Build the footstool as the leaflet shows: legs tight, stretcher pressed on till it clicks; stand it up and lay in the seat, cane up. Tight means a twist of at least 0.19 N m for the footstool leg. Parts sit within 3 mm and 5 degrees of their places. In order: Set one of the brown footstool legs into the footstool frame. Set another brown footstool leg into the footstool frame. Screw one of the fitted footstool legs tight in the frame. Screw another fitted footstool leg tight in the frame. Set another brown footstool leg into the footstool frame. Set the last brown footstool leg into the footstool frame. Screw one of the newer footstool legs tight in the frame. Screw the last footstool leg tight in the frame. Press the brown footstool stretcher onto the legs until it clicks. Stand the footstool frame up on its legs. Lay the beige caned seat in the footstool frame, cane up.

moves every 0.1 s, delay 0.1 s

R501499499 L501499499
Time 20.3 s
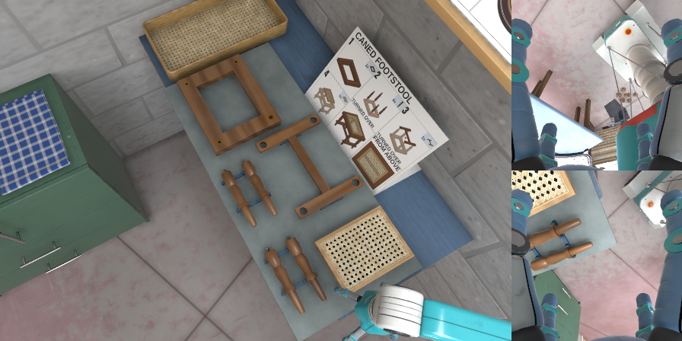C568 R557726257499600500435500424126t500427623i572500623m500572623r428500623e625683232 L471730198500600500565501576126t500573623i573500623m500427623r427500623e446689132

B502500500
L500498500 B507500500
B513500499
B520500498
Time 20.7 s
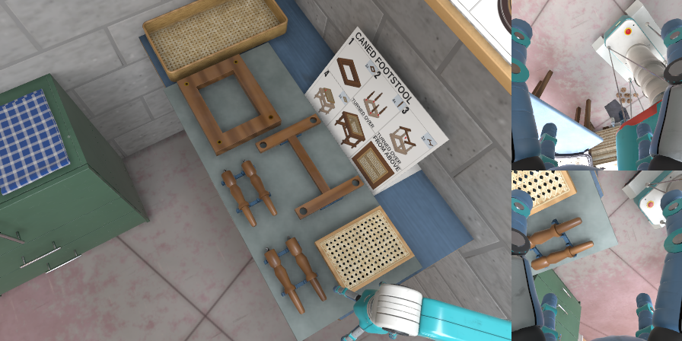C568 R556726258499600500435500424126t500427623i572500623m500572623r428500623e624683233 L469730200500600500565501576126t500573623i573500623m500427623r427500623e445689133

R499499501 B527500497
B533500496
B539500495
B545499495
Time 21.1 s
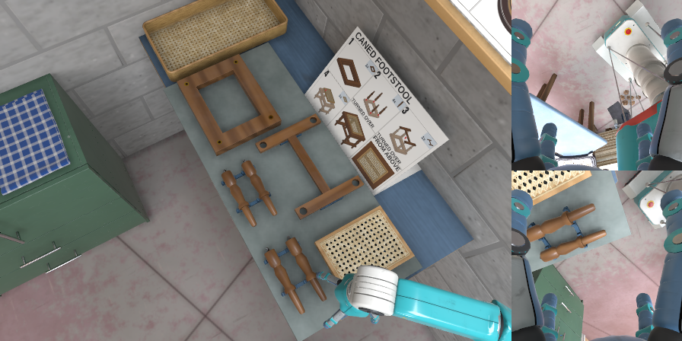C568 R546726266499600500435500424126t500427623i572500623m500572623r428500623e615683240 L460730208500600500565501576126t500573623i573500623m500427623r427500623e436689140

L501499499 B551499495
B556499497
R500499500 B560499498
B564499498
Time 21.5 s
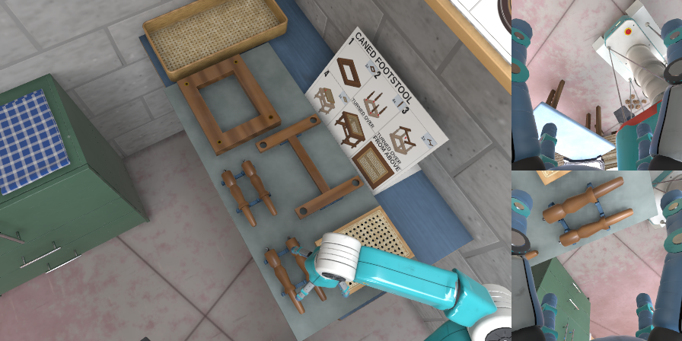C568 R531726281500600500433500425126t500427623i572500623m500572623r428500623e601683253 L444730224500600500567501575126t500573623i573500623m500427623r427500623e420689156

B567499498
B570499498
B572499498
B572499498
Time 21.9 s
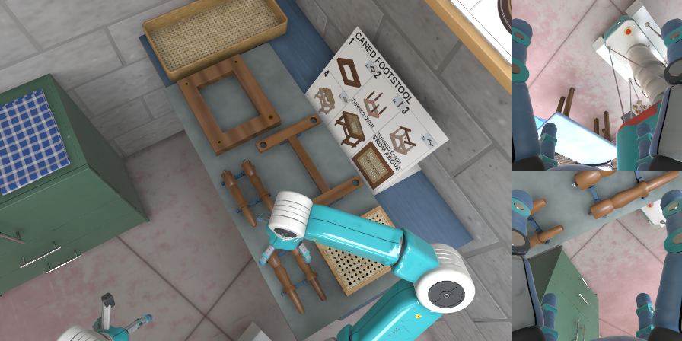C568 R511726300500600500432500426126t500427623i572500623m500572623r428500623e581683271 L423730245500600500568500574126t500573623i573500623m500427623r427500623e398689177

B573498498
B573498498
B572498499
B571498501
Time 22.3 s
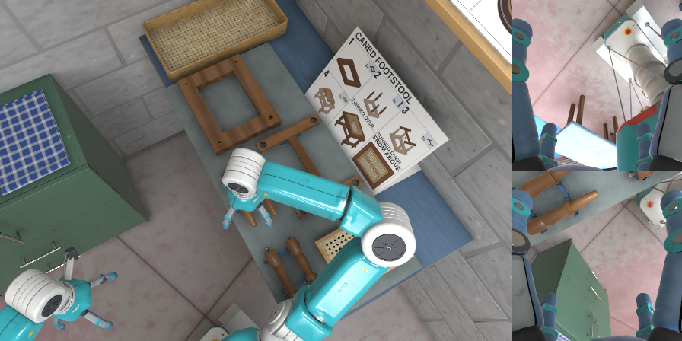C568 R490726321500600500431500428126t500427623i572500623m500572623r428500623e559683291 L401730268500600500569501572126t500573623i573500623m500427623r427500623e375689200

B569499502
B566499504
B562499503
B558499504
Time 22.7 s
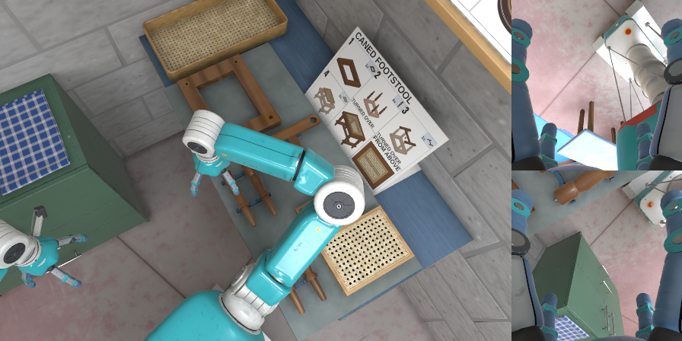C568 R471726342500600500430500429126t500427623i572500623m500572623r428500623e539683310 L381730290500600499570500571126t500573623i573500623m500427623r427500623e354689222

B553499506
B548499507
B543499508
B538500509
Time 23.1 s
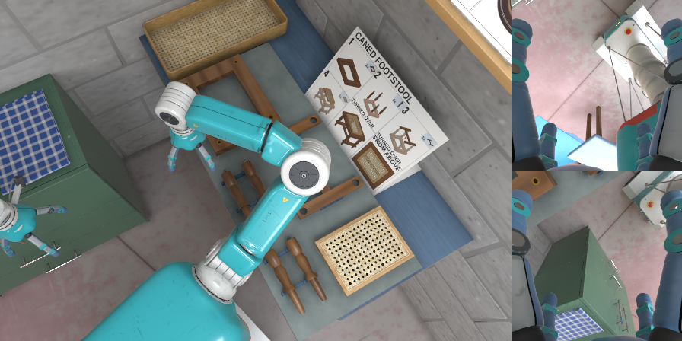C568 R457726357500600500429500430126t500427623i572500623m500572623r428500623e524683325 L366730307500600499571501570126t500573623i573500623m500427623r427500623e337689240

B531500510
B524500509
B518500509
B511500509
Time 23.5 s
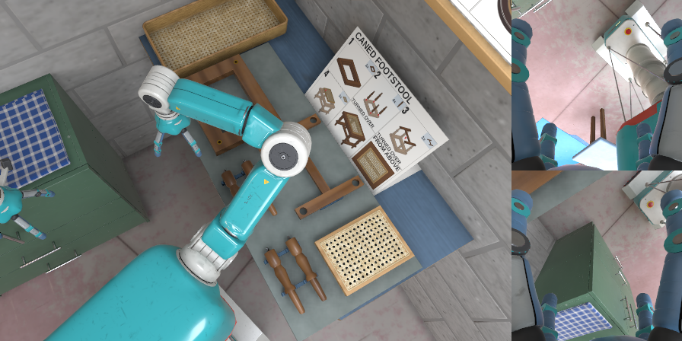C568 R449726366500600500428499430126t500427623i572500623m500572623r428500623e515683335 L358730316500600499572501570126t500573623i573500623m500427623r427500623e327689251

hold
hold
hold
hold
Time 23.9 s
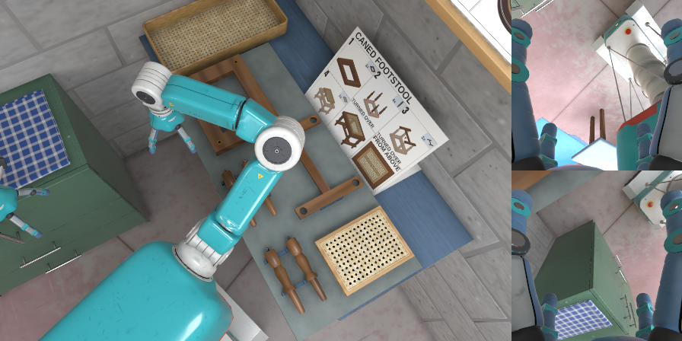C568 R446726367499600500430500429126t500427623i572500623m500572623r428500623e511683338 L356730316500600500570501571126t500573623i573500623m500427623r427500623e325689251

hold
hold
hold
hold
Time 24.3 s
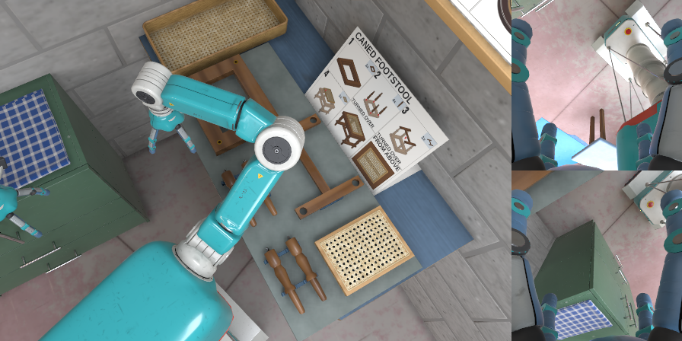C568 R446726367499600500430500429126t500427623i572500623m500572623r428500623e511683338 L355730316500600500570501571126t500573623i573500623m500427623r427500623e325689251

hold
B500500499
B502500495
B506500486
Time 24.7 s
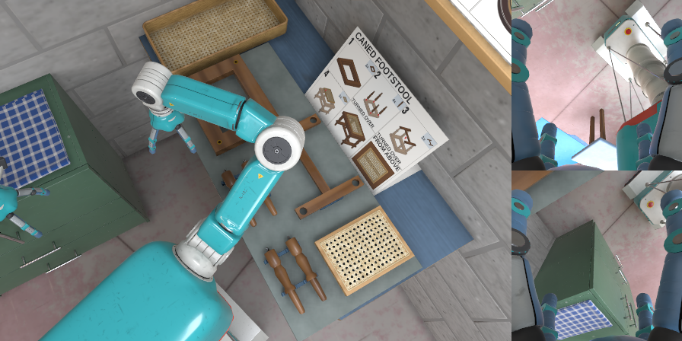C568 R446726367499600500430500429126t500427623i572500623m500572623r428500623e511683338 L355730316500600500570501571126t500573623i573500623m500427623r427500623e325689251

B510500475
B513499466
R501499500 L501499500 B516498459
R501499500 B520496454
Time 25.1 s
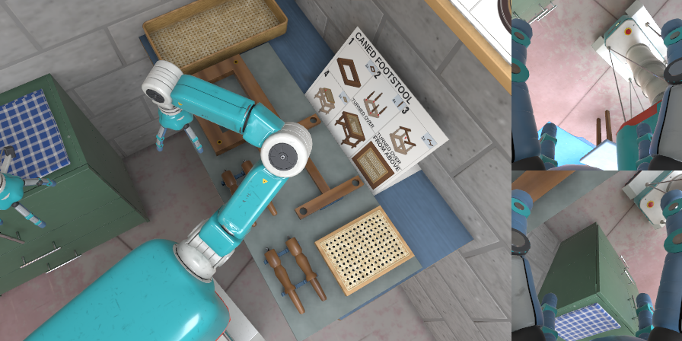C568 R453726368499600500424500435126t500427623i572500623m500572623r428500623e514683335 L358730324500600500576501565126t500573623i573500623m500427623r427500623e323689260

L501499501 B524495450
B526493450
B528492450
B530490447
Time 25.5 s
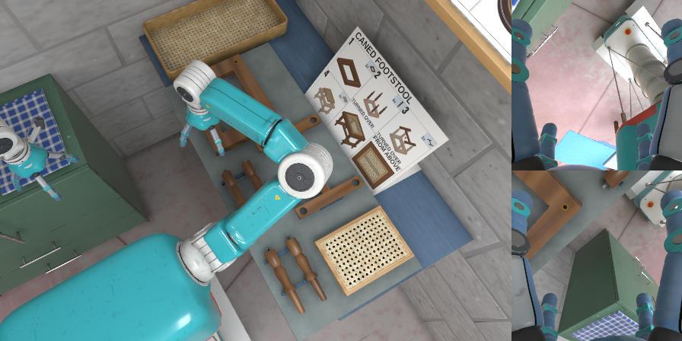C568 R470726368499600500413499451126t500427623i572500623m500572623r428500623e523683323 L368730344500600500587501549126t500573623i573500623m500427623r427500623e321689287

B531488444
B532486441
R501499499 B533484440
B533482440
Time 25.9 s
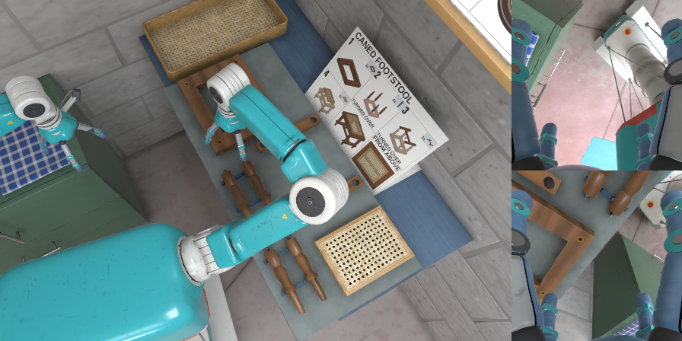C568 R487726366499600500404500473126t500427623i572500623m500572623r428500623e529683310 L383730365500600500596500527126t500573623i573500623m500427623r427500623e324689320

L501499500 B533480439
B534478442
B534476445
B534474448
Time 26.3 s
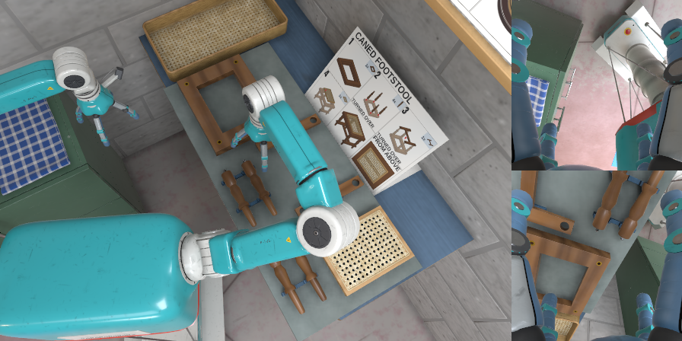C568 R504726359499600500400499496126t500427623i572500623m500572623r428500623e532683295 L403730383499600500600501504126t500573623i573500623m500427623r427500623e335689352

B533473452
B531471458
R500499500 B528470464
B525468473
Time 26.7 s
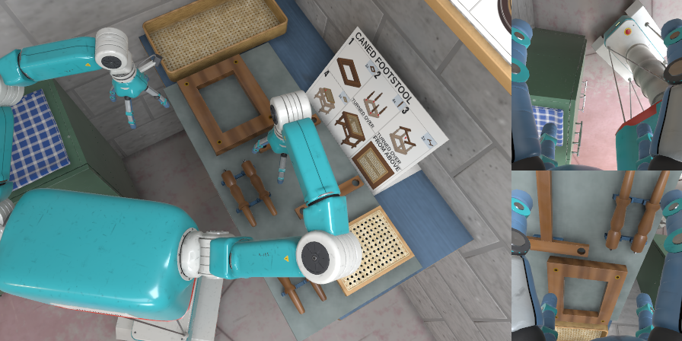C568 R517726351500600500401499516126t500427623i572500623m500572623r428500623e532683282 L422730394499600500599501484126t500573623i573500623m500427623r427500623e351689379

B521467481
R500498500 B517466489
L499499499 B513465498
B508464507
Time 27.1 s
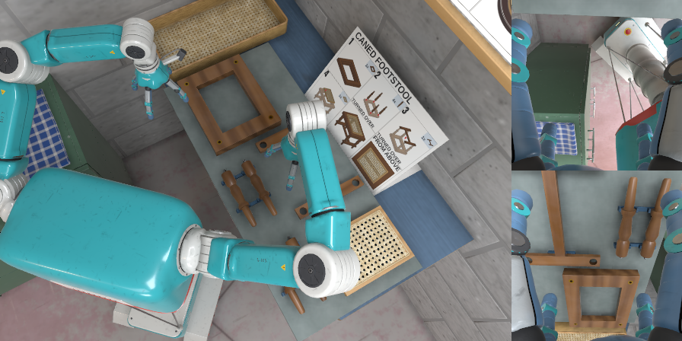C568 R524726346500600500404499527126t500427623i572500623m500572623r428500623e530683275 L435730400499600500596501473126t500573623i573500623m500427623r427500623e363689394

R499499499
hold
R499498499 L499498499
hold
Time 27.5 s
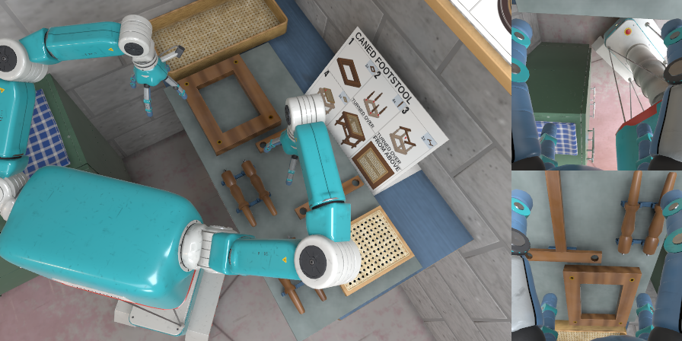C568 R523726350500600500403500525126t500427623i572500623m500572623r428500623e531683279 L432730402500600500597500475126t500573623i573500623m500427623r427500623e362689395

hold
hold
hold
hold
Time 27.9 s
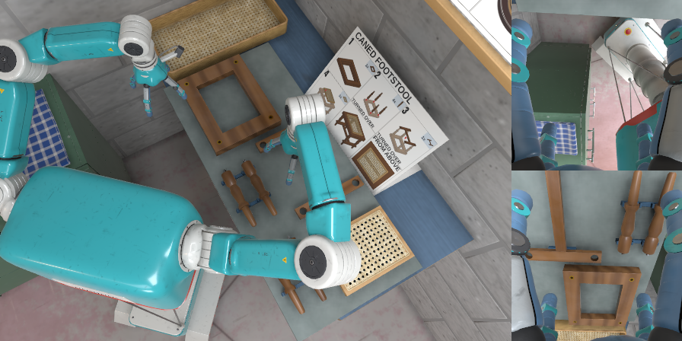C568 R523726350500600500403500524126t500427623i572500623m500572623r428500623e531683279 L432730402499600500597501475126t500573623i573500623m500427623r427500623e362689395

hold
hold
B502500499
B511500492
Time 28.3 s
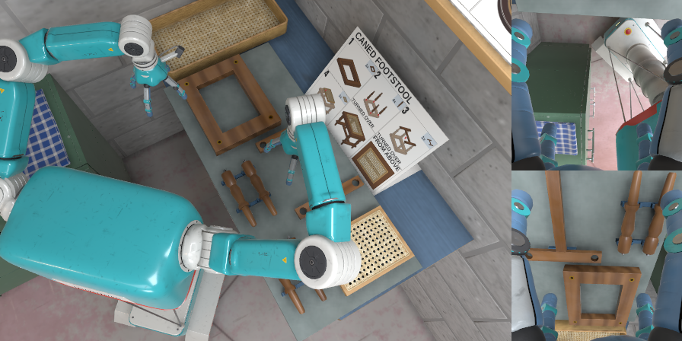C568 R523726350500600500403500525126t500427623i572500623m500572623r428500623e531683279 L433730402499600500597501475126t500573623i573500623m500427623r427500623e362689395

B526500479
B540499473
B546501480
B543501477
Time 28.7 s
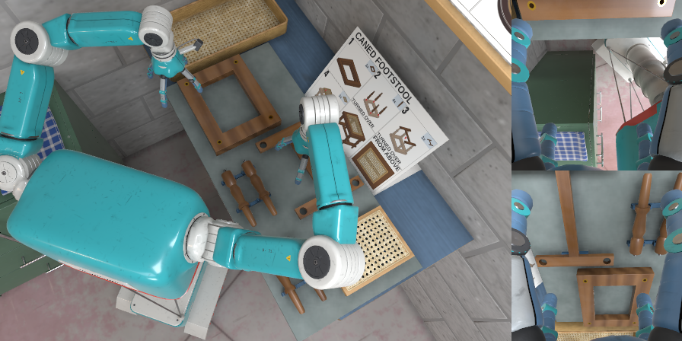C568 R531726352499600501405499532126t500427623i572500623m500572623r428500623e532683279 L445730411499600500595501468126t500573623i573500623m500427623r427500623e372689407

B533501481
B517499497
hold
hold
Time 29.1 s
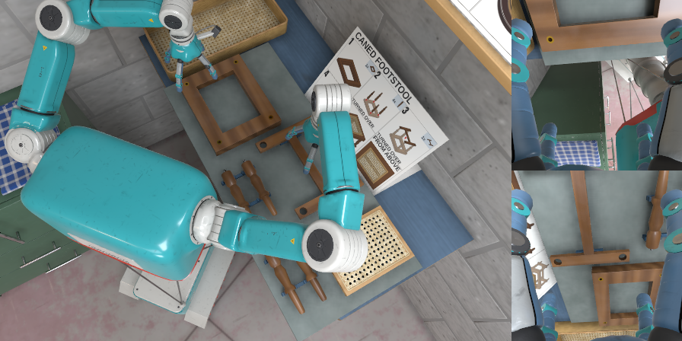C568 R536726357499600500407499538126t500427623i572500623m500572623r428500623e534683285 L454731420499600500593501462126t500573623i573500623m500427623r427500623e382689423

hold
hold
hold
hold
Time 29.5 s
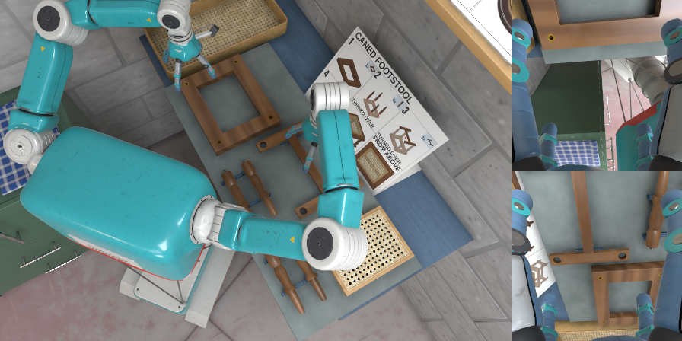C568 R536726358500600500407499537126t500427623i572500623m500572623r428500623e534683286 L452730421499600500593501463126t500573623i573500623m500427623r427500623e381689423

hold
hold
hold
B500500498
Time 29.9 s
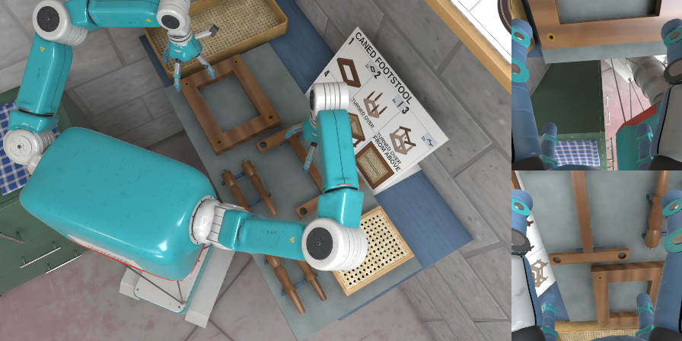C568 R536726358500600500407500537126t500427623i572500623m500572623r428500623e534683286 L452730421499600500593501463126t500573623i573500623m500427623r427500623e381689422

B501500490
B501500476
R500499498 B501500461
L500498497 B502498449
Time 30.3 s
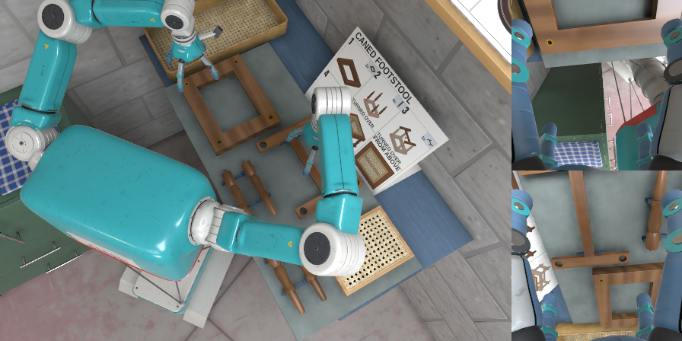C568 R537726353500600500409500541126t500427623i572500623m500572623r428500623e533683283 L456730420499600500591500459126t500573623i573500623m500427623r427500623e384689424

L501499499 B503497441
B503495434
R500499499 B503494431
B502491432
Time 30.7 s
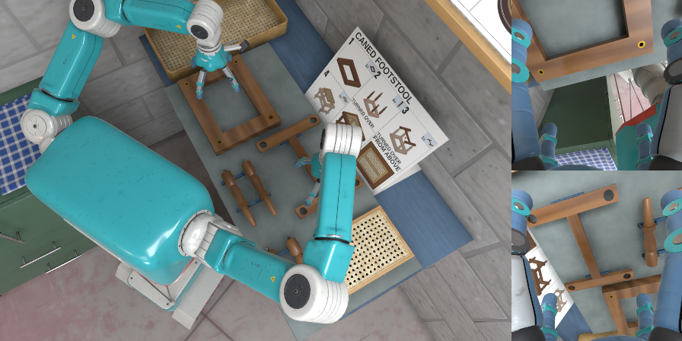C568 R539726334500600500416499555126t500427623i572500623m500572623r428500623e523683264 L471731413499600500584501445126t500573623i573500623m500427623r427500623e401689429

L500498499 B502489434
B502486436
L500499499 B502484442
B501482455
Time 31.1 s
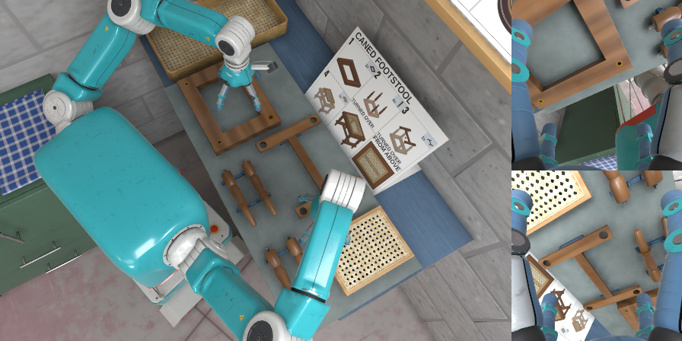C568 R537726306500600501432499573126t500427623i572500623m500572623r428500623e507683244 L490730399500600500568501426126t500573623i573500623m500427623r427500623e424689432

B500480465
B498479475
R501499500 L500499500 B497477488
hold
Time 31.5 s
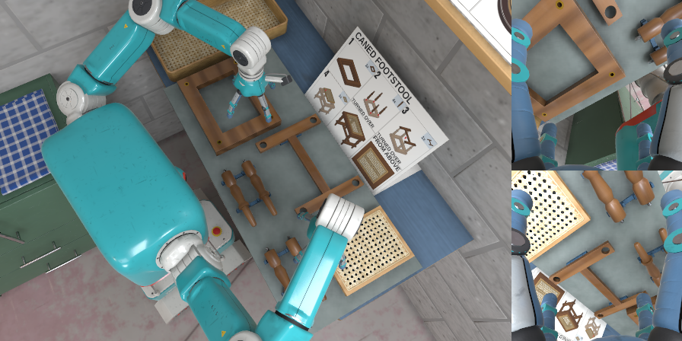C568 R535726297500600501439499579126t500427623i572500623m500572623r428500623e497683236 L497730393499600500561501421126t500573623i573500623m500427623r427500623e437689432

R499498500
L498498499
hold
hold
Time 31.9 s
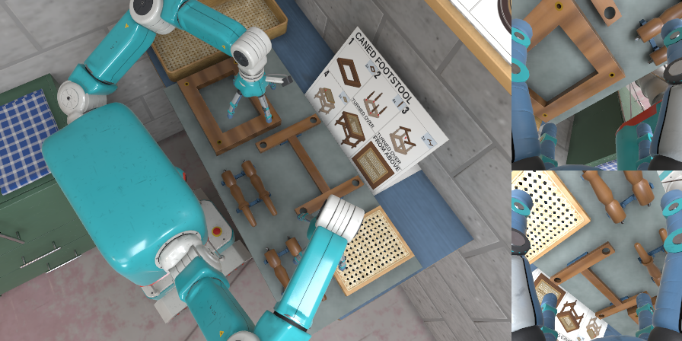C568 R535726296500600501440499580126t500427623i572500623m500572623r428500623e496683236 L497730393500600500560501420126t500573623i573500623m500427623r427500623e437689432

hold
B500500500
hold
R501500501e501498499 L501500501e500498501
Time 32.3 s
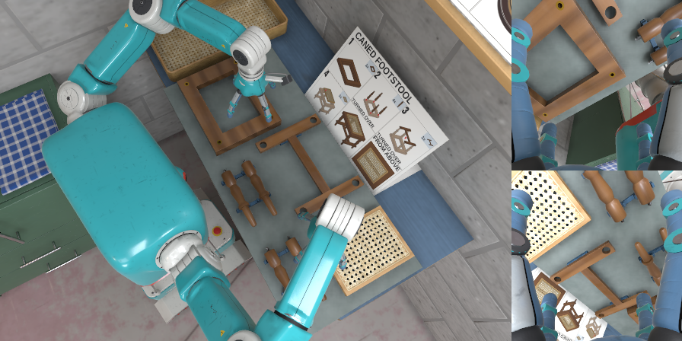C568 R536726297500600501439499579126t500427623i572500623m500572623r428500623e497683237 L497730394500600500561501421126t500573623i573500623m500427623r427500623e437689433

R498499497e501496498 L499499498e501497501
Re501494497 Le501495501
Re502493498 Le501495502
R501501501e502491498 Le500493502
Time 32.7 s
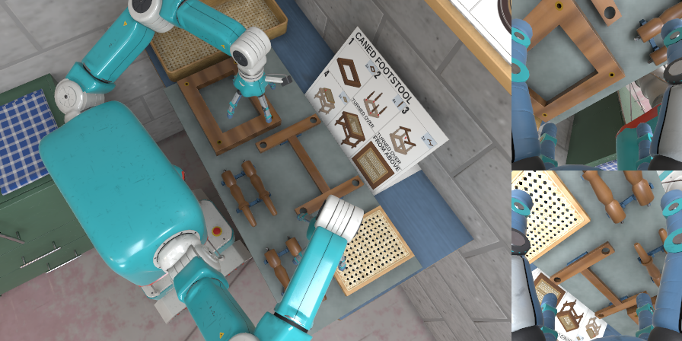C568 R535726296500600501440500580126t500427623i572500623m500572623r428500623e497681235 L497730393500600501560501420126t500573623i573500623m500427623r427500623e437688432

Re502489498 Le500492502
Re502487498 Le500491503
R499499500e503485498 Le500490504
Re503484498 Le500489503
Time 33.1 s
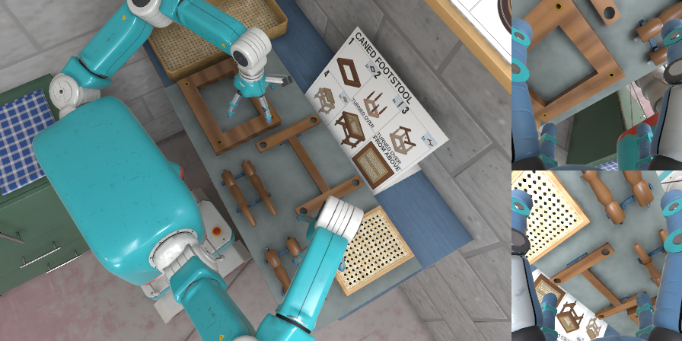C568 R535726296500600501440500580126t500427623i572500623m500572623r428500623e497676234 L497730393500600500560501420126t500573623i573500623m500427623r427500623e437684433

Re503484498 Le500489503
Re504484499 Le501489503
Re504483499 Le501488503
Re504482499 Le501488502
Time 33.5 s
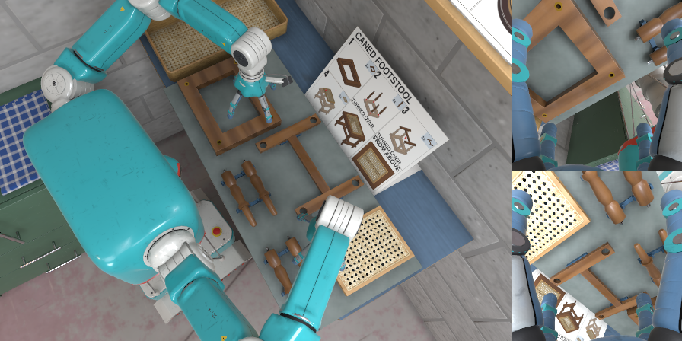C568 R535726296500600500440500580126t500427623i572500623m500572623r428500623e499669234 L497731393500600501560501420126t500573623i573500623m500427623r427500623e438679434

Re504482500 Le501488502
Re504482500 Le501488502
Re504482501 Le501489502
Re504482501 Le502489502
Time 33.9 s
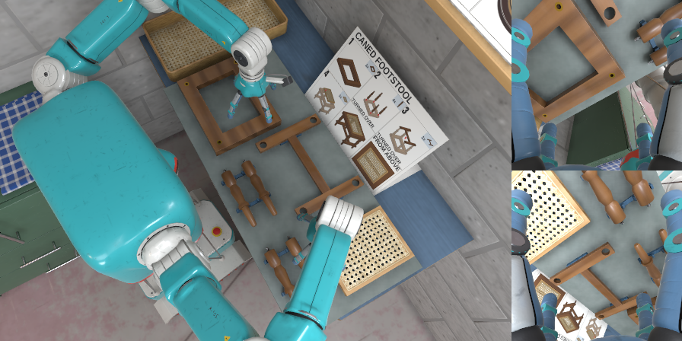C568 R535727296500600500440500580126t500427623i572500623m500572623r428500623e500661234 L497731393499600501560501420126t500573623i573500623m500427623r427500623e438674435

R499498500e504482502 Le502489502
Re504481502 L500498499e502489501
Re504481503 Le502490501
R499499499e504482503 Le502490501
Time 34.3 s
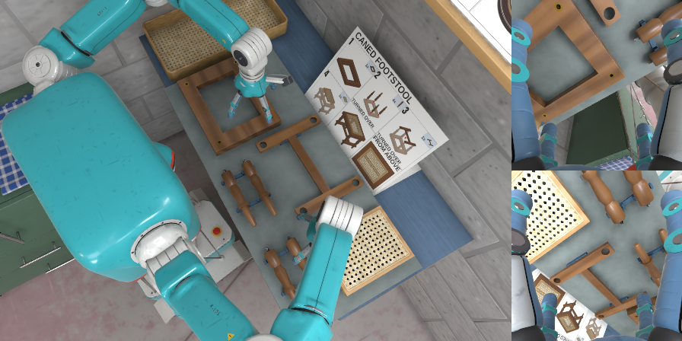C568 R535726296500600500440500580126t500427623i572500623m500572623r428500623e502653235 L497731393499600501560501420126t500573623i573500623m500427623r427500623e439669436

Re504484503 Le501492501
R499498500e503487503 L499498500e501493501
Re502490503 Le501495501
Re502492502 L499498499e501496501
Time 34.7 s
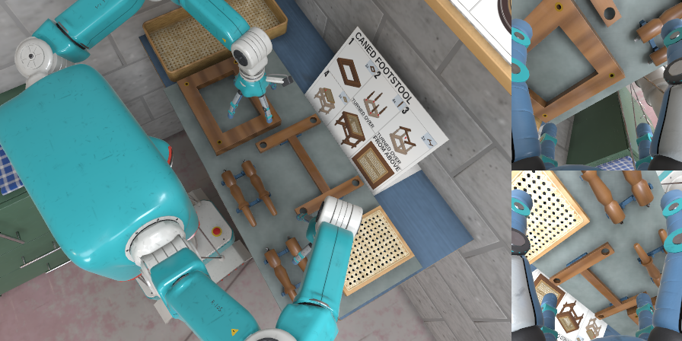C568 R535726296500600500440500580126t500427623i572500623m500572623r428500623e504646236 L497731393500600501560501420126t500573623i573500623m500427623r427500623e440665436

Le501497500
hold
R499498499
hold
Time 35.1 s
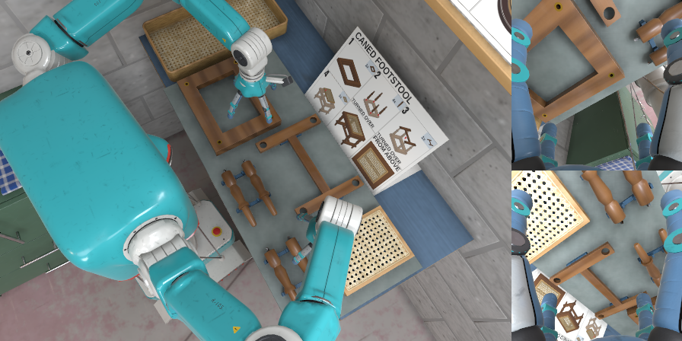C568 R535726296500600500440500580126t500427623i572500623m500572623r428500623e505644237 L497731393499600501560501420126t500573623i573500623m500427623r427500623e440664436

hold
Rt500501500i499500500m500499500r501500500 L499497500500498500500t500499500i499500500m500501500r501500500
Rt500509500i491500500m500491500r509500500 L496498504500489500500t500491500i491500500m500509500r509500500
Rt500512500i488500500m500488500r512500500 L493499509500477500500t500488500i488500500m500512500r512500500
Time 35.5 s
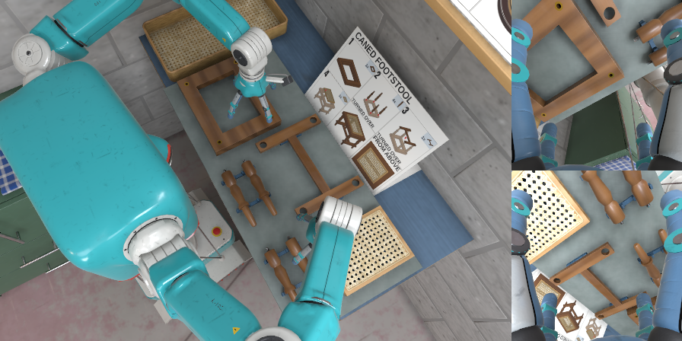C568 R535726296500600500440500580126t500428623i572500623m500572623r428500623e505644237 L497730393499600501562501422126t500572623i572500623m500428623r428500623e440664436

Rt500511500i489500500m500489500r511500500 L487500518500464500500t500489500i489500500m500511500r511500500
Rt500508499i490500499m500490499r510500499 L481501525500454499500t500492500i489500500m500511500r511500500
Rt500506500i489500500m500490500r511500500 L475501533500448500500t500494500i489500500m500511500r511500500
Rt500505500i489500500m500489500r511500500 L473501536499447500500t500495500i489500500m500511500r511500500e469487525
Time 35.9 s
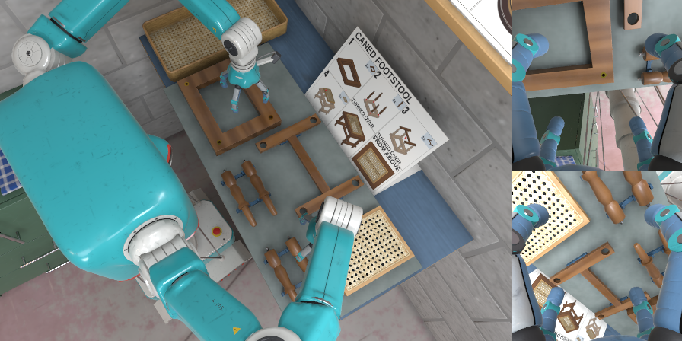C568 R535726296500600500440500580103t500442623i557500623m500557623r443500623e505644237 L490731402500600501595500468103t500558624i558500624m500442624r442500624e435661442

Rt500506500i488500500m500488500r512500500 L475502534499448500500t500495500i489500500m500511500r511500500e470487521
Rt500507500i489500500m500489500r511500500 L478501528500450500500t500494500i489500500m500511500r511500500
Rt500508500i489500500m500489500r511500500 L484500520500458500500t500492500i490500500m500510500r510500500
Rt500508500i495500500m500495500r505500500 L490499512500470501500t500492500i495500500m500504500r505500500
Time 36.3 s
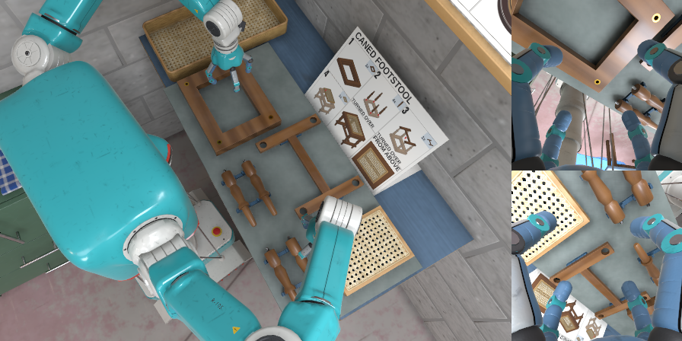C568 R535726296500600500440500580082t500449623i544500623m500545623r456500623e505644237 L480732416501600500591499542083t500552624i545500624m500455624r455500624e422656451

Rt500508500i495500500m500495500r505500500 L495500506500484501500t500491500i496500500m500504500r504500500
Rt500508500 Lt500496500i499500500m500501500r501500500
Rt500502500i491500499m500491499r509500499 Lt500494499i485500497m500515497r515500497
Rt500513497i477500493m500476493r523500493 Lt500497500i499500500m500501500r501500500
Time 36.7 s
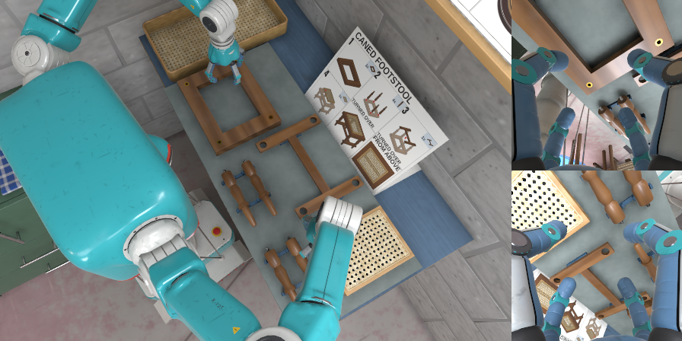C568 R535726296500600500440500580067t500459623i539500623m500539623r461500623e505644237 L478733418500600500580500560071t500543624i540500624m500459624r460500624e419655453

Rt500504499i495500499m500495499r505500499 Lt500490498i488500497m500512497r512500497
Rt500502500i506500501m500506501r494500501 Lt500499500i506500501m500494501r494500501
L500498499
R499497499 L499497499
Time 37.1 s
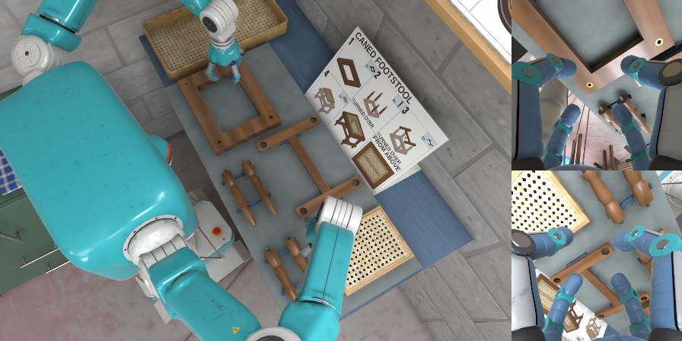C568 R535726296500600500440500580055t500464622i532500622m500532622r468500622e505644237 L479733418500600500580500560058t500537623i534500622m500466622r466500622e419655453

L499497499
hold
hold
R500499500
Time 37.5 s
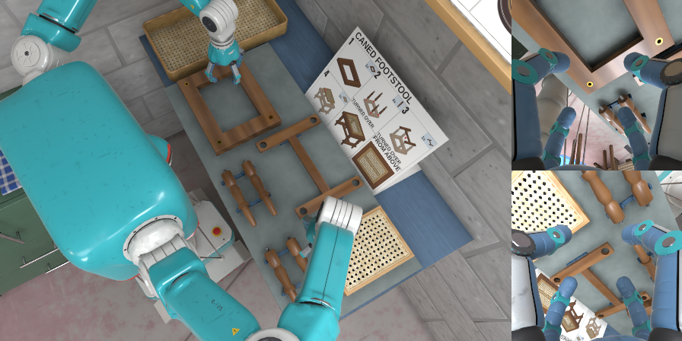C568 R535726296500600500440500580062t500463623i537500623m500537623r463500623e505644237 L478732418500600500580500560066t500540623i539500623m500461623r461500623e419655453

hold
R500499499500499500500
R500498498500497500500
R500498498500495499500e498499498
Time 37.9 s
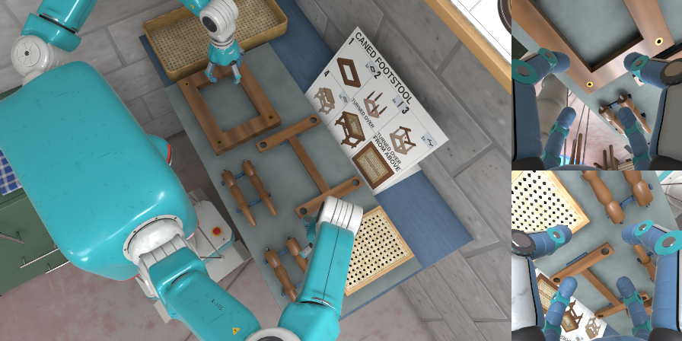C568 R535726296500600500439500579062t500463623i537500623m500538623r463500623e505644237 L478732418500600500580500560066t500540623i539500623m500460623r461500623e419655453

R500497497500493499500
R500497496500491499500
R501497495500489499500e498501496
R501497495499487499500
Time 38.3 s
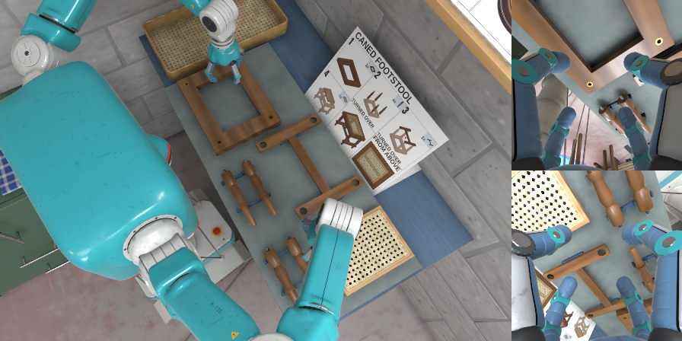C568 R536725295501600501430500572062t500463623i537500623m500538623r463500623e504645235 L478732418500600500580500560066t500540623i539500623m500460623r461500623e419655453

R501497495499485498500
R501497494499483498500e498504494
R501497493499481498500e497503495
R501497493498479498500
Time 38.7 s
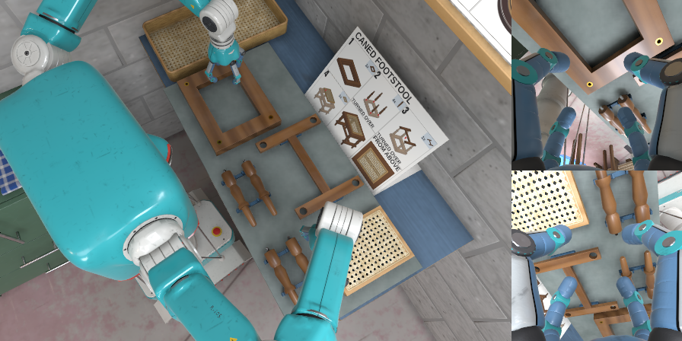C568 R536725293503600500417503556062t500463623i537500623m500538623r463500623e503646233 L478732418500600500580500560066t500540623i539500623m500460623r461500623e419655453

R501497494498478499500
R502497494498476498500
R501497494497474498500
R501497494497472498500e499508493
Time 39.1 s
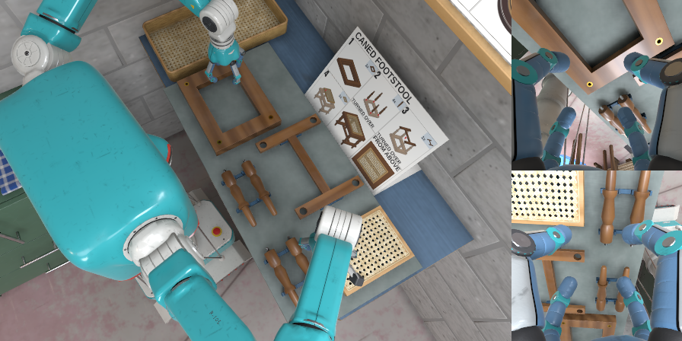C568 R537724290507600498402507521062t500463623i537500623m500538623r463500623e502648230 L478732418500600500580500560066t500540623i539500623m500460623r461500623e419655453

R501497495497470499500e500510492
R501498496496469499500e502511492
R501498496496468498500e501510493
R501498497495466498500e502510494
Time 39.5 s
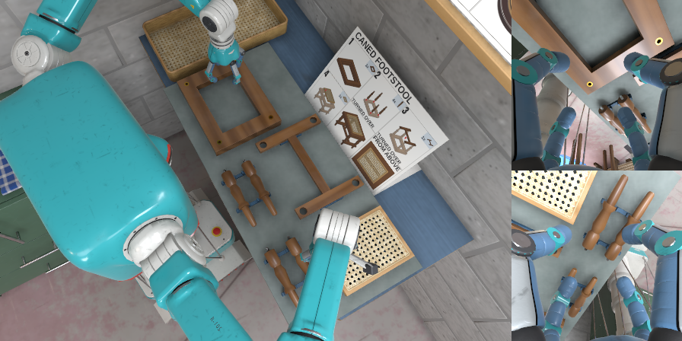C568 R538723288510599497403509476062t500463623i537500623m500538623r463500623e502651227 L478732418500600500580500560066t500540623i539500623m500460623r461500623e419655453

R501498498495464499500e503511495
R501499500494463499500
R502499501493462498500e506511497
R501498502493461498500
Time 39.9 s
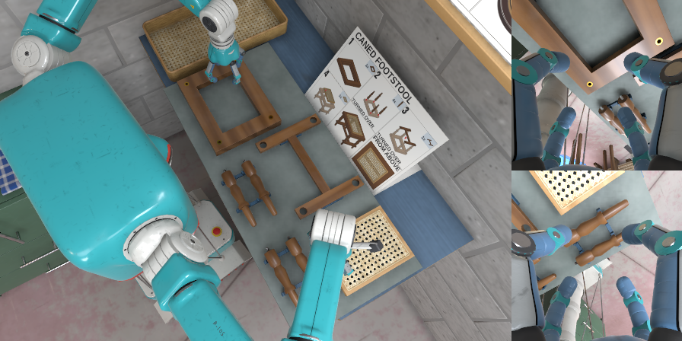C568 R539723288514599495430507429062t500463623i537500623m500538623r463500623e503656225 L478732418500600500580500560066t500540623i539500623m500460623r461500623e419655453

R501498503492460499500e507511499
R502498504491460499500
R502497505491459498500
R502496506490459498500
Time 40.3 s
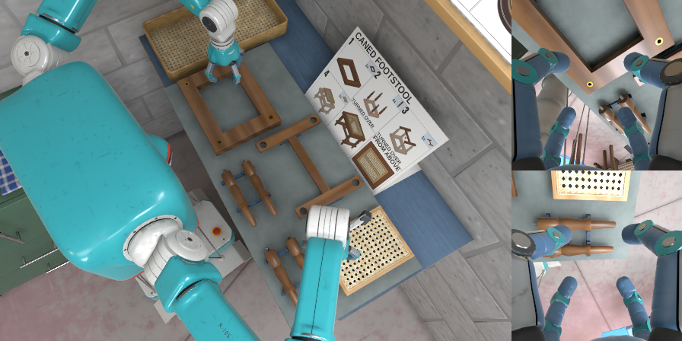C568 R540723289519598494476498403062t500463623i537500623m500538623r463500623e506660224 L478732418500600500580500560066t500540623i539500623m500460623r461500623e419655453

R501495507488458498500e510509504
R502495508487458498500e512507507
R503493509486456497500e510503507
R502492509486457497500
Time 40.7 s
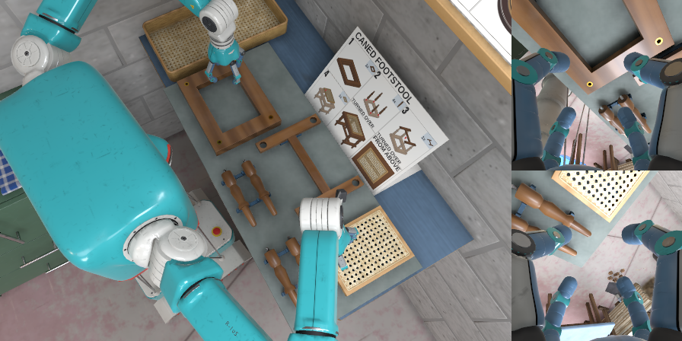C568 R541721292528596491543479412062t500463623i537500623m500538623r463500623e510664226 L478732418500600500580500560066t500540623i539500623m500460623r461500623e419655453

R502492509485459498500
R502491509483460497500e511502510
R502491512483461497500e512499512
R499498522485460500500e517502518
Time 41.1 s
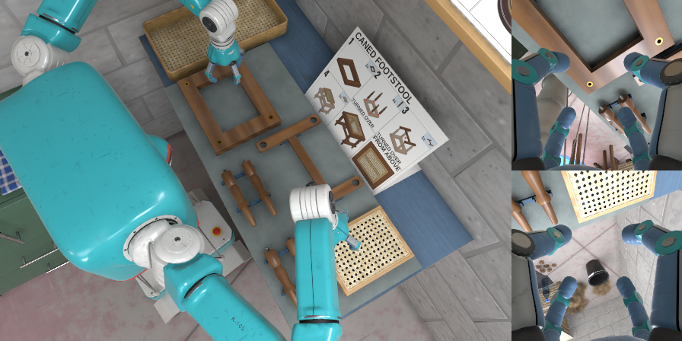C568 R543718296536593489580463452062t500463623i537500623m500538623r463500623e515665230 L478732418500600500580500560066t500540623i539500623m500460623r461500623e419655453

R493513537489463506500e527509528
R487524546494467510500e530513537
R482527548496471511500
R477526545497473510500
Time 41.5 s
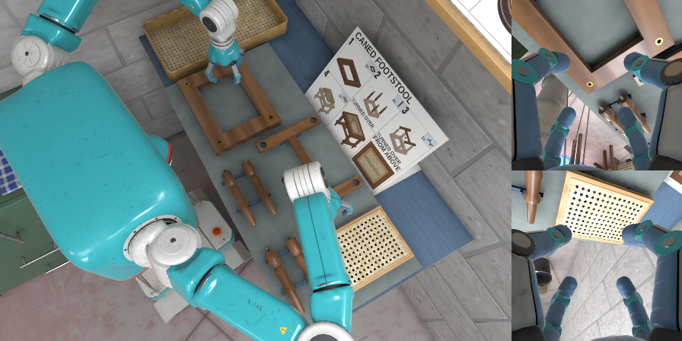C568 R539725313533594495594467513062t500463623i537500623m500538623r463500623e525668241 L479732418500600500580500560066t500540623i539500623m500460623r461500623e419655453

R474525542497474510500
R473523538497475509500e518515539
R472522535498476508500e514513536
R471520531498476507500e511513535
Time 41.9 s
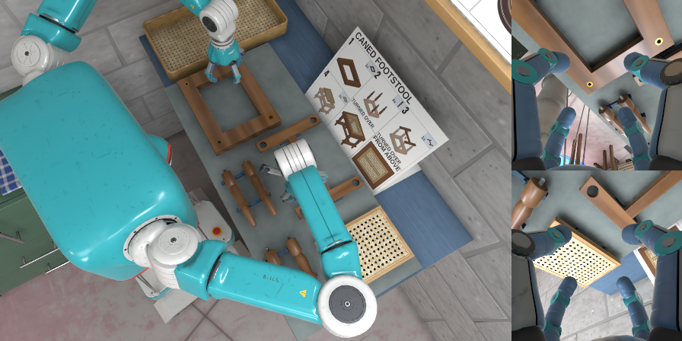C568 R528736331521598501585482549062t500463623i537500623m500538623r463500623e535675259 L478732418500600500580500560066t500540623i539500623m500460623r461500623e419655453

R470518528498477507500e508513536
R471516524498478506500e505511535
R472515521498479505500e504509530
R474513518498481505500
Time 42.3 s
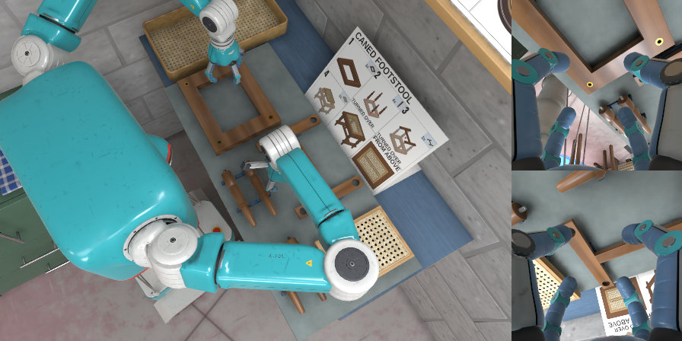C568 R517743342511599502567491573062t500463623i537500623m500538623r463500623e539681274 L478732418500600500580500560066t500540623i539500623m500460623r461500623e419655453

R475512515498483505500
R477511513498485504500
R479509511499486503500e499504522
R482507508499488502500
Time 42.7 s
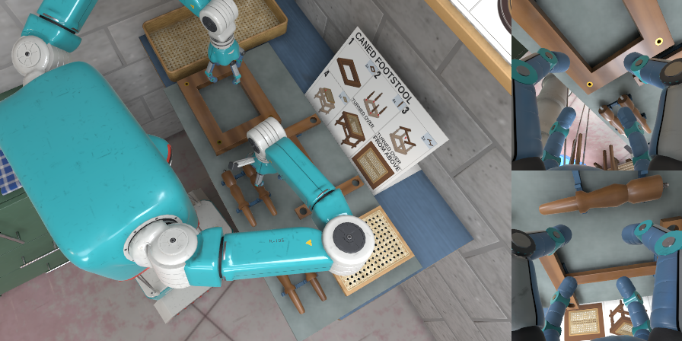C568 R506750350503600501544498590062t500463623i537500623m500538623r463500623e540685286 L478732418500600500580500560066t500540623i539500623m500460623r461500623e419655453

R485505506499491502500
R487504505500493502500
R490503504500494501500
R494502502500496501500
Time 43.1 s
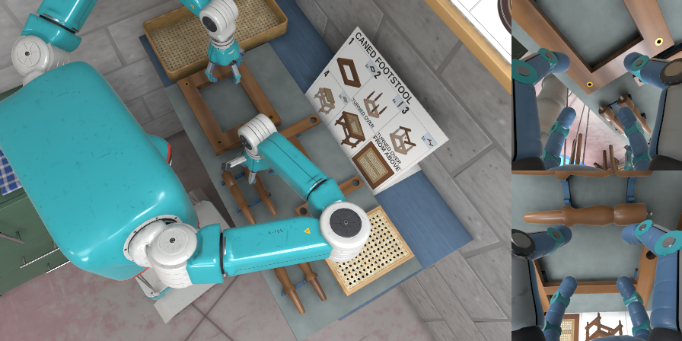C568 R500753352500600500531500595062t500463623i537500623m500538623r463500623e539687293 L478732418500600500580500560066t500540623i539500623m500460623r461500623e419655453

R497500501
hold
hold
hold
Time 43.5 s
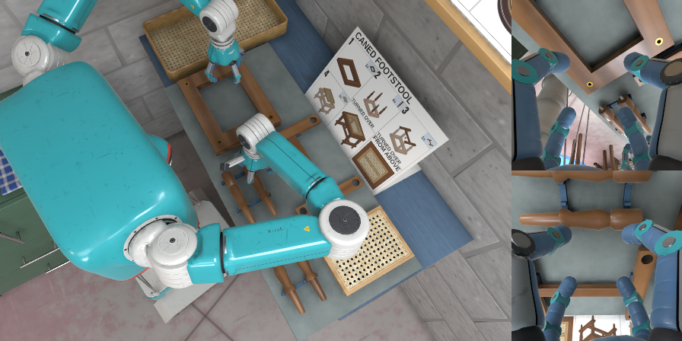C568 R499753353500600500529500596062t500463623i537500623m500538623r463500623e539687294 L478732418500600500580500560066t500540623i539500623m500460623r461500623e419655453

R500504499
R500511498
R501521498
R502528498
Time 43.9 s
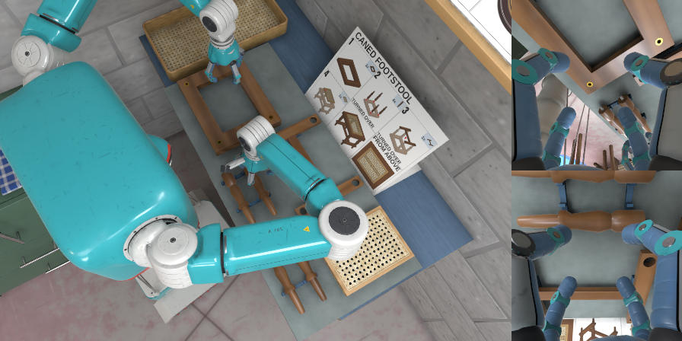C568 R499757353500600500529500596062t500463623i537500623m500538623r463500623e539689294 L478732418500600500580500560066t500540623i539500623m500460623r461500623e419655453

R502532498
R501531498
R500528498
R500524499500500499500
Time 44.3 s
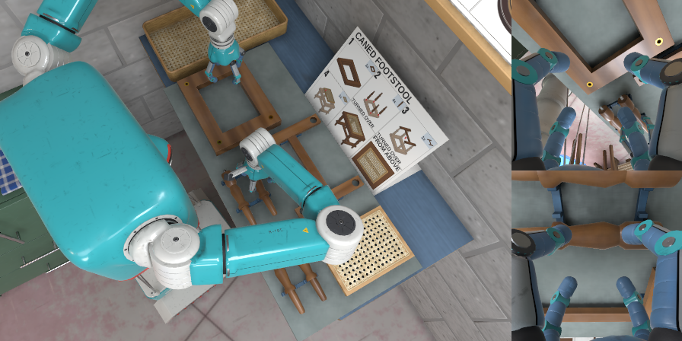C568 R500771352500600500529500596062t500463623i537500623m500538623r463500623e538697294 L478732418500600500580500560066t500540623i539500623m500460623r461500623e419655453

R499520499
R499517500
R499512500
R499507499
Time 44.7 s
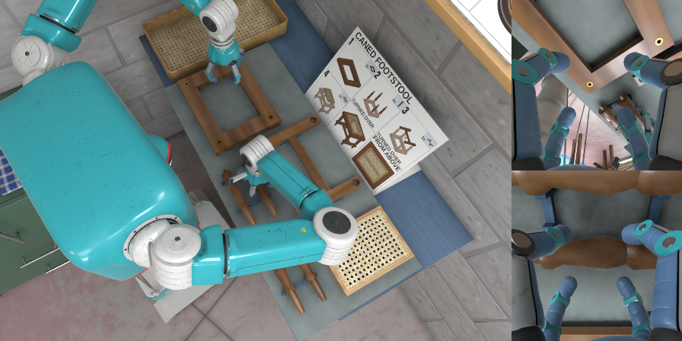C568 R500780352500600500529500596062t500463623i537500623m500538623r463500623e537703294 L478732418500600500580500560066t500540623i539500623m500460623r461500623e419655453

R499502499
hold
R500499500
hold
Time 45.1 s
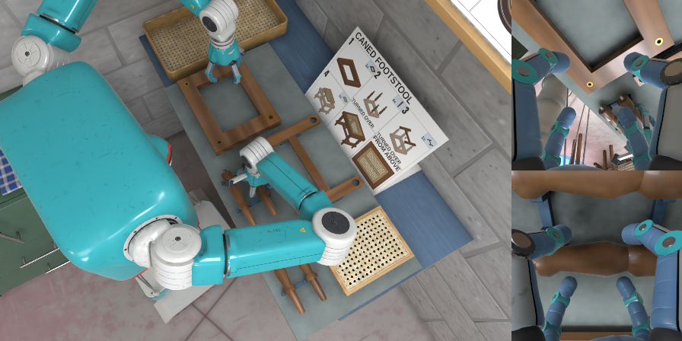C568 R500781352500600500529500596062t500463623i537500623m500538623r463500623e537705294 L478732418500600500580500560066t500540623i539500623m500460623r461500623e419655453

Rt500504500i496500500m500496500r504500500
R499498499t500512500i488500500m500488500r512500500
Ri488500500m500488500r512500500
Rt500512500i488500500m500488500r512500500
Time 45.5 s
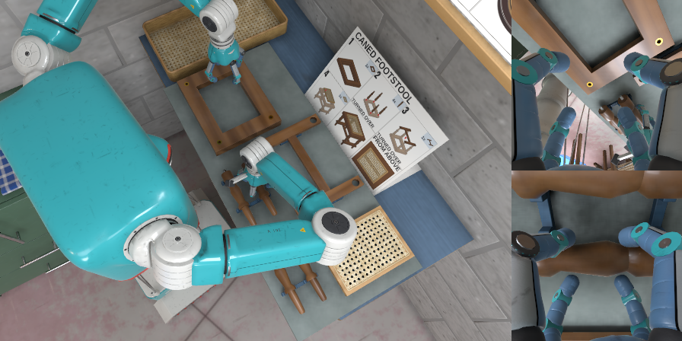C568 R500781352500600500529500596055t500467623i534500623m500534623r466500623e537705294 L478732418500600500580500560066t500540623i539500623m500460623r461500623e419655453

Rt500503500i495500499m500495499r505500499
R500499500t500512495i481500492m500481492r519500492
Rt500523487i466500479m500466479r533500480
Rt500530480i459500469m500459469r539500471
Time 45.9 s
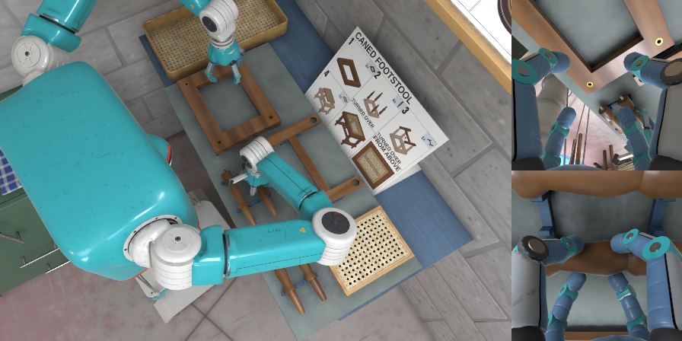C568 R500781352500600500529500596037t500475623i526500623m500525623r476500623e537705294 L478732418500600500580500560066t500540623i539500623m500460623r461500623e419655453

Rm500461470
Rt500525485i462500473m500463474r536500475
Rt500519490i469500482m500470482r529500482
hold
R499497500
R500491500t500519490
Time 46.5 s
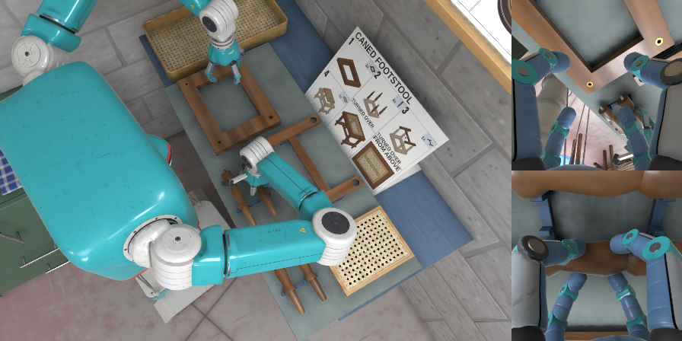C568 R500781352500600500529500596033t500478621i525500622m500524622r477500622e537705294 L478732418500600500580500560066t500540623i539500623m500460623r461500623e419655453

R500484500
R499476500501502500500
R499471500503507500500t500520489i468500480m500468480r530500481
R500472501506515500500t500523486i464500476m500465476r534500477
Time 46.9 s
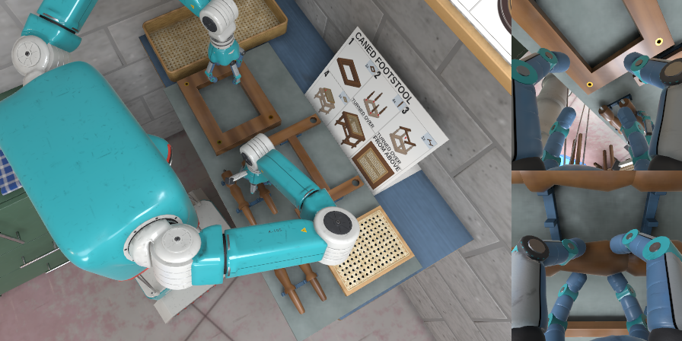C568 R500775352500600500530499595033t500478621i525500622m500524622r477500622e538701294 L478732418500600500580500560066t500540623i539500623m500460623r461500623e419655453

R501478502509522501500t500526484i461500472m500462472r537500473
R502485503513530502500t500527483i460500470m500461470r538500471e502499479
R502490504515536504500
R502492504517538506500
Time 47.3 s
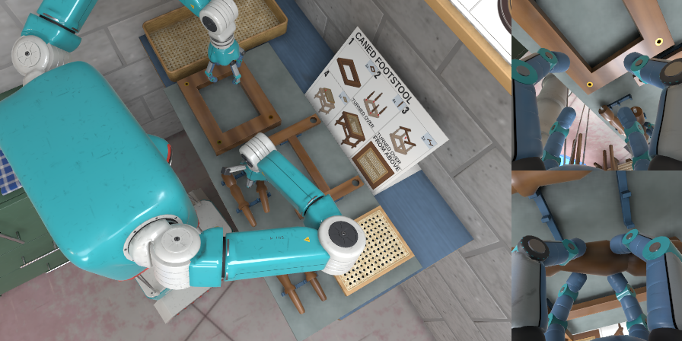C568 R501767353501599511553490584033t500478621i525500622m500524622r477500622e539698287 L478732418500600500580500560066t500540623i539500623m500460623r461500623e419655453

R502493504517538508500
R502493504517537511500
R502494505518536513500
R502494504518535515500
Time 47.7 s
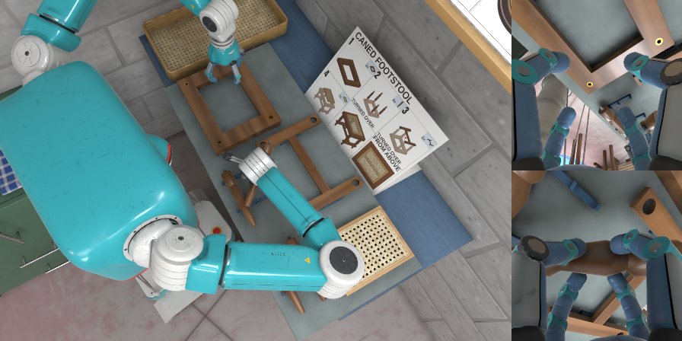C568 R502763356504593536593483532033t500478621i525500622m500524622r477500622e538705276 L478732418500600500580500560066t500540623i539500623m500460623r461500623e419655453

R502493504518535517500
R502493504519533519500
R503494504519532520500
R503494504519530522500
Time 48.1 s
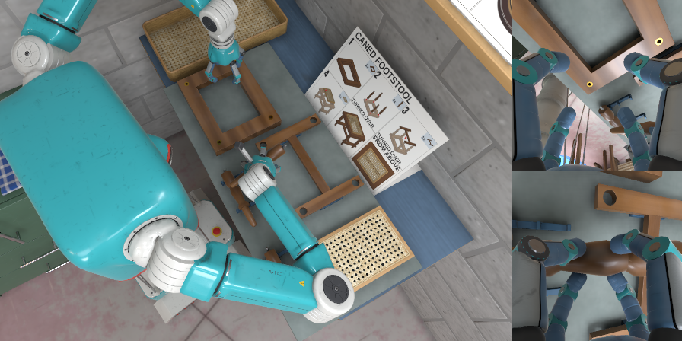C568 R503761359507583555599502485033t500478621i525500622m500524622r477500622e532716264 L478732418500600500580500560066t500540623i539500623m500460623r461500623e419655453

R502494505519528524500
R502494504520527526500e473530476
R502494504520525528500e467534477
R502495505520523529500e453547479
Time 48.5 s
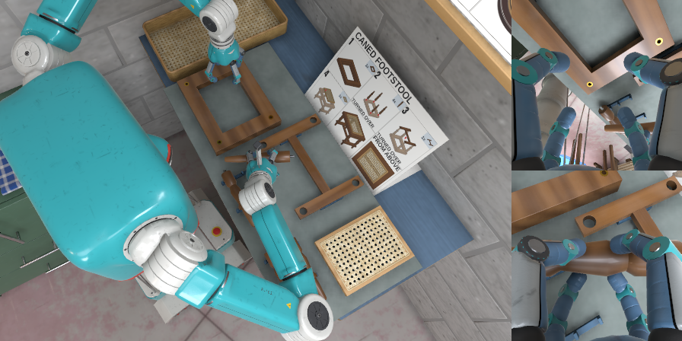C568 R504758362510565576572548450033t500478621i525500622m500524622r477500622e522728253 L478732418500600500580500560066t500540623i539500623m500460623r461500623e419655453

R502495504520522530500e440554484
R502495504520520531500e436550490
R503495504520517532500e442538495
R503495505521515533500e453526498
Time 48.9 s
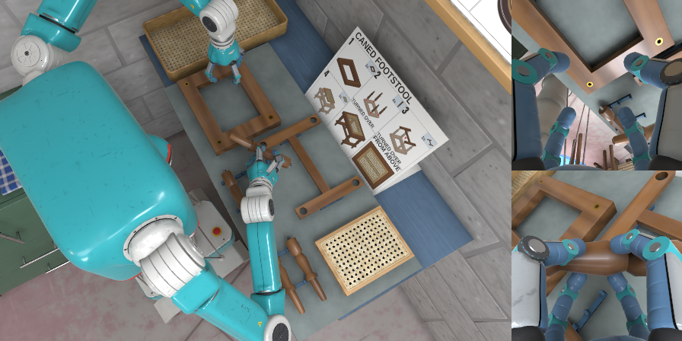C568 R505756364511544589524586454033t500478621i525500622m500524622r477500622e500749246 L478732418500600500580500560066t500540623i539500623m500460623r461500623e419655453

R502495505521513534500
R502495505521510535500
R502494505521508535500
R501495505519506532500
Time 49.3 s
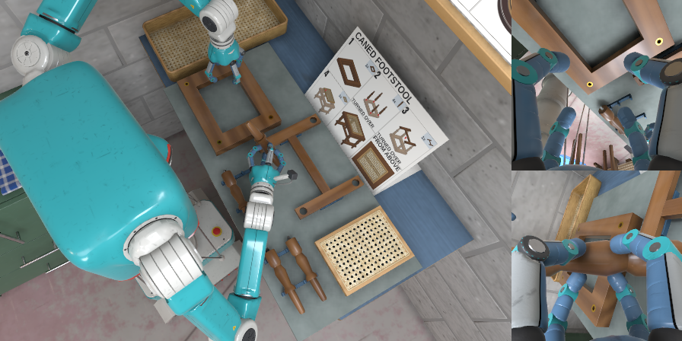C568 R507753367512521597469594484033t500478621i525500622m500524622r477500622e482758246 L478732418500600500580500560066t500540623i539500623m500460623r461500623e419655453

R501496504516504527500
R501496503512502519500
R500497502507501512500
R499498501503500505500
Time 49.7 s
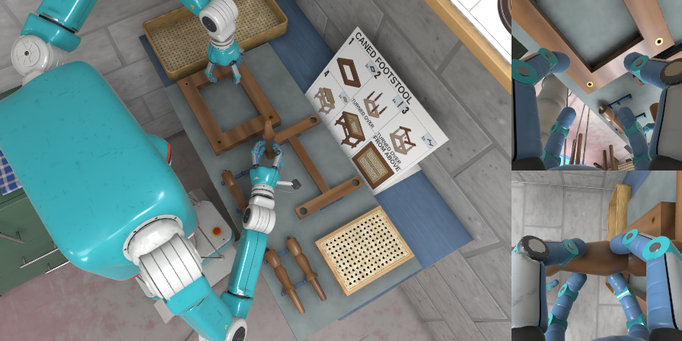C568 R508752369513504599435576506033t500478621i525500622m500524622r477500622e478760247 L478732418500600500580500560066t500540623i539500623m500460623r461500623e419655453

hold
hold
R500498500500500500500 L502496495
L506492490
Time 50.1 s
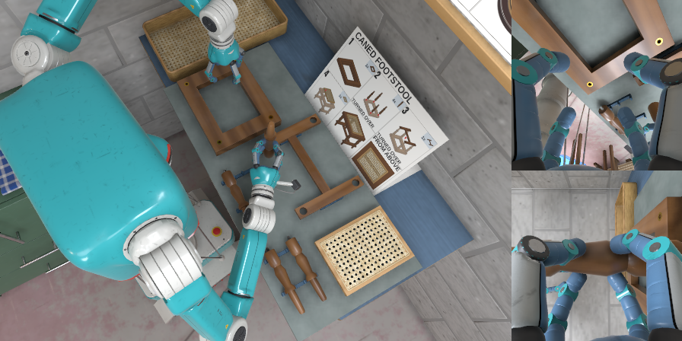C568 R508751369514500599430571509033t500478621i525500622m500524622r477500622e478760247 L478732418500600500580500560066t500540623i539500623m500460623r461500623e419655453

L511486482
L516481474
L519477467500501500500
L522475463
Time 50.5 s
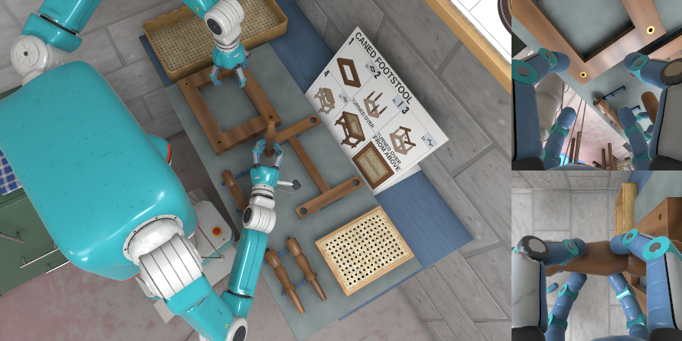C568 R508751369514500599430571509033t500478621i525500622m500524622r477500622e478760248 L483727411500600500580500560066t500540623i539500623m500460623r461500623e424653448

L524477461500501500500
L525481459
L526487457
L527493457500501500500
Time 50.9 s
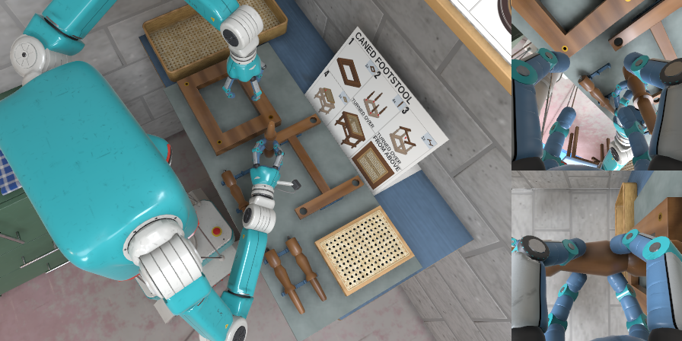C568 R508751369514500599430571509033t500478621i525500622m500524622r477500622e478760248 L494718395500600500581500559066t500540623i539500623m500460623r461500623e435650435

L526499459
L523503463
L516510473
L511518482499501499500
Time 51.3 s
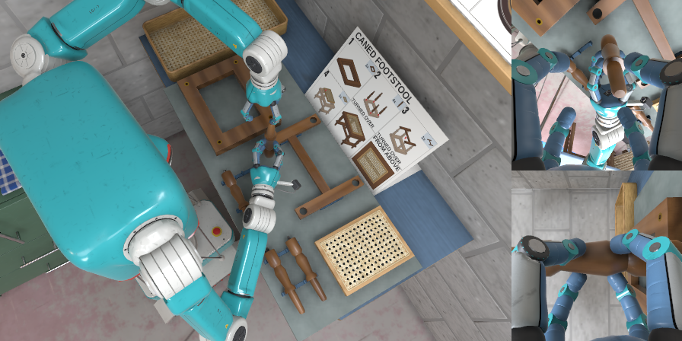C568 R508751369514500599430571509033t500478621i525500622m500524622r477500622e478760248 L504717379500600500581500558066t500540623i539500623m500460623r461500623e446653418

L506525491
R499499500 L502529497
L499528500
L499524500500501500500
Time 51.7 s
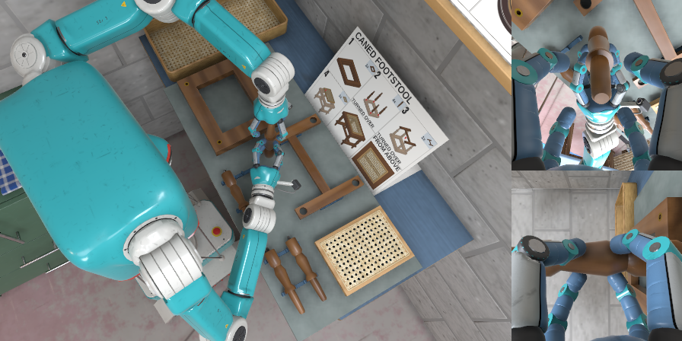C568 R508751369514500599430571509033t500478621i525500622m500524622r477500622e478760248 L508728372500600500582500557066t500540623i539500623m500460623r461500623e450660413

L499516500
L500509499
L499504500
L499501500
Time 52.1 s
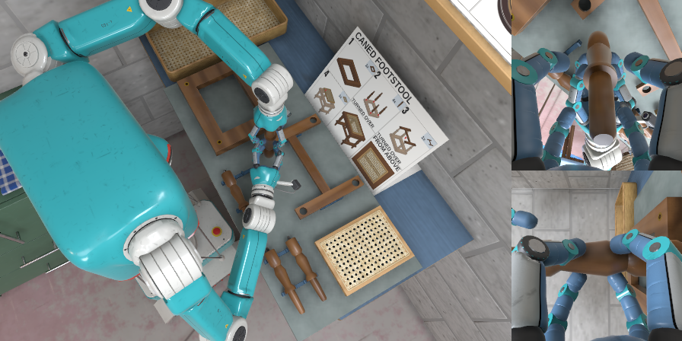C568 R508751369514500599430571509033t500478621i525500622m500524622r477500622e478760248 L508735372500600500583500557066t500540623i539500623m500460623r461500623e451664413

hold
hold
L501496500t500492500i491500500m500509500r509500500
L502494500t500488500i488500500m500512500r512500500
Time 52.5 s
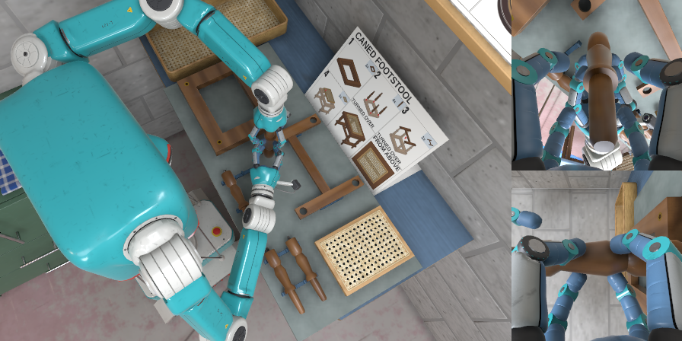C568 R508751369514500599430571509033t500478621i525500622m500524622r477500622e478760248 L508736372500600500582500557066t500540623i539500623m500460623r461500623e451664413

L502494500t500488500i488500500m500512500r512500500
L502496499t500488500i487500500m500513500r513500500
Lt500488500i487500500m500513500r513500500
Lt500488500i487500500m500513500r513500500
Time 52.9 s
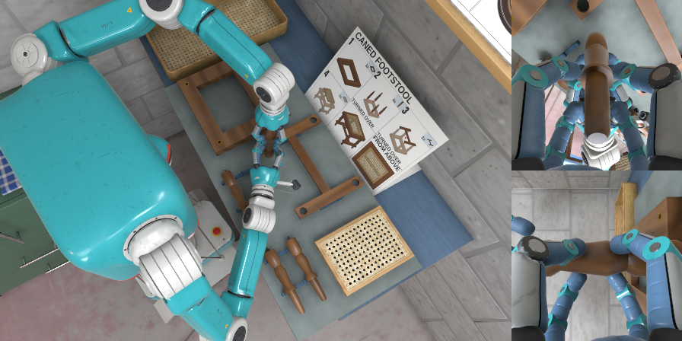C568 R508751369514500599430571509033t500478621i525500622m500524622r477500622e478760248 L509735373500600500583500557041t500527623i527500624m500473623r473500623e451664413

Lt500496498i493500497m500507497r507500497
Lt500486493i478500489m500522489r522500489
Lt500496498i493500497m500506497r506500497
Lt500488495i481500491m500517492r517500492
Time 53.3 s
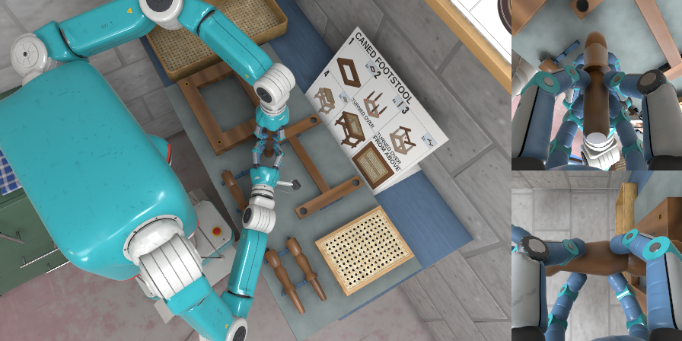C568 R508751369514500599430571510033t500478621i525500622m500524622r477500622e478760248 L509735372500600500583500556019t500516622i516500622m500485622r485500622e451664413

Lt500481490i472500482m500527483r526500483
L499498500t500479487i468500478m500530479r530500479
Li469500478
Lt500480488i470500479m500528480r528500480
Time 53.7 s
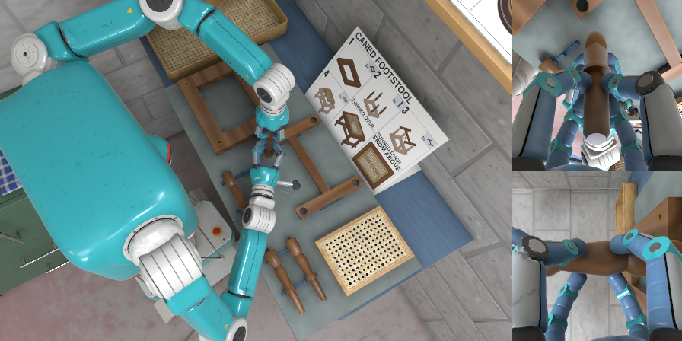C568 R508751369514500599430571510033t500478621i525500622m500524622r477500622e478760248 L509735372500600500582500557016t500515622i515500622m500486622r486500622e451664413

Rt500526483i460500471m500461471 Lt500481488i471500480m500528481r527500481
Rt500518490i469500482m500470482r529500482
Rt500500499i492500496m500493496r506500496
Rt500486502i510500501m500511501r488500501
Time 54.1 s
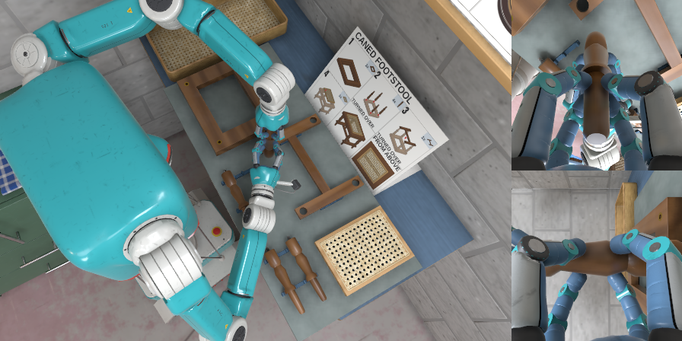C568 R508751369514500599430571510033t500478621i525500622m500524622r477500622e477760248 L509735372500600500582500557016t500515622i515500622m500486622r486500622e451664413

Rt500484502i514500501m500515501r484500501
Rt500483502i516500501m500516501r482500501
Rt500493500i509500500m500509500r491500500
Rt500499500i503500500m500503500r497500500
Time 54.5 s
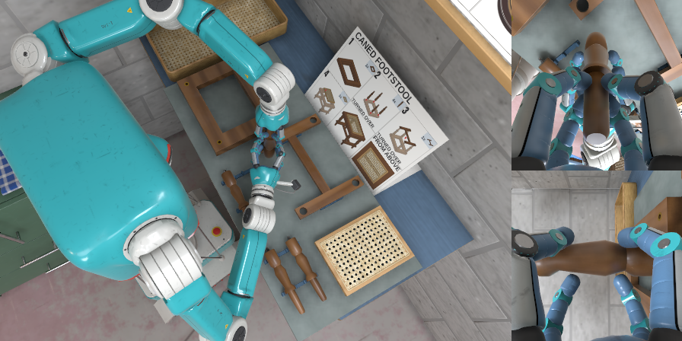C568 R508751369514500599430571509060t500463623i536500623m500536623r464500623e478760248 L509735372500600500582500557016t500515622i515500622m500486622r486500622e451664413

Rt500502500i499500500m500499500r501500500
R499498499
R499498497 L500498500500499500500
R499499493 L500498500500493500500
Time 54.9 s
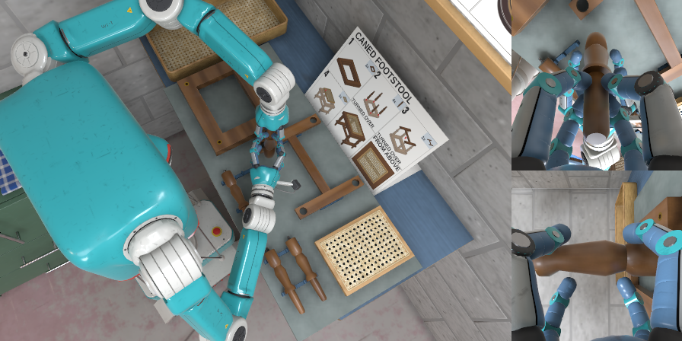C568 R508751369514500599430571509063t500462623i538500623m500538623r462500623e478760247 L509735372500600500583500556016t500515622i515500622m500486622r486500622e451664413

R498499488 L499498499500485500500
R498499480498500497500 L499499499500476500500
R498498474496499493500 L499499501500469500500
R500498472492498485500e511476469 L500499507500467501500
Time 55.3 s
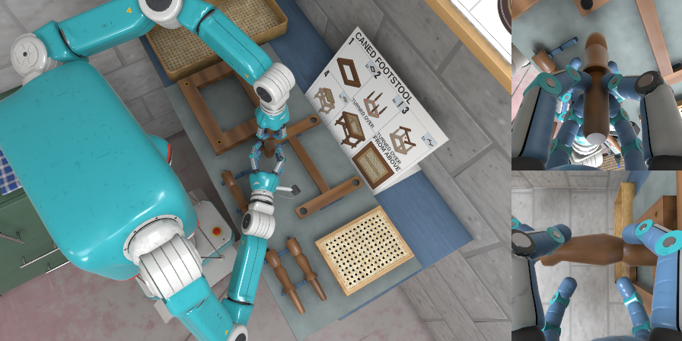C568 R507751366514501599430571509063t500462623i538500623m500538623r462500623e478757242 L509734372500600500573500569016t500515622i515500622m500486622r486500622e451663412

R503498471487497477500e513474470 L500499515500466501500
R506498472482495469500e517471473 L501501526501466501500e495492509
R509497474479493464500e523467476 L501502535501465500500
R515497477478490462500e534458480 L502502542500465500500
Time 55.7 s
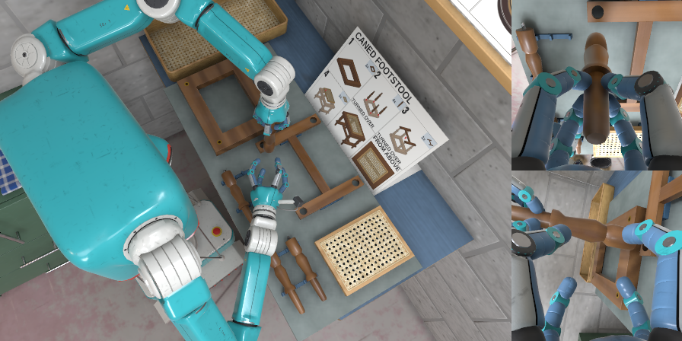C568 R508751352512516598458590491063t500462623i538500623m500538623r462500623e483746229 L510735379500600500525500597016t500515622i515500622m500486622r486500622e450661414

R520498478478488462500e542448483 L501503547500466501500
R522498479478485463500 L502504547500466501500
R521498478478482464500 L501505541501466500500
R518498476478479466500 L501505532501466500500
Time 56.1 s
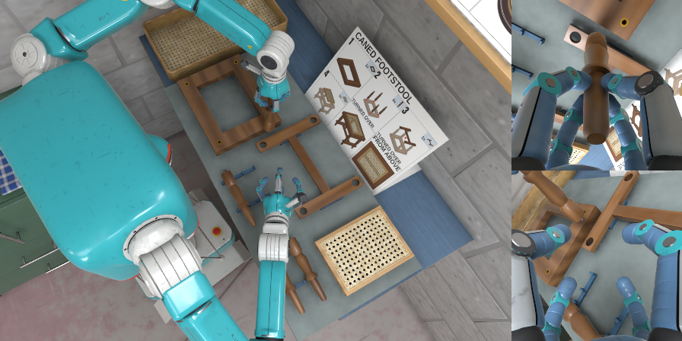C568 R516752342512541591516589458063t500462623i538500623m500538623r462500623e500724221 L511737398500600500473500596016t500515622i515500622m500486622r486500622e446660423

R515498475479477467500 L501506522500467500500t500481489m500527482r526500482
R512498475479475469500 L500505513500473500500
R510498474479473470500 L499504505501481501500
R507497474479471472500 L500501500501490500500
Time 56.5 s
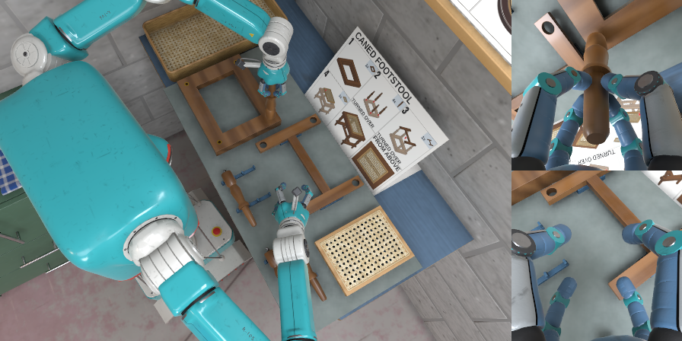C568 R524752331509563577569552449063t500462623i538500623m500538623r462500623e513692222 L511740409500600500432500574016t500515622i515500622m500486622r486500622e445661426

R505498474479469474500
R503499474479466476500 L499498499500500500500
R501499474480464478500 Lt500482489i472499481r526499483
R500499474480463480500 Li472499481m500526483
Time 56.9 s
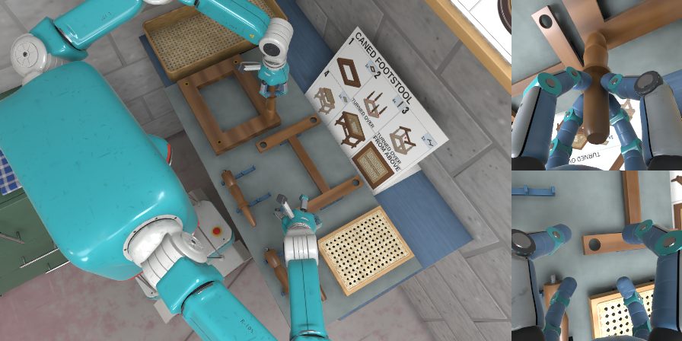C568 R526752319507581558598506480063t500462623i538500623m500538623r462500623e513675224 L511741409500600501426499567016t500515622i515500622m500486622r486500622e446661425

R500499474480462482500 Li472499481
R501499474481460485500 Li472499481
R502498475481460488500
R505499475481459491500
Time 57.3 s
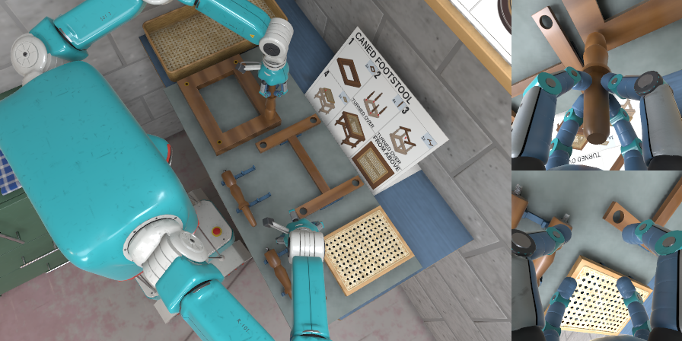C568 R527753307504594535591482537063t500462623i538500623m500538623r462500623e512671224 L511741409499600501426499567016t500515622i515500622m500486622r486500622e446661425

R508499476482459493500
R508499478484462496500
R507499481486468498500
R505499487490477499500
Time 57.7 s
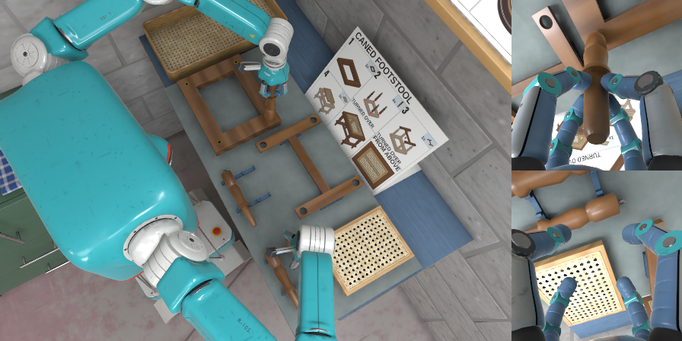C568 R529753296501599511552491585063t500462623i538500623m500538623r462500623e513672225 L511741409499600501426499567016t500515622i515500622m500486622r486500622e446661425

R503499492494485499500
R501499496497493500500
R500499498499498500500
hold
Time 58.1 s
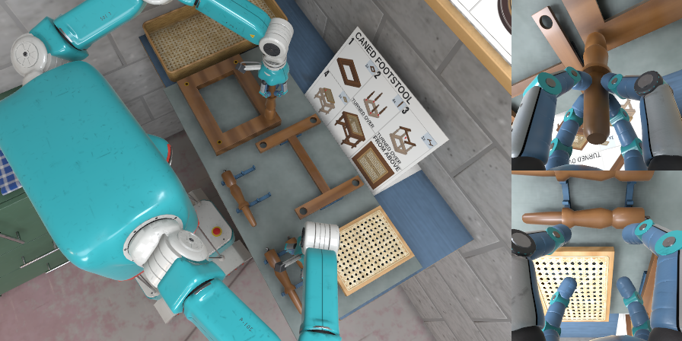C568 R531753292500600500529500596063t500462623i538500623m500538623r462500623e514674226 L511741409499600501426499567016t500515622i515500622m500486622r486500622e446661425

hold
R499504500 L500499501
R499511500 L502499502
R500521500 L503500502
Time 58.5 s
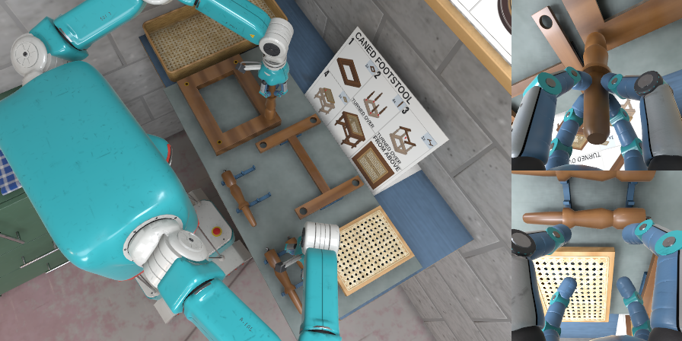C568 R531754292500600500529500596063t500462623i538500623m500538623r462500623e515674226 L511741410500600501426499567016t500515622i515500622m500486622r486500622e446661425

R501529500 L502500502
R501533500 L501502501
R500532499 L500504500i472499481r525499483
R500528499 L499506499
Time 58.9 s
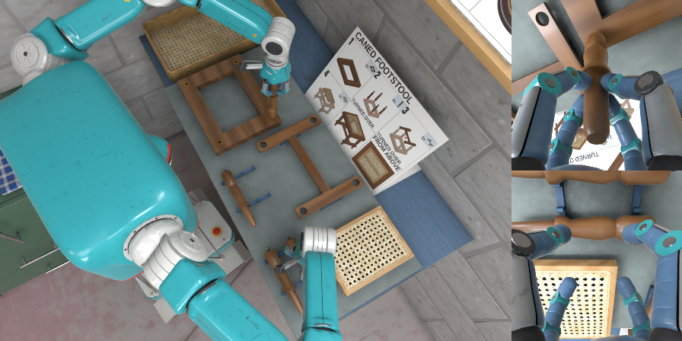C568 R532765292500600500529500596063t500462623i538500623m500538623r462500623e517683227 L512742411500600501426499567016t500515622i515500622m500486622r486500622e446662425

R499524499 L499506500
R499521500 L499506500
R499518500 L500504500
R500513500 L500503500t500480488i470499479m501528481r527499482
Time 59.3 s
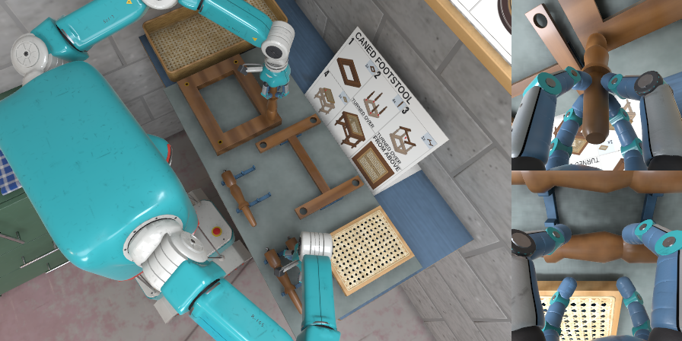C568 R532776292500600500529500596063t500462623i538500623m500538623r462500623e519691228 L512744411499600501426499567016t500515622i515500622m500486622r487500622e447664425

R500508500 Lt500478485i467499475m501531477r530499478
Lt500476483i465499472m500533474r533499475
Lt500475482i463499470m500534472r534499473
Lm500535472r534499473
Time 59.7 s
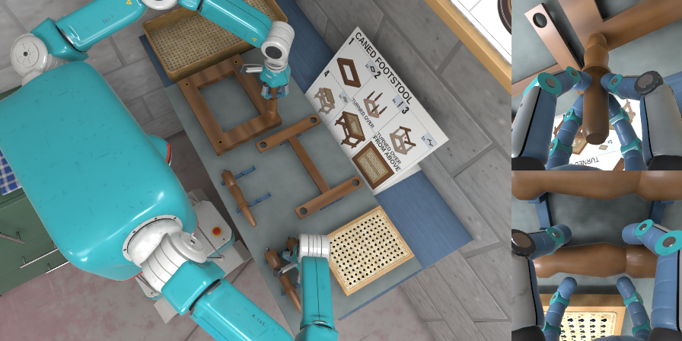C568 R532781292500600500529500596063t500462623i538500623m500538623r462500623e519694229 L512744411500600501426499567015t500514622i515500622m500486622r487500621e447664425

Lt500475482i463499469m501535471r534499472
Rt500504500i496500500m500496500r504500500 L500502500500504500500
Rt500512500i488500500m500488500r512500500 L500502500499524500500
Rt500512500i488500500m500488500 L500501500499546499500
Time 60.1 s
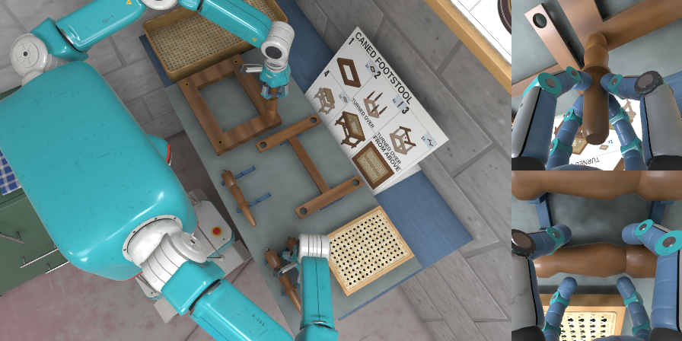C568 R532781292500600500529500596061t500463623i537500623m500537623r462500623e519694229 L512744411500600501427499569015t500514622i515500622m500486622r487500621e447664425

Rt500512500i488500500m500488500r512500500 L500500500499556499500
Rt500505500r510500500 L500500500500558499500
Rt500501500i495500500m500499500r505500500 L500500500500559499500
Rt500512494i483500492m500482492r516500493 L500500500500559499500t500474481i463499468r534499471
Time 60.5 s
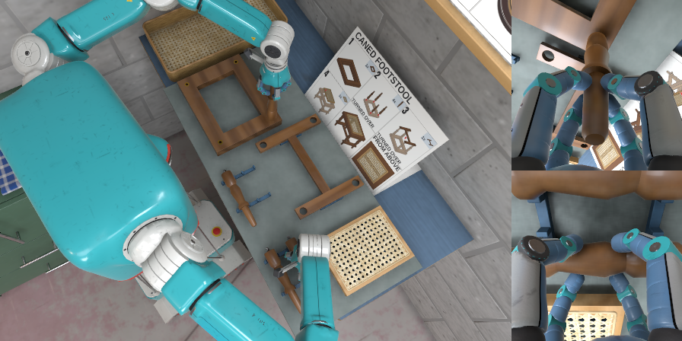C568 R532781292500600500529500596039t500475624i526500624m500527624r474500623e519694229 L512745410500600500494500600015t500514622i515500622m500486622r487500621e446667428

Rt500525487i467500480m500466480r531500481 L500500500500559500500
Rt500532479i458500467m500457467r541500468 L500500500500559499500
Ri459500469m500459469 L500500500500558499500
Rt500529481 L500500501500558499500i463499468m501536470r534499471
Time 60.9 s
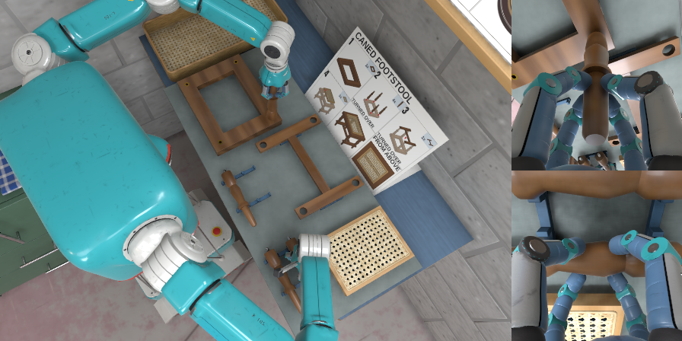C568 R532781292500600500529500596034t500477622i524500623m500524623r476500623e519694229 L512745410500600500565500576015t500514621i515500622m500486622r487500621e446671430

Rt500528482 L500500501500559499500i463499468m501536470r535499471
R500498500 L500500501500559499500i463499468m501536470r535499471
R500492500 L500500501500558499500i463499468m501536470r535499471
R500484500500501500500 L500499502500558499500i463499468m501536470r535499471
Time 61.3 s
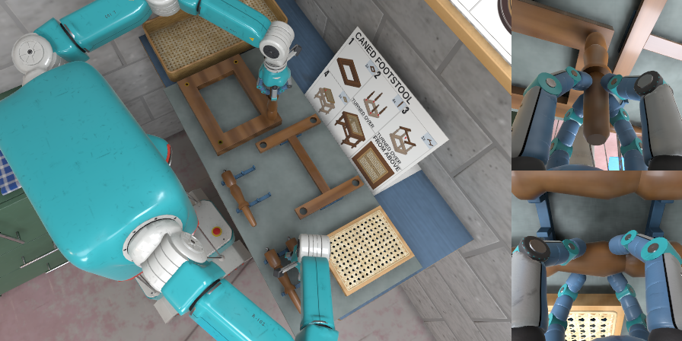C568 R532781292500600500529500596033t500478622i524500623m500524623r476500623e519694229 L512745410500600500599500489015t500514621i515500622m500486622r487500621e445674432

R500475502501503500500 L501499502500558499500i463499468m501536470r535499471
R499471505503507500500 L501499502500558499500i463499468m501535470r535499471
R497473510506514500500 L500499501500558499500i463499468m501535470r535499471
R495478515509522501500 L500499501500559499500i463499468r535499471e500503501
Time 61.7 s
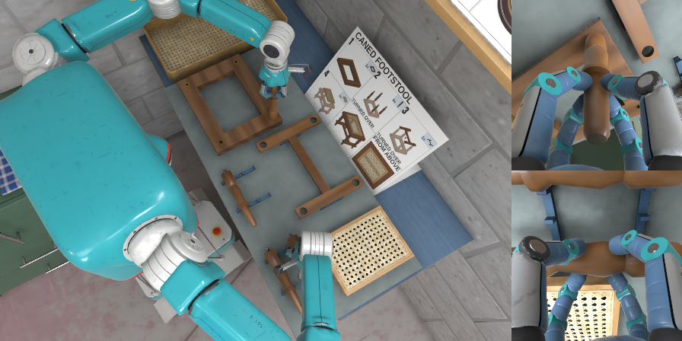C568 R531772293500600502534498594033t500478622i524500623m500524623r476500623e518688228 L512745410500600500556500417015t500514622i515500622m500486622r487500621e445677433

R492486521513530502500 L500499501500558499500t500476484i465499472m501533474r532498475
R491491524516536504500 L500499501500558499500t500475482i464499470m501534472r533499473
R491493526517538506500 L500499501500558499500t500474481i463499468m501535470r535499471
R491494526517538508500 L500499501501559499500t500476483i465498472m501533474r532498475
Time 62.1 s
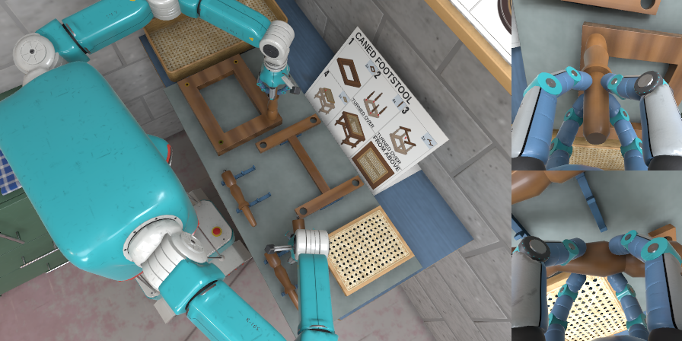C568 R529766300502599517564486575033t500478622i524500623m500524623r476500623e516684226 L512745410500600500484500401015t500514622i515500622m500486622r487500621e445678434

R491494527518537511500 L501499501501559499500i464499470m501534472r533498473
R491494527518536513500 L501499501500558500500t500474481i463499468m501535470r535499471
R491494526518535515500e499510498 L500499500500558500500i463499468m501535470r535498471
R490494526518534517500e499515498 L500499500500554499500i463499468m501535470r535498471
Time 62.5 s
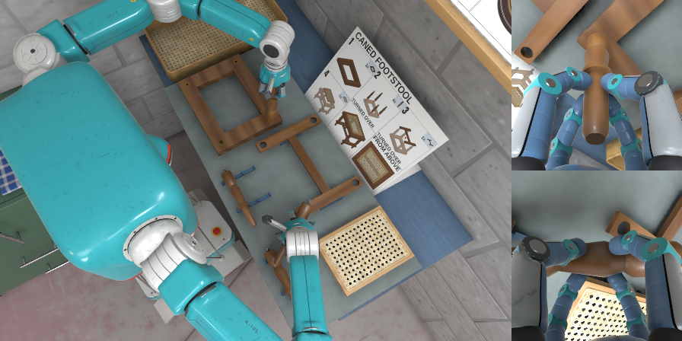C568 R525763314505590542597486518033t500478622i524500623m500524623r476500623e516687225 L512745410500600500409500459015t500514622i515500622m500486622r487500621e445680434

R490494526519533519500e497522497 L500499500500535499500i463499468m501535470r535498471e499503502
R491494526519532521500t500528483i459501468m500459468r540501468 Lt500476484i465498472m501533475r532498476
R491495526519531523500 Lt500474481i463498468m501535470r534498471
R491495526519529525500 L500499500500500500500t500479486i468498476m501530478r529498479
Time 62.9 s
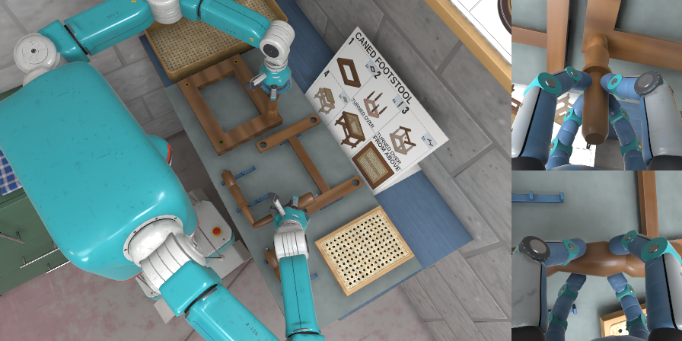C568 R521761326508577563594516470033t500478622i524500623m500524623r476500623e514696224 L512745410500600500400500510015t500514622i515500622m500486622r487500621e445682435

R491495526520527526500 Li468498476m501530478r529498479
R492495526520526527500 Lt500476484i465498472m501533475r532498476
R491495526520524529500 Lt500474481i462498467m501536470r535498471
R491495526520521531500 Li462498467m501536470r535498471
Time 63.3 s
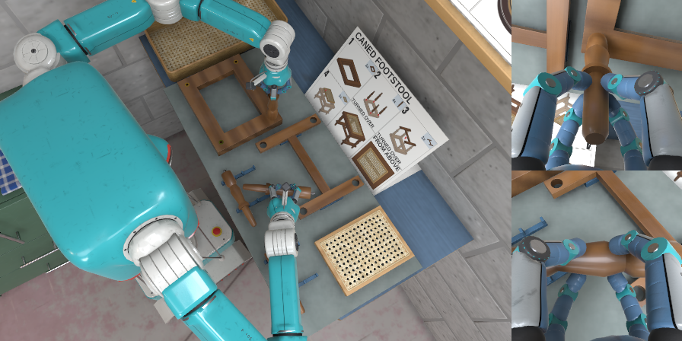C568 R518759338510560580561560448033t500478622i524500623m500524623r476500623e507719224 L512745410500600500400500510015t500514622i515500622m500486622r487500621e445682434

R492495526520519532500e467552516 Li463498468m501535470r535498471
R492495526520517532500e465549520 Li463498468m501535470r534498471
R491495527521515533500e464545523 Li463498468m501535470r534498471
R490496527521513534500t500527483i459501468r540501467e465539526 Li463498468m501535471r534498472
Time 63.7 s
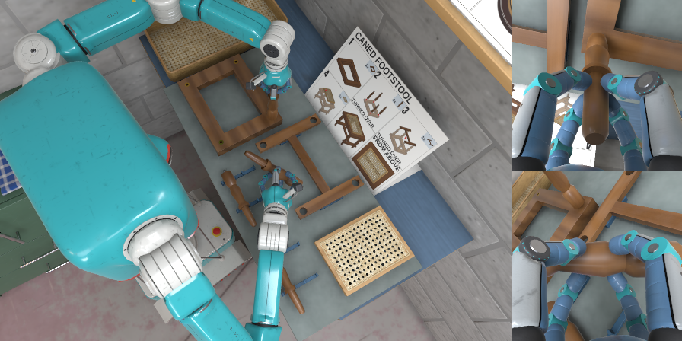C568 R515757349511541590516589457033t500478622i524500623m500524623r476500623e493742230 L512745410500600500400500510015t500514622i515500622m500486622r487500621e445681434

R491496527521510535500 Lt500476483i465498471m501533474r532498475
R491496527520508535500i459501468r540501467 Lt500480487i469498478m501528480r527498481
R492495524518506532500i459501468r540501467 Lt500478485i466498474m501531476r530498477
R493495521516504527500t500527484i459501468r540501467 Lt500475482i464498469m501534472r533498473
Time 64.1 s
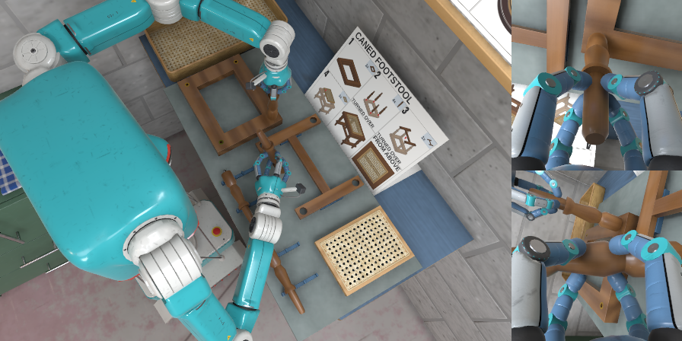C568 R510755363512515598456590492033t500478622i524500623m500524623r476500623e479757242 L512745410500600500400500510015t500514622i515500622m500486622r487500621e445681434

R495497515512502519500i459501468r540501467 Lt500474481i462498467m501536470r535498471
R496498509508501512500i459501468r540501467 Li462498467m501536470r535498471
R498498504504500506500i459501468r540501467 Li462498467m501536470r535498471
Ri459501468r540501467 Li463498467m501535470r534498471
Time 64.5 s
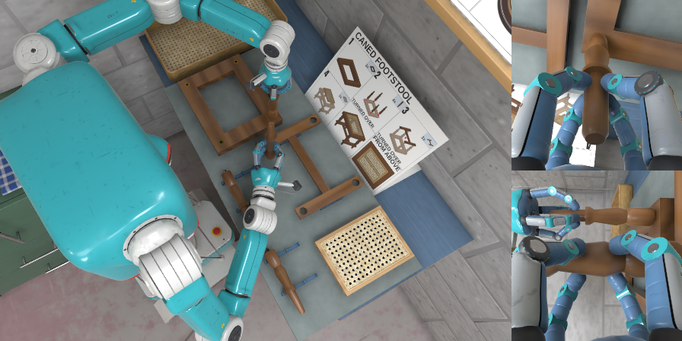C568 R508753369514501599432573508033t500478622i524500623m500524623r476500623e475761249 L512745410500600500400500510015t500514622i515500622m500486622r487500621e445681434

Ri459501468r540501467 Lt500476483i465498471m501533474r532498475
Ri459502468r540501467 Li464498470m501534473r533498474
Ri459502468r541502467 Lt500480487i469498478m501529480r528498481
Ri459502468r541502467 Lt500493496i488499494m500511495r511499495
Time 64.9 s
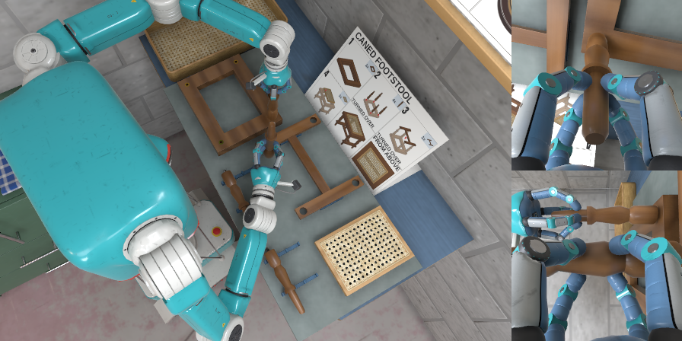C568 R508753370514500599430570510033t500478622i524500623m500524623r476500623e475761249 L512745410500600500400500510015t500514622i515500622m500486622r487500621e445681434

Ri459502468r541502467 Lt500501500i501500500m500499500r499500500
Ri459502468r541502467 Lt500502500i502500500m500498500r498500500
Ri459502468r541502467 L499499500t500503500i503500500m500497500r497500500
Ri459502468r541502466 Lt500503500i503500500m500496500r496500500
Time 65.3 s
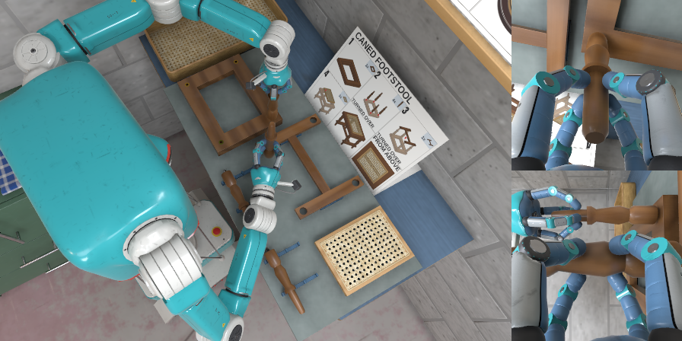C568 R508753370514500599430570510033t500478622i524500623m500524623r476500623e475761249 L512745410500600500400500510019t500517622i517500623m500484622r485500622e445681434

Ri459502468r541502466 Lt500513500i513500499m500486500r486500500
Ri459502468r541502466 Lt500521501i521500500m500479501r478500501
Ri459502468r541502466 Lm500481501r480500501
Ri459502468r541502466
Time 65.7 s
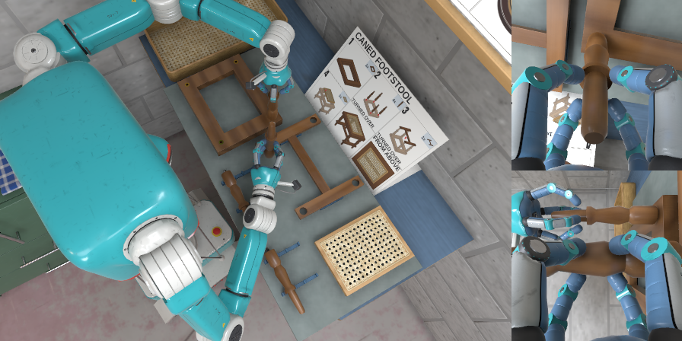C568 R508753370514500599430570510033t500478622i524500623m500524623r476500623e475761249 L512745411500600500400500510042t500528623i527500623m500473623r474500622e444681435

Ri459502468r541502466 Lm500494500
Ri459502468r541502466 Lm500497500r497500500
Ri459502468r541502466
Rt500526485i459502468r541502466 L500496499
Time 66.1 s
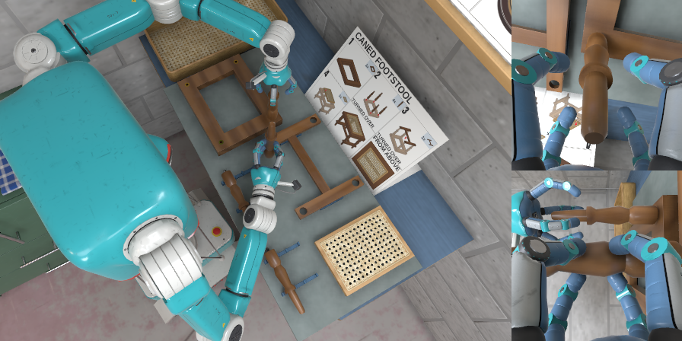C568 R508753370514500599430570510033t500478622i524500623m500524623r476500623e475761249 L512745411500600500400500510065t500539623i539500623m500461623r461500623e444681435

Ri459502468r541502466 L500492499500498500500
Ri459502468r541502466 L499485499500490500500
Ri459502468r541502466 L499478500500480500500
Ri459502468r541502466 L499471499500469500500
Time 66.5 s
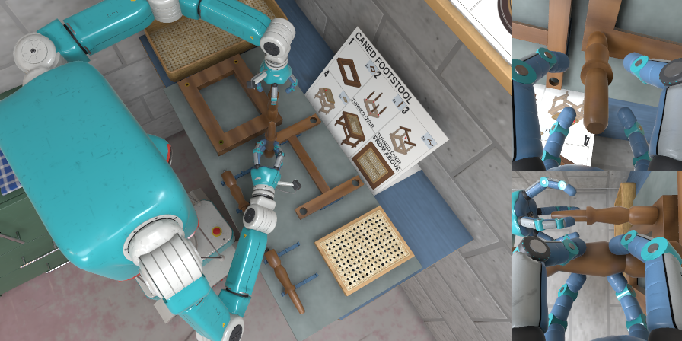C568 R508753370514500599430570510033t500478622i524500623m500524623r476500623e475761249 L512742410500600500400500504065t500539623i540500623m500461623r461500623e444680435

Ri459502468r541502466 L499467496500459501500
Ri459502468r541502466 L498465491500455501500e500476493
Ri459502468r541502466 L498466486500454500500e501475491
Ri459502468r541502466 L498469480500454500500
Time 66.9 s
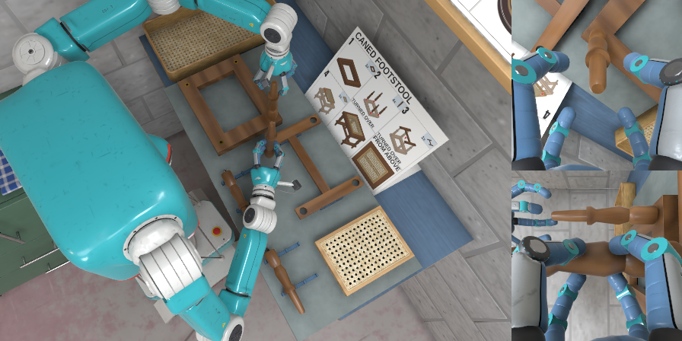C568 R508753370514500599430570510033t500478622i524500623m500524623r476500623e475761249 L512729409500600500413500450065t500539623i540500623m500461623r461500623e444671433

Ri459502468r541502466 L497474475500454501500
Ri459502468r541502466 L497480469500454501500
Ri459502468r541502466 L497485464500453500500
Ri459502468r541502466 L497490460500453500500
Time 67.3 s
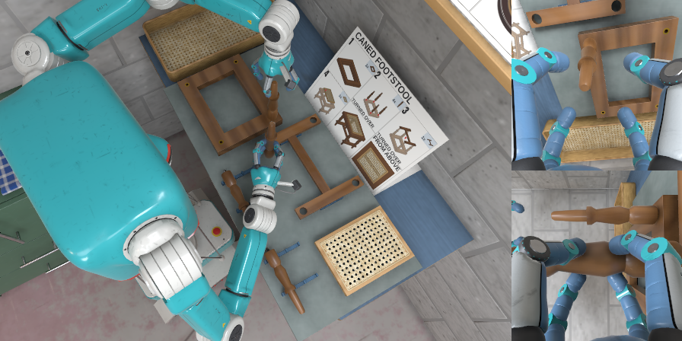C568 R508753370513500599430570510033t500478622i524500623m500524623r476500623e475761249 L512718398500600501465500406065t500539623i540500623m500461623r461500623e445663427

Ri459502468r541502466 L497495459500454500500
Ri459503468r541502466 L497500462500454500500
Ri459503468r541502466 L497504467500454500500
Ri459503468r541502466 L497509475499453500500e504494483
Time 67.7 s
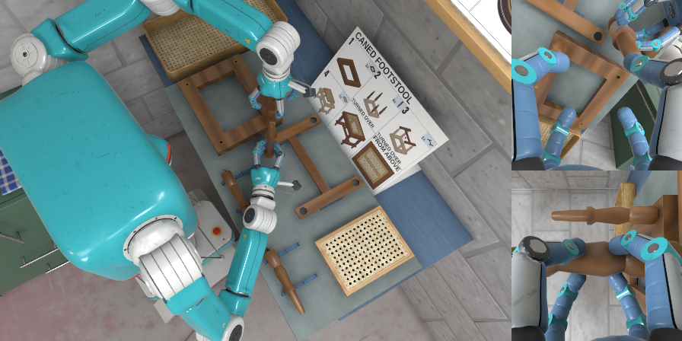C568 R508753370514500599430570510033t500478622i524500623m500524623r476500623e475761249 L511716382500600501533501406065t500539623i540500623m500461623r461500623e448659418

Ri459503468r541502466 L498514483499453501500
Ri459503468r541502466 L499518489500454501500
Rt500526486i459503468r541502465 L500521494500454500500e504507496
Ri459503468r541502465 L499522497500454500500e504511501
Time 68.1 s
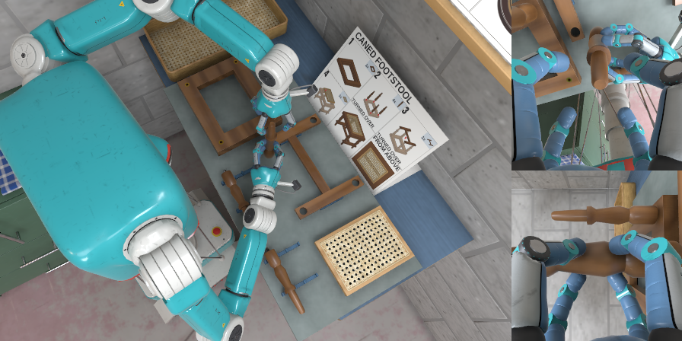C568 R508753370514500599430570510033t500478622i524500623m500524623r476500623e475761249 L510722374500600500586500449065t500539623i540500623m500461623r461500623e449658411

Ri459503468r541503465 L499522499500453500500e503510501
Ri459503467r541503465 L499519499500453500500e503509500
Ri459503468r541503465 L499515499500455500500e503510501
Ri459503468r541503465 L500511500500463500500
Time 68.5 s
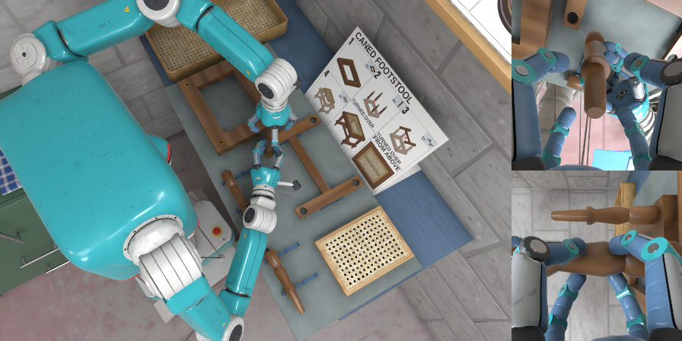C568 R508753370513500599430570510033t500478622i524500623m500524623r476500623e475761249 L510732373500600500599500515065t500539623i540500623m500461623r461500623e451662411

Ri459503468r541503465 L500507500500474500500
Ri459503468r541503465 L499502499500486500500
Ri459503468r541503465 L499500499
Ri459503468r541503465
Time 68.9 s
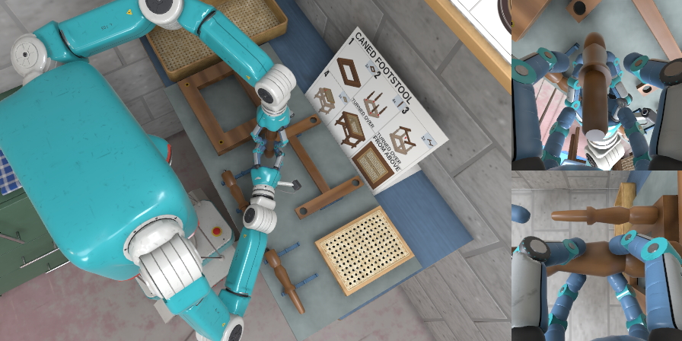C568 R508753370514500599430570510033t500478622i524500623m500524623r476500623e475761249 L510736373500600500585500552065t500539623i540500623m500461623r461500623e451663411

Ri459503468r541503465
Ri459503468r541503465 Lt500496500i496500500m500504500r504500500
Ri459503468r541503465 L499498500t500488500i488500500m500512500r512500500
Ri459503468r541503465 L499498501t500488500m500512500
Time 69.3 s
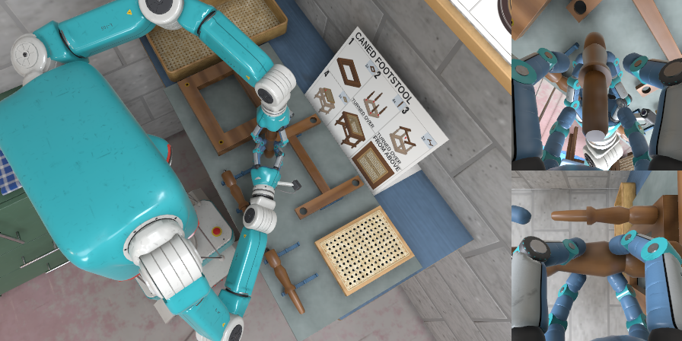C568 R508753370514500599430570510033t500478622i524500623m500524623r476500623e475761249 L510736373500600500584500554062t500537623i538500623m500462623r462500623e451663411

Ri459503468m500459467r541503465 Lt500488500i488500500m500512500r512500500
Ri459503468r541503465 Lt500488500i488500500m500512500r512500500
Ri459503468r541503465 L499500500t500488500i489500500m500512500r512500500
Ri459503468r541503465 Lt500490500i488500500m500512500r512500500
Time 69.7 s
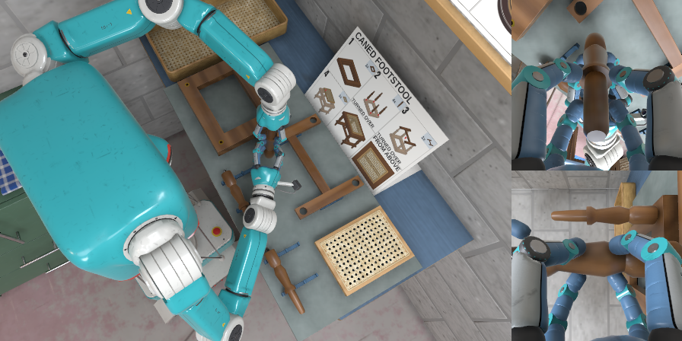C568 R508753370514500599430570510033t500478622i524500623m500524623r476500623e475761249 L510736373500600500584500554036t500524623i526500623m500475623r474500623e451663412

Rt500525486i459503468r541503465 Lt500495500i495500500m500506500r505500500
Ri459503468r541503465 Lt500497500i495500500m500505500r505500500
Ri459503468r541503465 Lt500494497i493500496m500509495r508500496
Ri459503467r541503464 Lt500486492i481500489m500521487r520500488
Ri459503467r541503464 Lt500481488i474500483m500528481r526500482
Ri459503468r541503464 Lt500483490i478500487m500524485r523500486
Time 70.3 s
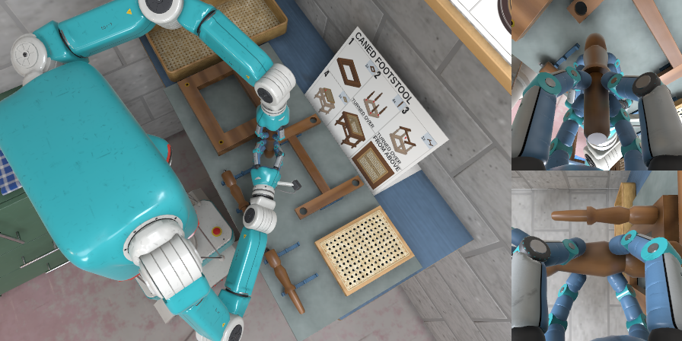C568 R508753370514500599430570510033t500478622i524500623m500524623r476500623e475761249 L510736373500600500584500554016t500514623i515500622m500485623r485500623e451663412

Ri459503468r541503464 Li478500487m500525485r523500486
Ri459503468r541503464 Lt500483489i477500485m500526483r524500484
Rt500520491i466502478m500466478r534502476
Rt500507498i487501495m500487495r514501494
Rt500499500i501500500m500501500r499500500 Lt500482489i476500485m500527482r525500484
R499499499t500498500i502500500m500502500r498500500 Lt500481488i475500483m500528481r526500482
Rt500497499i504500500m500504500r496500500 Lt500483490i477500486m500526484r524500485
Rt500497500i504500500m500504500r496500500 Lt500486492i482500490m500521487r519500489
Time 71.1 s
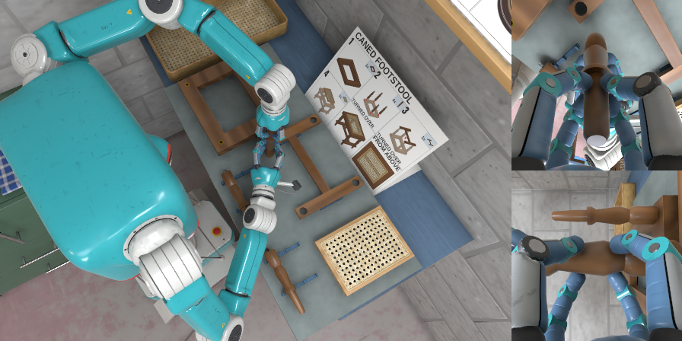C568 R508753370514500599430570510037t500475623i525500623m500526623r475500623e475761249 L510736373500600500584500554016t500514622i515500622m500485623r486500622e451663412

Rt500488500i512500500m500512500r488500500
Rm500510500r490500500
hold
Ri504500500
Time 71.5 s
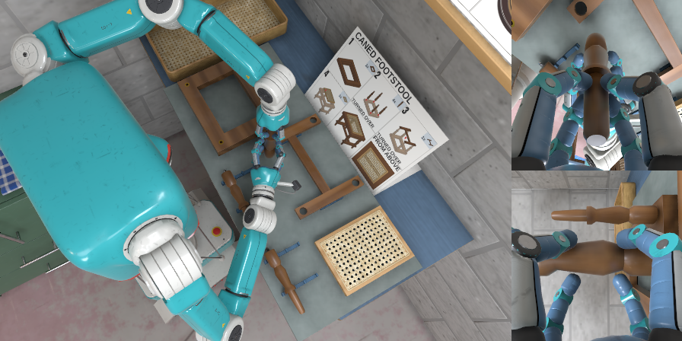C568 R508753370514500599430570510051t500468623i532500623m500532623r468500623e475761249 L510736373500600500584500554016t500514622i515500622m500485623r485500622e451663412

hold
R499499499r499500500
R499499497 L500498500500499500500
R498499492 L500498500500495500500
R498498487500500498500 L499498499500489500500
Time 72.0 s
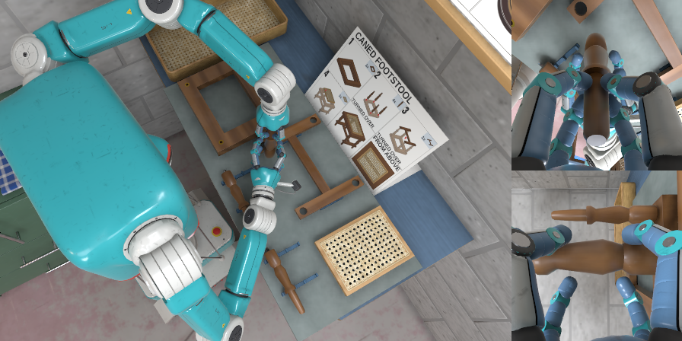C568 R508753369513500599430570510062t500463623i537500623m500537623r463500623e475761248 L510736373500600500584500554016t500514622i515500622m500485623r485500622e451663412

R497498481499500490500 L498498499500483501500
R496498479497500481500 L498498502500478501500
R496498483495500469500 L494499509501476500500
R497496489493499460500 L488498517501475500500
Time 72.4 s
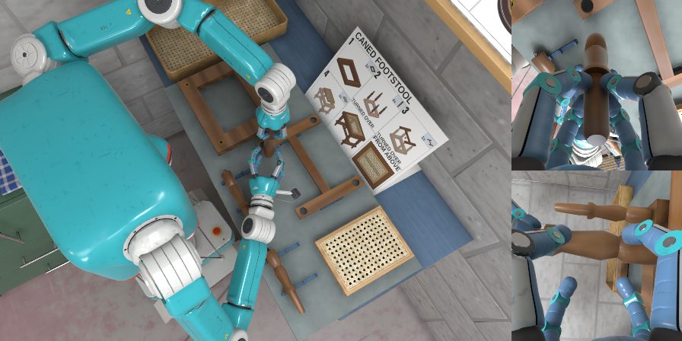C568 R507753362514500599441580508062t500463623i537500623m500537623r462500623e478755239 L510736374500600500569500572016t500514622i515500622m500485623r485500622e451662411

R498492497488497458500e503497497 L481498527500475500500
R500487504482496459500e499506510 L477498535500475500500
R504481512476495461500e515507522 L473498540500476500500
R508476517472493464500e543500532 L472499542500476501500
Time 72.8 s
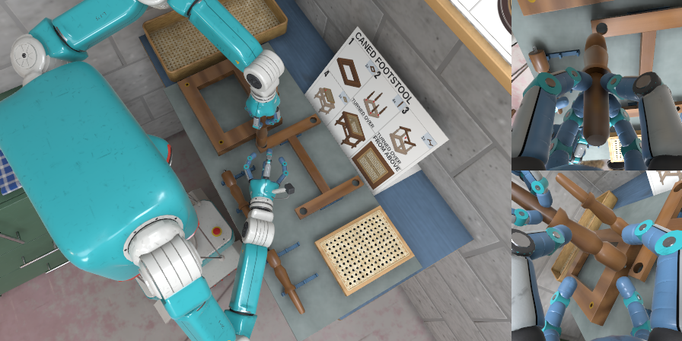C568 R506751359512507599489599494062t500463623i537500623m500537623r462500623e480754237 L504736382500600500542500591016t500514622i515500622m500485623r485500622e445656421

R511474519471490468500e564489542 L474499542500476501500
R510474520470487470500e575475550 L476499541500477501500
R501474516469482471500e578458553 L480499543501477501500
R490474510469478471500 L484499546501477501500
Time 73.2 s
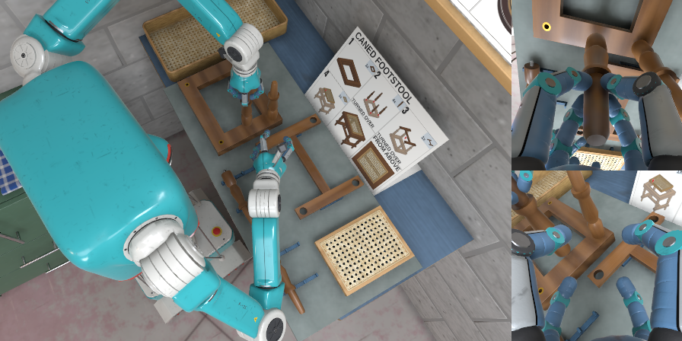C568 R510743367512540591543581459062t500463623i537500623m500537623r462500623e505749255 L493736401500600500507500600016t500514622i515500622m500485623r485500622e435649434

R491477514469473472500 L488499547500477500500
R497482525470470474500 L492500547500477500500
R501486537471465475500e528442573 L494501548501477501500
R502488545470459477500e513445578 L495500549501476501500
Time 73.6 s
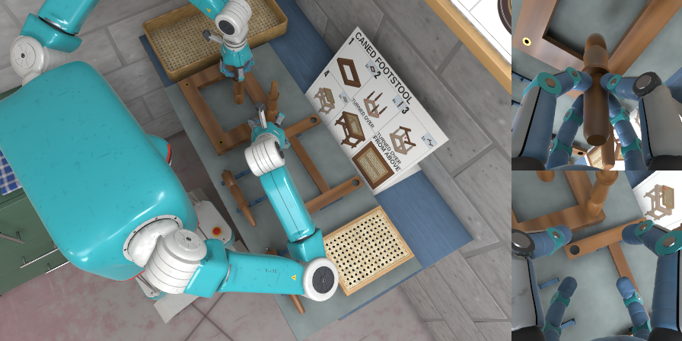C568 R508733374508576565588525459062t500463623i538500623m500537623r462500623e531724280 L486736423500600500468500595016t500514622i515500622m500485623r485500622e426648443

R502489548471456481500e500448576 L495499549500477501500
R502490548474456485500e488453572 L495500547500478500500
R502492544476456489500e479460565 L495501544501478500500
R502493539479456493500e472466560 L496500541501479501500
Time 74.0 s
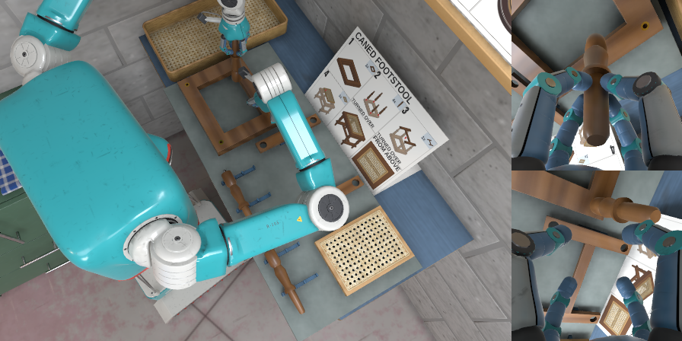C568 R509730394503595530598491518062t500463623i538500623m500537623r462500623e532702313 L484737445498600500438499578016t500514622i515500622m500485623r485500622e420650450

R502494534482458496500 L496501538501479501500
R502495525487464498500 L497503532501477500500
R501496516492473499500 L497505524501477500500
R501498507496485500500 L498505513500481500500
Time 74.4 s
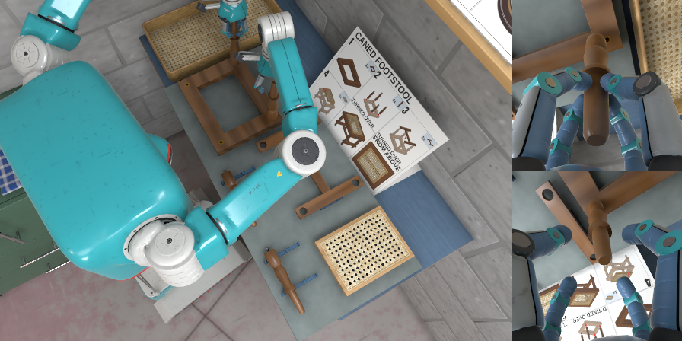C568 R510728408500600504569498572062t500463623i538500623m500537623r462500623e519689335 L482738462498600500416498553016t500514622i515500622m500485623r485500622e418654453

L499503504500486500500
L500501500501493500500
L500499499501498500500
hold
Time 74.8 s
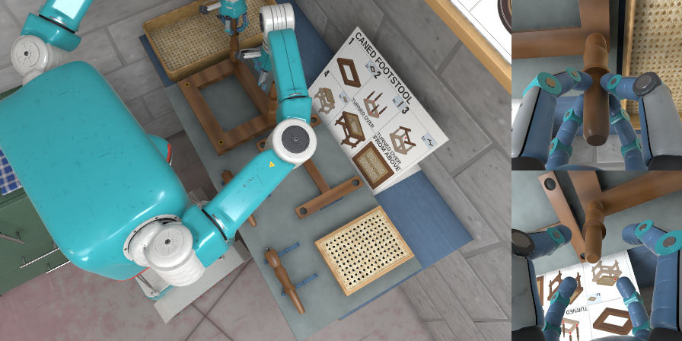C568 R511727410500600500559501581062t500463623i538500623m500537623r462500623e516687339 L482741465497600500406497534016t500514622i515500622m500485623r485500622e419655453

hold
R501501499500500499500t500503500i496500500m500496500r504500500
R503506499t500511500i488500500m500488500r512500500 L500499499
R504513498 L500500499
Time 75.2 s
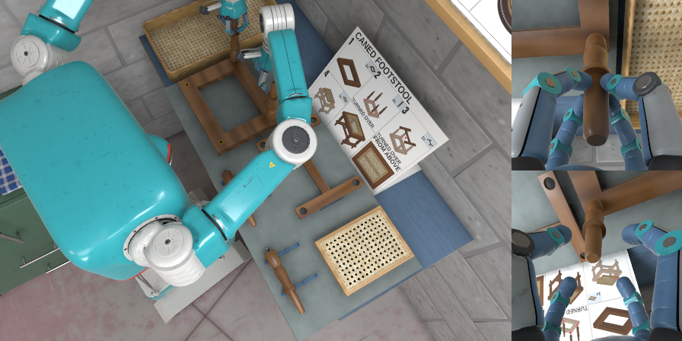C568 R511728410500600500559500581061t500463623i537500623m500537623r463500623e516687339 L482741465497600501406497534016t500514622i515500622m500485623r485500622e419655453

R504520498t500507498i488500497m500488497r512500497 L500501500
R502524498t500501500i498500500m500498500r502500500 L500503500
R500524499t500506498i491500497m500491497r509500497 L499504500
R499519499t500517494i477500490m500477490r523500490 L499505499
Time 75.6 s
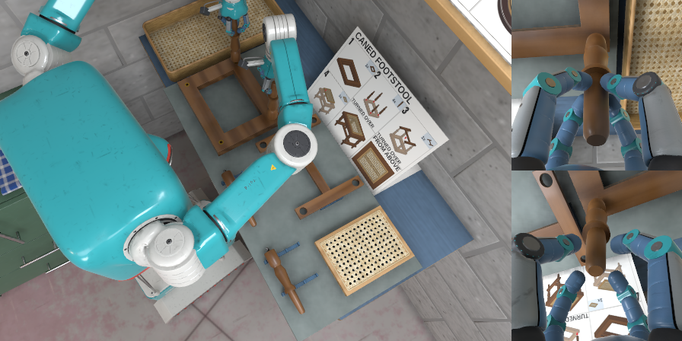C568 R513736409500600500559500581039t500473622i525500622m500525622r475500622e517692338 L483742465497600501406497534016t500514622i515500622m500485623r485500622e420656453

R499511499t500500501i499500500m500499500r501500500 L499506499
R499505499t500508498i488500496m500489496r512500496 L499506499
Rt500491504i512500505m500514505r487500505 L499504500
Rt500494502i512500504m500510504r490500504 Lt500483489i479501487m501525484r522501486
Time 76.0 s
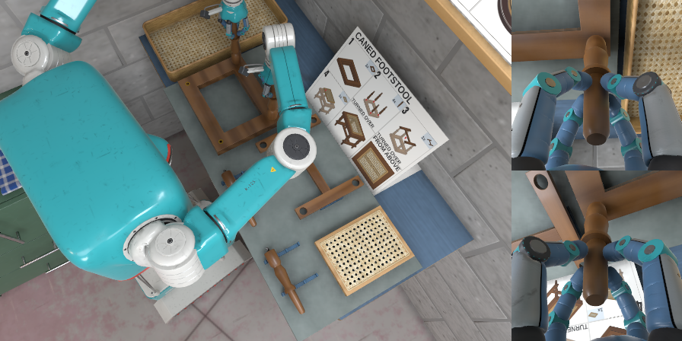C568 R513742409500600500559500581024t500480621i517500620m500516619r484500620e517695337 L482744465498600501406497534016t500514622i515500622m500485622r486500622e420658453

R500499500t500493503i515500505m500513505r487500505 L500503500t500480488i476501485m501527482r525501484
Ri506500502m500505502r495500502 Lt500478486i473501482m501530479r528501481
Ri499500500r499500500 Lt500478485i472501481m501531477r528501480
Rt500504500i493500499m500495499r506500499 L500503500500504500500i472501481m501531477r528501480
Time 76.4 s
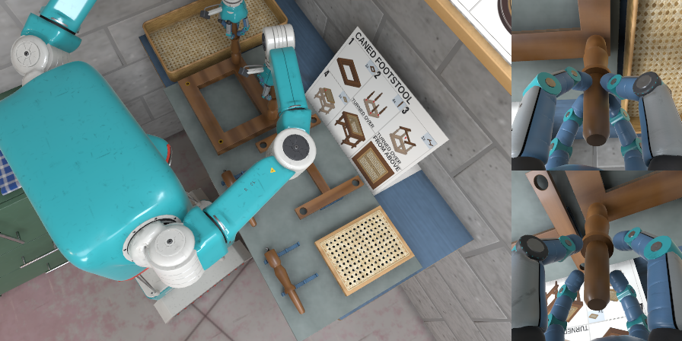C568 R513742409500600500559500581039t500474623i529500624m500527624r473500624e517695337 L482745465498600501406497534015t500514622i515500622m500485622r486500622e420658453

R500498501t500512500i485500499m500487500r513500500 L499501500499524499500i472501481m501531477r528501480
Rt500509497i487500495m500487495r513500495 L497500501499546498500t500477485i471501480m501531477r529501480
Rt500503500i496500500m500497500r503500500 L497500501499556498500t500477484i471501479m501532476r529501479
Rt500502499i496500499m500496499r503500499 L498500501500558499500
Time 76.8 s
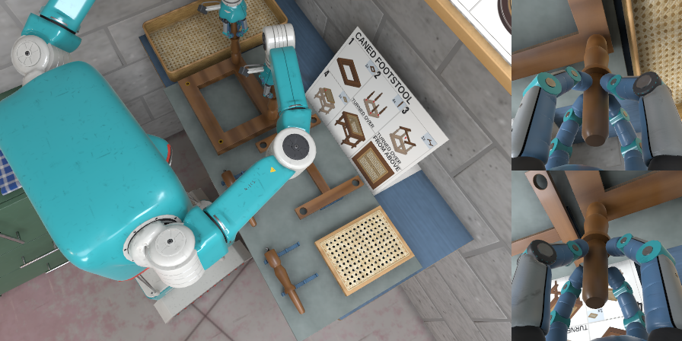C568 R513742410500600500559500581023t500482624i518500623m500518623r483500623e517695337 L482745465499600500423499564015t500514622i515500622m500485622r486500622e418659455

Rt500515493i482500491m500483492r517500492 L498500500500559500500
R499499500t500526484i466500476m500467477r533500476 L498500500500559500500i471501479m501533475r530501478
R500501500501504500500t500527482i465500472m500467474r534500473 L498500500500558499500
R499502499501511500500t500524484i468500476m500472478r530500477 L498499500500558499500t500477484i470501479m501533475r530501478
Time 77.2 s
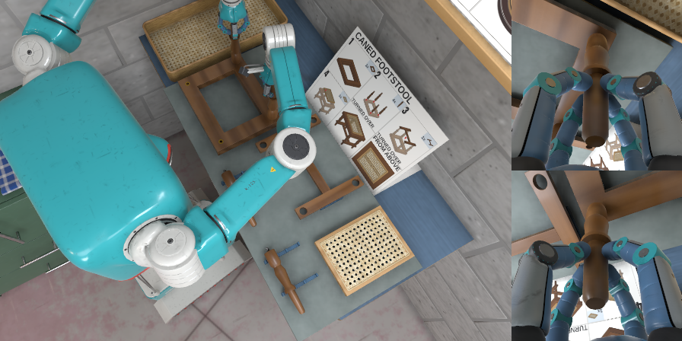C568 R513742410500600500559500581016t500484623i515500622m500513621r486500622e517695337 L482745465499600500499500600015t500513622i515500622m500485622r486500622e416663458

R499502500500529500500t500523485i470500478m500474480r528500480 L498499500500558500500e496505503
R499502500499548500500t500526483i467500474m500470477r531500476e497508501 L498499500501559500500
R499502500500557500500t500528480i464500469m500467472r534500471 L498499500501559500500
R499502500500559500500t500530478i462500467m500466470r536500469 L498499501500558500500
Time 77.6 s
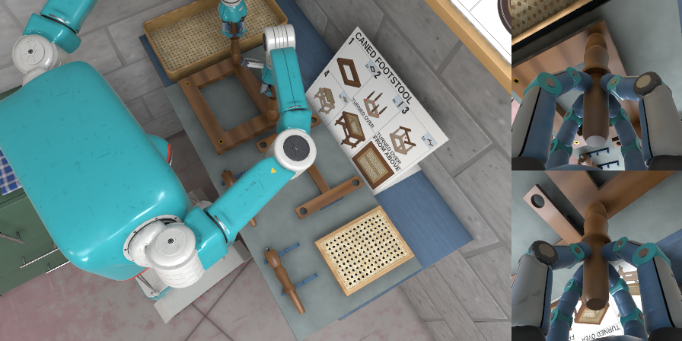C568 R513743409500600500586500551015t500484622i515500622m500512621r487500621e517696337 L482745465500600501575500566015t500514622i515500622m500485622r486500622e415666460

R499502500500559500500 L498499501500558500500
R499502500499559500500 L498499501500558500500
R499502500499559500500 L498499501500558500500
R500502501500559500500e497509501 L498499501500558500500e497504502
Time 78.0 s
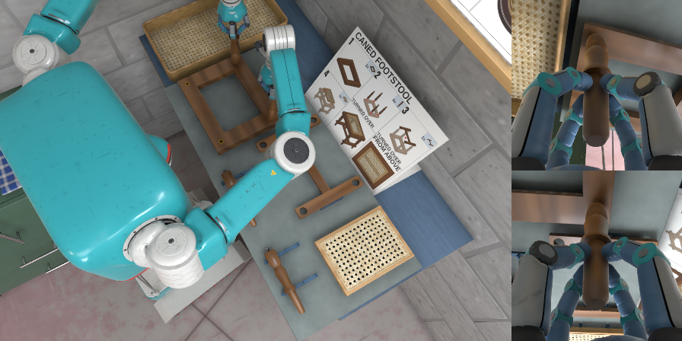C568 R513743409500600501597500478015t500484622i515500622m500512621r487500621e516698337 L482745465500600501600500496015t500514622i515500622m500485622r486500622e413669461

R500502500500559499500 L498499501500558500500
R500502500499559500500 L498499501500558500500
R500502500499560500500 L498499501500558500500
R501502499500560500500e497510501 L499499501500559500500
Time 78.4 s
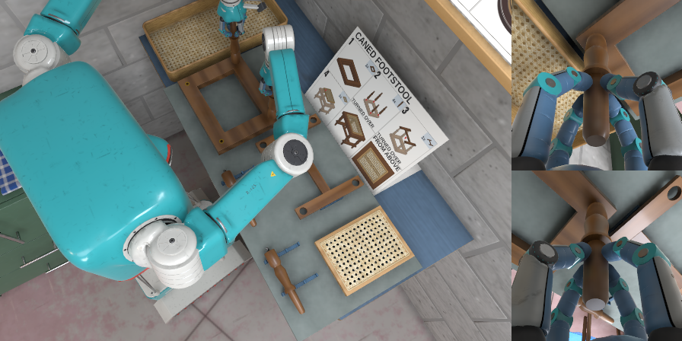C568 R513743410500600500537500407015t500484622i515500622m500512621r487500621e515701338 L482745465500600500553500415015t500514622i515500622m500485622r486500622e412672462

R501502499500559500500 L499499501500559500500i470501479m501533475r530501478
R502502499499559500500 L499499501500558500500i470501479m501533475r530501478
R502502499499560500500 L499499501501558500500i470501479m501533475r530501478e498502501
R502502498499560500500e500502500 L499499502501558499500i470501479m501533475r530501478
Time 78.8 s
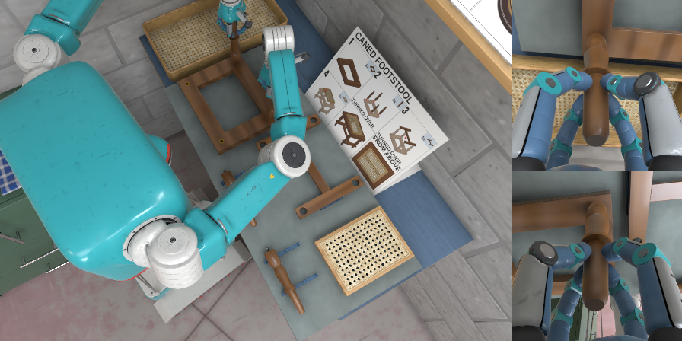C568 R512743410500600501462501407015t500484622i515500622m500512621r487500621e514704338 L482745465499600500479500402015t500514622i515500622m500485622r486500622e412674463

R502502498499559500500 L499499502500558500500i470501479m501533475r530501478
R503502498499560500500 L500498502500554500500i470501479m501533475r530501478
R503502497499560500500e501501499 L500499501501534500500i470501479m501533475r530501479
R502502497499560500500i463499467m501466470r535499469 L499498501501513500500i470501479m501533475r530501479
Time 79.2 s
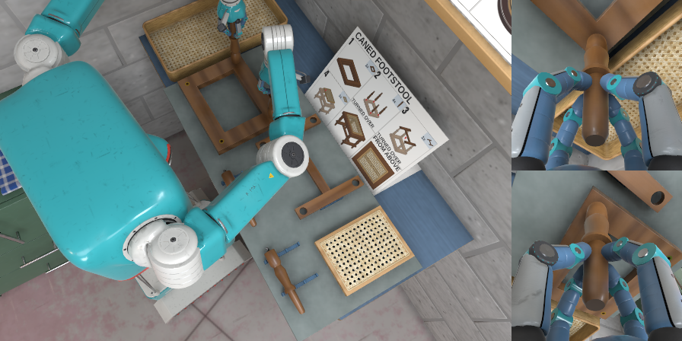C568 R512743410501600501402501480015t500484622i515500622m500512621r487500621e513705339 L482745465500600500408500460015t500514622i515500622m500485622r486500622e411676464

R502502497499560500500i463499467m501466470r535499469 L499498501i470501479m501533475r530501479
R502502496499559501500i463499467m501466470r535499469e502501498 Li470501479m501533475r530501479
R502502496499559501500i463499467m501466470r535499469 Li470501479m501533475r529501479
R501502496499556500500i463499467m501466470r535499469 Li471501479m502533475r529501479
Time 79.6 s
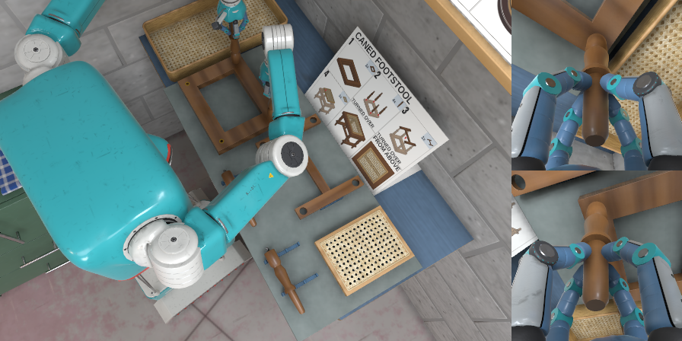C568 R513743411501600501421500562015t500484622i515500622m500512621r487500621e513704339 L482745465500600500404500471015t500514622i515500622m500485622r486500622e411676464

R501502496499536500500i463499467m501466470r535499469 Li471501479m502532475r529501479
Ri463499467m501466470r535499469 Li471501479m502532475r529501479
Ri463499467m501466470r535498469 Li471501479m502532475r529501479
Ri463498467m501466470r535498469 Li471501479m502532475r529501479
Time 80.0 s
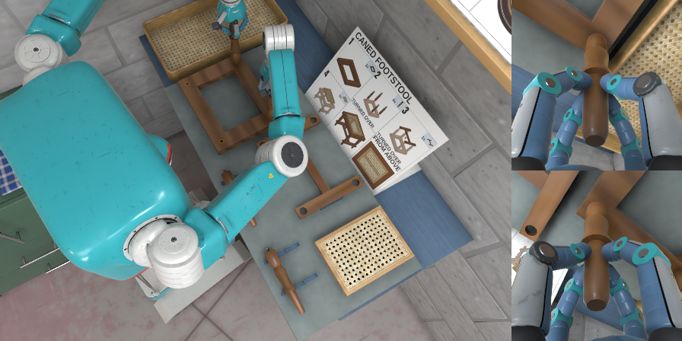C568 R513743411500600501463499593015t500484622i515500622m500512621r487500621e513705339 L482745465499600500404500471015t500514622i515500622m500485622r486500622e411676464

Rt500523484i469499477m501472479r529499478 Lt500482489i477501486m501526483r523501486
R500501496t500509496i488499494m500489494r511499494 Lt500494497i491500496m501510496r509500496
Rt500499500i501500500m500501500r499500500 L499497501500498500500t500501500i501500500m500499500r499500500
R500500497500497500500t500498500i502500500m500502500r498500500 L499496501500495500500t500502500i502500500m500498500r498500500
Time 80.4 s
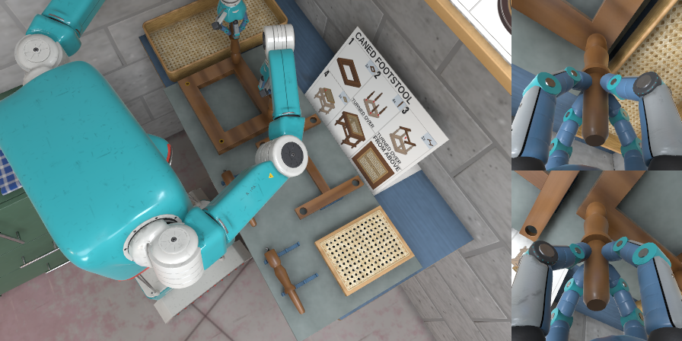C568 R513743410500600501463499593016t500484622i515500622m500513621r487500621e513705339 L482745465499600500404500471016t500514622i515500622m500485622r486500622e411676464

R500499497500490500500t500497500i503500500m500502500r498500500 L499496500500489500500t500503500i502500500m500497500r497500500
R500498498499471500500t500496500i503500500m500503500r497500500 L500496499500470500500t500503499i503500499m500497499r496500499
R499498499499451499500t500496500i505500500m500506500r493500500 L500497498500452500500t500506500i505500500m500495500r494500500e502493498
R499499499500443500500t500496501m500507501r493500501 L499498499500444500500i506500500m500495500r494500501
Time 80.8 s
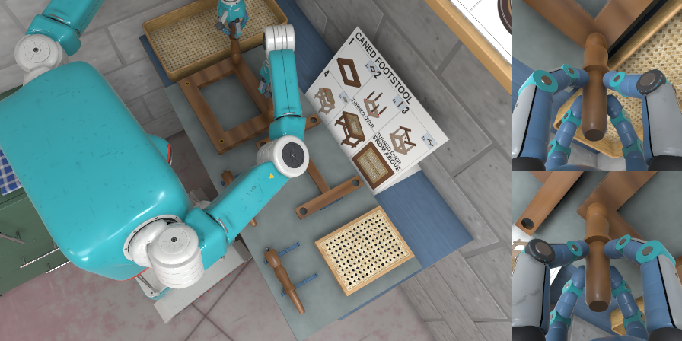C568 R513743410500600500445500583024t500481622i519500622m500517622r484500622e513704339 L482745465499600500413499451023t500517622i519500623m500482623r483500622e411676464

R499498499501441500500i504500501 L499498499500442500500t500504501i504500501
R499498499501441500500m500503501 L499499499500442500500t500502501r497500501
R499499500500441500500t500499500 L499499499500442500500
R499499500500441500500 L500499499500442500500
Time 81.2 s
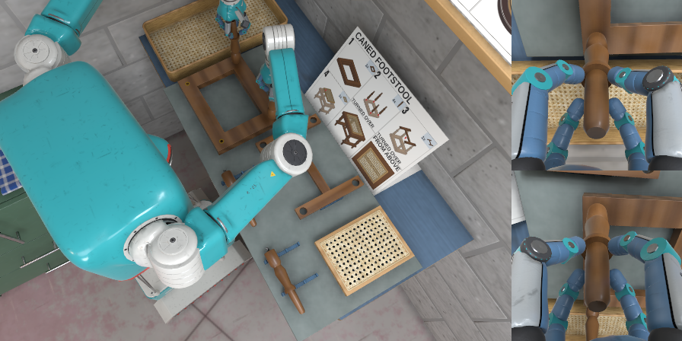C568 R513743410501600500401500512033t500477623i523500623m500523623r477500623e515701338 L482744465500600500479500402032t500523623i524500623m500477623r478500623e411673463

R499498500500441500500e501496500 L500498499500442500500r499500500e503492498
R499498499500441500500 L499498499500442500500
R499498499500441500500 L499498499500442500500
R499499499501441500500 L499499499500442500500
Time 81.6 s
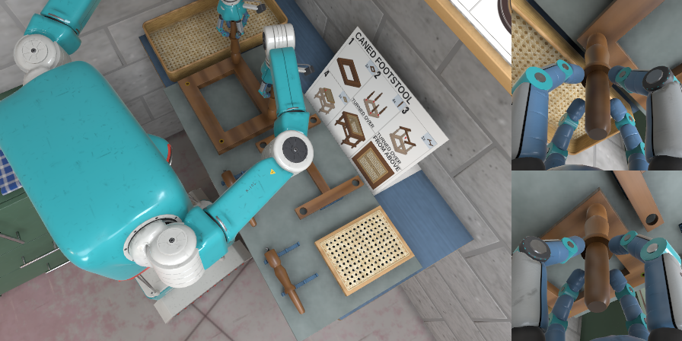C568 R513743410500600500427500431034t500477623i523500623m500524623r477500623e515699338 L482744465500600501561501421033t500523623i524500623m500477623r477500623e412670462

R499499500501441500500 L500499499500442500500
R500498499500441500500e500498500 L499499499500442500500e503493497
R500498499500441500500 L499499499500442500500
R499499499500440500500 L499498499500442500500
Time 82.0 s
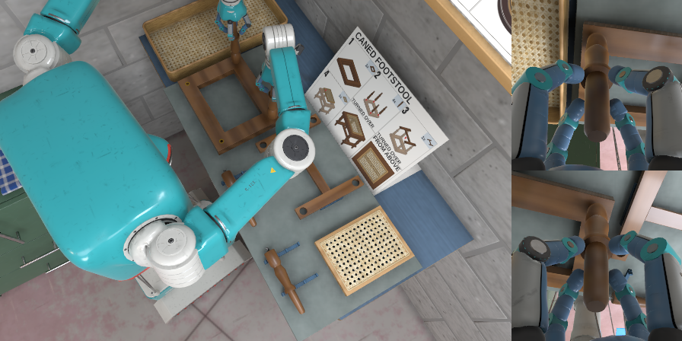C568 R513743410500600500507500400034t500476623i523500623m500524623r477500623e516697338 L482745465500600501600500495033t500523623i524500623m500477623r476500623e413668461

R499499499501441500500 L499499499499442500500
R499498500501441500500 L500498499499442500500e505491495
R499498500500441500500 L499499499500442501500
R499498499500441500500 L500498499500442501500
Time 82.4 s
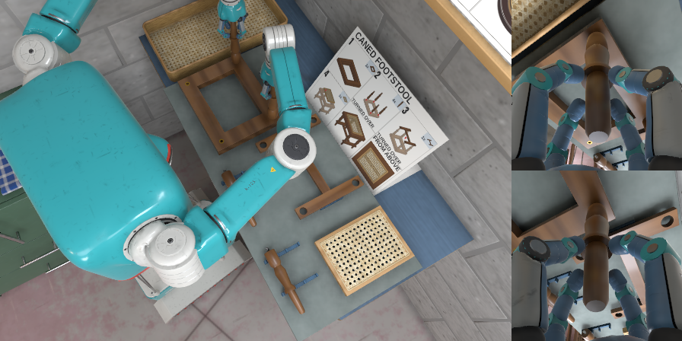C568 R513743410500600500581500442034t500476623i523500623m500524623r477500623e517695337 L482745465500600500568500573033t500523623i524500623m500477623r476500623e414665460

R499499499500441500500 L499499499500441500500
R500499500500441500500 L499499499500442500500
R500498500500441500500e499501500 L499499499500442501500
R499498499501441500500 L500498499500442501500
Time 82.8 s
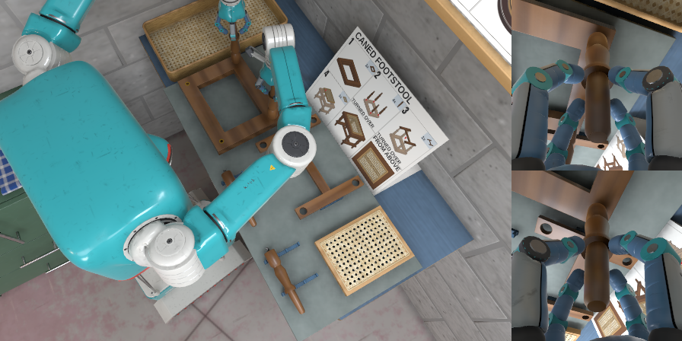C568 R513743410500600500597500526034t500476623i523500623m500524623r477500623e517693338 L482745465500600500488500599033t500523623i524500623m500477623r476500623e416662458

R499499499501441500500 L499499499500442500500
R500499499500441499500 L499499499500442500500
R499498500500445499500 L499499499500446501500
R499498500500465500500 L499498499500466501500
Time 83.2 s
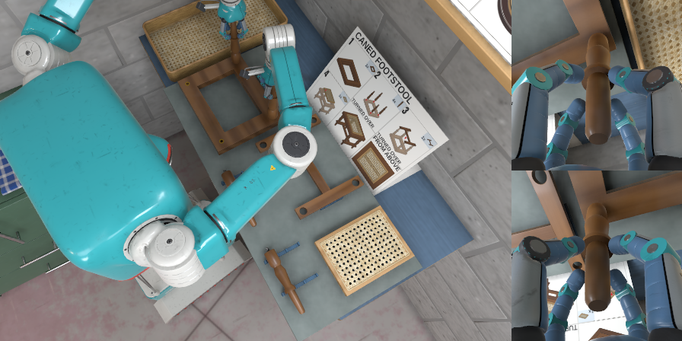C568 R513743410501600500542499591034t500476623i523500623m500524623r477500623e517693337 L482745465500600500417500556033t500523623i524500623m500477623r476500623e418658455

R499499499500487500500 L499498500500488500500
R499499499
hold
Rt500504500i496500500m500496500r503500500 L499498499500500500500t500496500i496500500m500503500r504500500
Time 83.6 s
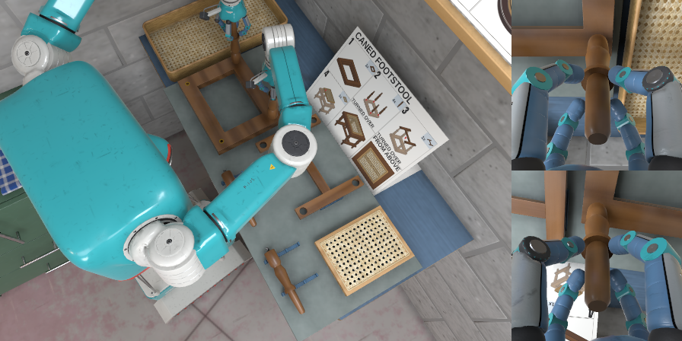C568 R513743410501600500512499599034t500476623i523500623m500524623r477500623e517692337 L482744465500600500404499528033t500523623i524500623m500477623r476500623e418657454

R499498499t500510500i495500500m500490500r509500500 Lt500495500i490500500m500510500r510500500
R499497500t500505500i495500500m500493500 Lt500495500i492500500r507500500
Rt500505500i495500500m500495500r504500500 Lt500495500m500505500r505500500
R499499499t500501500i495500500m500496500r504500500 Lt500495500i496500500m500501500r500500499
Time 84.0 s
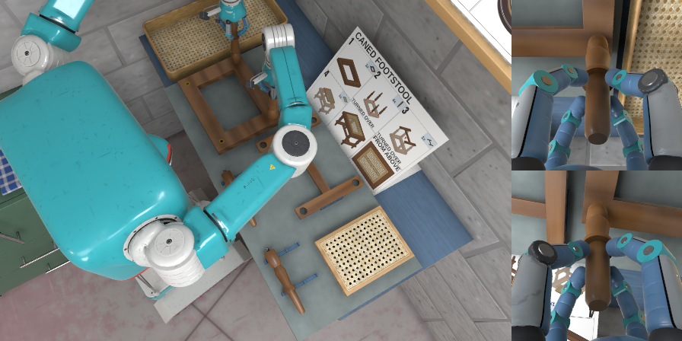C568 R513743410501600500512500599024t500482623i520500623m500519623r481500623e517692337 L482744465499600500404499528025t500520623i519500623m500481623r481500623e418657454

Ri499500500m500499500r501500500 L499499499t500493496i489500494m500511494r512500494
Rt500510495i486500493m500485493r514500493 Lt500487492i479500487m500522487r523500487
R499501499500504500500t500519489i475500483m500474482r526500483 L500501499500504500500t500486491i478500486m500524485r525500485
R499503499500511500500t500521487i472500480m500470479r529500480 L500502499500511500500t500486491m500524485r525500485
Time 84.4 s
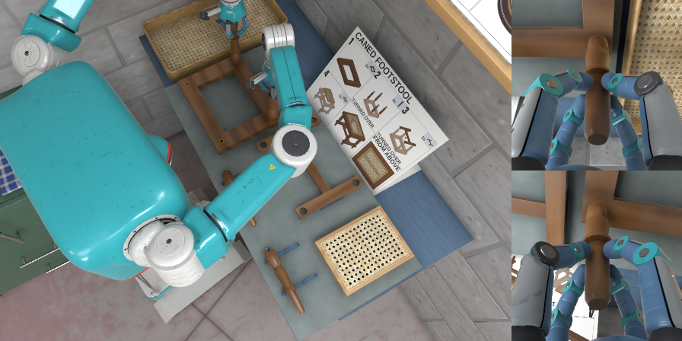C568 R513743410501600500512499599019t500484623i517500623m500516623r485500623e517692337 L482745465499600500404499528017t500515622i513500622m500485622r483500623e418657454

R499502499500530500500t500519488i474500483m500473481r526500482 L499501499500529499500t500483489i474500482m500528481r530500480
R499502500500548501500t500521486i472500480m500470478r529500479 L499501500500548499500t500479486i470500477m500532476r534500475
R499502500500557501500t500522485i470500478m500468476r531500477 L500501500500557500500t500476483i466500471m500536470r538500469
R499501499500559500500i469500477m500468475r531500476e499507500 L500501499500559500500t500474481i465500468m500538467r539500466e498508504
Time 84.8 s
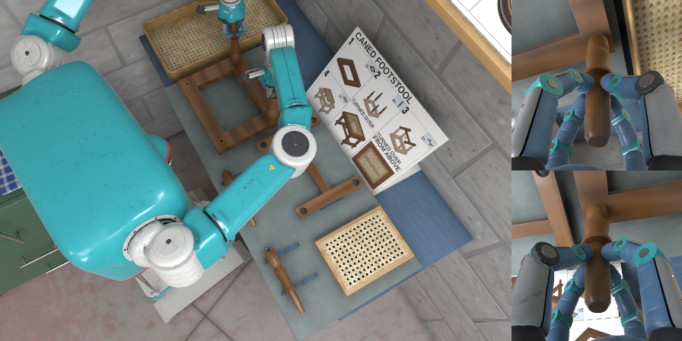C568 R513743410501600501542499591016t500486622i515500622m500514622r486500622e517692337 L482745465500600500417500556016t500514621i513500622m500486622r484500622e417659456

R499501500500560500500t500523484m500467474r532500475 L500500500500559499500
R500501500500560500500i469500476 L500500499500559499500
R500501500500560500500i468500476m500467473 L500500499500559500500
R500501500500560500500 L500500499500559500500
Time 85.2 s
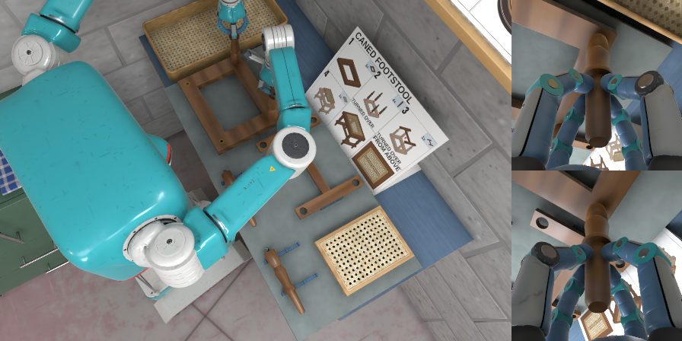C568 R513743410501600500596499526015t500486622i515500622m500514622r486500622e517694337 L481745465500600500488500599015t500514621i512500621m500486622r484500622e415663458

R500501500500560501500 L500500499500559500500
R500501500500560500500 L500500498500559499500
R500501500500560500500m500466473r533500474e498508501 L500500498500559499500
R500501499500560500500 L500500498500559500500
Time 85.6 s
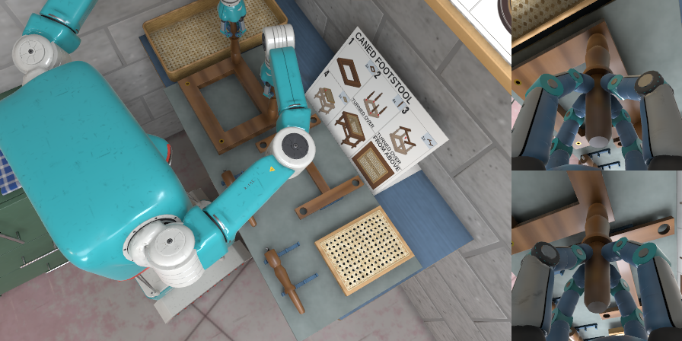C568 R513743410500600500582500442015t500486622i515500622m500514622r486500622e516695338 L482745466500600500568500573015t500514621i512500621m500486622r484500622e414667460

R500501499500560500500 L500499498500559500500e500504501
R500501499500560499500 L499499498500559500500
R501501499500560500500 L499499498500559500500
R501501499500560500500 L499499498500559500500
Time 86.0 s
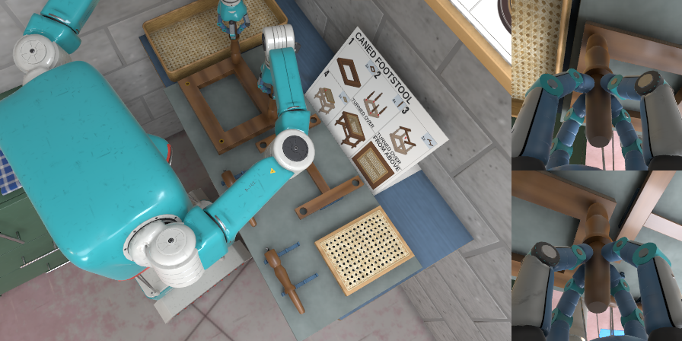C568 R513743410500600500508500400015t500486622i515500622m500514622r487500622e516698338 L482745466500600500600500496015t500514621i512500621m500486622r484500622e413669461

R500501499499560500500 L499499498500559499500
R500501499499560500500 L498499499500559499500
R500501499500560500500e498509499 L498499499500559500500
R500501498500560499500 L498499499501559500500
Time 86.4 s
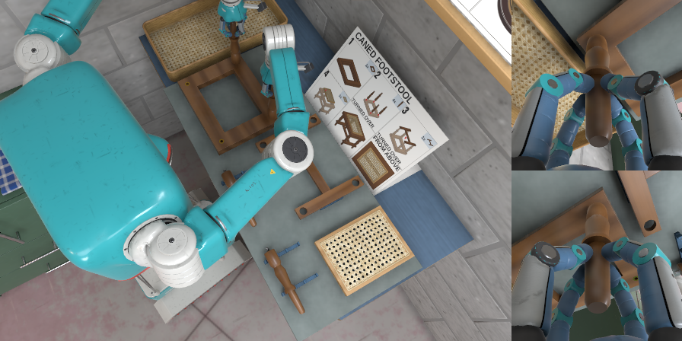C568 R513743410500600500421500439015t500486622i515500622m500514622r487500622e515699338 L482745465500600500552500415015t500514621i512500621m500486622r484500622e412672462

R500501498499560500500 L498499500501559500500
R500501499499560500500 L498499500500559500500e498503501
R500501498499559500500 L498499501500559500500
R500501498500559500500 L498499501500559500500
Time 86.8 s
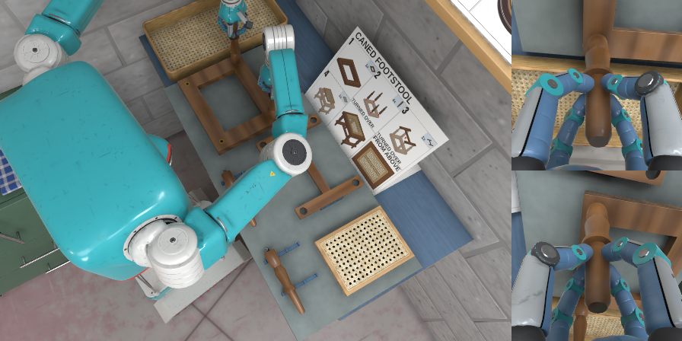C568 R513743410500600500402500522015t500486622i515500622m500514622r487500622e514702338 L482746465500600500469500405015t500514621i512500621m500486622r484500622e412674463

R500502498500560500500e496511501 L498499501500558500500i465500470m499537467r539500465
R500502499499556500500 L498499502500554500500
R500501499499536500500 L498499502500535499500
Lm499537467
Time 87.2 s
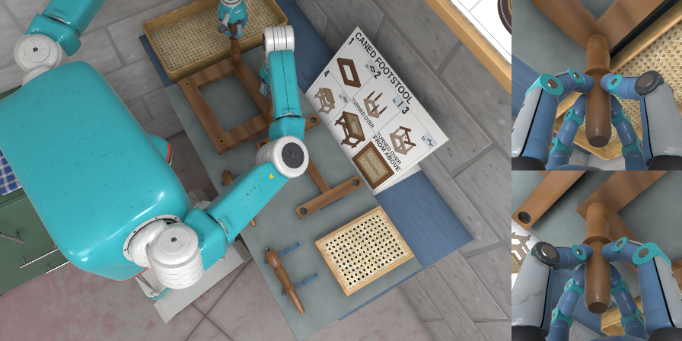C568 R513743410501600501452500588015t500486622i515500622m500514622r487500622e513705339 L482746465499600500408499460015t500514621i513500621m500486622r484500622e411676463

R500501499500503500500 Lm499537466
Lm499537466
Lm499537466
Rt500518489i475500484m500473481r526500482 Lt500480487i471500479m499531477r532500476
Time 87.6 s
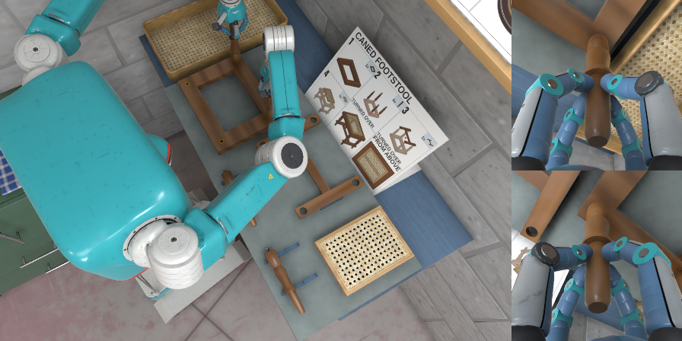C568 R513743410501600501463500593015t500486622i515500622m500514622r487500622e513705339 L482746465500600500404500471015t500514621i513500621m500486622r484500622e411676464

Rt500507497i490500496m500489495r510500495 L499498502t500493496i489500494m499512494r513500494
R499500499499499500500t500499500i501500500m500501500r499500500 Lt500501500i501500500m500499500r499500500
R499499499499496500500t500498500i502500500m500502500r498500500 L499497502501497500500t500502500i502500500m500498500r498500500
R499498499500489500500t500497500i503500500m500503500r497500500 L499496501501489500500t500503500i502500500m500497500r497500500
R499498499500470500500t500496500i504500500m500503500r497500500 L499496501500470500500t500503500i503500500m500497500r496500500
R499498500500452500500t500494500i506500500m500506500r493500500 L499497500500452500500t500506500i506500500m500494500r495500500e502493498
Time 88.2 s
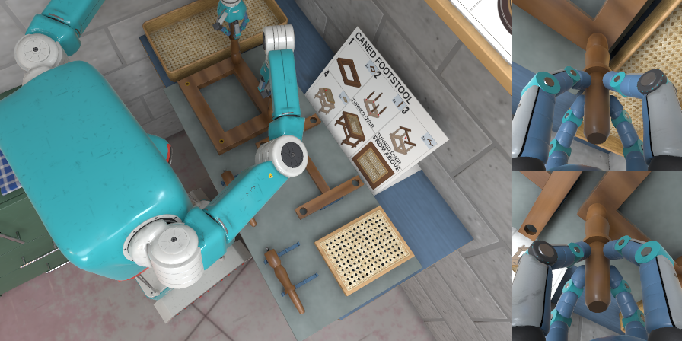C568 R513743410500600500456500590021t500483622i518500622m500517623r484500622e513705339 L482745465500600501407500464021t500517622i517500622m500483622r482500622e411676464

R500498500500443500500m500506500 L499498499500444500500t500505501i507500500
R500498499501441500500t500496501i503500501r495500501 L499499498499443500500i507500500
R499498499501441500500 L499499499499442500500i503500501m500498501r498500501
R499499500500441500500i501500501 L499499500500442500500
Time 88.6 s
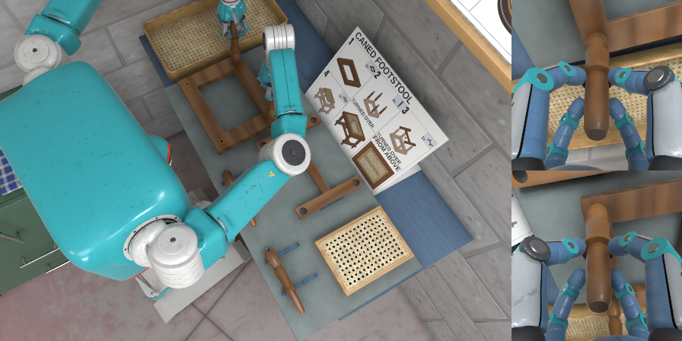C568 R513743410501600500410501543031t500478622i523500622m500522623r478500622e514702338 L482745465500600501448500414031t500522622i522500622m500478622r478500622e411674463

R499498500500441500500 L499498499500442500500m500499501
R499498499500441500500e501497499 L499498499500442500500e502493498
R499499499501441500500 L499498499500442500500
R499499499500441500500 L500499499500442500500
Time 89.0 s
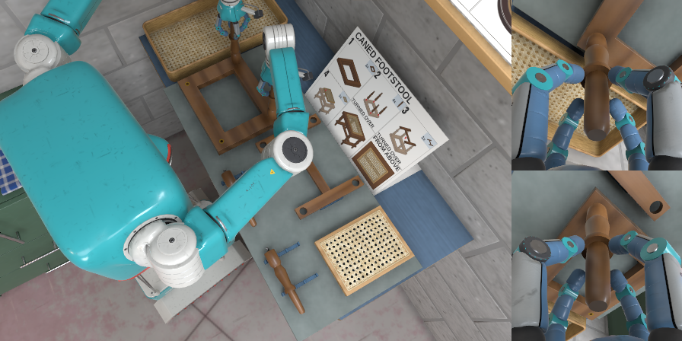C568 R513743410500600500415500448035t500476623i524500623m500524623r476500623e515699338 L482745465500600500542501409033t500523623i524500623m500476623r476500623e412672463

R499498500500441499500 L500499499500442500500
R499498500501441500500 L499498499500442500500e503493497
R499498499501441500500 L499498499499442500500
R500499498500441500500 L499499499500442500500
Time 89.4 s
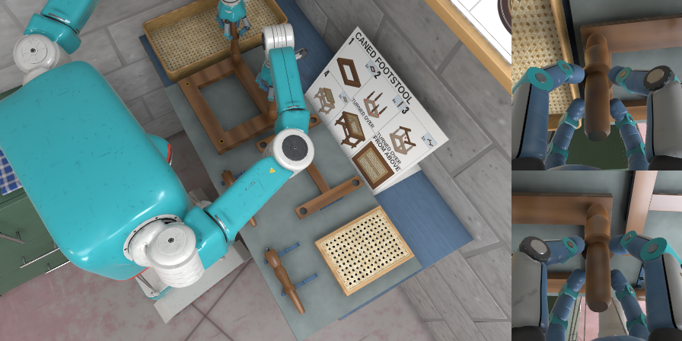C568 R513743410500600500486500401035t500476623i524500623m500524623r476500623e516697338 L482745465500600501596500473033t500523623i524500623m500476623r476500623e413669462

R500498500500441500500 L499499499500442501500
R499499500500441500500e499499501 L499499499500442500500e504492496
R499498499500441500500 L500499499500442500500
R499499499500440500500 L499498499500442500500
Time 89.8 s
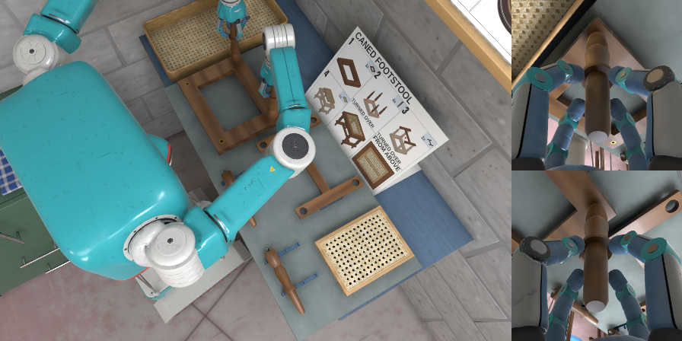C568 R513743410500600500567500426035t500476623i524500623m500524623r476500623e516696338 L482745465500600500583500556033t500523623i524500623m500476623r476500623e414666460

R500498500501441500500 L499499499500442500500
R499499500500441500500 L499499499500442500500
R499498499500441500500 L499499499500442501500e506492494
R499498499500441500500 L499498499500442501500
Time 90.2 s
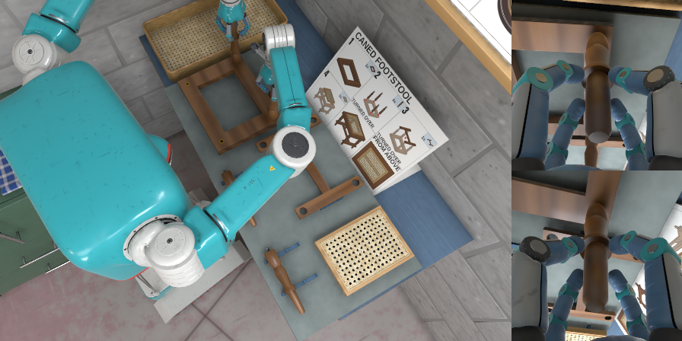C568 R513743410500600500600500504035t500476623i524500623m500524623r476500623e517694338 L482745465500600501512499599033t500523623i524500623m500476623r476500623e415663459

R499498499500441500500 L500498499500442500500
R499499500500441500500 L500499499500442500500
R500499500500441500500e500500498 L499499499500442500500
R500499499501444500500 L499499499500446500500
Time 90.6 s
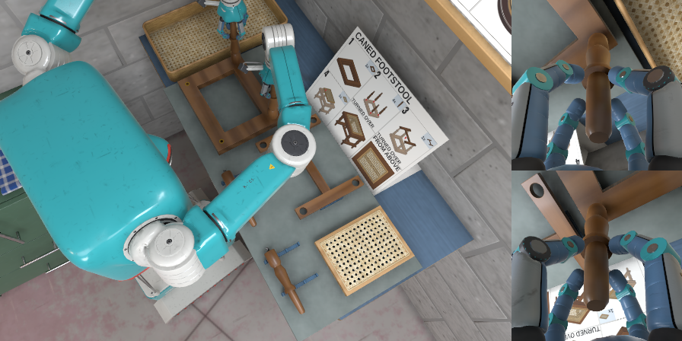C568 R513743410501600500560500580035t500476623i524500623m500524623r476500623e517692338 L482745465499600501432499573033t500523623i524500623m500476623r476500623e417660456

R499499499500465500500 L499499499500466500500
R499498499500487500500 L499498500500487500500
R498498500500498500500
hold
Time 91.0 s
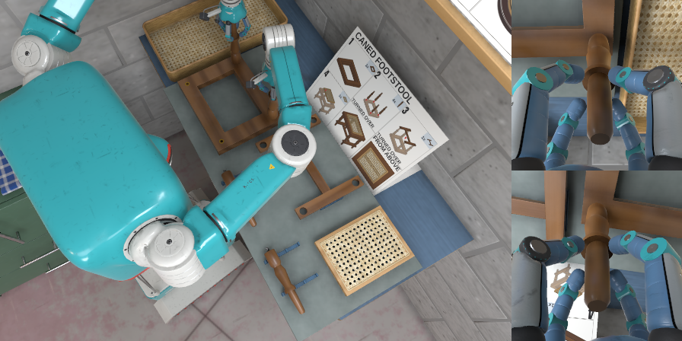C568 R513743410501600500511500599035t500476623i524500623m500524623r476500623e517692338 L482745465500600501404500529033t500523623i524500623m500476623r476500623e418657454

Rt500505500i496500500m500497501r504500500 Lt500497501i495500500m500505500r505500500
R500498499i495500500m500490501r505500500 L499498499t500491501m500506500
Rt500506500i495500500r505500500 Lt500496500i494500500r505500500
Rt500506500i495500500m500494500r505500500 Lt500494500i494500500m500506500r506500500
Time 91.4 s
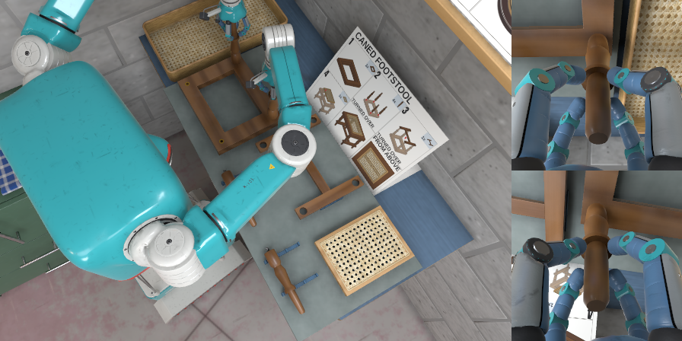C568 R513743410500600500511500599029t500480623i521500623m500522624r479500623e517692338 L482745465500600501404500529028t500520624i521500624m500479624r479500623e418657454

Rt500505500i495500500m500496499r505500500 Li494500500m500505500r506500500
Rt500501500i498500500m500497499r501500500 Lt500493497i491500496m500509496r509500496
R499499500500501500500t500509495i487500493m500483492r513500493 L499500499500501500500t500485491i480500487m500521487r521500487
R499501500500504500500t500517489i476500485m500473483r523500485 L499501499500504500500t500483490i479500486m500523485r523500485
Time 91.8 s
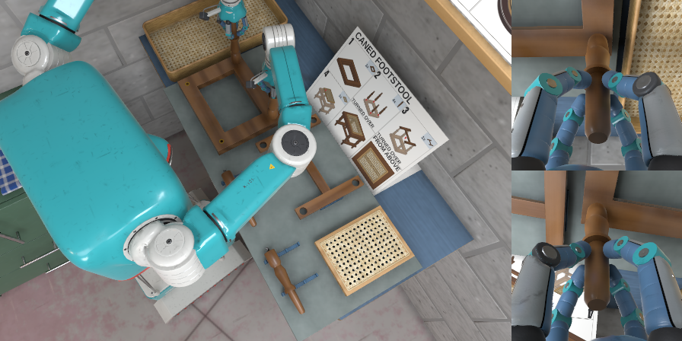C568 R513743410500600500511500599020t500484624i517500624m500516624r483500623e517692338 L482745465500600501404500529019t500516624i515500623m500484624r483500624e418657454

R499502499500511500500t500519488i475500483m500472481r525500484 L499502499500511500500t500487492i484500490m500519488r519500488
R499502499500529500500r523500485 L499501499500529500500t500486492m500519488r520500488
R499501499500548500500t500521487i473500481m500469478r526500482 L499501499500548500500t500484491i482500489m500522487r523500487e499507504
R499501499500558500500t500522485i471500479m500467475r528500479 L500501500500557500500t500480488i476500484m500527481r528500481
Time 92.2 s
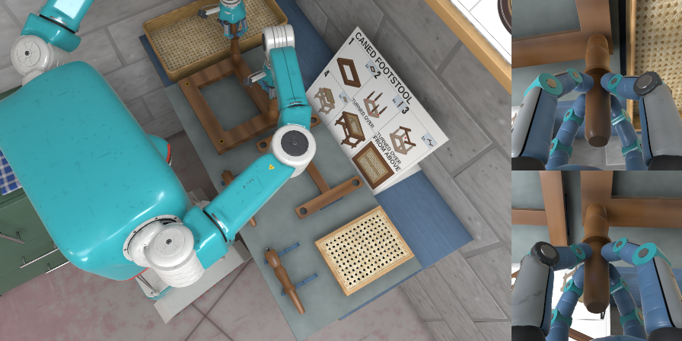C568 R513743410500600500532500595016t500485622i515500622m500514623r486500621e517693338 L482745465500600501413499549016t500514622i513500621m500485622r484500622e418659455

R499501499500560500500t500523484i470500478m500467474r529500478 L500501499500559500500t500477484i472500479m500531476r532500476
R499501500500559500500r529500479e498508501 L500500499499559499500t500476484i471500478m500532475r533500475
R499501500500559500500t500523484i469500477m500466473r530500478 L500500499499559499500t500476483
R499501500500560501500t500524483i469500476m500465471r531500477 L500500499500559500500i470500477m500533474r533500474
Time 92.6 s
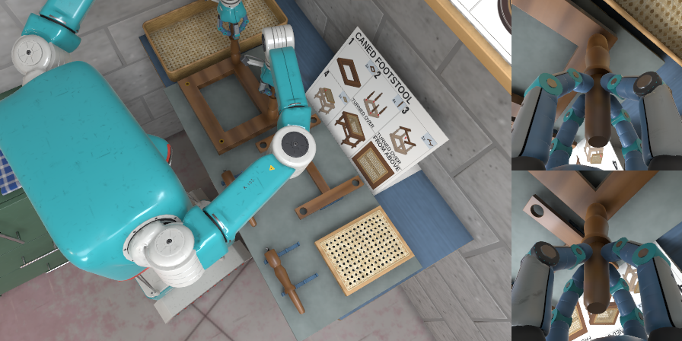C568 R513744410501600500588499547015t500485622i515500622m500514623r486500621e517694338 L481745465499600501469499595015t500514622i513500621m500486622r484500622e416662458

R499501500500560501500 L500500499500559500500t500476483r534500474
R499501500500560500500i468500476 L500500499500559499500r534500473
R499501500500560500500i468500475r531500476 L500500498500559499500t500475482i470500476m500533473
R499501500500560500500t500525482m500464470 L500500498500559500500
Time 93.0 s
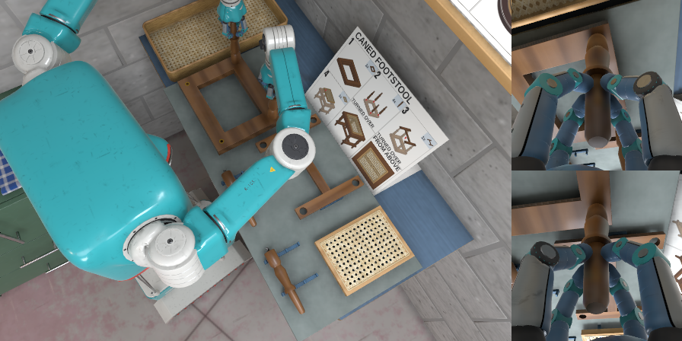C568 R513744410500600500588500452015t500485622i514500621m500514623r486500621e516696338 L482746466500600501561500579015t500514622i513500621m500486622r484500622e414666460

R499501500500560500500 L500499498500559500500e499506502
R499501500500560500500 L499499498500559500500
R500501500500560500500 L499499498500559500500
R500501500500560500500e497509501 L499499498500559500500
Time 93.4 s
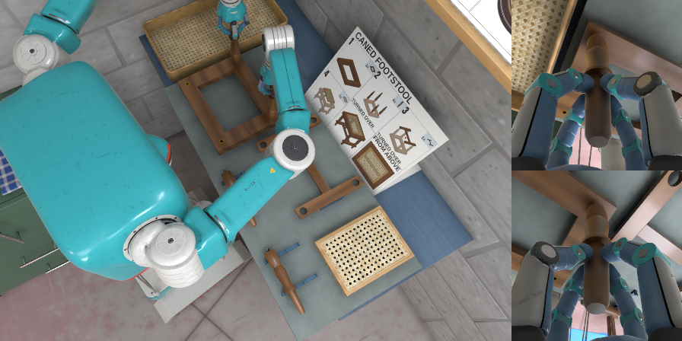C568 R513744410501600500529500404015t500485622i514500621m500514623r486500621e516697338 L482746466500600501599500516015t500514622i513500621m500486622r484500622e413669461

R500501500500560500500 L499499499500559500500
R500501500500560500500 L499499499500559500500
R500501500500560500500 L499499499500559500500e499503501
R500501499500560500500 L499499499500559500500
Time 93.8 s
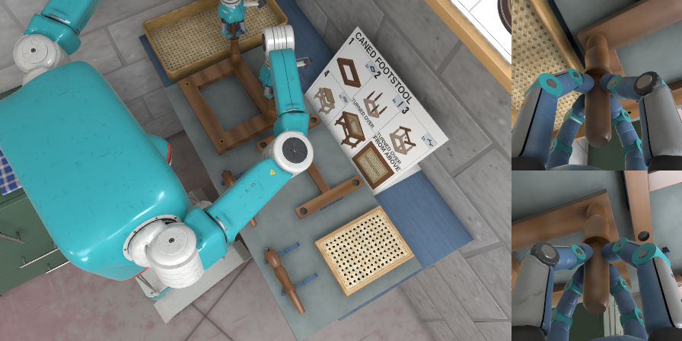C568 R513744410500600500445500417015t500486622i514500621m500514623r486500621e515699338 L482746465500600501576501434015t500514622i513500621m500485622r484500622e412672462

R500501499500560500500 L498499499500559500500
R500501499499560500500 L498499500500558500500
R500501499499560500500 L498499500500558500500
R500501499500560500500 L498499500501559500500
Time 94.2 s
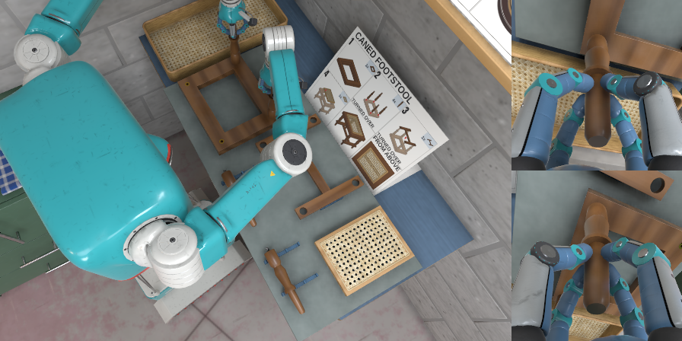C568 R513744410500600500400500501015t500485622i514500621m500514623r486500621e515701338 L482746465500600500488500401015t500514622i513500621m500485622r485500622e412674463

R500501499500560500500e496511501 L498499501501559500500
R500501499499560500500 L499499501500558500500
R500501499499556500500 L499499501500554500500
R500501499499535500500m500464469 L499499501500534500500e499500500
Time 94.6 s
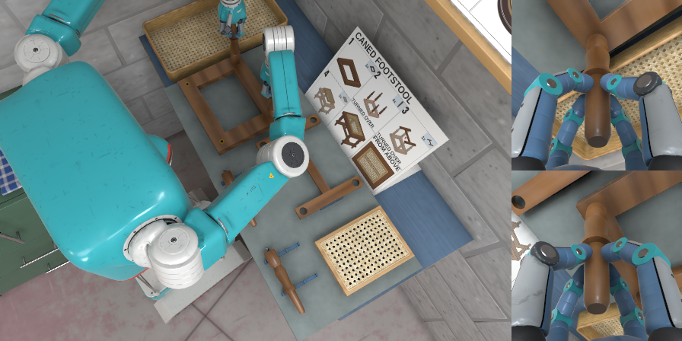C568 R513744410500600501437500578015t500485622i514500621m500514623r486500621e513705339 L482746465499600500416500446015t500514622i513500621m500485622r484500622e411676464

R500501499500513500500
L499499501501502500500i470500477m499534473
hold
hold
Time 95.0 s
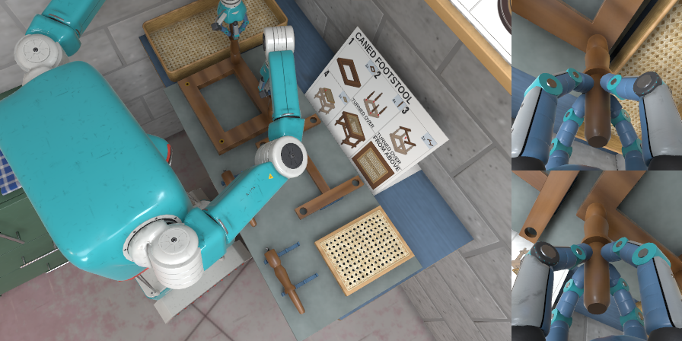C568 R513744410500600501464499593015t500485622i514500621m500514623r486500621e512706339 L482746465499600500404499474015t500514622i513500621m500485622r484500622e411676464

R500500499t500520488i474500483m500470479r525500484 L499498502t500480487i476500484m499527481r528500481
R500499499t500507497i490500496m500488495r509500496 L499497502500499500500t500493496i491500496m500510495r511500495
R500498499499497500500t500499500i501500500m500501500r499500500 L499496501500495500500t500501500i501500500m500499500r499500500
R500498499499489499500t500498500i502500500m500502500r498500500 L499495501500488499500t500502500i502500500m500498500r498500500
R500498499500471499500t500497499i503500499m500503499r497500499 L499496501500470499500t500503500i502500500m500497500r497500500
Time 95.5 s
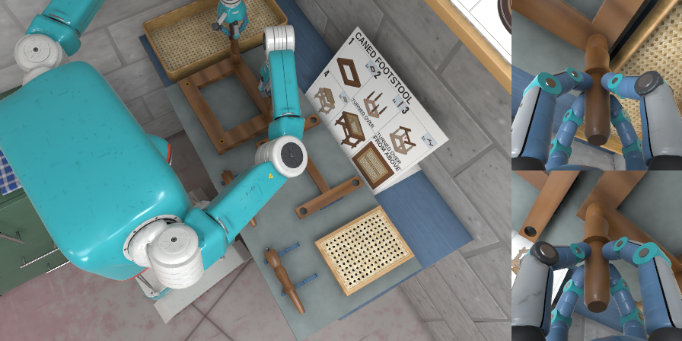C568 R513744410500600500460500592019t500484623i516500622m500515623r484500622e512705339 L482746465499600500405499470019t500516622i515500622m500484622r483500622e411676464

R500498499500453500500t500496499i503500499m500503499r496500499 L500497501500452500500t500504500i503500500m500497500r496500500
R499498499500444500500t500494500i505500500m500508499r494500501 L500498500500444500500t500506500i505500499m500494500r495500500
R499498500500442500500i505500501 L500498499500442500500i506500500r496500501e502494498
R499498500500441500500t500497501m500505500r496500502 L499499499500441500500t500504501m500496501r497500501
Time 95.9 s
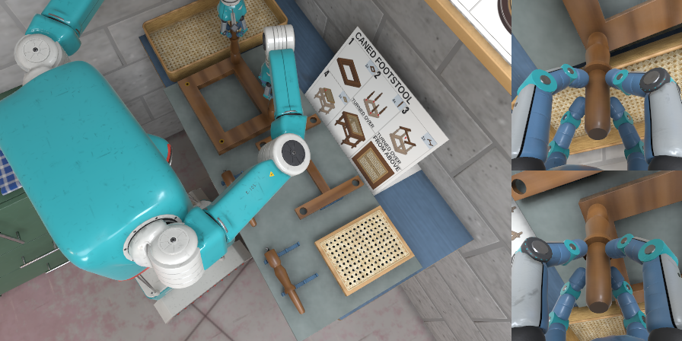C568 R513744410501600500411501545029t500479622i520500622m500520622r480500621e514703339 L482745465500600500446500416028t500521622i520500622m500479622r479500622e411675464

R499498499501442500500m500502501 L499498499500441500500i503500501r498500501
R499498499501442500500r498500501 L499499499499442500500
R499499500500442500500e501498500 L499499499499442500500r499500500e502492499
R499499500500442500500 L499499499500442500500
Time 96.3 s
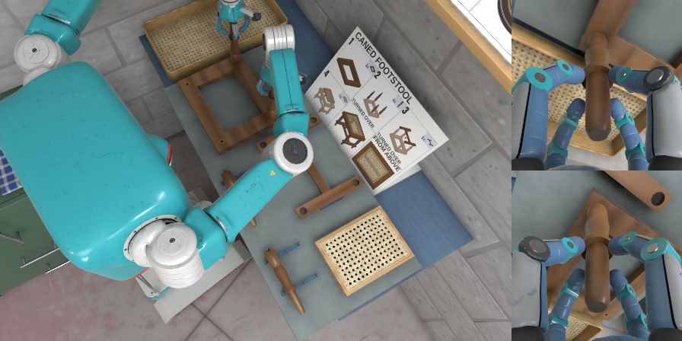C568 R513743410501600501408501461034t500477623i523500623m500524623r477500623e515700338 L482745465500600500530500405034t500524623i524500623m500476623r477500623e412673463

R499499499500442500500 L500498499500442500500
R500498499500442500500 L499499499500442501500
R499498500500442500500 L499498499500441500500
R499498500501442500500 L499499499500442500500
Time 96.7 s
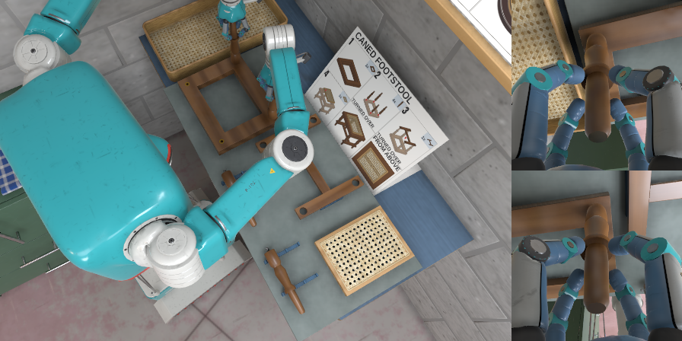C568 R513743410500600500470500405034t500477623i523500623m500524623r477500623e515698338 L482745465499600500592501461034t500524623i524500623m500476623r477500623e413670462

R499499499501442500500 L499499499500442500500
R499499499500442500500e501499500 L500498499500442500500e505492497
R499498499500442500500 L500498499500442500500
R499498499500441500500 L499499499500441500500
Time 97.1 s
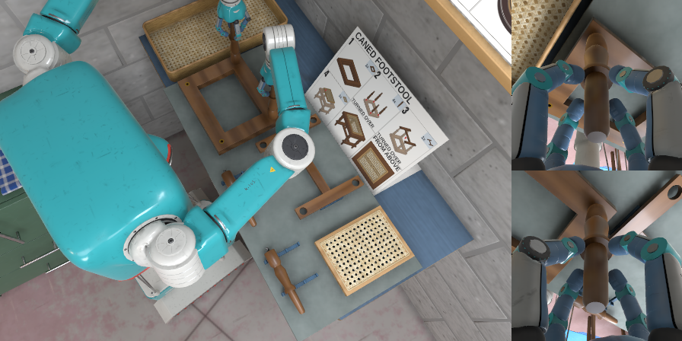C568 R513743410500600500543500410034t500477623i523500623m500524623r477500623e516696338 L482745465500600501593500536034t500524623i524500623m500476623r477500623e413667461

R500498499500445500500 L499499499500441501500
R499499500500466500500 L499499499499442501500
R499499500501488500500 L499498499500442500500e504491495
L499499499500442500500
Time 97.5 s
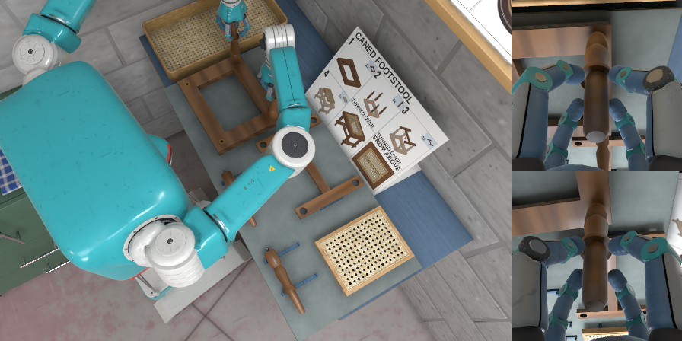C568 R513743410500600500593500462034t500477623i523500623m500524623r477500623e516695338 L482745465499600500522500597034t500524623i524500623m500476623r477500623e415665459

L500498499500442500500
L499499499500441501500
L499499499500441501500
L499499499500442500500e506489492
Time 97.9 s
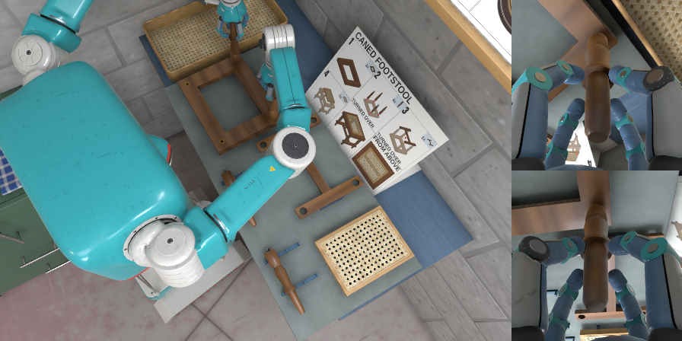C568 R513743410500600501593500463034t500477623i523500623m500524623r477500623e517695338 L482745465499600500440499580034t500524623i524500623m500476623r477500623e416661457

L499498499500446500500
L499498499500466500500
L499499500500487500500
L499499500500498500500
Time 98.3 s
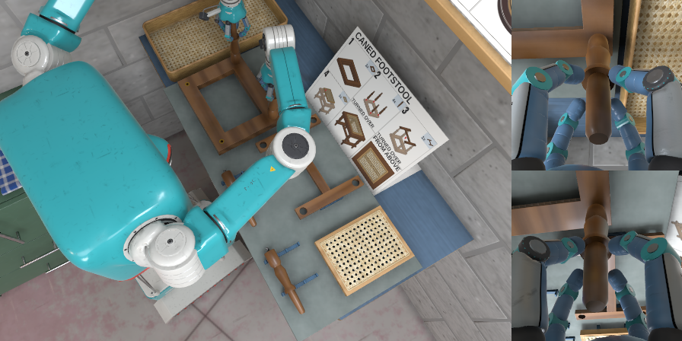C568 R513743410500600501593500463034t500477623i523500623m500524623r477500623e517695338 L482745465500600500404500529034t500524623i524500623m500476623r477500623e418657454

hold
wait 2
R499498499t500508501i493500501m500491500r505500500 L500498499t500495500i493500500m500505500r505500500
R499497499t500510501i491500501m500490500 L500497499i490500500
Rt500505500i496500500m500494500r505500500 Lt500495500i493500500m500505500r505500500
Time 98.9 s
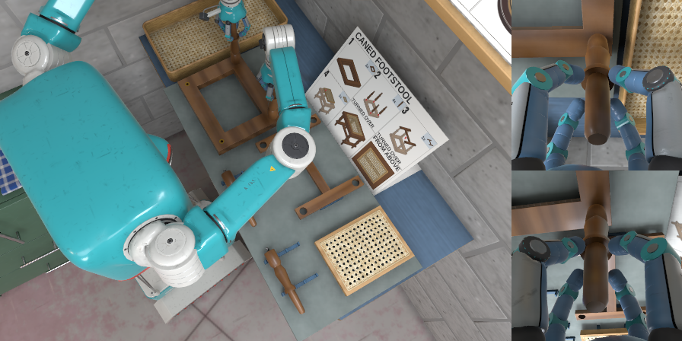C568 R513743410500600501593500463034t500477623i523500623m500524623r477500623e517695338 L482745465500600500404500529034t500524623i524500623m500476623r477500623e419657454

R500499499t500504500i494500500m500495500r505500500 L499498499t500495500i495500500m500506500r505500500
Rt500501499m500499499r505500500 Lt500495500i497500500m500506500r505500500
Rt500506497i493500497m500493497r506500497 L499500500t500495498i493500497m500508497r508500497
R500502499500504500500t500513493i485500491m500484491r514500492 L499502499500504500500t500485491i479500487m500521487r522500487
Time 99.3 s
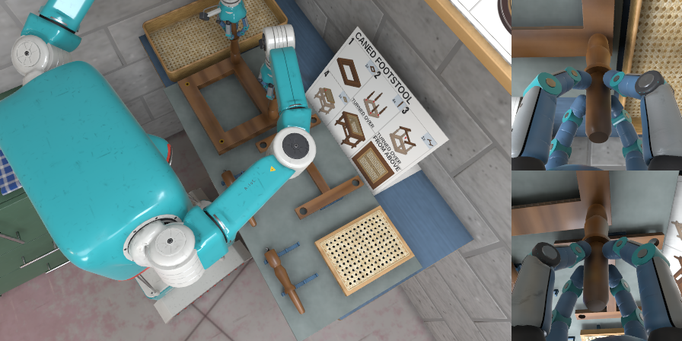C568 R513743410500600501593500463020t500484624i516500624m500516624r483500624e517695337 L482745465500600500404500529020t500517624i516500623m500483624r482500624e419657454

R500504500499511500500t500517491i478500486m500477487r521500487 L499503499500511500500t500478485i470500477m500529478r531500477
R499503499499528500500t500517491m500478487 L499502499500529500500i471500479r529500479
R499503499500544500500t500520489i475500484m500474484r524500485 L499501500500548500500t500478485i470500477m500529478r531500477
R500502499500552500500t500520488i474500483m500473482r525500484e499509500 L500501500500557500500t500477484i468500475m500531475r533500474
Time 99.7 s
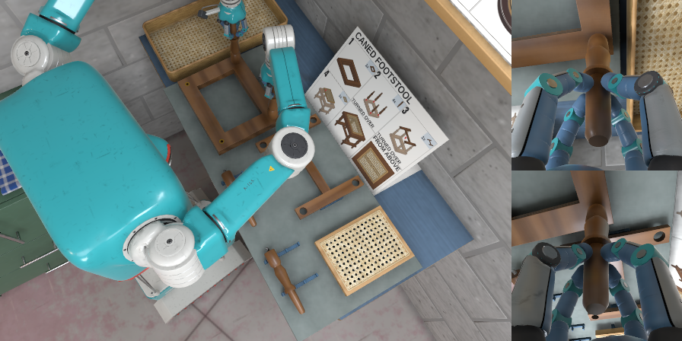C568 R513744410500600500583500445016t500486623i514500622m500515622r485500622e516695338 L482745465500600501412500548015t500515622i513500621m500486622r484500622e418658455

R500502499499555500500r524500484 L500501500500558500500t500476482i466500472m500533473r535500472
R499502499499555500500i475500483m500474483r524500485 L500500500500559500500t500475482i466500471m500533472r535500471
R499502500500555500500 L500500500500559499500i465500471m500534472
R499502500500555500500 L500500500500559499500t500474481i464500469m500535470r536500469
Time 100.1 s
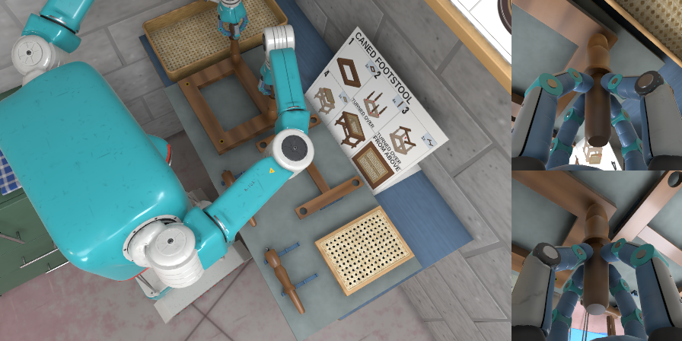C568 R513744410501600500520500402016t500486623i514500622m500515622r485500622e516697338 L481746465499600501478499598015t500515622i513500621m500486622r485500622e416663458

R499502499500555500500 L500500499500559500500i464500468m500535469
R500502500499555500500 L501500499500559500500r537500468
R500502500499555500500 L500500499500558500500e498506503
R499502500500555500500e496510502 L500500499500558499500
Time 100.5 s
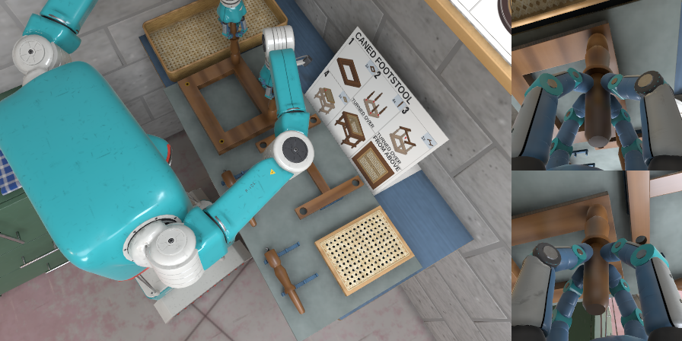C568 R513744410501600500443501418016t500486623i514500622m500515622r485500622e516699338 L481746465499600501561500579015t500514622i513500621m500486621r485500622e414666460

R499502500500555500500 L500500499500559500500
R500502500500555500500 L500499499500559500500
R500502500500551500500 L500499499500558500500
R500502500500533500500 L500499499500558500500
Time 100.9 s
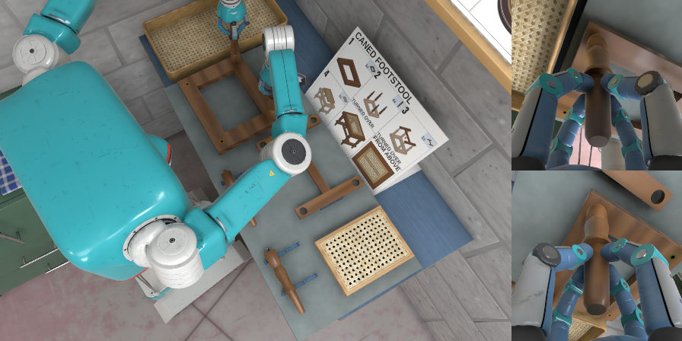C568 R513744410501600500401501484016t500486623i514500622m500515622r485500622e514701338 L482746465499600501600500505015t500514622i513500621m500486621r485500622e413669461

R500502500500514500500 L500499499500558500500e499503501
L499499499499558500500
L499499499500558500500
L499499499500559500500
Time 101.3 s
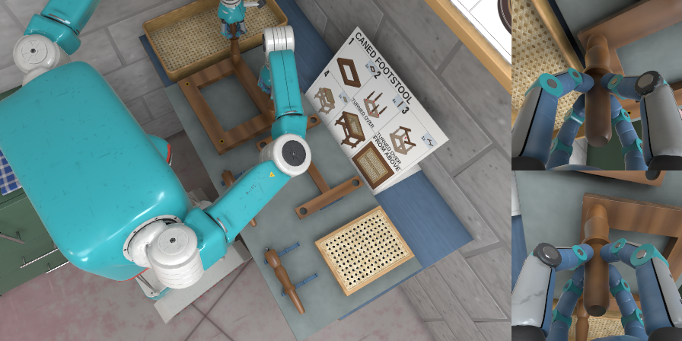C568 R513744410501600500401501513016t500487622i513500622m500515622r484500622e514702338 L482746465500600501569501427015t500514622i513500621m500486621r485500622e413671462

L499499499500559500500
L499499500500558500500
L498499500500558500500
L498499500500558500500e499502501
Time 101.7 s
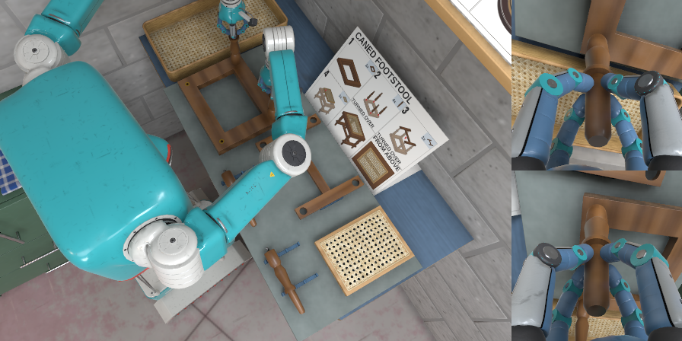C568 R513744410501600500401501513016t500487622i513500622m500515622r484500622e514702338 L482746465500600501499501400015t500514622i513500621m500486621r485500622e412674463

L499499501500558500500
L499499501500558500500
L498499501500555500500t500476483i466500472m500532474r534500472
L499499501500534500500t500481488i472500480m500526482r528500480
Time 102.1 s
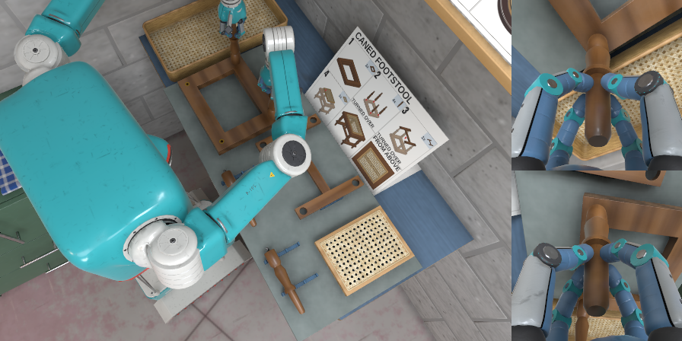C568 R513744410501600500401501513016t500487622i513500622m500515622r484500622e514702338 L482746465500600500424500435015t500514622i513500621m500486621r485500622e411676463

L499499501500512500500t500479486i469500477m500529479r531500477
Lt500476483i466500472m500532474r534500472
Ri476501484m499472482r525501484 Lt500473480i463500467m500535469r537500467
R499502501500503500500 Lt500479486i470500478m500529479r530500478
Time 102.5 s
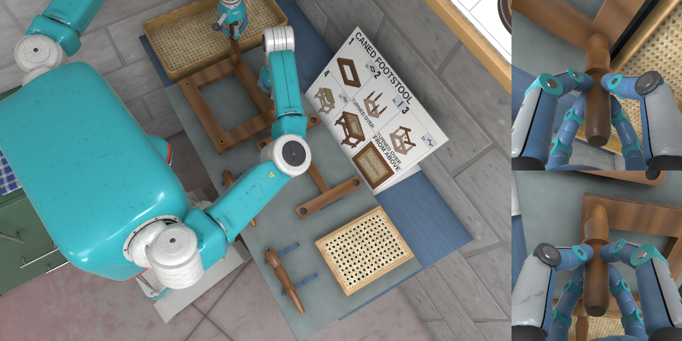C568 R513744410501600500401501513016t500487622i513500622m500515622r484500622e514702338 L482746465500600500404500472015t500515622i513500621m500486622r485500622e411677464

R499502501500515500500 L499498501t500492496i488500494m500511494r512500494
R500502501500525500500 Lt500501500i501500500m500499500r499500500
R500502501500520500500 L499497501500496500500t500502500i502500500m500498500r498500500
L499496501500489500500t500503500i503500500m500497500r497500500
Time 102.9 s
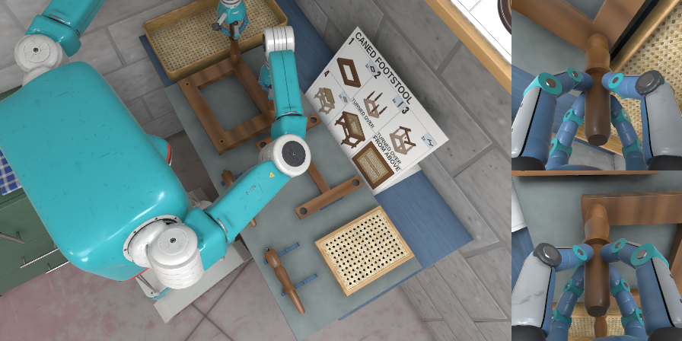C568 R513744410500600500406500533016t500487622i513500622m500515622r485500622e514703338 L482746465500600500404500471019t500516622i515500622m500484622r483500622e411677464

L499496501500470500500t500504500i503500500m500497500r496500500
L500498500500451500500t500506500i506500500m500494500r495500500
L500499500500442500500t500504501i507500501r496500501e503493498
Ri475501484m499472482r525501485 L500499499500441500500t500503501i505500501m500496501r497500501
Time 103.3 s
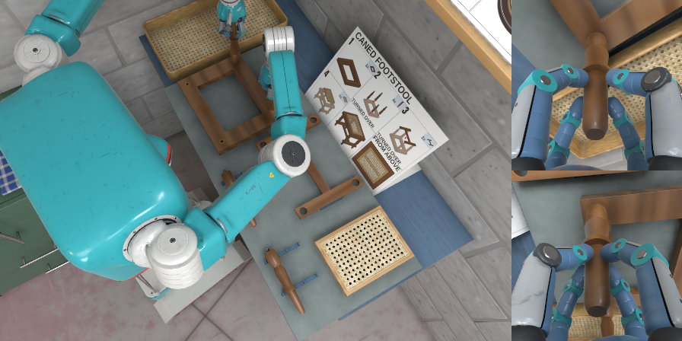C568 R513744410501600500407500536016t500487622i514500622m500515622r485500622e514703338 L481745465500600500432500427028t500521622i520500622m500480622r479500622e411676464

Ri475501484m499472482r524501485 L500499499500441500500r498500501
Ri475501484m499472481r524501484 L500499500500441500500
Ri475501484m499472481r524501485 L500499500499440500500t500501500m500499500r499500500
Ri475501484m499472481r524501485 L500499500499440500500e502494498
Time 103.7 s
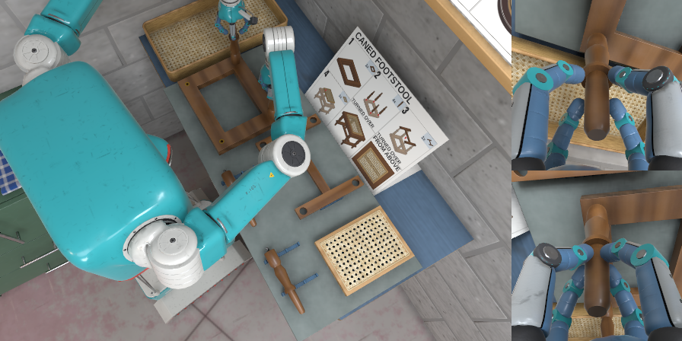C568 R513744410501600500407500536016t500487622i514500622m500515622r485500622e514703338 L482745465500600501513501401033t500523623i524500623m500477623r477500623e412673463

Ri475501484m499472481r524501485 L499499500500440500500
Ri475501484m499472481r524501485 L500499499500441500500
Ri475501484m499472481r524501485 L500500500500441500500
Ri475502484m499472481r524502485 L500499500500440501500
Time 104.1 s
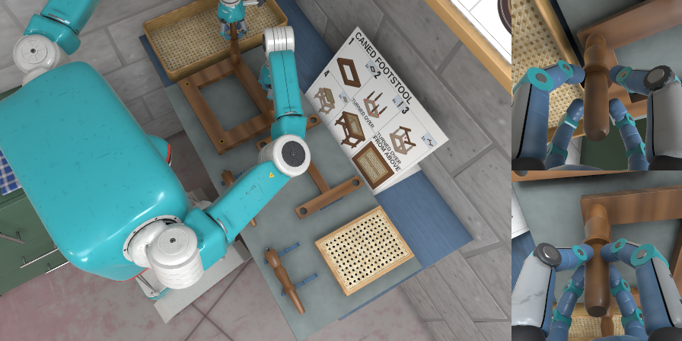C568 R513744410501600500407500536016t500487622i514500622m500515622r485500622e514703338 L482745465500600500585500448034t500524623i524500623m500476623r477500623e412671462

Ri475502484m499472481r524502485 L500498499500440500500e502492497
Ri475502484m499472481r524502485 L499499500500441500500
Ri475502484m499472481r524502485 L499499500499441500500
Ri475502484m499472481r524502485 L500500500499444500500e504492496
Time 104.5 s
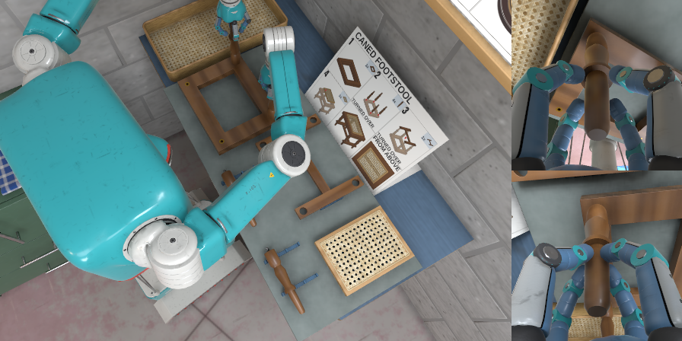C568 R513744410501600500407500536016t500487622i514500622m500515622r485500622e514703338 L481745465500600501594500533034t500524623i524500623m500476623r477500623e413668461

Ri475502484m499472481r524502485 L500500500500465500500
Ri475502484m499472481r524502485 L500498500500487500500
Ri475502484m499472481r524502485 L499499500
Ri475502484m498472481r524502485
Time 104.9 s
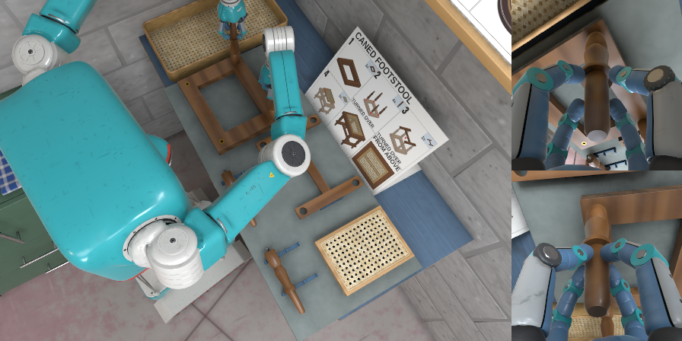C568 R513744410500600500407500536016t500487622i514500622m500515622r485500622e514703338 L482745465500600500572500569034t500524623i524500623m500476623r477500623e414666460

Rt500514492i481502489m499478487r519502490 Lt500496500i495500500m500504500r504500500
Rt500505498i493501497m500492497r507501497 Lt500490500m500510500r505500500
R499501500t500499500i501500500m500501500r499500500 L500498500t500494500i494500500m500507500
R499498500t500498500i502500500m500502500r498500500 Lt500495500i494500500m500505500r505500500
R499494500t500497500i503500500m500503500r497500500 Lt500500499i494500500m500504500r505500500
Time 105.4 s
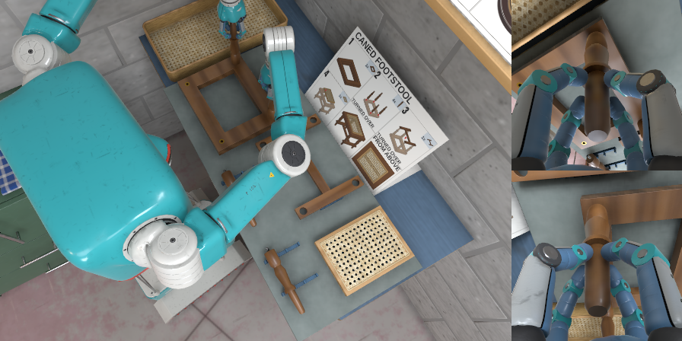C568 R513744410501600501407500536018t500486623i515500622m500517623r484500622e514703338 L482745465500600500572500570022t500517623i519500623m500482623r480500623e414666460

R499483500t500496500i503500500m500503500r496500500 L499499499m500501500r505500500
R499472499t500487500i513500500m500512500r487500501 L499500499500501500500t500490495i485500492m500516492r514500493
R498465496t500480500i520500500m500519500r480500501e507475499 L499502499500504500500t500480489i473500481m500527482r525500483
R496463492i518500501r484500501e511469495 L500504499500511500500t500479488i471500478m500529479r528500480
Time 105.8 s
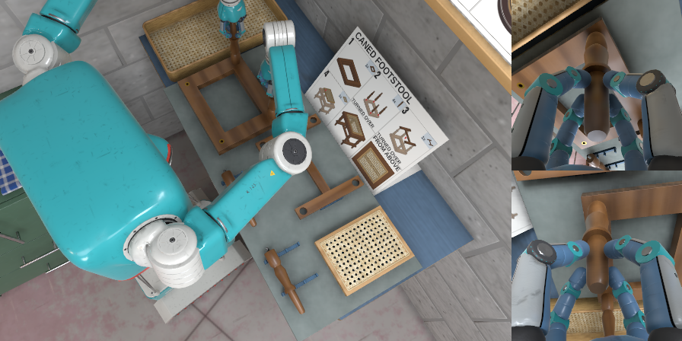C568 R513738410501600501407500537028t500480623i520500622m500521623r479500622e515700339 L482745465500600500572500569019t500516622i516500624m500484623r484500623e414666460

R492470483500498500500m500511500e516473488 L499503499501529500500t500481489i473500481m500527481r525500482
R488480475500494500500t500496500r496500500e520481479 L499503499501547500500t500480487i471500479m500529479r527500480
R487492470500486500500e521486476 L499503500500556500500t500477485i468500475m500532475r530500476
R487500470500476500500e519488476 L499502500500558500500t500476484i466500473m500534473r532500475
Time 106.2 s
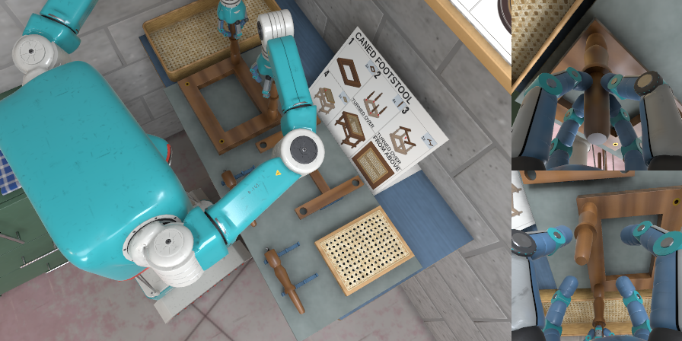C568 R510726403501600501406501534061t500463623i537500623m500537623r464500623e521688333 L482746465500600501594500535016t500514622i515500622m500486622r486500622e414667461

R488505473499464500500r499500500e515496478 L499502500500559500500t500475483i465500472m500535472r533500474
R489507477499456500500 L499502500500559500500i465500471r533500473
R490509480499451501500 L499502500500558500500
R491510481500450500500 L499502500500558500500
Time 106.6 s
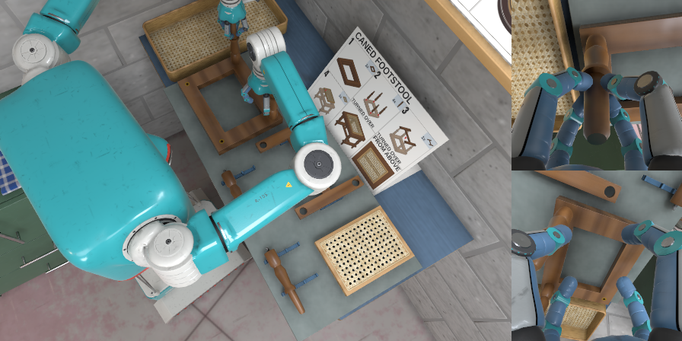C568 R505728392501600501401501485062t500463623i537500623m500538623r463500623e528686324 L482746465500600500588500452015t500514622i514500622m500486622r486500622e413670462

R491509481500450500500 L499502500500558500500
R491509480500449500500 L499502500500559500500i466500472r532500474
R491509481500449500500 L499502500500559500500
R491509481500449500500 L499502500500554500500
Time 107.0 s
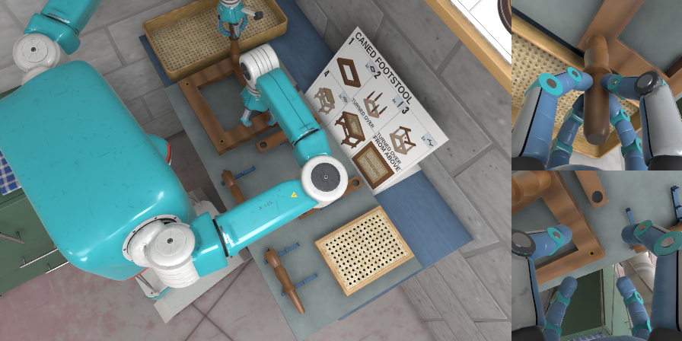C568 R501733383501600501439501421062t500463623i537500623m500538623r462500623e531689318 L482746465500600500521500402015t500514622i514500622m500486622r486500621e412673463

R492509481500449500500 L499502500500535500500
R491509480500449500500
R491509480500449499500
R491509481500449499500
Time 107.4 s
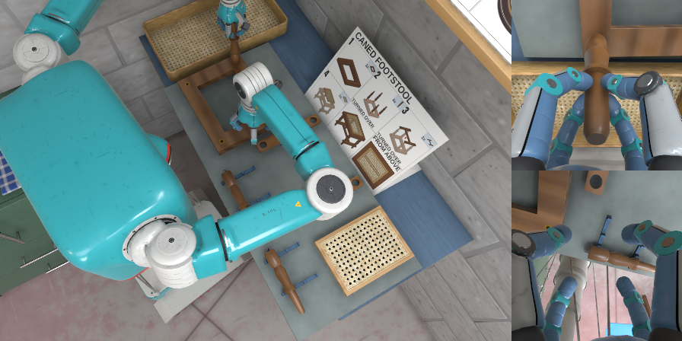C568 R498737376500600501501501400062t500463623i537500623m500538623r462500623e534691312 L482746465500600500471500404015t500514622i514500622m500486622r486500621e411675463

R491509481500449500500
R491509481499449500500
R491509481500449500500
R491510481500449500500
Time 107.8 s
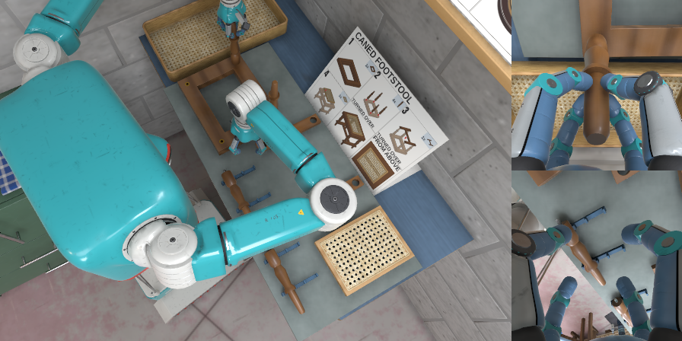C568 R493742366501600500576500435062t500463623i537500623m500538623r462500623e535693308 L482746465500600500471500404015t500514622i514500622m500486622r486500621e411675463

R491510480500450499500
R491509480500449499500
R491509481500449500500 Lt500475482i466499473r532499475
R491509481499449500500
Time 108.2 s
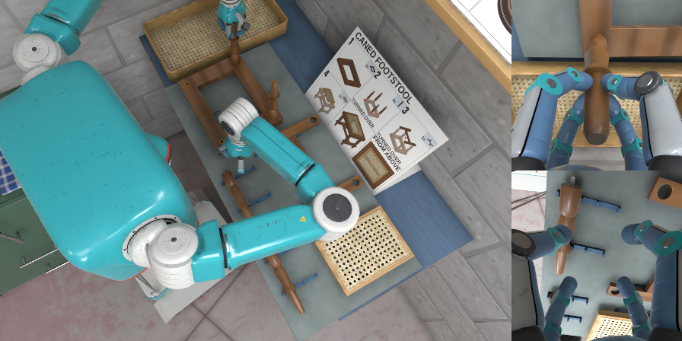C568 R489746358501600501600499506062t500463623i537500623m500538623r462500623e536695303 L482746465500600500471500404015t500514622i514500622m500486622r486500621e411675463

R491509481499449500500
R491509481500450500500
R492508483500455500500 Lt500474481i466499472m500535471r533499474
R493506485500461500500
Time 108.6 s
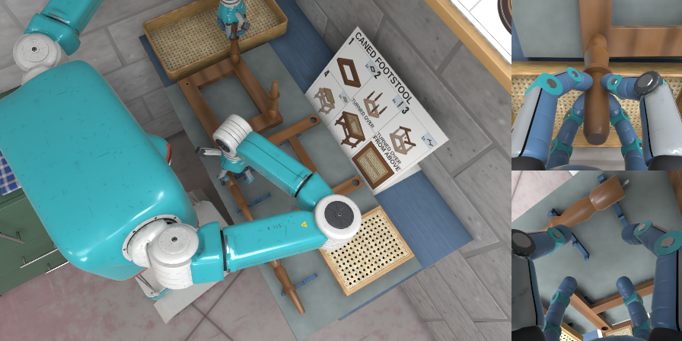C568 R486751350501600500568499573062t500463623i537500623m500538623r462500623e537696299 L482746465500600500471500404015t500514621i514500622m500486622r486500621e411675463

R495504490500472500500
R497503493500483500500
R498501497500492500500
hold
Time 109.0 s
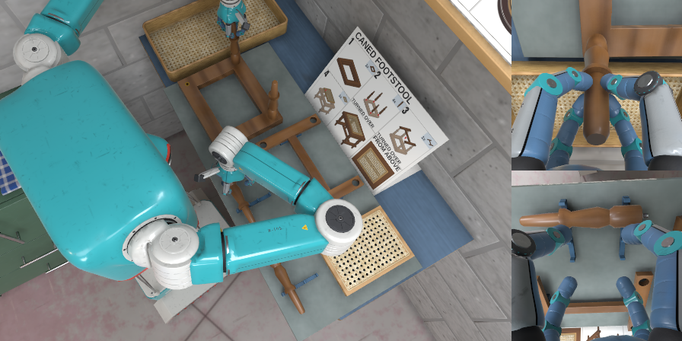C568 R484753345500600500531500595062t500463623i537500623m500538623r462500623e538696297 L482746465500600500471500404015t500514621i514500622m500486622r486500621e411675463

hold
hold
R500504500 Lt500486492i480499488m500521488r519499489
R501511499 L500501500t500501500i499500500m500501500r501500500
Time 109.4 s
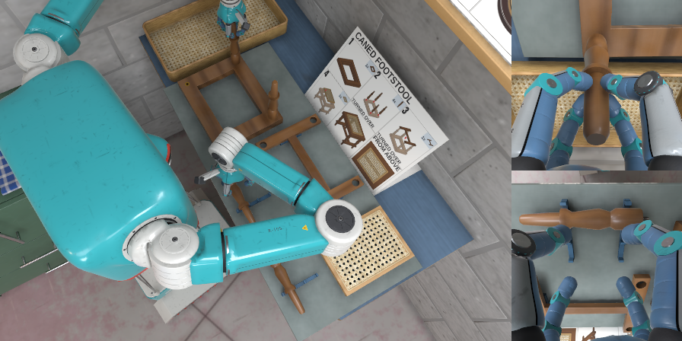C568 R483754345500600500529500596062t500463623i537500623m500538623r462500623e538696297 L482746465500600500471500404015t500514621i514500622m500486622r486500621e411675463

R501520499 L500499500t500501500i501500500m500499500r499500500
R502528499 L499496500500501500500t500502500i502500500m500498500r498500500
R502531499500499500500 L499488500500493500500t500503499i503500499m500497499r497500499
R501531498 L499480500500482500500t500508500i509500500m500491500r492500500
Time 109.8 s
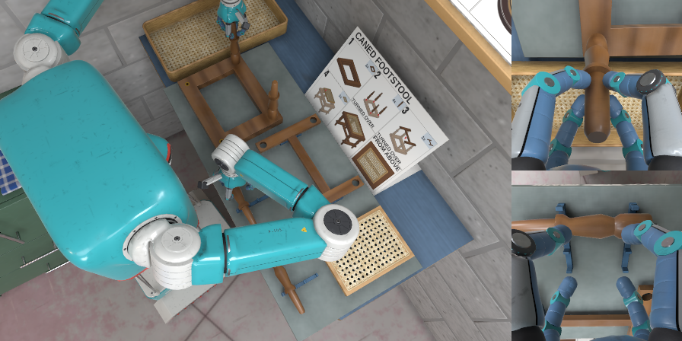C568 R484764344500600500529500596062t500463623i537500623m500538623r462500623e537702295 L482745465499600500472500404021t500517622i517500623m500483623r483500622e411675463

R500527498 L499475498500470500500t500519501i518500500m500483501r483500501e499484497
R500523499 L499473495500461500500t500520501i521500501m500479501r480500501e499481496
R500520499 L498473492500457500500t500515501r484500501e498480496
R499517499 L497474488500456500500r490500500
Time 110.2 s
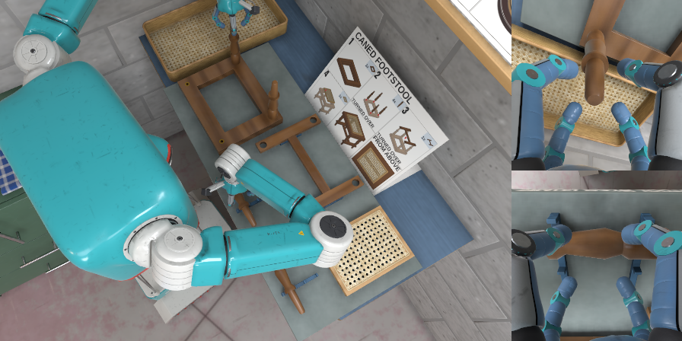C568 R485776344500600500528500596062t500463623i537500623m500538623r462500623e536710294 L482735464500600500520500402055t500535623i533500623m500467623r467500623e411668462

R499513499 L496478482500456500500
R499507500 L496481477500456500500
R500503500 L496487471500456501500
L495492466500456501500
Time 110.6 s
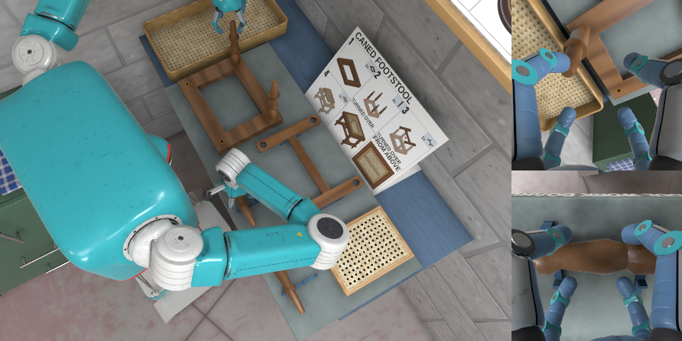C568 R485781344500600500528500596062t500463623i537500623m500538623r462500623e534713293 L481727457500600500570500428065t500539623i539500623m500461623r461500623e409661461

L494494462500455500500
R499498499 L494495462500455500500e503483491
L494496465500456500500e505482489
L495496467500456500500e505483489
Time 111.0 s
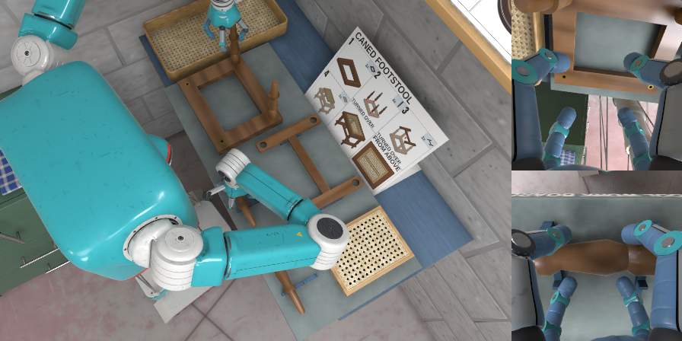C568 R485781344500600500528500596062t500463623i537500623m500538623r462500623e534713293 L478725442500600501599500487066t500539623i539500623m500461623r460500623e410654458

L495496472500455500500e505485489
L496496477499457500500e504487490
L497497483499465500500
L498498488500475500500
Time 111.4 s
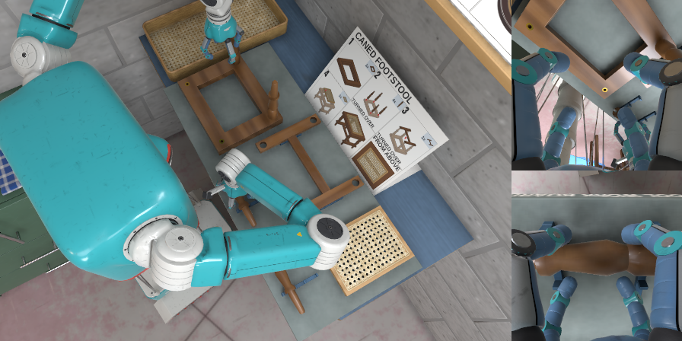C568 R485781344500600500528500596062t500463623i537500623m500538623r462500623e534713293 L477723429500600500584500555066t500539623i539500623m500461623r460500623e412647453

L498498494500486500500
hold
L499499500
hold
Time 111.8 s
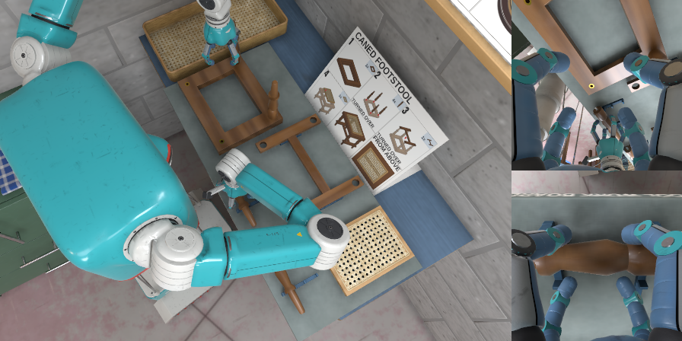C568 R485781344500600500528500596062t500463623i537500623m500538623r462500623e534713293 L476723427500600500572500569066t500539623i539500623m500461623r460500623e412645451

Rt500504500i495500500m500496500r504500500
Rt500512500i488500500m500488500r512500500
R499498500i487500500m500488500r512500500
Rt500512500i487500500m500488500r512500500
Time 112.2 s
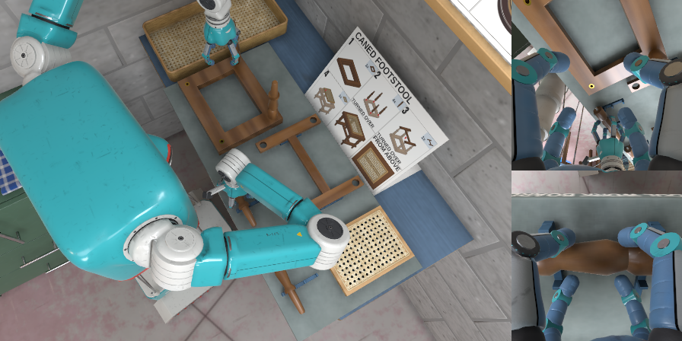C568 R485781344500600500528500596049t500469623i531500624m500532623r468500623e534713293 L476723427500600500573500569066t500539623i539500623m500461623r460500623e413645451

R500499500t500503499i494500498m500494498r506500498
Rt500513494i479500490m500480491r519500491
Rt500523487i466500478m500468480r531500481
Rt500530481i459500468m500462471r537500473
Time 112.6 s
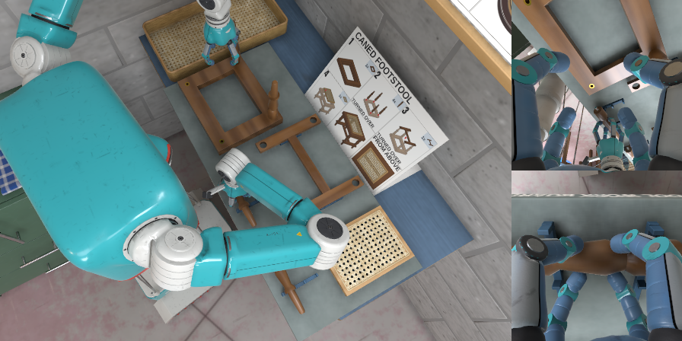C568 R485781344500600500528500596035t500476622i525500623m500524622r477500622e534713293 L476723427500600500573500569066t500539623i539500623m500461623r460500623e413645451

Rt500528483
Rt500527483i459500469m500462471r537500472
hold
R500499499
R500497499
R500491499
R500484500t500525485i462500472m500464474r535500475
R500476501501503500500t500519490i468500481m500471482r528500483
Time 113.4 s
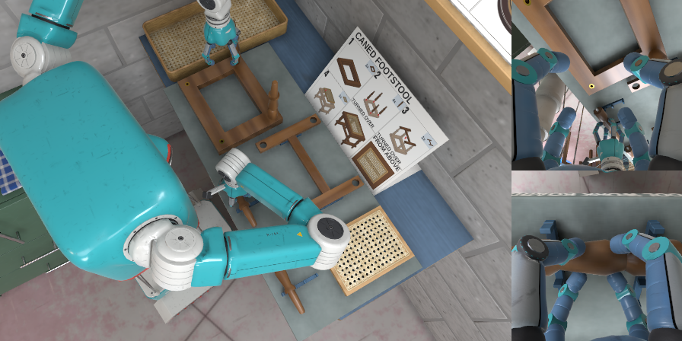C568 R485780344500600500528500596033t500477621i525500623m500524622r477500622e535713293 L476723427500600500573500569066t500539623i539500623m500461623r460500623e413645451

R500471501502507500500t500520489i467500480m500470481r529500482
R502473502506515500500t500523487i464500476m500466477r533500478
R504479504510523501500t500526484i461500471m500463473r536500474
R506486505513530502500t500527483i459500469m500462471r537500472
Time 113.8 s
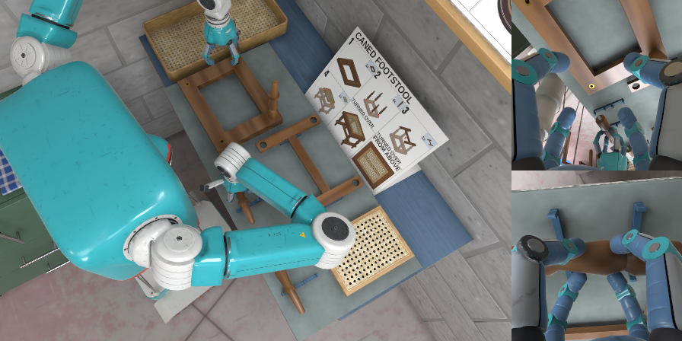C568 R486769345501600505539495592033t500477621i525500623m500524622r477500622e536707292 L476723427500600500573500569066t500539623i539500623m500461623r460500623e413645451

R507491507515535504500
R510493512516538506500
R513494517517538508500
R514494518517537511500
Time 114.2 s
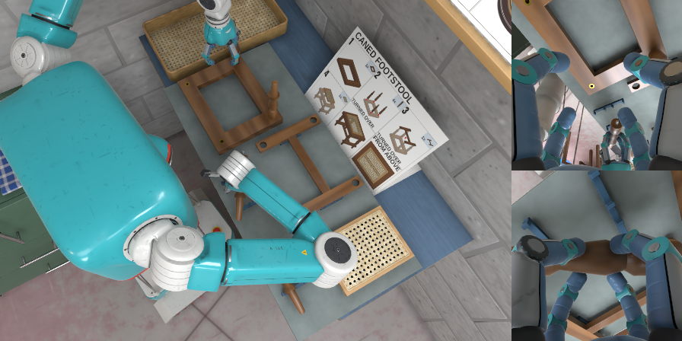C568 R489765349503597525579482559033t500477621i525500623m500524622r477500622e536711282 L476723427500600500573500569066t500539623i539500623m500461623r460500623e413645451

R514494517517536513500
R514494514518535514500
R513494512519534516500
R511494510519533519500
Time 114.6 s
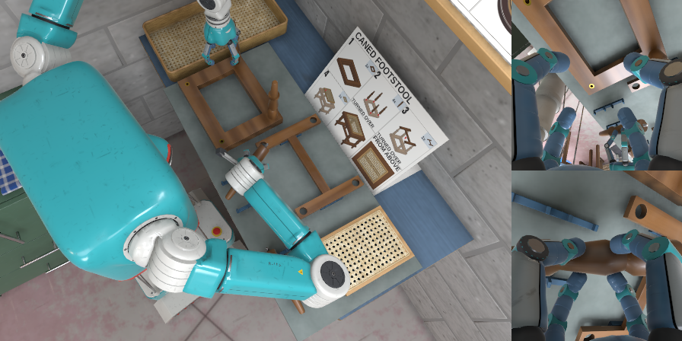C568 R495763357506588548599491505033t500477621i525500623m500524622r477500622e532720271 L476723427500600500573500569066t500539623i539500623m500461623r460500623e413645451

R511495509519532521500
R510495507519530522500
R507495505519529524500
R505495502520527526500
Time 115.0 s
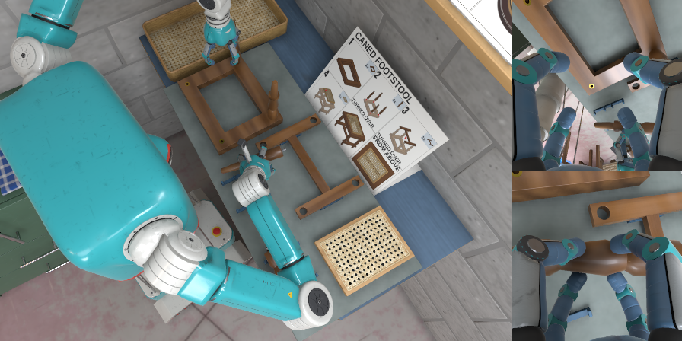C568 R500761362508573567588526461033t500477621i525500623m500524622r477500622e524731260 L476723427500600500573500569066t500539623i539500623m500461623r460500623e413645451

R503494500520525527500
R501495498520523529500
R498495497520521530500e440538479
R499495499520519531500e429541487
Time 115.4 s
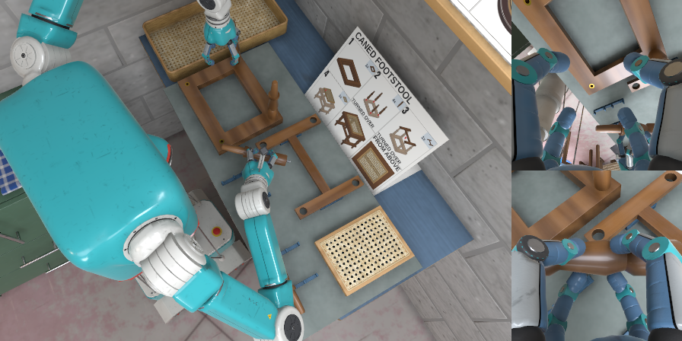C568 R502758363510557581556565448033t500477621i525500623m500524622r477500622e507744248 L476723427500600500573500569066t500539623i539500623m500461623r460500623e413645451

R502495501521517532500e437532494
R505496504521515533500e454520499
R507496507520513534500e467514503
R508495509521510535500
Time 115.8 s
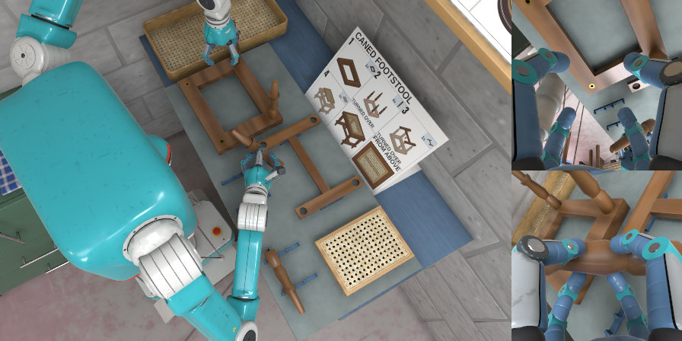C568 R503756364512533594497595468033t500478621i525500623m500524622r477500622e482757245 L476723427500600500573500569066t500539623i539500623m500461623r460500623e413645451

R507495508521508535500
R506496507519506532500
R505496507516504527500
R504496505512502519500
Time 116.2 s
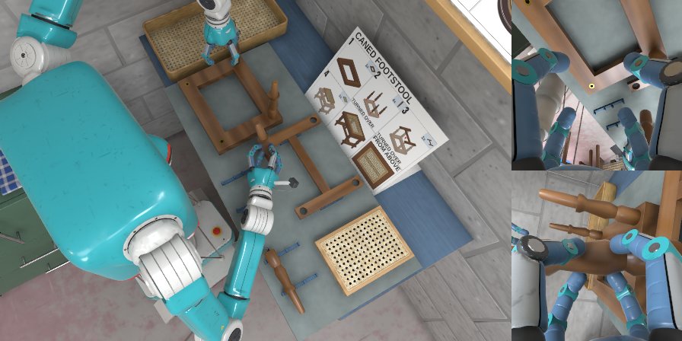C568 R506754368513510599446584499033t500478621i525500623m500524622r477500622e475761247 L476723427500600500573500569066t500539623i539500623m500461623r460500623e413645451

R502497503507501512500
R501498501503500506500t500522488i465500477m500467479r532500479
Rt500518491i469500482m500471484r528500484
Rm500471483
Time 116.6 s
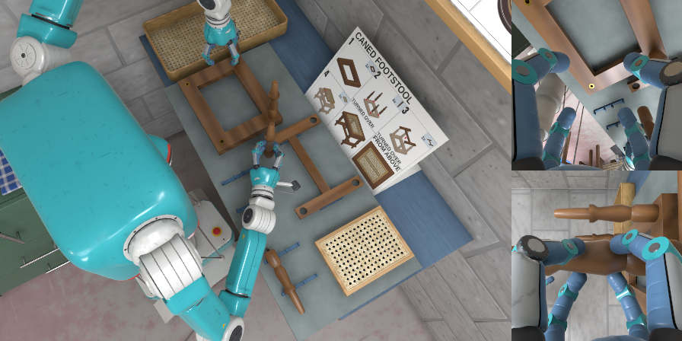C568 R508753369514500599430571509033t500477621i525500623m500524622r477500622e476761248 L476723427500600500573500569066t500539623i539500623m500461623r460500623e413645451

hold
L500498499
L502497495
L505496489
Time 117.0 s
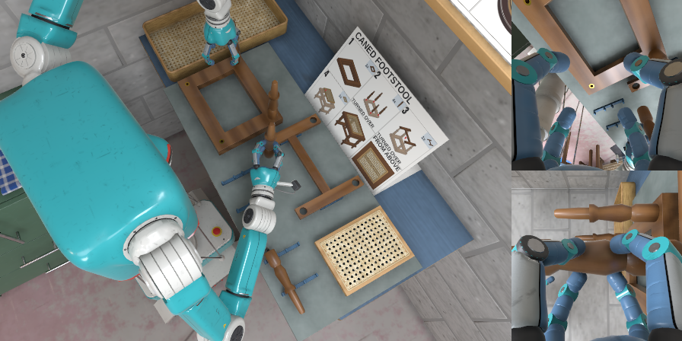C568 R508753369513500599430571509033t500477621i525500623m500524622r477500622e476761248 L476723427500600500573500569066t500539623i539500623m500461623r460500623e413645451

L511495480500501500500
L516493473
L521490465500501500500
L524489460500501500500
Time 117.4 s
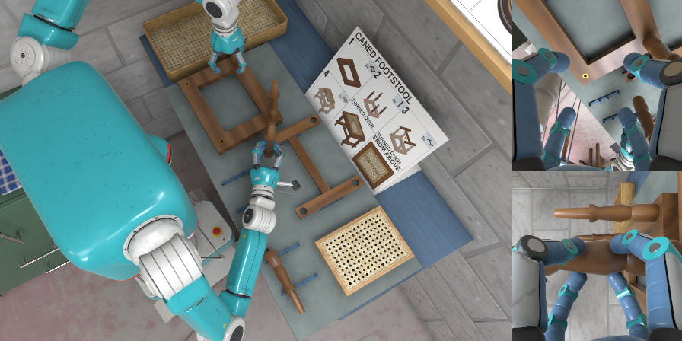C568 R508753369513500599430571509033t500477621i525500623m500524622r477500622e476761248 L482721418500600500573500568066t500539623i539500623m500461623r460500623e418645447

L525489458500501500500
L524490458500501500500
L525492457500501500500
L525493457500501500500
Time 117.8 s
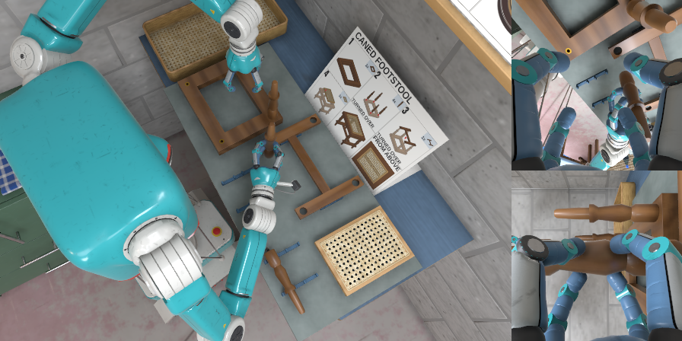C568 R508753369513500599430571509033t500477621i525500623m500524622r477500622e476761248 L492718402499600500574500567066t500539623i539500623m500461623r460500623e431644435

L525495456500501500500
L525498458500501499500
L522502463500501499500
L518506469500501500500
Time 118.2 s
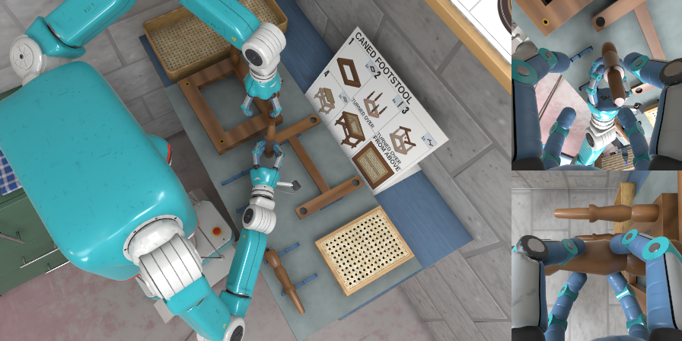C568 R508753369514500599430571509033t500477621i525500623m500524622r477500622e476761248 L505716381500600501576500566066t500539623i539500623m500461623r460500623e442648419

L513513478499502500500e514520484
L508520487e511524496
L503525495500501499500
R499499500 L501527499
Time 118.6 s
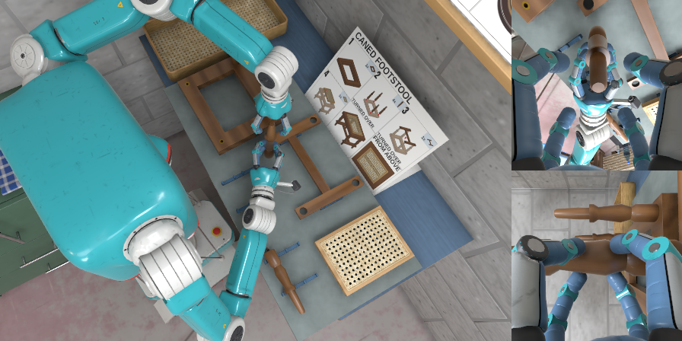C568 R508753369513500599430571509033t500477621i525500623m500524622r477500622e476761248 L510723373499600500577500564066t500539623i539500623m500461623r460500623e449656411

L499526500500501500500
L499522499
L499515499500501500500
L499509500
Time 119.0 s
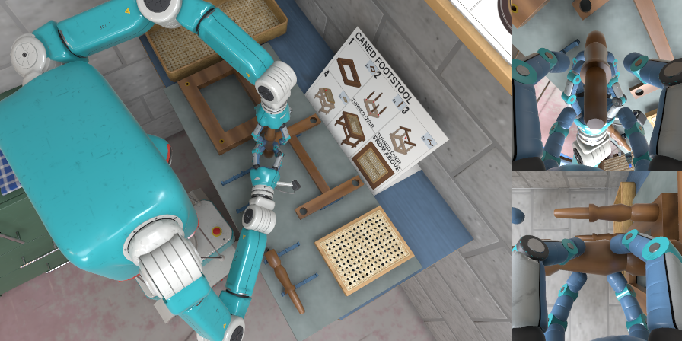C568 R508753369513500599430571509033t500477621i525500623m500524622r477500622e476761248 L510734373499600500578500563066t500539623i539500623m500461623r460500623e451662411

hold
hold
hold
Lt500492500i492500500m500508500r508500500
L500499499t500488500i488500500m500512500r512500500
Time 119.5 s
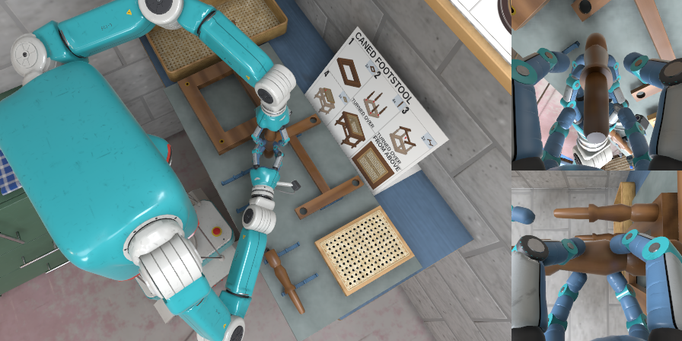C568 R508753369513500599430571509033t500477621i525500623m500524622r477500622e476761248 L510736373500600501578500562065t500539623i539500623m500461623r460500623e451663411

Lt500488500i488500500m500512500r512500500
Lt500488500i488500500m500512500r512500500
Lt500488500i488500500m500512500r512500500
Lt500488500i488500500m500512500r512500500
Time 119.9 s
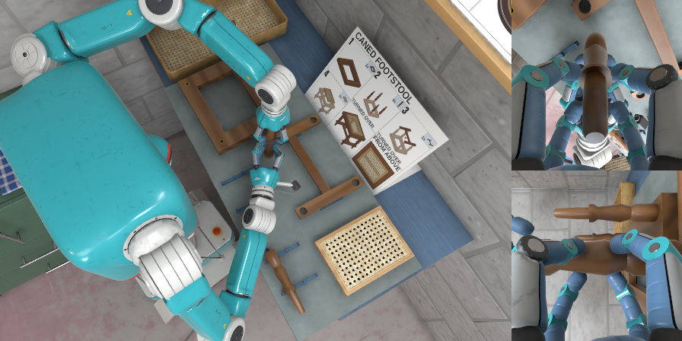C568 R508753369513500599430571509033t500477621i525500623m500524622r477500622e476761248 L510736373500600501578500563037t500525623i526500623m500474623r474500623e451663411

Lt500494500i492500500m500511500r511500500
Lt500495500i494500500m500506500r505500500
Lt500499499i498500499m500502499r502500499
Lt500491495i487500493m500513493r511500493
Lt500484491i477500486m500523486r521500487
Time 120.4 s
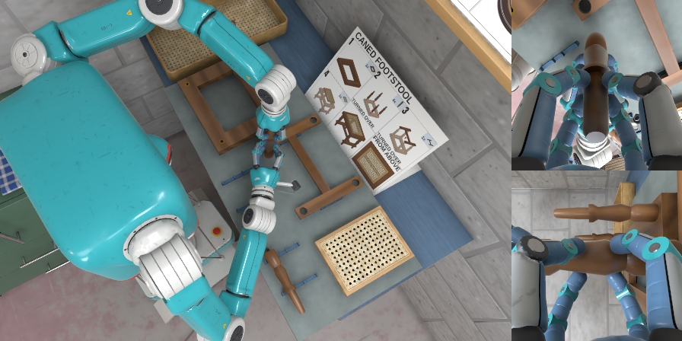C568 R508753369513500599430571509033t500477621i525500623m500524622r477500622e476761248 L510736373500600501578500562018t500515623i516500623m500483623r484500623e451663411

Lm500523486r521500487
Lt500482489i474500483m500526482r525500484
Lt500481488i473500482m500528481r526500483
hold
Lt500481488i472500481m500528480r526500482
Lt500480487i472500480m500529479r527500481
Li471500480m500530479
L500498499t500479486i471500479m500530478r528500480
Li470500478m500531477r529500479
Rt500520489i467500480m500470481r529500482
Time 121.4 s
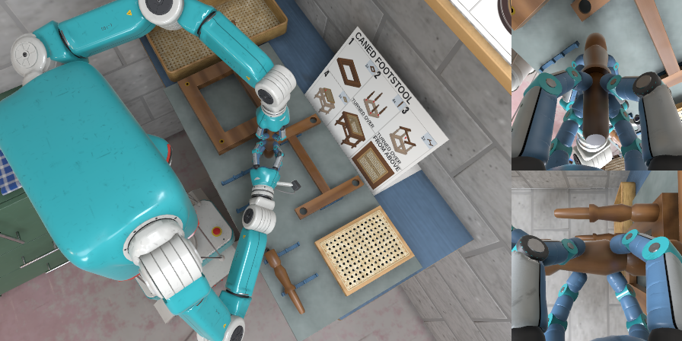C568 R508753369513500599430571509033t500477621i525500623m500524622r477500622e476761248 L510736373500600501578500562015t500513622i515500622m500485622r486500622e451663411

Rt500523487i464500476m500466477r533500478 L499498499
Rt500526484i461500471m500463473r536500474
Rt500525485i462500473m500464474r535500475
Rt500519490i468500481m500471482r528500483
Ri469500482m500471483
Rt500518491m500472483r527500484
Rt500511495i478500489m500480490r519500490
Rt500497500i497500497m500499498r500500498
Rt500486502i511500500m500512501r487500501
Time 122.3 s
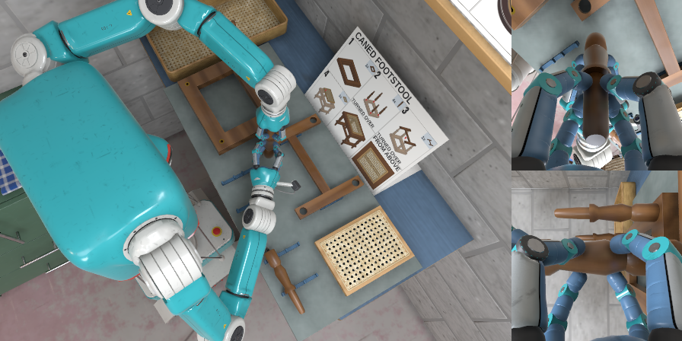C568 R508753369513500599430571509033t500477621i525500623m500524622r477500622e476761248 L510736373500600501578500562015t500513622i515500622m500485622r486500621e451663411

Rt500485502i514500501m500515501r484500502
Rt500486501i516500501m500517501r484500502
Rt500495501i508500501m500508501r492500501 Lt500478485i469499477r529499479
Rt500499500i502500500m500502500r498500500
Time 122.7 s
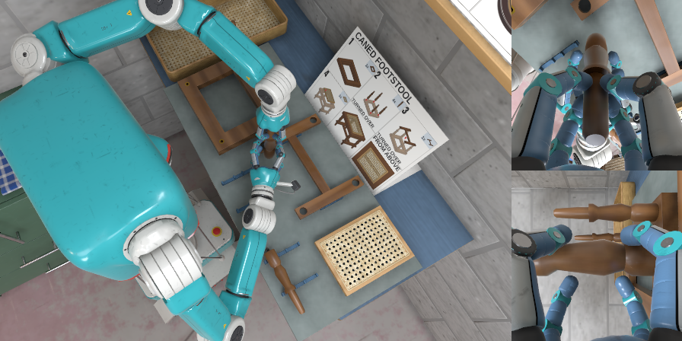C568 R508753369513500599430571509063t500461623i538500623m500538623r463500623e476761248 L510736373500600501578500562015t500513622i515500622m500485622r486500621e451663411

R499498499t500501500
hold
R499498498
R499499493 L499498500500496500500
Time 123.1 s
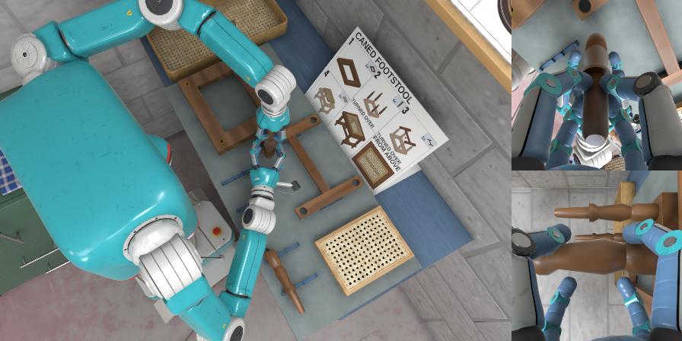C568 R507753369513500599430571509063t500462623i538500623m500538623r462500623e476761248 L510736373500600501578500562015t500513622i515500622m500485622r486500621e451663411

R498499488 L499498500500490500500e500503503
R497499480499500497500 L499498500500484500500
R497498474496499493500 L497499501500480500500
R498499470491498485500e507478469 L491499503500479500500
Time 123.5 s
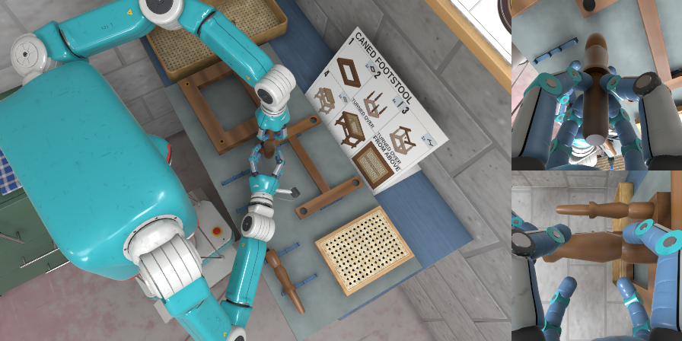C568 R507753363514502599432573508063t500462623i538500623m500538623r462500623e477757242 L509736373500600500566500575015t500513622i515500622m500485622r486500621e451664412

R500499469487497477500e506476469 L482499506500478500500
R501499470483495469500e508474471 L471499512501478500500
R504499471479493463500e514471474 L462500517501478500500i469499476r529499479
R511500474478491462500e528463477 L456501519500478500500i469499476r529499479
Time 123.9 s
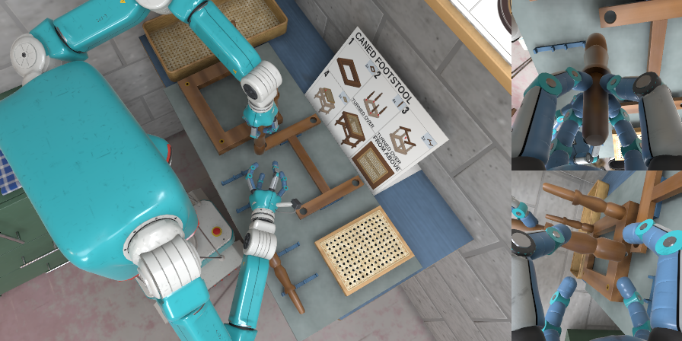C568 R507754349512518598464593487063t500462623i538500623m500538623r462500623e479747229 L500736377500600501538499592015t500513622i515500622m500485622r486500621e448658417

R519500476478488462500e540454481 L453502520500478500500i469499476r529499479
R523500476478484463500 L454503520501478501500i469499477m499532476r529499479
R523500475478482464500 L458503518501478501500i469499477m499532476r529499479
R520500473478480466500 L467504513500478500500i469499477m499532476r529499479
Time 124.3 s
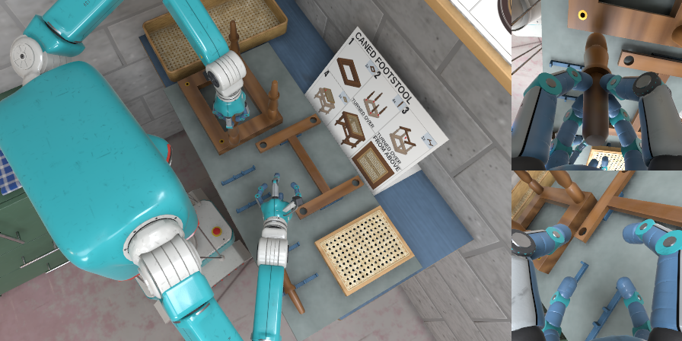C568 R514755340511540591516589458063t500462623i538500623m500538623r462500623e495727220 L483738385500600501510499599015t500513622i514500622m500485622r486500621e438647428

R516500472478478467500 L476506509500479500500i469499477m499532476r529498479
R513501471479475469500 L486505505500483501500i469498477m499532476r529498479
R511501471479473470500 L494504502500488501500i469498477m499532476r529498479
R509500470479471472500 L498502501500494500500i469498477m499532476r529498479
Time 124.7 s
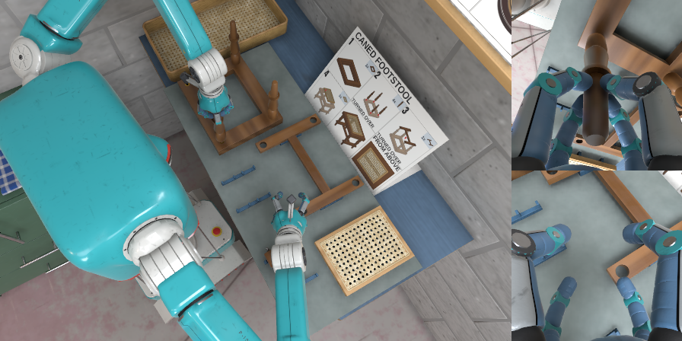C568 R522756326509566575574545451063t500462623i538500623m500538623r462500623e509695219 L472741389500600501478499598015t500513622i514500622m500485622r486500621e433642430

R506500470479469474500 L499499500500498500500i469498476m499532476r529498479
R504501471479466476500 L500498499i469498476m499532476r529498479
R502501471480464478500 Li469498477m499532476r529498479
R502501471480463480500 Li469498477m499532476r529498479
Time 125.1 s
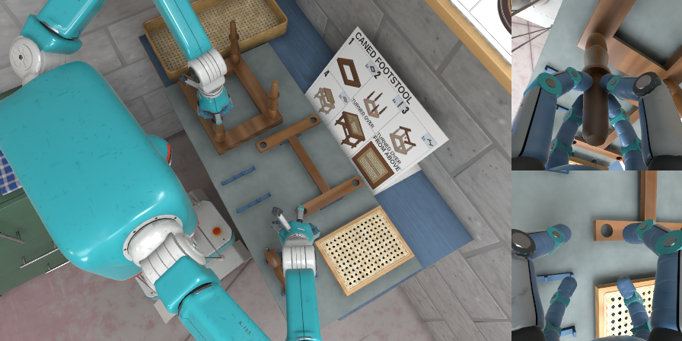C568 R525758312507583555599501486063t500462623i538500623m500538623r462500623e511675223 L472741389500600501474499597015t500513622i514500622m500485622r486500621e433642430

R500501472480462483500 Li469498476m499532476r529498479
R499501473480461486500 Li469498476m499532476r529498479
R499501473481459488500 Li469498476m499532476r529498479
R498502472482458490500 Li469498477m499532476r529498480
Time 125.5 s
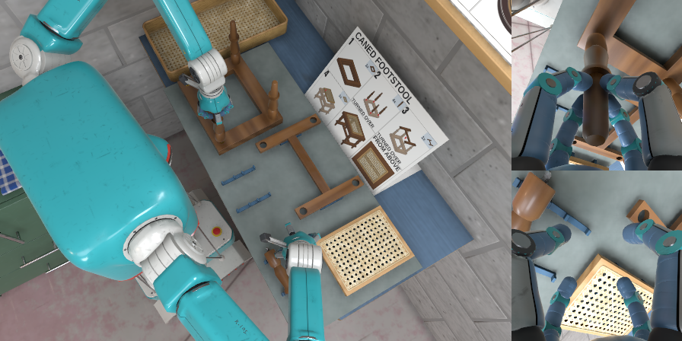C568 R525759301504594535591483537063t500462623i538500623m500538623r462500623e509669223 L472741389500600501474499597015t500513622i514500622m500485622r486500621e433642430

R497501473482459493500 Li469498477m499532476r529498480
R496501475484463496500 Li469498477m499532476r529498480
R497501479486468498500 Li469498477m499532476r529498480
R498501485490477499500 Li469498477m499532476r529498480
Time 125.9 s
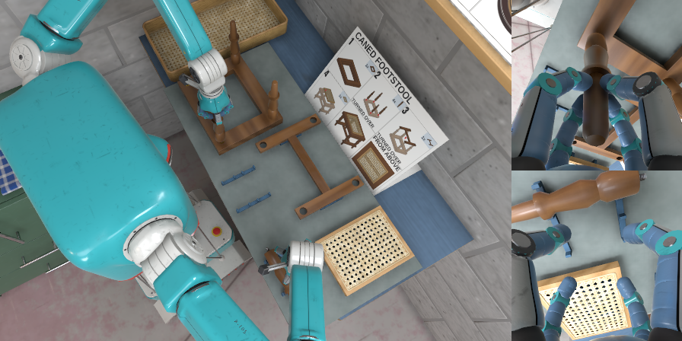C568 R524760288500600508547493588063t500462623i538500623m500538623r462500623e509669223 L472741389500600501474499597015t500513622i514500622m500485622r486500622e433642430

R499500491494485499500 Li469498477m499532476r529498480
R499499495497493500500 Li469498477m499532476r529498480
R499499498499498500500 Li469498477m499532476r529498480
Li469498477m499532477r529498480
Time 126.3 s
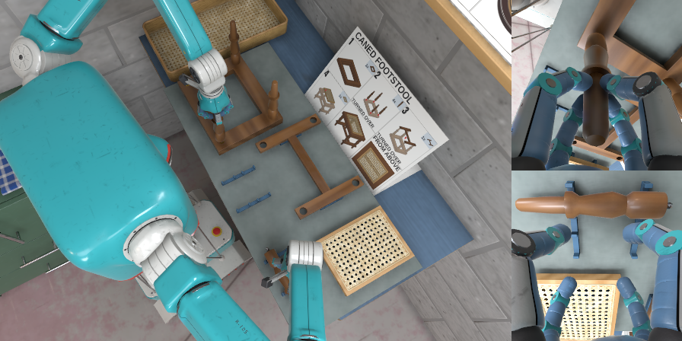C568 R523760284500600500529500596063t500462623i538500623m500538623r462500623e510670223 L472741389500600501474499597015t500513622i514500622m500485622r486500622e433642430

Li469498477m499532477r529498480
Li469498477m499531477r528498480
R496503500 L500498499i469498477m499531477r528498480
R492510499 L500498498i469498477m499531477r528497480
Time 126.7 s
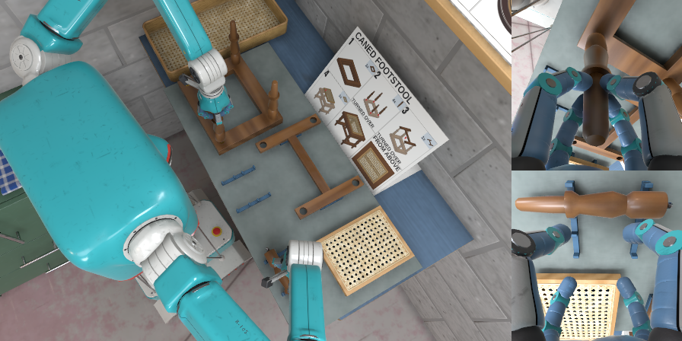C568 R524760284501600500529500596063t500462623i538500623m500538623r462500623e510670223 L472741389500600501474499597015t500513622i514500622m500485622r486500622e433642430

R487518498 L501498497i469498477m499531476r528497480
R484524498 L501499497i469498477m499532476r528497480
R486526499 L501501498i469497477m499532476r528497480
R491525499 L500503499i469497477m499532477r529497480
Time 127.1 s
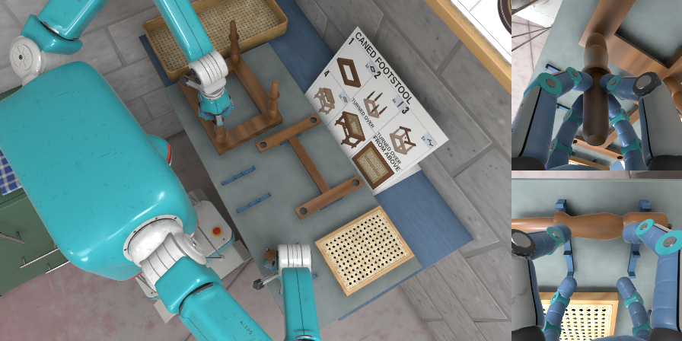C568 R518769284500600500529500596063t500462623i538500623m500538623r462500623e511676223 L472741388500600501474499597015t500513622i514500622m500485622r486500622e433643429

R496523499 L500506500i469497477m499532476r529497480
R498521500 L499507500i469497477m499532476r529497480
R500515500 L499506500i469497477m499532476r528497480
R499509499 L499504500i469497477m499532476r528497480
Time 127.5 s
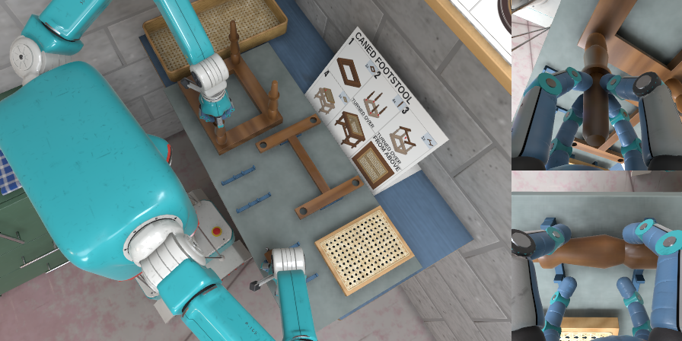C568 R517780284500600500529500596063t500462623i538500623m500538623r462500623e513687223 L473744388500600501474499597015t500513622i514500622m500485622r486500622e435644429

L500502499i469497477m499532476r528497480
R500500500 Li469497477m499532476r528497480
Li469497477m499532476r528497480
Li469497477m499532476r529497480
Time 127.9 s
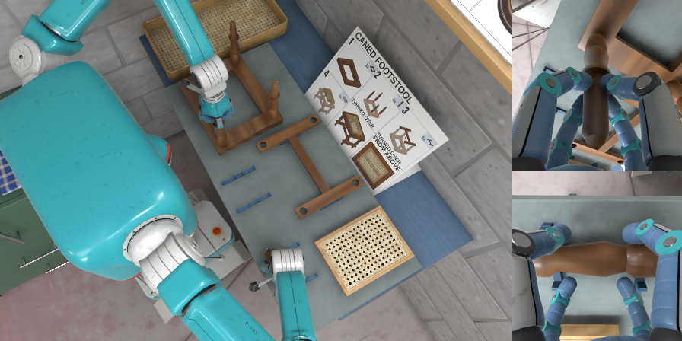C568 R516781284500600500529500596063t500462623i538500623m500538623r462500623e513689223 L472745388500600501474499597015t500513622i515500622m500485622r486500621e435644429

Li469497477m499532476r529497480
Li469497477m499532476r529497480
Rt500509500i492500500m500492500r509500500 L500501500500513500500i469497477m499532476r528497480
R500498500t500512500i488500500m500488500r512500500 L500501501499536499500i469497476m499532476r528497480
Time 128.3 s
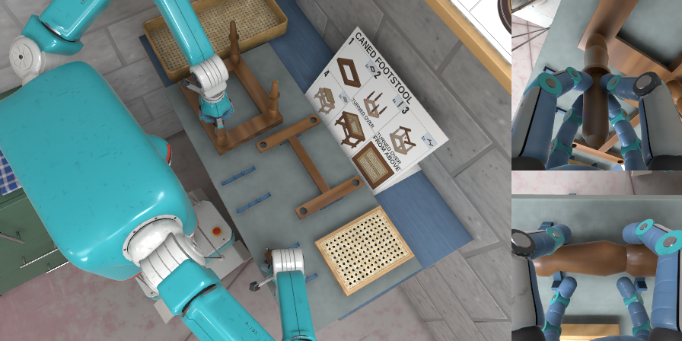C568 R516781284500600500529500596063t500462623i538500623m500538623r462500623e513689223 L472745388500600501476499597015t500513622i515500622m500485622r486500621e435644429

Rt500512500i488500500m500488500r512500500 L500501501499553499500i469497477m499532476r528497480
R500499500t500512500i488500500m500488500r513500500 L500500501500559499500i469497477m499532476r529497480
Rt500505500i495500500m500495500r506500500 L501500500500560499500i469497476m499532475r529497479
Rt500500499i499500500m500499500 L501500500500560500500t500478484i469497476m499532475r529497479e501512509
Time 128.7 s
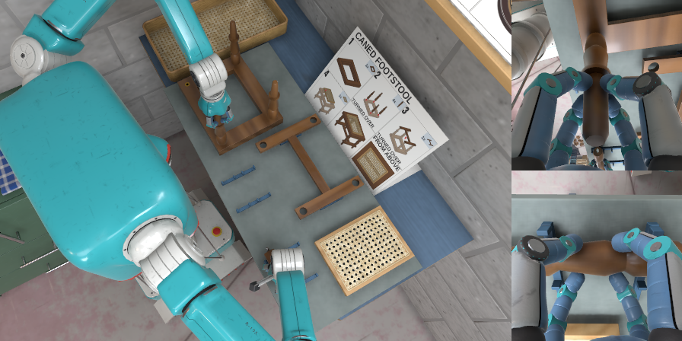C568 R516781284500600500529500596039t500474624i527500623m500526623r474500624e513689223 L472745388501600500540500592015t500513622i514500622m500485622r486500621e435649434

Rt500513494i482500492m500482492r518500492 L501500500501559500500i469497476m499532475r529497479
Rt500525486i466500480m500467480r533500479 L501500500501560499500i469497476m499532475r529497479
Rt500533479i457500467m500458468r542500467 L500500500500560499500t500477484i468497475m499533474r530497478
R500500500500500501500 L500500500500559499500i468497475m499534474r530497478
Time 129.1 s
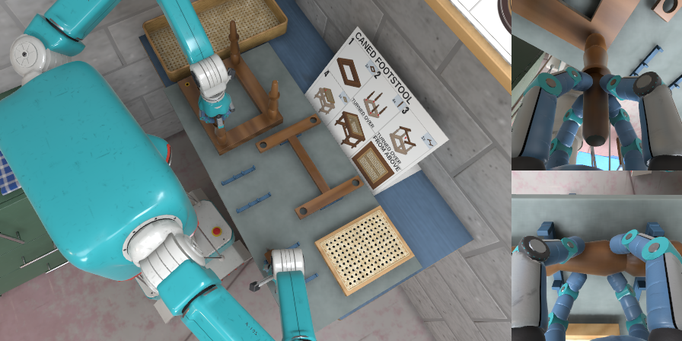C568 R516781284500600500529500596034t500477622i525500623m500524623r477500623e513689223 L472745388500600500599500516015t500513621i514500622m500485622r486500621e435654438

Rt500525485i464500476m500465476r536500475 L500500500501559499500i468497474m499534473r531497477
R500499500t500523488i466500479m500467479r534500478 L500500500501559499500i468497474m499534473r531497477e500509505
R500495500t500526486i463500475m500463475r537500474 L500500500500559500500i468497475m499534474r530497478
R500488500t500525486i464500476m500464476r536500475 L500500501500559500500i468497475m499534474r530497478
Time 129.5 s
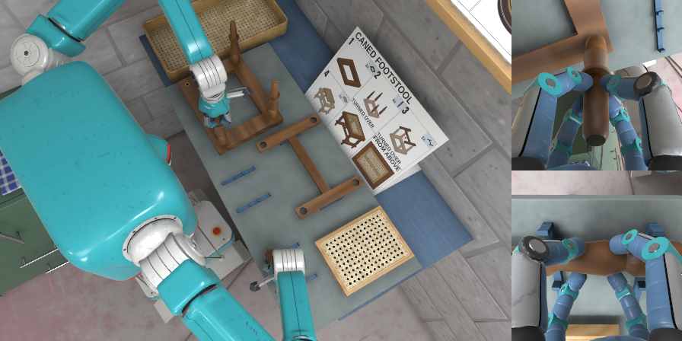C568 R516781284500600500529500596033t500478622i524500623m500524623r477500623e513689223 L472745388500600500575500434015t500513622i514500622m500485622r486500621e435659441

R503480502501502500500t500521489i468500481m500468481r532500480 L500500501500559499500i468497475m499534474r530497478e499507504
R509473504502504500500 L500500501501559499500i468497475m499534474r530497478
R512472509504510500500t500523488i466500479m500467479r534500478 L500499501501559499500i468497475m499534474r530497478
R511475515508518500500t500526485i463500474m500463475r537500473 L500499502500559499500i468497475m499534474r530497478
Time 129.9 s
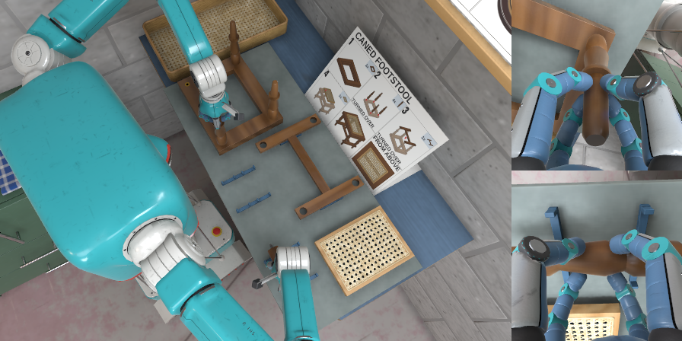C568 R519772285500600502533498594033t500477622i524500623m500524623r477500623e512682223 L472745388500600500498500400015t500513622i514500622m500485622r486500621e435662442

R508482521511527501500t500528483i460500470m500460471r540500469 L500500502500559499500i468497475m499534474r530497478
R505488526514533503500t500529481i458500468m500459468r541500466 L500499502501559499500i468497475m499533474r530497478e499505503
R504492529516537505500 L500499502501559499500i468497475m499533474r530497478
R503494530517538507500t500529482 L500499502501560500500i468497475m498533474r530497478
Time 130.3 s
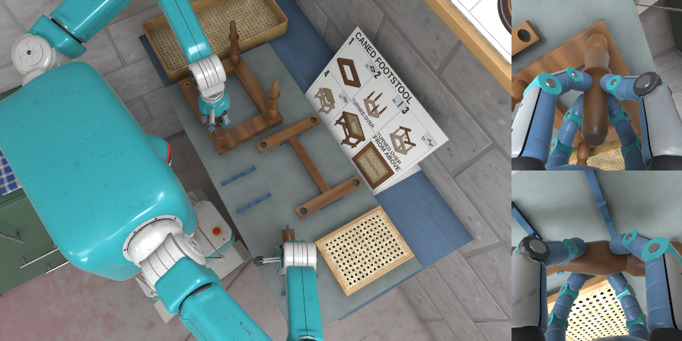C568 R522766295502598520569485570033t500478622i524500623m500524623r477500623e512676223 L472745388500600500422500438015t500513622i514500622m500485622r486500621e434665444

R501494531518537509500 L500499503501559500500i468497475m498533474r530497478
R500494531518536512500 L501499503501559499500i468497475m498533474r530497478e499506503
R499493531518536514500 L501499503500559499500i468497475m498533474r530497478
R499494530518535516500 L501499503501559500500i468497475m498534473r530497478
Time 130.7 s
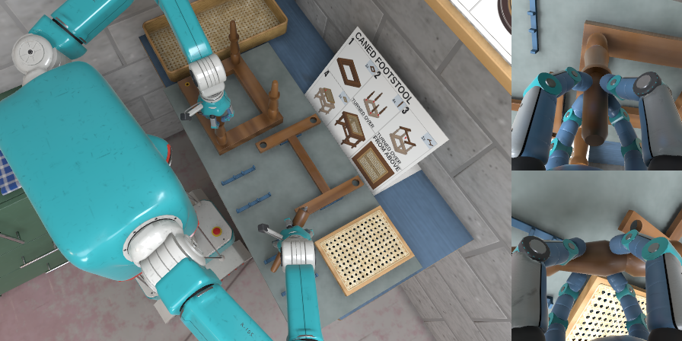C568 R523763309505590543597486519033t500478622i524500623m500524623r477500623e512680223 L472745388500600500402500521015t500513622i515500622m500485622r486500621e434668445

R497494531518534518500 L501499502501546499500i468497475m498534473r530497478e500501500
R496494531519533520500e500529499 L501499501500523499500i468497475m498534473r530497478e500498499
R494494530519531522500e497536499 L500499501500506500500i468497475m498534473r530497478
R493494530519529524500 Li468497475m498534473r530497478
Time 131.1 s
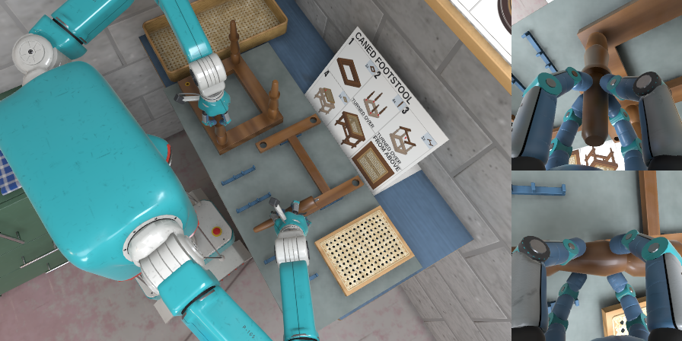C568 R522761321508579561596511474033t500478622i524500623m500524623r477500623e513691222 L472745388501600500426501568015t500513622i514500622m500485622r486500621e434669446

R492494530520528526500 Li468497475m498533474r530497478
R490494529520527527500 Li468497475m498533474r530497478
R487495528519525528500 Li468497475m498534473r530497478
R484495527520522530500 Li468497475m498534473r530497478
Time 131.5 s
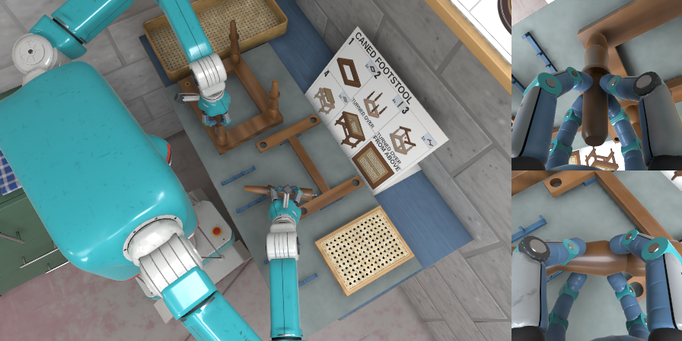C568 R519759335510562578566555449033t500478622i524500623m500524623r477500623e507714222 L472745388500600500427500568015t500513622i514500622m500485622r486500621e434669446

R483495526520520531500 Li468497475m498534473r530497478
R484495526520518532500 Li468497475m498533474r530496478
R488495527521516533500e462548523 Li468497475m498533474r530496478
R493495529521514534500e467540527 Li468497475m498533473r530496478
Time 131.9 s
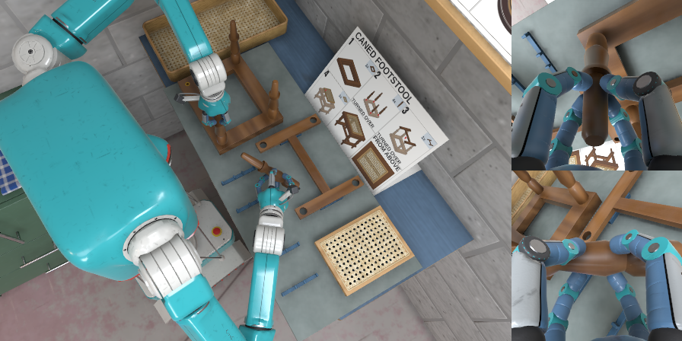C568 R511756349511538592510591461033t500478622i524500623m500524623r477500623e491741228 L472745388500600500427500568015t500513622i514500622m500485622r486500621e434669446

R496495530520511534500e472534530 Li468497475m498534473r530496478
R496494530521509535500e476529531 Li468497475m498534473r530496478
R497495529520507534500e481523529 Li468497475m498533473r530496478
R497496526518505530500e487517526 Li468497475m498533474r530496478
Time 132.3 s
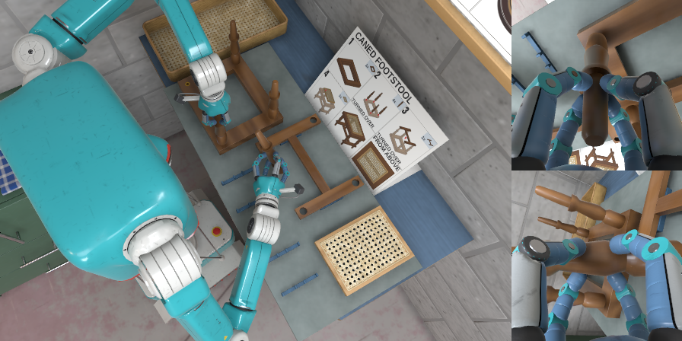C568 R510754362512514598456590492033t500478622i524500623m500524623r477500623e478756241 L472745388500600500427500568015t500513622i514500622m500485622r486500621e434669446

R497496520514503523500t500528483i458501467r541501465e493511519 Li468496475m498533474r530496478
R498497513509501516500e497506512 Li468496475m498534473r530496478
R499497507505500509500e499502507 Li468496475m498534473r530496478
R500498503e500500502 Li468496475m498533473r530496478
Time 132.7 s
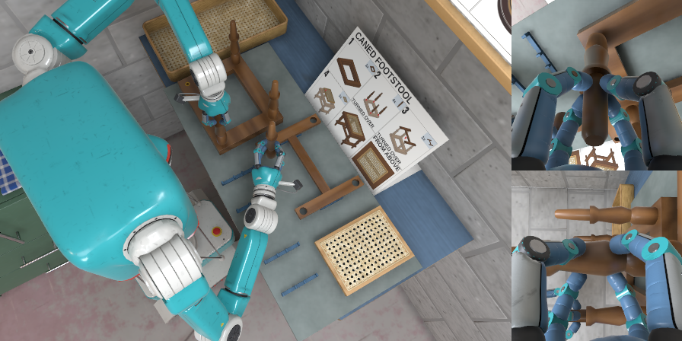C568 R509752370513501599431572509033t500478622i524500623m500524623r477500623e474762249 L472745388500600500427500568015t500513622i515500622m500485622r486500621e434669446

Li468496475m498533474r530496478
Ri458501467r541501465 Li468496475m498533474r530496478
Ri458501467r541501465 Li468496475m498534473r530496478
Ri458501467r541501465 Lt500488493i482498490m499519489r517498491
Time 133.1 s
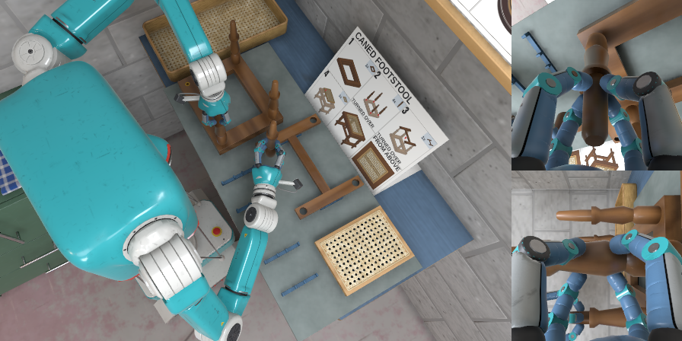C568 R509752370513500599430571510033t500478622i524500623m500524623r477500623e474762250 L472745388500600500427500568015t500513622i514500622m500485622r486500621e434669446

Ri458501467m501459467r541501465 Lt500499500i499500500m500501500r501500500
Rt500528484i458501468r542501465 Lt500501500i501500500m500499500r499500500
Ri458501468r542501465 L500499501t500503500i502500500m500498500r497500500
Ri458501468r542501465 Lt500503499i503500499m500497499r497500499
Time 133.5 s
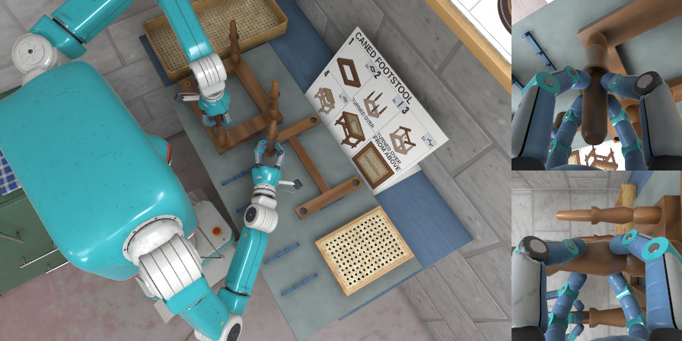C568 R509752370513500599430571510033t500478622i524500623m500524623r477500623e475762250 L472745388500600500427500568019t500515622i517500623m500483623r485500622e434669446

Ri458501468r541501465 Lt500509500i507500500m500492500r491500500
Ri458501468r541501465 Lt500517501i518500500m500482500r483500501
Ri458501468r542501465 Lt500521501i522500500m500480500r479500501
Ri458501468r542501465 Li517500500m500485500
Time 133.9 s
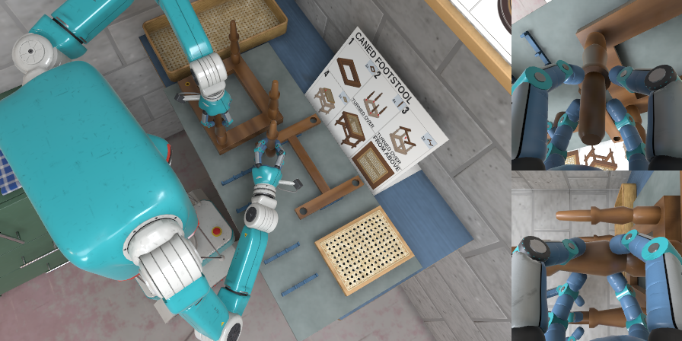C568 R509752370513500599430571509033t500478622i524500623m500524623r477500623e475762250 L472745389500600500426500568042t500527623i527500623m500472623r474500622e434669446

Ri458501468r542501465 Li509500500
Ri458502468r542501465 Lt500503500r495500500
Ri458502467m501459467r542501465
Ri458502467m501459467r542501465 L500497499
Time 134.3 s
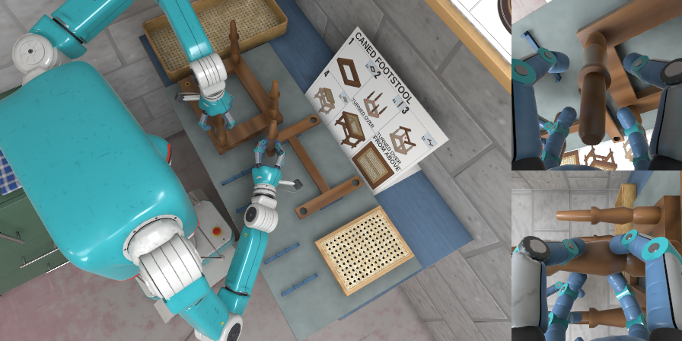C568 R509752370513500599430571509033t500478622i524500623m500524623r477500623e475762250 L472745389500600500426500568064t500539623i540500623m500462623r461500623e434669446

Ri458502467m501459467r542502464 L500494500
Ri458502467m501459467r542502464 L499488500500494500500
Ri458502467m501459467r542502464 L499480500500484500500
Ri458502467m501459467r542502464 L500473499500471500500
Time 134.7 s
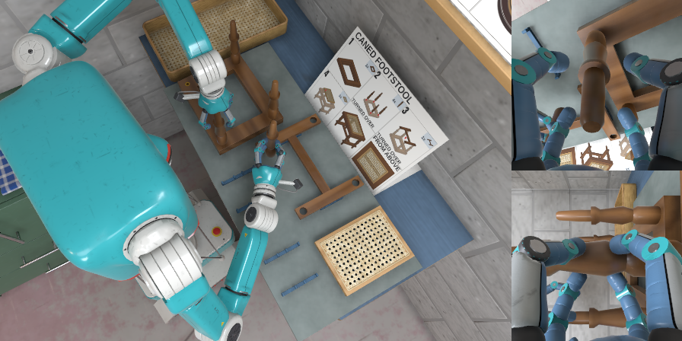C568 R509752370513500599430571509033t500478622i524500623m500524623r477500623e475762250 L472743389500600500424500565065t500539623i540500623m500461623r460500623e433668446

Ri458502467m501459467r542502464 L502469498500458500500
Rt500527484i458502467m501459467r542502464 L506466497500450500500
Ri458502467m501459467r542502464 L511466495499448501500e499475488
Ri458502467m501459467r542502464 L517468492499448501500e503476483
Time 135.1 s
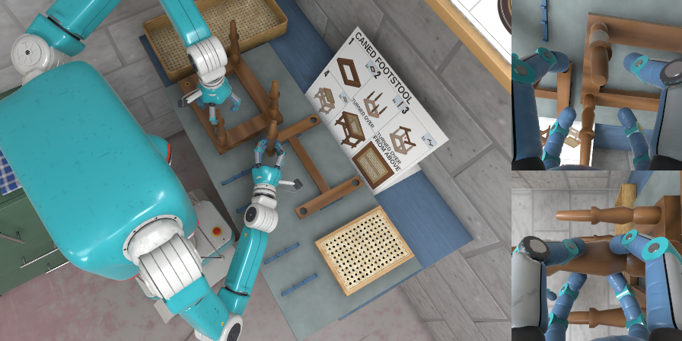C568 R509752370513500599430571509033t500478622i524500623m500524623r477500623e475762250 L474729388501600500400501504065t500539623i540500623m500461623r460500623e431659444

Ri458502467m501459467r542502464 L522473489500448500500e507480479
Ri458502467m501459467r542502464 L527478488500448500500e511484475
Ri458502467m501459467r542502464 L532483486499448501500e515488471
Rt500527485i458502467m501459467r542502464 L536488485499448501500
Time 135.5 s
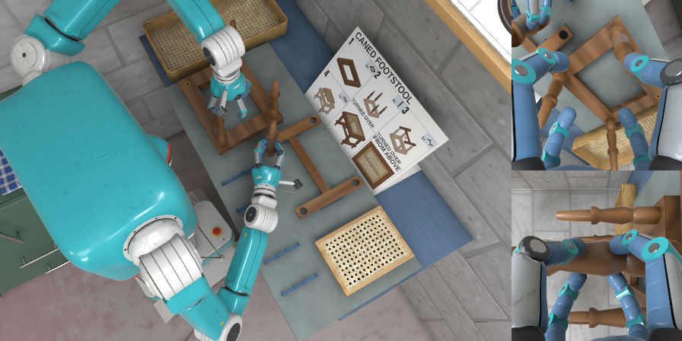C568 R509752370513500599430571509033t500478622i524500623m500524623r477500623e474762250 L485718384500600500427500432065t500539623i540500623m500461623r460500623e434650435

Ri458502467m501459467r542502464 L538493484500448500500
Ri458502467m501459467r542502464 L537497484500447500500
Ri458502467m501459467r542502464 L534501485500448500500
Ri458502467m501459467r542502464 L528506488500448500500
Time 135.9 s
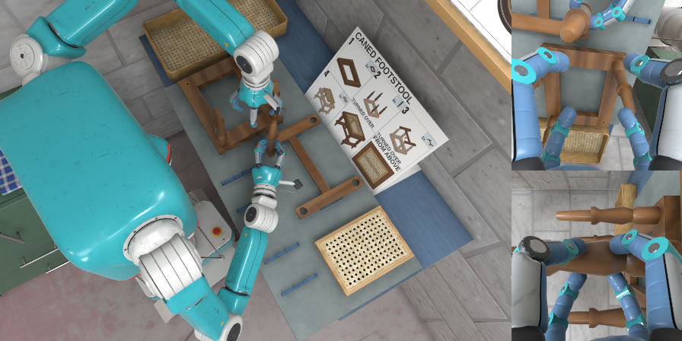C568 R509752370513500599430571509033t500478622i524500623m500524623r477500623e474762250 L500716378500600500486500401065t500539623i540500623m500461623r460500623e442649420

Ri458502467m501459467r542502464 L521510491500448500500e512511478
Ri458502467m501459467r542502464 L514515494500448500500e511518490
Ri458502467m501459467r542502464 L509519496500447500500e510525500
Ri458502467m501459467r542502464 L505521498500447500500e507521503
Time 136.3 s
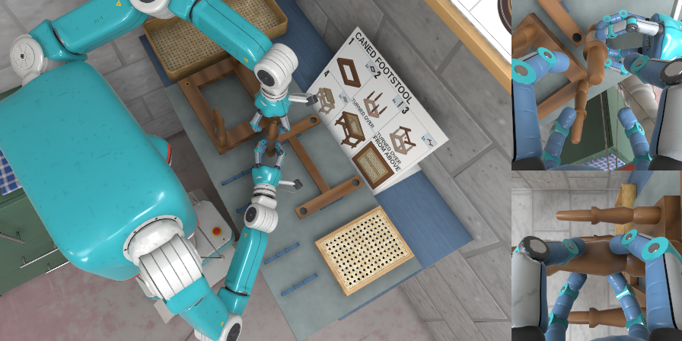C568 R509752370513500599430571510033t500478622i524500623m500524623r477500623e474762250 L510721373500600500567500426065t500539623i540500623m500461623r460500623e448655411

Ri458502467m501459467r542502464 L501523499500448500500e505515502
Ri458502467m501459467r542502464 L500521499501448500500e503510500
Ri458502467m501459467r542502464 L499519499500447500500e503510501
Ri458502467m501459467r542502464 L499514500500453500500e502510503
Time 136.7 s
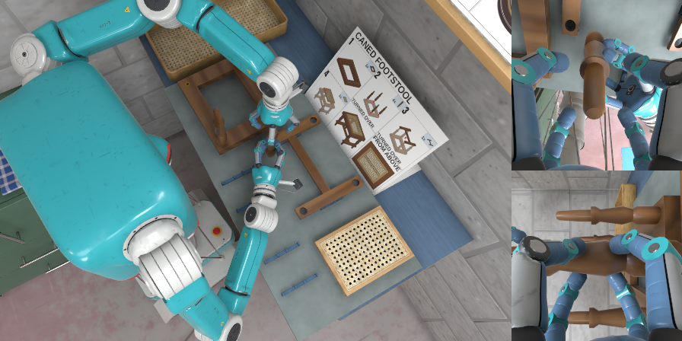C568 R509752370513500599430571509033t500478622i524500623m500524623r477500623e474762250 L511731373500600500600500495065t500539623i540500623m500461623r460500623e451662411

Ri458502467m501459467r542502464 L499510500500463501500e502506499
Ri458502467m501459467r542502464 L500505499500477500500e500500498
Ri458502467m501459467r542502464 L500501499500490500500e500500499
Ri458502467m501459467r542502464
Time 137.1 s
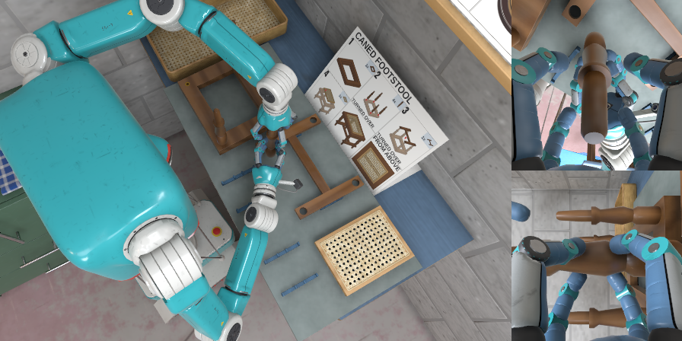C568 R509752370513500599430571510033t500478622i524500623m500524623r477500623e474762250 L511735373501600500591500541065t500539623i540500623m500461623r460500623e452664411

Ri458502467m501459467r542502464
Ri458502467m501459467r542502464
Ri458502467m501459467r542502464 Lt500492500i492500500m500508500r508500500
Ri458502467m501459467r542502464 L498498500t500488500i488500500m500511500r511500500
Rt500527486i458502467m501459467r542502464 L498498500t500488500m500511500r512500500
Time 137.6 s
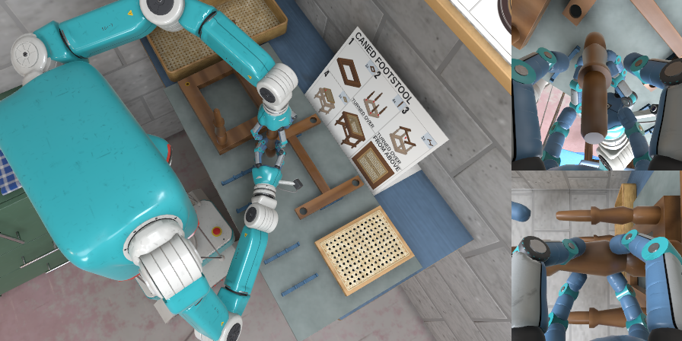C568 R509752370513500599430571509033t500478622i524500623m500524623r477500623e474762250 L511735373500600500591500541063t500538623i539500623m500462623r461500623e452664411

Ri458502467m501459467r542502464 Lt500488500i489500500m500511500r511500500
Ri458502467m501459467r542502464 Lt500489500i489500500m500511500r511500500
Rt500527485i458502467m501459467r542502464 Lt500488500i489500500m500511500r511500500
Ri458502467m501459467r542502464 L499499500t500495500i488500500m500511500r511500500
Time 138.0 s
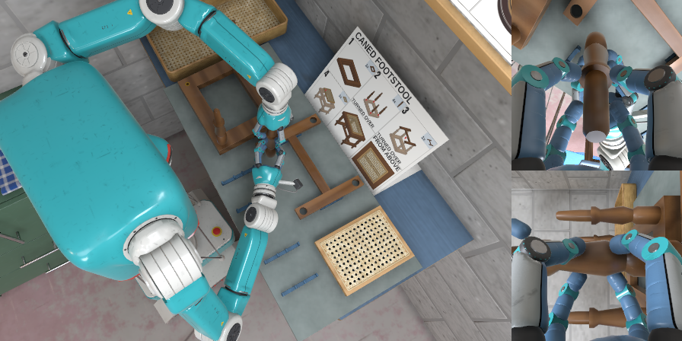C568 R509752370513500599430571509033t500477623i524500623m500524623r477500623e474762250 L511735373500600500591500541034t500523623i525500623m500475623r475500623e451664411

Ri458502467m501459467r542502464 Lt500495500i495500500m500505500r505500500
Ri458502467m501459466r542502463 Lt500501500i495500500m500505500r505500500
Ri458502467m501459466r542502463 L499499499t500494498i492500497m500507497r507500497
Ri458502466m501459466r542502463 Lt500486492i480500489m500518489r518500489
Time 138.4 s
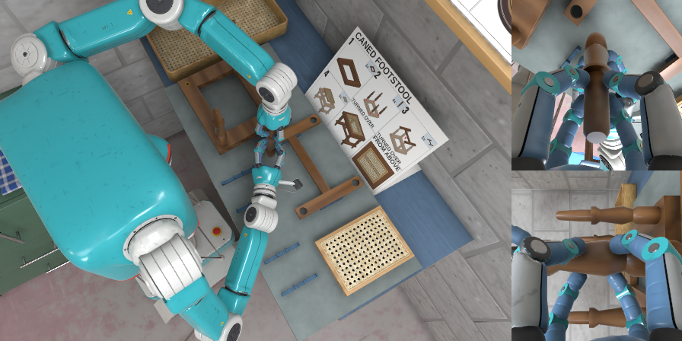C568 R509752370513500599430571509033t500477623i524500623m500524623r477500623e474762250 L511735373500600500591500541020t500517624i518500624m500484623r483500623e451664412

Ri458502466m501459466r542502463 Lt500479487i472500481m500526482r526500482
Ri458502466m501459466r542502463 Lt500481489i475500483m500523485r522500485
Ri458502466m501459466r542502463 Lt500482490m500522486r521500487
Ri458502466m501459466r542502463 Lt500482489i475500483m500523485r522500486
Rt500514494i475502487m501475487r526502485 Lt500481489i474500483
R499499499t500501500i499500500m500499500r501500500
Rt500499500i501500500m500501500r498500500
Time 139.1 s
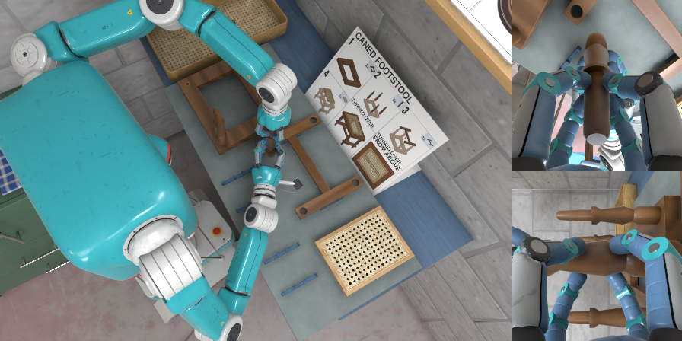C568 R509752370513500599430571510033t500477623i524500623m500524623r477500623e474762250 L510735373500600500591500541016t500515622i516500622m500486622r487500621e451664412

Rt500498500i503500500m500503500r497500500
Rt500497500i504500500m500504500r496500500
Rt500492500i508500500m500508500r491500500
Rt500486500i511500500m500512500r486500500
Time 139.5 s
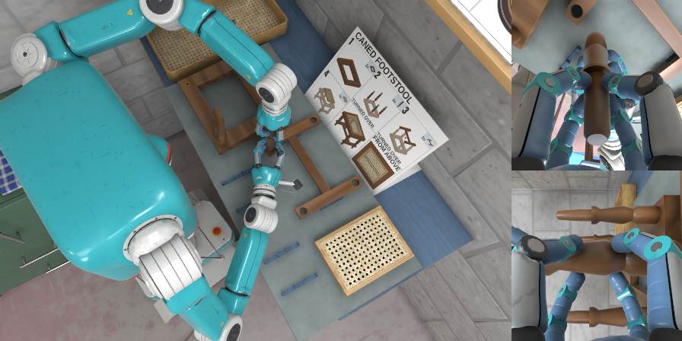C568 R509752370513500599430571510039t500474623i527500623m500527623r474500623e474762250 L510735373500600500591500541016t500515622i516500622m500486622r487500621e451664412

Rt500489500m500509500r490500500
Rt500494500
Rt500499500
hold
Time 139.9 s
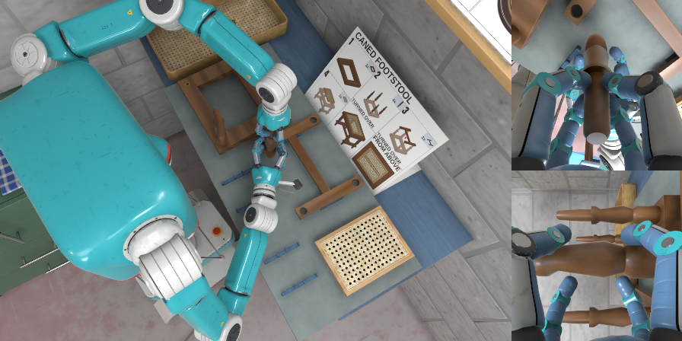C568 R509752370513500599430571509062t500462623i538500623m500537623r462500624e474762250 L510735373500600500591500541016t500515622i516500622m500486622r487500621e451664412

R499499499
R499499495 L499498500500498500500
R498499489 L499498500500493500500
R497498484500500495500 L499498500500488500500t500481488i474501482r521501486
R497498481498500485500 L499498500500483500500i474501482r521501486
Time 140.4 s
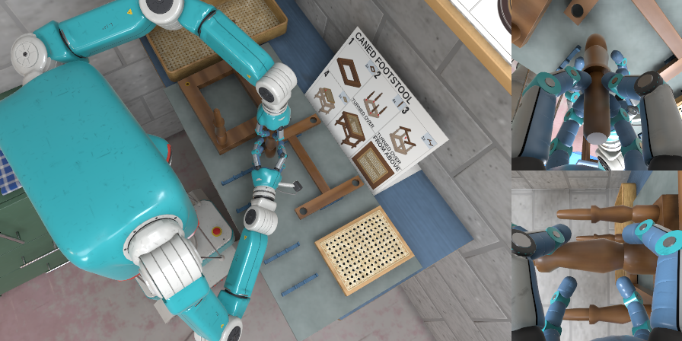C568 R509752368513500599430571509062t500462623i538500623m500537623r462500624e475761247 L510735373500600500589500545016t500515622i516500622m500486622r487500621e451664412

R497498482496500474500 L496498505500479500500i474501482r521501486
R497498486494500464500 L491498512500478500500i473501482r522501486
R497495492492499458500 L485498522500479500500t500480488i473501481m500524484r522501486
R496493497489498457500 L480499532500479500500i472501481r523501486
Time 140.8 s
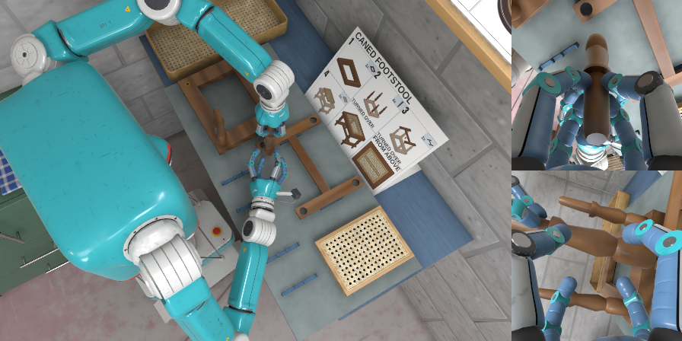C568 R508752360514501599459591505062t500462623i538500623m500537623r462500624e479754238 L509735376500600500572500569016t500515622i516500622m500486622r487500621e450661414

R497489501485496457500e504500502 L476499538500479501500i472501481r523501486
R498486504481495459500e513500508 L473498541501479501500i473501481r522501486
R503482510478493461500 L472498543501479500500i473501481r522501486
R507479517475490462500 L471499543500479500500i473501481r522501486
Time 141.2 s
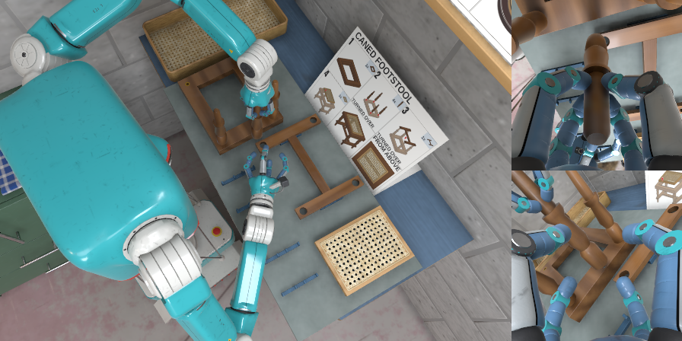C568 R506749361512514598522596484062t500462623i538500623m500537623r462500624e482753238 L499735391500600500547500588016t500515622i516500622m500486622r487500621e442655427

R507477521474487463500 L469500541500479501500i473502481r522502486
R504477522473484465500 L467500539500479501500i473502481r522502486
R496477518473481466500 L464500535500479501500i473502481r522502486
R487478513473477467500 L460500533500479501500i473502481r522502486
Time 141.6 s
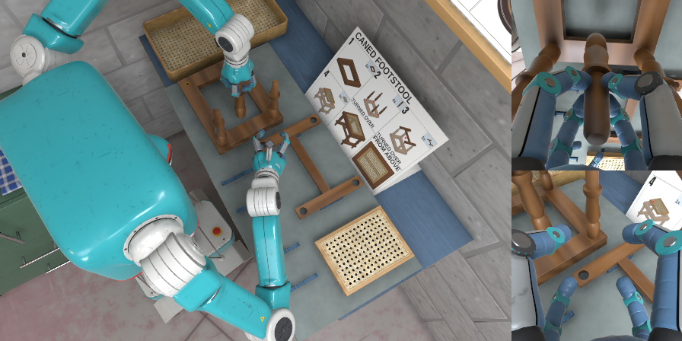C568 R509740369511543589573558463062t500462623i538500623m500537623r462500624e510745254 L486736410500600500517500599016t500515622i516500622m500486622r487500621e429649441

R478480507473473469500 L458500532501479501500i473502482m500524485r522502487
R470481503473469470500 L458501531501479500500i473502482r522502487
R466484503473465472500 L458501531501479500500i473502482r522502487e461489515
R464486506473461474500 L457501531500479501500t500481488i473502482r522502486e460491514
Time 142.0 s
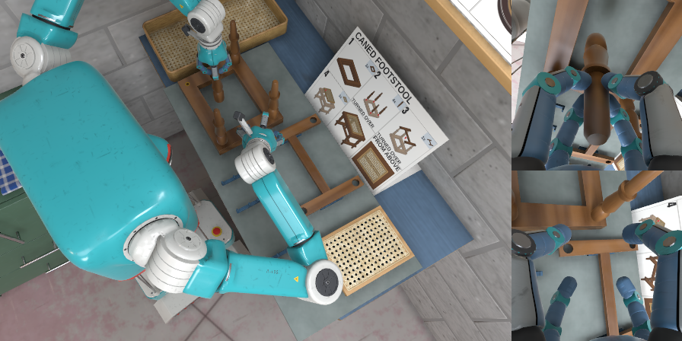C568 R502734372508569572598509480062t500462623i538500623m500537623r462500624e532721277 L470736422499600500489500599016t500515622i516500622m500486622r486500621e413644450

R465488512474458476500e503453570 L458501530500479501500i473502482r522502486
R467490519475455479500e492461569 L460502529501479501500i473502482m500523485r521502487
R469491523476452483500 L466503525501479500500i473502482r521502487e464504512
R471492524477451487500 L474504519500478500500i473502482r522502487e470510512
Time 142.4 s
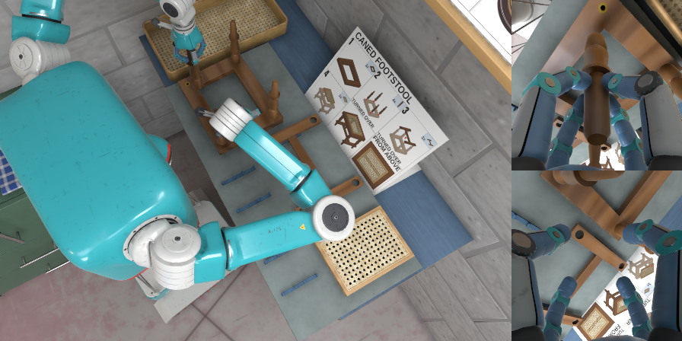C568 R488730375505590544587475542062t500462623i538500623m500537623r462500624e534701307 L452738435499600500458500591016t500515622i516500622m500486622r486500622e395641456

R473493522480450491500 L483505512500481501500i473502482r522502487e482509508
R475494519483451494500e475477541 L492504505501486501500i473502481r522502486
R481495515486456496500e479475530 L498502501501491500500i473502481r522502486
R487496510491466499500 Li473502481r522502486
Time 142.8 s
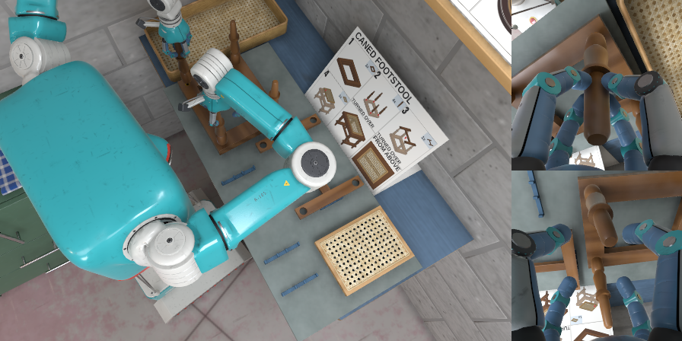C568 R475727385501599510523490597062t500462623i538500623m500537623r462500624e524689329 L442741443498600500432499573016t500515622i516500622m500486622r486500622e387644459

R492497506495478500500 L499499499500499500500i473502482r522502487
Li473502482r522502487
R499498500500498500500 Li473502481r522502486
Li473502481r522502486
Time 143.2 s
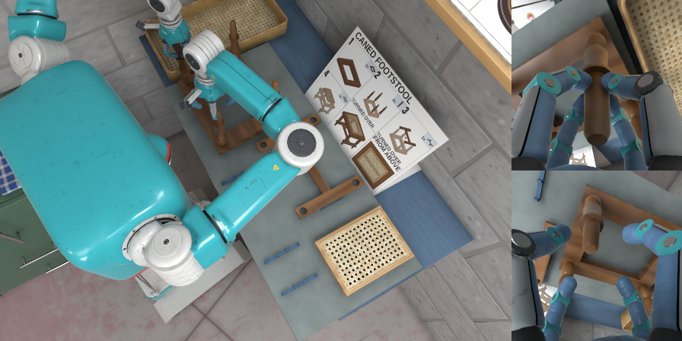C568 R471726388500600500488500599062t500462623i538500623m500537623r462500624e520684335 L442741443499600501429499571016t500515622i516500622m500486622r486500622e387644460

Li473502481r522502486
R500501499t500509500i492500500m500492500r509500500 Li473502482r522502487
R501503499t500512500i488500500m500488500r512500500 L499499500i473502482r522502487
R502508498t500506500i494500500m500494500r506500500 L499500499i473502481r522503486
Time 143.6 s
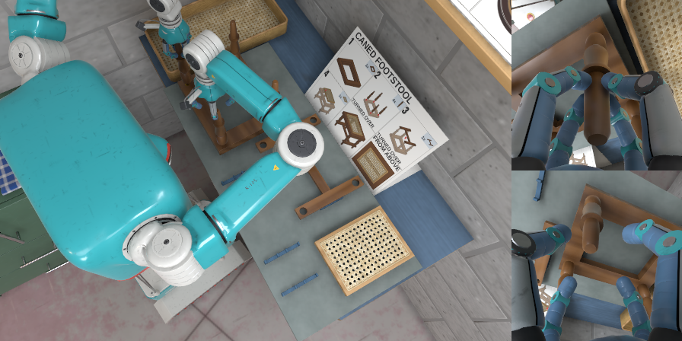C568 R471726388500600500488500599060t500464623i537500623m500536623r463500624e520685335 L442741443498600501429499571016t500515622i516500622m500486622r486500622e387644460

R502513498t500509497i486500496m500486496r515500495 L498500499i473502481r522503486
R502518499t500503500i497500500m500497500r504500500 L498501499i473502481r521503486
R501521499t500509497i488500496m500488496r513500495 L499502499i473503481r521503486
R500522499t500517493i477500489m500477489r523500489 L499505499i473503481r521503487
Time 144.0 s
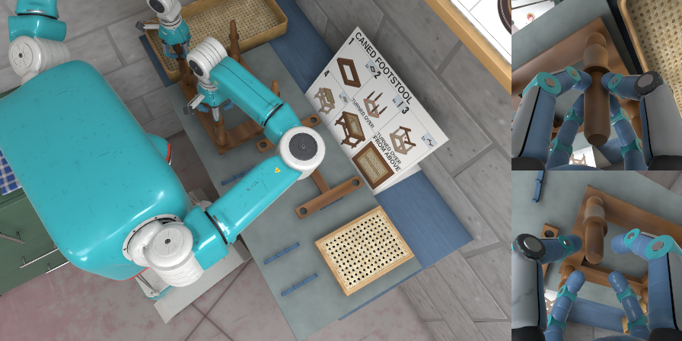C568 R472732388500600500488500599036t500475622i524500621m500524621r477500621e521688334 L442742443499600501429499571016t500515622i516500622m500486622r486500622e387644460

R499521499t500498501i502500501m500502501r497500501 L499507499t500480488i473503481r521503487
R499516499t500493503i508500504m500509504 L500506499i473503481m500524485r522503487
R500514499t500489504i513500506m500515506r485500506 L499508500t500478485i469502477m500527481r526503483
R500507501t500495502i507500503m500508503r492500503 L499509501t500475483i466502473m500531477r529502479
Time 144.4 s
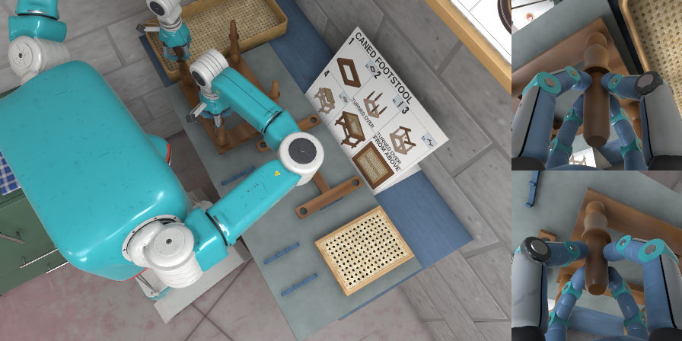C568 R472741387500600500488500599028t500478622i520500621m500519621r481500621e521693333 L442743442499600501429499571016t500515622i515500622m500486622r487500621e389645460

Rt500499501i502500501m500503501r497500501 Lt500474481i464500470m500535471r534500471
Rt500501500 Lt500473480i463500469m500536469r535500470
Rr501500500 Li463500468m500536468r535500469
Rm500499500 Lt500472479
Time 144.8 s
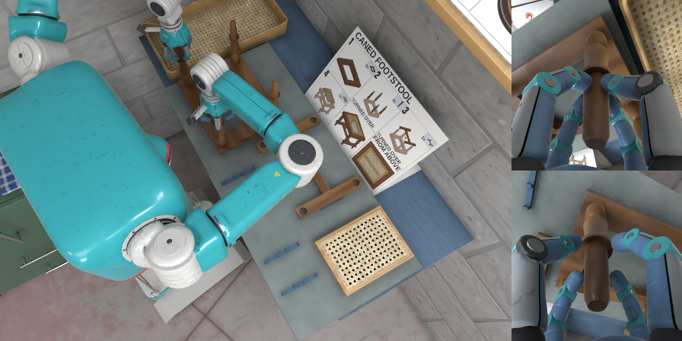C568 R472743387500600500488500599040t500474624i526500624m500526623r473500624e521694333 L442743442499600501429499571015t500514622i515500621m500486621r487500621e389645460

hold
hold
R501499501
hold
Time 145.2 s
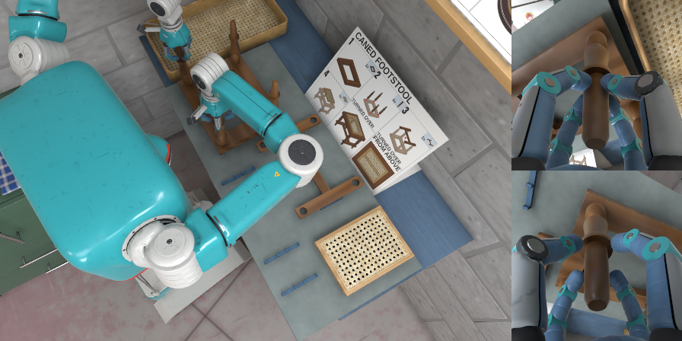C568 R472743387500600500488500599038t500474623i526500624m500526623r474500623e521694333 L442743442499600501429499571015t500514621i515500621m500486621r487500621e389645460

hold
hold
L497506501
L497503501
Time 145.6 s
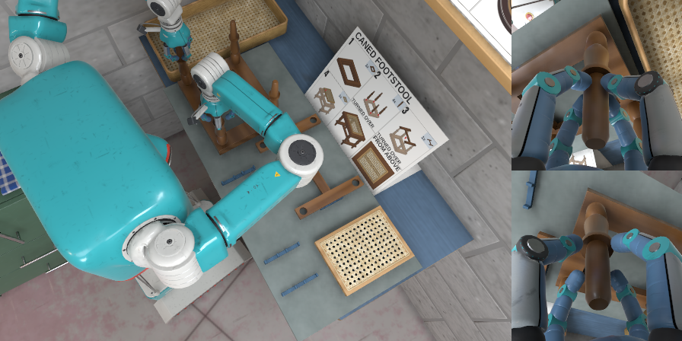C568 R473743387500600500488500599038t500474623i526500624m500525623r474500623e521694333 L442743442499600501429499571015t500514621i515500621m500486621r487500621e389645460

L498500501
L499496500
L499494500
L499493499t500474482i464500471m500534472r533500473
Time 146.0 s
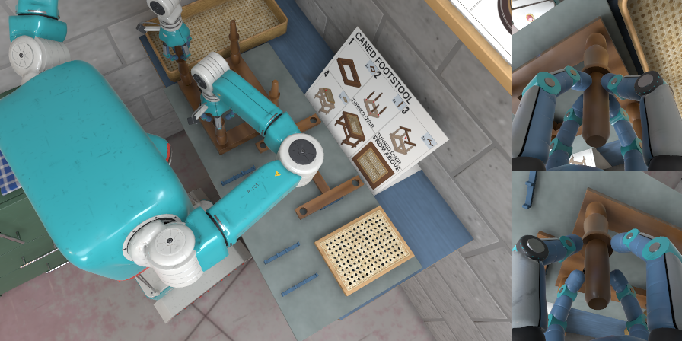C568 R473743388500600500488500599038t500474623i526500624m500525623r474500623e521694333 L442743443498600501429498571015t500514622i515500622m500486621r487500621e388645460

L499495499t500479487i470500479m500528480r527500481
Li471500480m500527481r526500482
Lt500479487
R499499500
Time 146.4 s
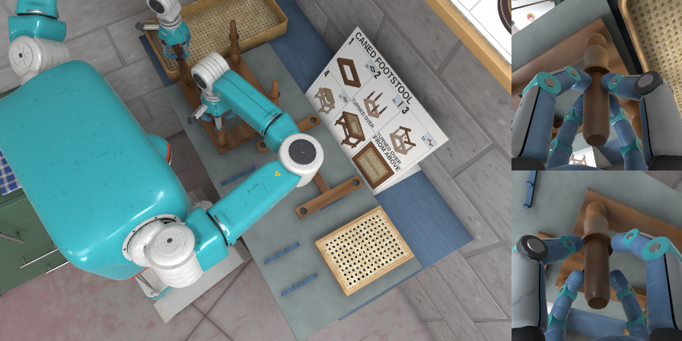C568 R473743387500600500488500599038t500474623i526500624m500525623r474500623e521694333 L442742443498600501429499571015t500515622i516500622m500486621r487500621e387644460

hold
hold
L499498499t500480487i472500481m500526482r525500482
L498498499
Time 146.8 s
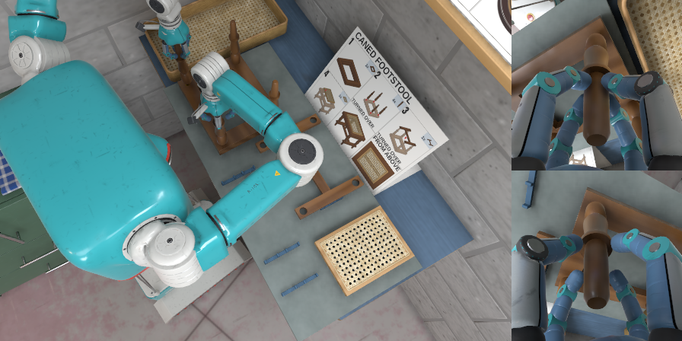C568 R473743388500600500488500599038t500474623i526500624m500525623r474500623e521694333 L442742443499600501429499571015t500515622i516500622m500486621r487500621e387644460

L498499499
L498501499
L499504499
L499506499
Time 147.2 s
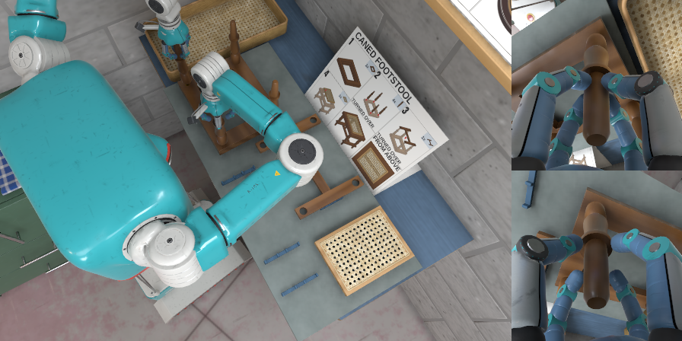C568 R473743388500600500488500599038t500474623i526500624m500525623r474500623e521694333 L441742443499600501429499571015t500515622i516500622m500486621r487500621e387644460

L500507499
L500506499
L499504500
Lt500479486i470500478m500528480r527500480
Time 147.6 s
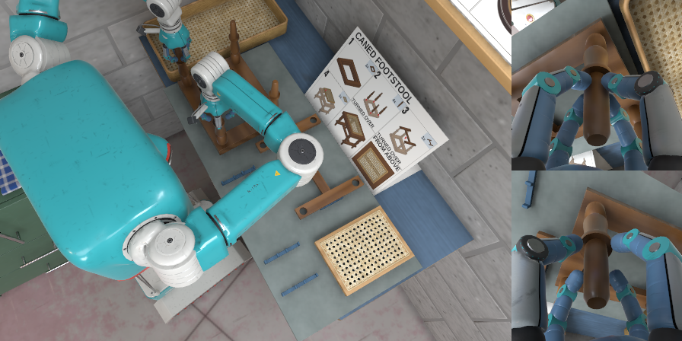C568 R473743388500600500488500599038t500474623i526500624m500525623r474500623e521694333 L441745442498600501429498571015t500515622i516500622m500486621r487500621e389646460

Lt500476483i467500474m500531476r530500476
Lt500473481i464500470m500534472r533500472
L499501500t500472479i462500467m500535469r534500470
Rt500504500i495500500m500495500r505500500 L499501500500504500500m500536469
R499498500t500512500i488500500m500488500r512500500 L500501500500524499500e493512506
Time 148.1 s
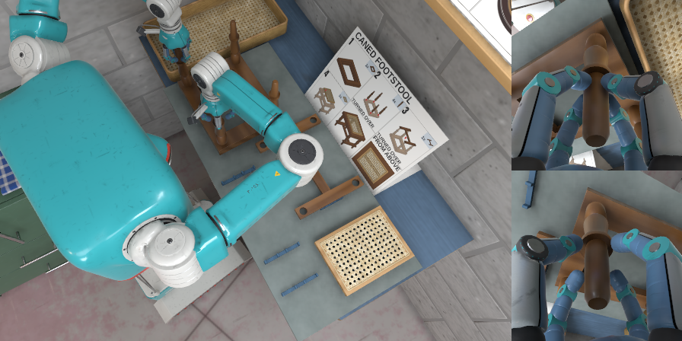C568 R473743388500600500488500599038t500474623i526500624m500525623r474500623e521694333 L441745442499600501429499571015t500514622i516500622m500486621r487500621e389646460

R499497500t500509497i487500495m500488495r513500495 L500501501499546499500m500535469
Rt500502499i496500499m500497499r503500499 L500501501499558499500
Rt500504499i494500498m500495498r505500498 L500501500500560499500
R500499500t500516493i479500489m500481490r520500490 L500501500501560499500
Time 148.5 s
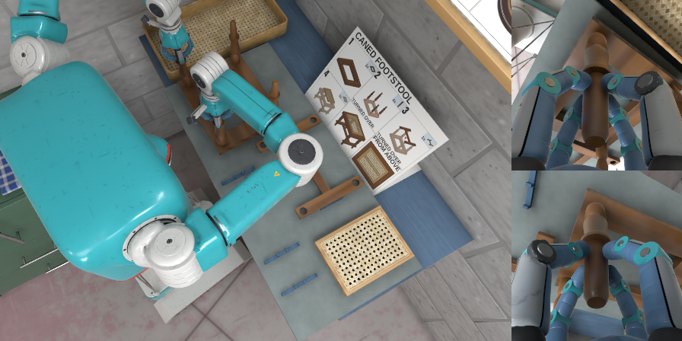C568 R472743387500600500488500599020t500482622i517500622m500515621r484500622e521694333 L441745442500600500478500598015t500514622i516500622m500486621r487500621e386650463

R499500500t500526484i465500474m500467476r534500475 L499501500501560499500e498504502
R500502500500504500500t500522486i470500479m500472481r529500480 L499501501501560500500
R500503500500511500500 L499501501500560500500i462500466m500536468r535500469
R500503500499530500500t500522486i469500478m500472480r529500479 L499501501500560500500e498505502
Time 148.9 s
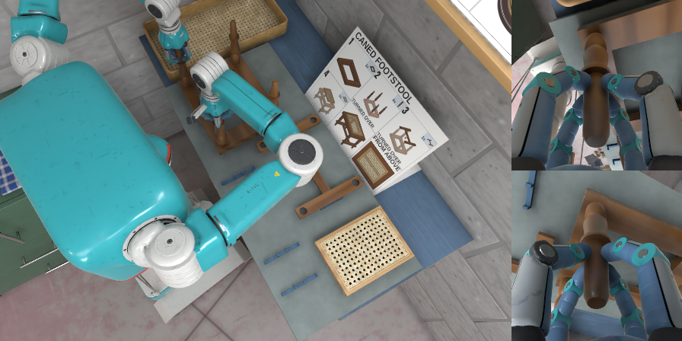C568 R472743387500600500488500599015t500484622i515500622m500513621r486500621e521694333 L441745442500600500553500585015t500514622i515500622m500486621r487500621e385652464

R500503500499548500500t500525483i466500473m500469476r532500475 L499501501500560500500
R500503500499558500500t500527480i464500469m500466471r535500470 L499501501501560500500
R499503501499560500500t500528479i463500467m500465470r536500468 L499501502500560500500e497504502
R499503501500560500500 L499501502500560500500
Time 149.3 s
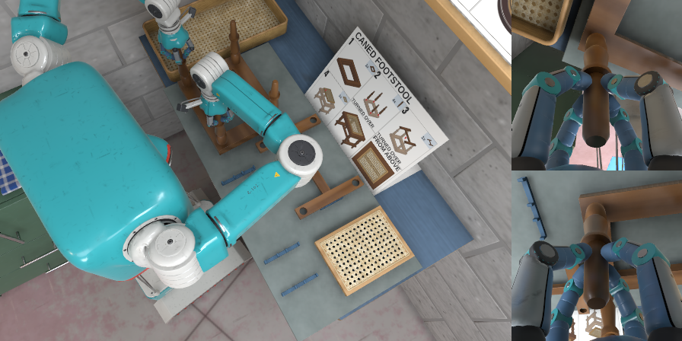C568 R473743387500600500549500587015t500485622i514500622m500513621r486500621e520695333 L441745442500600500600500502015t500514622i515500622m500486621r487500621e384654465

R499503501500560500500 L499501502500561500500
R499503501500560501500 L499501502500561500500e498503502
R499503501500560501500 L499501502501560500500
R499503502500560501500 L499501502501560500500
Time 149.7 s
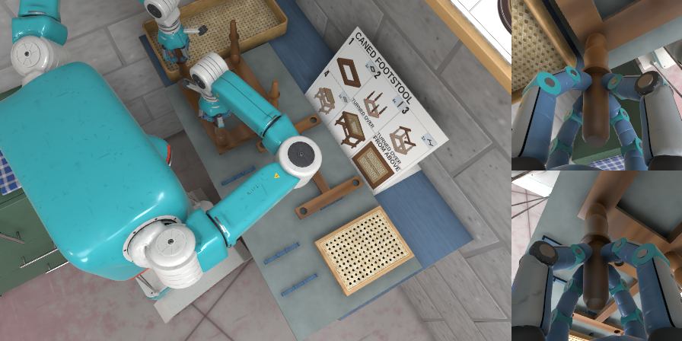C568 R473743387500600500598500518015t500485622i514500621m500513621r486500621e520697333 L441746442500600500565500424015t500514622i515500622m500486621r487500621e383655465

R499503502499561500500 L499501503500560500500e498503501
R499503502499560500500 L500501503500560500500
R499503502500560500500e500499500 L500501503501560500500
R500503502500560500500 L500501503501560500500
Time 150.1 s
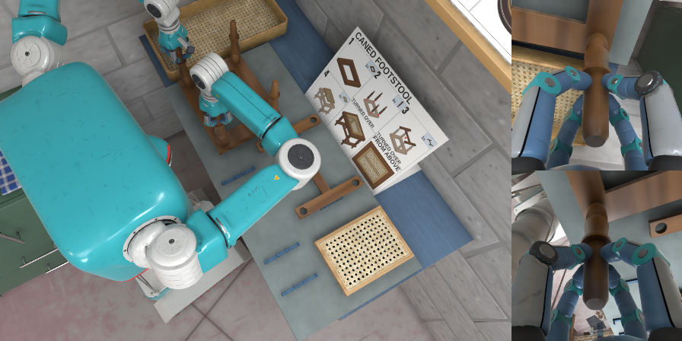C568 R472743387500600500576500435015t500485622i514500621m500513621r486500621e520700333 L441746442500600500482500402015t500514622i515500622m500486621r487500621e382657466

R500503502500560501500 L500501503501560500500
R500503502500561501500 L501501502501560501500e501502501
R500503502499561500500 L501501502501560501500
R500503502499560500500e500497501 L501501502501560500500e500502501
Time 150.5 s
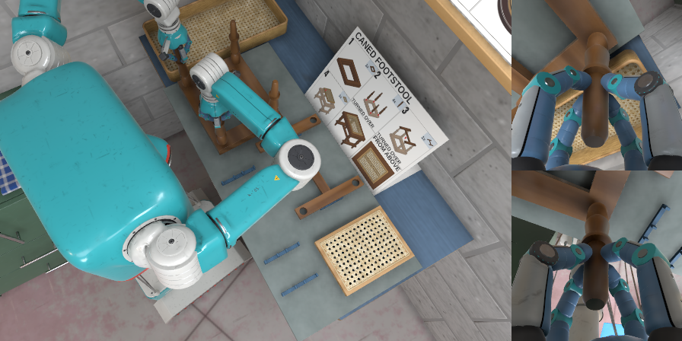C568 R472743387500600500498500400015t500485622i514500621m500513621r486500621e520700333 L441746442500600500413500451015t500514622i515500622m500486621r487500621e382658466

R501503502500560500500e502491500 L501500502500556500500
R501503502500560500500 L500500502500536500500
R501503502499560501500
R501503502499561501500
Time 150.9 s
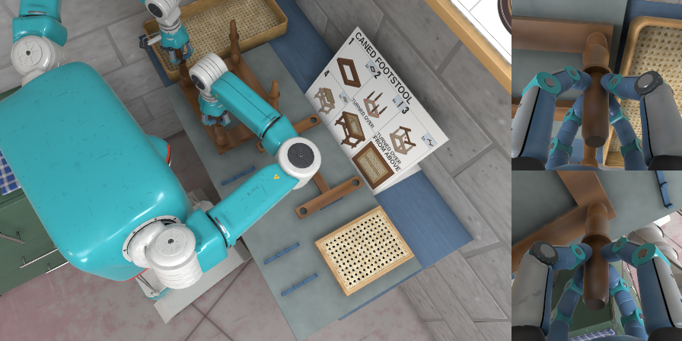C568 R472743387500600500422501438015t500485622i514500621m500513621r486500621e520698333 L441746442500600500403500523015t500514622i516500622m500486621r487500621e381659467

R501503501500561500500
R501503501500560500500
R501503501499556500500
R501503501499536500500
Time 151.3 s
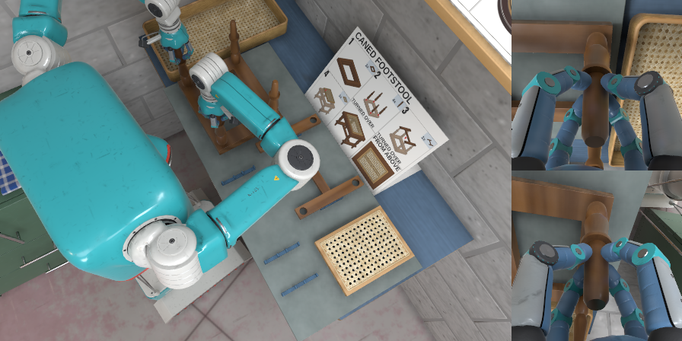C568 R472743387500600501402500521015t500485622i514500621m500513621r486500621e519701333 L441746442500600499403500525015t500514622i516500622m500486621r487500621e381659467

R501503501500514500500
hold
hold
R501502501t500522485i470500478m500471479r530500478 L500500502t500478485i468500476m500530478r528500479
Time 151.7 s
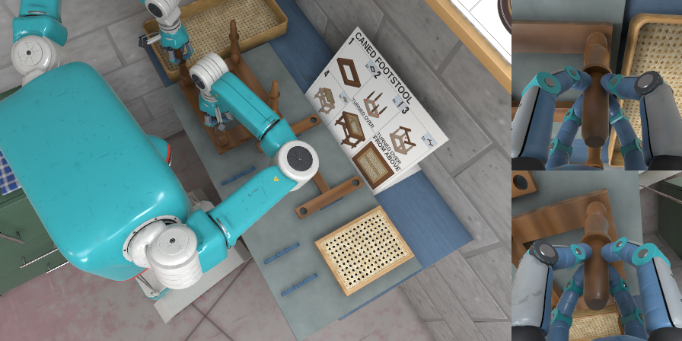C568 R472743387500600500414500551015t500485622i514500621m500513621r486500621e519702333 L441746442500600500403500525015t500514622i516500622m500486621r487500621e381659467

R501501500t500508496i488500494m500489494r512500494 L500499502t500492496i487500494m500512494r511500494
R501500500500496500500t500499500i501500500m500501500r499500500 L500497501501497500500t500501500i501500500m500499500r499500500
R501499500500489500500t500498500i502500500m500502500r498500500 L499495500501489500500t500502500i502500500m500498500r498500500
R501499500500470500500t500497500i502500500m500503500r497500500 L499496499500470500500t500503500i502500500m500497500r497500500
R500499500500451499500t500496500i503500500m500503500r497500500 L499497499499451499500t500504500i503500500m500497500r497500500e500496498
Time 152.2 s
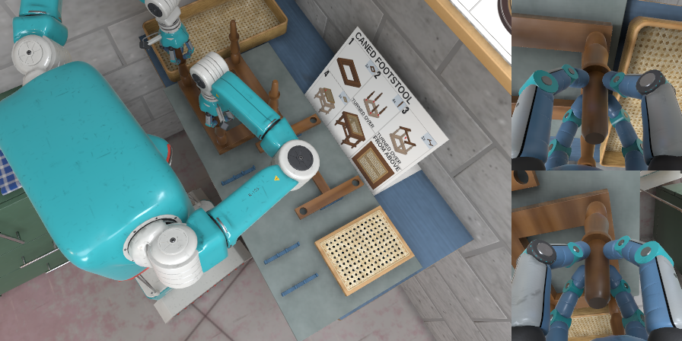C568 R472743387500600500408500539020t500483622i518500622m500516621r484500622e519702333 L441745442500600500401500512020t500517622i519500623m500484622r485500621e381658467

R500500499501443499500t500498500r497500500 L499498499500443500500t500506500i504500500m500495500r494500501
R500499499501441500500i501500499e501498499 L500498499500441500500t500505501m500495501r494500502
R499499499500441500500 L500499500499440500500m500495501r494500502
R499499500500440500500 L500499500499440499500r496500501
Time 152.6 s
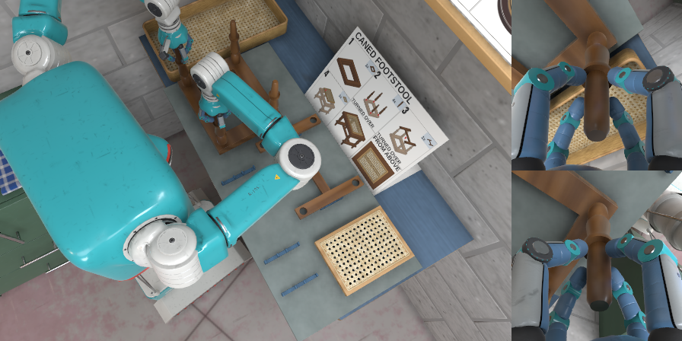C568 R473743387500600500409500458026t500480622i520500622m500519622r482500621e520699333 L441745442500600500425500434030t500523623i522500623m500479622r480500622e382657466

R499499500501440500500 L499499500500441500500i501500500e500496499
R499499499501440500500t500499500i501500500m500501500r498500500 L499499499500441500500
R499498499501441499500i501500501m500501500 L500499499500441500500e502495498
R499498500501441499500 L499499499499440500500
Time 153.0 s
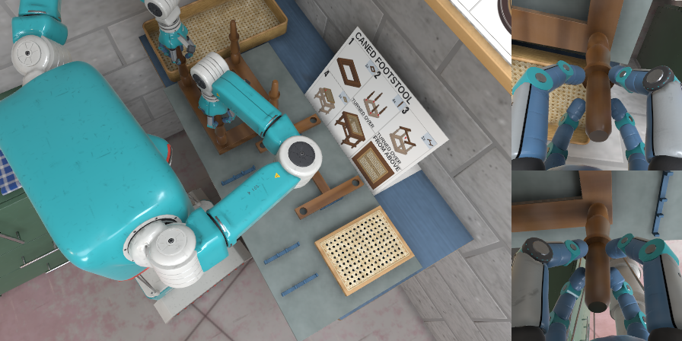C568 R473743387500600500476500403026t500480622i520500621m500519621r481500621e520697333 L441745442500600500503500400033t500523623i523500623m500477623r477500623e382656466

R499499500500440500500t500498501i502500501m500503501r498500501 L499498500499440500500
R500499499500440500500i502500501r498500501 L499499500500440500500e501496499
R500499499501441500500m500503501r497500501 L500499499500441500500
R500499499501441500500t500498501i502500501 L500499499500441500500e503495498
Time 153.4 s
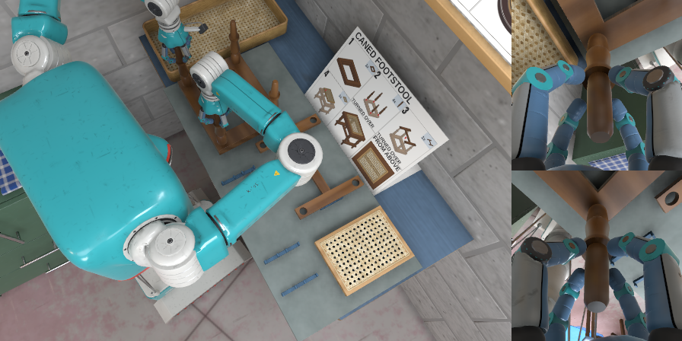C568 R472743388500600500551500414030t500478623i521500623m500521622r479500622e520694333 L441745442500600500573500432034t500523623i523500623m500477623r477500623e383654465

R499499499501440500500m500502501r498500501 L499499499500441500500
R499499500501440500500t500499500 L499498499500440500500
R499499500500441499500i501500500e499500501 L499498499500440500500e502495498
R499498500500441499500 L499499500500440500500
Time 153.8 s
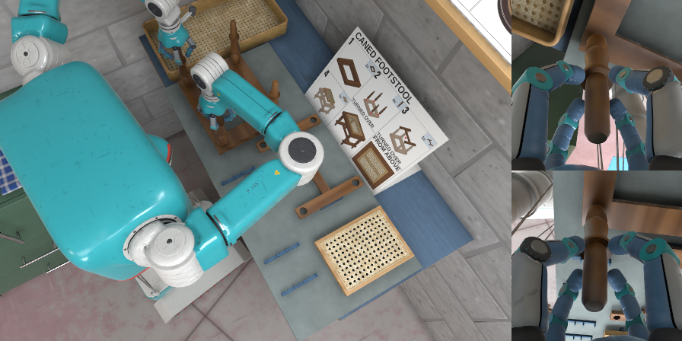C568 R473743388500600500600500496034t500477623i523500623m500523623r476500623e521693333 L441745442500600500597500524034t500523623i523500623m500477623r477500623e383653464

R499498499501440500500 L500499499500441500500e504494497
R500499499501440500500 L500499499499441500500
R500499499500440500500 L500498499500441499500
R499499500500441499500 L499499500500440500500e503494497
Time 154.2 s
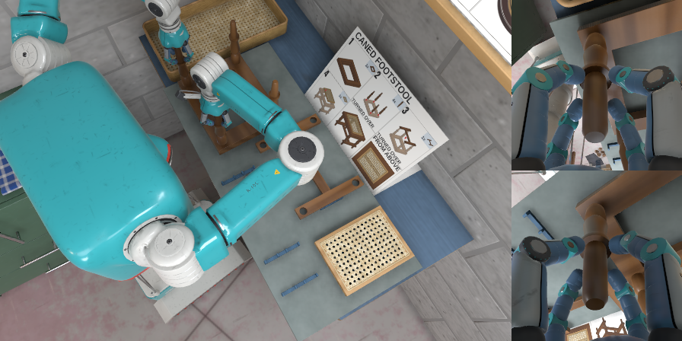C568 R473743387500600500566500575034t500477623i524500623m500523623r476500623e521692333 L441745442500600500543500590034t500523623i523500623m500477623r477500623e385651463

R499499500501441500500 L499499500499440500500
R499499499501440500500 L500499499499441500500
R499499499500440500500 L499499499500441500500e504493496
R499498500500444499500 L499499500500444500500
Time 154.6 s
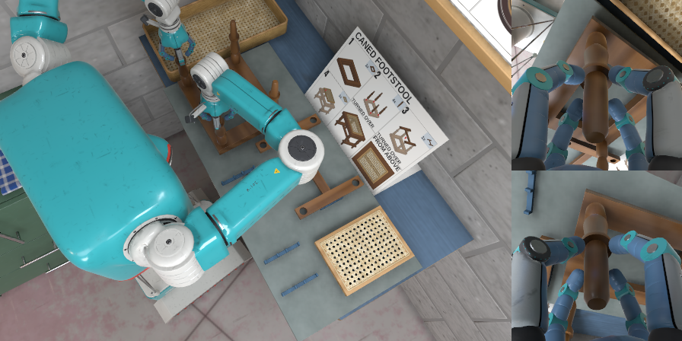C568 R473743387500600500484500599034t500477623i524500623m500523623r476500623e521690333 L441745442500600500458500591034t500523623i523500623m500477623r477500623e385649462

R500498500501465499500 L499498499500465500500
R500499499501487500500 L500498499500487500500
R499499499500498500500
hold
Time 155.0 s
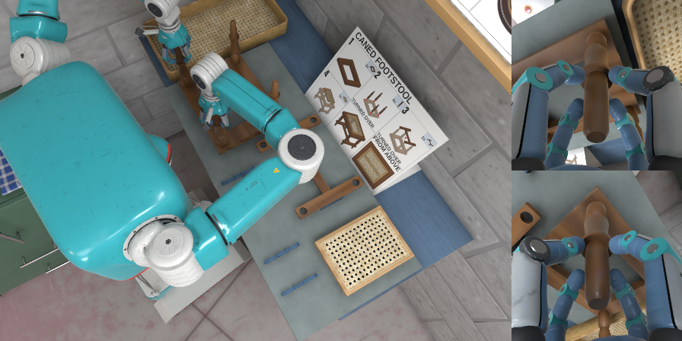C568 R473743387500600500445500583034t500477623i524500623m500523623r476500623e521690333 L441745442500600500424500565034t500523623i523500623m500477623r477500623e386647461

Rt500504500i495500500m500496500r504500500 L499499500t500496500i497500500m500504500r504500500
Rt500505500m500495500r505500500 Lt500495500i491500500m500510500r505500500
R500498500t500505500i494500500m500495500r505500500 L499498499t500495500m500505500
Rt500505500i494500500m500495500r505500500 Lt500495500i496500500m500505500r505500500
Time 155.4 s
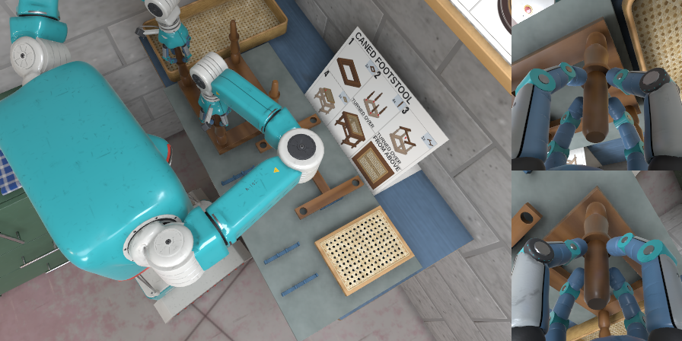C568 R472743387500600500445500583027t500480623i520500623m500520623r479500623e521689334 L441745442500600500424500565025t500520623i519500623m500481623r480500623e386647461

Rt500505500i494500500m500495500r505500500 Lt500495500i496500500m500504500r505500500
R499499499t500501499i498500499m500499499r502500499 L500499500t500496500i501500500r505500500
R499500499500501500500t500509495i485500492m500486493r514500493 L500500500500501500500t500492495i486500493m500513493r512500493
R499502500500504500500t500517490i475500484m500477485r523500485 L500502500500504500500t500484490i475500485m500523485r522500486
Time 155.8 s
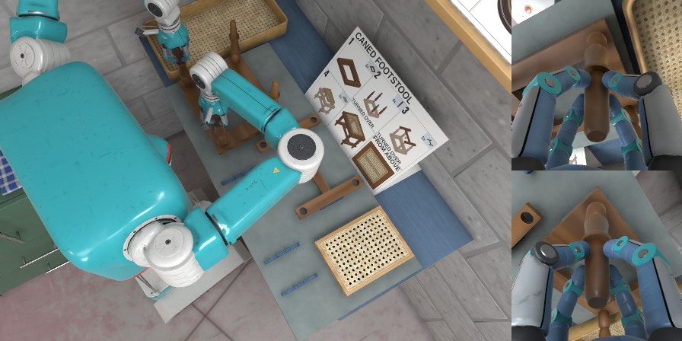C568 R472743387500600500445500583020t500483624i517500624m500516623r484500623e521689334 L441744442500600500424500565019t500516624i517500624m500484624r484500623e386647461

R500502500500511500500t500518489i473500482m500475484r525500484 L499503500500511500500i475500485m500523485
R500502500500530500500t500521486i470500478m500472480r527500480 L499502500500530500500i476500485m500523485r521500487
R500501500500549500500t500524484i466500474m500469476r531500476 L499501500500548500500t500480487i471500479m500528479r526500481
R499501500499558501500t500526481i464500469m500466471r534500471e500508500 L499501500500557500500t500477484i467500474m500532475r530500477e499505503
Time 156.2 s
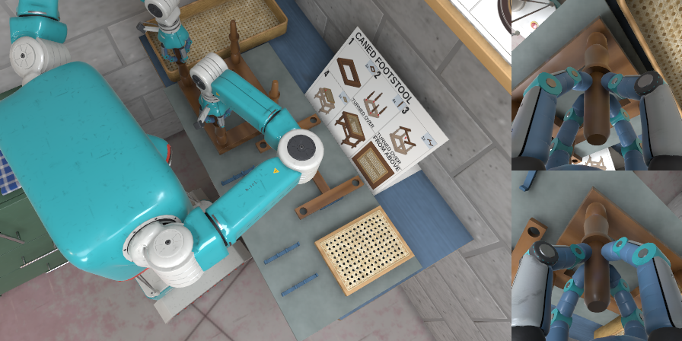C568 R473744387500600500474500596016t500485622i515500622m500514621r486500621e521690333 L441745442500600500448500585016t500515622i515500622m500486622r486500622e386648462

R499501500499560501500t500527480i462500467m500465469r535500470 L500501500501560500500t500476483i466500472m500533473r532500475
R499501500500560500500i463500467 L500501500501561500500i465500471m500534471r532500474
R499501500500560500500 L499501501500560500500t500475482i464500470m500535470r533500473
R499501501500560501500 L500501501500560500500t500475481i464500469r534500472e498504502
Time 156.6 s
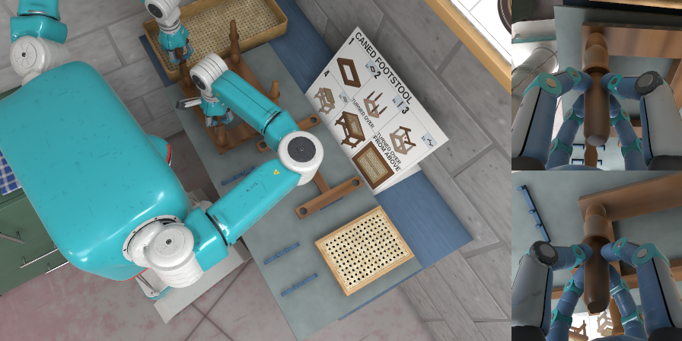C568 R473744387501600500557499582015t500485621i514500622m500513621r486500621e521692333 L441745442500600500532500595015t500514622i514500622m500486622r486500621e385650463

R499501501499560501500 L500501501501560500500m500536469
R499501501499560500500 L500501501501561500500i463500469
R499501501500560500500 L500501501500561500500t500474481i463500468m500536468r534500471e499503502
R499501501500560501500 L500501501500560500500
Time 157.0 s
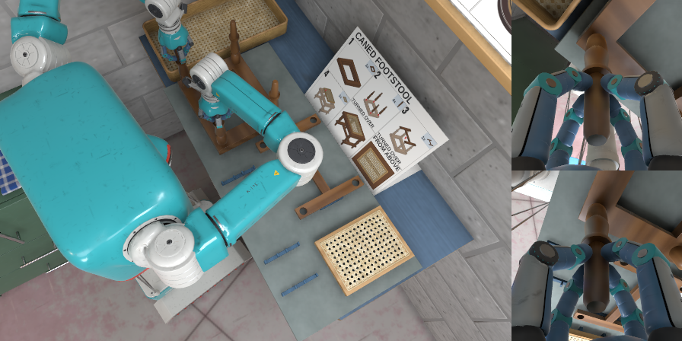C568 R473744387501600500600499508015t500485621i514500622m500513621r486500621e521693333 L441745442500600500594500535015t500514621i514500622m500486622r486500621e384652464

R499501501500561501500 L500501501500560500500t500474480i463500467m500537467r535500470
R499501501499561500500 L500500501500560499500
R500501501499560500500 L500500501500560499500e498503501
R500501501500560500500 L500501501501560500500
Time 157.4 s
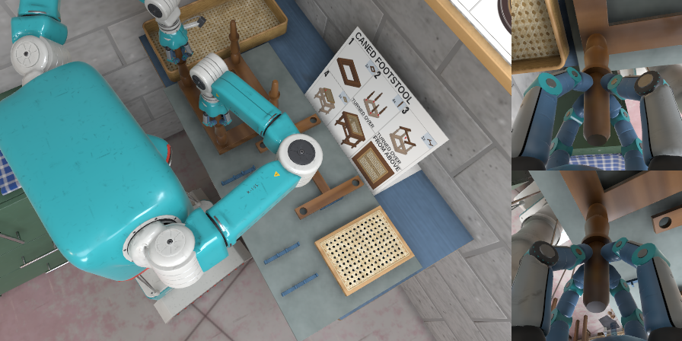C568 R472744387500600500576500436015t500485621i514500622m500513621r486500621e520695333 L441745442500600500591500460015t500514621i514500622m500486622r486500621e383654465

R500501501500560500500 L500500501501561500500
R500501502500560501500e498510500 L500500501500561500500e499504502
R500501502500561501500 L500501501500560500500
R500501501500561500500 L500501500500560500500
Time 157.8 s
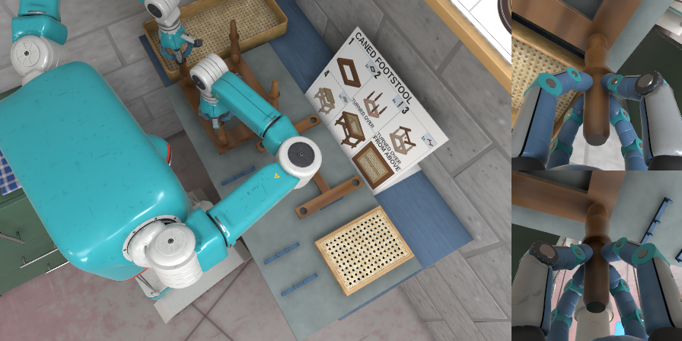C568 R472744387500600500488500401015t500486621i514500622m500514621r486500621e520697333 L441745442500600500515500401015t500514621i514500622m500486622r486500621e383655465

R500501501499560500500 L500500500500560500500e499503501
R501501501499560500500 L500500500501559500500
R501501501500561500500 L500500500501559500500
R501501501500561500500e501496499 L500500500500560500500e501502500
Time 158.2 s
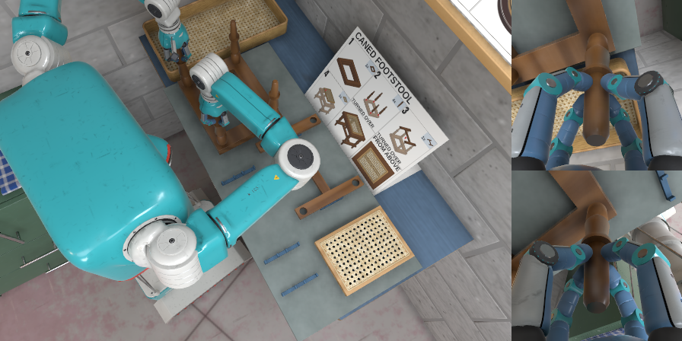C568 R472744387500600500416500446015t500485621i515500622m500514621r486500621e519700333 L441746442500600500433501426015t500514621i514500622m500486622r486500621e382657466

R501501500499560501500 L500500500500560500500
R501501500499560501500 L500500500501560500500
R501501500499556500500 L500500500501556500500
R500501500500536500500 L500500500500535500500e501501500
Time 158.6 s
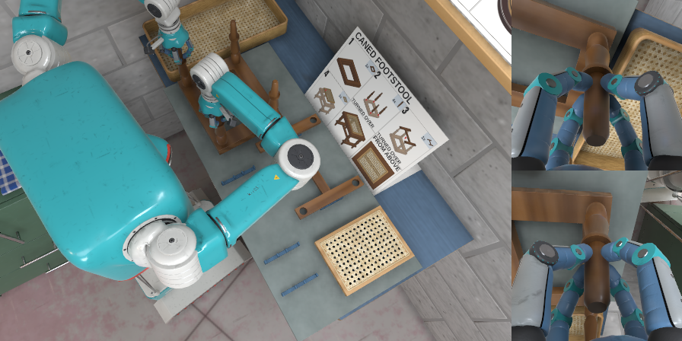C568 R472744387500600500405500531015t500485621i515500622m500513621r486500621e520700333 L441746442500600500400500505015t500514621i514500622m500486622r486500621e382658466

R500501500500514500500
L500500500500502500500
hold
Rt500521486i469500477m500471479r528500479 Lt500479487i469500477m501531477r528500480
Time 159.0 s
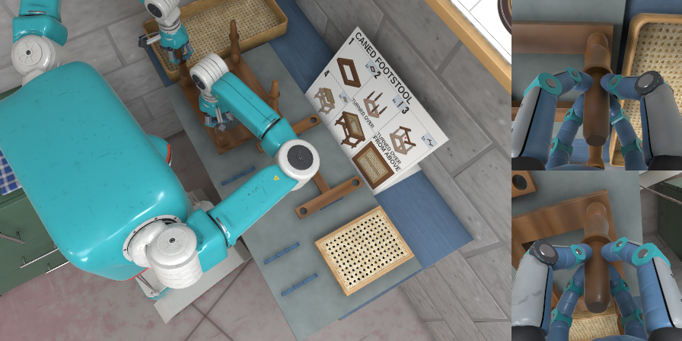C568 R472744387500600500414500550015t500485621i515500622m500513621r486500621e519701333 L441746442500600500403500526015t500514621i514500622m500486622r486500621e381658466

R500500500t500508496i488500494m500489494r511500494 Lt500492496i488500494m500512494r511500495
Rt500499500i501500500m500501500r499500500 L499499500501499500500t500501500i501500500m500499500r499500500
R500498499500496500500t500498500i502500500m500502500r498500500 L499498501500495500500t500502500i502500500m500498500r498500500
R500498499500489500500t500497500i502500500m500503500r497500500 L500497501500489500500t500503500i503500500m500497500r497500500
R500498499500470500500t500497500i503500500m500503500r497500500 L500497500500470500500t500504500i503500500m500497500r497500500
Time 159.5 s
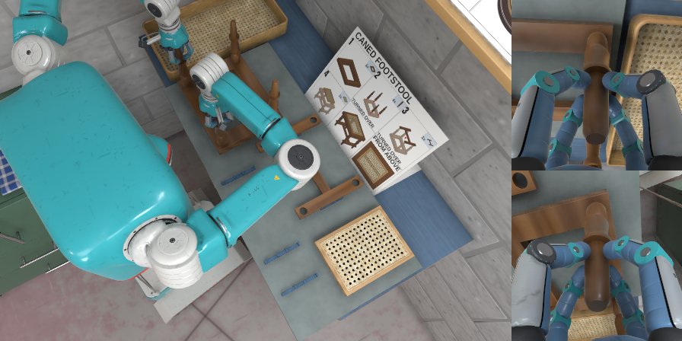C568 R472744387500600500411500546020t500483622i517500622m500516622r484500621e519701333 L441745442500600500402500521020t500517622i517500622m500483622r484500622e381658466

R500498499501452500500t500497500 L500498499500451500500t500506500i505500500m500494500r495500501
R500498499501443500500t500499500 L499499499499442500500t500504501i505500500r495500501e502496498
R499499499501440499500t500499500i503500500m500502500r498500500 L499499500499441500500t500503501r495500501
R499499499500440499500t500499500m500502500r498500500 L499498500500440500500m500497501
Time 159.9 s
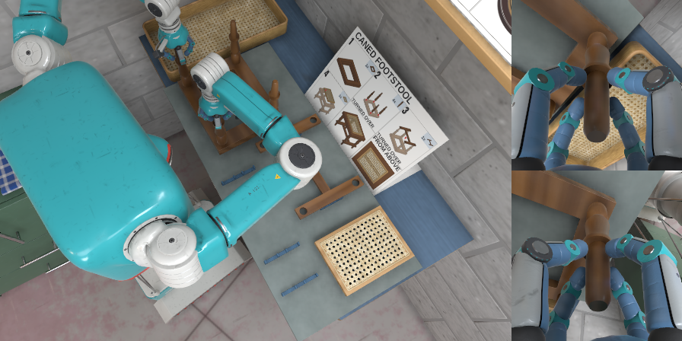C568 R473744387500600500401500489025t500480622i519500622m500518622r482500621e520699333 L441745442500600500407500462030t500522622i521500622m500479622r480500622e382657466

R499498500500441500500t500498501i503500500m500503501r497500501 L499499499500440500500i501500501e502497499
R499499500501441500500t500497501m500503501r496500501 L499499499499441500500t500501500
R500499499501440500500m500503501 L500499499499441500500e503495498
R499499499501440499500i501500501r497500501 L500499499500440500500
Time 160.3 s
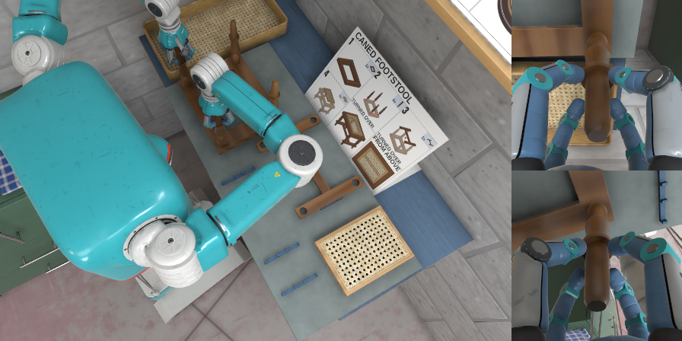C568 R472744387500600500455500410030t500478623i522500622m500521622r478500622e520696333 L441745442500600500482500402034t500523623i524500623m500476623r477500623e382656466

R499498500501441499500m500502501 L499498499500441500500
R499499499500441500500 L499499500500441500500
R500499499500440500500 L499499500500440500500e502495498
R500499500501440500500t500499500 L499499499500440500500
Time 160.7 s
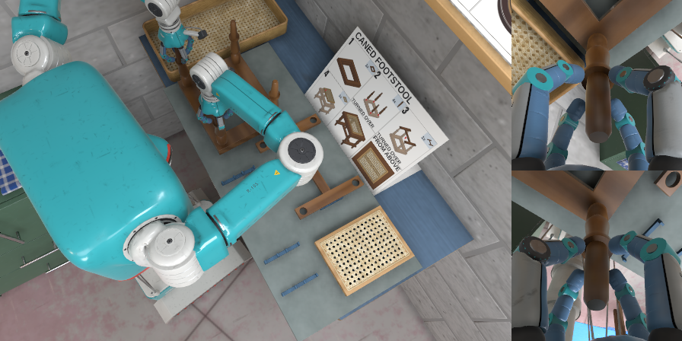C568 R472744387500600500541500409033t500477623i523500623m500523623r476500623e521693333 L441745442500600500565500424034t500524623i524500623m500476623r477500623e383655465

R499498500501441500500 L500498499500441499500
R499499499501441499500e500500500 L499499499500441500500e502496498
R499499499500440499500 L499499500499440500500
R500499499500440500500 L500498499499440500500
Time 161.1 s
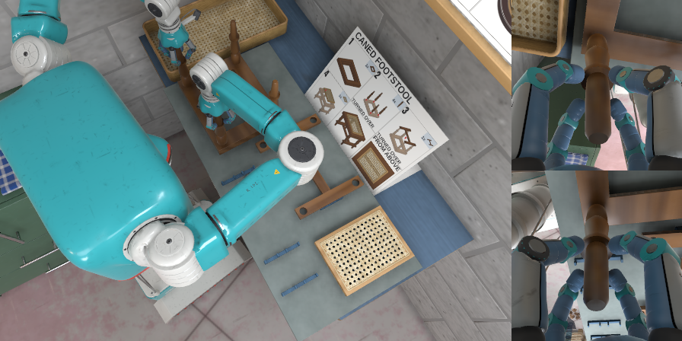C568 R472744387500600500597500474034t500476623i523500623m500524623r476500623e521692333 L441745442500600500600500502034t500524623i524500623m500476623r477500623e384653464

R499498500500440500500 L499499499500441500500e503494498
R499499500501440500500 L499499500500441500500
R499499499501441500500 L500498499500441500500
R500499499500441500500 L500499499500440500500e503495497
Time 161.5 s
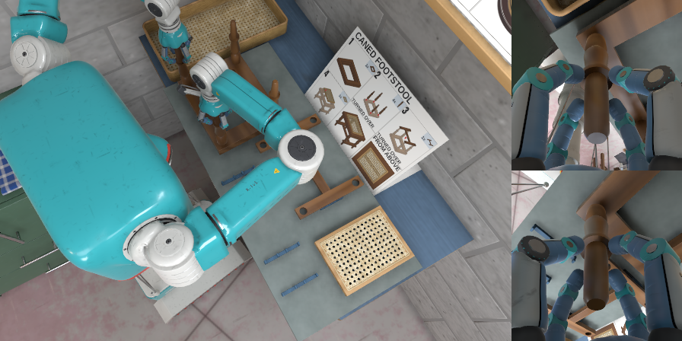C568 R472744387500600500581500559035t500476623i523500623m500524623r476500623e521691333 L441745442500600500562500578034t500524623i524500623m500476623r477500623e384651463

R499498500500440499500 L499499499500440500500
R499499500501440499500 L499498500499441500500e499502501
R499499499501440500500 L499498500499441500500
R500499499500441500500e500501500 L499499500500440500500
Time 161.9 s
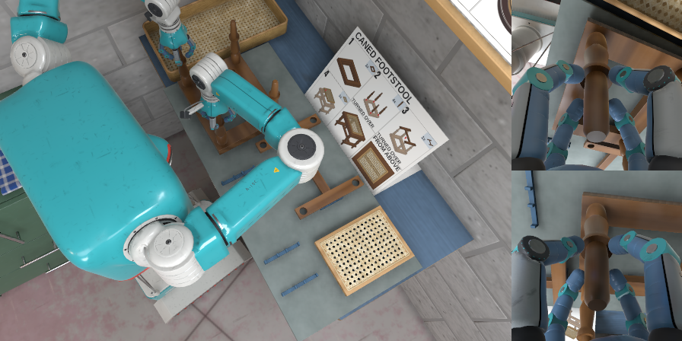C568 R472744387500600500505500600035t500476623i523500623m500524623r476500623e521689334 L441745442500600500479500598034t500524623i524500623m500476623r477500623e385650463

R500499500500445500500 L500499499500444500500
R499498500500465500500 L500499499500465500500
R499498500500487500500 L499499500500487500500
R499499499
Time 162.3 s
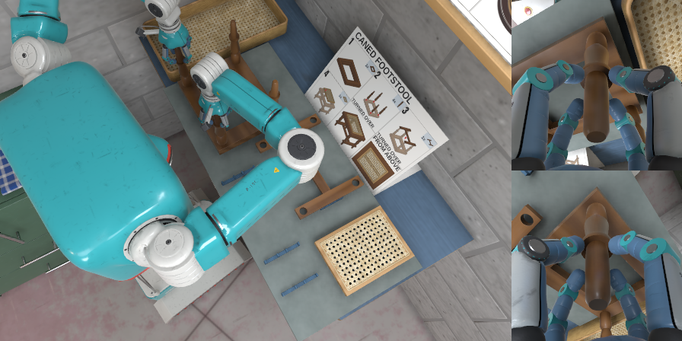C568 R472743387500600500445500583035t500476623i523500623m500524623r476500623e521689333 L441745442500600500424500565034t500524623i524500623m500476623r477500623e385649462

hold
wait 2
R499499499
R499499498
hold
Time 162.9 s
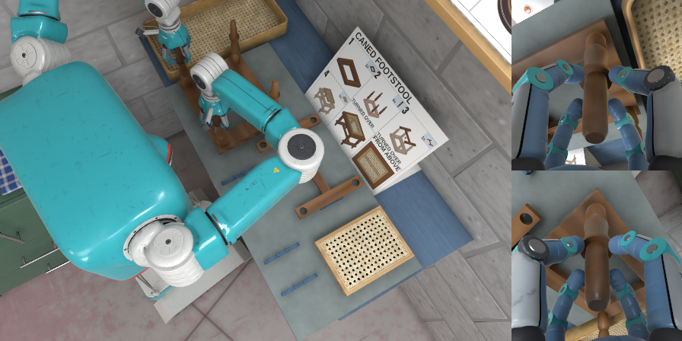C568 R472744387500600500444500583035t500476623i523500623m500524623r476500623e521689333 L441745442500600500424500565034t500524623i524500623m500476623r477500623e385649462

hold
hold
R499498500t500508500i495500500m500495500r508500500 L500498499t500492500i494500500m500505500r508500500
R499497500t500510500r510500500 Lt500490500r509500500
Rt500507500i494500500m500494500r505500500 Lt500495500i494500500m500505500r505500500
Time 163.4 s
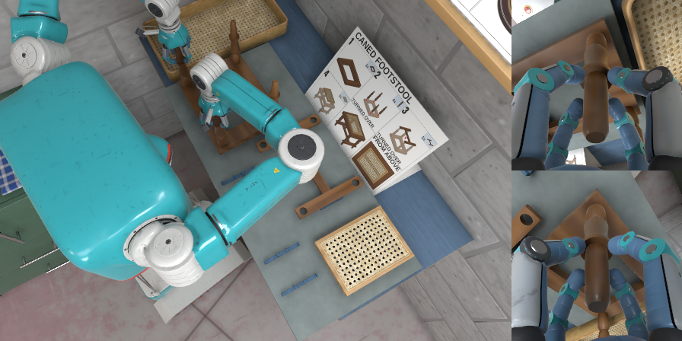C568 R472744387500600500445500583029t500479623i522500623m500522623r479500623e521689333 L441745442500600500424500565029t500520623i522500624m500478623r479500623e385649462

R499499499t500505500i494500500m500494500r505500500 Lt500496500i494500500m500506500r505500500
R499500499t500499500i495500500m500494500r500500499 Lt500501500i495500500m500506500
Rt500508496i488500494m500488494r514500494 L499499499500501500500t500495498i493500497m500507497r507500497
R499502499500504500500t500516491i478500486m500478486r525500485 L499501499500504500500t500488494i482500490m500516491r517500491
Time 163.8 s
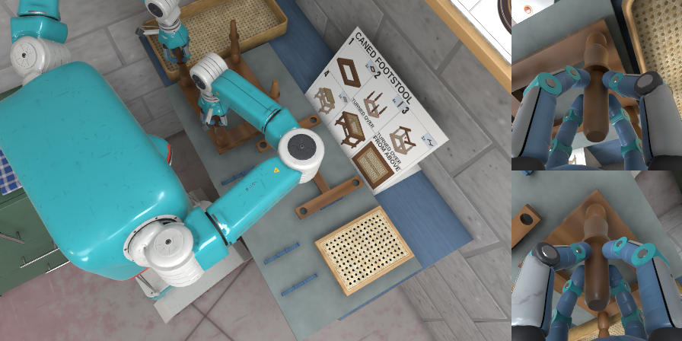C568 R472743387500600500445500583020t500484623i516500624m500517624r483500623e521689333 L441745442500600500424500565020t500517624i517500624m500484624r484500624e385649462

R499503499500511500500t500518490i478500485m500477484r526500484 L499503500500511500500t500482490i476500484m500522486r523500485
R499502499500530500500 L499502500500530500500t500485491i479500487m500519488r521500487
R499502499500549500500t500518489i477500484m500475483r527500482 L499501500500548500500t500484491i477500486m500520487r523500486e500504502
R499502499499558500500t500520487i474500482m500472481r530500479 L499501500500557500500t500481488i474500482m500524483r526500482
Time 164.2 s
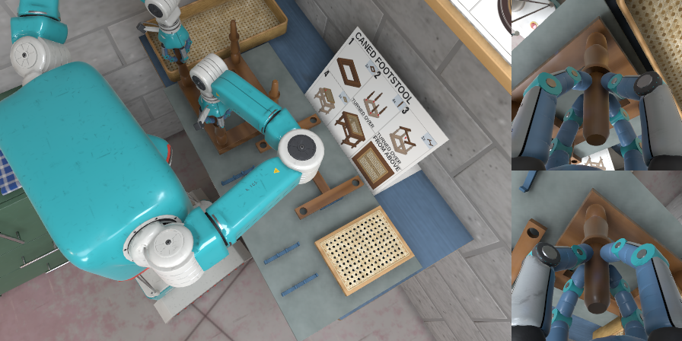C568 R472744387500600500464500593016t500486622i514500622m500515622r485500622e521690333 L441745442500600500440500580016t500515622i515500622m500485622r486500622e385650463

R500502499499560500500t500521486i472500480m500471479r532500477 L499501500501560500500t500478486i470500478m500528480r530500478
R500502499499560500500t500522485i472500479m500470478r532500476 L499501500501561500500i469500477m500528479r530500477e499505502
R500501499500560500500i471500478m500469477r533500475 L499501500500560500500t500478485i469500476m500529478r531500476
R500501499500560500500m500469476 L499501500500560500500
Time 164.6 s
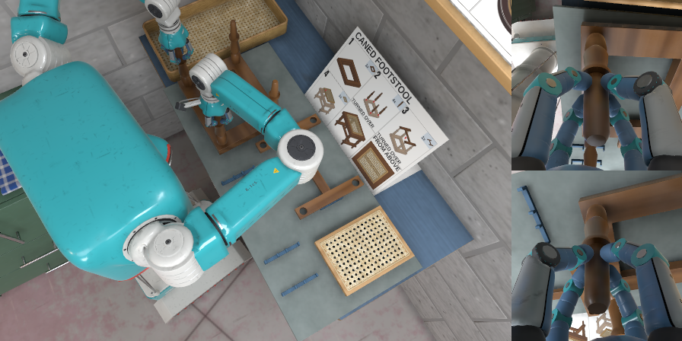C568 R472744387500600500557500582016t500487622i514500622m500515622r485500622e521690333 L441746442500600500532500595015t500514622i515500622m500486621r486500622e384652464

R500501499499560501500t500523484i470500477m500468476 L499501500501560500500e499503502
R500501498499560501500r533500474 L499500500501560500500t500477484i468500475m500530477r532500475
R500501498499560500500e500509499 L499500501501561500500t500476483i467500474m500531476r533500473
R500501498499560500500 L499500501500561500500
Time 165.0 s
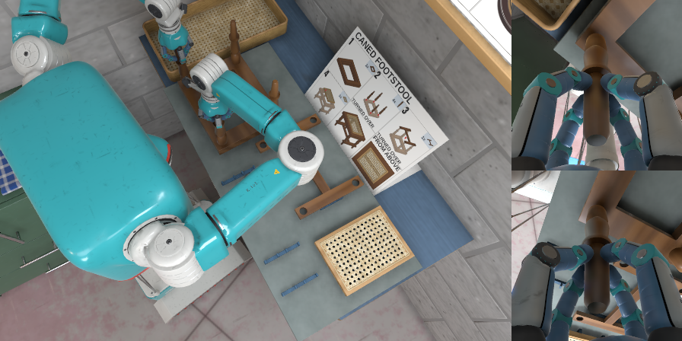C568 R472744387500600500600500509015t500487622i514500622m500515622r485500622e521692333 L441746442500600500594500535015t500514622i515500622m500486621r486500622e384654465

R500501498499561500500 L500500501501560500500e500503501
R499501498499561500500 L500500501501560500500
R499501498499560500500 L500500501501560500500
R499501498499560500500 L500500501501560500500e499503502
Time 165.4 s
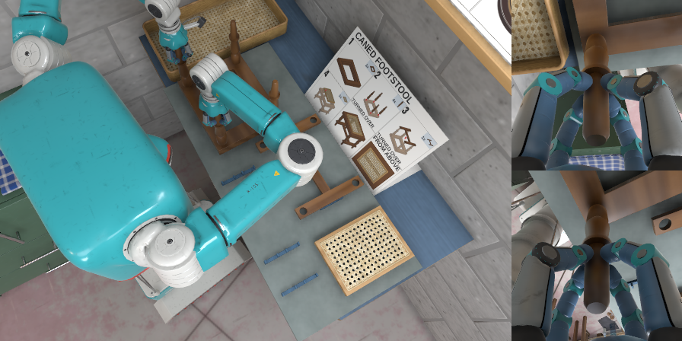C568 R472744387500600500569500428015t500486622i514500622m500515622r485500622e521694333 L441746442500600500586500449015t500514622i515500622m500486621r486500622e383655465

R499501498499560500500 L500500501501560500500
R499501498500560501500 L500500501501560500500
R499501498500560501500 L500500501500560500500e499503501
R499501498499560500500 L500500501500561500500
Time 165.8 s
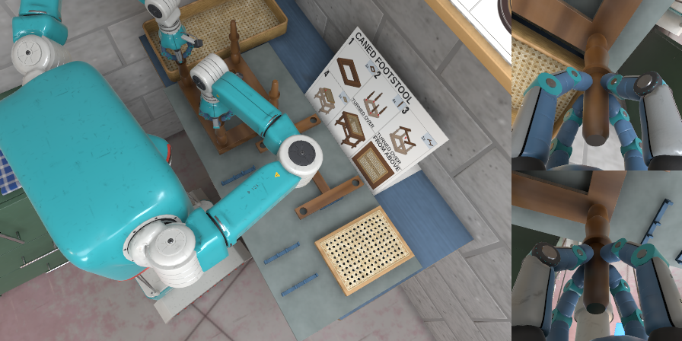C568 R472744387500600501489501401015t500486622i514500621m500515622r485500622e521696333 L441746442500600500516500401015t500514622i515500622m500486621r486500622e382657466

R498501498499560500500 L500500501501561500500e500502501
R498501498499560501500 L500500501501560499500
R498501498499560501500 L500500500501560500500
R498501499499560501500 L500500500501560500500e500502501
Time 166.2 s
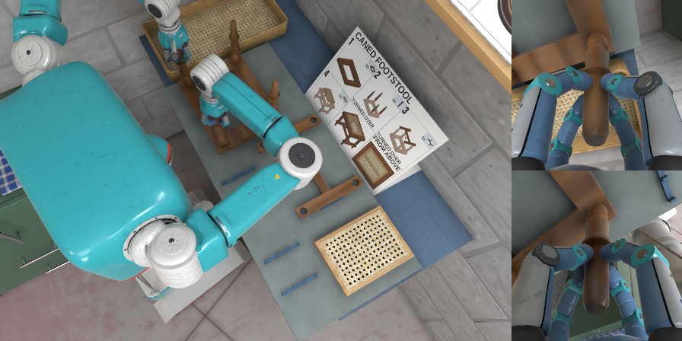C568 R473744387500600501416500446015t500486622i513500621m500515622r485500622e520698333 L441746442500600500433500425015t500514622i515500622m500486621r486500622e382658466

R498501499499560500500 L500500500500560500500
R498501499499560500500 L500500500500560500500
R499501499499556501500e497512499 L500500500501556500500e500502501
R499501499500536501500 L500500500501536500500
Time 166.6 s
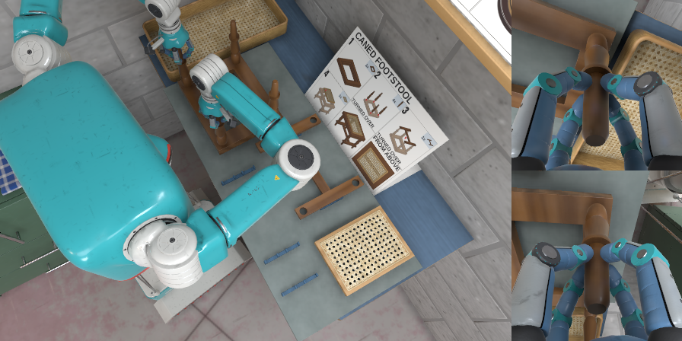C568 R472744387500600500405500530015t500486622i514500621m500515622r485500622e520701333 L441746442500600500400500504015t500514622i515500622m500486621r486500622e381659467

R499501499500514500500 L500500500500514500500
hold
hold
Rt500518488i477500485m500475483r527500482 Lt500481488i473500481m500525484r527500481
R499500499500499500500t500507497i491500496m500490496r510500496 L500499500t500493497i490500495m500509496r510500495
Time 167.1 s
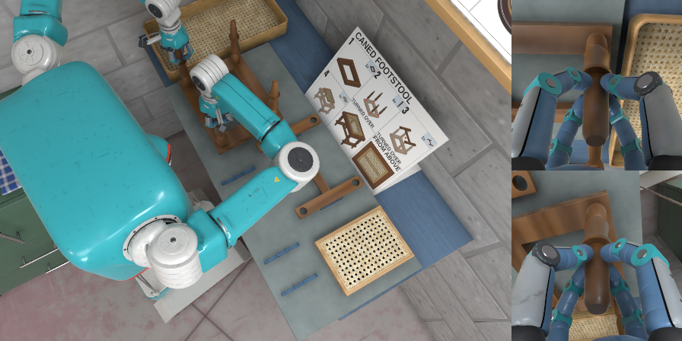C568 R472744387500600500413500550015t500487622i513500621m500515622r485500622e519703333 L441746442500600500403500525015t500514622i515500622m500486621r486500622e381659467

R499499500500496500500t500499500i501500500m500501500r499500500 L500498500500496499500t500501500i501500500m500499500r499500500
R499498500500490500500t500498500i502500500m500502500r498500500 L500497501500489499500t500502500i502500500m500498500r498500500
R499498500500472500500t500497500i503500500m500503500r497500500 L500497500500470500500t500503500i502500500m500497500r497500500e500496499
R499498500500454500500t500497500i504500500m500504500r497500500 L500498500500451500500t500503500i503500500m500497500r496500500
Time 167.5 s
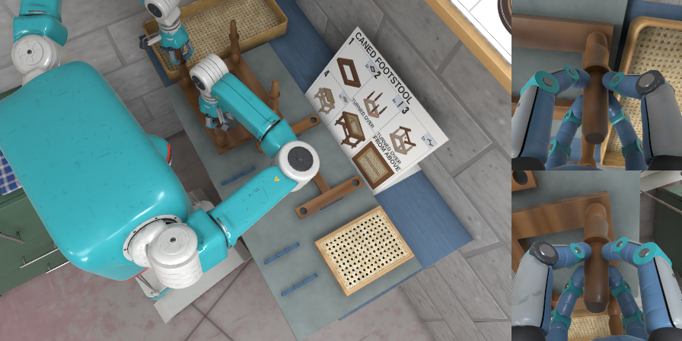C568 R472744387500600500408500539020t500484622i516500622m500517622r482500623e519702333 L441746442500600500401500513020t500517622i518500623m500483622r484500622e381659467

R499498500501446500500t500494500i506500500m500505500r495500500 L500498500500442500500t500506500i505500499m500494500r494500500
R499499499501445500500t500494500i506500500m500505500 L499498500499441500500t500506500i505500500m500495501r494500501e502496498
R499499499501445499500i505500501m500504501 L499499499499441500500m500496501r495500501
R500499499500444499500t500498501 L500499499500441500500t500502501
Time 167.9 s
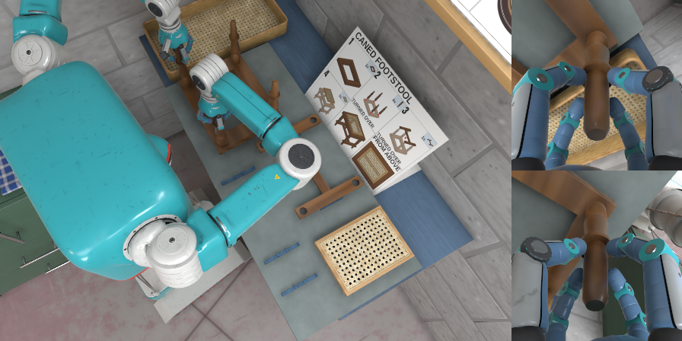C568 R472744387500600500408500462031t500478622i521500622m500522622r478500623e520699333 L441745443500600500425500434031t500523623i522500622m500478622r479500622e382658466

R500499500500444500500 L499499499500440500500e501498499
R499498500501445500500r499500500 L499499500500440499500m500499500
R499498499501445500500 L499498499499441499500e501496498
R500499499501444499500 L499499499499441500500
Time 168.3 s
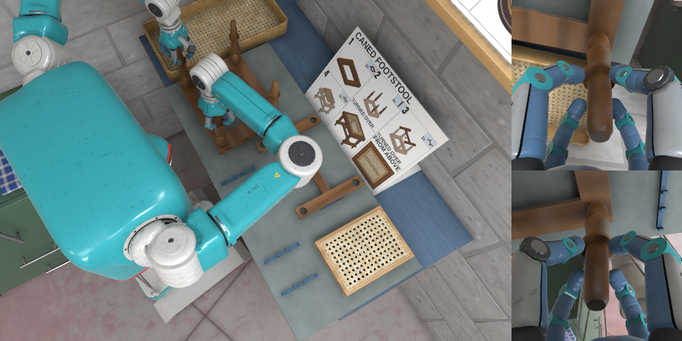C568 R472744387500600500466500406034t500476623i523500623m500524623r477500623e520697333 L441745443500600500503500400034t500524623i523500623m500477623r477500623e382657466

R500499500501444499500e500499500 L500499499499440500500
R499499500500445500500 L499499499500441500500
R499499500500445500500 L499498500500441500500e502496498
R499499499501444500500 L499499500500441500500
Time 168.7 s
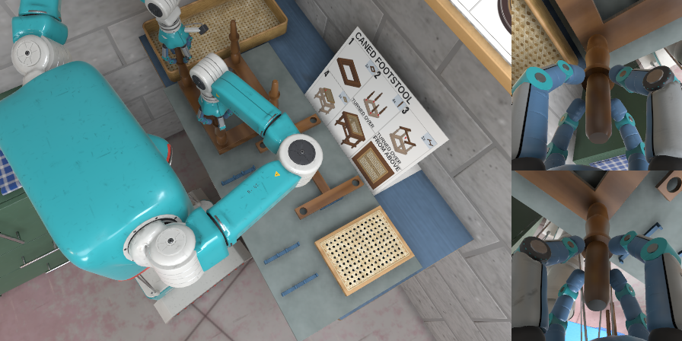C568 R472744387500600500546500411034t500476623i523500623m500524623r476500623e520695333 L441745442500600500579500439034t500524623i523500623m500477623r477500623e383655465

R500498499501444500500 L500499499499441500500
R500498499500444499500 L500499499499440500500e502496498
R499499500500445499500 L499499500500440500500
R499499500501448500500 L499498499500441500500
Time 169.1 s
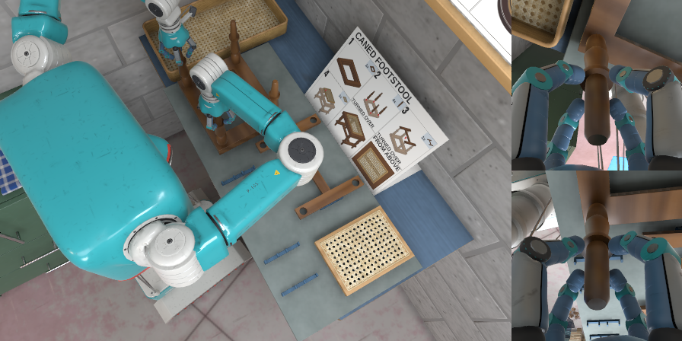C568 R472744387501600500597499474034t500476623i523500623m500524623r476500623e521693333 L441745443500600500597500523034t500524623i523500623m500477623r477500623e383654465

R499499499501467500500 L499498499500441500500e503495498
R499499499500488500500 L500499499500440500500
L500499499499440500500
L499499500499441500500e502496498
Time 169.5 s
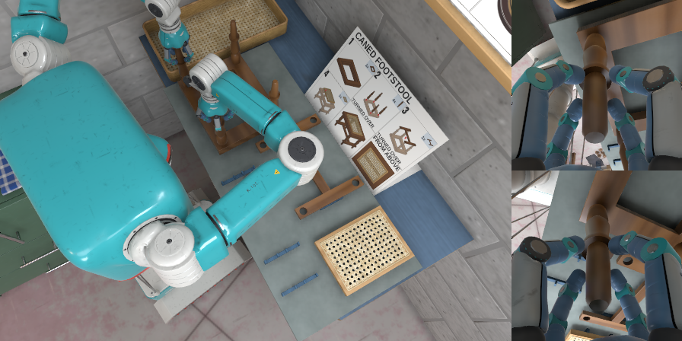C568 R472744387500600500599500513034t500476623i523500623m500524623r476500623e521692333 L441745442500600500544500590034t500524623i523500623m500477623r477500623e384652464

L499499500500441500500
L500499499500441500500
L499499499499440500500e503495497
L499498500499444500500
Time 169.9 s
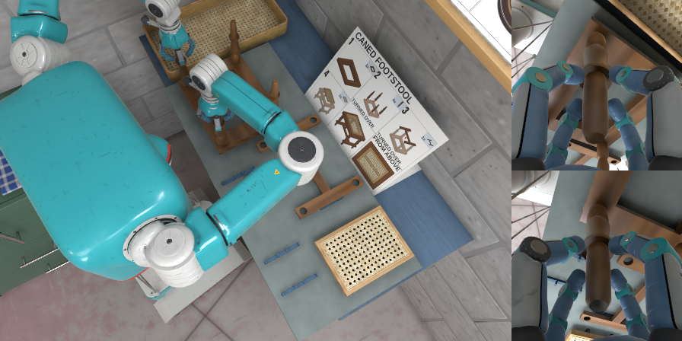C568 R472744387500600500599500513034t500476623i523500623m500524623r476500623e521692333 L441745442500600500458500591034t500524623i523500623m500477623r477500623e385650463

L499498499500465500500
hold
L500499499500498500500
L500499500
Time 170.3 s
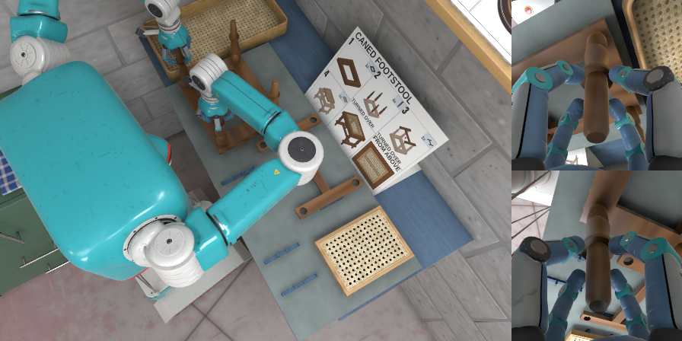C568 R472744387500600500599500513034t500476623i523500623m500524623r476500623e521692333 L441745442500600500425500566034t500524623i523500623m500477623r477500623e386649462

Rt500505500i496500500m500495500r503500500 Lt500495499i497500500m500504500r504500500
R500498499i490500500r510500500 L499498500i490500500m500510500
Rt500506500i496500500m500494500 Lt500495500m500505500r505500500
R499498500t500506500i495500500m500494500r505500500 Lt500496500i495500500m500505500r505500500
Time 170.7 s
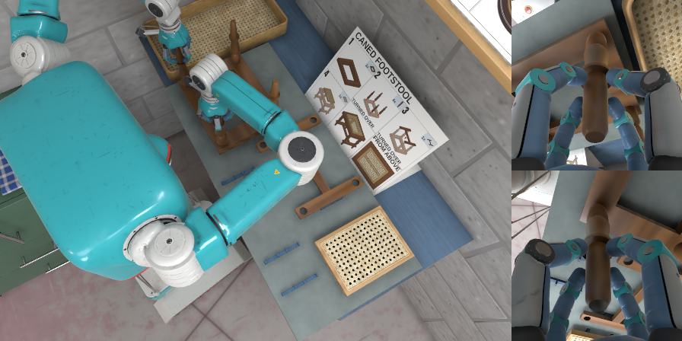C568 R472744387500600500599500513028t500480623i520500623m500521623r479500623e521692333 L441745442500600500424500565028t500521623i521500623m500479623r479500623e386649462

Rt500505500i499500500m500494500r504500500 Lt500496500i501500500m500504500r505500500
Rt500507496i488500495m500490495r510500495 Lt500495500i501500499r505500500
R499500499t500512492i479500488m500480488r520500488 L500500500500501500500t500493497i486500494m500512494r511500495
R499502499500504500500t500513492i479500488m500480487r520500488 L499501499500504500500t500486492i474500486m500523486r521500487
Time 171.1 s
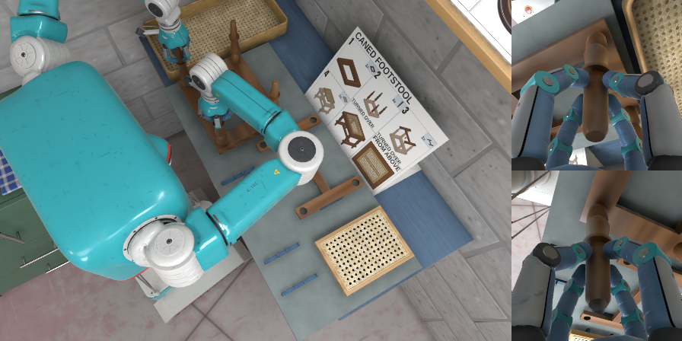C568 R472744387500600500599500513018t500485623i516500623m500516623r485500623e521692333 L441745442500600500425500566019t500516623i518500623m500484624r485500623e386649462

R499503500500511500500t500511494 L499503499500511500500t500483488i471500482m500527481r524500483
R500503500500529500500t500515491i475500484m500476484r524500484 L499502500500530500500t500483489i473500483m500525483r522500484
R500503499499548500500t500519487i470500478m500470478r529500478 L499501500501549500500t500482489i471500481m500527481r524500483e499505502
R500503499499557500500t500522484i466500473m500467474r533500474 L499501500501558500500t500477484i465500473m500533473r530500476
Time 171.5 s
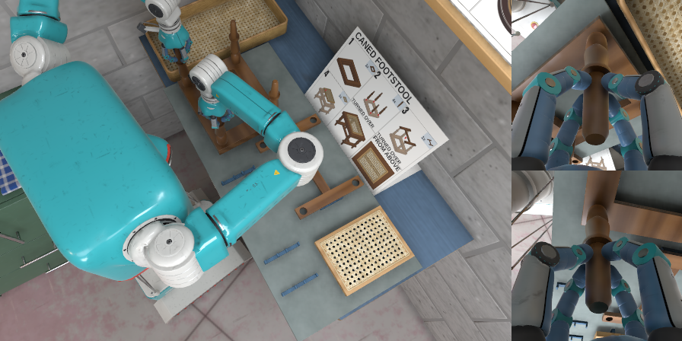C568 R472744387500600501598500483016t500486622i515500622m500515622r486500622e521693333 L441746442500600500448500586016t500515622i516500622m500486622r487500621e386650463

R500502499499559500500t500523483i464500471m500465472r534500472 L499501500501560500500t500475481i462500467m500536468r533500471e499504502
R500502499499559501500t500524482i463500468m500464469r535500469 L499501500500560500500t500474481r534500471
R500502499499559501500t500525482i462500467m500463468r536500469e500512498 L499501501501560500500i461500466m500537467r534500470
R500502499499559500500r536500468 L499501501501560500500t500474480
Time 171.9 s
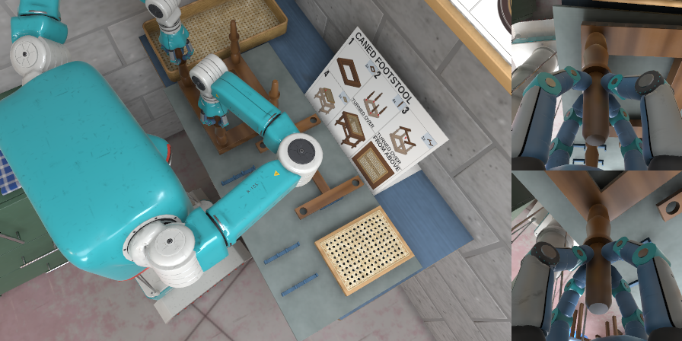C568 R472745387500600500551500414015t500487621i515500622m500515622r487500621e520694333 L441746442500600500533500594015t500514621i515500622m500486622r487500621e385652464

R500502498499560500500 L499501501501560500500e499504502
R500502498499559500500 L499501501500560500500
R500502498499559501500 L500501501501560500500
R500502498499559501500 L500500502501560499500e498503501
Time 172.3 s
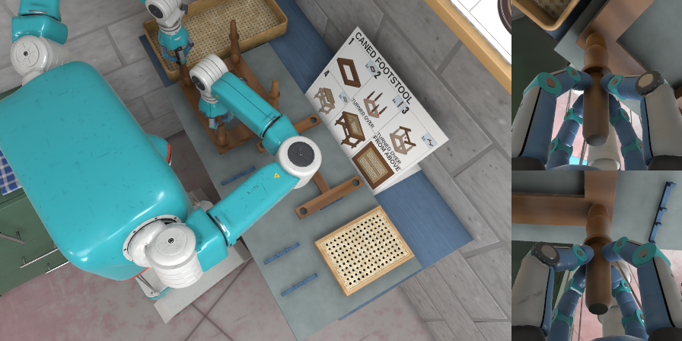C568 R472745387500600501467501406015t500487621i515500622m500515622r487500621e520698333 L441746442500600500594501534015t500514621i515500622m500486622r487500621e384653464

R499502498499555501500 L500500502500560499500
R499502498499535500500 L500501502500560500500
R499502498499514500500 L500500501501560500500e499504502
L500500501501560499500
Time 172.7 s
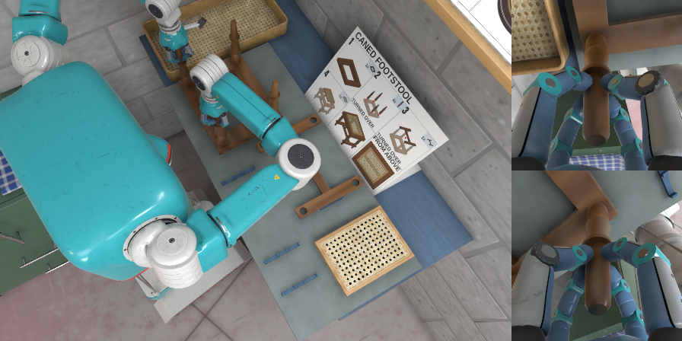C568 R472745387500600500418501442015t500487621i515500621m500515621r487500621e520700333 L441746442500600500586500449015t500514621i515500622m500486622r487500621e383655465

L500501501500560500500e500502501
L500500501500560500500
L500500500501560500500
L500500500501560500500
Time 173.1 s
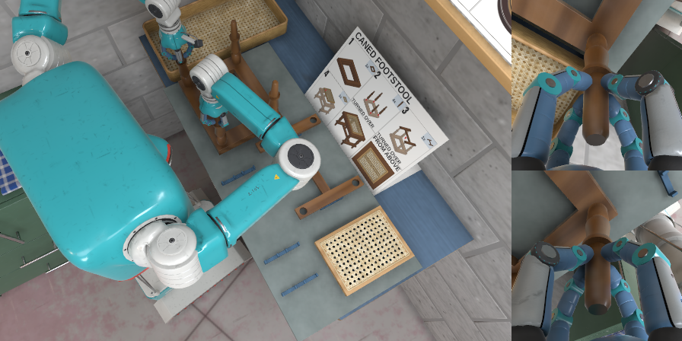C568 R472745387500600500418500442015t500487621i515500621m500515621r487500621e520700333 L441746442500600500515500401015t500514621i515500622m500486622r487500621e383656466

L500500500500560500500e500503501
L500500500500560500500
L500500500500560500500
L499500500501560500500e499503501
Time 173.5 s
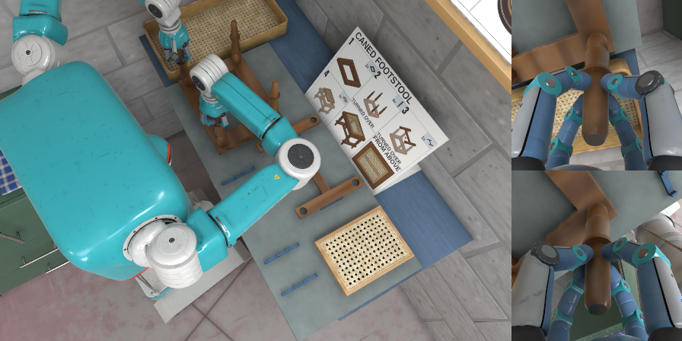C568 R472745387500600500418500442015t500487621i515500621m500515621r487500621e520700333 L441746442500600500433500426015t500514621i515500622m500486622r487500621e382657466

L499500499501560500500
L499500499501560500500e501502500
L499500500500556501500
L499500499500535501500
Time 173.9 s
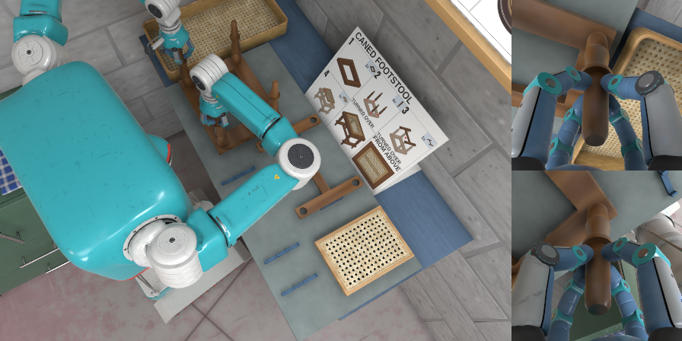C568 R472745387500600500418500442015t500487621i515500621m500515621r487500621e520700333 L441746442501600500400501495015t500514621i515500622m500486622r487500621e382658467

L499500499501513500500
hold
L499500499500500500500
hold
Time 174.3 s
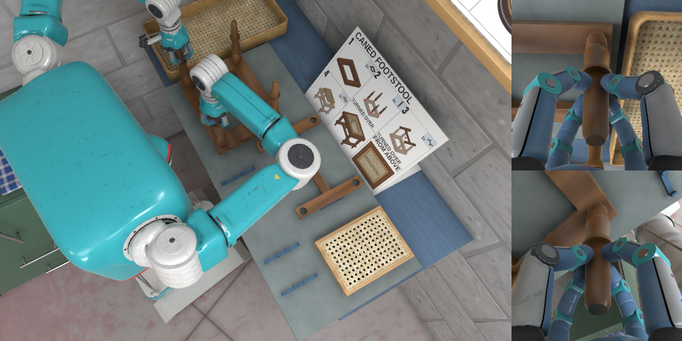C568 R472745387500600500418500442015t500487621i515500621m500515621r487500621e520700333 L441746442500600500403500526015t500514621i515500622m500486622r487500621e382659467

hold
Rt500519487i469500477m500470478r530500477 Lt500479486i468500476m499531476r528500480
R499501498t500507496i488500494m500488494r512500494 L499499500t500493496i487500494m500512494r511500495
R499498498t500499500i501500500m500501500r499500500 L499498500500496500500t500501500i501500500m500499500r499500500
R500494499t500498500i502500500m500502500r499500500 L500497499500489500500t500502500i502500500m500498500r498500500
R500484499t500498500i503500500m500503500r498500500 L500497499500472500500t500503500i502500500m500497500r497500500e502496499
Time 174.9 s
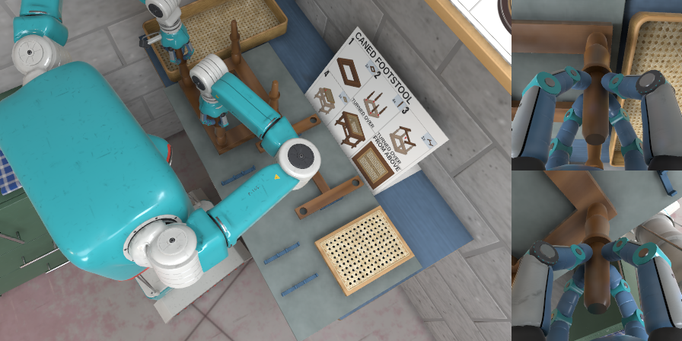C568 R472744387500600500418500443018t500485622i516500622m500515622r485500622e520700333 L441746442500600500403500524017t500516621i516500623m500485622r486500622e381659467

R500473499t500497500i503500500m500504500r497500500e503478501 L500498499500456500500t500503500i503500500m500497500r497500500
R503466497t500487501i513500501m500513501r486500500e505469499 L499498499500448500500t500506500i505500500m500494500r494500500
R508464495t500479501i521500501m500521501r478500501e507471495 L499499500500446500500t500506501i505500500r494500501
R517470490500501500500t500476501i524500501m500524501r475500501e512477486 L499499500500446500500t500503501
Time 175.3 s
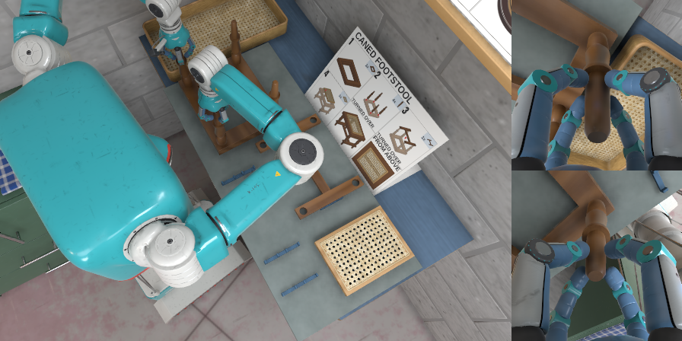C568 R472737387500600500417500444024t500482622i518500622m500519622r482500622e521692333 L442746442500600500402500478024t500519622i519500623m500482622r483500622e382658466

R525481485500502500500e518478477 L500499499499446500500t500501501m500497501r497500501
R534494480500504500500t500491500e522487470 L500498499499447499500
R539506477500507500500i505500500 L499499499500447500500
R542511476500511500500 L500498499500446500500e502496499
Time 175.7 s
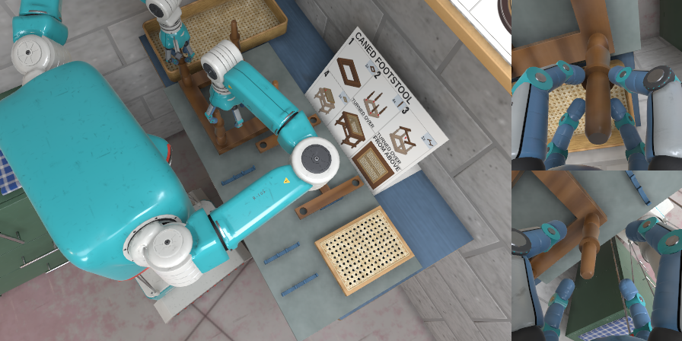C568 R481727382500600500416500446071t500458623i541500623m500542623r458500623e528683324 L442746442500600500448500414033t500523623i523500623m500477623r477500623e382657466

R542516476500514500500 L500499499500446500500
R542518476499515500500 L499499499499446500500e503496498
R541518475499515500500 L499499500499446500500
R541518475500516499500 L499498500500446500500r499500500
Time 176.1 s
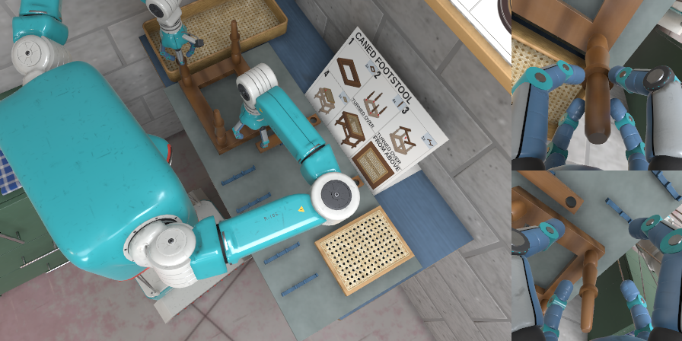C568 R499732372500600501408500461075t500456623i544500623m500544623r456500623e536687307 L442746442500600500525500403033t500523623i523500623m500477623r477500623e383655465

R542518476500516499500 L499499499500446500500
R542518476500515500500 L499499499500447500500e502496498
R542518476500515500500 L499499500500450500500
R542518475500516500500 L500498500500468500500
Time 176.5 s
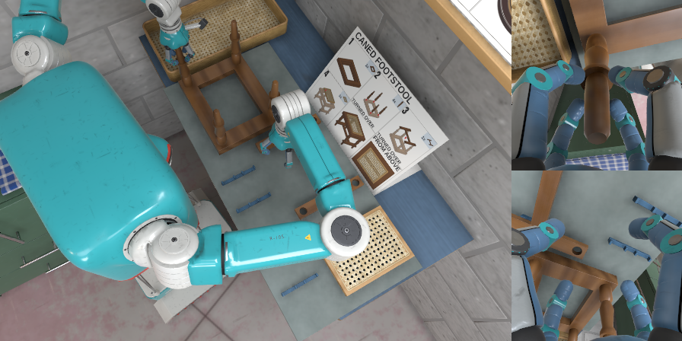C568 R520742360500600500401500486075t500456623i544500623m500544623r456500623e539691290 L441746442500600500592500460034t500523623i523500623m500477623r476500623e384654465

R542518476500516499500
R541518476499515499500e498511474
R540518476500515500500e498509479 L499499499
R537516478500514500500e498506481
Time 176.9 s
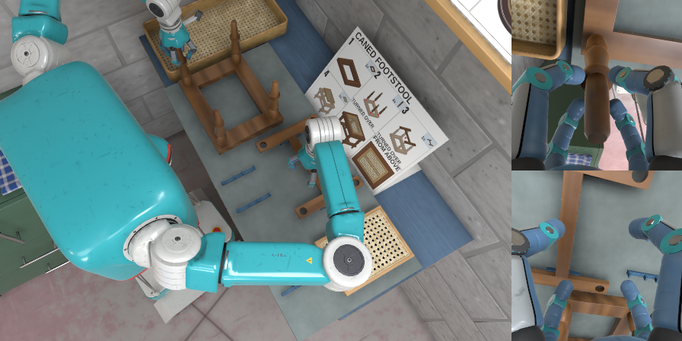C568 R536749351500600500400500507075t500456623i544500623m500544623r456500623e539694277 L441746443500600500599500487034t500523623i523500623m500477623r476500623e384654465

R531513482500512500500
R522508487500508499500
R513505491500505499500
R506502496
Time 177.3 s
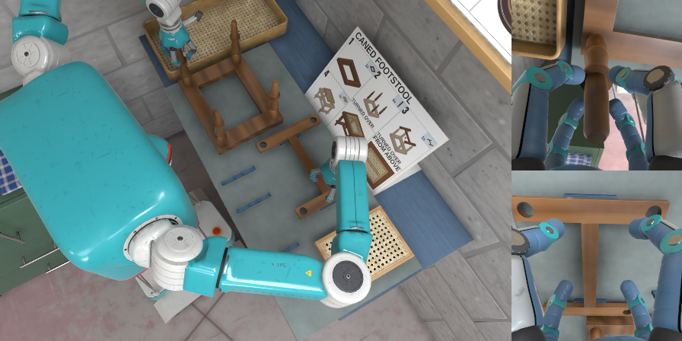C568 R552756342500600500404500527075t500456623i544500623m500544623r456500623e538696271 L441746442500600500599500487034t500523623i523500623m500477623r476500623e384654465

hold
hold
hold
R500505499 Lt500492500i493500500m500505500r508500500
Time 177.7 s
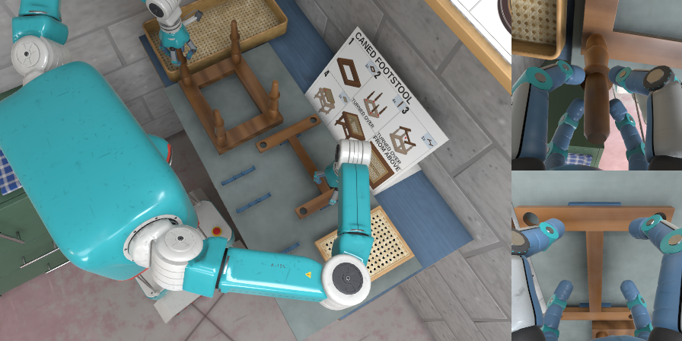C568 R554757341500600500404500529075t500456623i544500623m500544623r456500623e538697270 L441746442500600500599500487034t500523623i523500623m500477623r476500623e384654465

R500513500 L499498499t500490500i490500500r510500500
R500525500 Lt500495500i493500500m500505500r505500500
R501533499 Lt500496500i495500500m500506500r505500500
R500535499 L499499500t500501500i501500500m500505500r503500500
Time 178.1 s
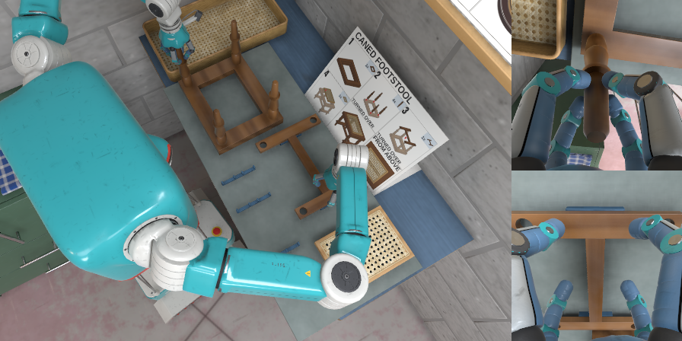C568 R554765341500600500404500529075t500456623i544500623m500544623r456500623e538700271 L441745442500600500599500487022t500516623i517500623m500481623r483500623e384654465

R500532499500500500500 L499500500t500495498i493500497m500507497r508500497
R499528500 L499502500500504500500t500487493i482500490m500516490r518500490
R500522500 L500504500500511500500t500482490i476500485m500522486r524500485
R499515500 L500503500500528500500i477500486e502502501
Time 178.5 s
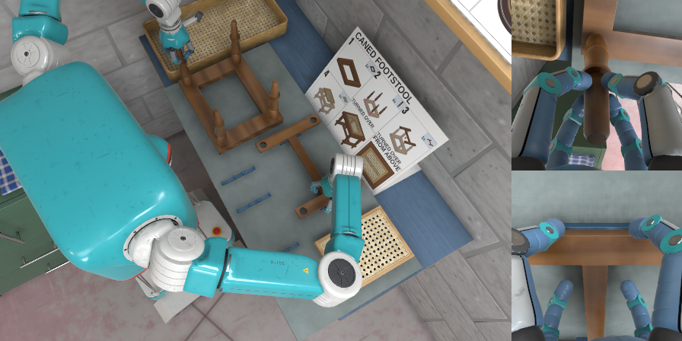C568 R554779341500600500404500529075t500456623i544500623m500544623r456500623e537707273 L441746442500600500598500483017t500514622i515500622m500485622r485500623e384654465

R500509500 L499502500501546500500t500482489i474500483m500524484r526500482
R500505500 L499502500501555500500t500479486i471500479m500528480r530500478
L499502500500557500500t500478486i469500478m500529479r531500477e501503501
L499502501500557500500t500478485i469500477m500530478r531500476
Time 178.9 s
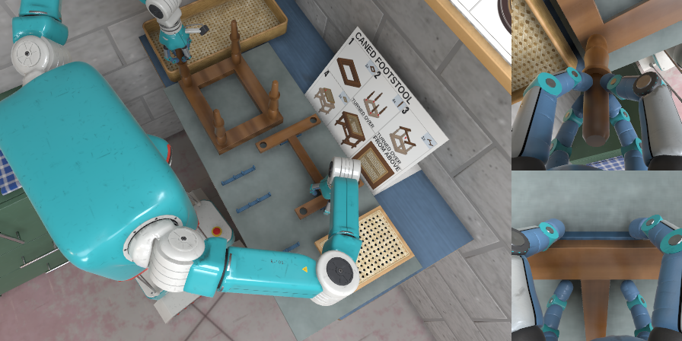C568 R555783341500600500404500529075t500456623i544500623m500544623r456500623e536710274 L441746442500600500567500426015t500514622i514500622m500485622r486500622e384655465

L500502501501558500500t500477484i468500475m500531477r532500475
L500502501501557500500
R499498500 L500502501500557500500i467500475r533500474e500503501
L500502501500557500500t500476484m500532476
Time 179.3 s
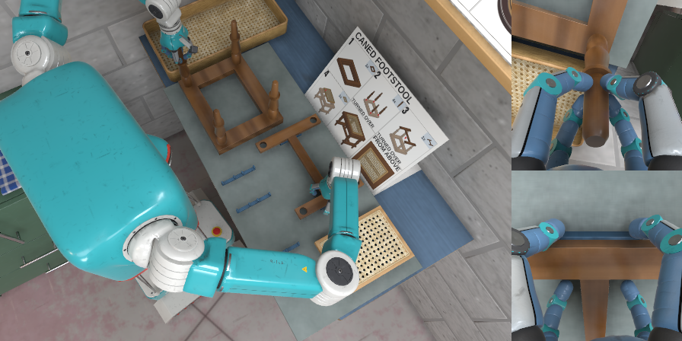C568 R554783341500600500404500529075t500456623i544500623m500544623r456500623e536710274 L441746442500600500489500401015t500513622i514500621m500485621r486500622e383657466

L500502501501554500500
L500502501501535500500
hold
hold
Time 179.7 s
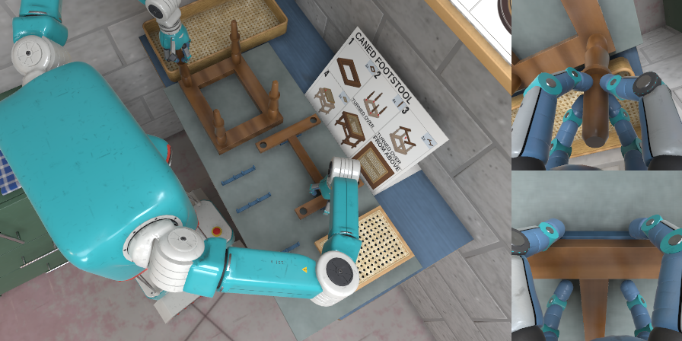C568 R554783341500600500404500529075t500456623i544500623m500544623r456500623e536710274 L441746442500600500435500424015t500513622i514500621m500485622r486500622e383658466

L500502501500502500500
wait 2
R500499500 Lt500478484i469500476m500532476
hold
R501499501
hold
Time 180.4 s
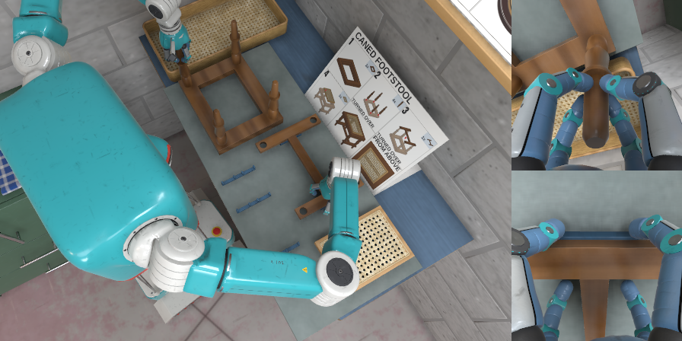C568 R554783341500600500404500529075t500456623i544500623m500544623r456500623e536710274 L441746442500600500434500425015t500513621i514500621m500484622r485500622e383658466

hold
Li468500475m500533475r534500473
hold
Rt500505500i495500500m500495500r505500500 Lt500488493i482500490m500519490r520500489
R499498500 L500501502t500499500i499500500m500501500r501500500
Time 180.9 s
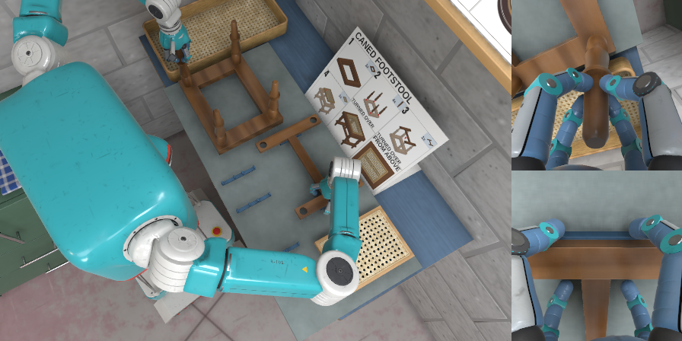C568 R555783341500600500404500529075t500456623i544500623m500544623r456500623e536710274 L441746442500600500434500425015t500513621i513500621m500484622r485500622e383658466

Rt500505500i495500500m500495500r505500500 L500499502t500501500i501500500m500499500r499500500
R500499500t500505500i495500500m500495500r505500500 L500496502t500503500i503500500m500498500r498500500
Rt500505500i495500500m500495500r505500500 L500487501t500503499i503500499m500497499r497500499e496493498
Rt500505500i495500500m500495500r505500500 L500474500t500505500i505500500m500495500r495500500e491487496
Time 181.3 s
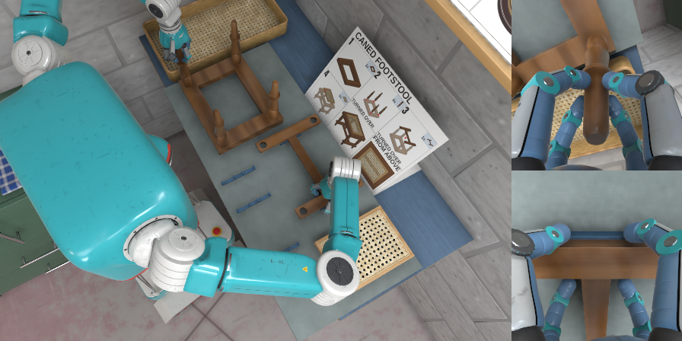C568 R555783341500600500404500529065t500461623i539500623m500539623r461500623e536710274 L441746442500600500434500425020t500516622i516500622m500482622r483500623e382658466

Rt500505500i495500500m500495500r505500500 L500465500500497500500t500506500i506500500r495500500e489485494
Rt500505500i494500500m500495500r505500500 L501461501500491500500i505500501m500496501r496500501e489485494
Rt500501500i494500500m500495500r505500500 L505464503500481500500t500503501r497500501e494486494
Rt500499500i494500500m500495500r505500500 L509472505500469500500i502500501e501489495
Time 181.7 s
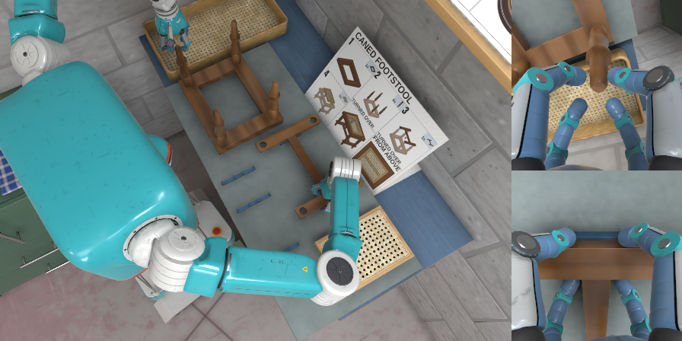C568 R555783341500600500404500529053t500467623i533500624m500533623r467500623e536710274 L442731443500600500441500419032t500523622i522500622m500478623r478500623e378652464

R499496500t500507498i491500497m500491497r509500497 L512481507500459500500e506491495
R499491500t500521492i473500488m500474489r526500489 L514486508500451500500e510491495
R499483499t500532485i459500475m500460476r540500476 L514489508499448500500e512492495
R498474499t500532483i457500471m500457472r543500472 L514489508499447500500e513492495
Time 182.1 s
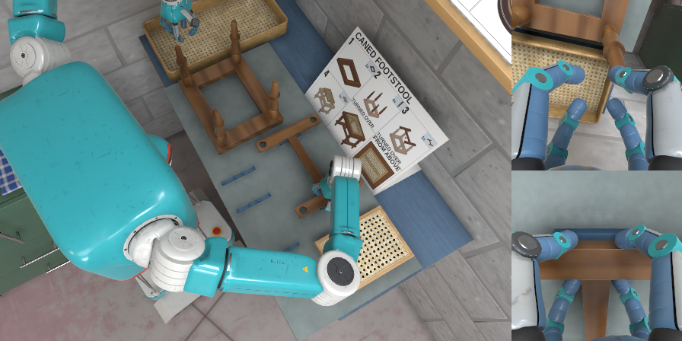C568 R554781341500600500404500529048t500470622i530500623m500530623r470500623e536709273 L448723446500600500501500400033t500523623i523500623m500477623r477500623e380647462

R496464498m500458472 L515489508500446500500e514491494
R493454497501500501500 L515490508500446500500e514491494
R492450495502500501500 L515490508500446500500e512492494
R490447494502500501500 L515489508500446500500e513492493
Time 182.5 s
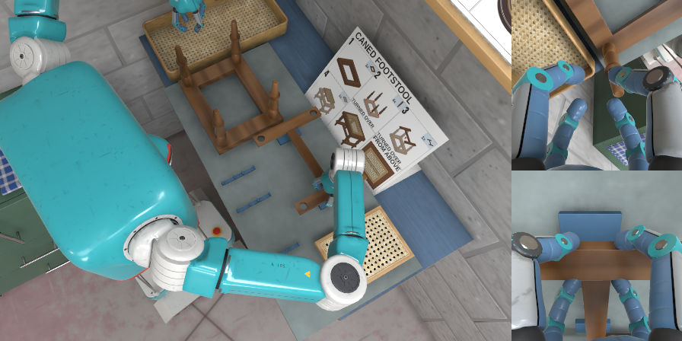C568 R552765340500600500404500529046t500471622i530500622m500530622r471500622e537702270 L455719450500600500573500432033t500523623i523500623m500477623r477500623e385643459

R489446494502499502500 L514489508500449500500e513491492
R490446495502499502500 L512491507500454500500e512491492
R490448495502500501500 L510493505500463500500
R489449497502500501500 L507494503500475500500
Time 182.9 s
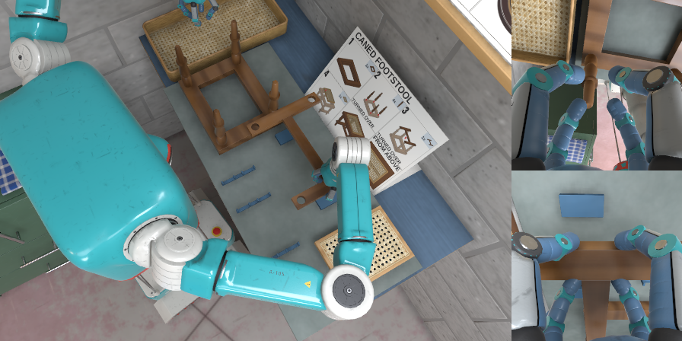C568 R548743338499600502404498528046t500471622i530500622m500530622r471500622e538691265 L461715454500600500600500497033t500523623i523500623m500477623r477500623e391640456

R485455503502500502500 L503496502500486500500
R480465511
R475477521501500501500
R470488531
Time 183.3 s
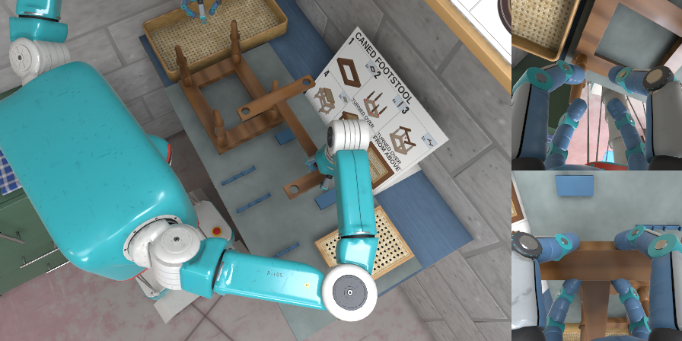C568 R541726341497600504404496528046t500471622i530500622m500530622r471500622e538683266 L462714455500600500599500515033t500523623i523500623m500477623r477500623e393639455

R467495537
R466498540502500501500
R465498540i458501472r542501472
R465499539i458501472r542501472
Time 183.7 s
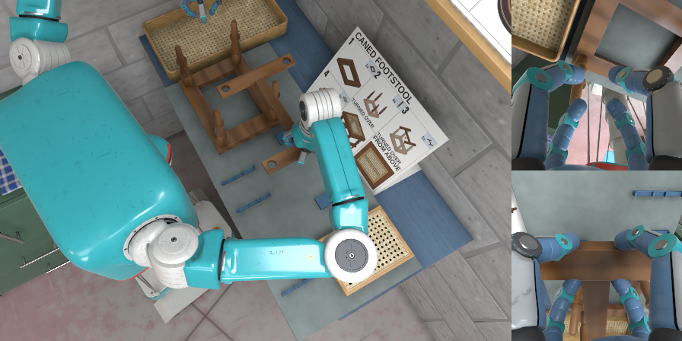C568 R527724357497600505404496528046t500471622i530500622m500530622r471500622e540683281 L462715455500600500599500515033t500523623i523500623m500477623r477500623e393639455

R465499540i458501472r542501472
R465499540i458501472r542501472
R465498540i458502472r542502472
R465498539i458502472r542502472
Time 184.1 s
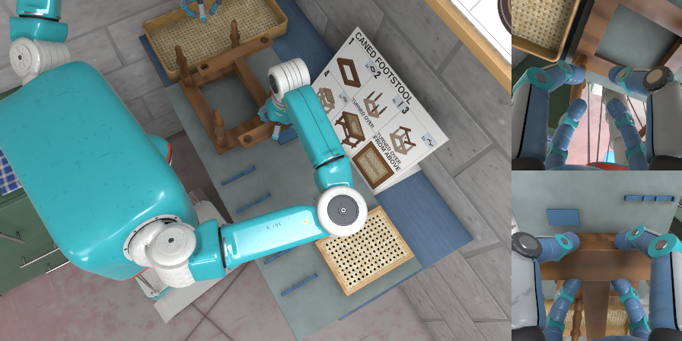C568 R512725374497600505404496528046t500471622i530500622m500530622r471500622e537684302 L462715455500600500599500515033t500523623i523500623m500477623r477500623e393639455

R464498539i458502472r542502472
R465499539i458502472r542502472
R469500535i458502472r541502472
R474501528i458502473r542502472
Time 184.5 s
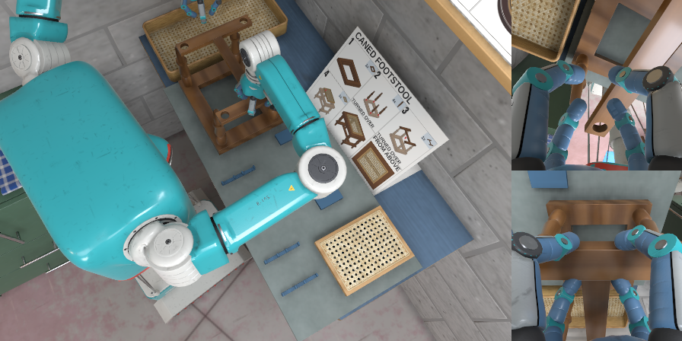C568 R498725392497600505404496528046t500471622i530500622m500530622r471500622e529683321 L462715455500600500599500515033t500523623i523500623m500477623r477500623e393639455

R481501520i458502472r541502472
R489501511i458502473r542502472
R495500505i458502473r542502472
R498499501i458502472r541502472
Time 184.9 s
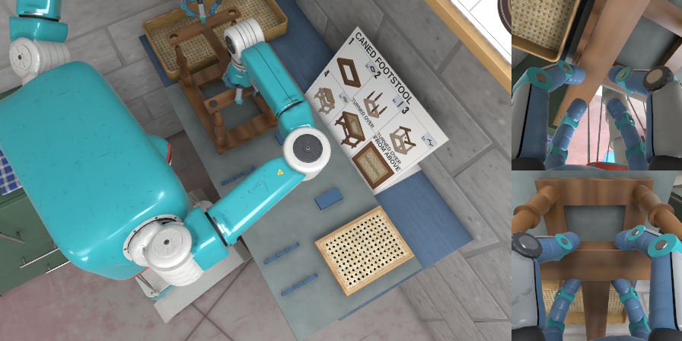C568 R491726400497600505404496528046t500471622i530500622m500530622r471500622e523683331 L462715455500600500599500515033t500523623i523500623m500477623r477500623e393639455

Ri458502472r541502472
Ri458502472r541502472
Ri458502473r541502472
Ri458503473r541503472
Ri458503473r541503472
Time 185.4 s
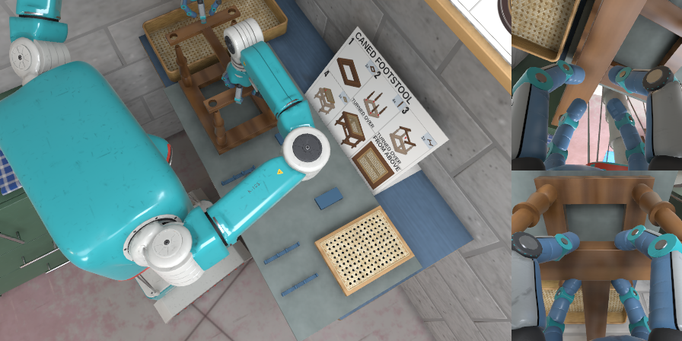C568 R491726400497600505404496528046t500471622i530500622m500530622r471500622e522683332 L462715455500600500599500515033t500523623i523500623m500477623r477500623e393639455

R498497499i458503473r541503472
Ri458503473r541503472
R499498499i458503473r541503472
Ri458503472m500458471r541503472
Ri458503472r541503472
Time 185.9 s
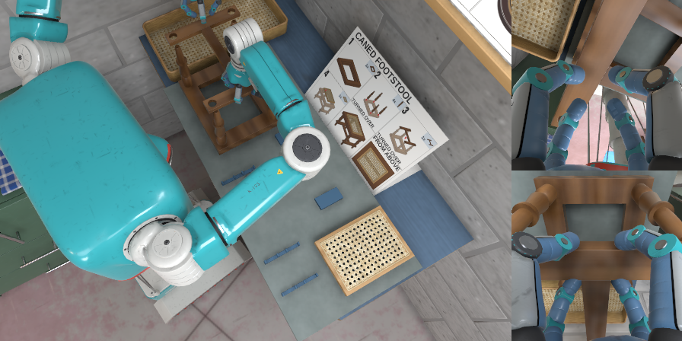C568 R491726400497600505404496528046t500471622i530500622m500530622r471500622e522683332 L462715455500600500599500515033t500523623i523500623m500477623r477500623e393639455

Ri458503472r541503472 Lt500496500i496500500m500503500r504500500
R500498499i458503473r542503472 Lt500489500i489500500m500510500r511500500
R501499498500499500500i458503473r542503472 Lt500492497i488500495m500511496r512500495
R502501497i458503473r541503472 Lt500498500i497500500m500502500r503500500
R503502496499500500500t500529484i458503472r541503472 Lt500497500i497500500m500504500r503500500
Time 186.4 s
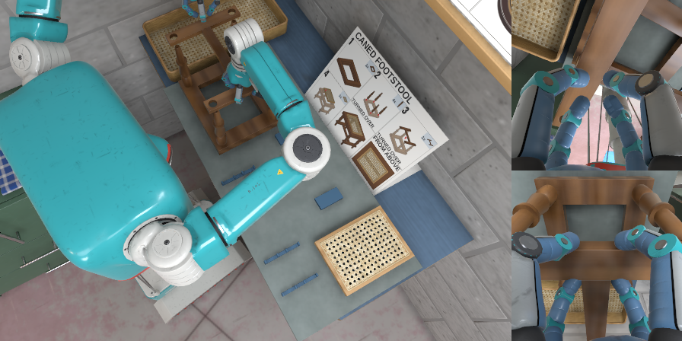C568 R491727399497600505404496527046t500471622i530500622m500529622r471500622e523683331 L462715455500600500599500515019t500515623i516500623m500483623r484500623e393639455

R503504496499500499500i458503472r541503472 Lt500489495i486500493m500514493r514500493
R502506497i458503473r542503472 L499499499t500499501i499500501m500501501r501500501
R501509498500500500500i458503473r541503472 L499504499t500495498i492500497m500507497r508500497
R500512498i458503473r541503472 L499509499t500495498i492500496m500508496r509500496
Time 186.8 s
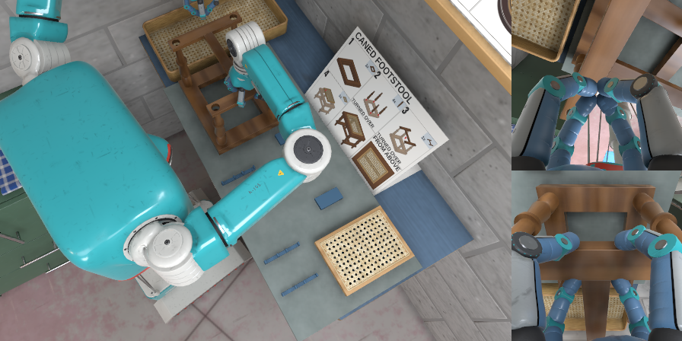C568 R493729398499600503404498527046t500471622i530500622m500530622r471500622e523684331 L462715455500600500599500515004t500509620i508500619m500492619r492500620e393639455

R499515499i458503473r541503472 L499516499t500499500i499500500m500501500r501500500
R499518499i458503473m500458472r541503472 L499521499t500493496i490500494m500511494r511500494
R500520499i458503473r541503472 L500524499t500504502i506500503m500495503r494500503
R500520498t500529485i458504473r541503472 L500524499t500504502i506500503
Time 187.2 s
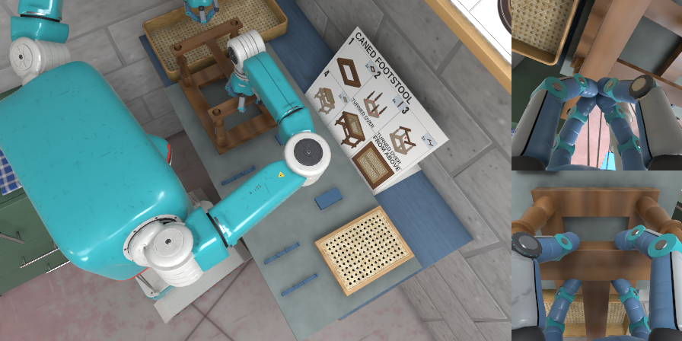C568 R493735398498600502404498527046t500471622i530500622m500529622r471500622e523688331 L462720455500600500599500515004t500509621i507500620m500491620r493500620e395641456

R500516498i458504473r541504472 L499523499
R500510498i458504473r541504472 L499521498
Ri458504473r541504472 L499515498m500499501
Ri458504473r541504472 L499509499e505501499
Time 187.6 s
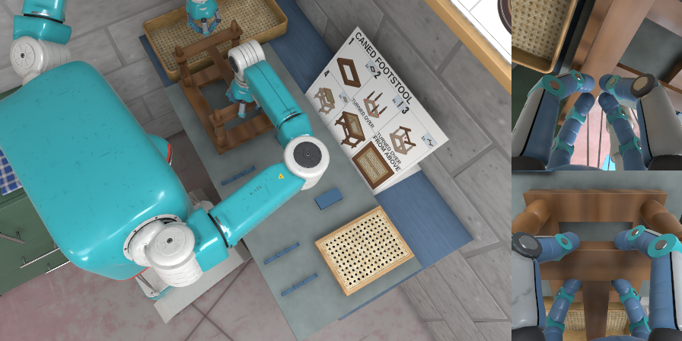C568 R493743398498600503404497527046t500471622i530500622m500530622r471500622e523692330 L462732455500600500599500515012t500513623i512500623m500488623r488500623e398645458

Ri458504473r541504472 L500504499e503499499
Ri458504473r541504472
Ri458504473r541504472
Ri458504473r541504472 L499498499
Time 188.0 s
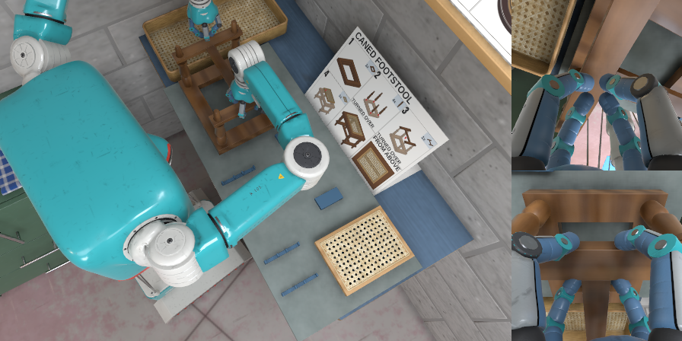C568 R493744398498600503404497527046t500471622i530500622m500530622r471500622e523692330 L462735455500600500599500515013t500513623i513500623m500487623r488500623e399646458

Ri458504473r541504472
Ri458504473r541504472
Ri458504473r541504472
Ri458504473r541504472
Ri458504473r541504472 L499498499
Ri458504473r541504472
Ri458504473r541504472
Ri458504473r541504472
Ri458504473r541504472 L500500498
Ri458504473r541504472 L501504498
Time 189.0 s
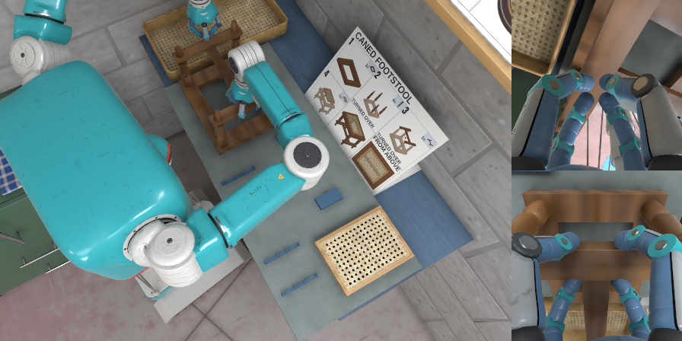C568 R493744398498600503404497527046t500471622i530500622m500530622r471500622e523692330 L462735455500600500599500515013t500513623i513500623m500487623r488500623e399646458

R500499498i458504473r541504472 L502510497
R500500498i458504473r541504472 L502514497
R500501498t500528486i458504473r541504472 L502514497
R500503498i458504473r541504472 L502510498
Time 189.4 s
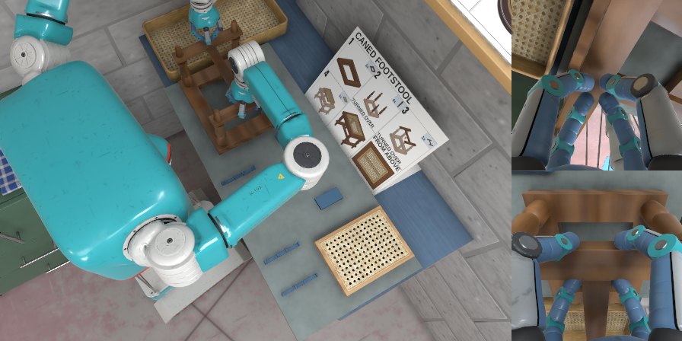C568 R493744398498600503404497527046t500471622i530500622m500530622r471500622e523692330 L463739454500600500599500515013t500513623i513500623m500487623r488500623e402648458

R500504498499499499500i458504473r541504472 L501507498
R500504498i458505473r541504472 L500505498
R500504498i458505473r542504472 L499504499
R500504498i458505473r542504472 L499504499
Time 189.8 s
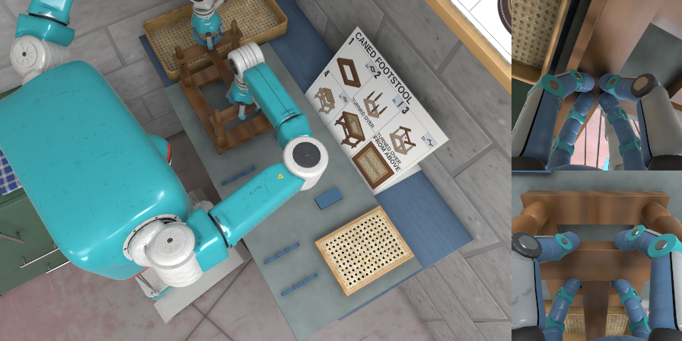C568 R493746398498600502404498527046t500471622i530500622m500530622r471500622e523693331 L464744453500600500599500515012t500513623i513500623m500487623r488500623e404650458

R500504497i458505473r541505472 L499503499
R500505498i458505473r541505472 L499504499
Ri458505473r541505472
Ri458505473r541505472
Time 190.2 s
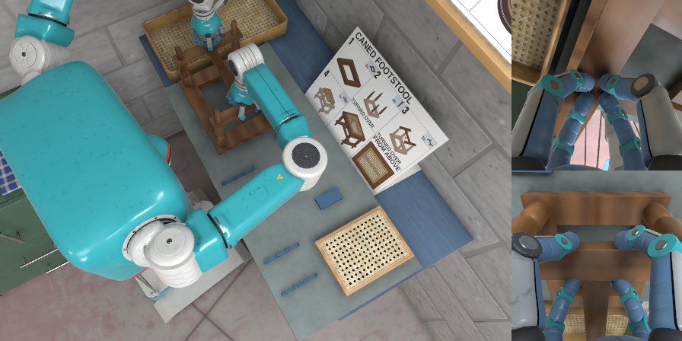C568 R493747398499600503404498527046t500471622i530500622m500530622r471500622e523693331 L464745453500600500599500515012t500513623i513500623m500487623r488500623e404650458

Ri458505473r541505472 Li500500501
Ri458505473r541505472 L500503499r499500501
Ri458505473r541505472 Lt500500501
R501504497i458505473r541505472
Ri458505473r541505472
Ri458505473r541505472 L499500499
Ri458505473r541505472 L499495499r498500501
Ri458505473r541505472 L499487499t500501500r499500500
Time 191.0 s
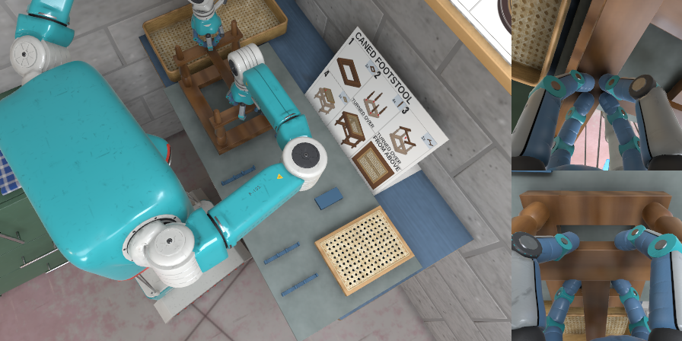C568 R493747398499600503404498527046t500471622i530500622m500530622r471500622e523694331 L464744453500600500599500515012t500512624i512500623m500487623r488500623e404650458

R501503497i458505473r541505472 L500477499
R501501497i458505473r541505472 L500476499
R501499497i458505473r541505472 L500481499
R501497497i458505473m501458471r541505472 L500487499
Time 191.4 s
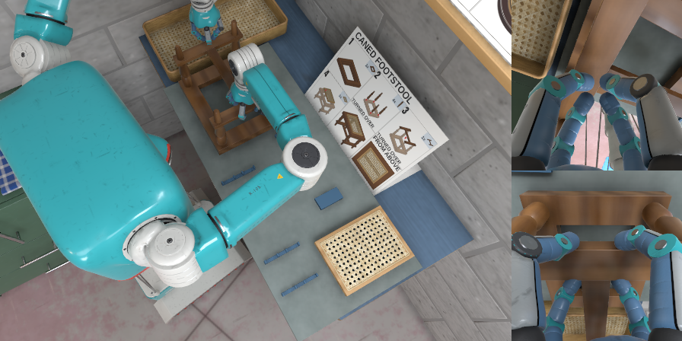C568 R493747398499600502404498527046t500471622i530500622m500530622r471500622e523694331 L464737453500600500599500515013t500513623i513500624m500487623r487500623e401647458

R500495497i458505473r541505472
R500493498i458505473r541505472
R500492499t500527486i458505472r541505471
R499492499i458505472r541505471
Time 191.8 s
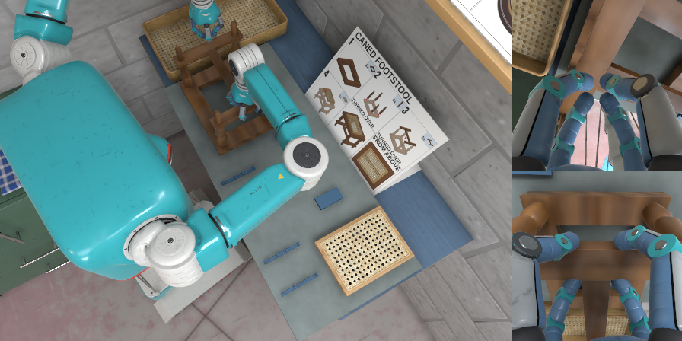C568 R493746398499600502404498527046t500471622i530500622m500530622r471500622e523693330 L464735453500600500599500515013t500513623i513500624m500487623r487500623e400646458

R499493499i458505472r541505471
Ri458505472r541505471
Ri458506473r541505471
Ri458506472r541505471
R499496499500500500500t500515495i476502490m500475489r524502489 L496498499499499499500t500508500i508500500m500492500r492500500
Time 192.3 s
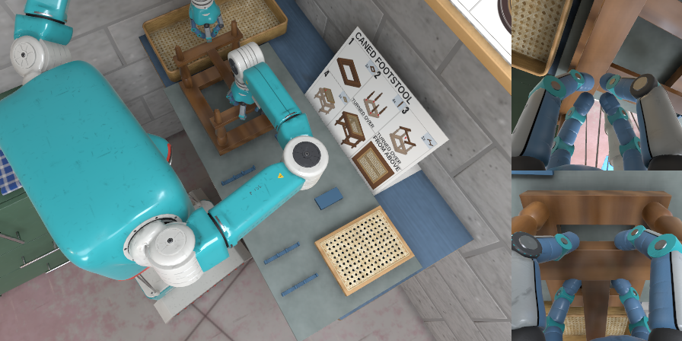C568 R493746398499600502404499526046t500471622i530500622m500530622r471500622e523693331 L464735453500600500599500515013t500513623i513500624m500487623r487500623e400646458

R499497499t500501500i499500500m500499500r501500500 L491497499498499497500t500516500i517500500m500484500r484500500
R499498499t500499500i501500500m500501500r499500500 L481495498496499493500t500523500i524500500m500476500r476500500
R499499499t500498500i502500500m500502500r498500500 L471493497493498489500t500521500i523500500m500478500r478500500e451500509
R498499500t500497499i503500499m500503499r497500499 L461492497490497485500e432505509
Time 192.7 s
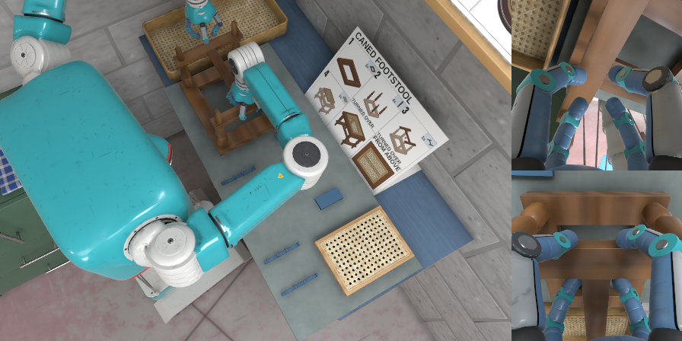C568 R493746398499600501404499527049t500469623i531500623m500531623r469500623e523693331 L462734453503600498599498516032t500523624i522500624m500479623r478500623e394646459

R498497500t500493500i508500500m500508500r492500500 L453491497487497483500m500492500
R499492499t500488500i512500500m500513500r487500500 L452493496486498481500
R501485496501500501500t500487500i512500499m500510500r490500500 L456498496485498480500
R506481488504500503500t500494500i506500500m500506500r494500500 L466506496485499480500
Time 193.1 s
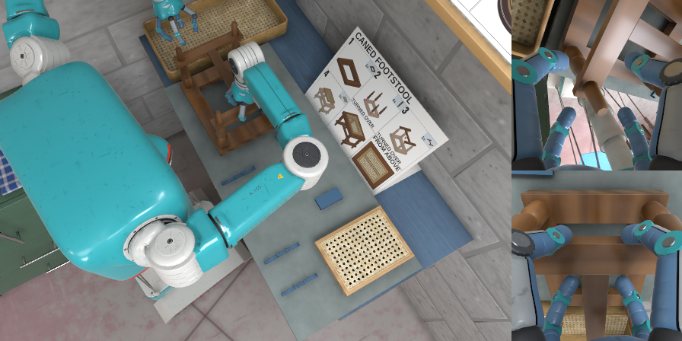C568 R493744398499600502404499526064t500461623i539500623m500538623r462500623e523692331 L442731451530593480594475523067t500541624i540500624m500460623r460500623e360652462

R511480478508499506500t500500501i501500500 L477515497485500480500
R516486474511497508500 L487520498485500480500
R517495475513495509500t500502500 L494523500487501481500
R517501477514493510500 L498525501489501482500e505513508
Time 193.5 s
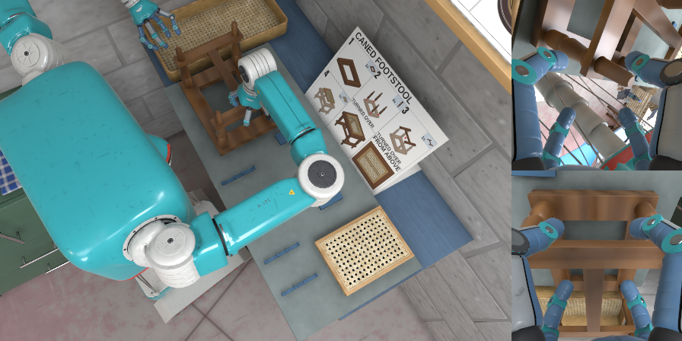C568 R497737390491599512403488524075t500456623i544500623m500544623r457500623e531692318 L432737449556573461583454532068t500541624i541500624m500460623r460500623e339664458

R516504484517488508500 L500526501489501482500e511518512
R516507491520483506500 L499529500487500479500
R516511498522479505500 L499530501487500478500
R517513504527474503500 L500531502487500478500
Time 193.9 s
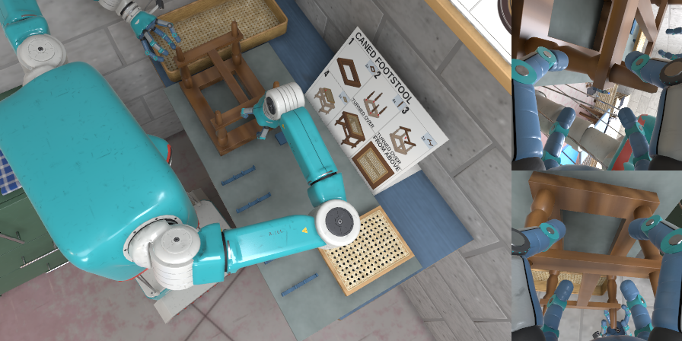C568 R503739384477592531403474506074t500457623i544500623m500544623r457500623e537701297 L432747449569553451572442539068t500541624i541500624m500460623r460500623e344671462

R517516507532472500500 L500532502487499478500
R516516508534474498500 L500528501488499480500
R515515508534477496500 L499522500490499483500
R515515508535480494500e479545492 L499515500493499488500
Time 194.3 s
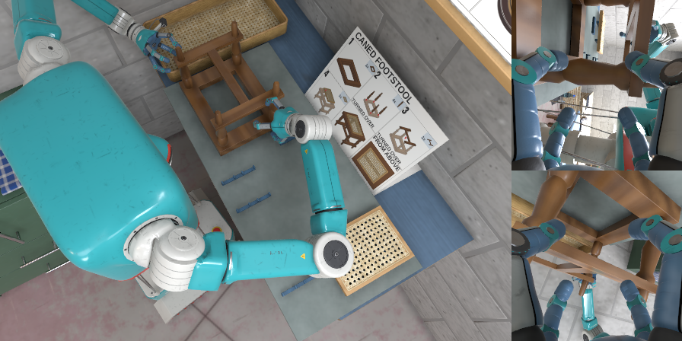C568 R510744387458573553411479459074t500457623i544500623m500544623r457500623e534716285 L432760450581518444551431551068t500541624i541500624m500460623r460500623e354690468

R515516509536482493500e474548500 L499510500496500493500
R515517509537485492500e471545507 L500504499498500497500
R515517509539487491500 L500501499499500499500
R514518509539490490500
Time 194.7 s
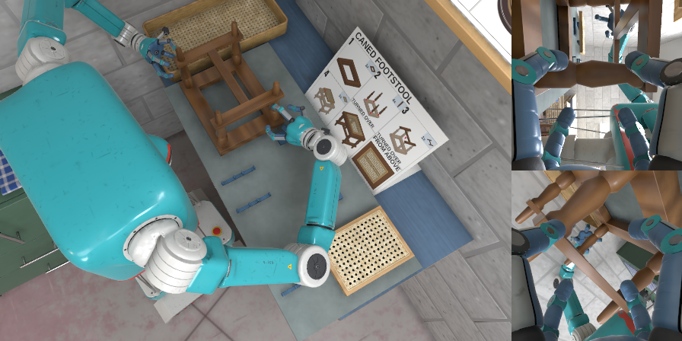C568 R516751391444544570427515433074t500457623i544500623m500544623r457500623e524735284 L432766450582500443540429558068t500541624i541500624m500460623r460500623e358700469

R512520511538493489500
R507521511531495491500
R502520511522497494500
R499516509513499496500
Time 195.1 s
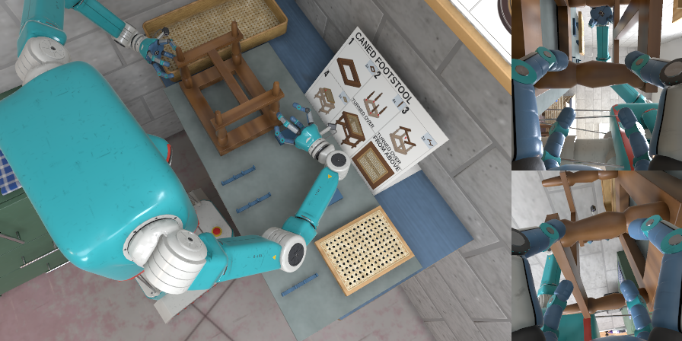C568 R522759397437507577442562447074t500457623i544500623m500544623r457500623e513745297 L432766450582500443540429558068t500541624i541500624m500460623r460500623e358701469

R497512505
R497506502
R498501501500500499500
hold
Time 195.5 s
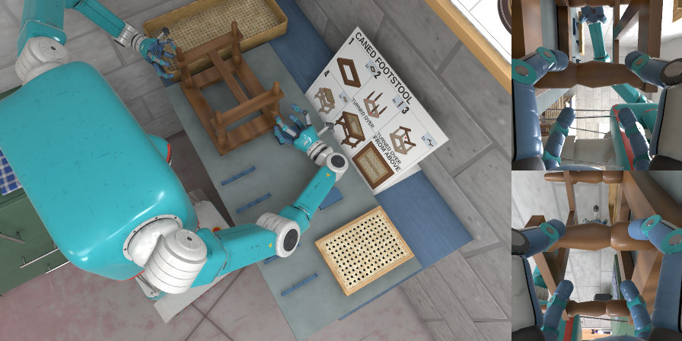C568 R522765399436500577445570455074t500457623i544500623m500544623r457500623e511745304 L432766450582500443540429558068t500541624i541500624m500460623r460500623e358701469

hold
R500499499
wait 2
R501499499 L500499500
hold
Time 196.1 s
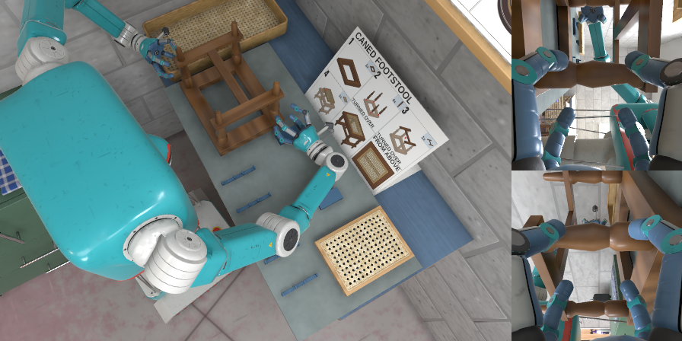C568 R522765399436501577446571455074t500457623i544500623m500544623r457500623e511745304 L432766450582500443540429558068t500541624i541500624m500460623r460500623e358701469

R500499500
hold
hold
R497498502t500502500i497500500m500497500r503500500 L500499499500502500500t500501500i501500500m500498500r499500500
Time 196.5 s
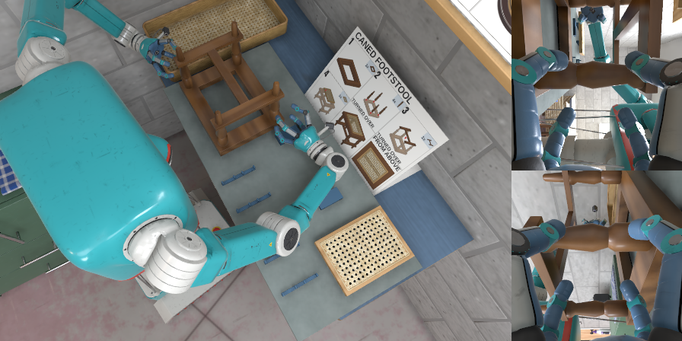C568 R522765399436501577446570455074t500457623i544500623m500544623r457500623e511744305 L432766450582500443540429558068t500541624i541500624m500460623r460500623e358701469

R494498504t500508499i489500499m500489499r511500499 L502500498500505500500
R490498509501500500500t500504500i495500500m500495500r505500500 L505500496500509500500
R487498513t500499500i501500500m500501500r499500500 L507500494500511500500r499500500
R485498515t500497501 L509500493500512500500
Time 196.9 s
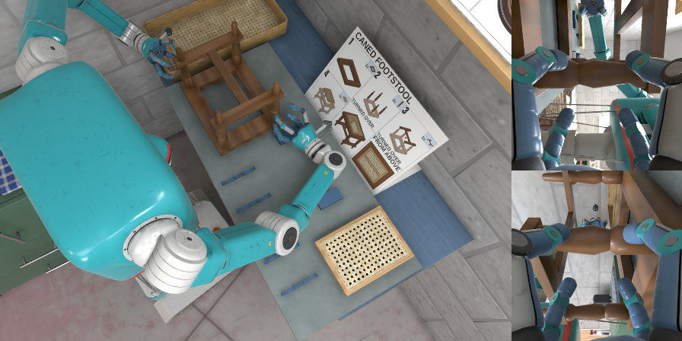C568 R520765402436500577446571455063t500462622i537500623m500537623r463500622e510745306 L433766449578500437544429555070t500541624i542500624m500458623r459500623e361702469

R484498517 L510501491500511500500
R484498517 L512500487501508500500e518503502
R486498516 L513499485500505500500
R490498511 L513498484
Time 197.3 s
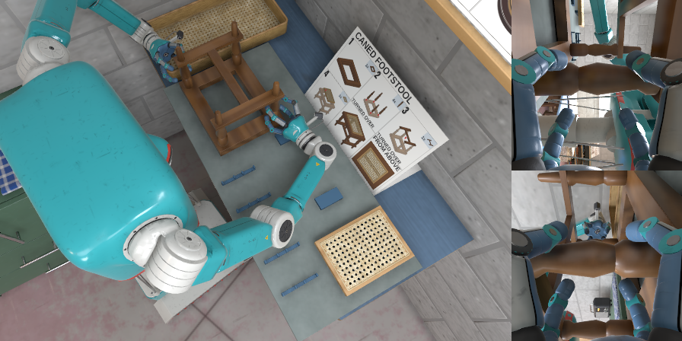C568 R514765409436500577446571455070t500459623i542500623m500541623r459500623e507745310 L438767445567500426552429548070t500542624i542500624m500458623r459500623e368704470

R493499507 L512499485
R496499503 L509498489
L506498493
L503499496
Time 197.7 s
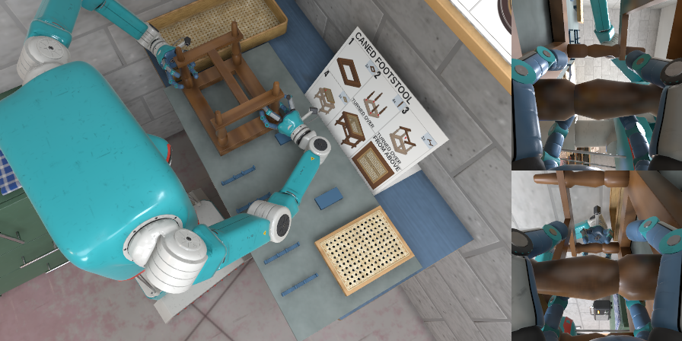C568 R511765413436500577446571455070t500459623i542500623m500542623r459500623e506745313 L442767439566500425553430547070t500542624i542500624m500458623r459500623e371705470

hold
hold
hold
hold
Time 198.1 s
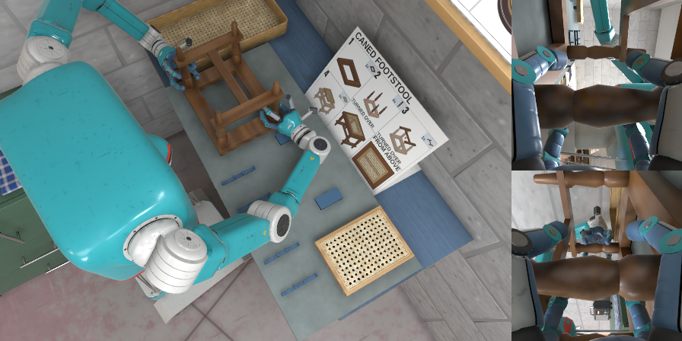C568 R511765413436500577446571455070t500459623i542500623m500542623r459500623e506745313 L444767438566500425553429547070t500542624i542500624m500458623r459500623e372705470

hold
R499498500
hold
hold
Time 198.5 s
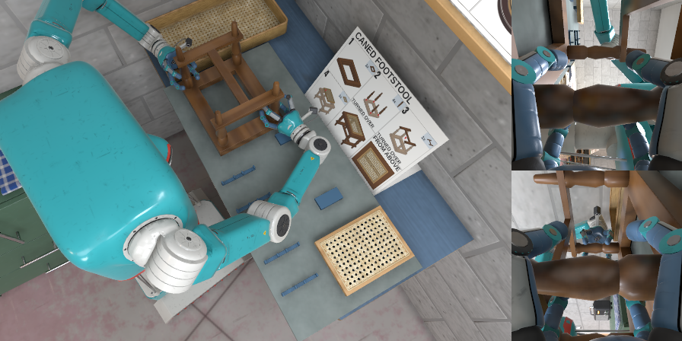C568 R511765413436500577446571455070t500459623i542500623m500542623r459500623e506745313 L444767438566500425553429547070t500542624i542500624m500458623r459500623e372705470

R500497499t500504499i496500500m500496500r504500500 L500498499t500495500i496500500m500504500r504500500
R500497498t500512499i488500500m500488500r512500500 L500497498t500488500i488500500m500512500r512500500
R501498498t500512500 L501498498t500487500m500512500r512500500
Rt500511500i488500500m500488500r511500500 L501500498t500487500i487500500m500513500r512500500
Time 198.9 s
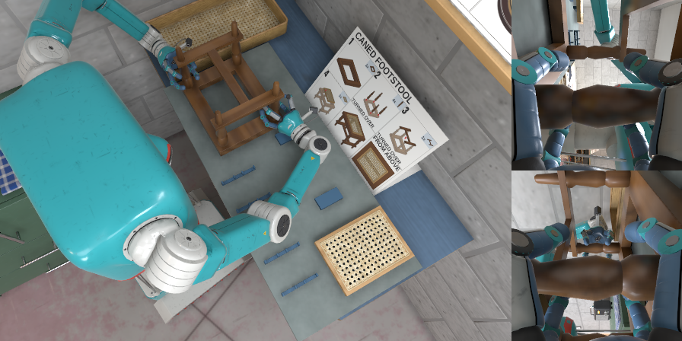C568 R511764413436500577446571455067t500461623i540500623m500540623r460500623e506745312 L444767438566500425553430547067t500539624i540500624m500460623r460500623e371705470

R501499499t500511500i488500500m500488500r511500500 Lt500487500i487500500m500513500r512500500
R500499499t500511500i488500500m500489500r511500500 Lt500487500i487500500m500513500r512500500
Rt500511500i488500500m500488500r511500500 Lt500488499i486500499m500513499r513500499
Rt500505500i488500500m500488500r512500500 Lt500499499i493500499m500507499r511500499
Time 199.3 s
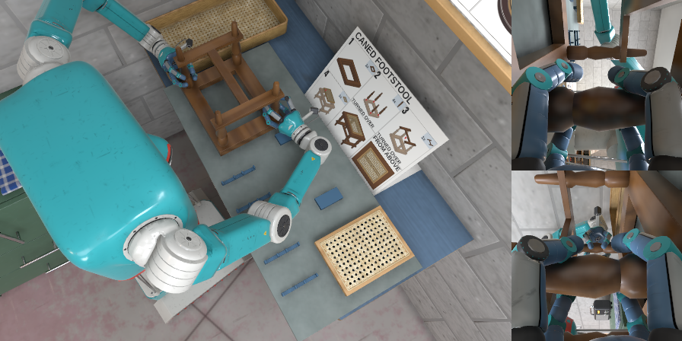C568 R511764412436500577446571455034t500477623i524500623m500524623r475500623e506745312 L444767437566500425553429547031t500521624i524500624m500476624r476500624e372705470

Rt500505497i492500496m500492496r507500496 Li493500499m500506499r506500499
Rt500517490i478500485m500479486r521500486 Lt500500499i498500500m500503500
Rt500526481i467500471m500469472r531500473 Lt500487495i486500493m500513493r511500494
R499499498t500526481i470500473m500471473r531500473 Lt500480491i478500486m500521487r519500488
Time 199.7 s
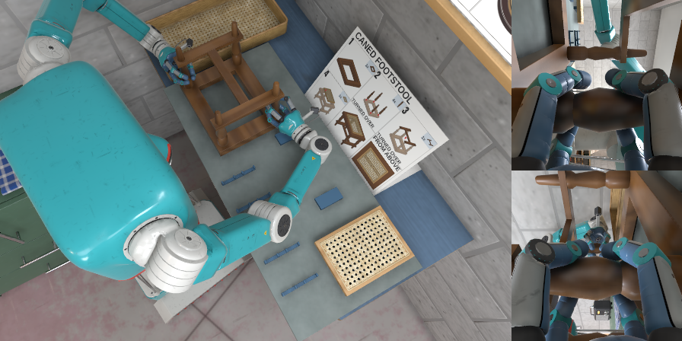C568 R511764413436500577446571455020t500481623i515500622m500514621r485500621e506745313 L444767437566500425553429547022t500520623i516500623m500484623r485500623e372705470

R502497496t500521486i475500479m500474478r526500478 L498496499t500479489i476500484m500523485r522500485
R503495495t500516490i477500482m500476481r523500482 L497494500t500479488i480500486m500521486r524500483
R504488496500501500500 L495488501t500480487i480500485m500521484r524500482
R504481496t500517489i476500480m500475479r524500480 L495481502t500481487i477500480m500523482r524500481
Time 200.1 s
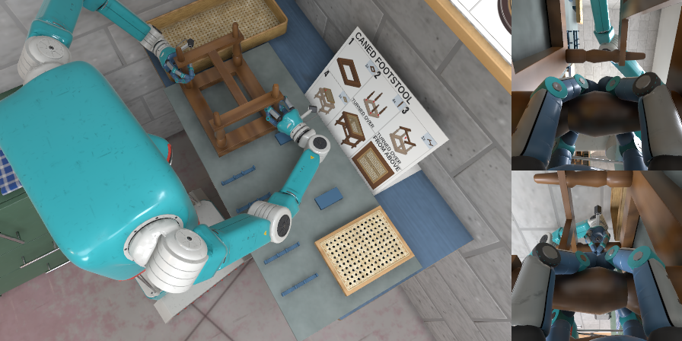C568 R510763413436500577446571455000t500493616i504500615m500506615r494500616e506745312 L445766436566500425554430547004t500510620i506500618m500493618r492500618e372704470

R505472495499502501500t500517488m500474478r525500478 L496473502498501500500t500481487i476500479m500525480r525500480e495479503
R506467494496502502500r526501478 L496468503496502501500i476500478e493478502
R506463492493503504500t500518487i475500478m500473477r526501477 L497464504494502503500i477500480m499524481r524500481e493478502
R505461490492504504500r526501477 L497463504492503504500t500482488m499523482r523500482
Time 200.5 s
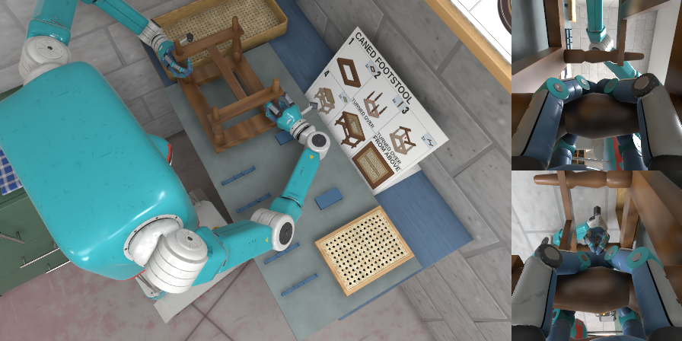C568 R509755412437502578444569453000t500493617i504500616m500506616r494500617e508746307 L446757437565498424555432548002t500509619i504500617m500494618r494500618e370698471

R505462487489505506500m500473476r526501477 L497463503489504505500t500483488i478500481m499522482
R506459487487505507500t500519486m500472475r527501476e520485479 L499462504487505506500i478500482m499522483r522500483
R505462485485506509500i474500477r527501476e522481478 L499464504485507508500
R505464483483507510500r527501476e524477477 L500466505483507510500
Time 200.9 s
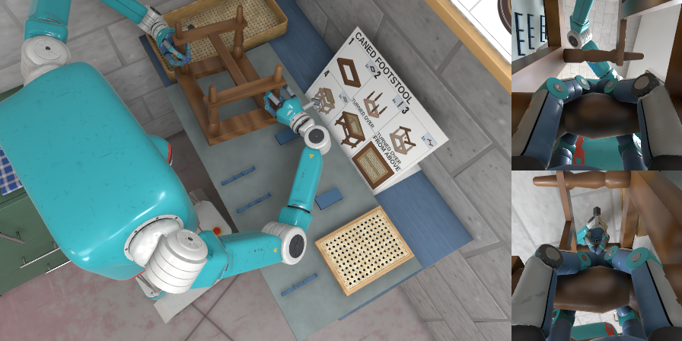C568 R509741409441510580437556447000t500493618i504500616m500506617r494500617e515743298 L447743437561491421563444555002t500509619i504500618m500494618r494500618e369690471

R505470481482508512500r527502475e525475476 L502471504481507511500
R504474480481508513500t500520485m500473476r527500476e524473477 L503476504480508512500
R504481479481508514500i475500478m500473477 L503483504480508513500t500483489i479500482m499521484r522499484
R504485479481508514500t500519485r526500477 L504488504481508513500m499521484r521499484
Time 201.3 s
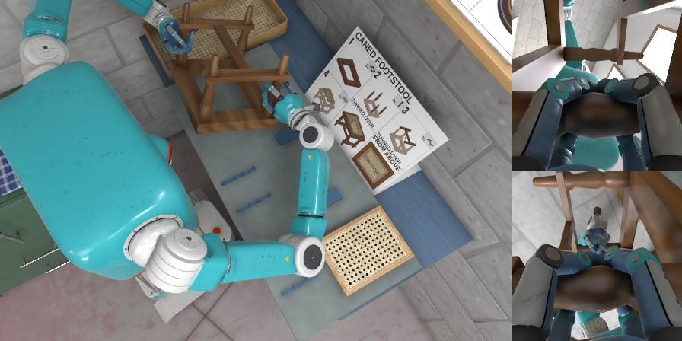C568 R508731403447523582424530442000t500493618i504500616m500506617r494500617e525734289 L450731438555479419576471559002t500509619i505500618m500494618r494500618e373688472

R504490478481508515500t500519486m500474478 L505493502481508514500i478500481m499521484r521499484
R504493477482508516500i476500479r525500478 L505495501481508515500i479500482m500522481r522500482
R503494476482508516500t500518487i476500480m500475479r525500479 L506496501482508516500m500522482r522500483
R503494477483509517500i477500481m500475480r524500480 L506497501483508516500i479500483e512502499
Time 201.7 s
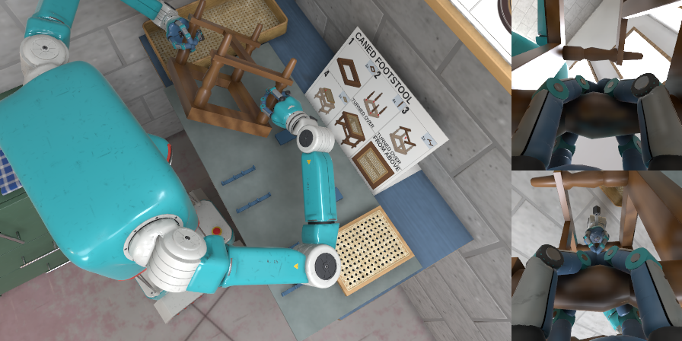C568 R507729395450535579415497448000t500493618i504500617m500506617r494500617e531725282 L454728438551467421585504553002t500509619i505500618m500494618r494500618e380691472

R502494477483509517500m500476480 L506496501483508517500r521500483e512501499
R502494477483508518500t500517488i478500482m500476481r524500481 L507496501483508517500e511502499
R502494477484508518500m500477481r523500481 L507497500483508518500e510502499
R502495478485509519500t500516489i479500483m500477482r523500482 L508497500484508518500e508501499
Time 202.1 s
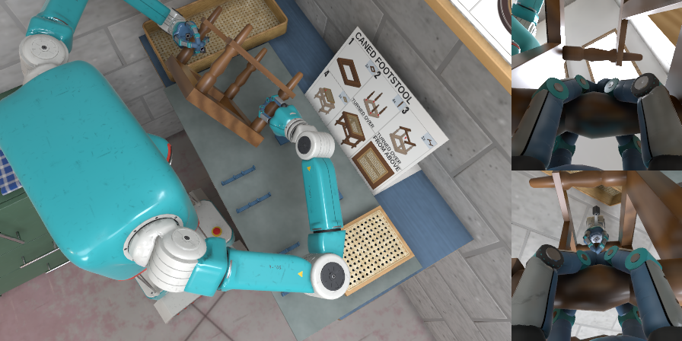C568 R506729387450543575414465463000t500493619i504500617m500506618r494500618e533718275 L459728436551460424585536538002t500509619i505500618m500494618r494500618e386693471

R501494478485509519500m500478483r522500483 L508496501485507519500e509497499
R501495478485509520500i480500484 L508496500485508520500e508496499
R501495478486509520500t500515490m500479484r521500484 L509496500486508520500
R500496478486509520500 L509497500487508520500
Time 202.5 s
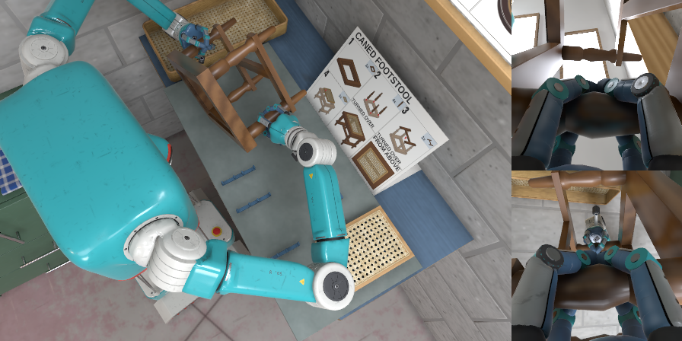C568 R505729380446546571424437483000t500492619i504500617m500506618r493500618e534714270 L464728435554457427575564518002t500509619i505500618m500494618r494500618e391693470

R500495478487509521500i481500485r520500484 L510496500487508520500
R499495479488509521500t500514490i481500486m500480485r520500485 L510496499487508521500
R499495479488509522500i482500486 L510496499488508522500e507490499
R499494479489509522500t500514491m500481486 L510496499489508522500e510486498
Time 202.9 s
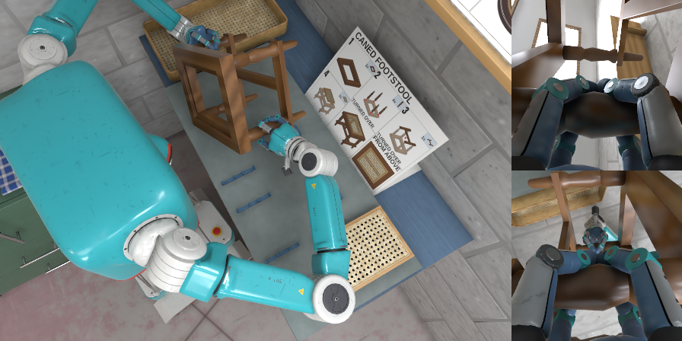C568 R503729373442543569445417505000t500492619i505500617m500506618r493500618e533713263 L470728433557460428554584496002t500509619i505500618m500494618r494500618e395692470

R499495479489509522500 L510496498489508522500
R498496480490509522500 L510496498490508522500e505490499
R497496481491509523500i482500487r519500486 L510497499491508523500e501493500
R497497481491508523500 L511497499491508523500
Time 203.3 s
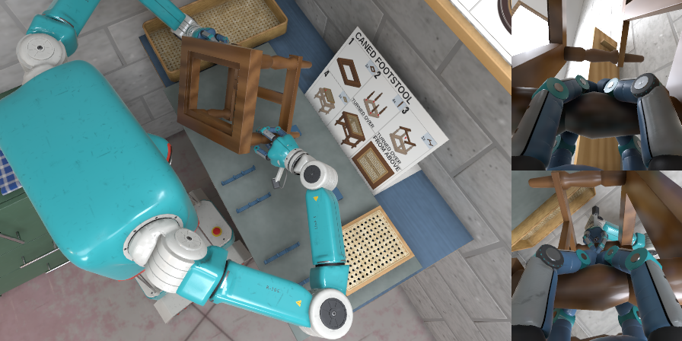C568 R501729366437535570474406524001t500492619i505500617m500506618r493500618e531713256 L476728430561467427524594478002t500509619i505500618m500494618r494500618e400688469

R497498482491508523500t500513491i483500487m500481486 L511498499492508523500
R496502482492509523500m500482487r518500487 L511502499493508523500
R495505484493509522500t500513492i484500488 L511505500494508523500e509496498
R495509485494508522500 L511509500494507523500
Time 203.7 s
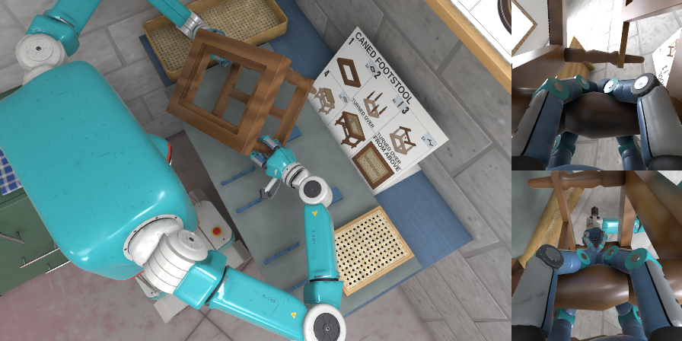C568 R498729360436522573509407536001t500492619i505500618m500506618r493500618e527715249 L482730427561479424489593466002t500509619i505500618m500494618r494500618e404684467

R495512486495508521500 L510513501495507521500
R496516487495507519500r517500488 L509515501496506519500e512506495
R496518489496506516500t500512492i484500489m500483488 L507517502497505516500e509510496
R496520491497506514500i485500489 L505519503498504514500
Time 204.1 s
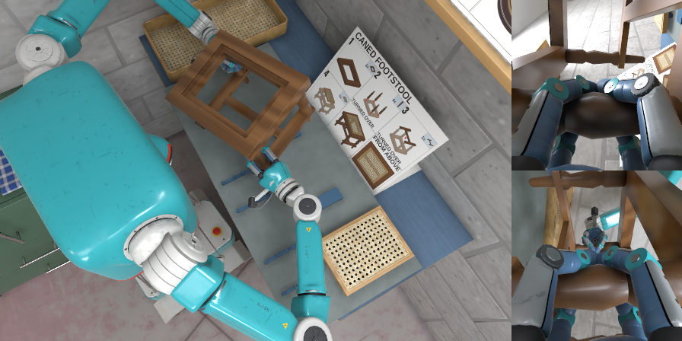C568 R496736357439509579540418540001t500492619i505500618m500506618r493500618e521722243 L487737425557491419458582462002t500509619i505500618m500494618r494500618e409686465

R497521491498505511500 L504520503499504511500
R498521491499503509500 L504520504499503509500
R498520493499502506500r516500489 L502519505500501506500e503519497
R498518495499502503500 L500516506500500503500
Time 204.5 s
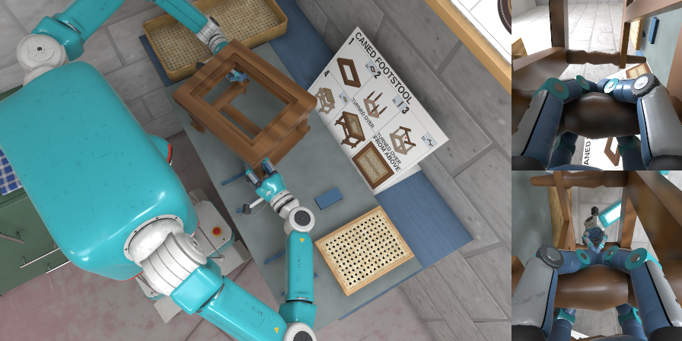C568 R495744355442501582554426540001t500492619i505500618m500506618r493500618e514731240 L489746423554498416444574462002t500509619i504500618m500494618r494500618e415692462

R499515495 L499513507
R500513494 L499510506
R500510495499500500500 L499508506
R500508495 L498506507
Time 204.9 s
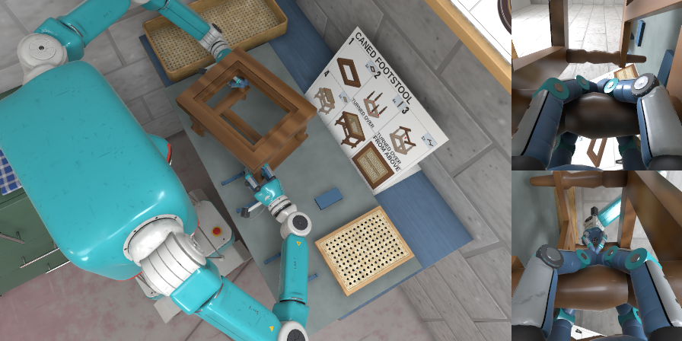C568 R495753355444499583559429539001t500492619i505500618m500506618r493500618e511735241 L490756423553500415440571462002t500509619i504500618m500494618r494500618e416700461

R500505495 L498503507
R500504495 L499501507
R500503495 L500500507
R500502495 L499500507
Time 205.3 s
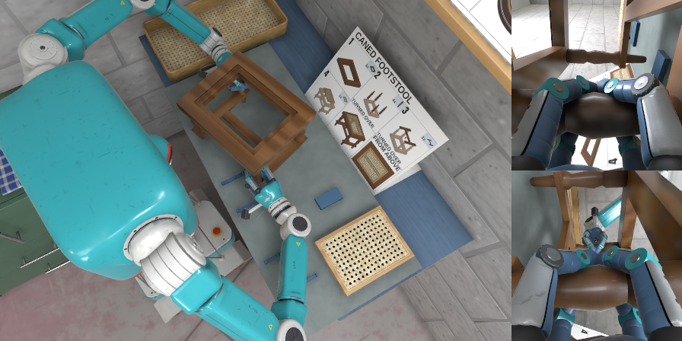C568 R495756355444499583559429539001t500492619i505500618m500506618r493500618e510737242 L490759423553500415440571462002t500509619i504500618m500494618r494500618e416703460

R500501495 L498499507
hold
hold
R500498495
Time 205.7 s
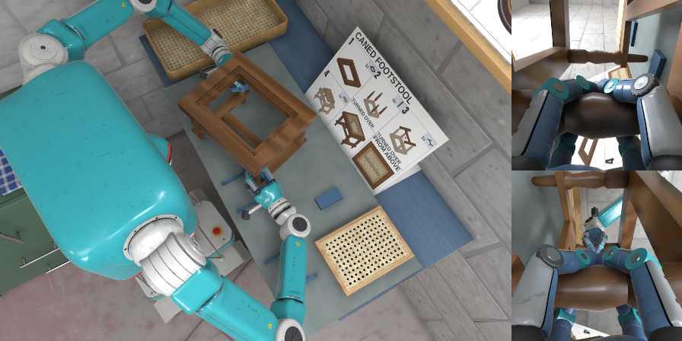C568 R495758355444499583559429539001t500492619i505500618m500506618r493500618e510737242 L490761423553500415440570462002t500509619i504500618m500494618r494500618e417705459

L499496507
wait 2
Rt500509495i489500492m500487492r513500492 L498495507t500488493i484500489m500517488r516500489
Rt500503499i496500498m500495498r505500498 Lt500496498i494500497m500506497r506500497
Rt500499500i501500500m500501500r499500500 Lt500501500i501500500m500499500r499500500
Rt500498500i502500500m500502500r499500500 Lt500502500i502500500m500498500r499500500
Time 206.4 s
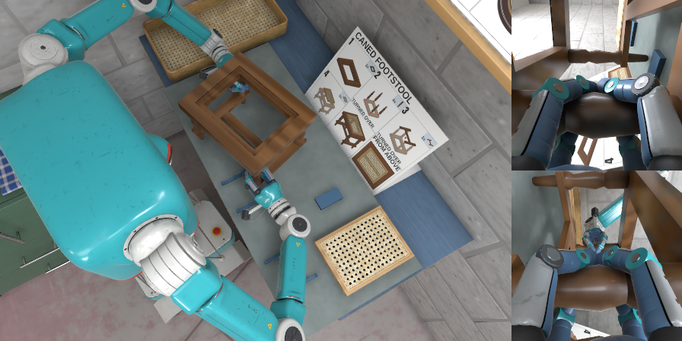C568 R495759355443499583559429539003t500491620i505500618m500507619r492500619e510737242 L490761423553500415440570462004t500510620i505500619m500493619r492500619e417705459

Rt500497499i503500499m500503499r498500499 Lt500502499i503500499m500498499r498500499
R500497496t500497499i503500500m500504500r498500499 Lt500502499i503500499m500497499r498500499
Rt500485501i516500503m500517502r485500501 Lt500513501i518500502m500483502r485500502
Rt500474502i527500504m500529503r473500502 Lt500526502i532500503m500469503r471500503
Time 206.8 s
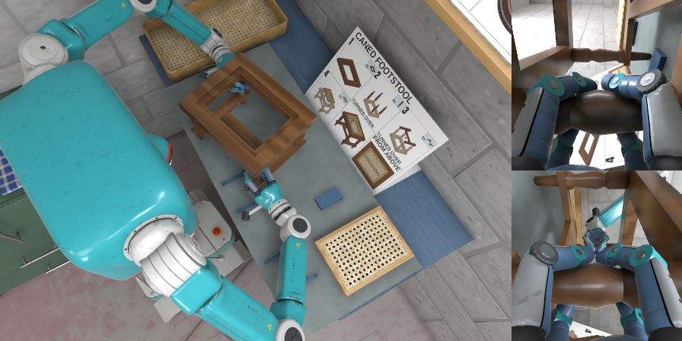C568 R495759354444499583559430540011t500486620i509500618m500511619r487500620e510737242 L490761424553500415440571462013t500515620i510500619m500489619r488500619e417705459

Rt500476502i524500504m500532502r472500502 Lt500531501i538500502m500463502r465500502
Rt500488501m500523501r485500502 Lt500517501m500480502r480500502
Rt500498501m500506501r496500501 Lt500504501i509500501m500494501r493500501
Rm500497501 Lt500497501i498500501
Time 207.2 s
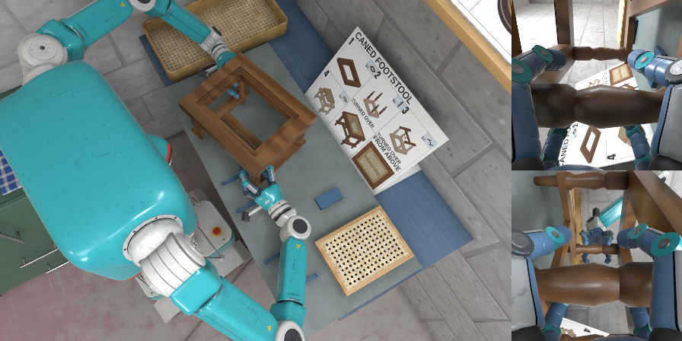C568 R495758353444500583559429540065t500463622i533500623m500541622r462500622e510737241 L490760425553500415440571463073t500543622i545500622m500457622r458500623e416704459

Lt500497500i494500501
Ri501500500
Rm500498500 Lt500499500r501500500
hold
R499500500 L499500499
hold
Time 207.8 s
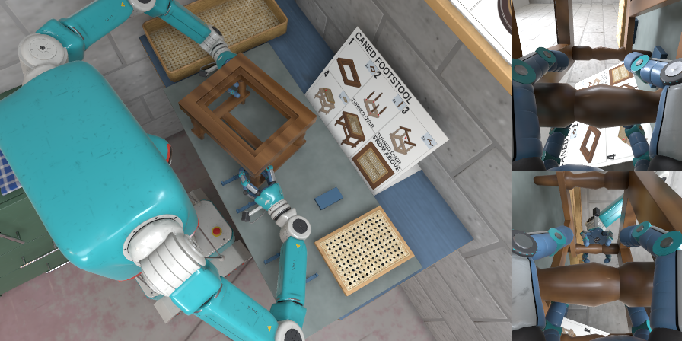C568 R495758354444500583559429540059t500464623i535500623m500536623r464500623e510737241 L490760425553500415440571463066t500540623i540500623m500460623r460500623e416704459

R500500499 L499500500
hold
hold
hold
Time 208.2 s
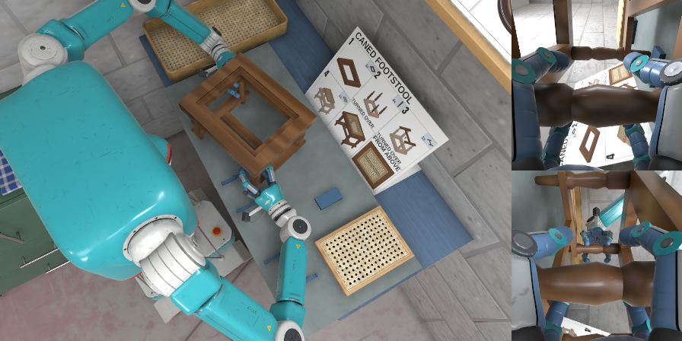C568 R495759353444500583559429539059t500464623i535500623m500536623r464500623e509737241 L490761425553500415440571463066t500540623i540500623m500460623r460500623e416705459

L499499501
R500498499
hold
L499498500
R500499499
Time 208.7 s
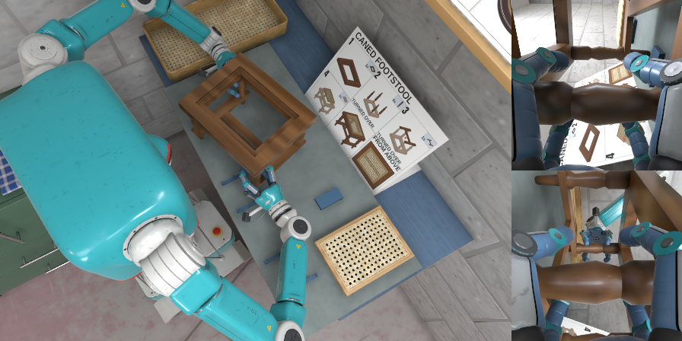C568 R495759353444500583559429540059t500464623i535500623m500536623r464500623e509737241 L490761425553500415440571463066t500540623i540500623m500460623r460500623e416705459

R500499498 L498498502
R501499497 L497498504
R504499493e497500495 L494499508
R508499487e496498491 L490499513
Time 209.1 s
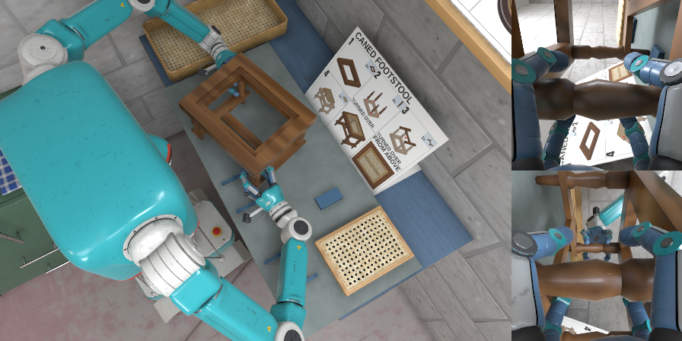C568 R496759352444500583559429539059t500464623i535500623m500536623r464500623e509736241 L489761427553500415440571463066t500540623i540500623m500460623r460500623e416705460

R511499481499501501500 L486498516
R514498477498502503500 L482496516
R515499474494504508500 L475492509
R516499472490507514500 L470488501
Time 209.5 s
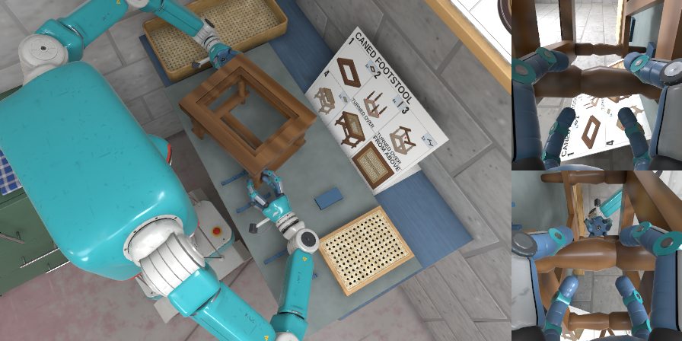C568 R501759344446500584562432540059t500464623i535500623m500536623r464500623e508734236 L482760433553500415440571462066t500540623i540500623m500460623r460500623e412704462

R516500471486512522500 L468485494e471480514
R515500471483516529500 L468484489e470481513
R514500471482518534500 L475487490
R515499471484518536500 L484492493
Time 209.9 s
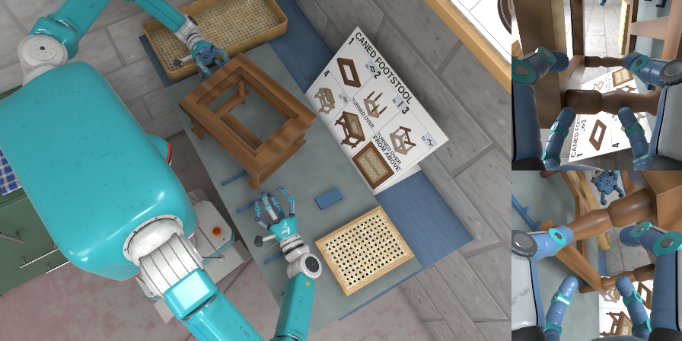C568 R509759332463503593588469537059t500464623i535500623m500536623r464500623e504724225 L469754431554500416440571462066t500540623i540500623m500460623r460500623e400696468

R516499472487519536500 L493495497
R515500472488520537500
R514500472491521538500
R515500471494522537500e482481484
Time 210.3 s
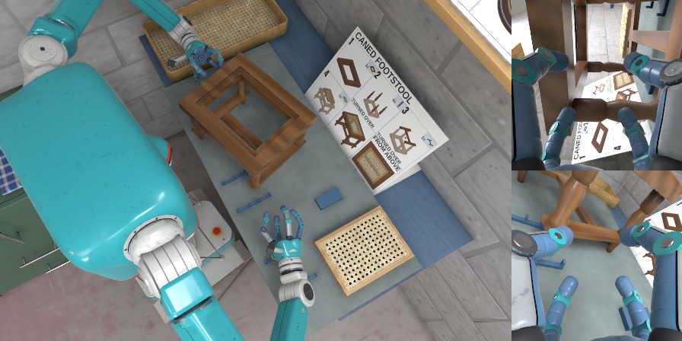C568 R516760320488509599596527510059t500464623i535500623m500536623r464500623e499712215 L466753430553500415440571462066t500540623i540500623m500460623r460500623e397693469

R515502471495523533500e479483484
R515503472495524528500
R515505472494527520500
R515508472493529514500
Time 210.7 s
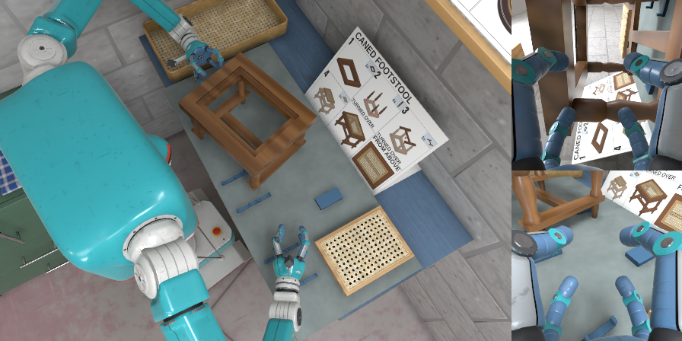C568 R524761307517517597570567476059t500464623i535500623m500536623r464500623e491704209 L466753430553500415440571462066t500540623i540500623m500460623r460500623e397693469

R515510472491529510500
R515510472490529507500
R514509473491529505500
R514509473492528504500e416564523
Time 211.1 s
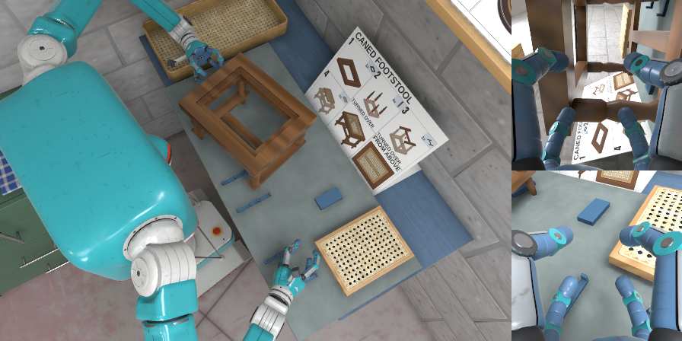C568 R531767295552534579542570442059t500464623i535500623m500536623r464500623e468711203 L466753430553500415440571462066t500540623i540500623m500460623r460500623e397693469

R513510475493527503500e430562538
R513510477493525503500e445556547
R510508482495520503500e462544544
R506504488497514502500e478528532
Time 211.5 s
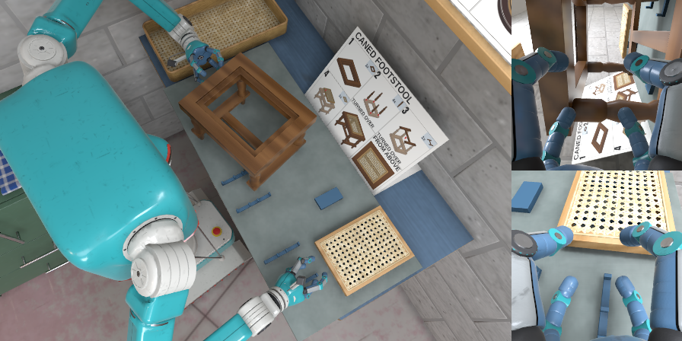C568 R537771285574543551513565425059t500464623i535500623m500536623r464500623e438736217 L466753430553500415440571462066t500540623i540500623m500460623r460500623e397693469

R503502494498508501500e489515519
Re496506508
hold
R500499500
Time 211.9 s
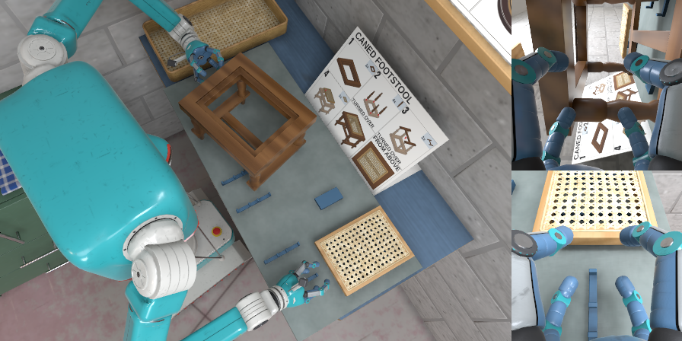C568 R538772282578546542505563423059t500464623i535500623m500536623r464500623e432744226 L466753430553500415440571462066t500540623i540500623m500460623r460500623e397693469

Rt500501500
R501500500i498500500m500498500r502500500
R504503502t500511497i485500496m500485496r515500496
R508508505t500504500i497500500m500496500r503500500
R512513507t500510498i487500497m500487497r513500497
R514515508t500497501i505500502m500504502r496500502
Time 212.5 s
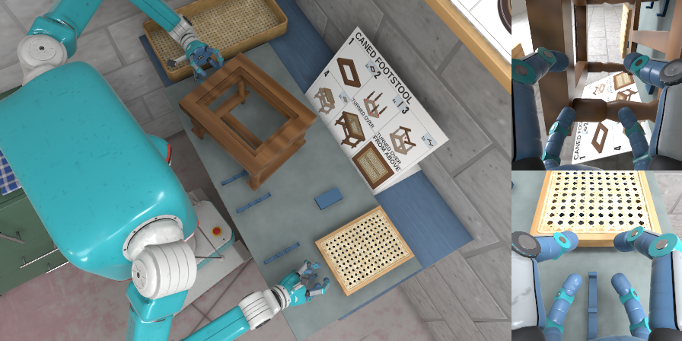C568 R540774283578546542505563423044t500471622i527500621m500528621r472500621e434746227 L466753430553500415440571462066t500540623i540500623m500460623r460500623e397693469

R515515508t500497501
R515513508500500499500
R514509508i503500501
R513505508
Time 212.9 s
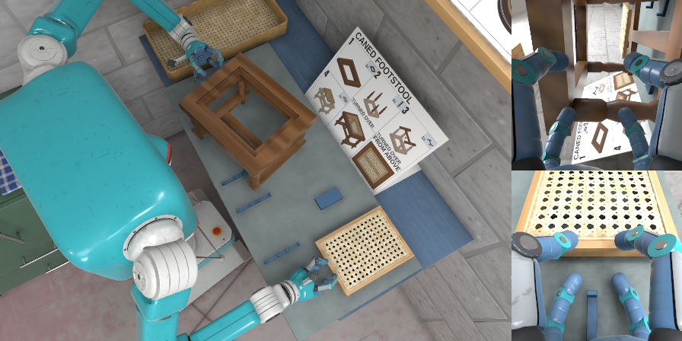C568 R547781287579545542505563423049t500469623i531500623m500530623r469500623e440751231 L466753430553500415440571462066t500540623i540500623m500460623r460500623e397693469

R513501507e515506505
R511499506e513505503
R509499504e509504503
R505497503502500498500e503503503
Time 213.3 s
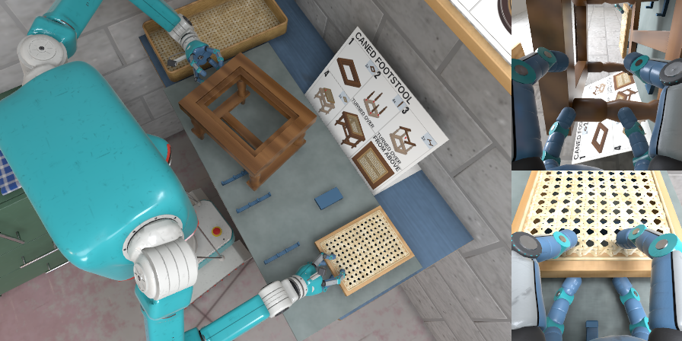C568 R553782290579545542506563423050t500468623i532500623m500531623r469500623e446754233 L466753430553500415440571462066t500540623i540500623m500460623r460500623e397693469

R501494500503500495500e496500501
R498491499504500492500e491499500
R497488498505500490500e490497500
R497488499506500489500e490497499
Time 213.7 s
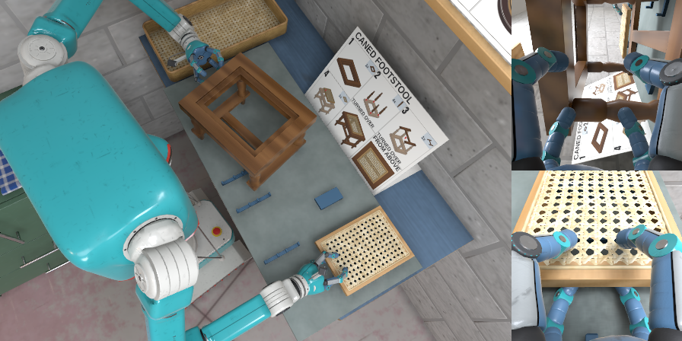C568 R554780291581540544509565425051t500468623i532500623m500532623r468500623e445755234 L466753430553500415440571462066t500540623i540500623m500460623r460500623e397693469

R497488499505500489500
R497490498504500491500
R498493499503500494500
R499496499502500497500
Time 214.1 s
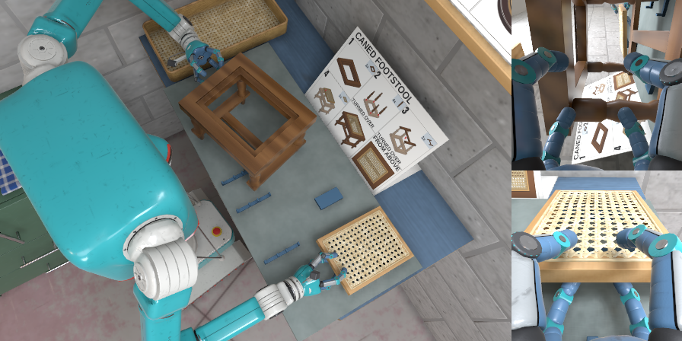C568 R553776290586524546519569430051t500468623i532500623m500532623r468500623e441754234 L466753430553500415440571462066t500540623i540500623m500460623r460500623e397693469

hold
hold
hold
hold
Rm500499499e498503504
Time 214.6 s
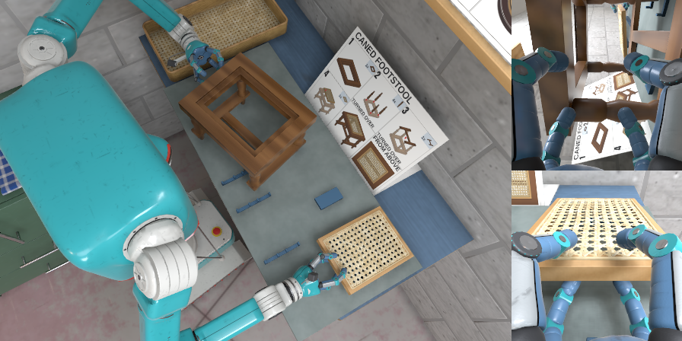C568 R553774290587519546521569431051t500468623i532500623m500532623r468500623e441753234 L466753430553500415440571462066t500540623i540500623m500460623r460500623e397693469

hold
Re496504508
Re495505510
Rt500505500i495500500m500501500r505500500
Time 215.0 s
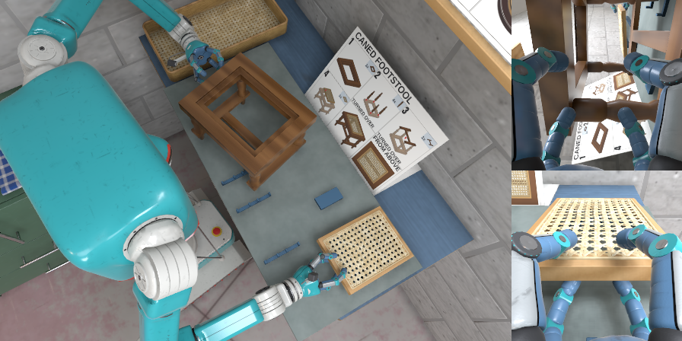C568 R553774290587519546521569431050t500468623i532500623m500532623r468500623e440754236 L466753430553500415440571462066t500540623i540500623m500460623r460500623e397693469

R499498500
Rt500505500i494500500r505500500
Rt500505500i494500500r499500500
R500499500t500505500i494500500
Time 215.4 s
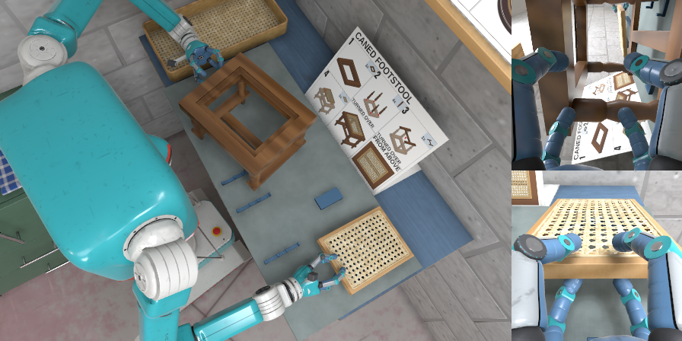C568 R553774290587519546522569431046t500473623i527500623m500532623r471500623e439755237 L466753430553500415440571462066t500540623i540500623m500460623r460500623e397693469

Rt500505500i494500500
Rt500505500i494500500
Rt500505500i494500500
Rt500505500i494500500
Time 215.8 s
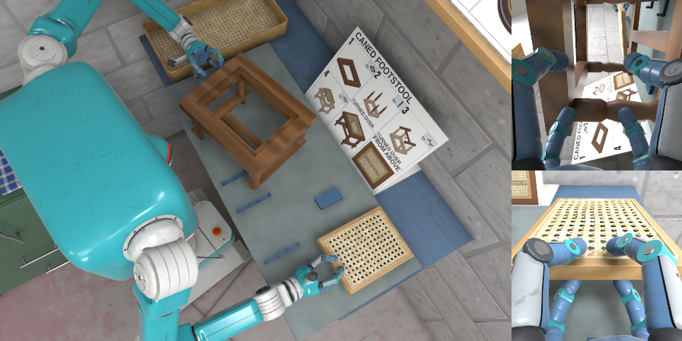C568 R553774290587519546521569431040t500480623i520500624m500533623r469500624e439755237 L466753430553500415440571462066t500540623i540500623m500460623r460500623e397693469

Rt500505500i494500500
Rt500505500i494500500
Rt500505500i494500500
Rt500505500i494500500
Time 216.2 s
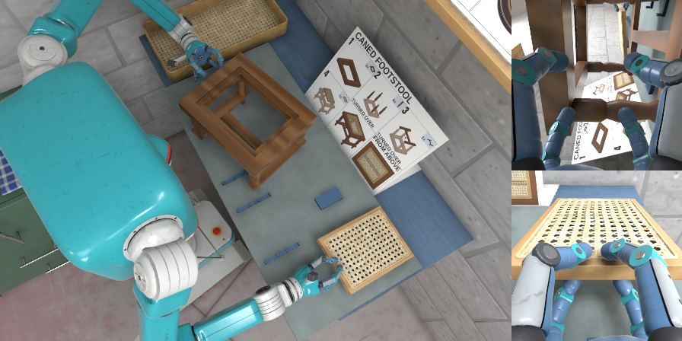C568 R553774290587519546521569431034t500486623i514500624m500533623r469500624e439755237 L466753430553500415440571462066t500540623i540500623m500460623r460500623e397693469

Rt500505500i493500500
Rt500505500i493500499
Rt500505500i499500499
Rt500506500
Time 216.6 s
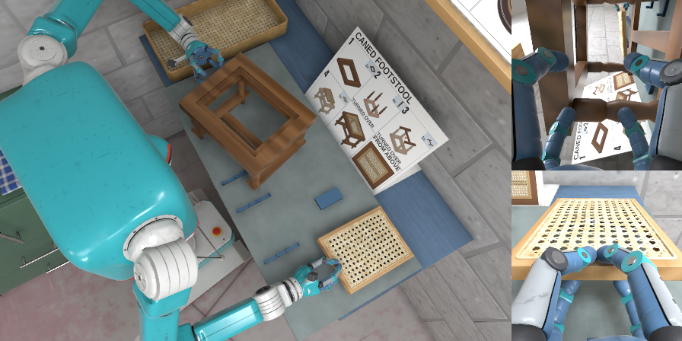C568 R553774290587519546522569431029t500491624i509500625m500533623r468500624e439755237 L466753430553500415440571462066t500540623i540500623m500460623r460500623e397693469

Rt500510493i482500489m500484495r518500494
Rt500521484i467500474m500467485r534500483
Rt500528473i459500458m500456472r545500469
Rt500527476i459500457
R499498500500500500500r543500471
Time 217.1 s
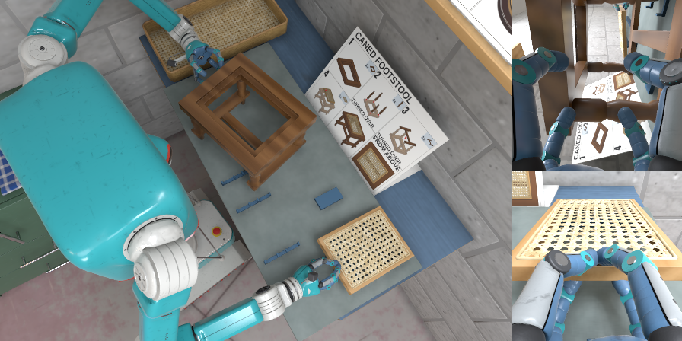C568 R553774290587519546522569431023t500494622i508500623m500530622r470500623e439755237 L466753430553500415440571462066t500540623i540500623m500460623r460500623e397693469

R499495500m500459473
R499490499501500500500
R499483499501499499500
R498474499
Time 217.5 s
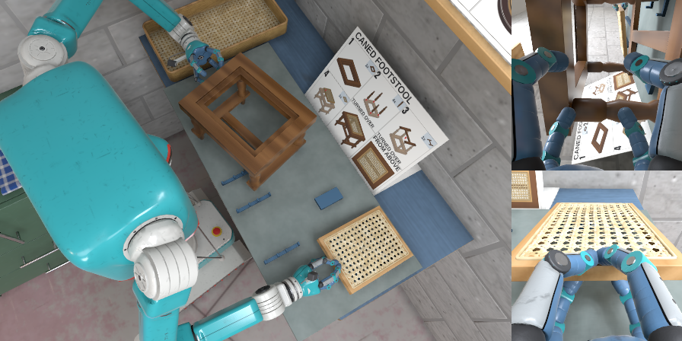C568 R553772290587518546522570432023t500494622i507500623m500530622r471500622e438755238 L466753430553500415440571462066t500540623i540500623m500460623r460500623e397693469

R498465499501499499500e495501504
R497458498501499499500
R496453498500498499500
R496451497500498500500i459500455
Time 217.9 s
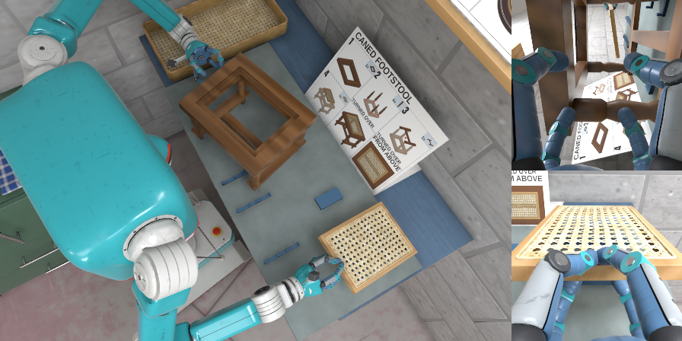C568 R552759289586517548524570433023t500494622i507500624m500530622r471500622e437756239 L466753430553500415440571462066t500540623i540500623m500460623r460500623e397693469

R501452496500497500500
R509455493500495500500
R510460493501492500500
R502466497501488499500
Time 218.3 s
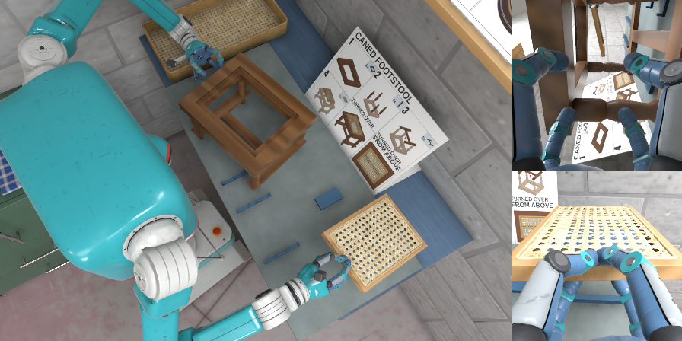C568 R552739288583518552526569433023t500494622i507500624m500530622r471500622e444754233 L466753430553500415440571462066t500540623i540500623m500460623r460500623e397693469

R492473503501483499500
R488480507501480499500
R490484506502479499500e514462470
R496485504503478499500t500526477i459500454m500459474r542501472e517491493
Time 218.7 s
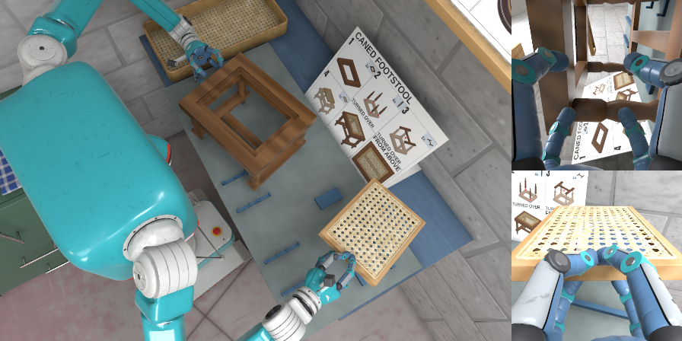C568 R550728289569518570541570442023t500494622i507500624m500530622r471500622e453737215 L466753430553500415440571462066t500540623i540500623m500460623r460500623e397693469

R499485503503477498500e522510507
R499484503503477498500e527512511
R498485505504477498500
R497486509504477498500
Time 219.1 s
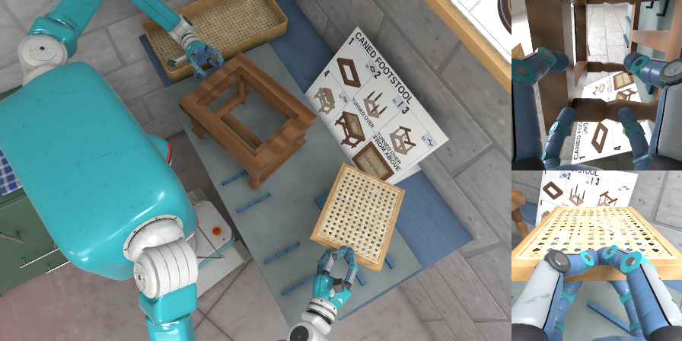C568 R548722290542515589559570460023t500494622i507500624m500530622r471500622e462736214 L466753430553500415440571462066t500540623i540500623m500460623r460500623e397693469

R496488514504478499500
R494491521504479500500t500526478i459500453
R492494528504479500500
R489496535504479500500t500527476i460500457
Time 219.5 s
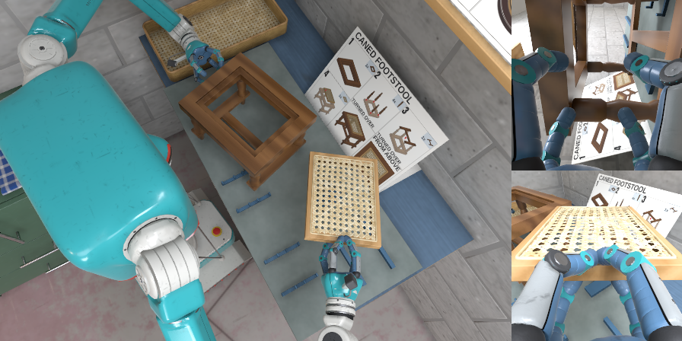C568 R546717297510510599569571486023t500494622i507500624m500530622r471500622e477738219 L466753430553500415440571462066t500540623i540500623m500460623r460500623e397693469

R488497540504479501500
R487498542504479501500
R486498543504479501500
R486498543504480501500
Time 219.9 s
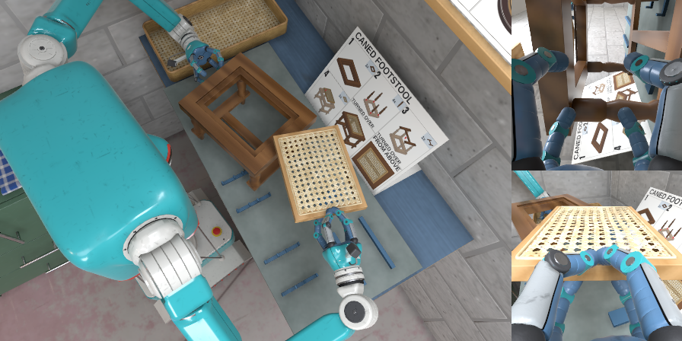C568 R541716311482505598570571509023t500494622i507500624m500530622r471500622e492740228 L466753430553500415440571462066t500540623i540500623m500460623r460500623e397693469

R486499541504482501500
R486499540504483501500
R485500539503485500500
R485502538501488500500
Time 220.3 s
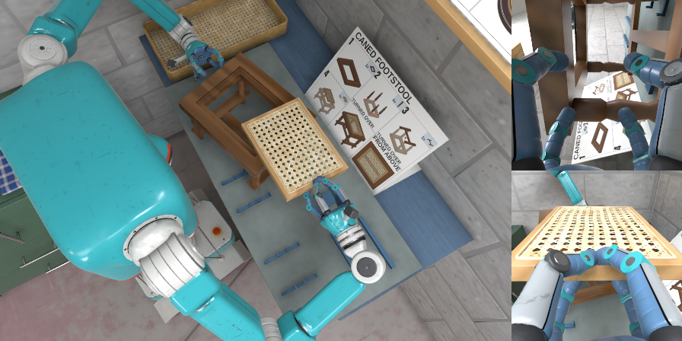C568 R534716331451499587562571535023t500494622i507500624m500530622r471500622e505742243 L466753430553500415440571462066t500540623i540500623m500460623r460500623e397693469

R485503536500490500500
R485503535500491500500
R485504532501492500500
R487505529500493500500
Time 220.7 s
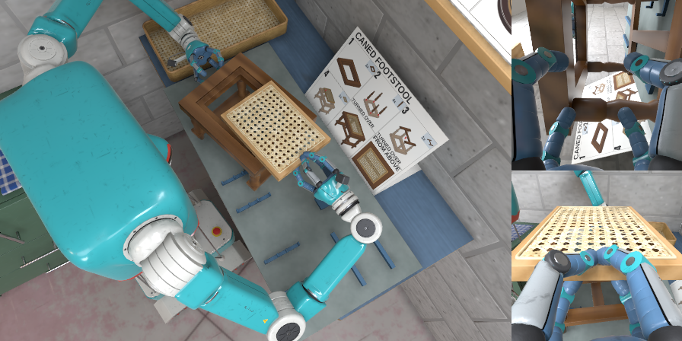C568 R527718347437500578555570545023t500494622i507500624m500530622r471500622e512743256 L466753430553500415440571462066t500540623i540500623m500460623r460500623e397693469

R489504523500495500500
R492504516500496500500
R494503510
R497502505
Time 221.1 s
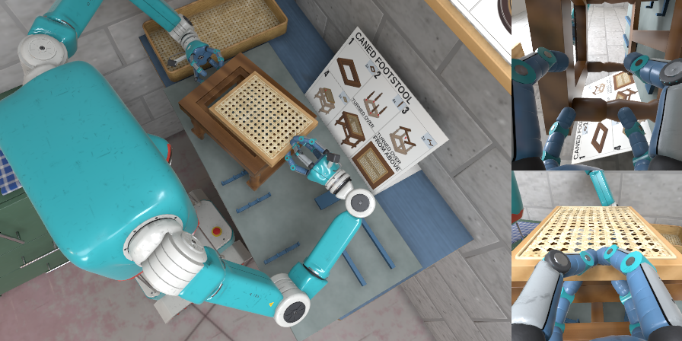C568 R523720357431500573552570549023t500494622i507500624m500530622r471500622e515744266 L466753430553500415440571462066t500540623i540500623m500460623r460500623e397693469

R499500501501500501500
hold
R499499499
hold
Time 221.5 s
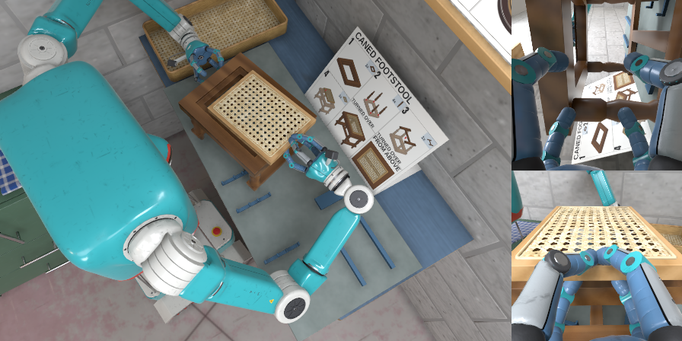C568 R522722359430500572551570550023t500494622i507500624m500530622r471500622e515744267 L466753430553500415440571462066t500540623i540500623m500460623r460500623e397693469

hold
R500499498501500500500
R501500497502500499500
R502502497502500498500
R502503497502501497500
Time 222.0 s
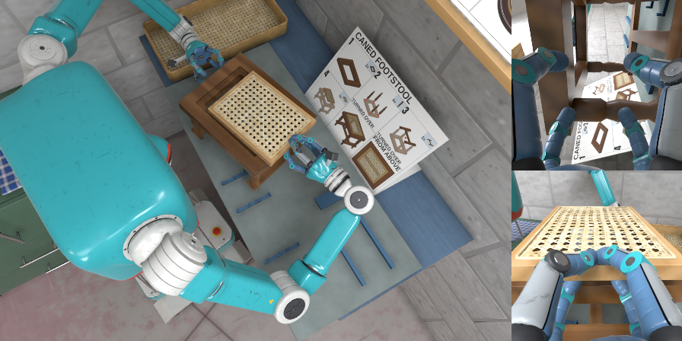C568 R522722358430500572551570550023t500494622i507500624m500530622r471500622e514745267 L466753430553500415440571462066t500540623i540500623m500460623r460500623e397693469

R501504497
R500504497
R499503498501500500500
R498502498
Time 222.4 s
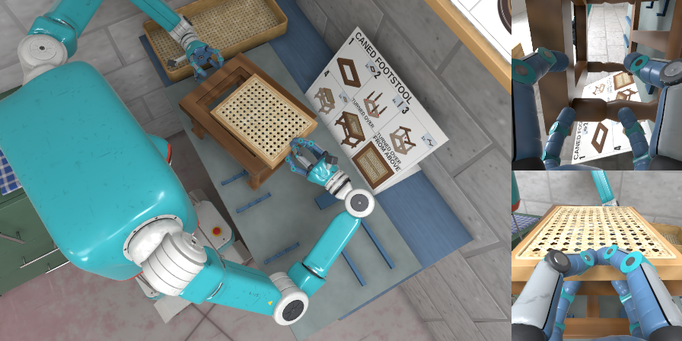C568 R523724357431501572554567551023t500494622i507500624m500530622r471500622e514745266 L466753430553500415440571462066t500540623i540500623m500460623r460500623e397693469

R497501498
R496499497
R496499497500500501500
R497500497
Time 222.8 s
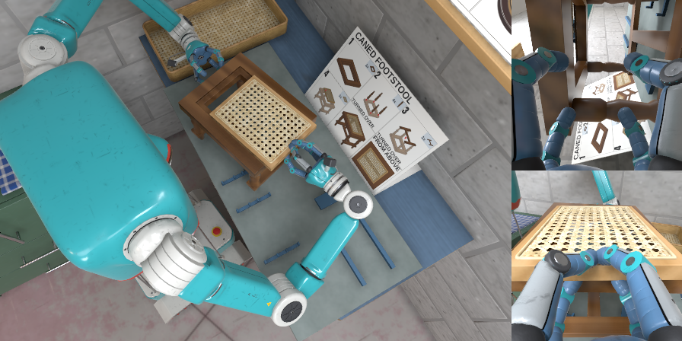C568 R522725357431501572554567551023t500494622i507500624m500530622r471500622e513746265 L466753430553500415440571462066t500540623i540500623m500460623r460500623e397693469

R499501499499500501500
R500501500499500502500
R501502501499500502500
R501502501
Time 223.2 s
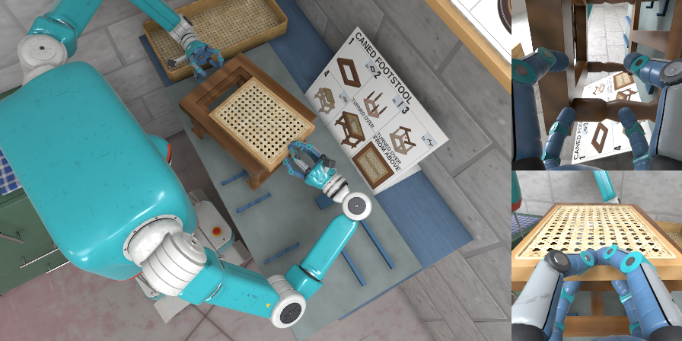C568 R522726356431500572553569550023t500494622i507500624m500530622r471500622e512746264 L466753430553500415440571462066t500540623i540500623m500460623r460500623e397693469

R501501501500500501500
R501501501
hold
hold
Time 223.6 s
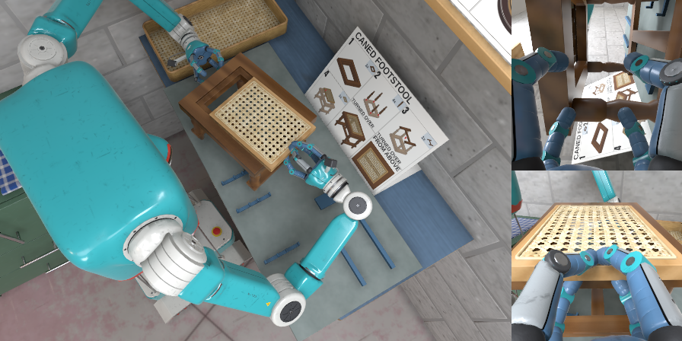C568 R523727357431499572551570550023t500494622i507500624m500530622r471500622e512746265 L466753430553500415440571462066t500540623i540500623m500460623r460500623e397693469

hold
R499498500499501499500
R498498500498501500500
R498497500498501500500
R498497500498501500500
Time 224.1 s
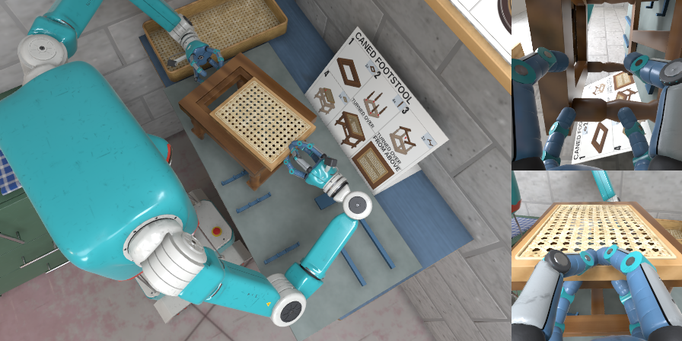C568 R523727357431500573551571548023t500494622i507500624m500530622r471500622e512746265 L466753430553500415440571462066t500540623i540500623m500460623r460500623e397693469

R499497501498501500500
R499497501498500500500
R500498502
R501499502499500499500
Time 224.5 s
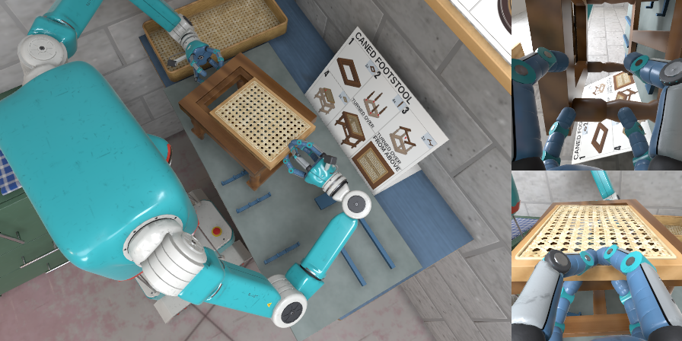C568 R522727357432502573551573546023t500494622i507500624m500530622r471500622e513745265 L466753430553500415440571462066t500540623i540500623m500460623r460500623e397693469

R501499502
R502499502
hold
R501500501501501499500
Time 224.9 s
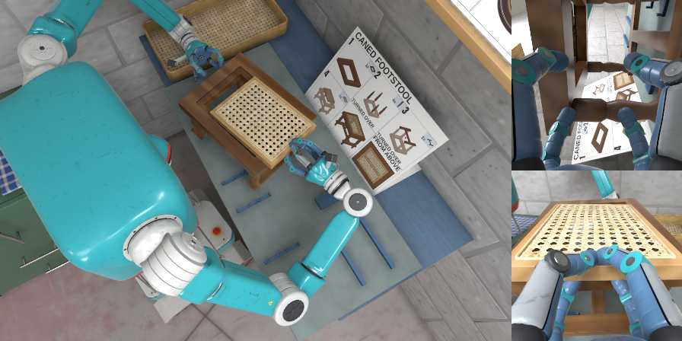C568 R523727358431503573552572546023t500494622i507500624m500530622r471500622e514745266 L466753430553500415440571462066t500540623i540500623m500460623r460500623e397693469

R500501500
R500501500501501498500
R499501500
R499502499501501499500
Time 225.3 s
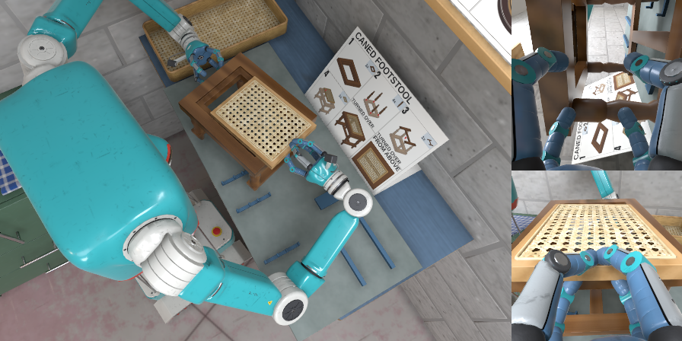C568 R523727358431503573553571547023t500494622i507500624m500530622r471500622e514745266 L466753430553500415440571462066t500540623i540500623m500460623r460500623e397693469

R499502499
R499501499
hold
R499500499499500500500
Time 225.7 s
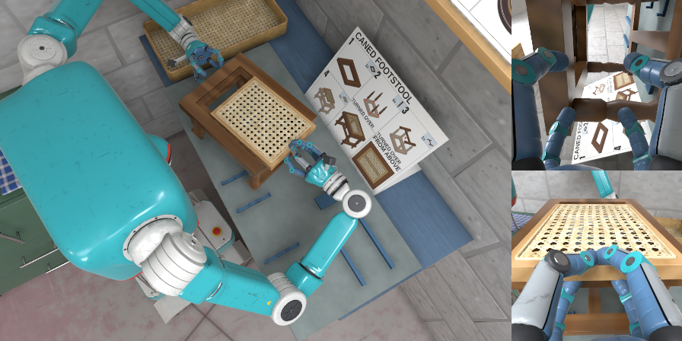C568 R523728358432502573554569548023t500494622i507500624m500530622r471500622e513746266 L466753430553500415440571462066t500540623i540500623m500460623r460500623e397693469

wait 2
Rt500522481i464500464m500462478r539500476
R499499499t500501495i486500487m500480492r521500491
R499500499t500472501i518500499m500505500r495500500
Rt500467502i536500500m500515501r484500501
R500499499t500466502i541500499m500518501r480500501
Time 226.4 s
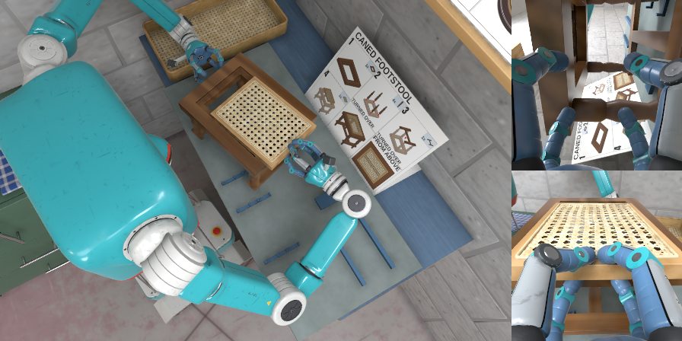C568 R523729358432502573554570548035t500482622i513500622m500530622r471500622e513746266 L466753430553500415440571462066t500540623i540500623m500460623r460500623e397693469

R500499499t500479500i530500500r482500501
R502499497t500491500i512500499m500506500r493500500
R505500494i501500500m500501500r499500500
R507503492r502500500
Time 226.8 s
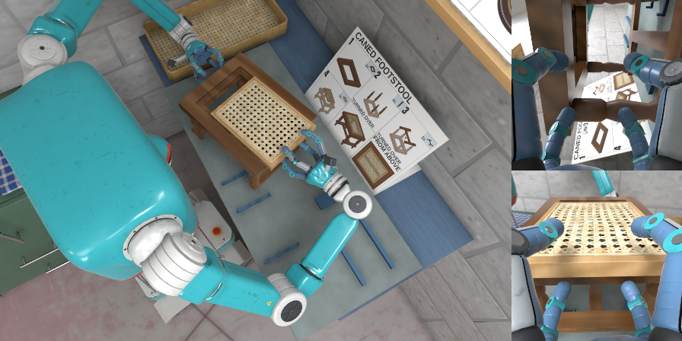C568 R524729357432503573554570548078t500455623i547500623m500546623r453500623e513746265 L466753430553500415440571462066t500540623i540500623m500460623r460500623e397693469

R507506492
R505509494500499501500
R503512496
R501514498501499501500
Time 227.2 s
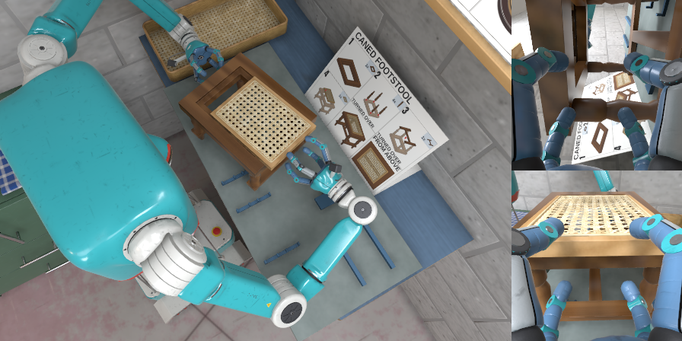C568 R527733355431502573553570548077t500455624i545500623m500545623r455500623e513746265 L466753430553500415440571462066t500540623i540500623m500460623r460500623e397693469

R500513499501499501500
R496510502
R493507506500499500500
R489503510
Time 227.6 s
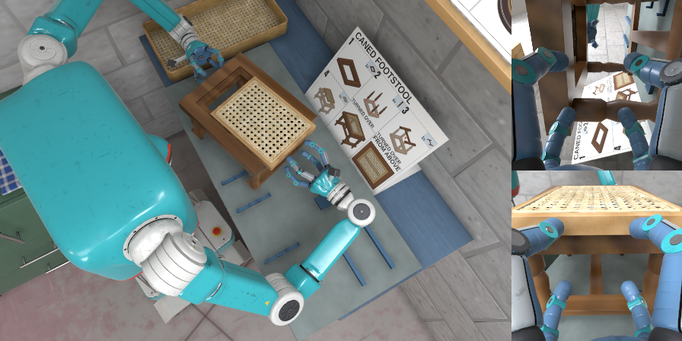C568 R526738355430500572551570549077t500455624i545500623m500545623r455500623e511747266 L466753430553500415440571462066t500540623i540500623m500460623r460500623e397693469

R487500512
R485499514
R485499514
R487498512
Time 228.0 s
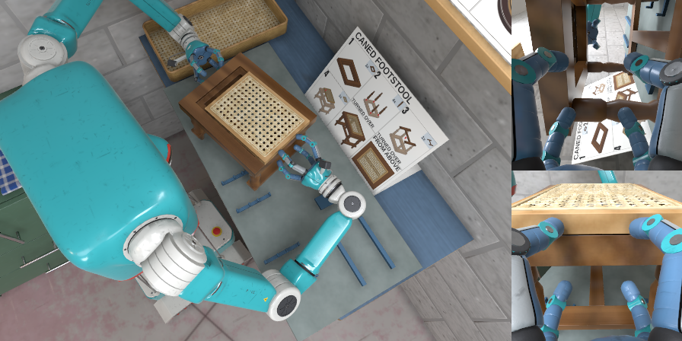C568 R521739360430500571551571549077t500455624i545500623m500545623r455500623e510749268 L466753430553500415440571462066t500540623i540500623m500460623r460500623e397693469

R490498509
R492499507
R493499506
R494499505
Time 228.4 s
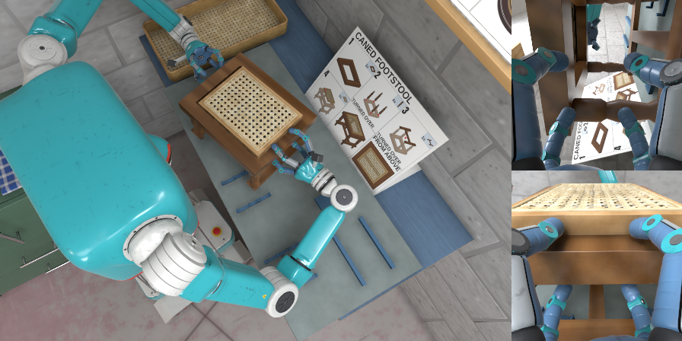C568 R517739365430500571551570549077t500455624i545500623m500545623r455500623e508751270 L466753430553500415440571462066t500540623i540500623m500460623r460500623e397693469

R495498504
R496498503
hold
hold
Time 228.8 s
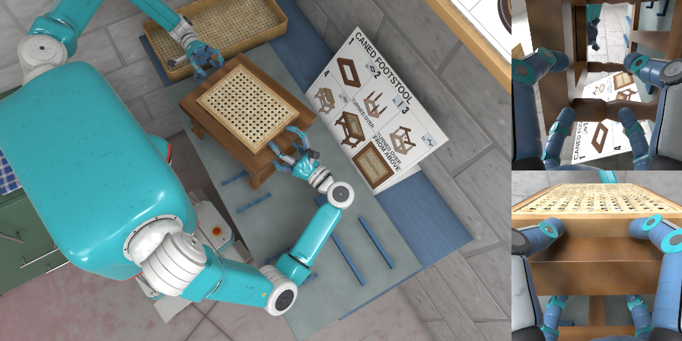C568 R515739366430500571551570549077t500455624i545500623m500545623r455500623e508751271 L466753430553500415440571462066t500540623i540500623m500460623r460500623e397693469

R499499500
Rt500501499
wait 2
R501499498 L498498500
R504499495 L495498502
R509499490 L492496504
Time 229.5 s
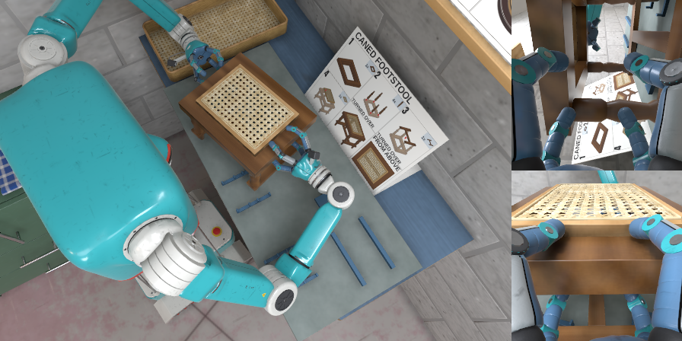C568 R515739366430500571551570549076t500456623i545500623m500545623r455500623e508751271 L466753430553500415440571462066t500540623i540500623m500460623r460500623e397693469

R513498485t500499501 L489495505
R515497479 L486494506
R516497475 L483493508
R512494470 L484493507
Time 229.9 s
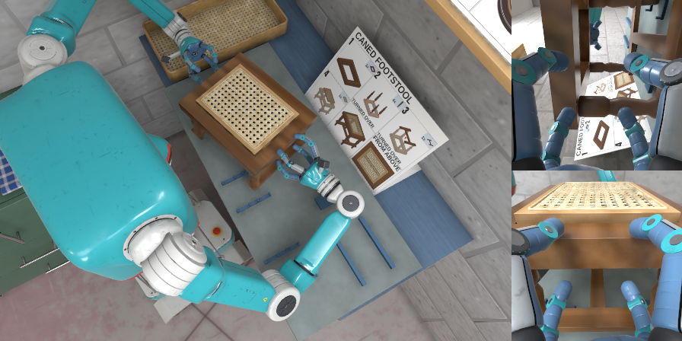C568 R521739360430501571551570549077t500455623i545500623m500545623r455500623e509750268 L462752432553500415440571462066t500540623i540500623m500460623r460500623e393691470

R507491467 L486495506
R503490467 L490496504e488501502
R500490470e495497478 L494497502e490502501
R498492478e495496484 L497498501e495501500
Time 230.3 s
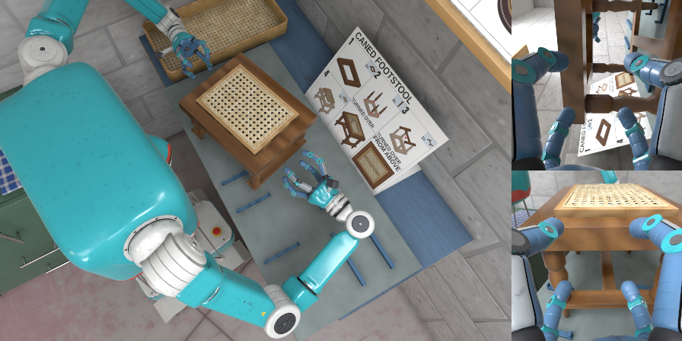C568 R525736345430501572551570549077t500455624i545500623m500545623r455500623e509748259 L456750435553500415440571462066t500540623i540500623m500460623r460500623e388690471

R498494486e496496490
R499498493e498499495
R499498498e500499499
L499499499501500500500
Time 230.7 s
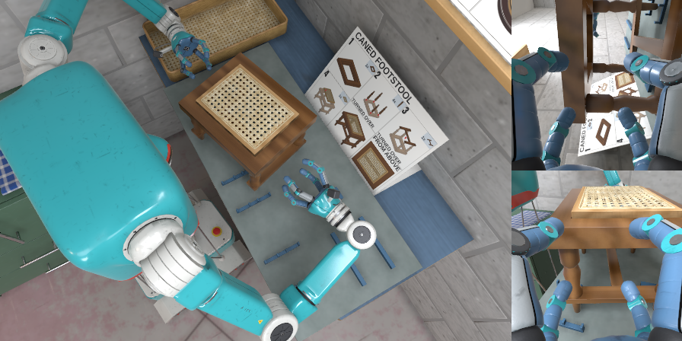C568 R524734340430500572551570549077t500455624i545500623m500545623r455500623e507747254 L456749435553500415440571462066t500540623i540500623m500460623r460500623e386690471

hold
hold
hold
hold
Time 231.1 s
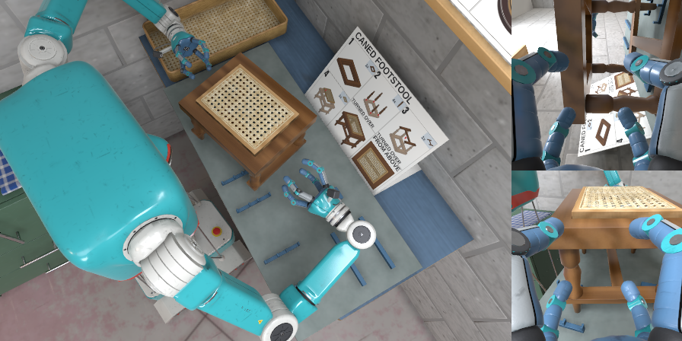C568 R524734340430500571551570549077t500455624i545500623m500545623r455500623e507746254 L455750435553500415440571463066t500540623i540500623m500460623r460500623e386690471

hold
hold
hold
hold
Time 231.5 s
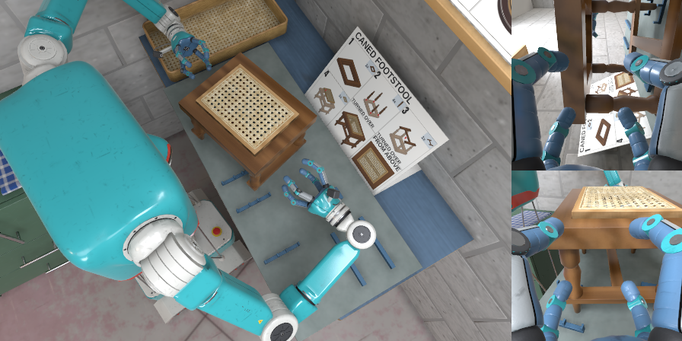C568 R524734340430500571551570549077t500455624i545500623m500545623r455500623e507746254 L455750435553500415440571463066t500540623i540500623m500460623r460500623e386690471

hold
hold
hold
hold
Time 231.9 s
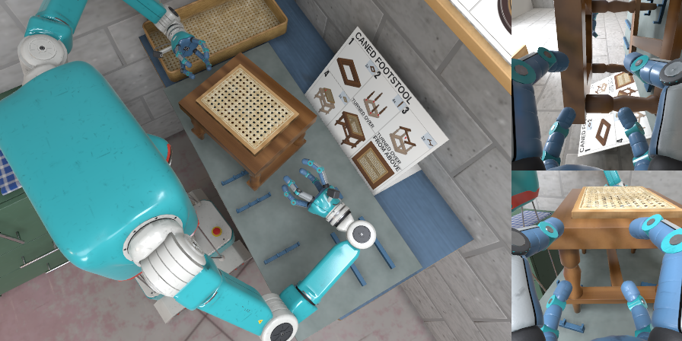C568 R524734340430500571551570549077t500455624i545500623m500545623r455500623e507746254 L455750435553500415440571463066t500540623i540500623m500460623r460500623e386690471

done
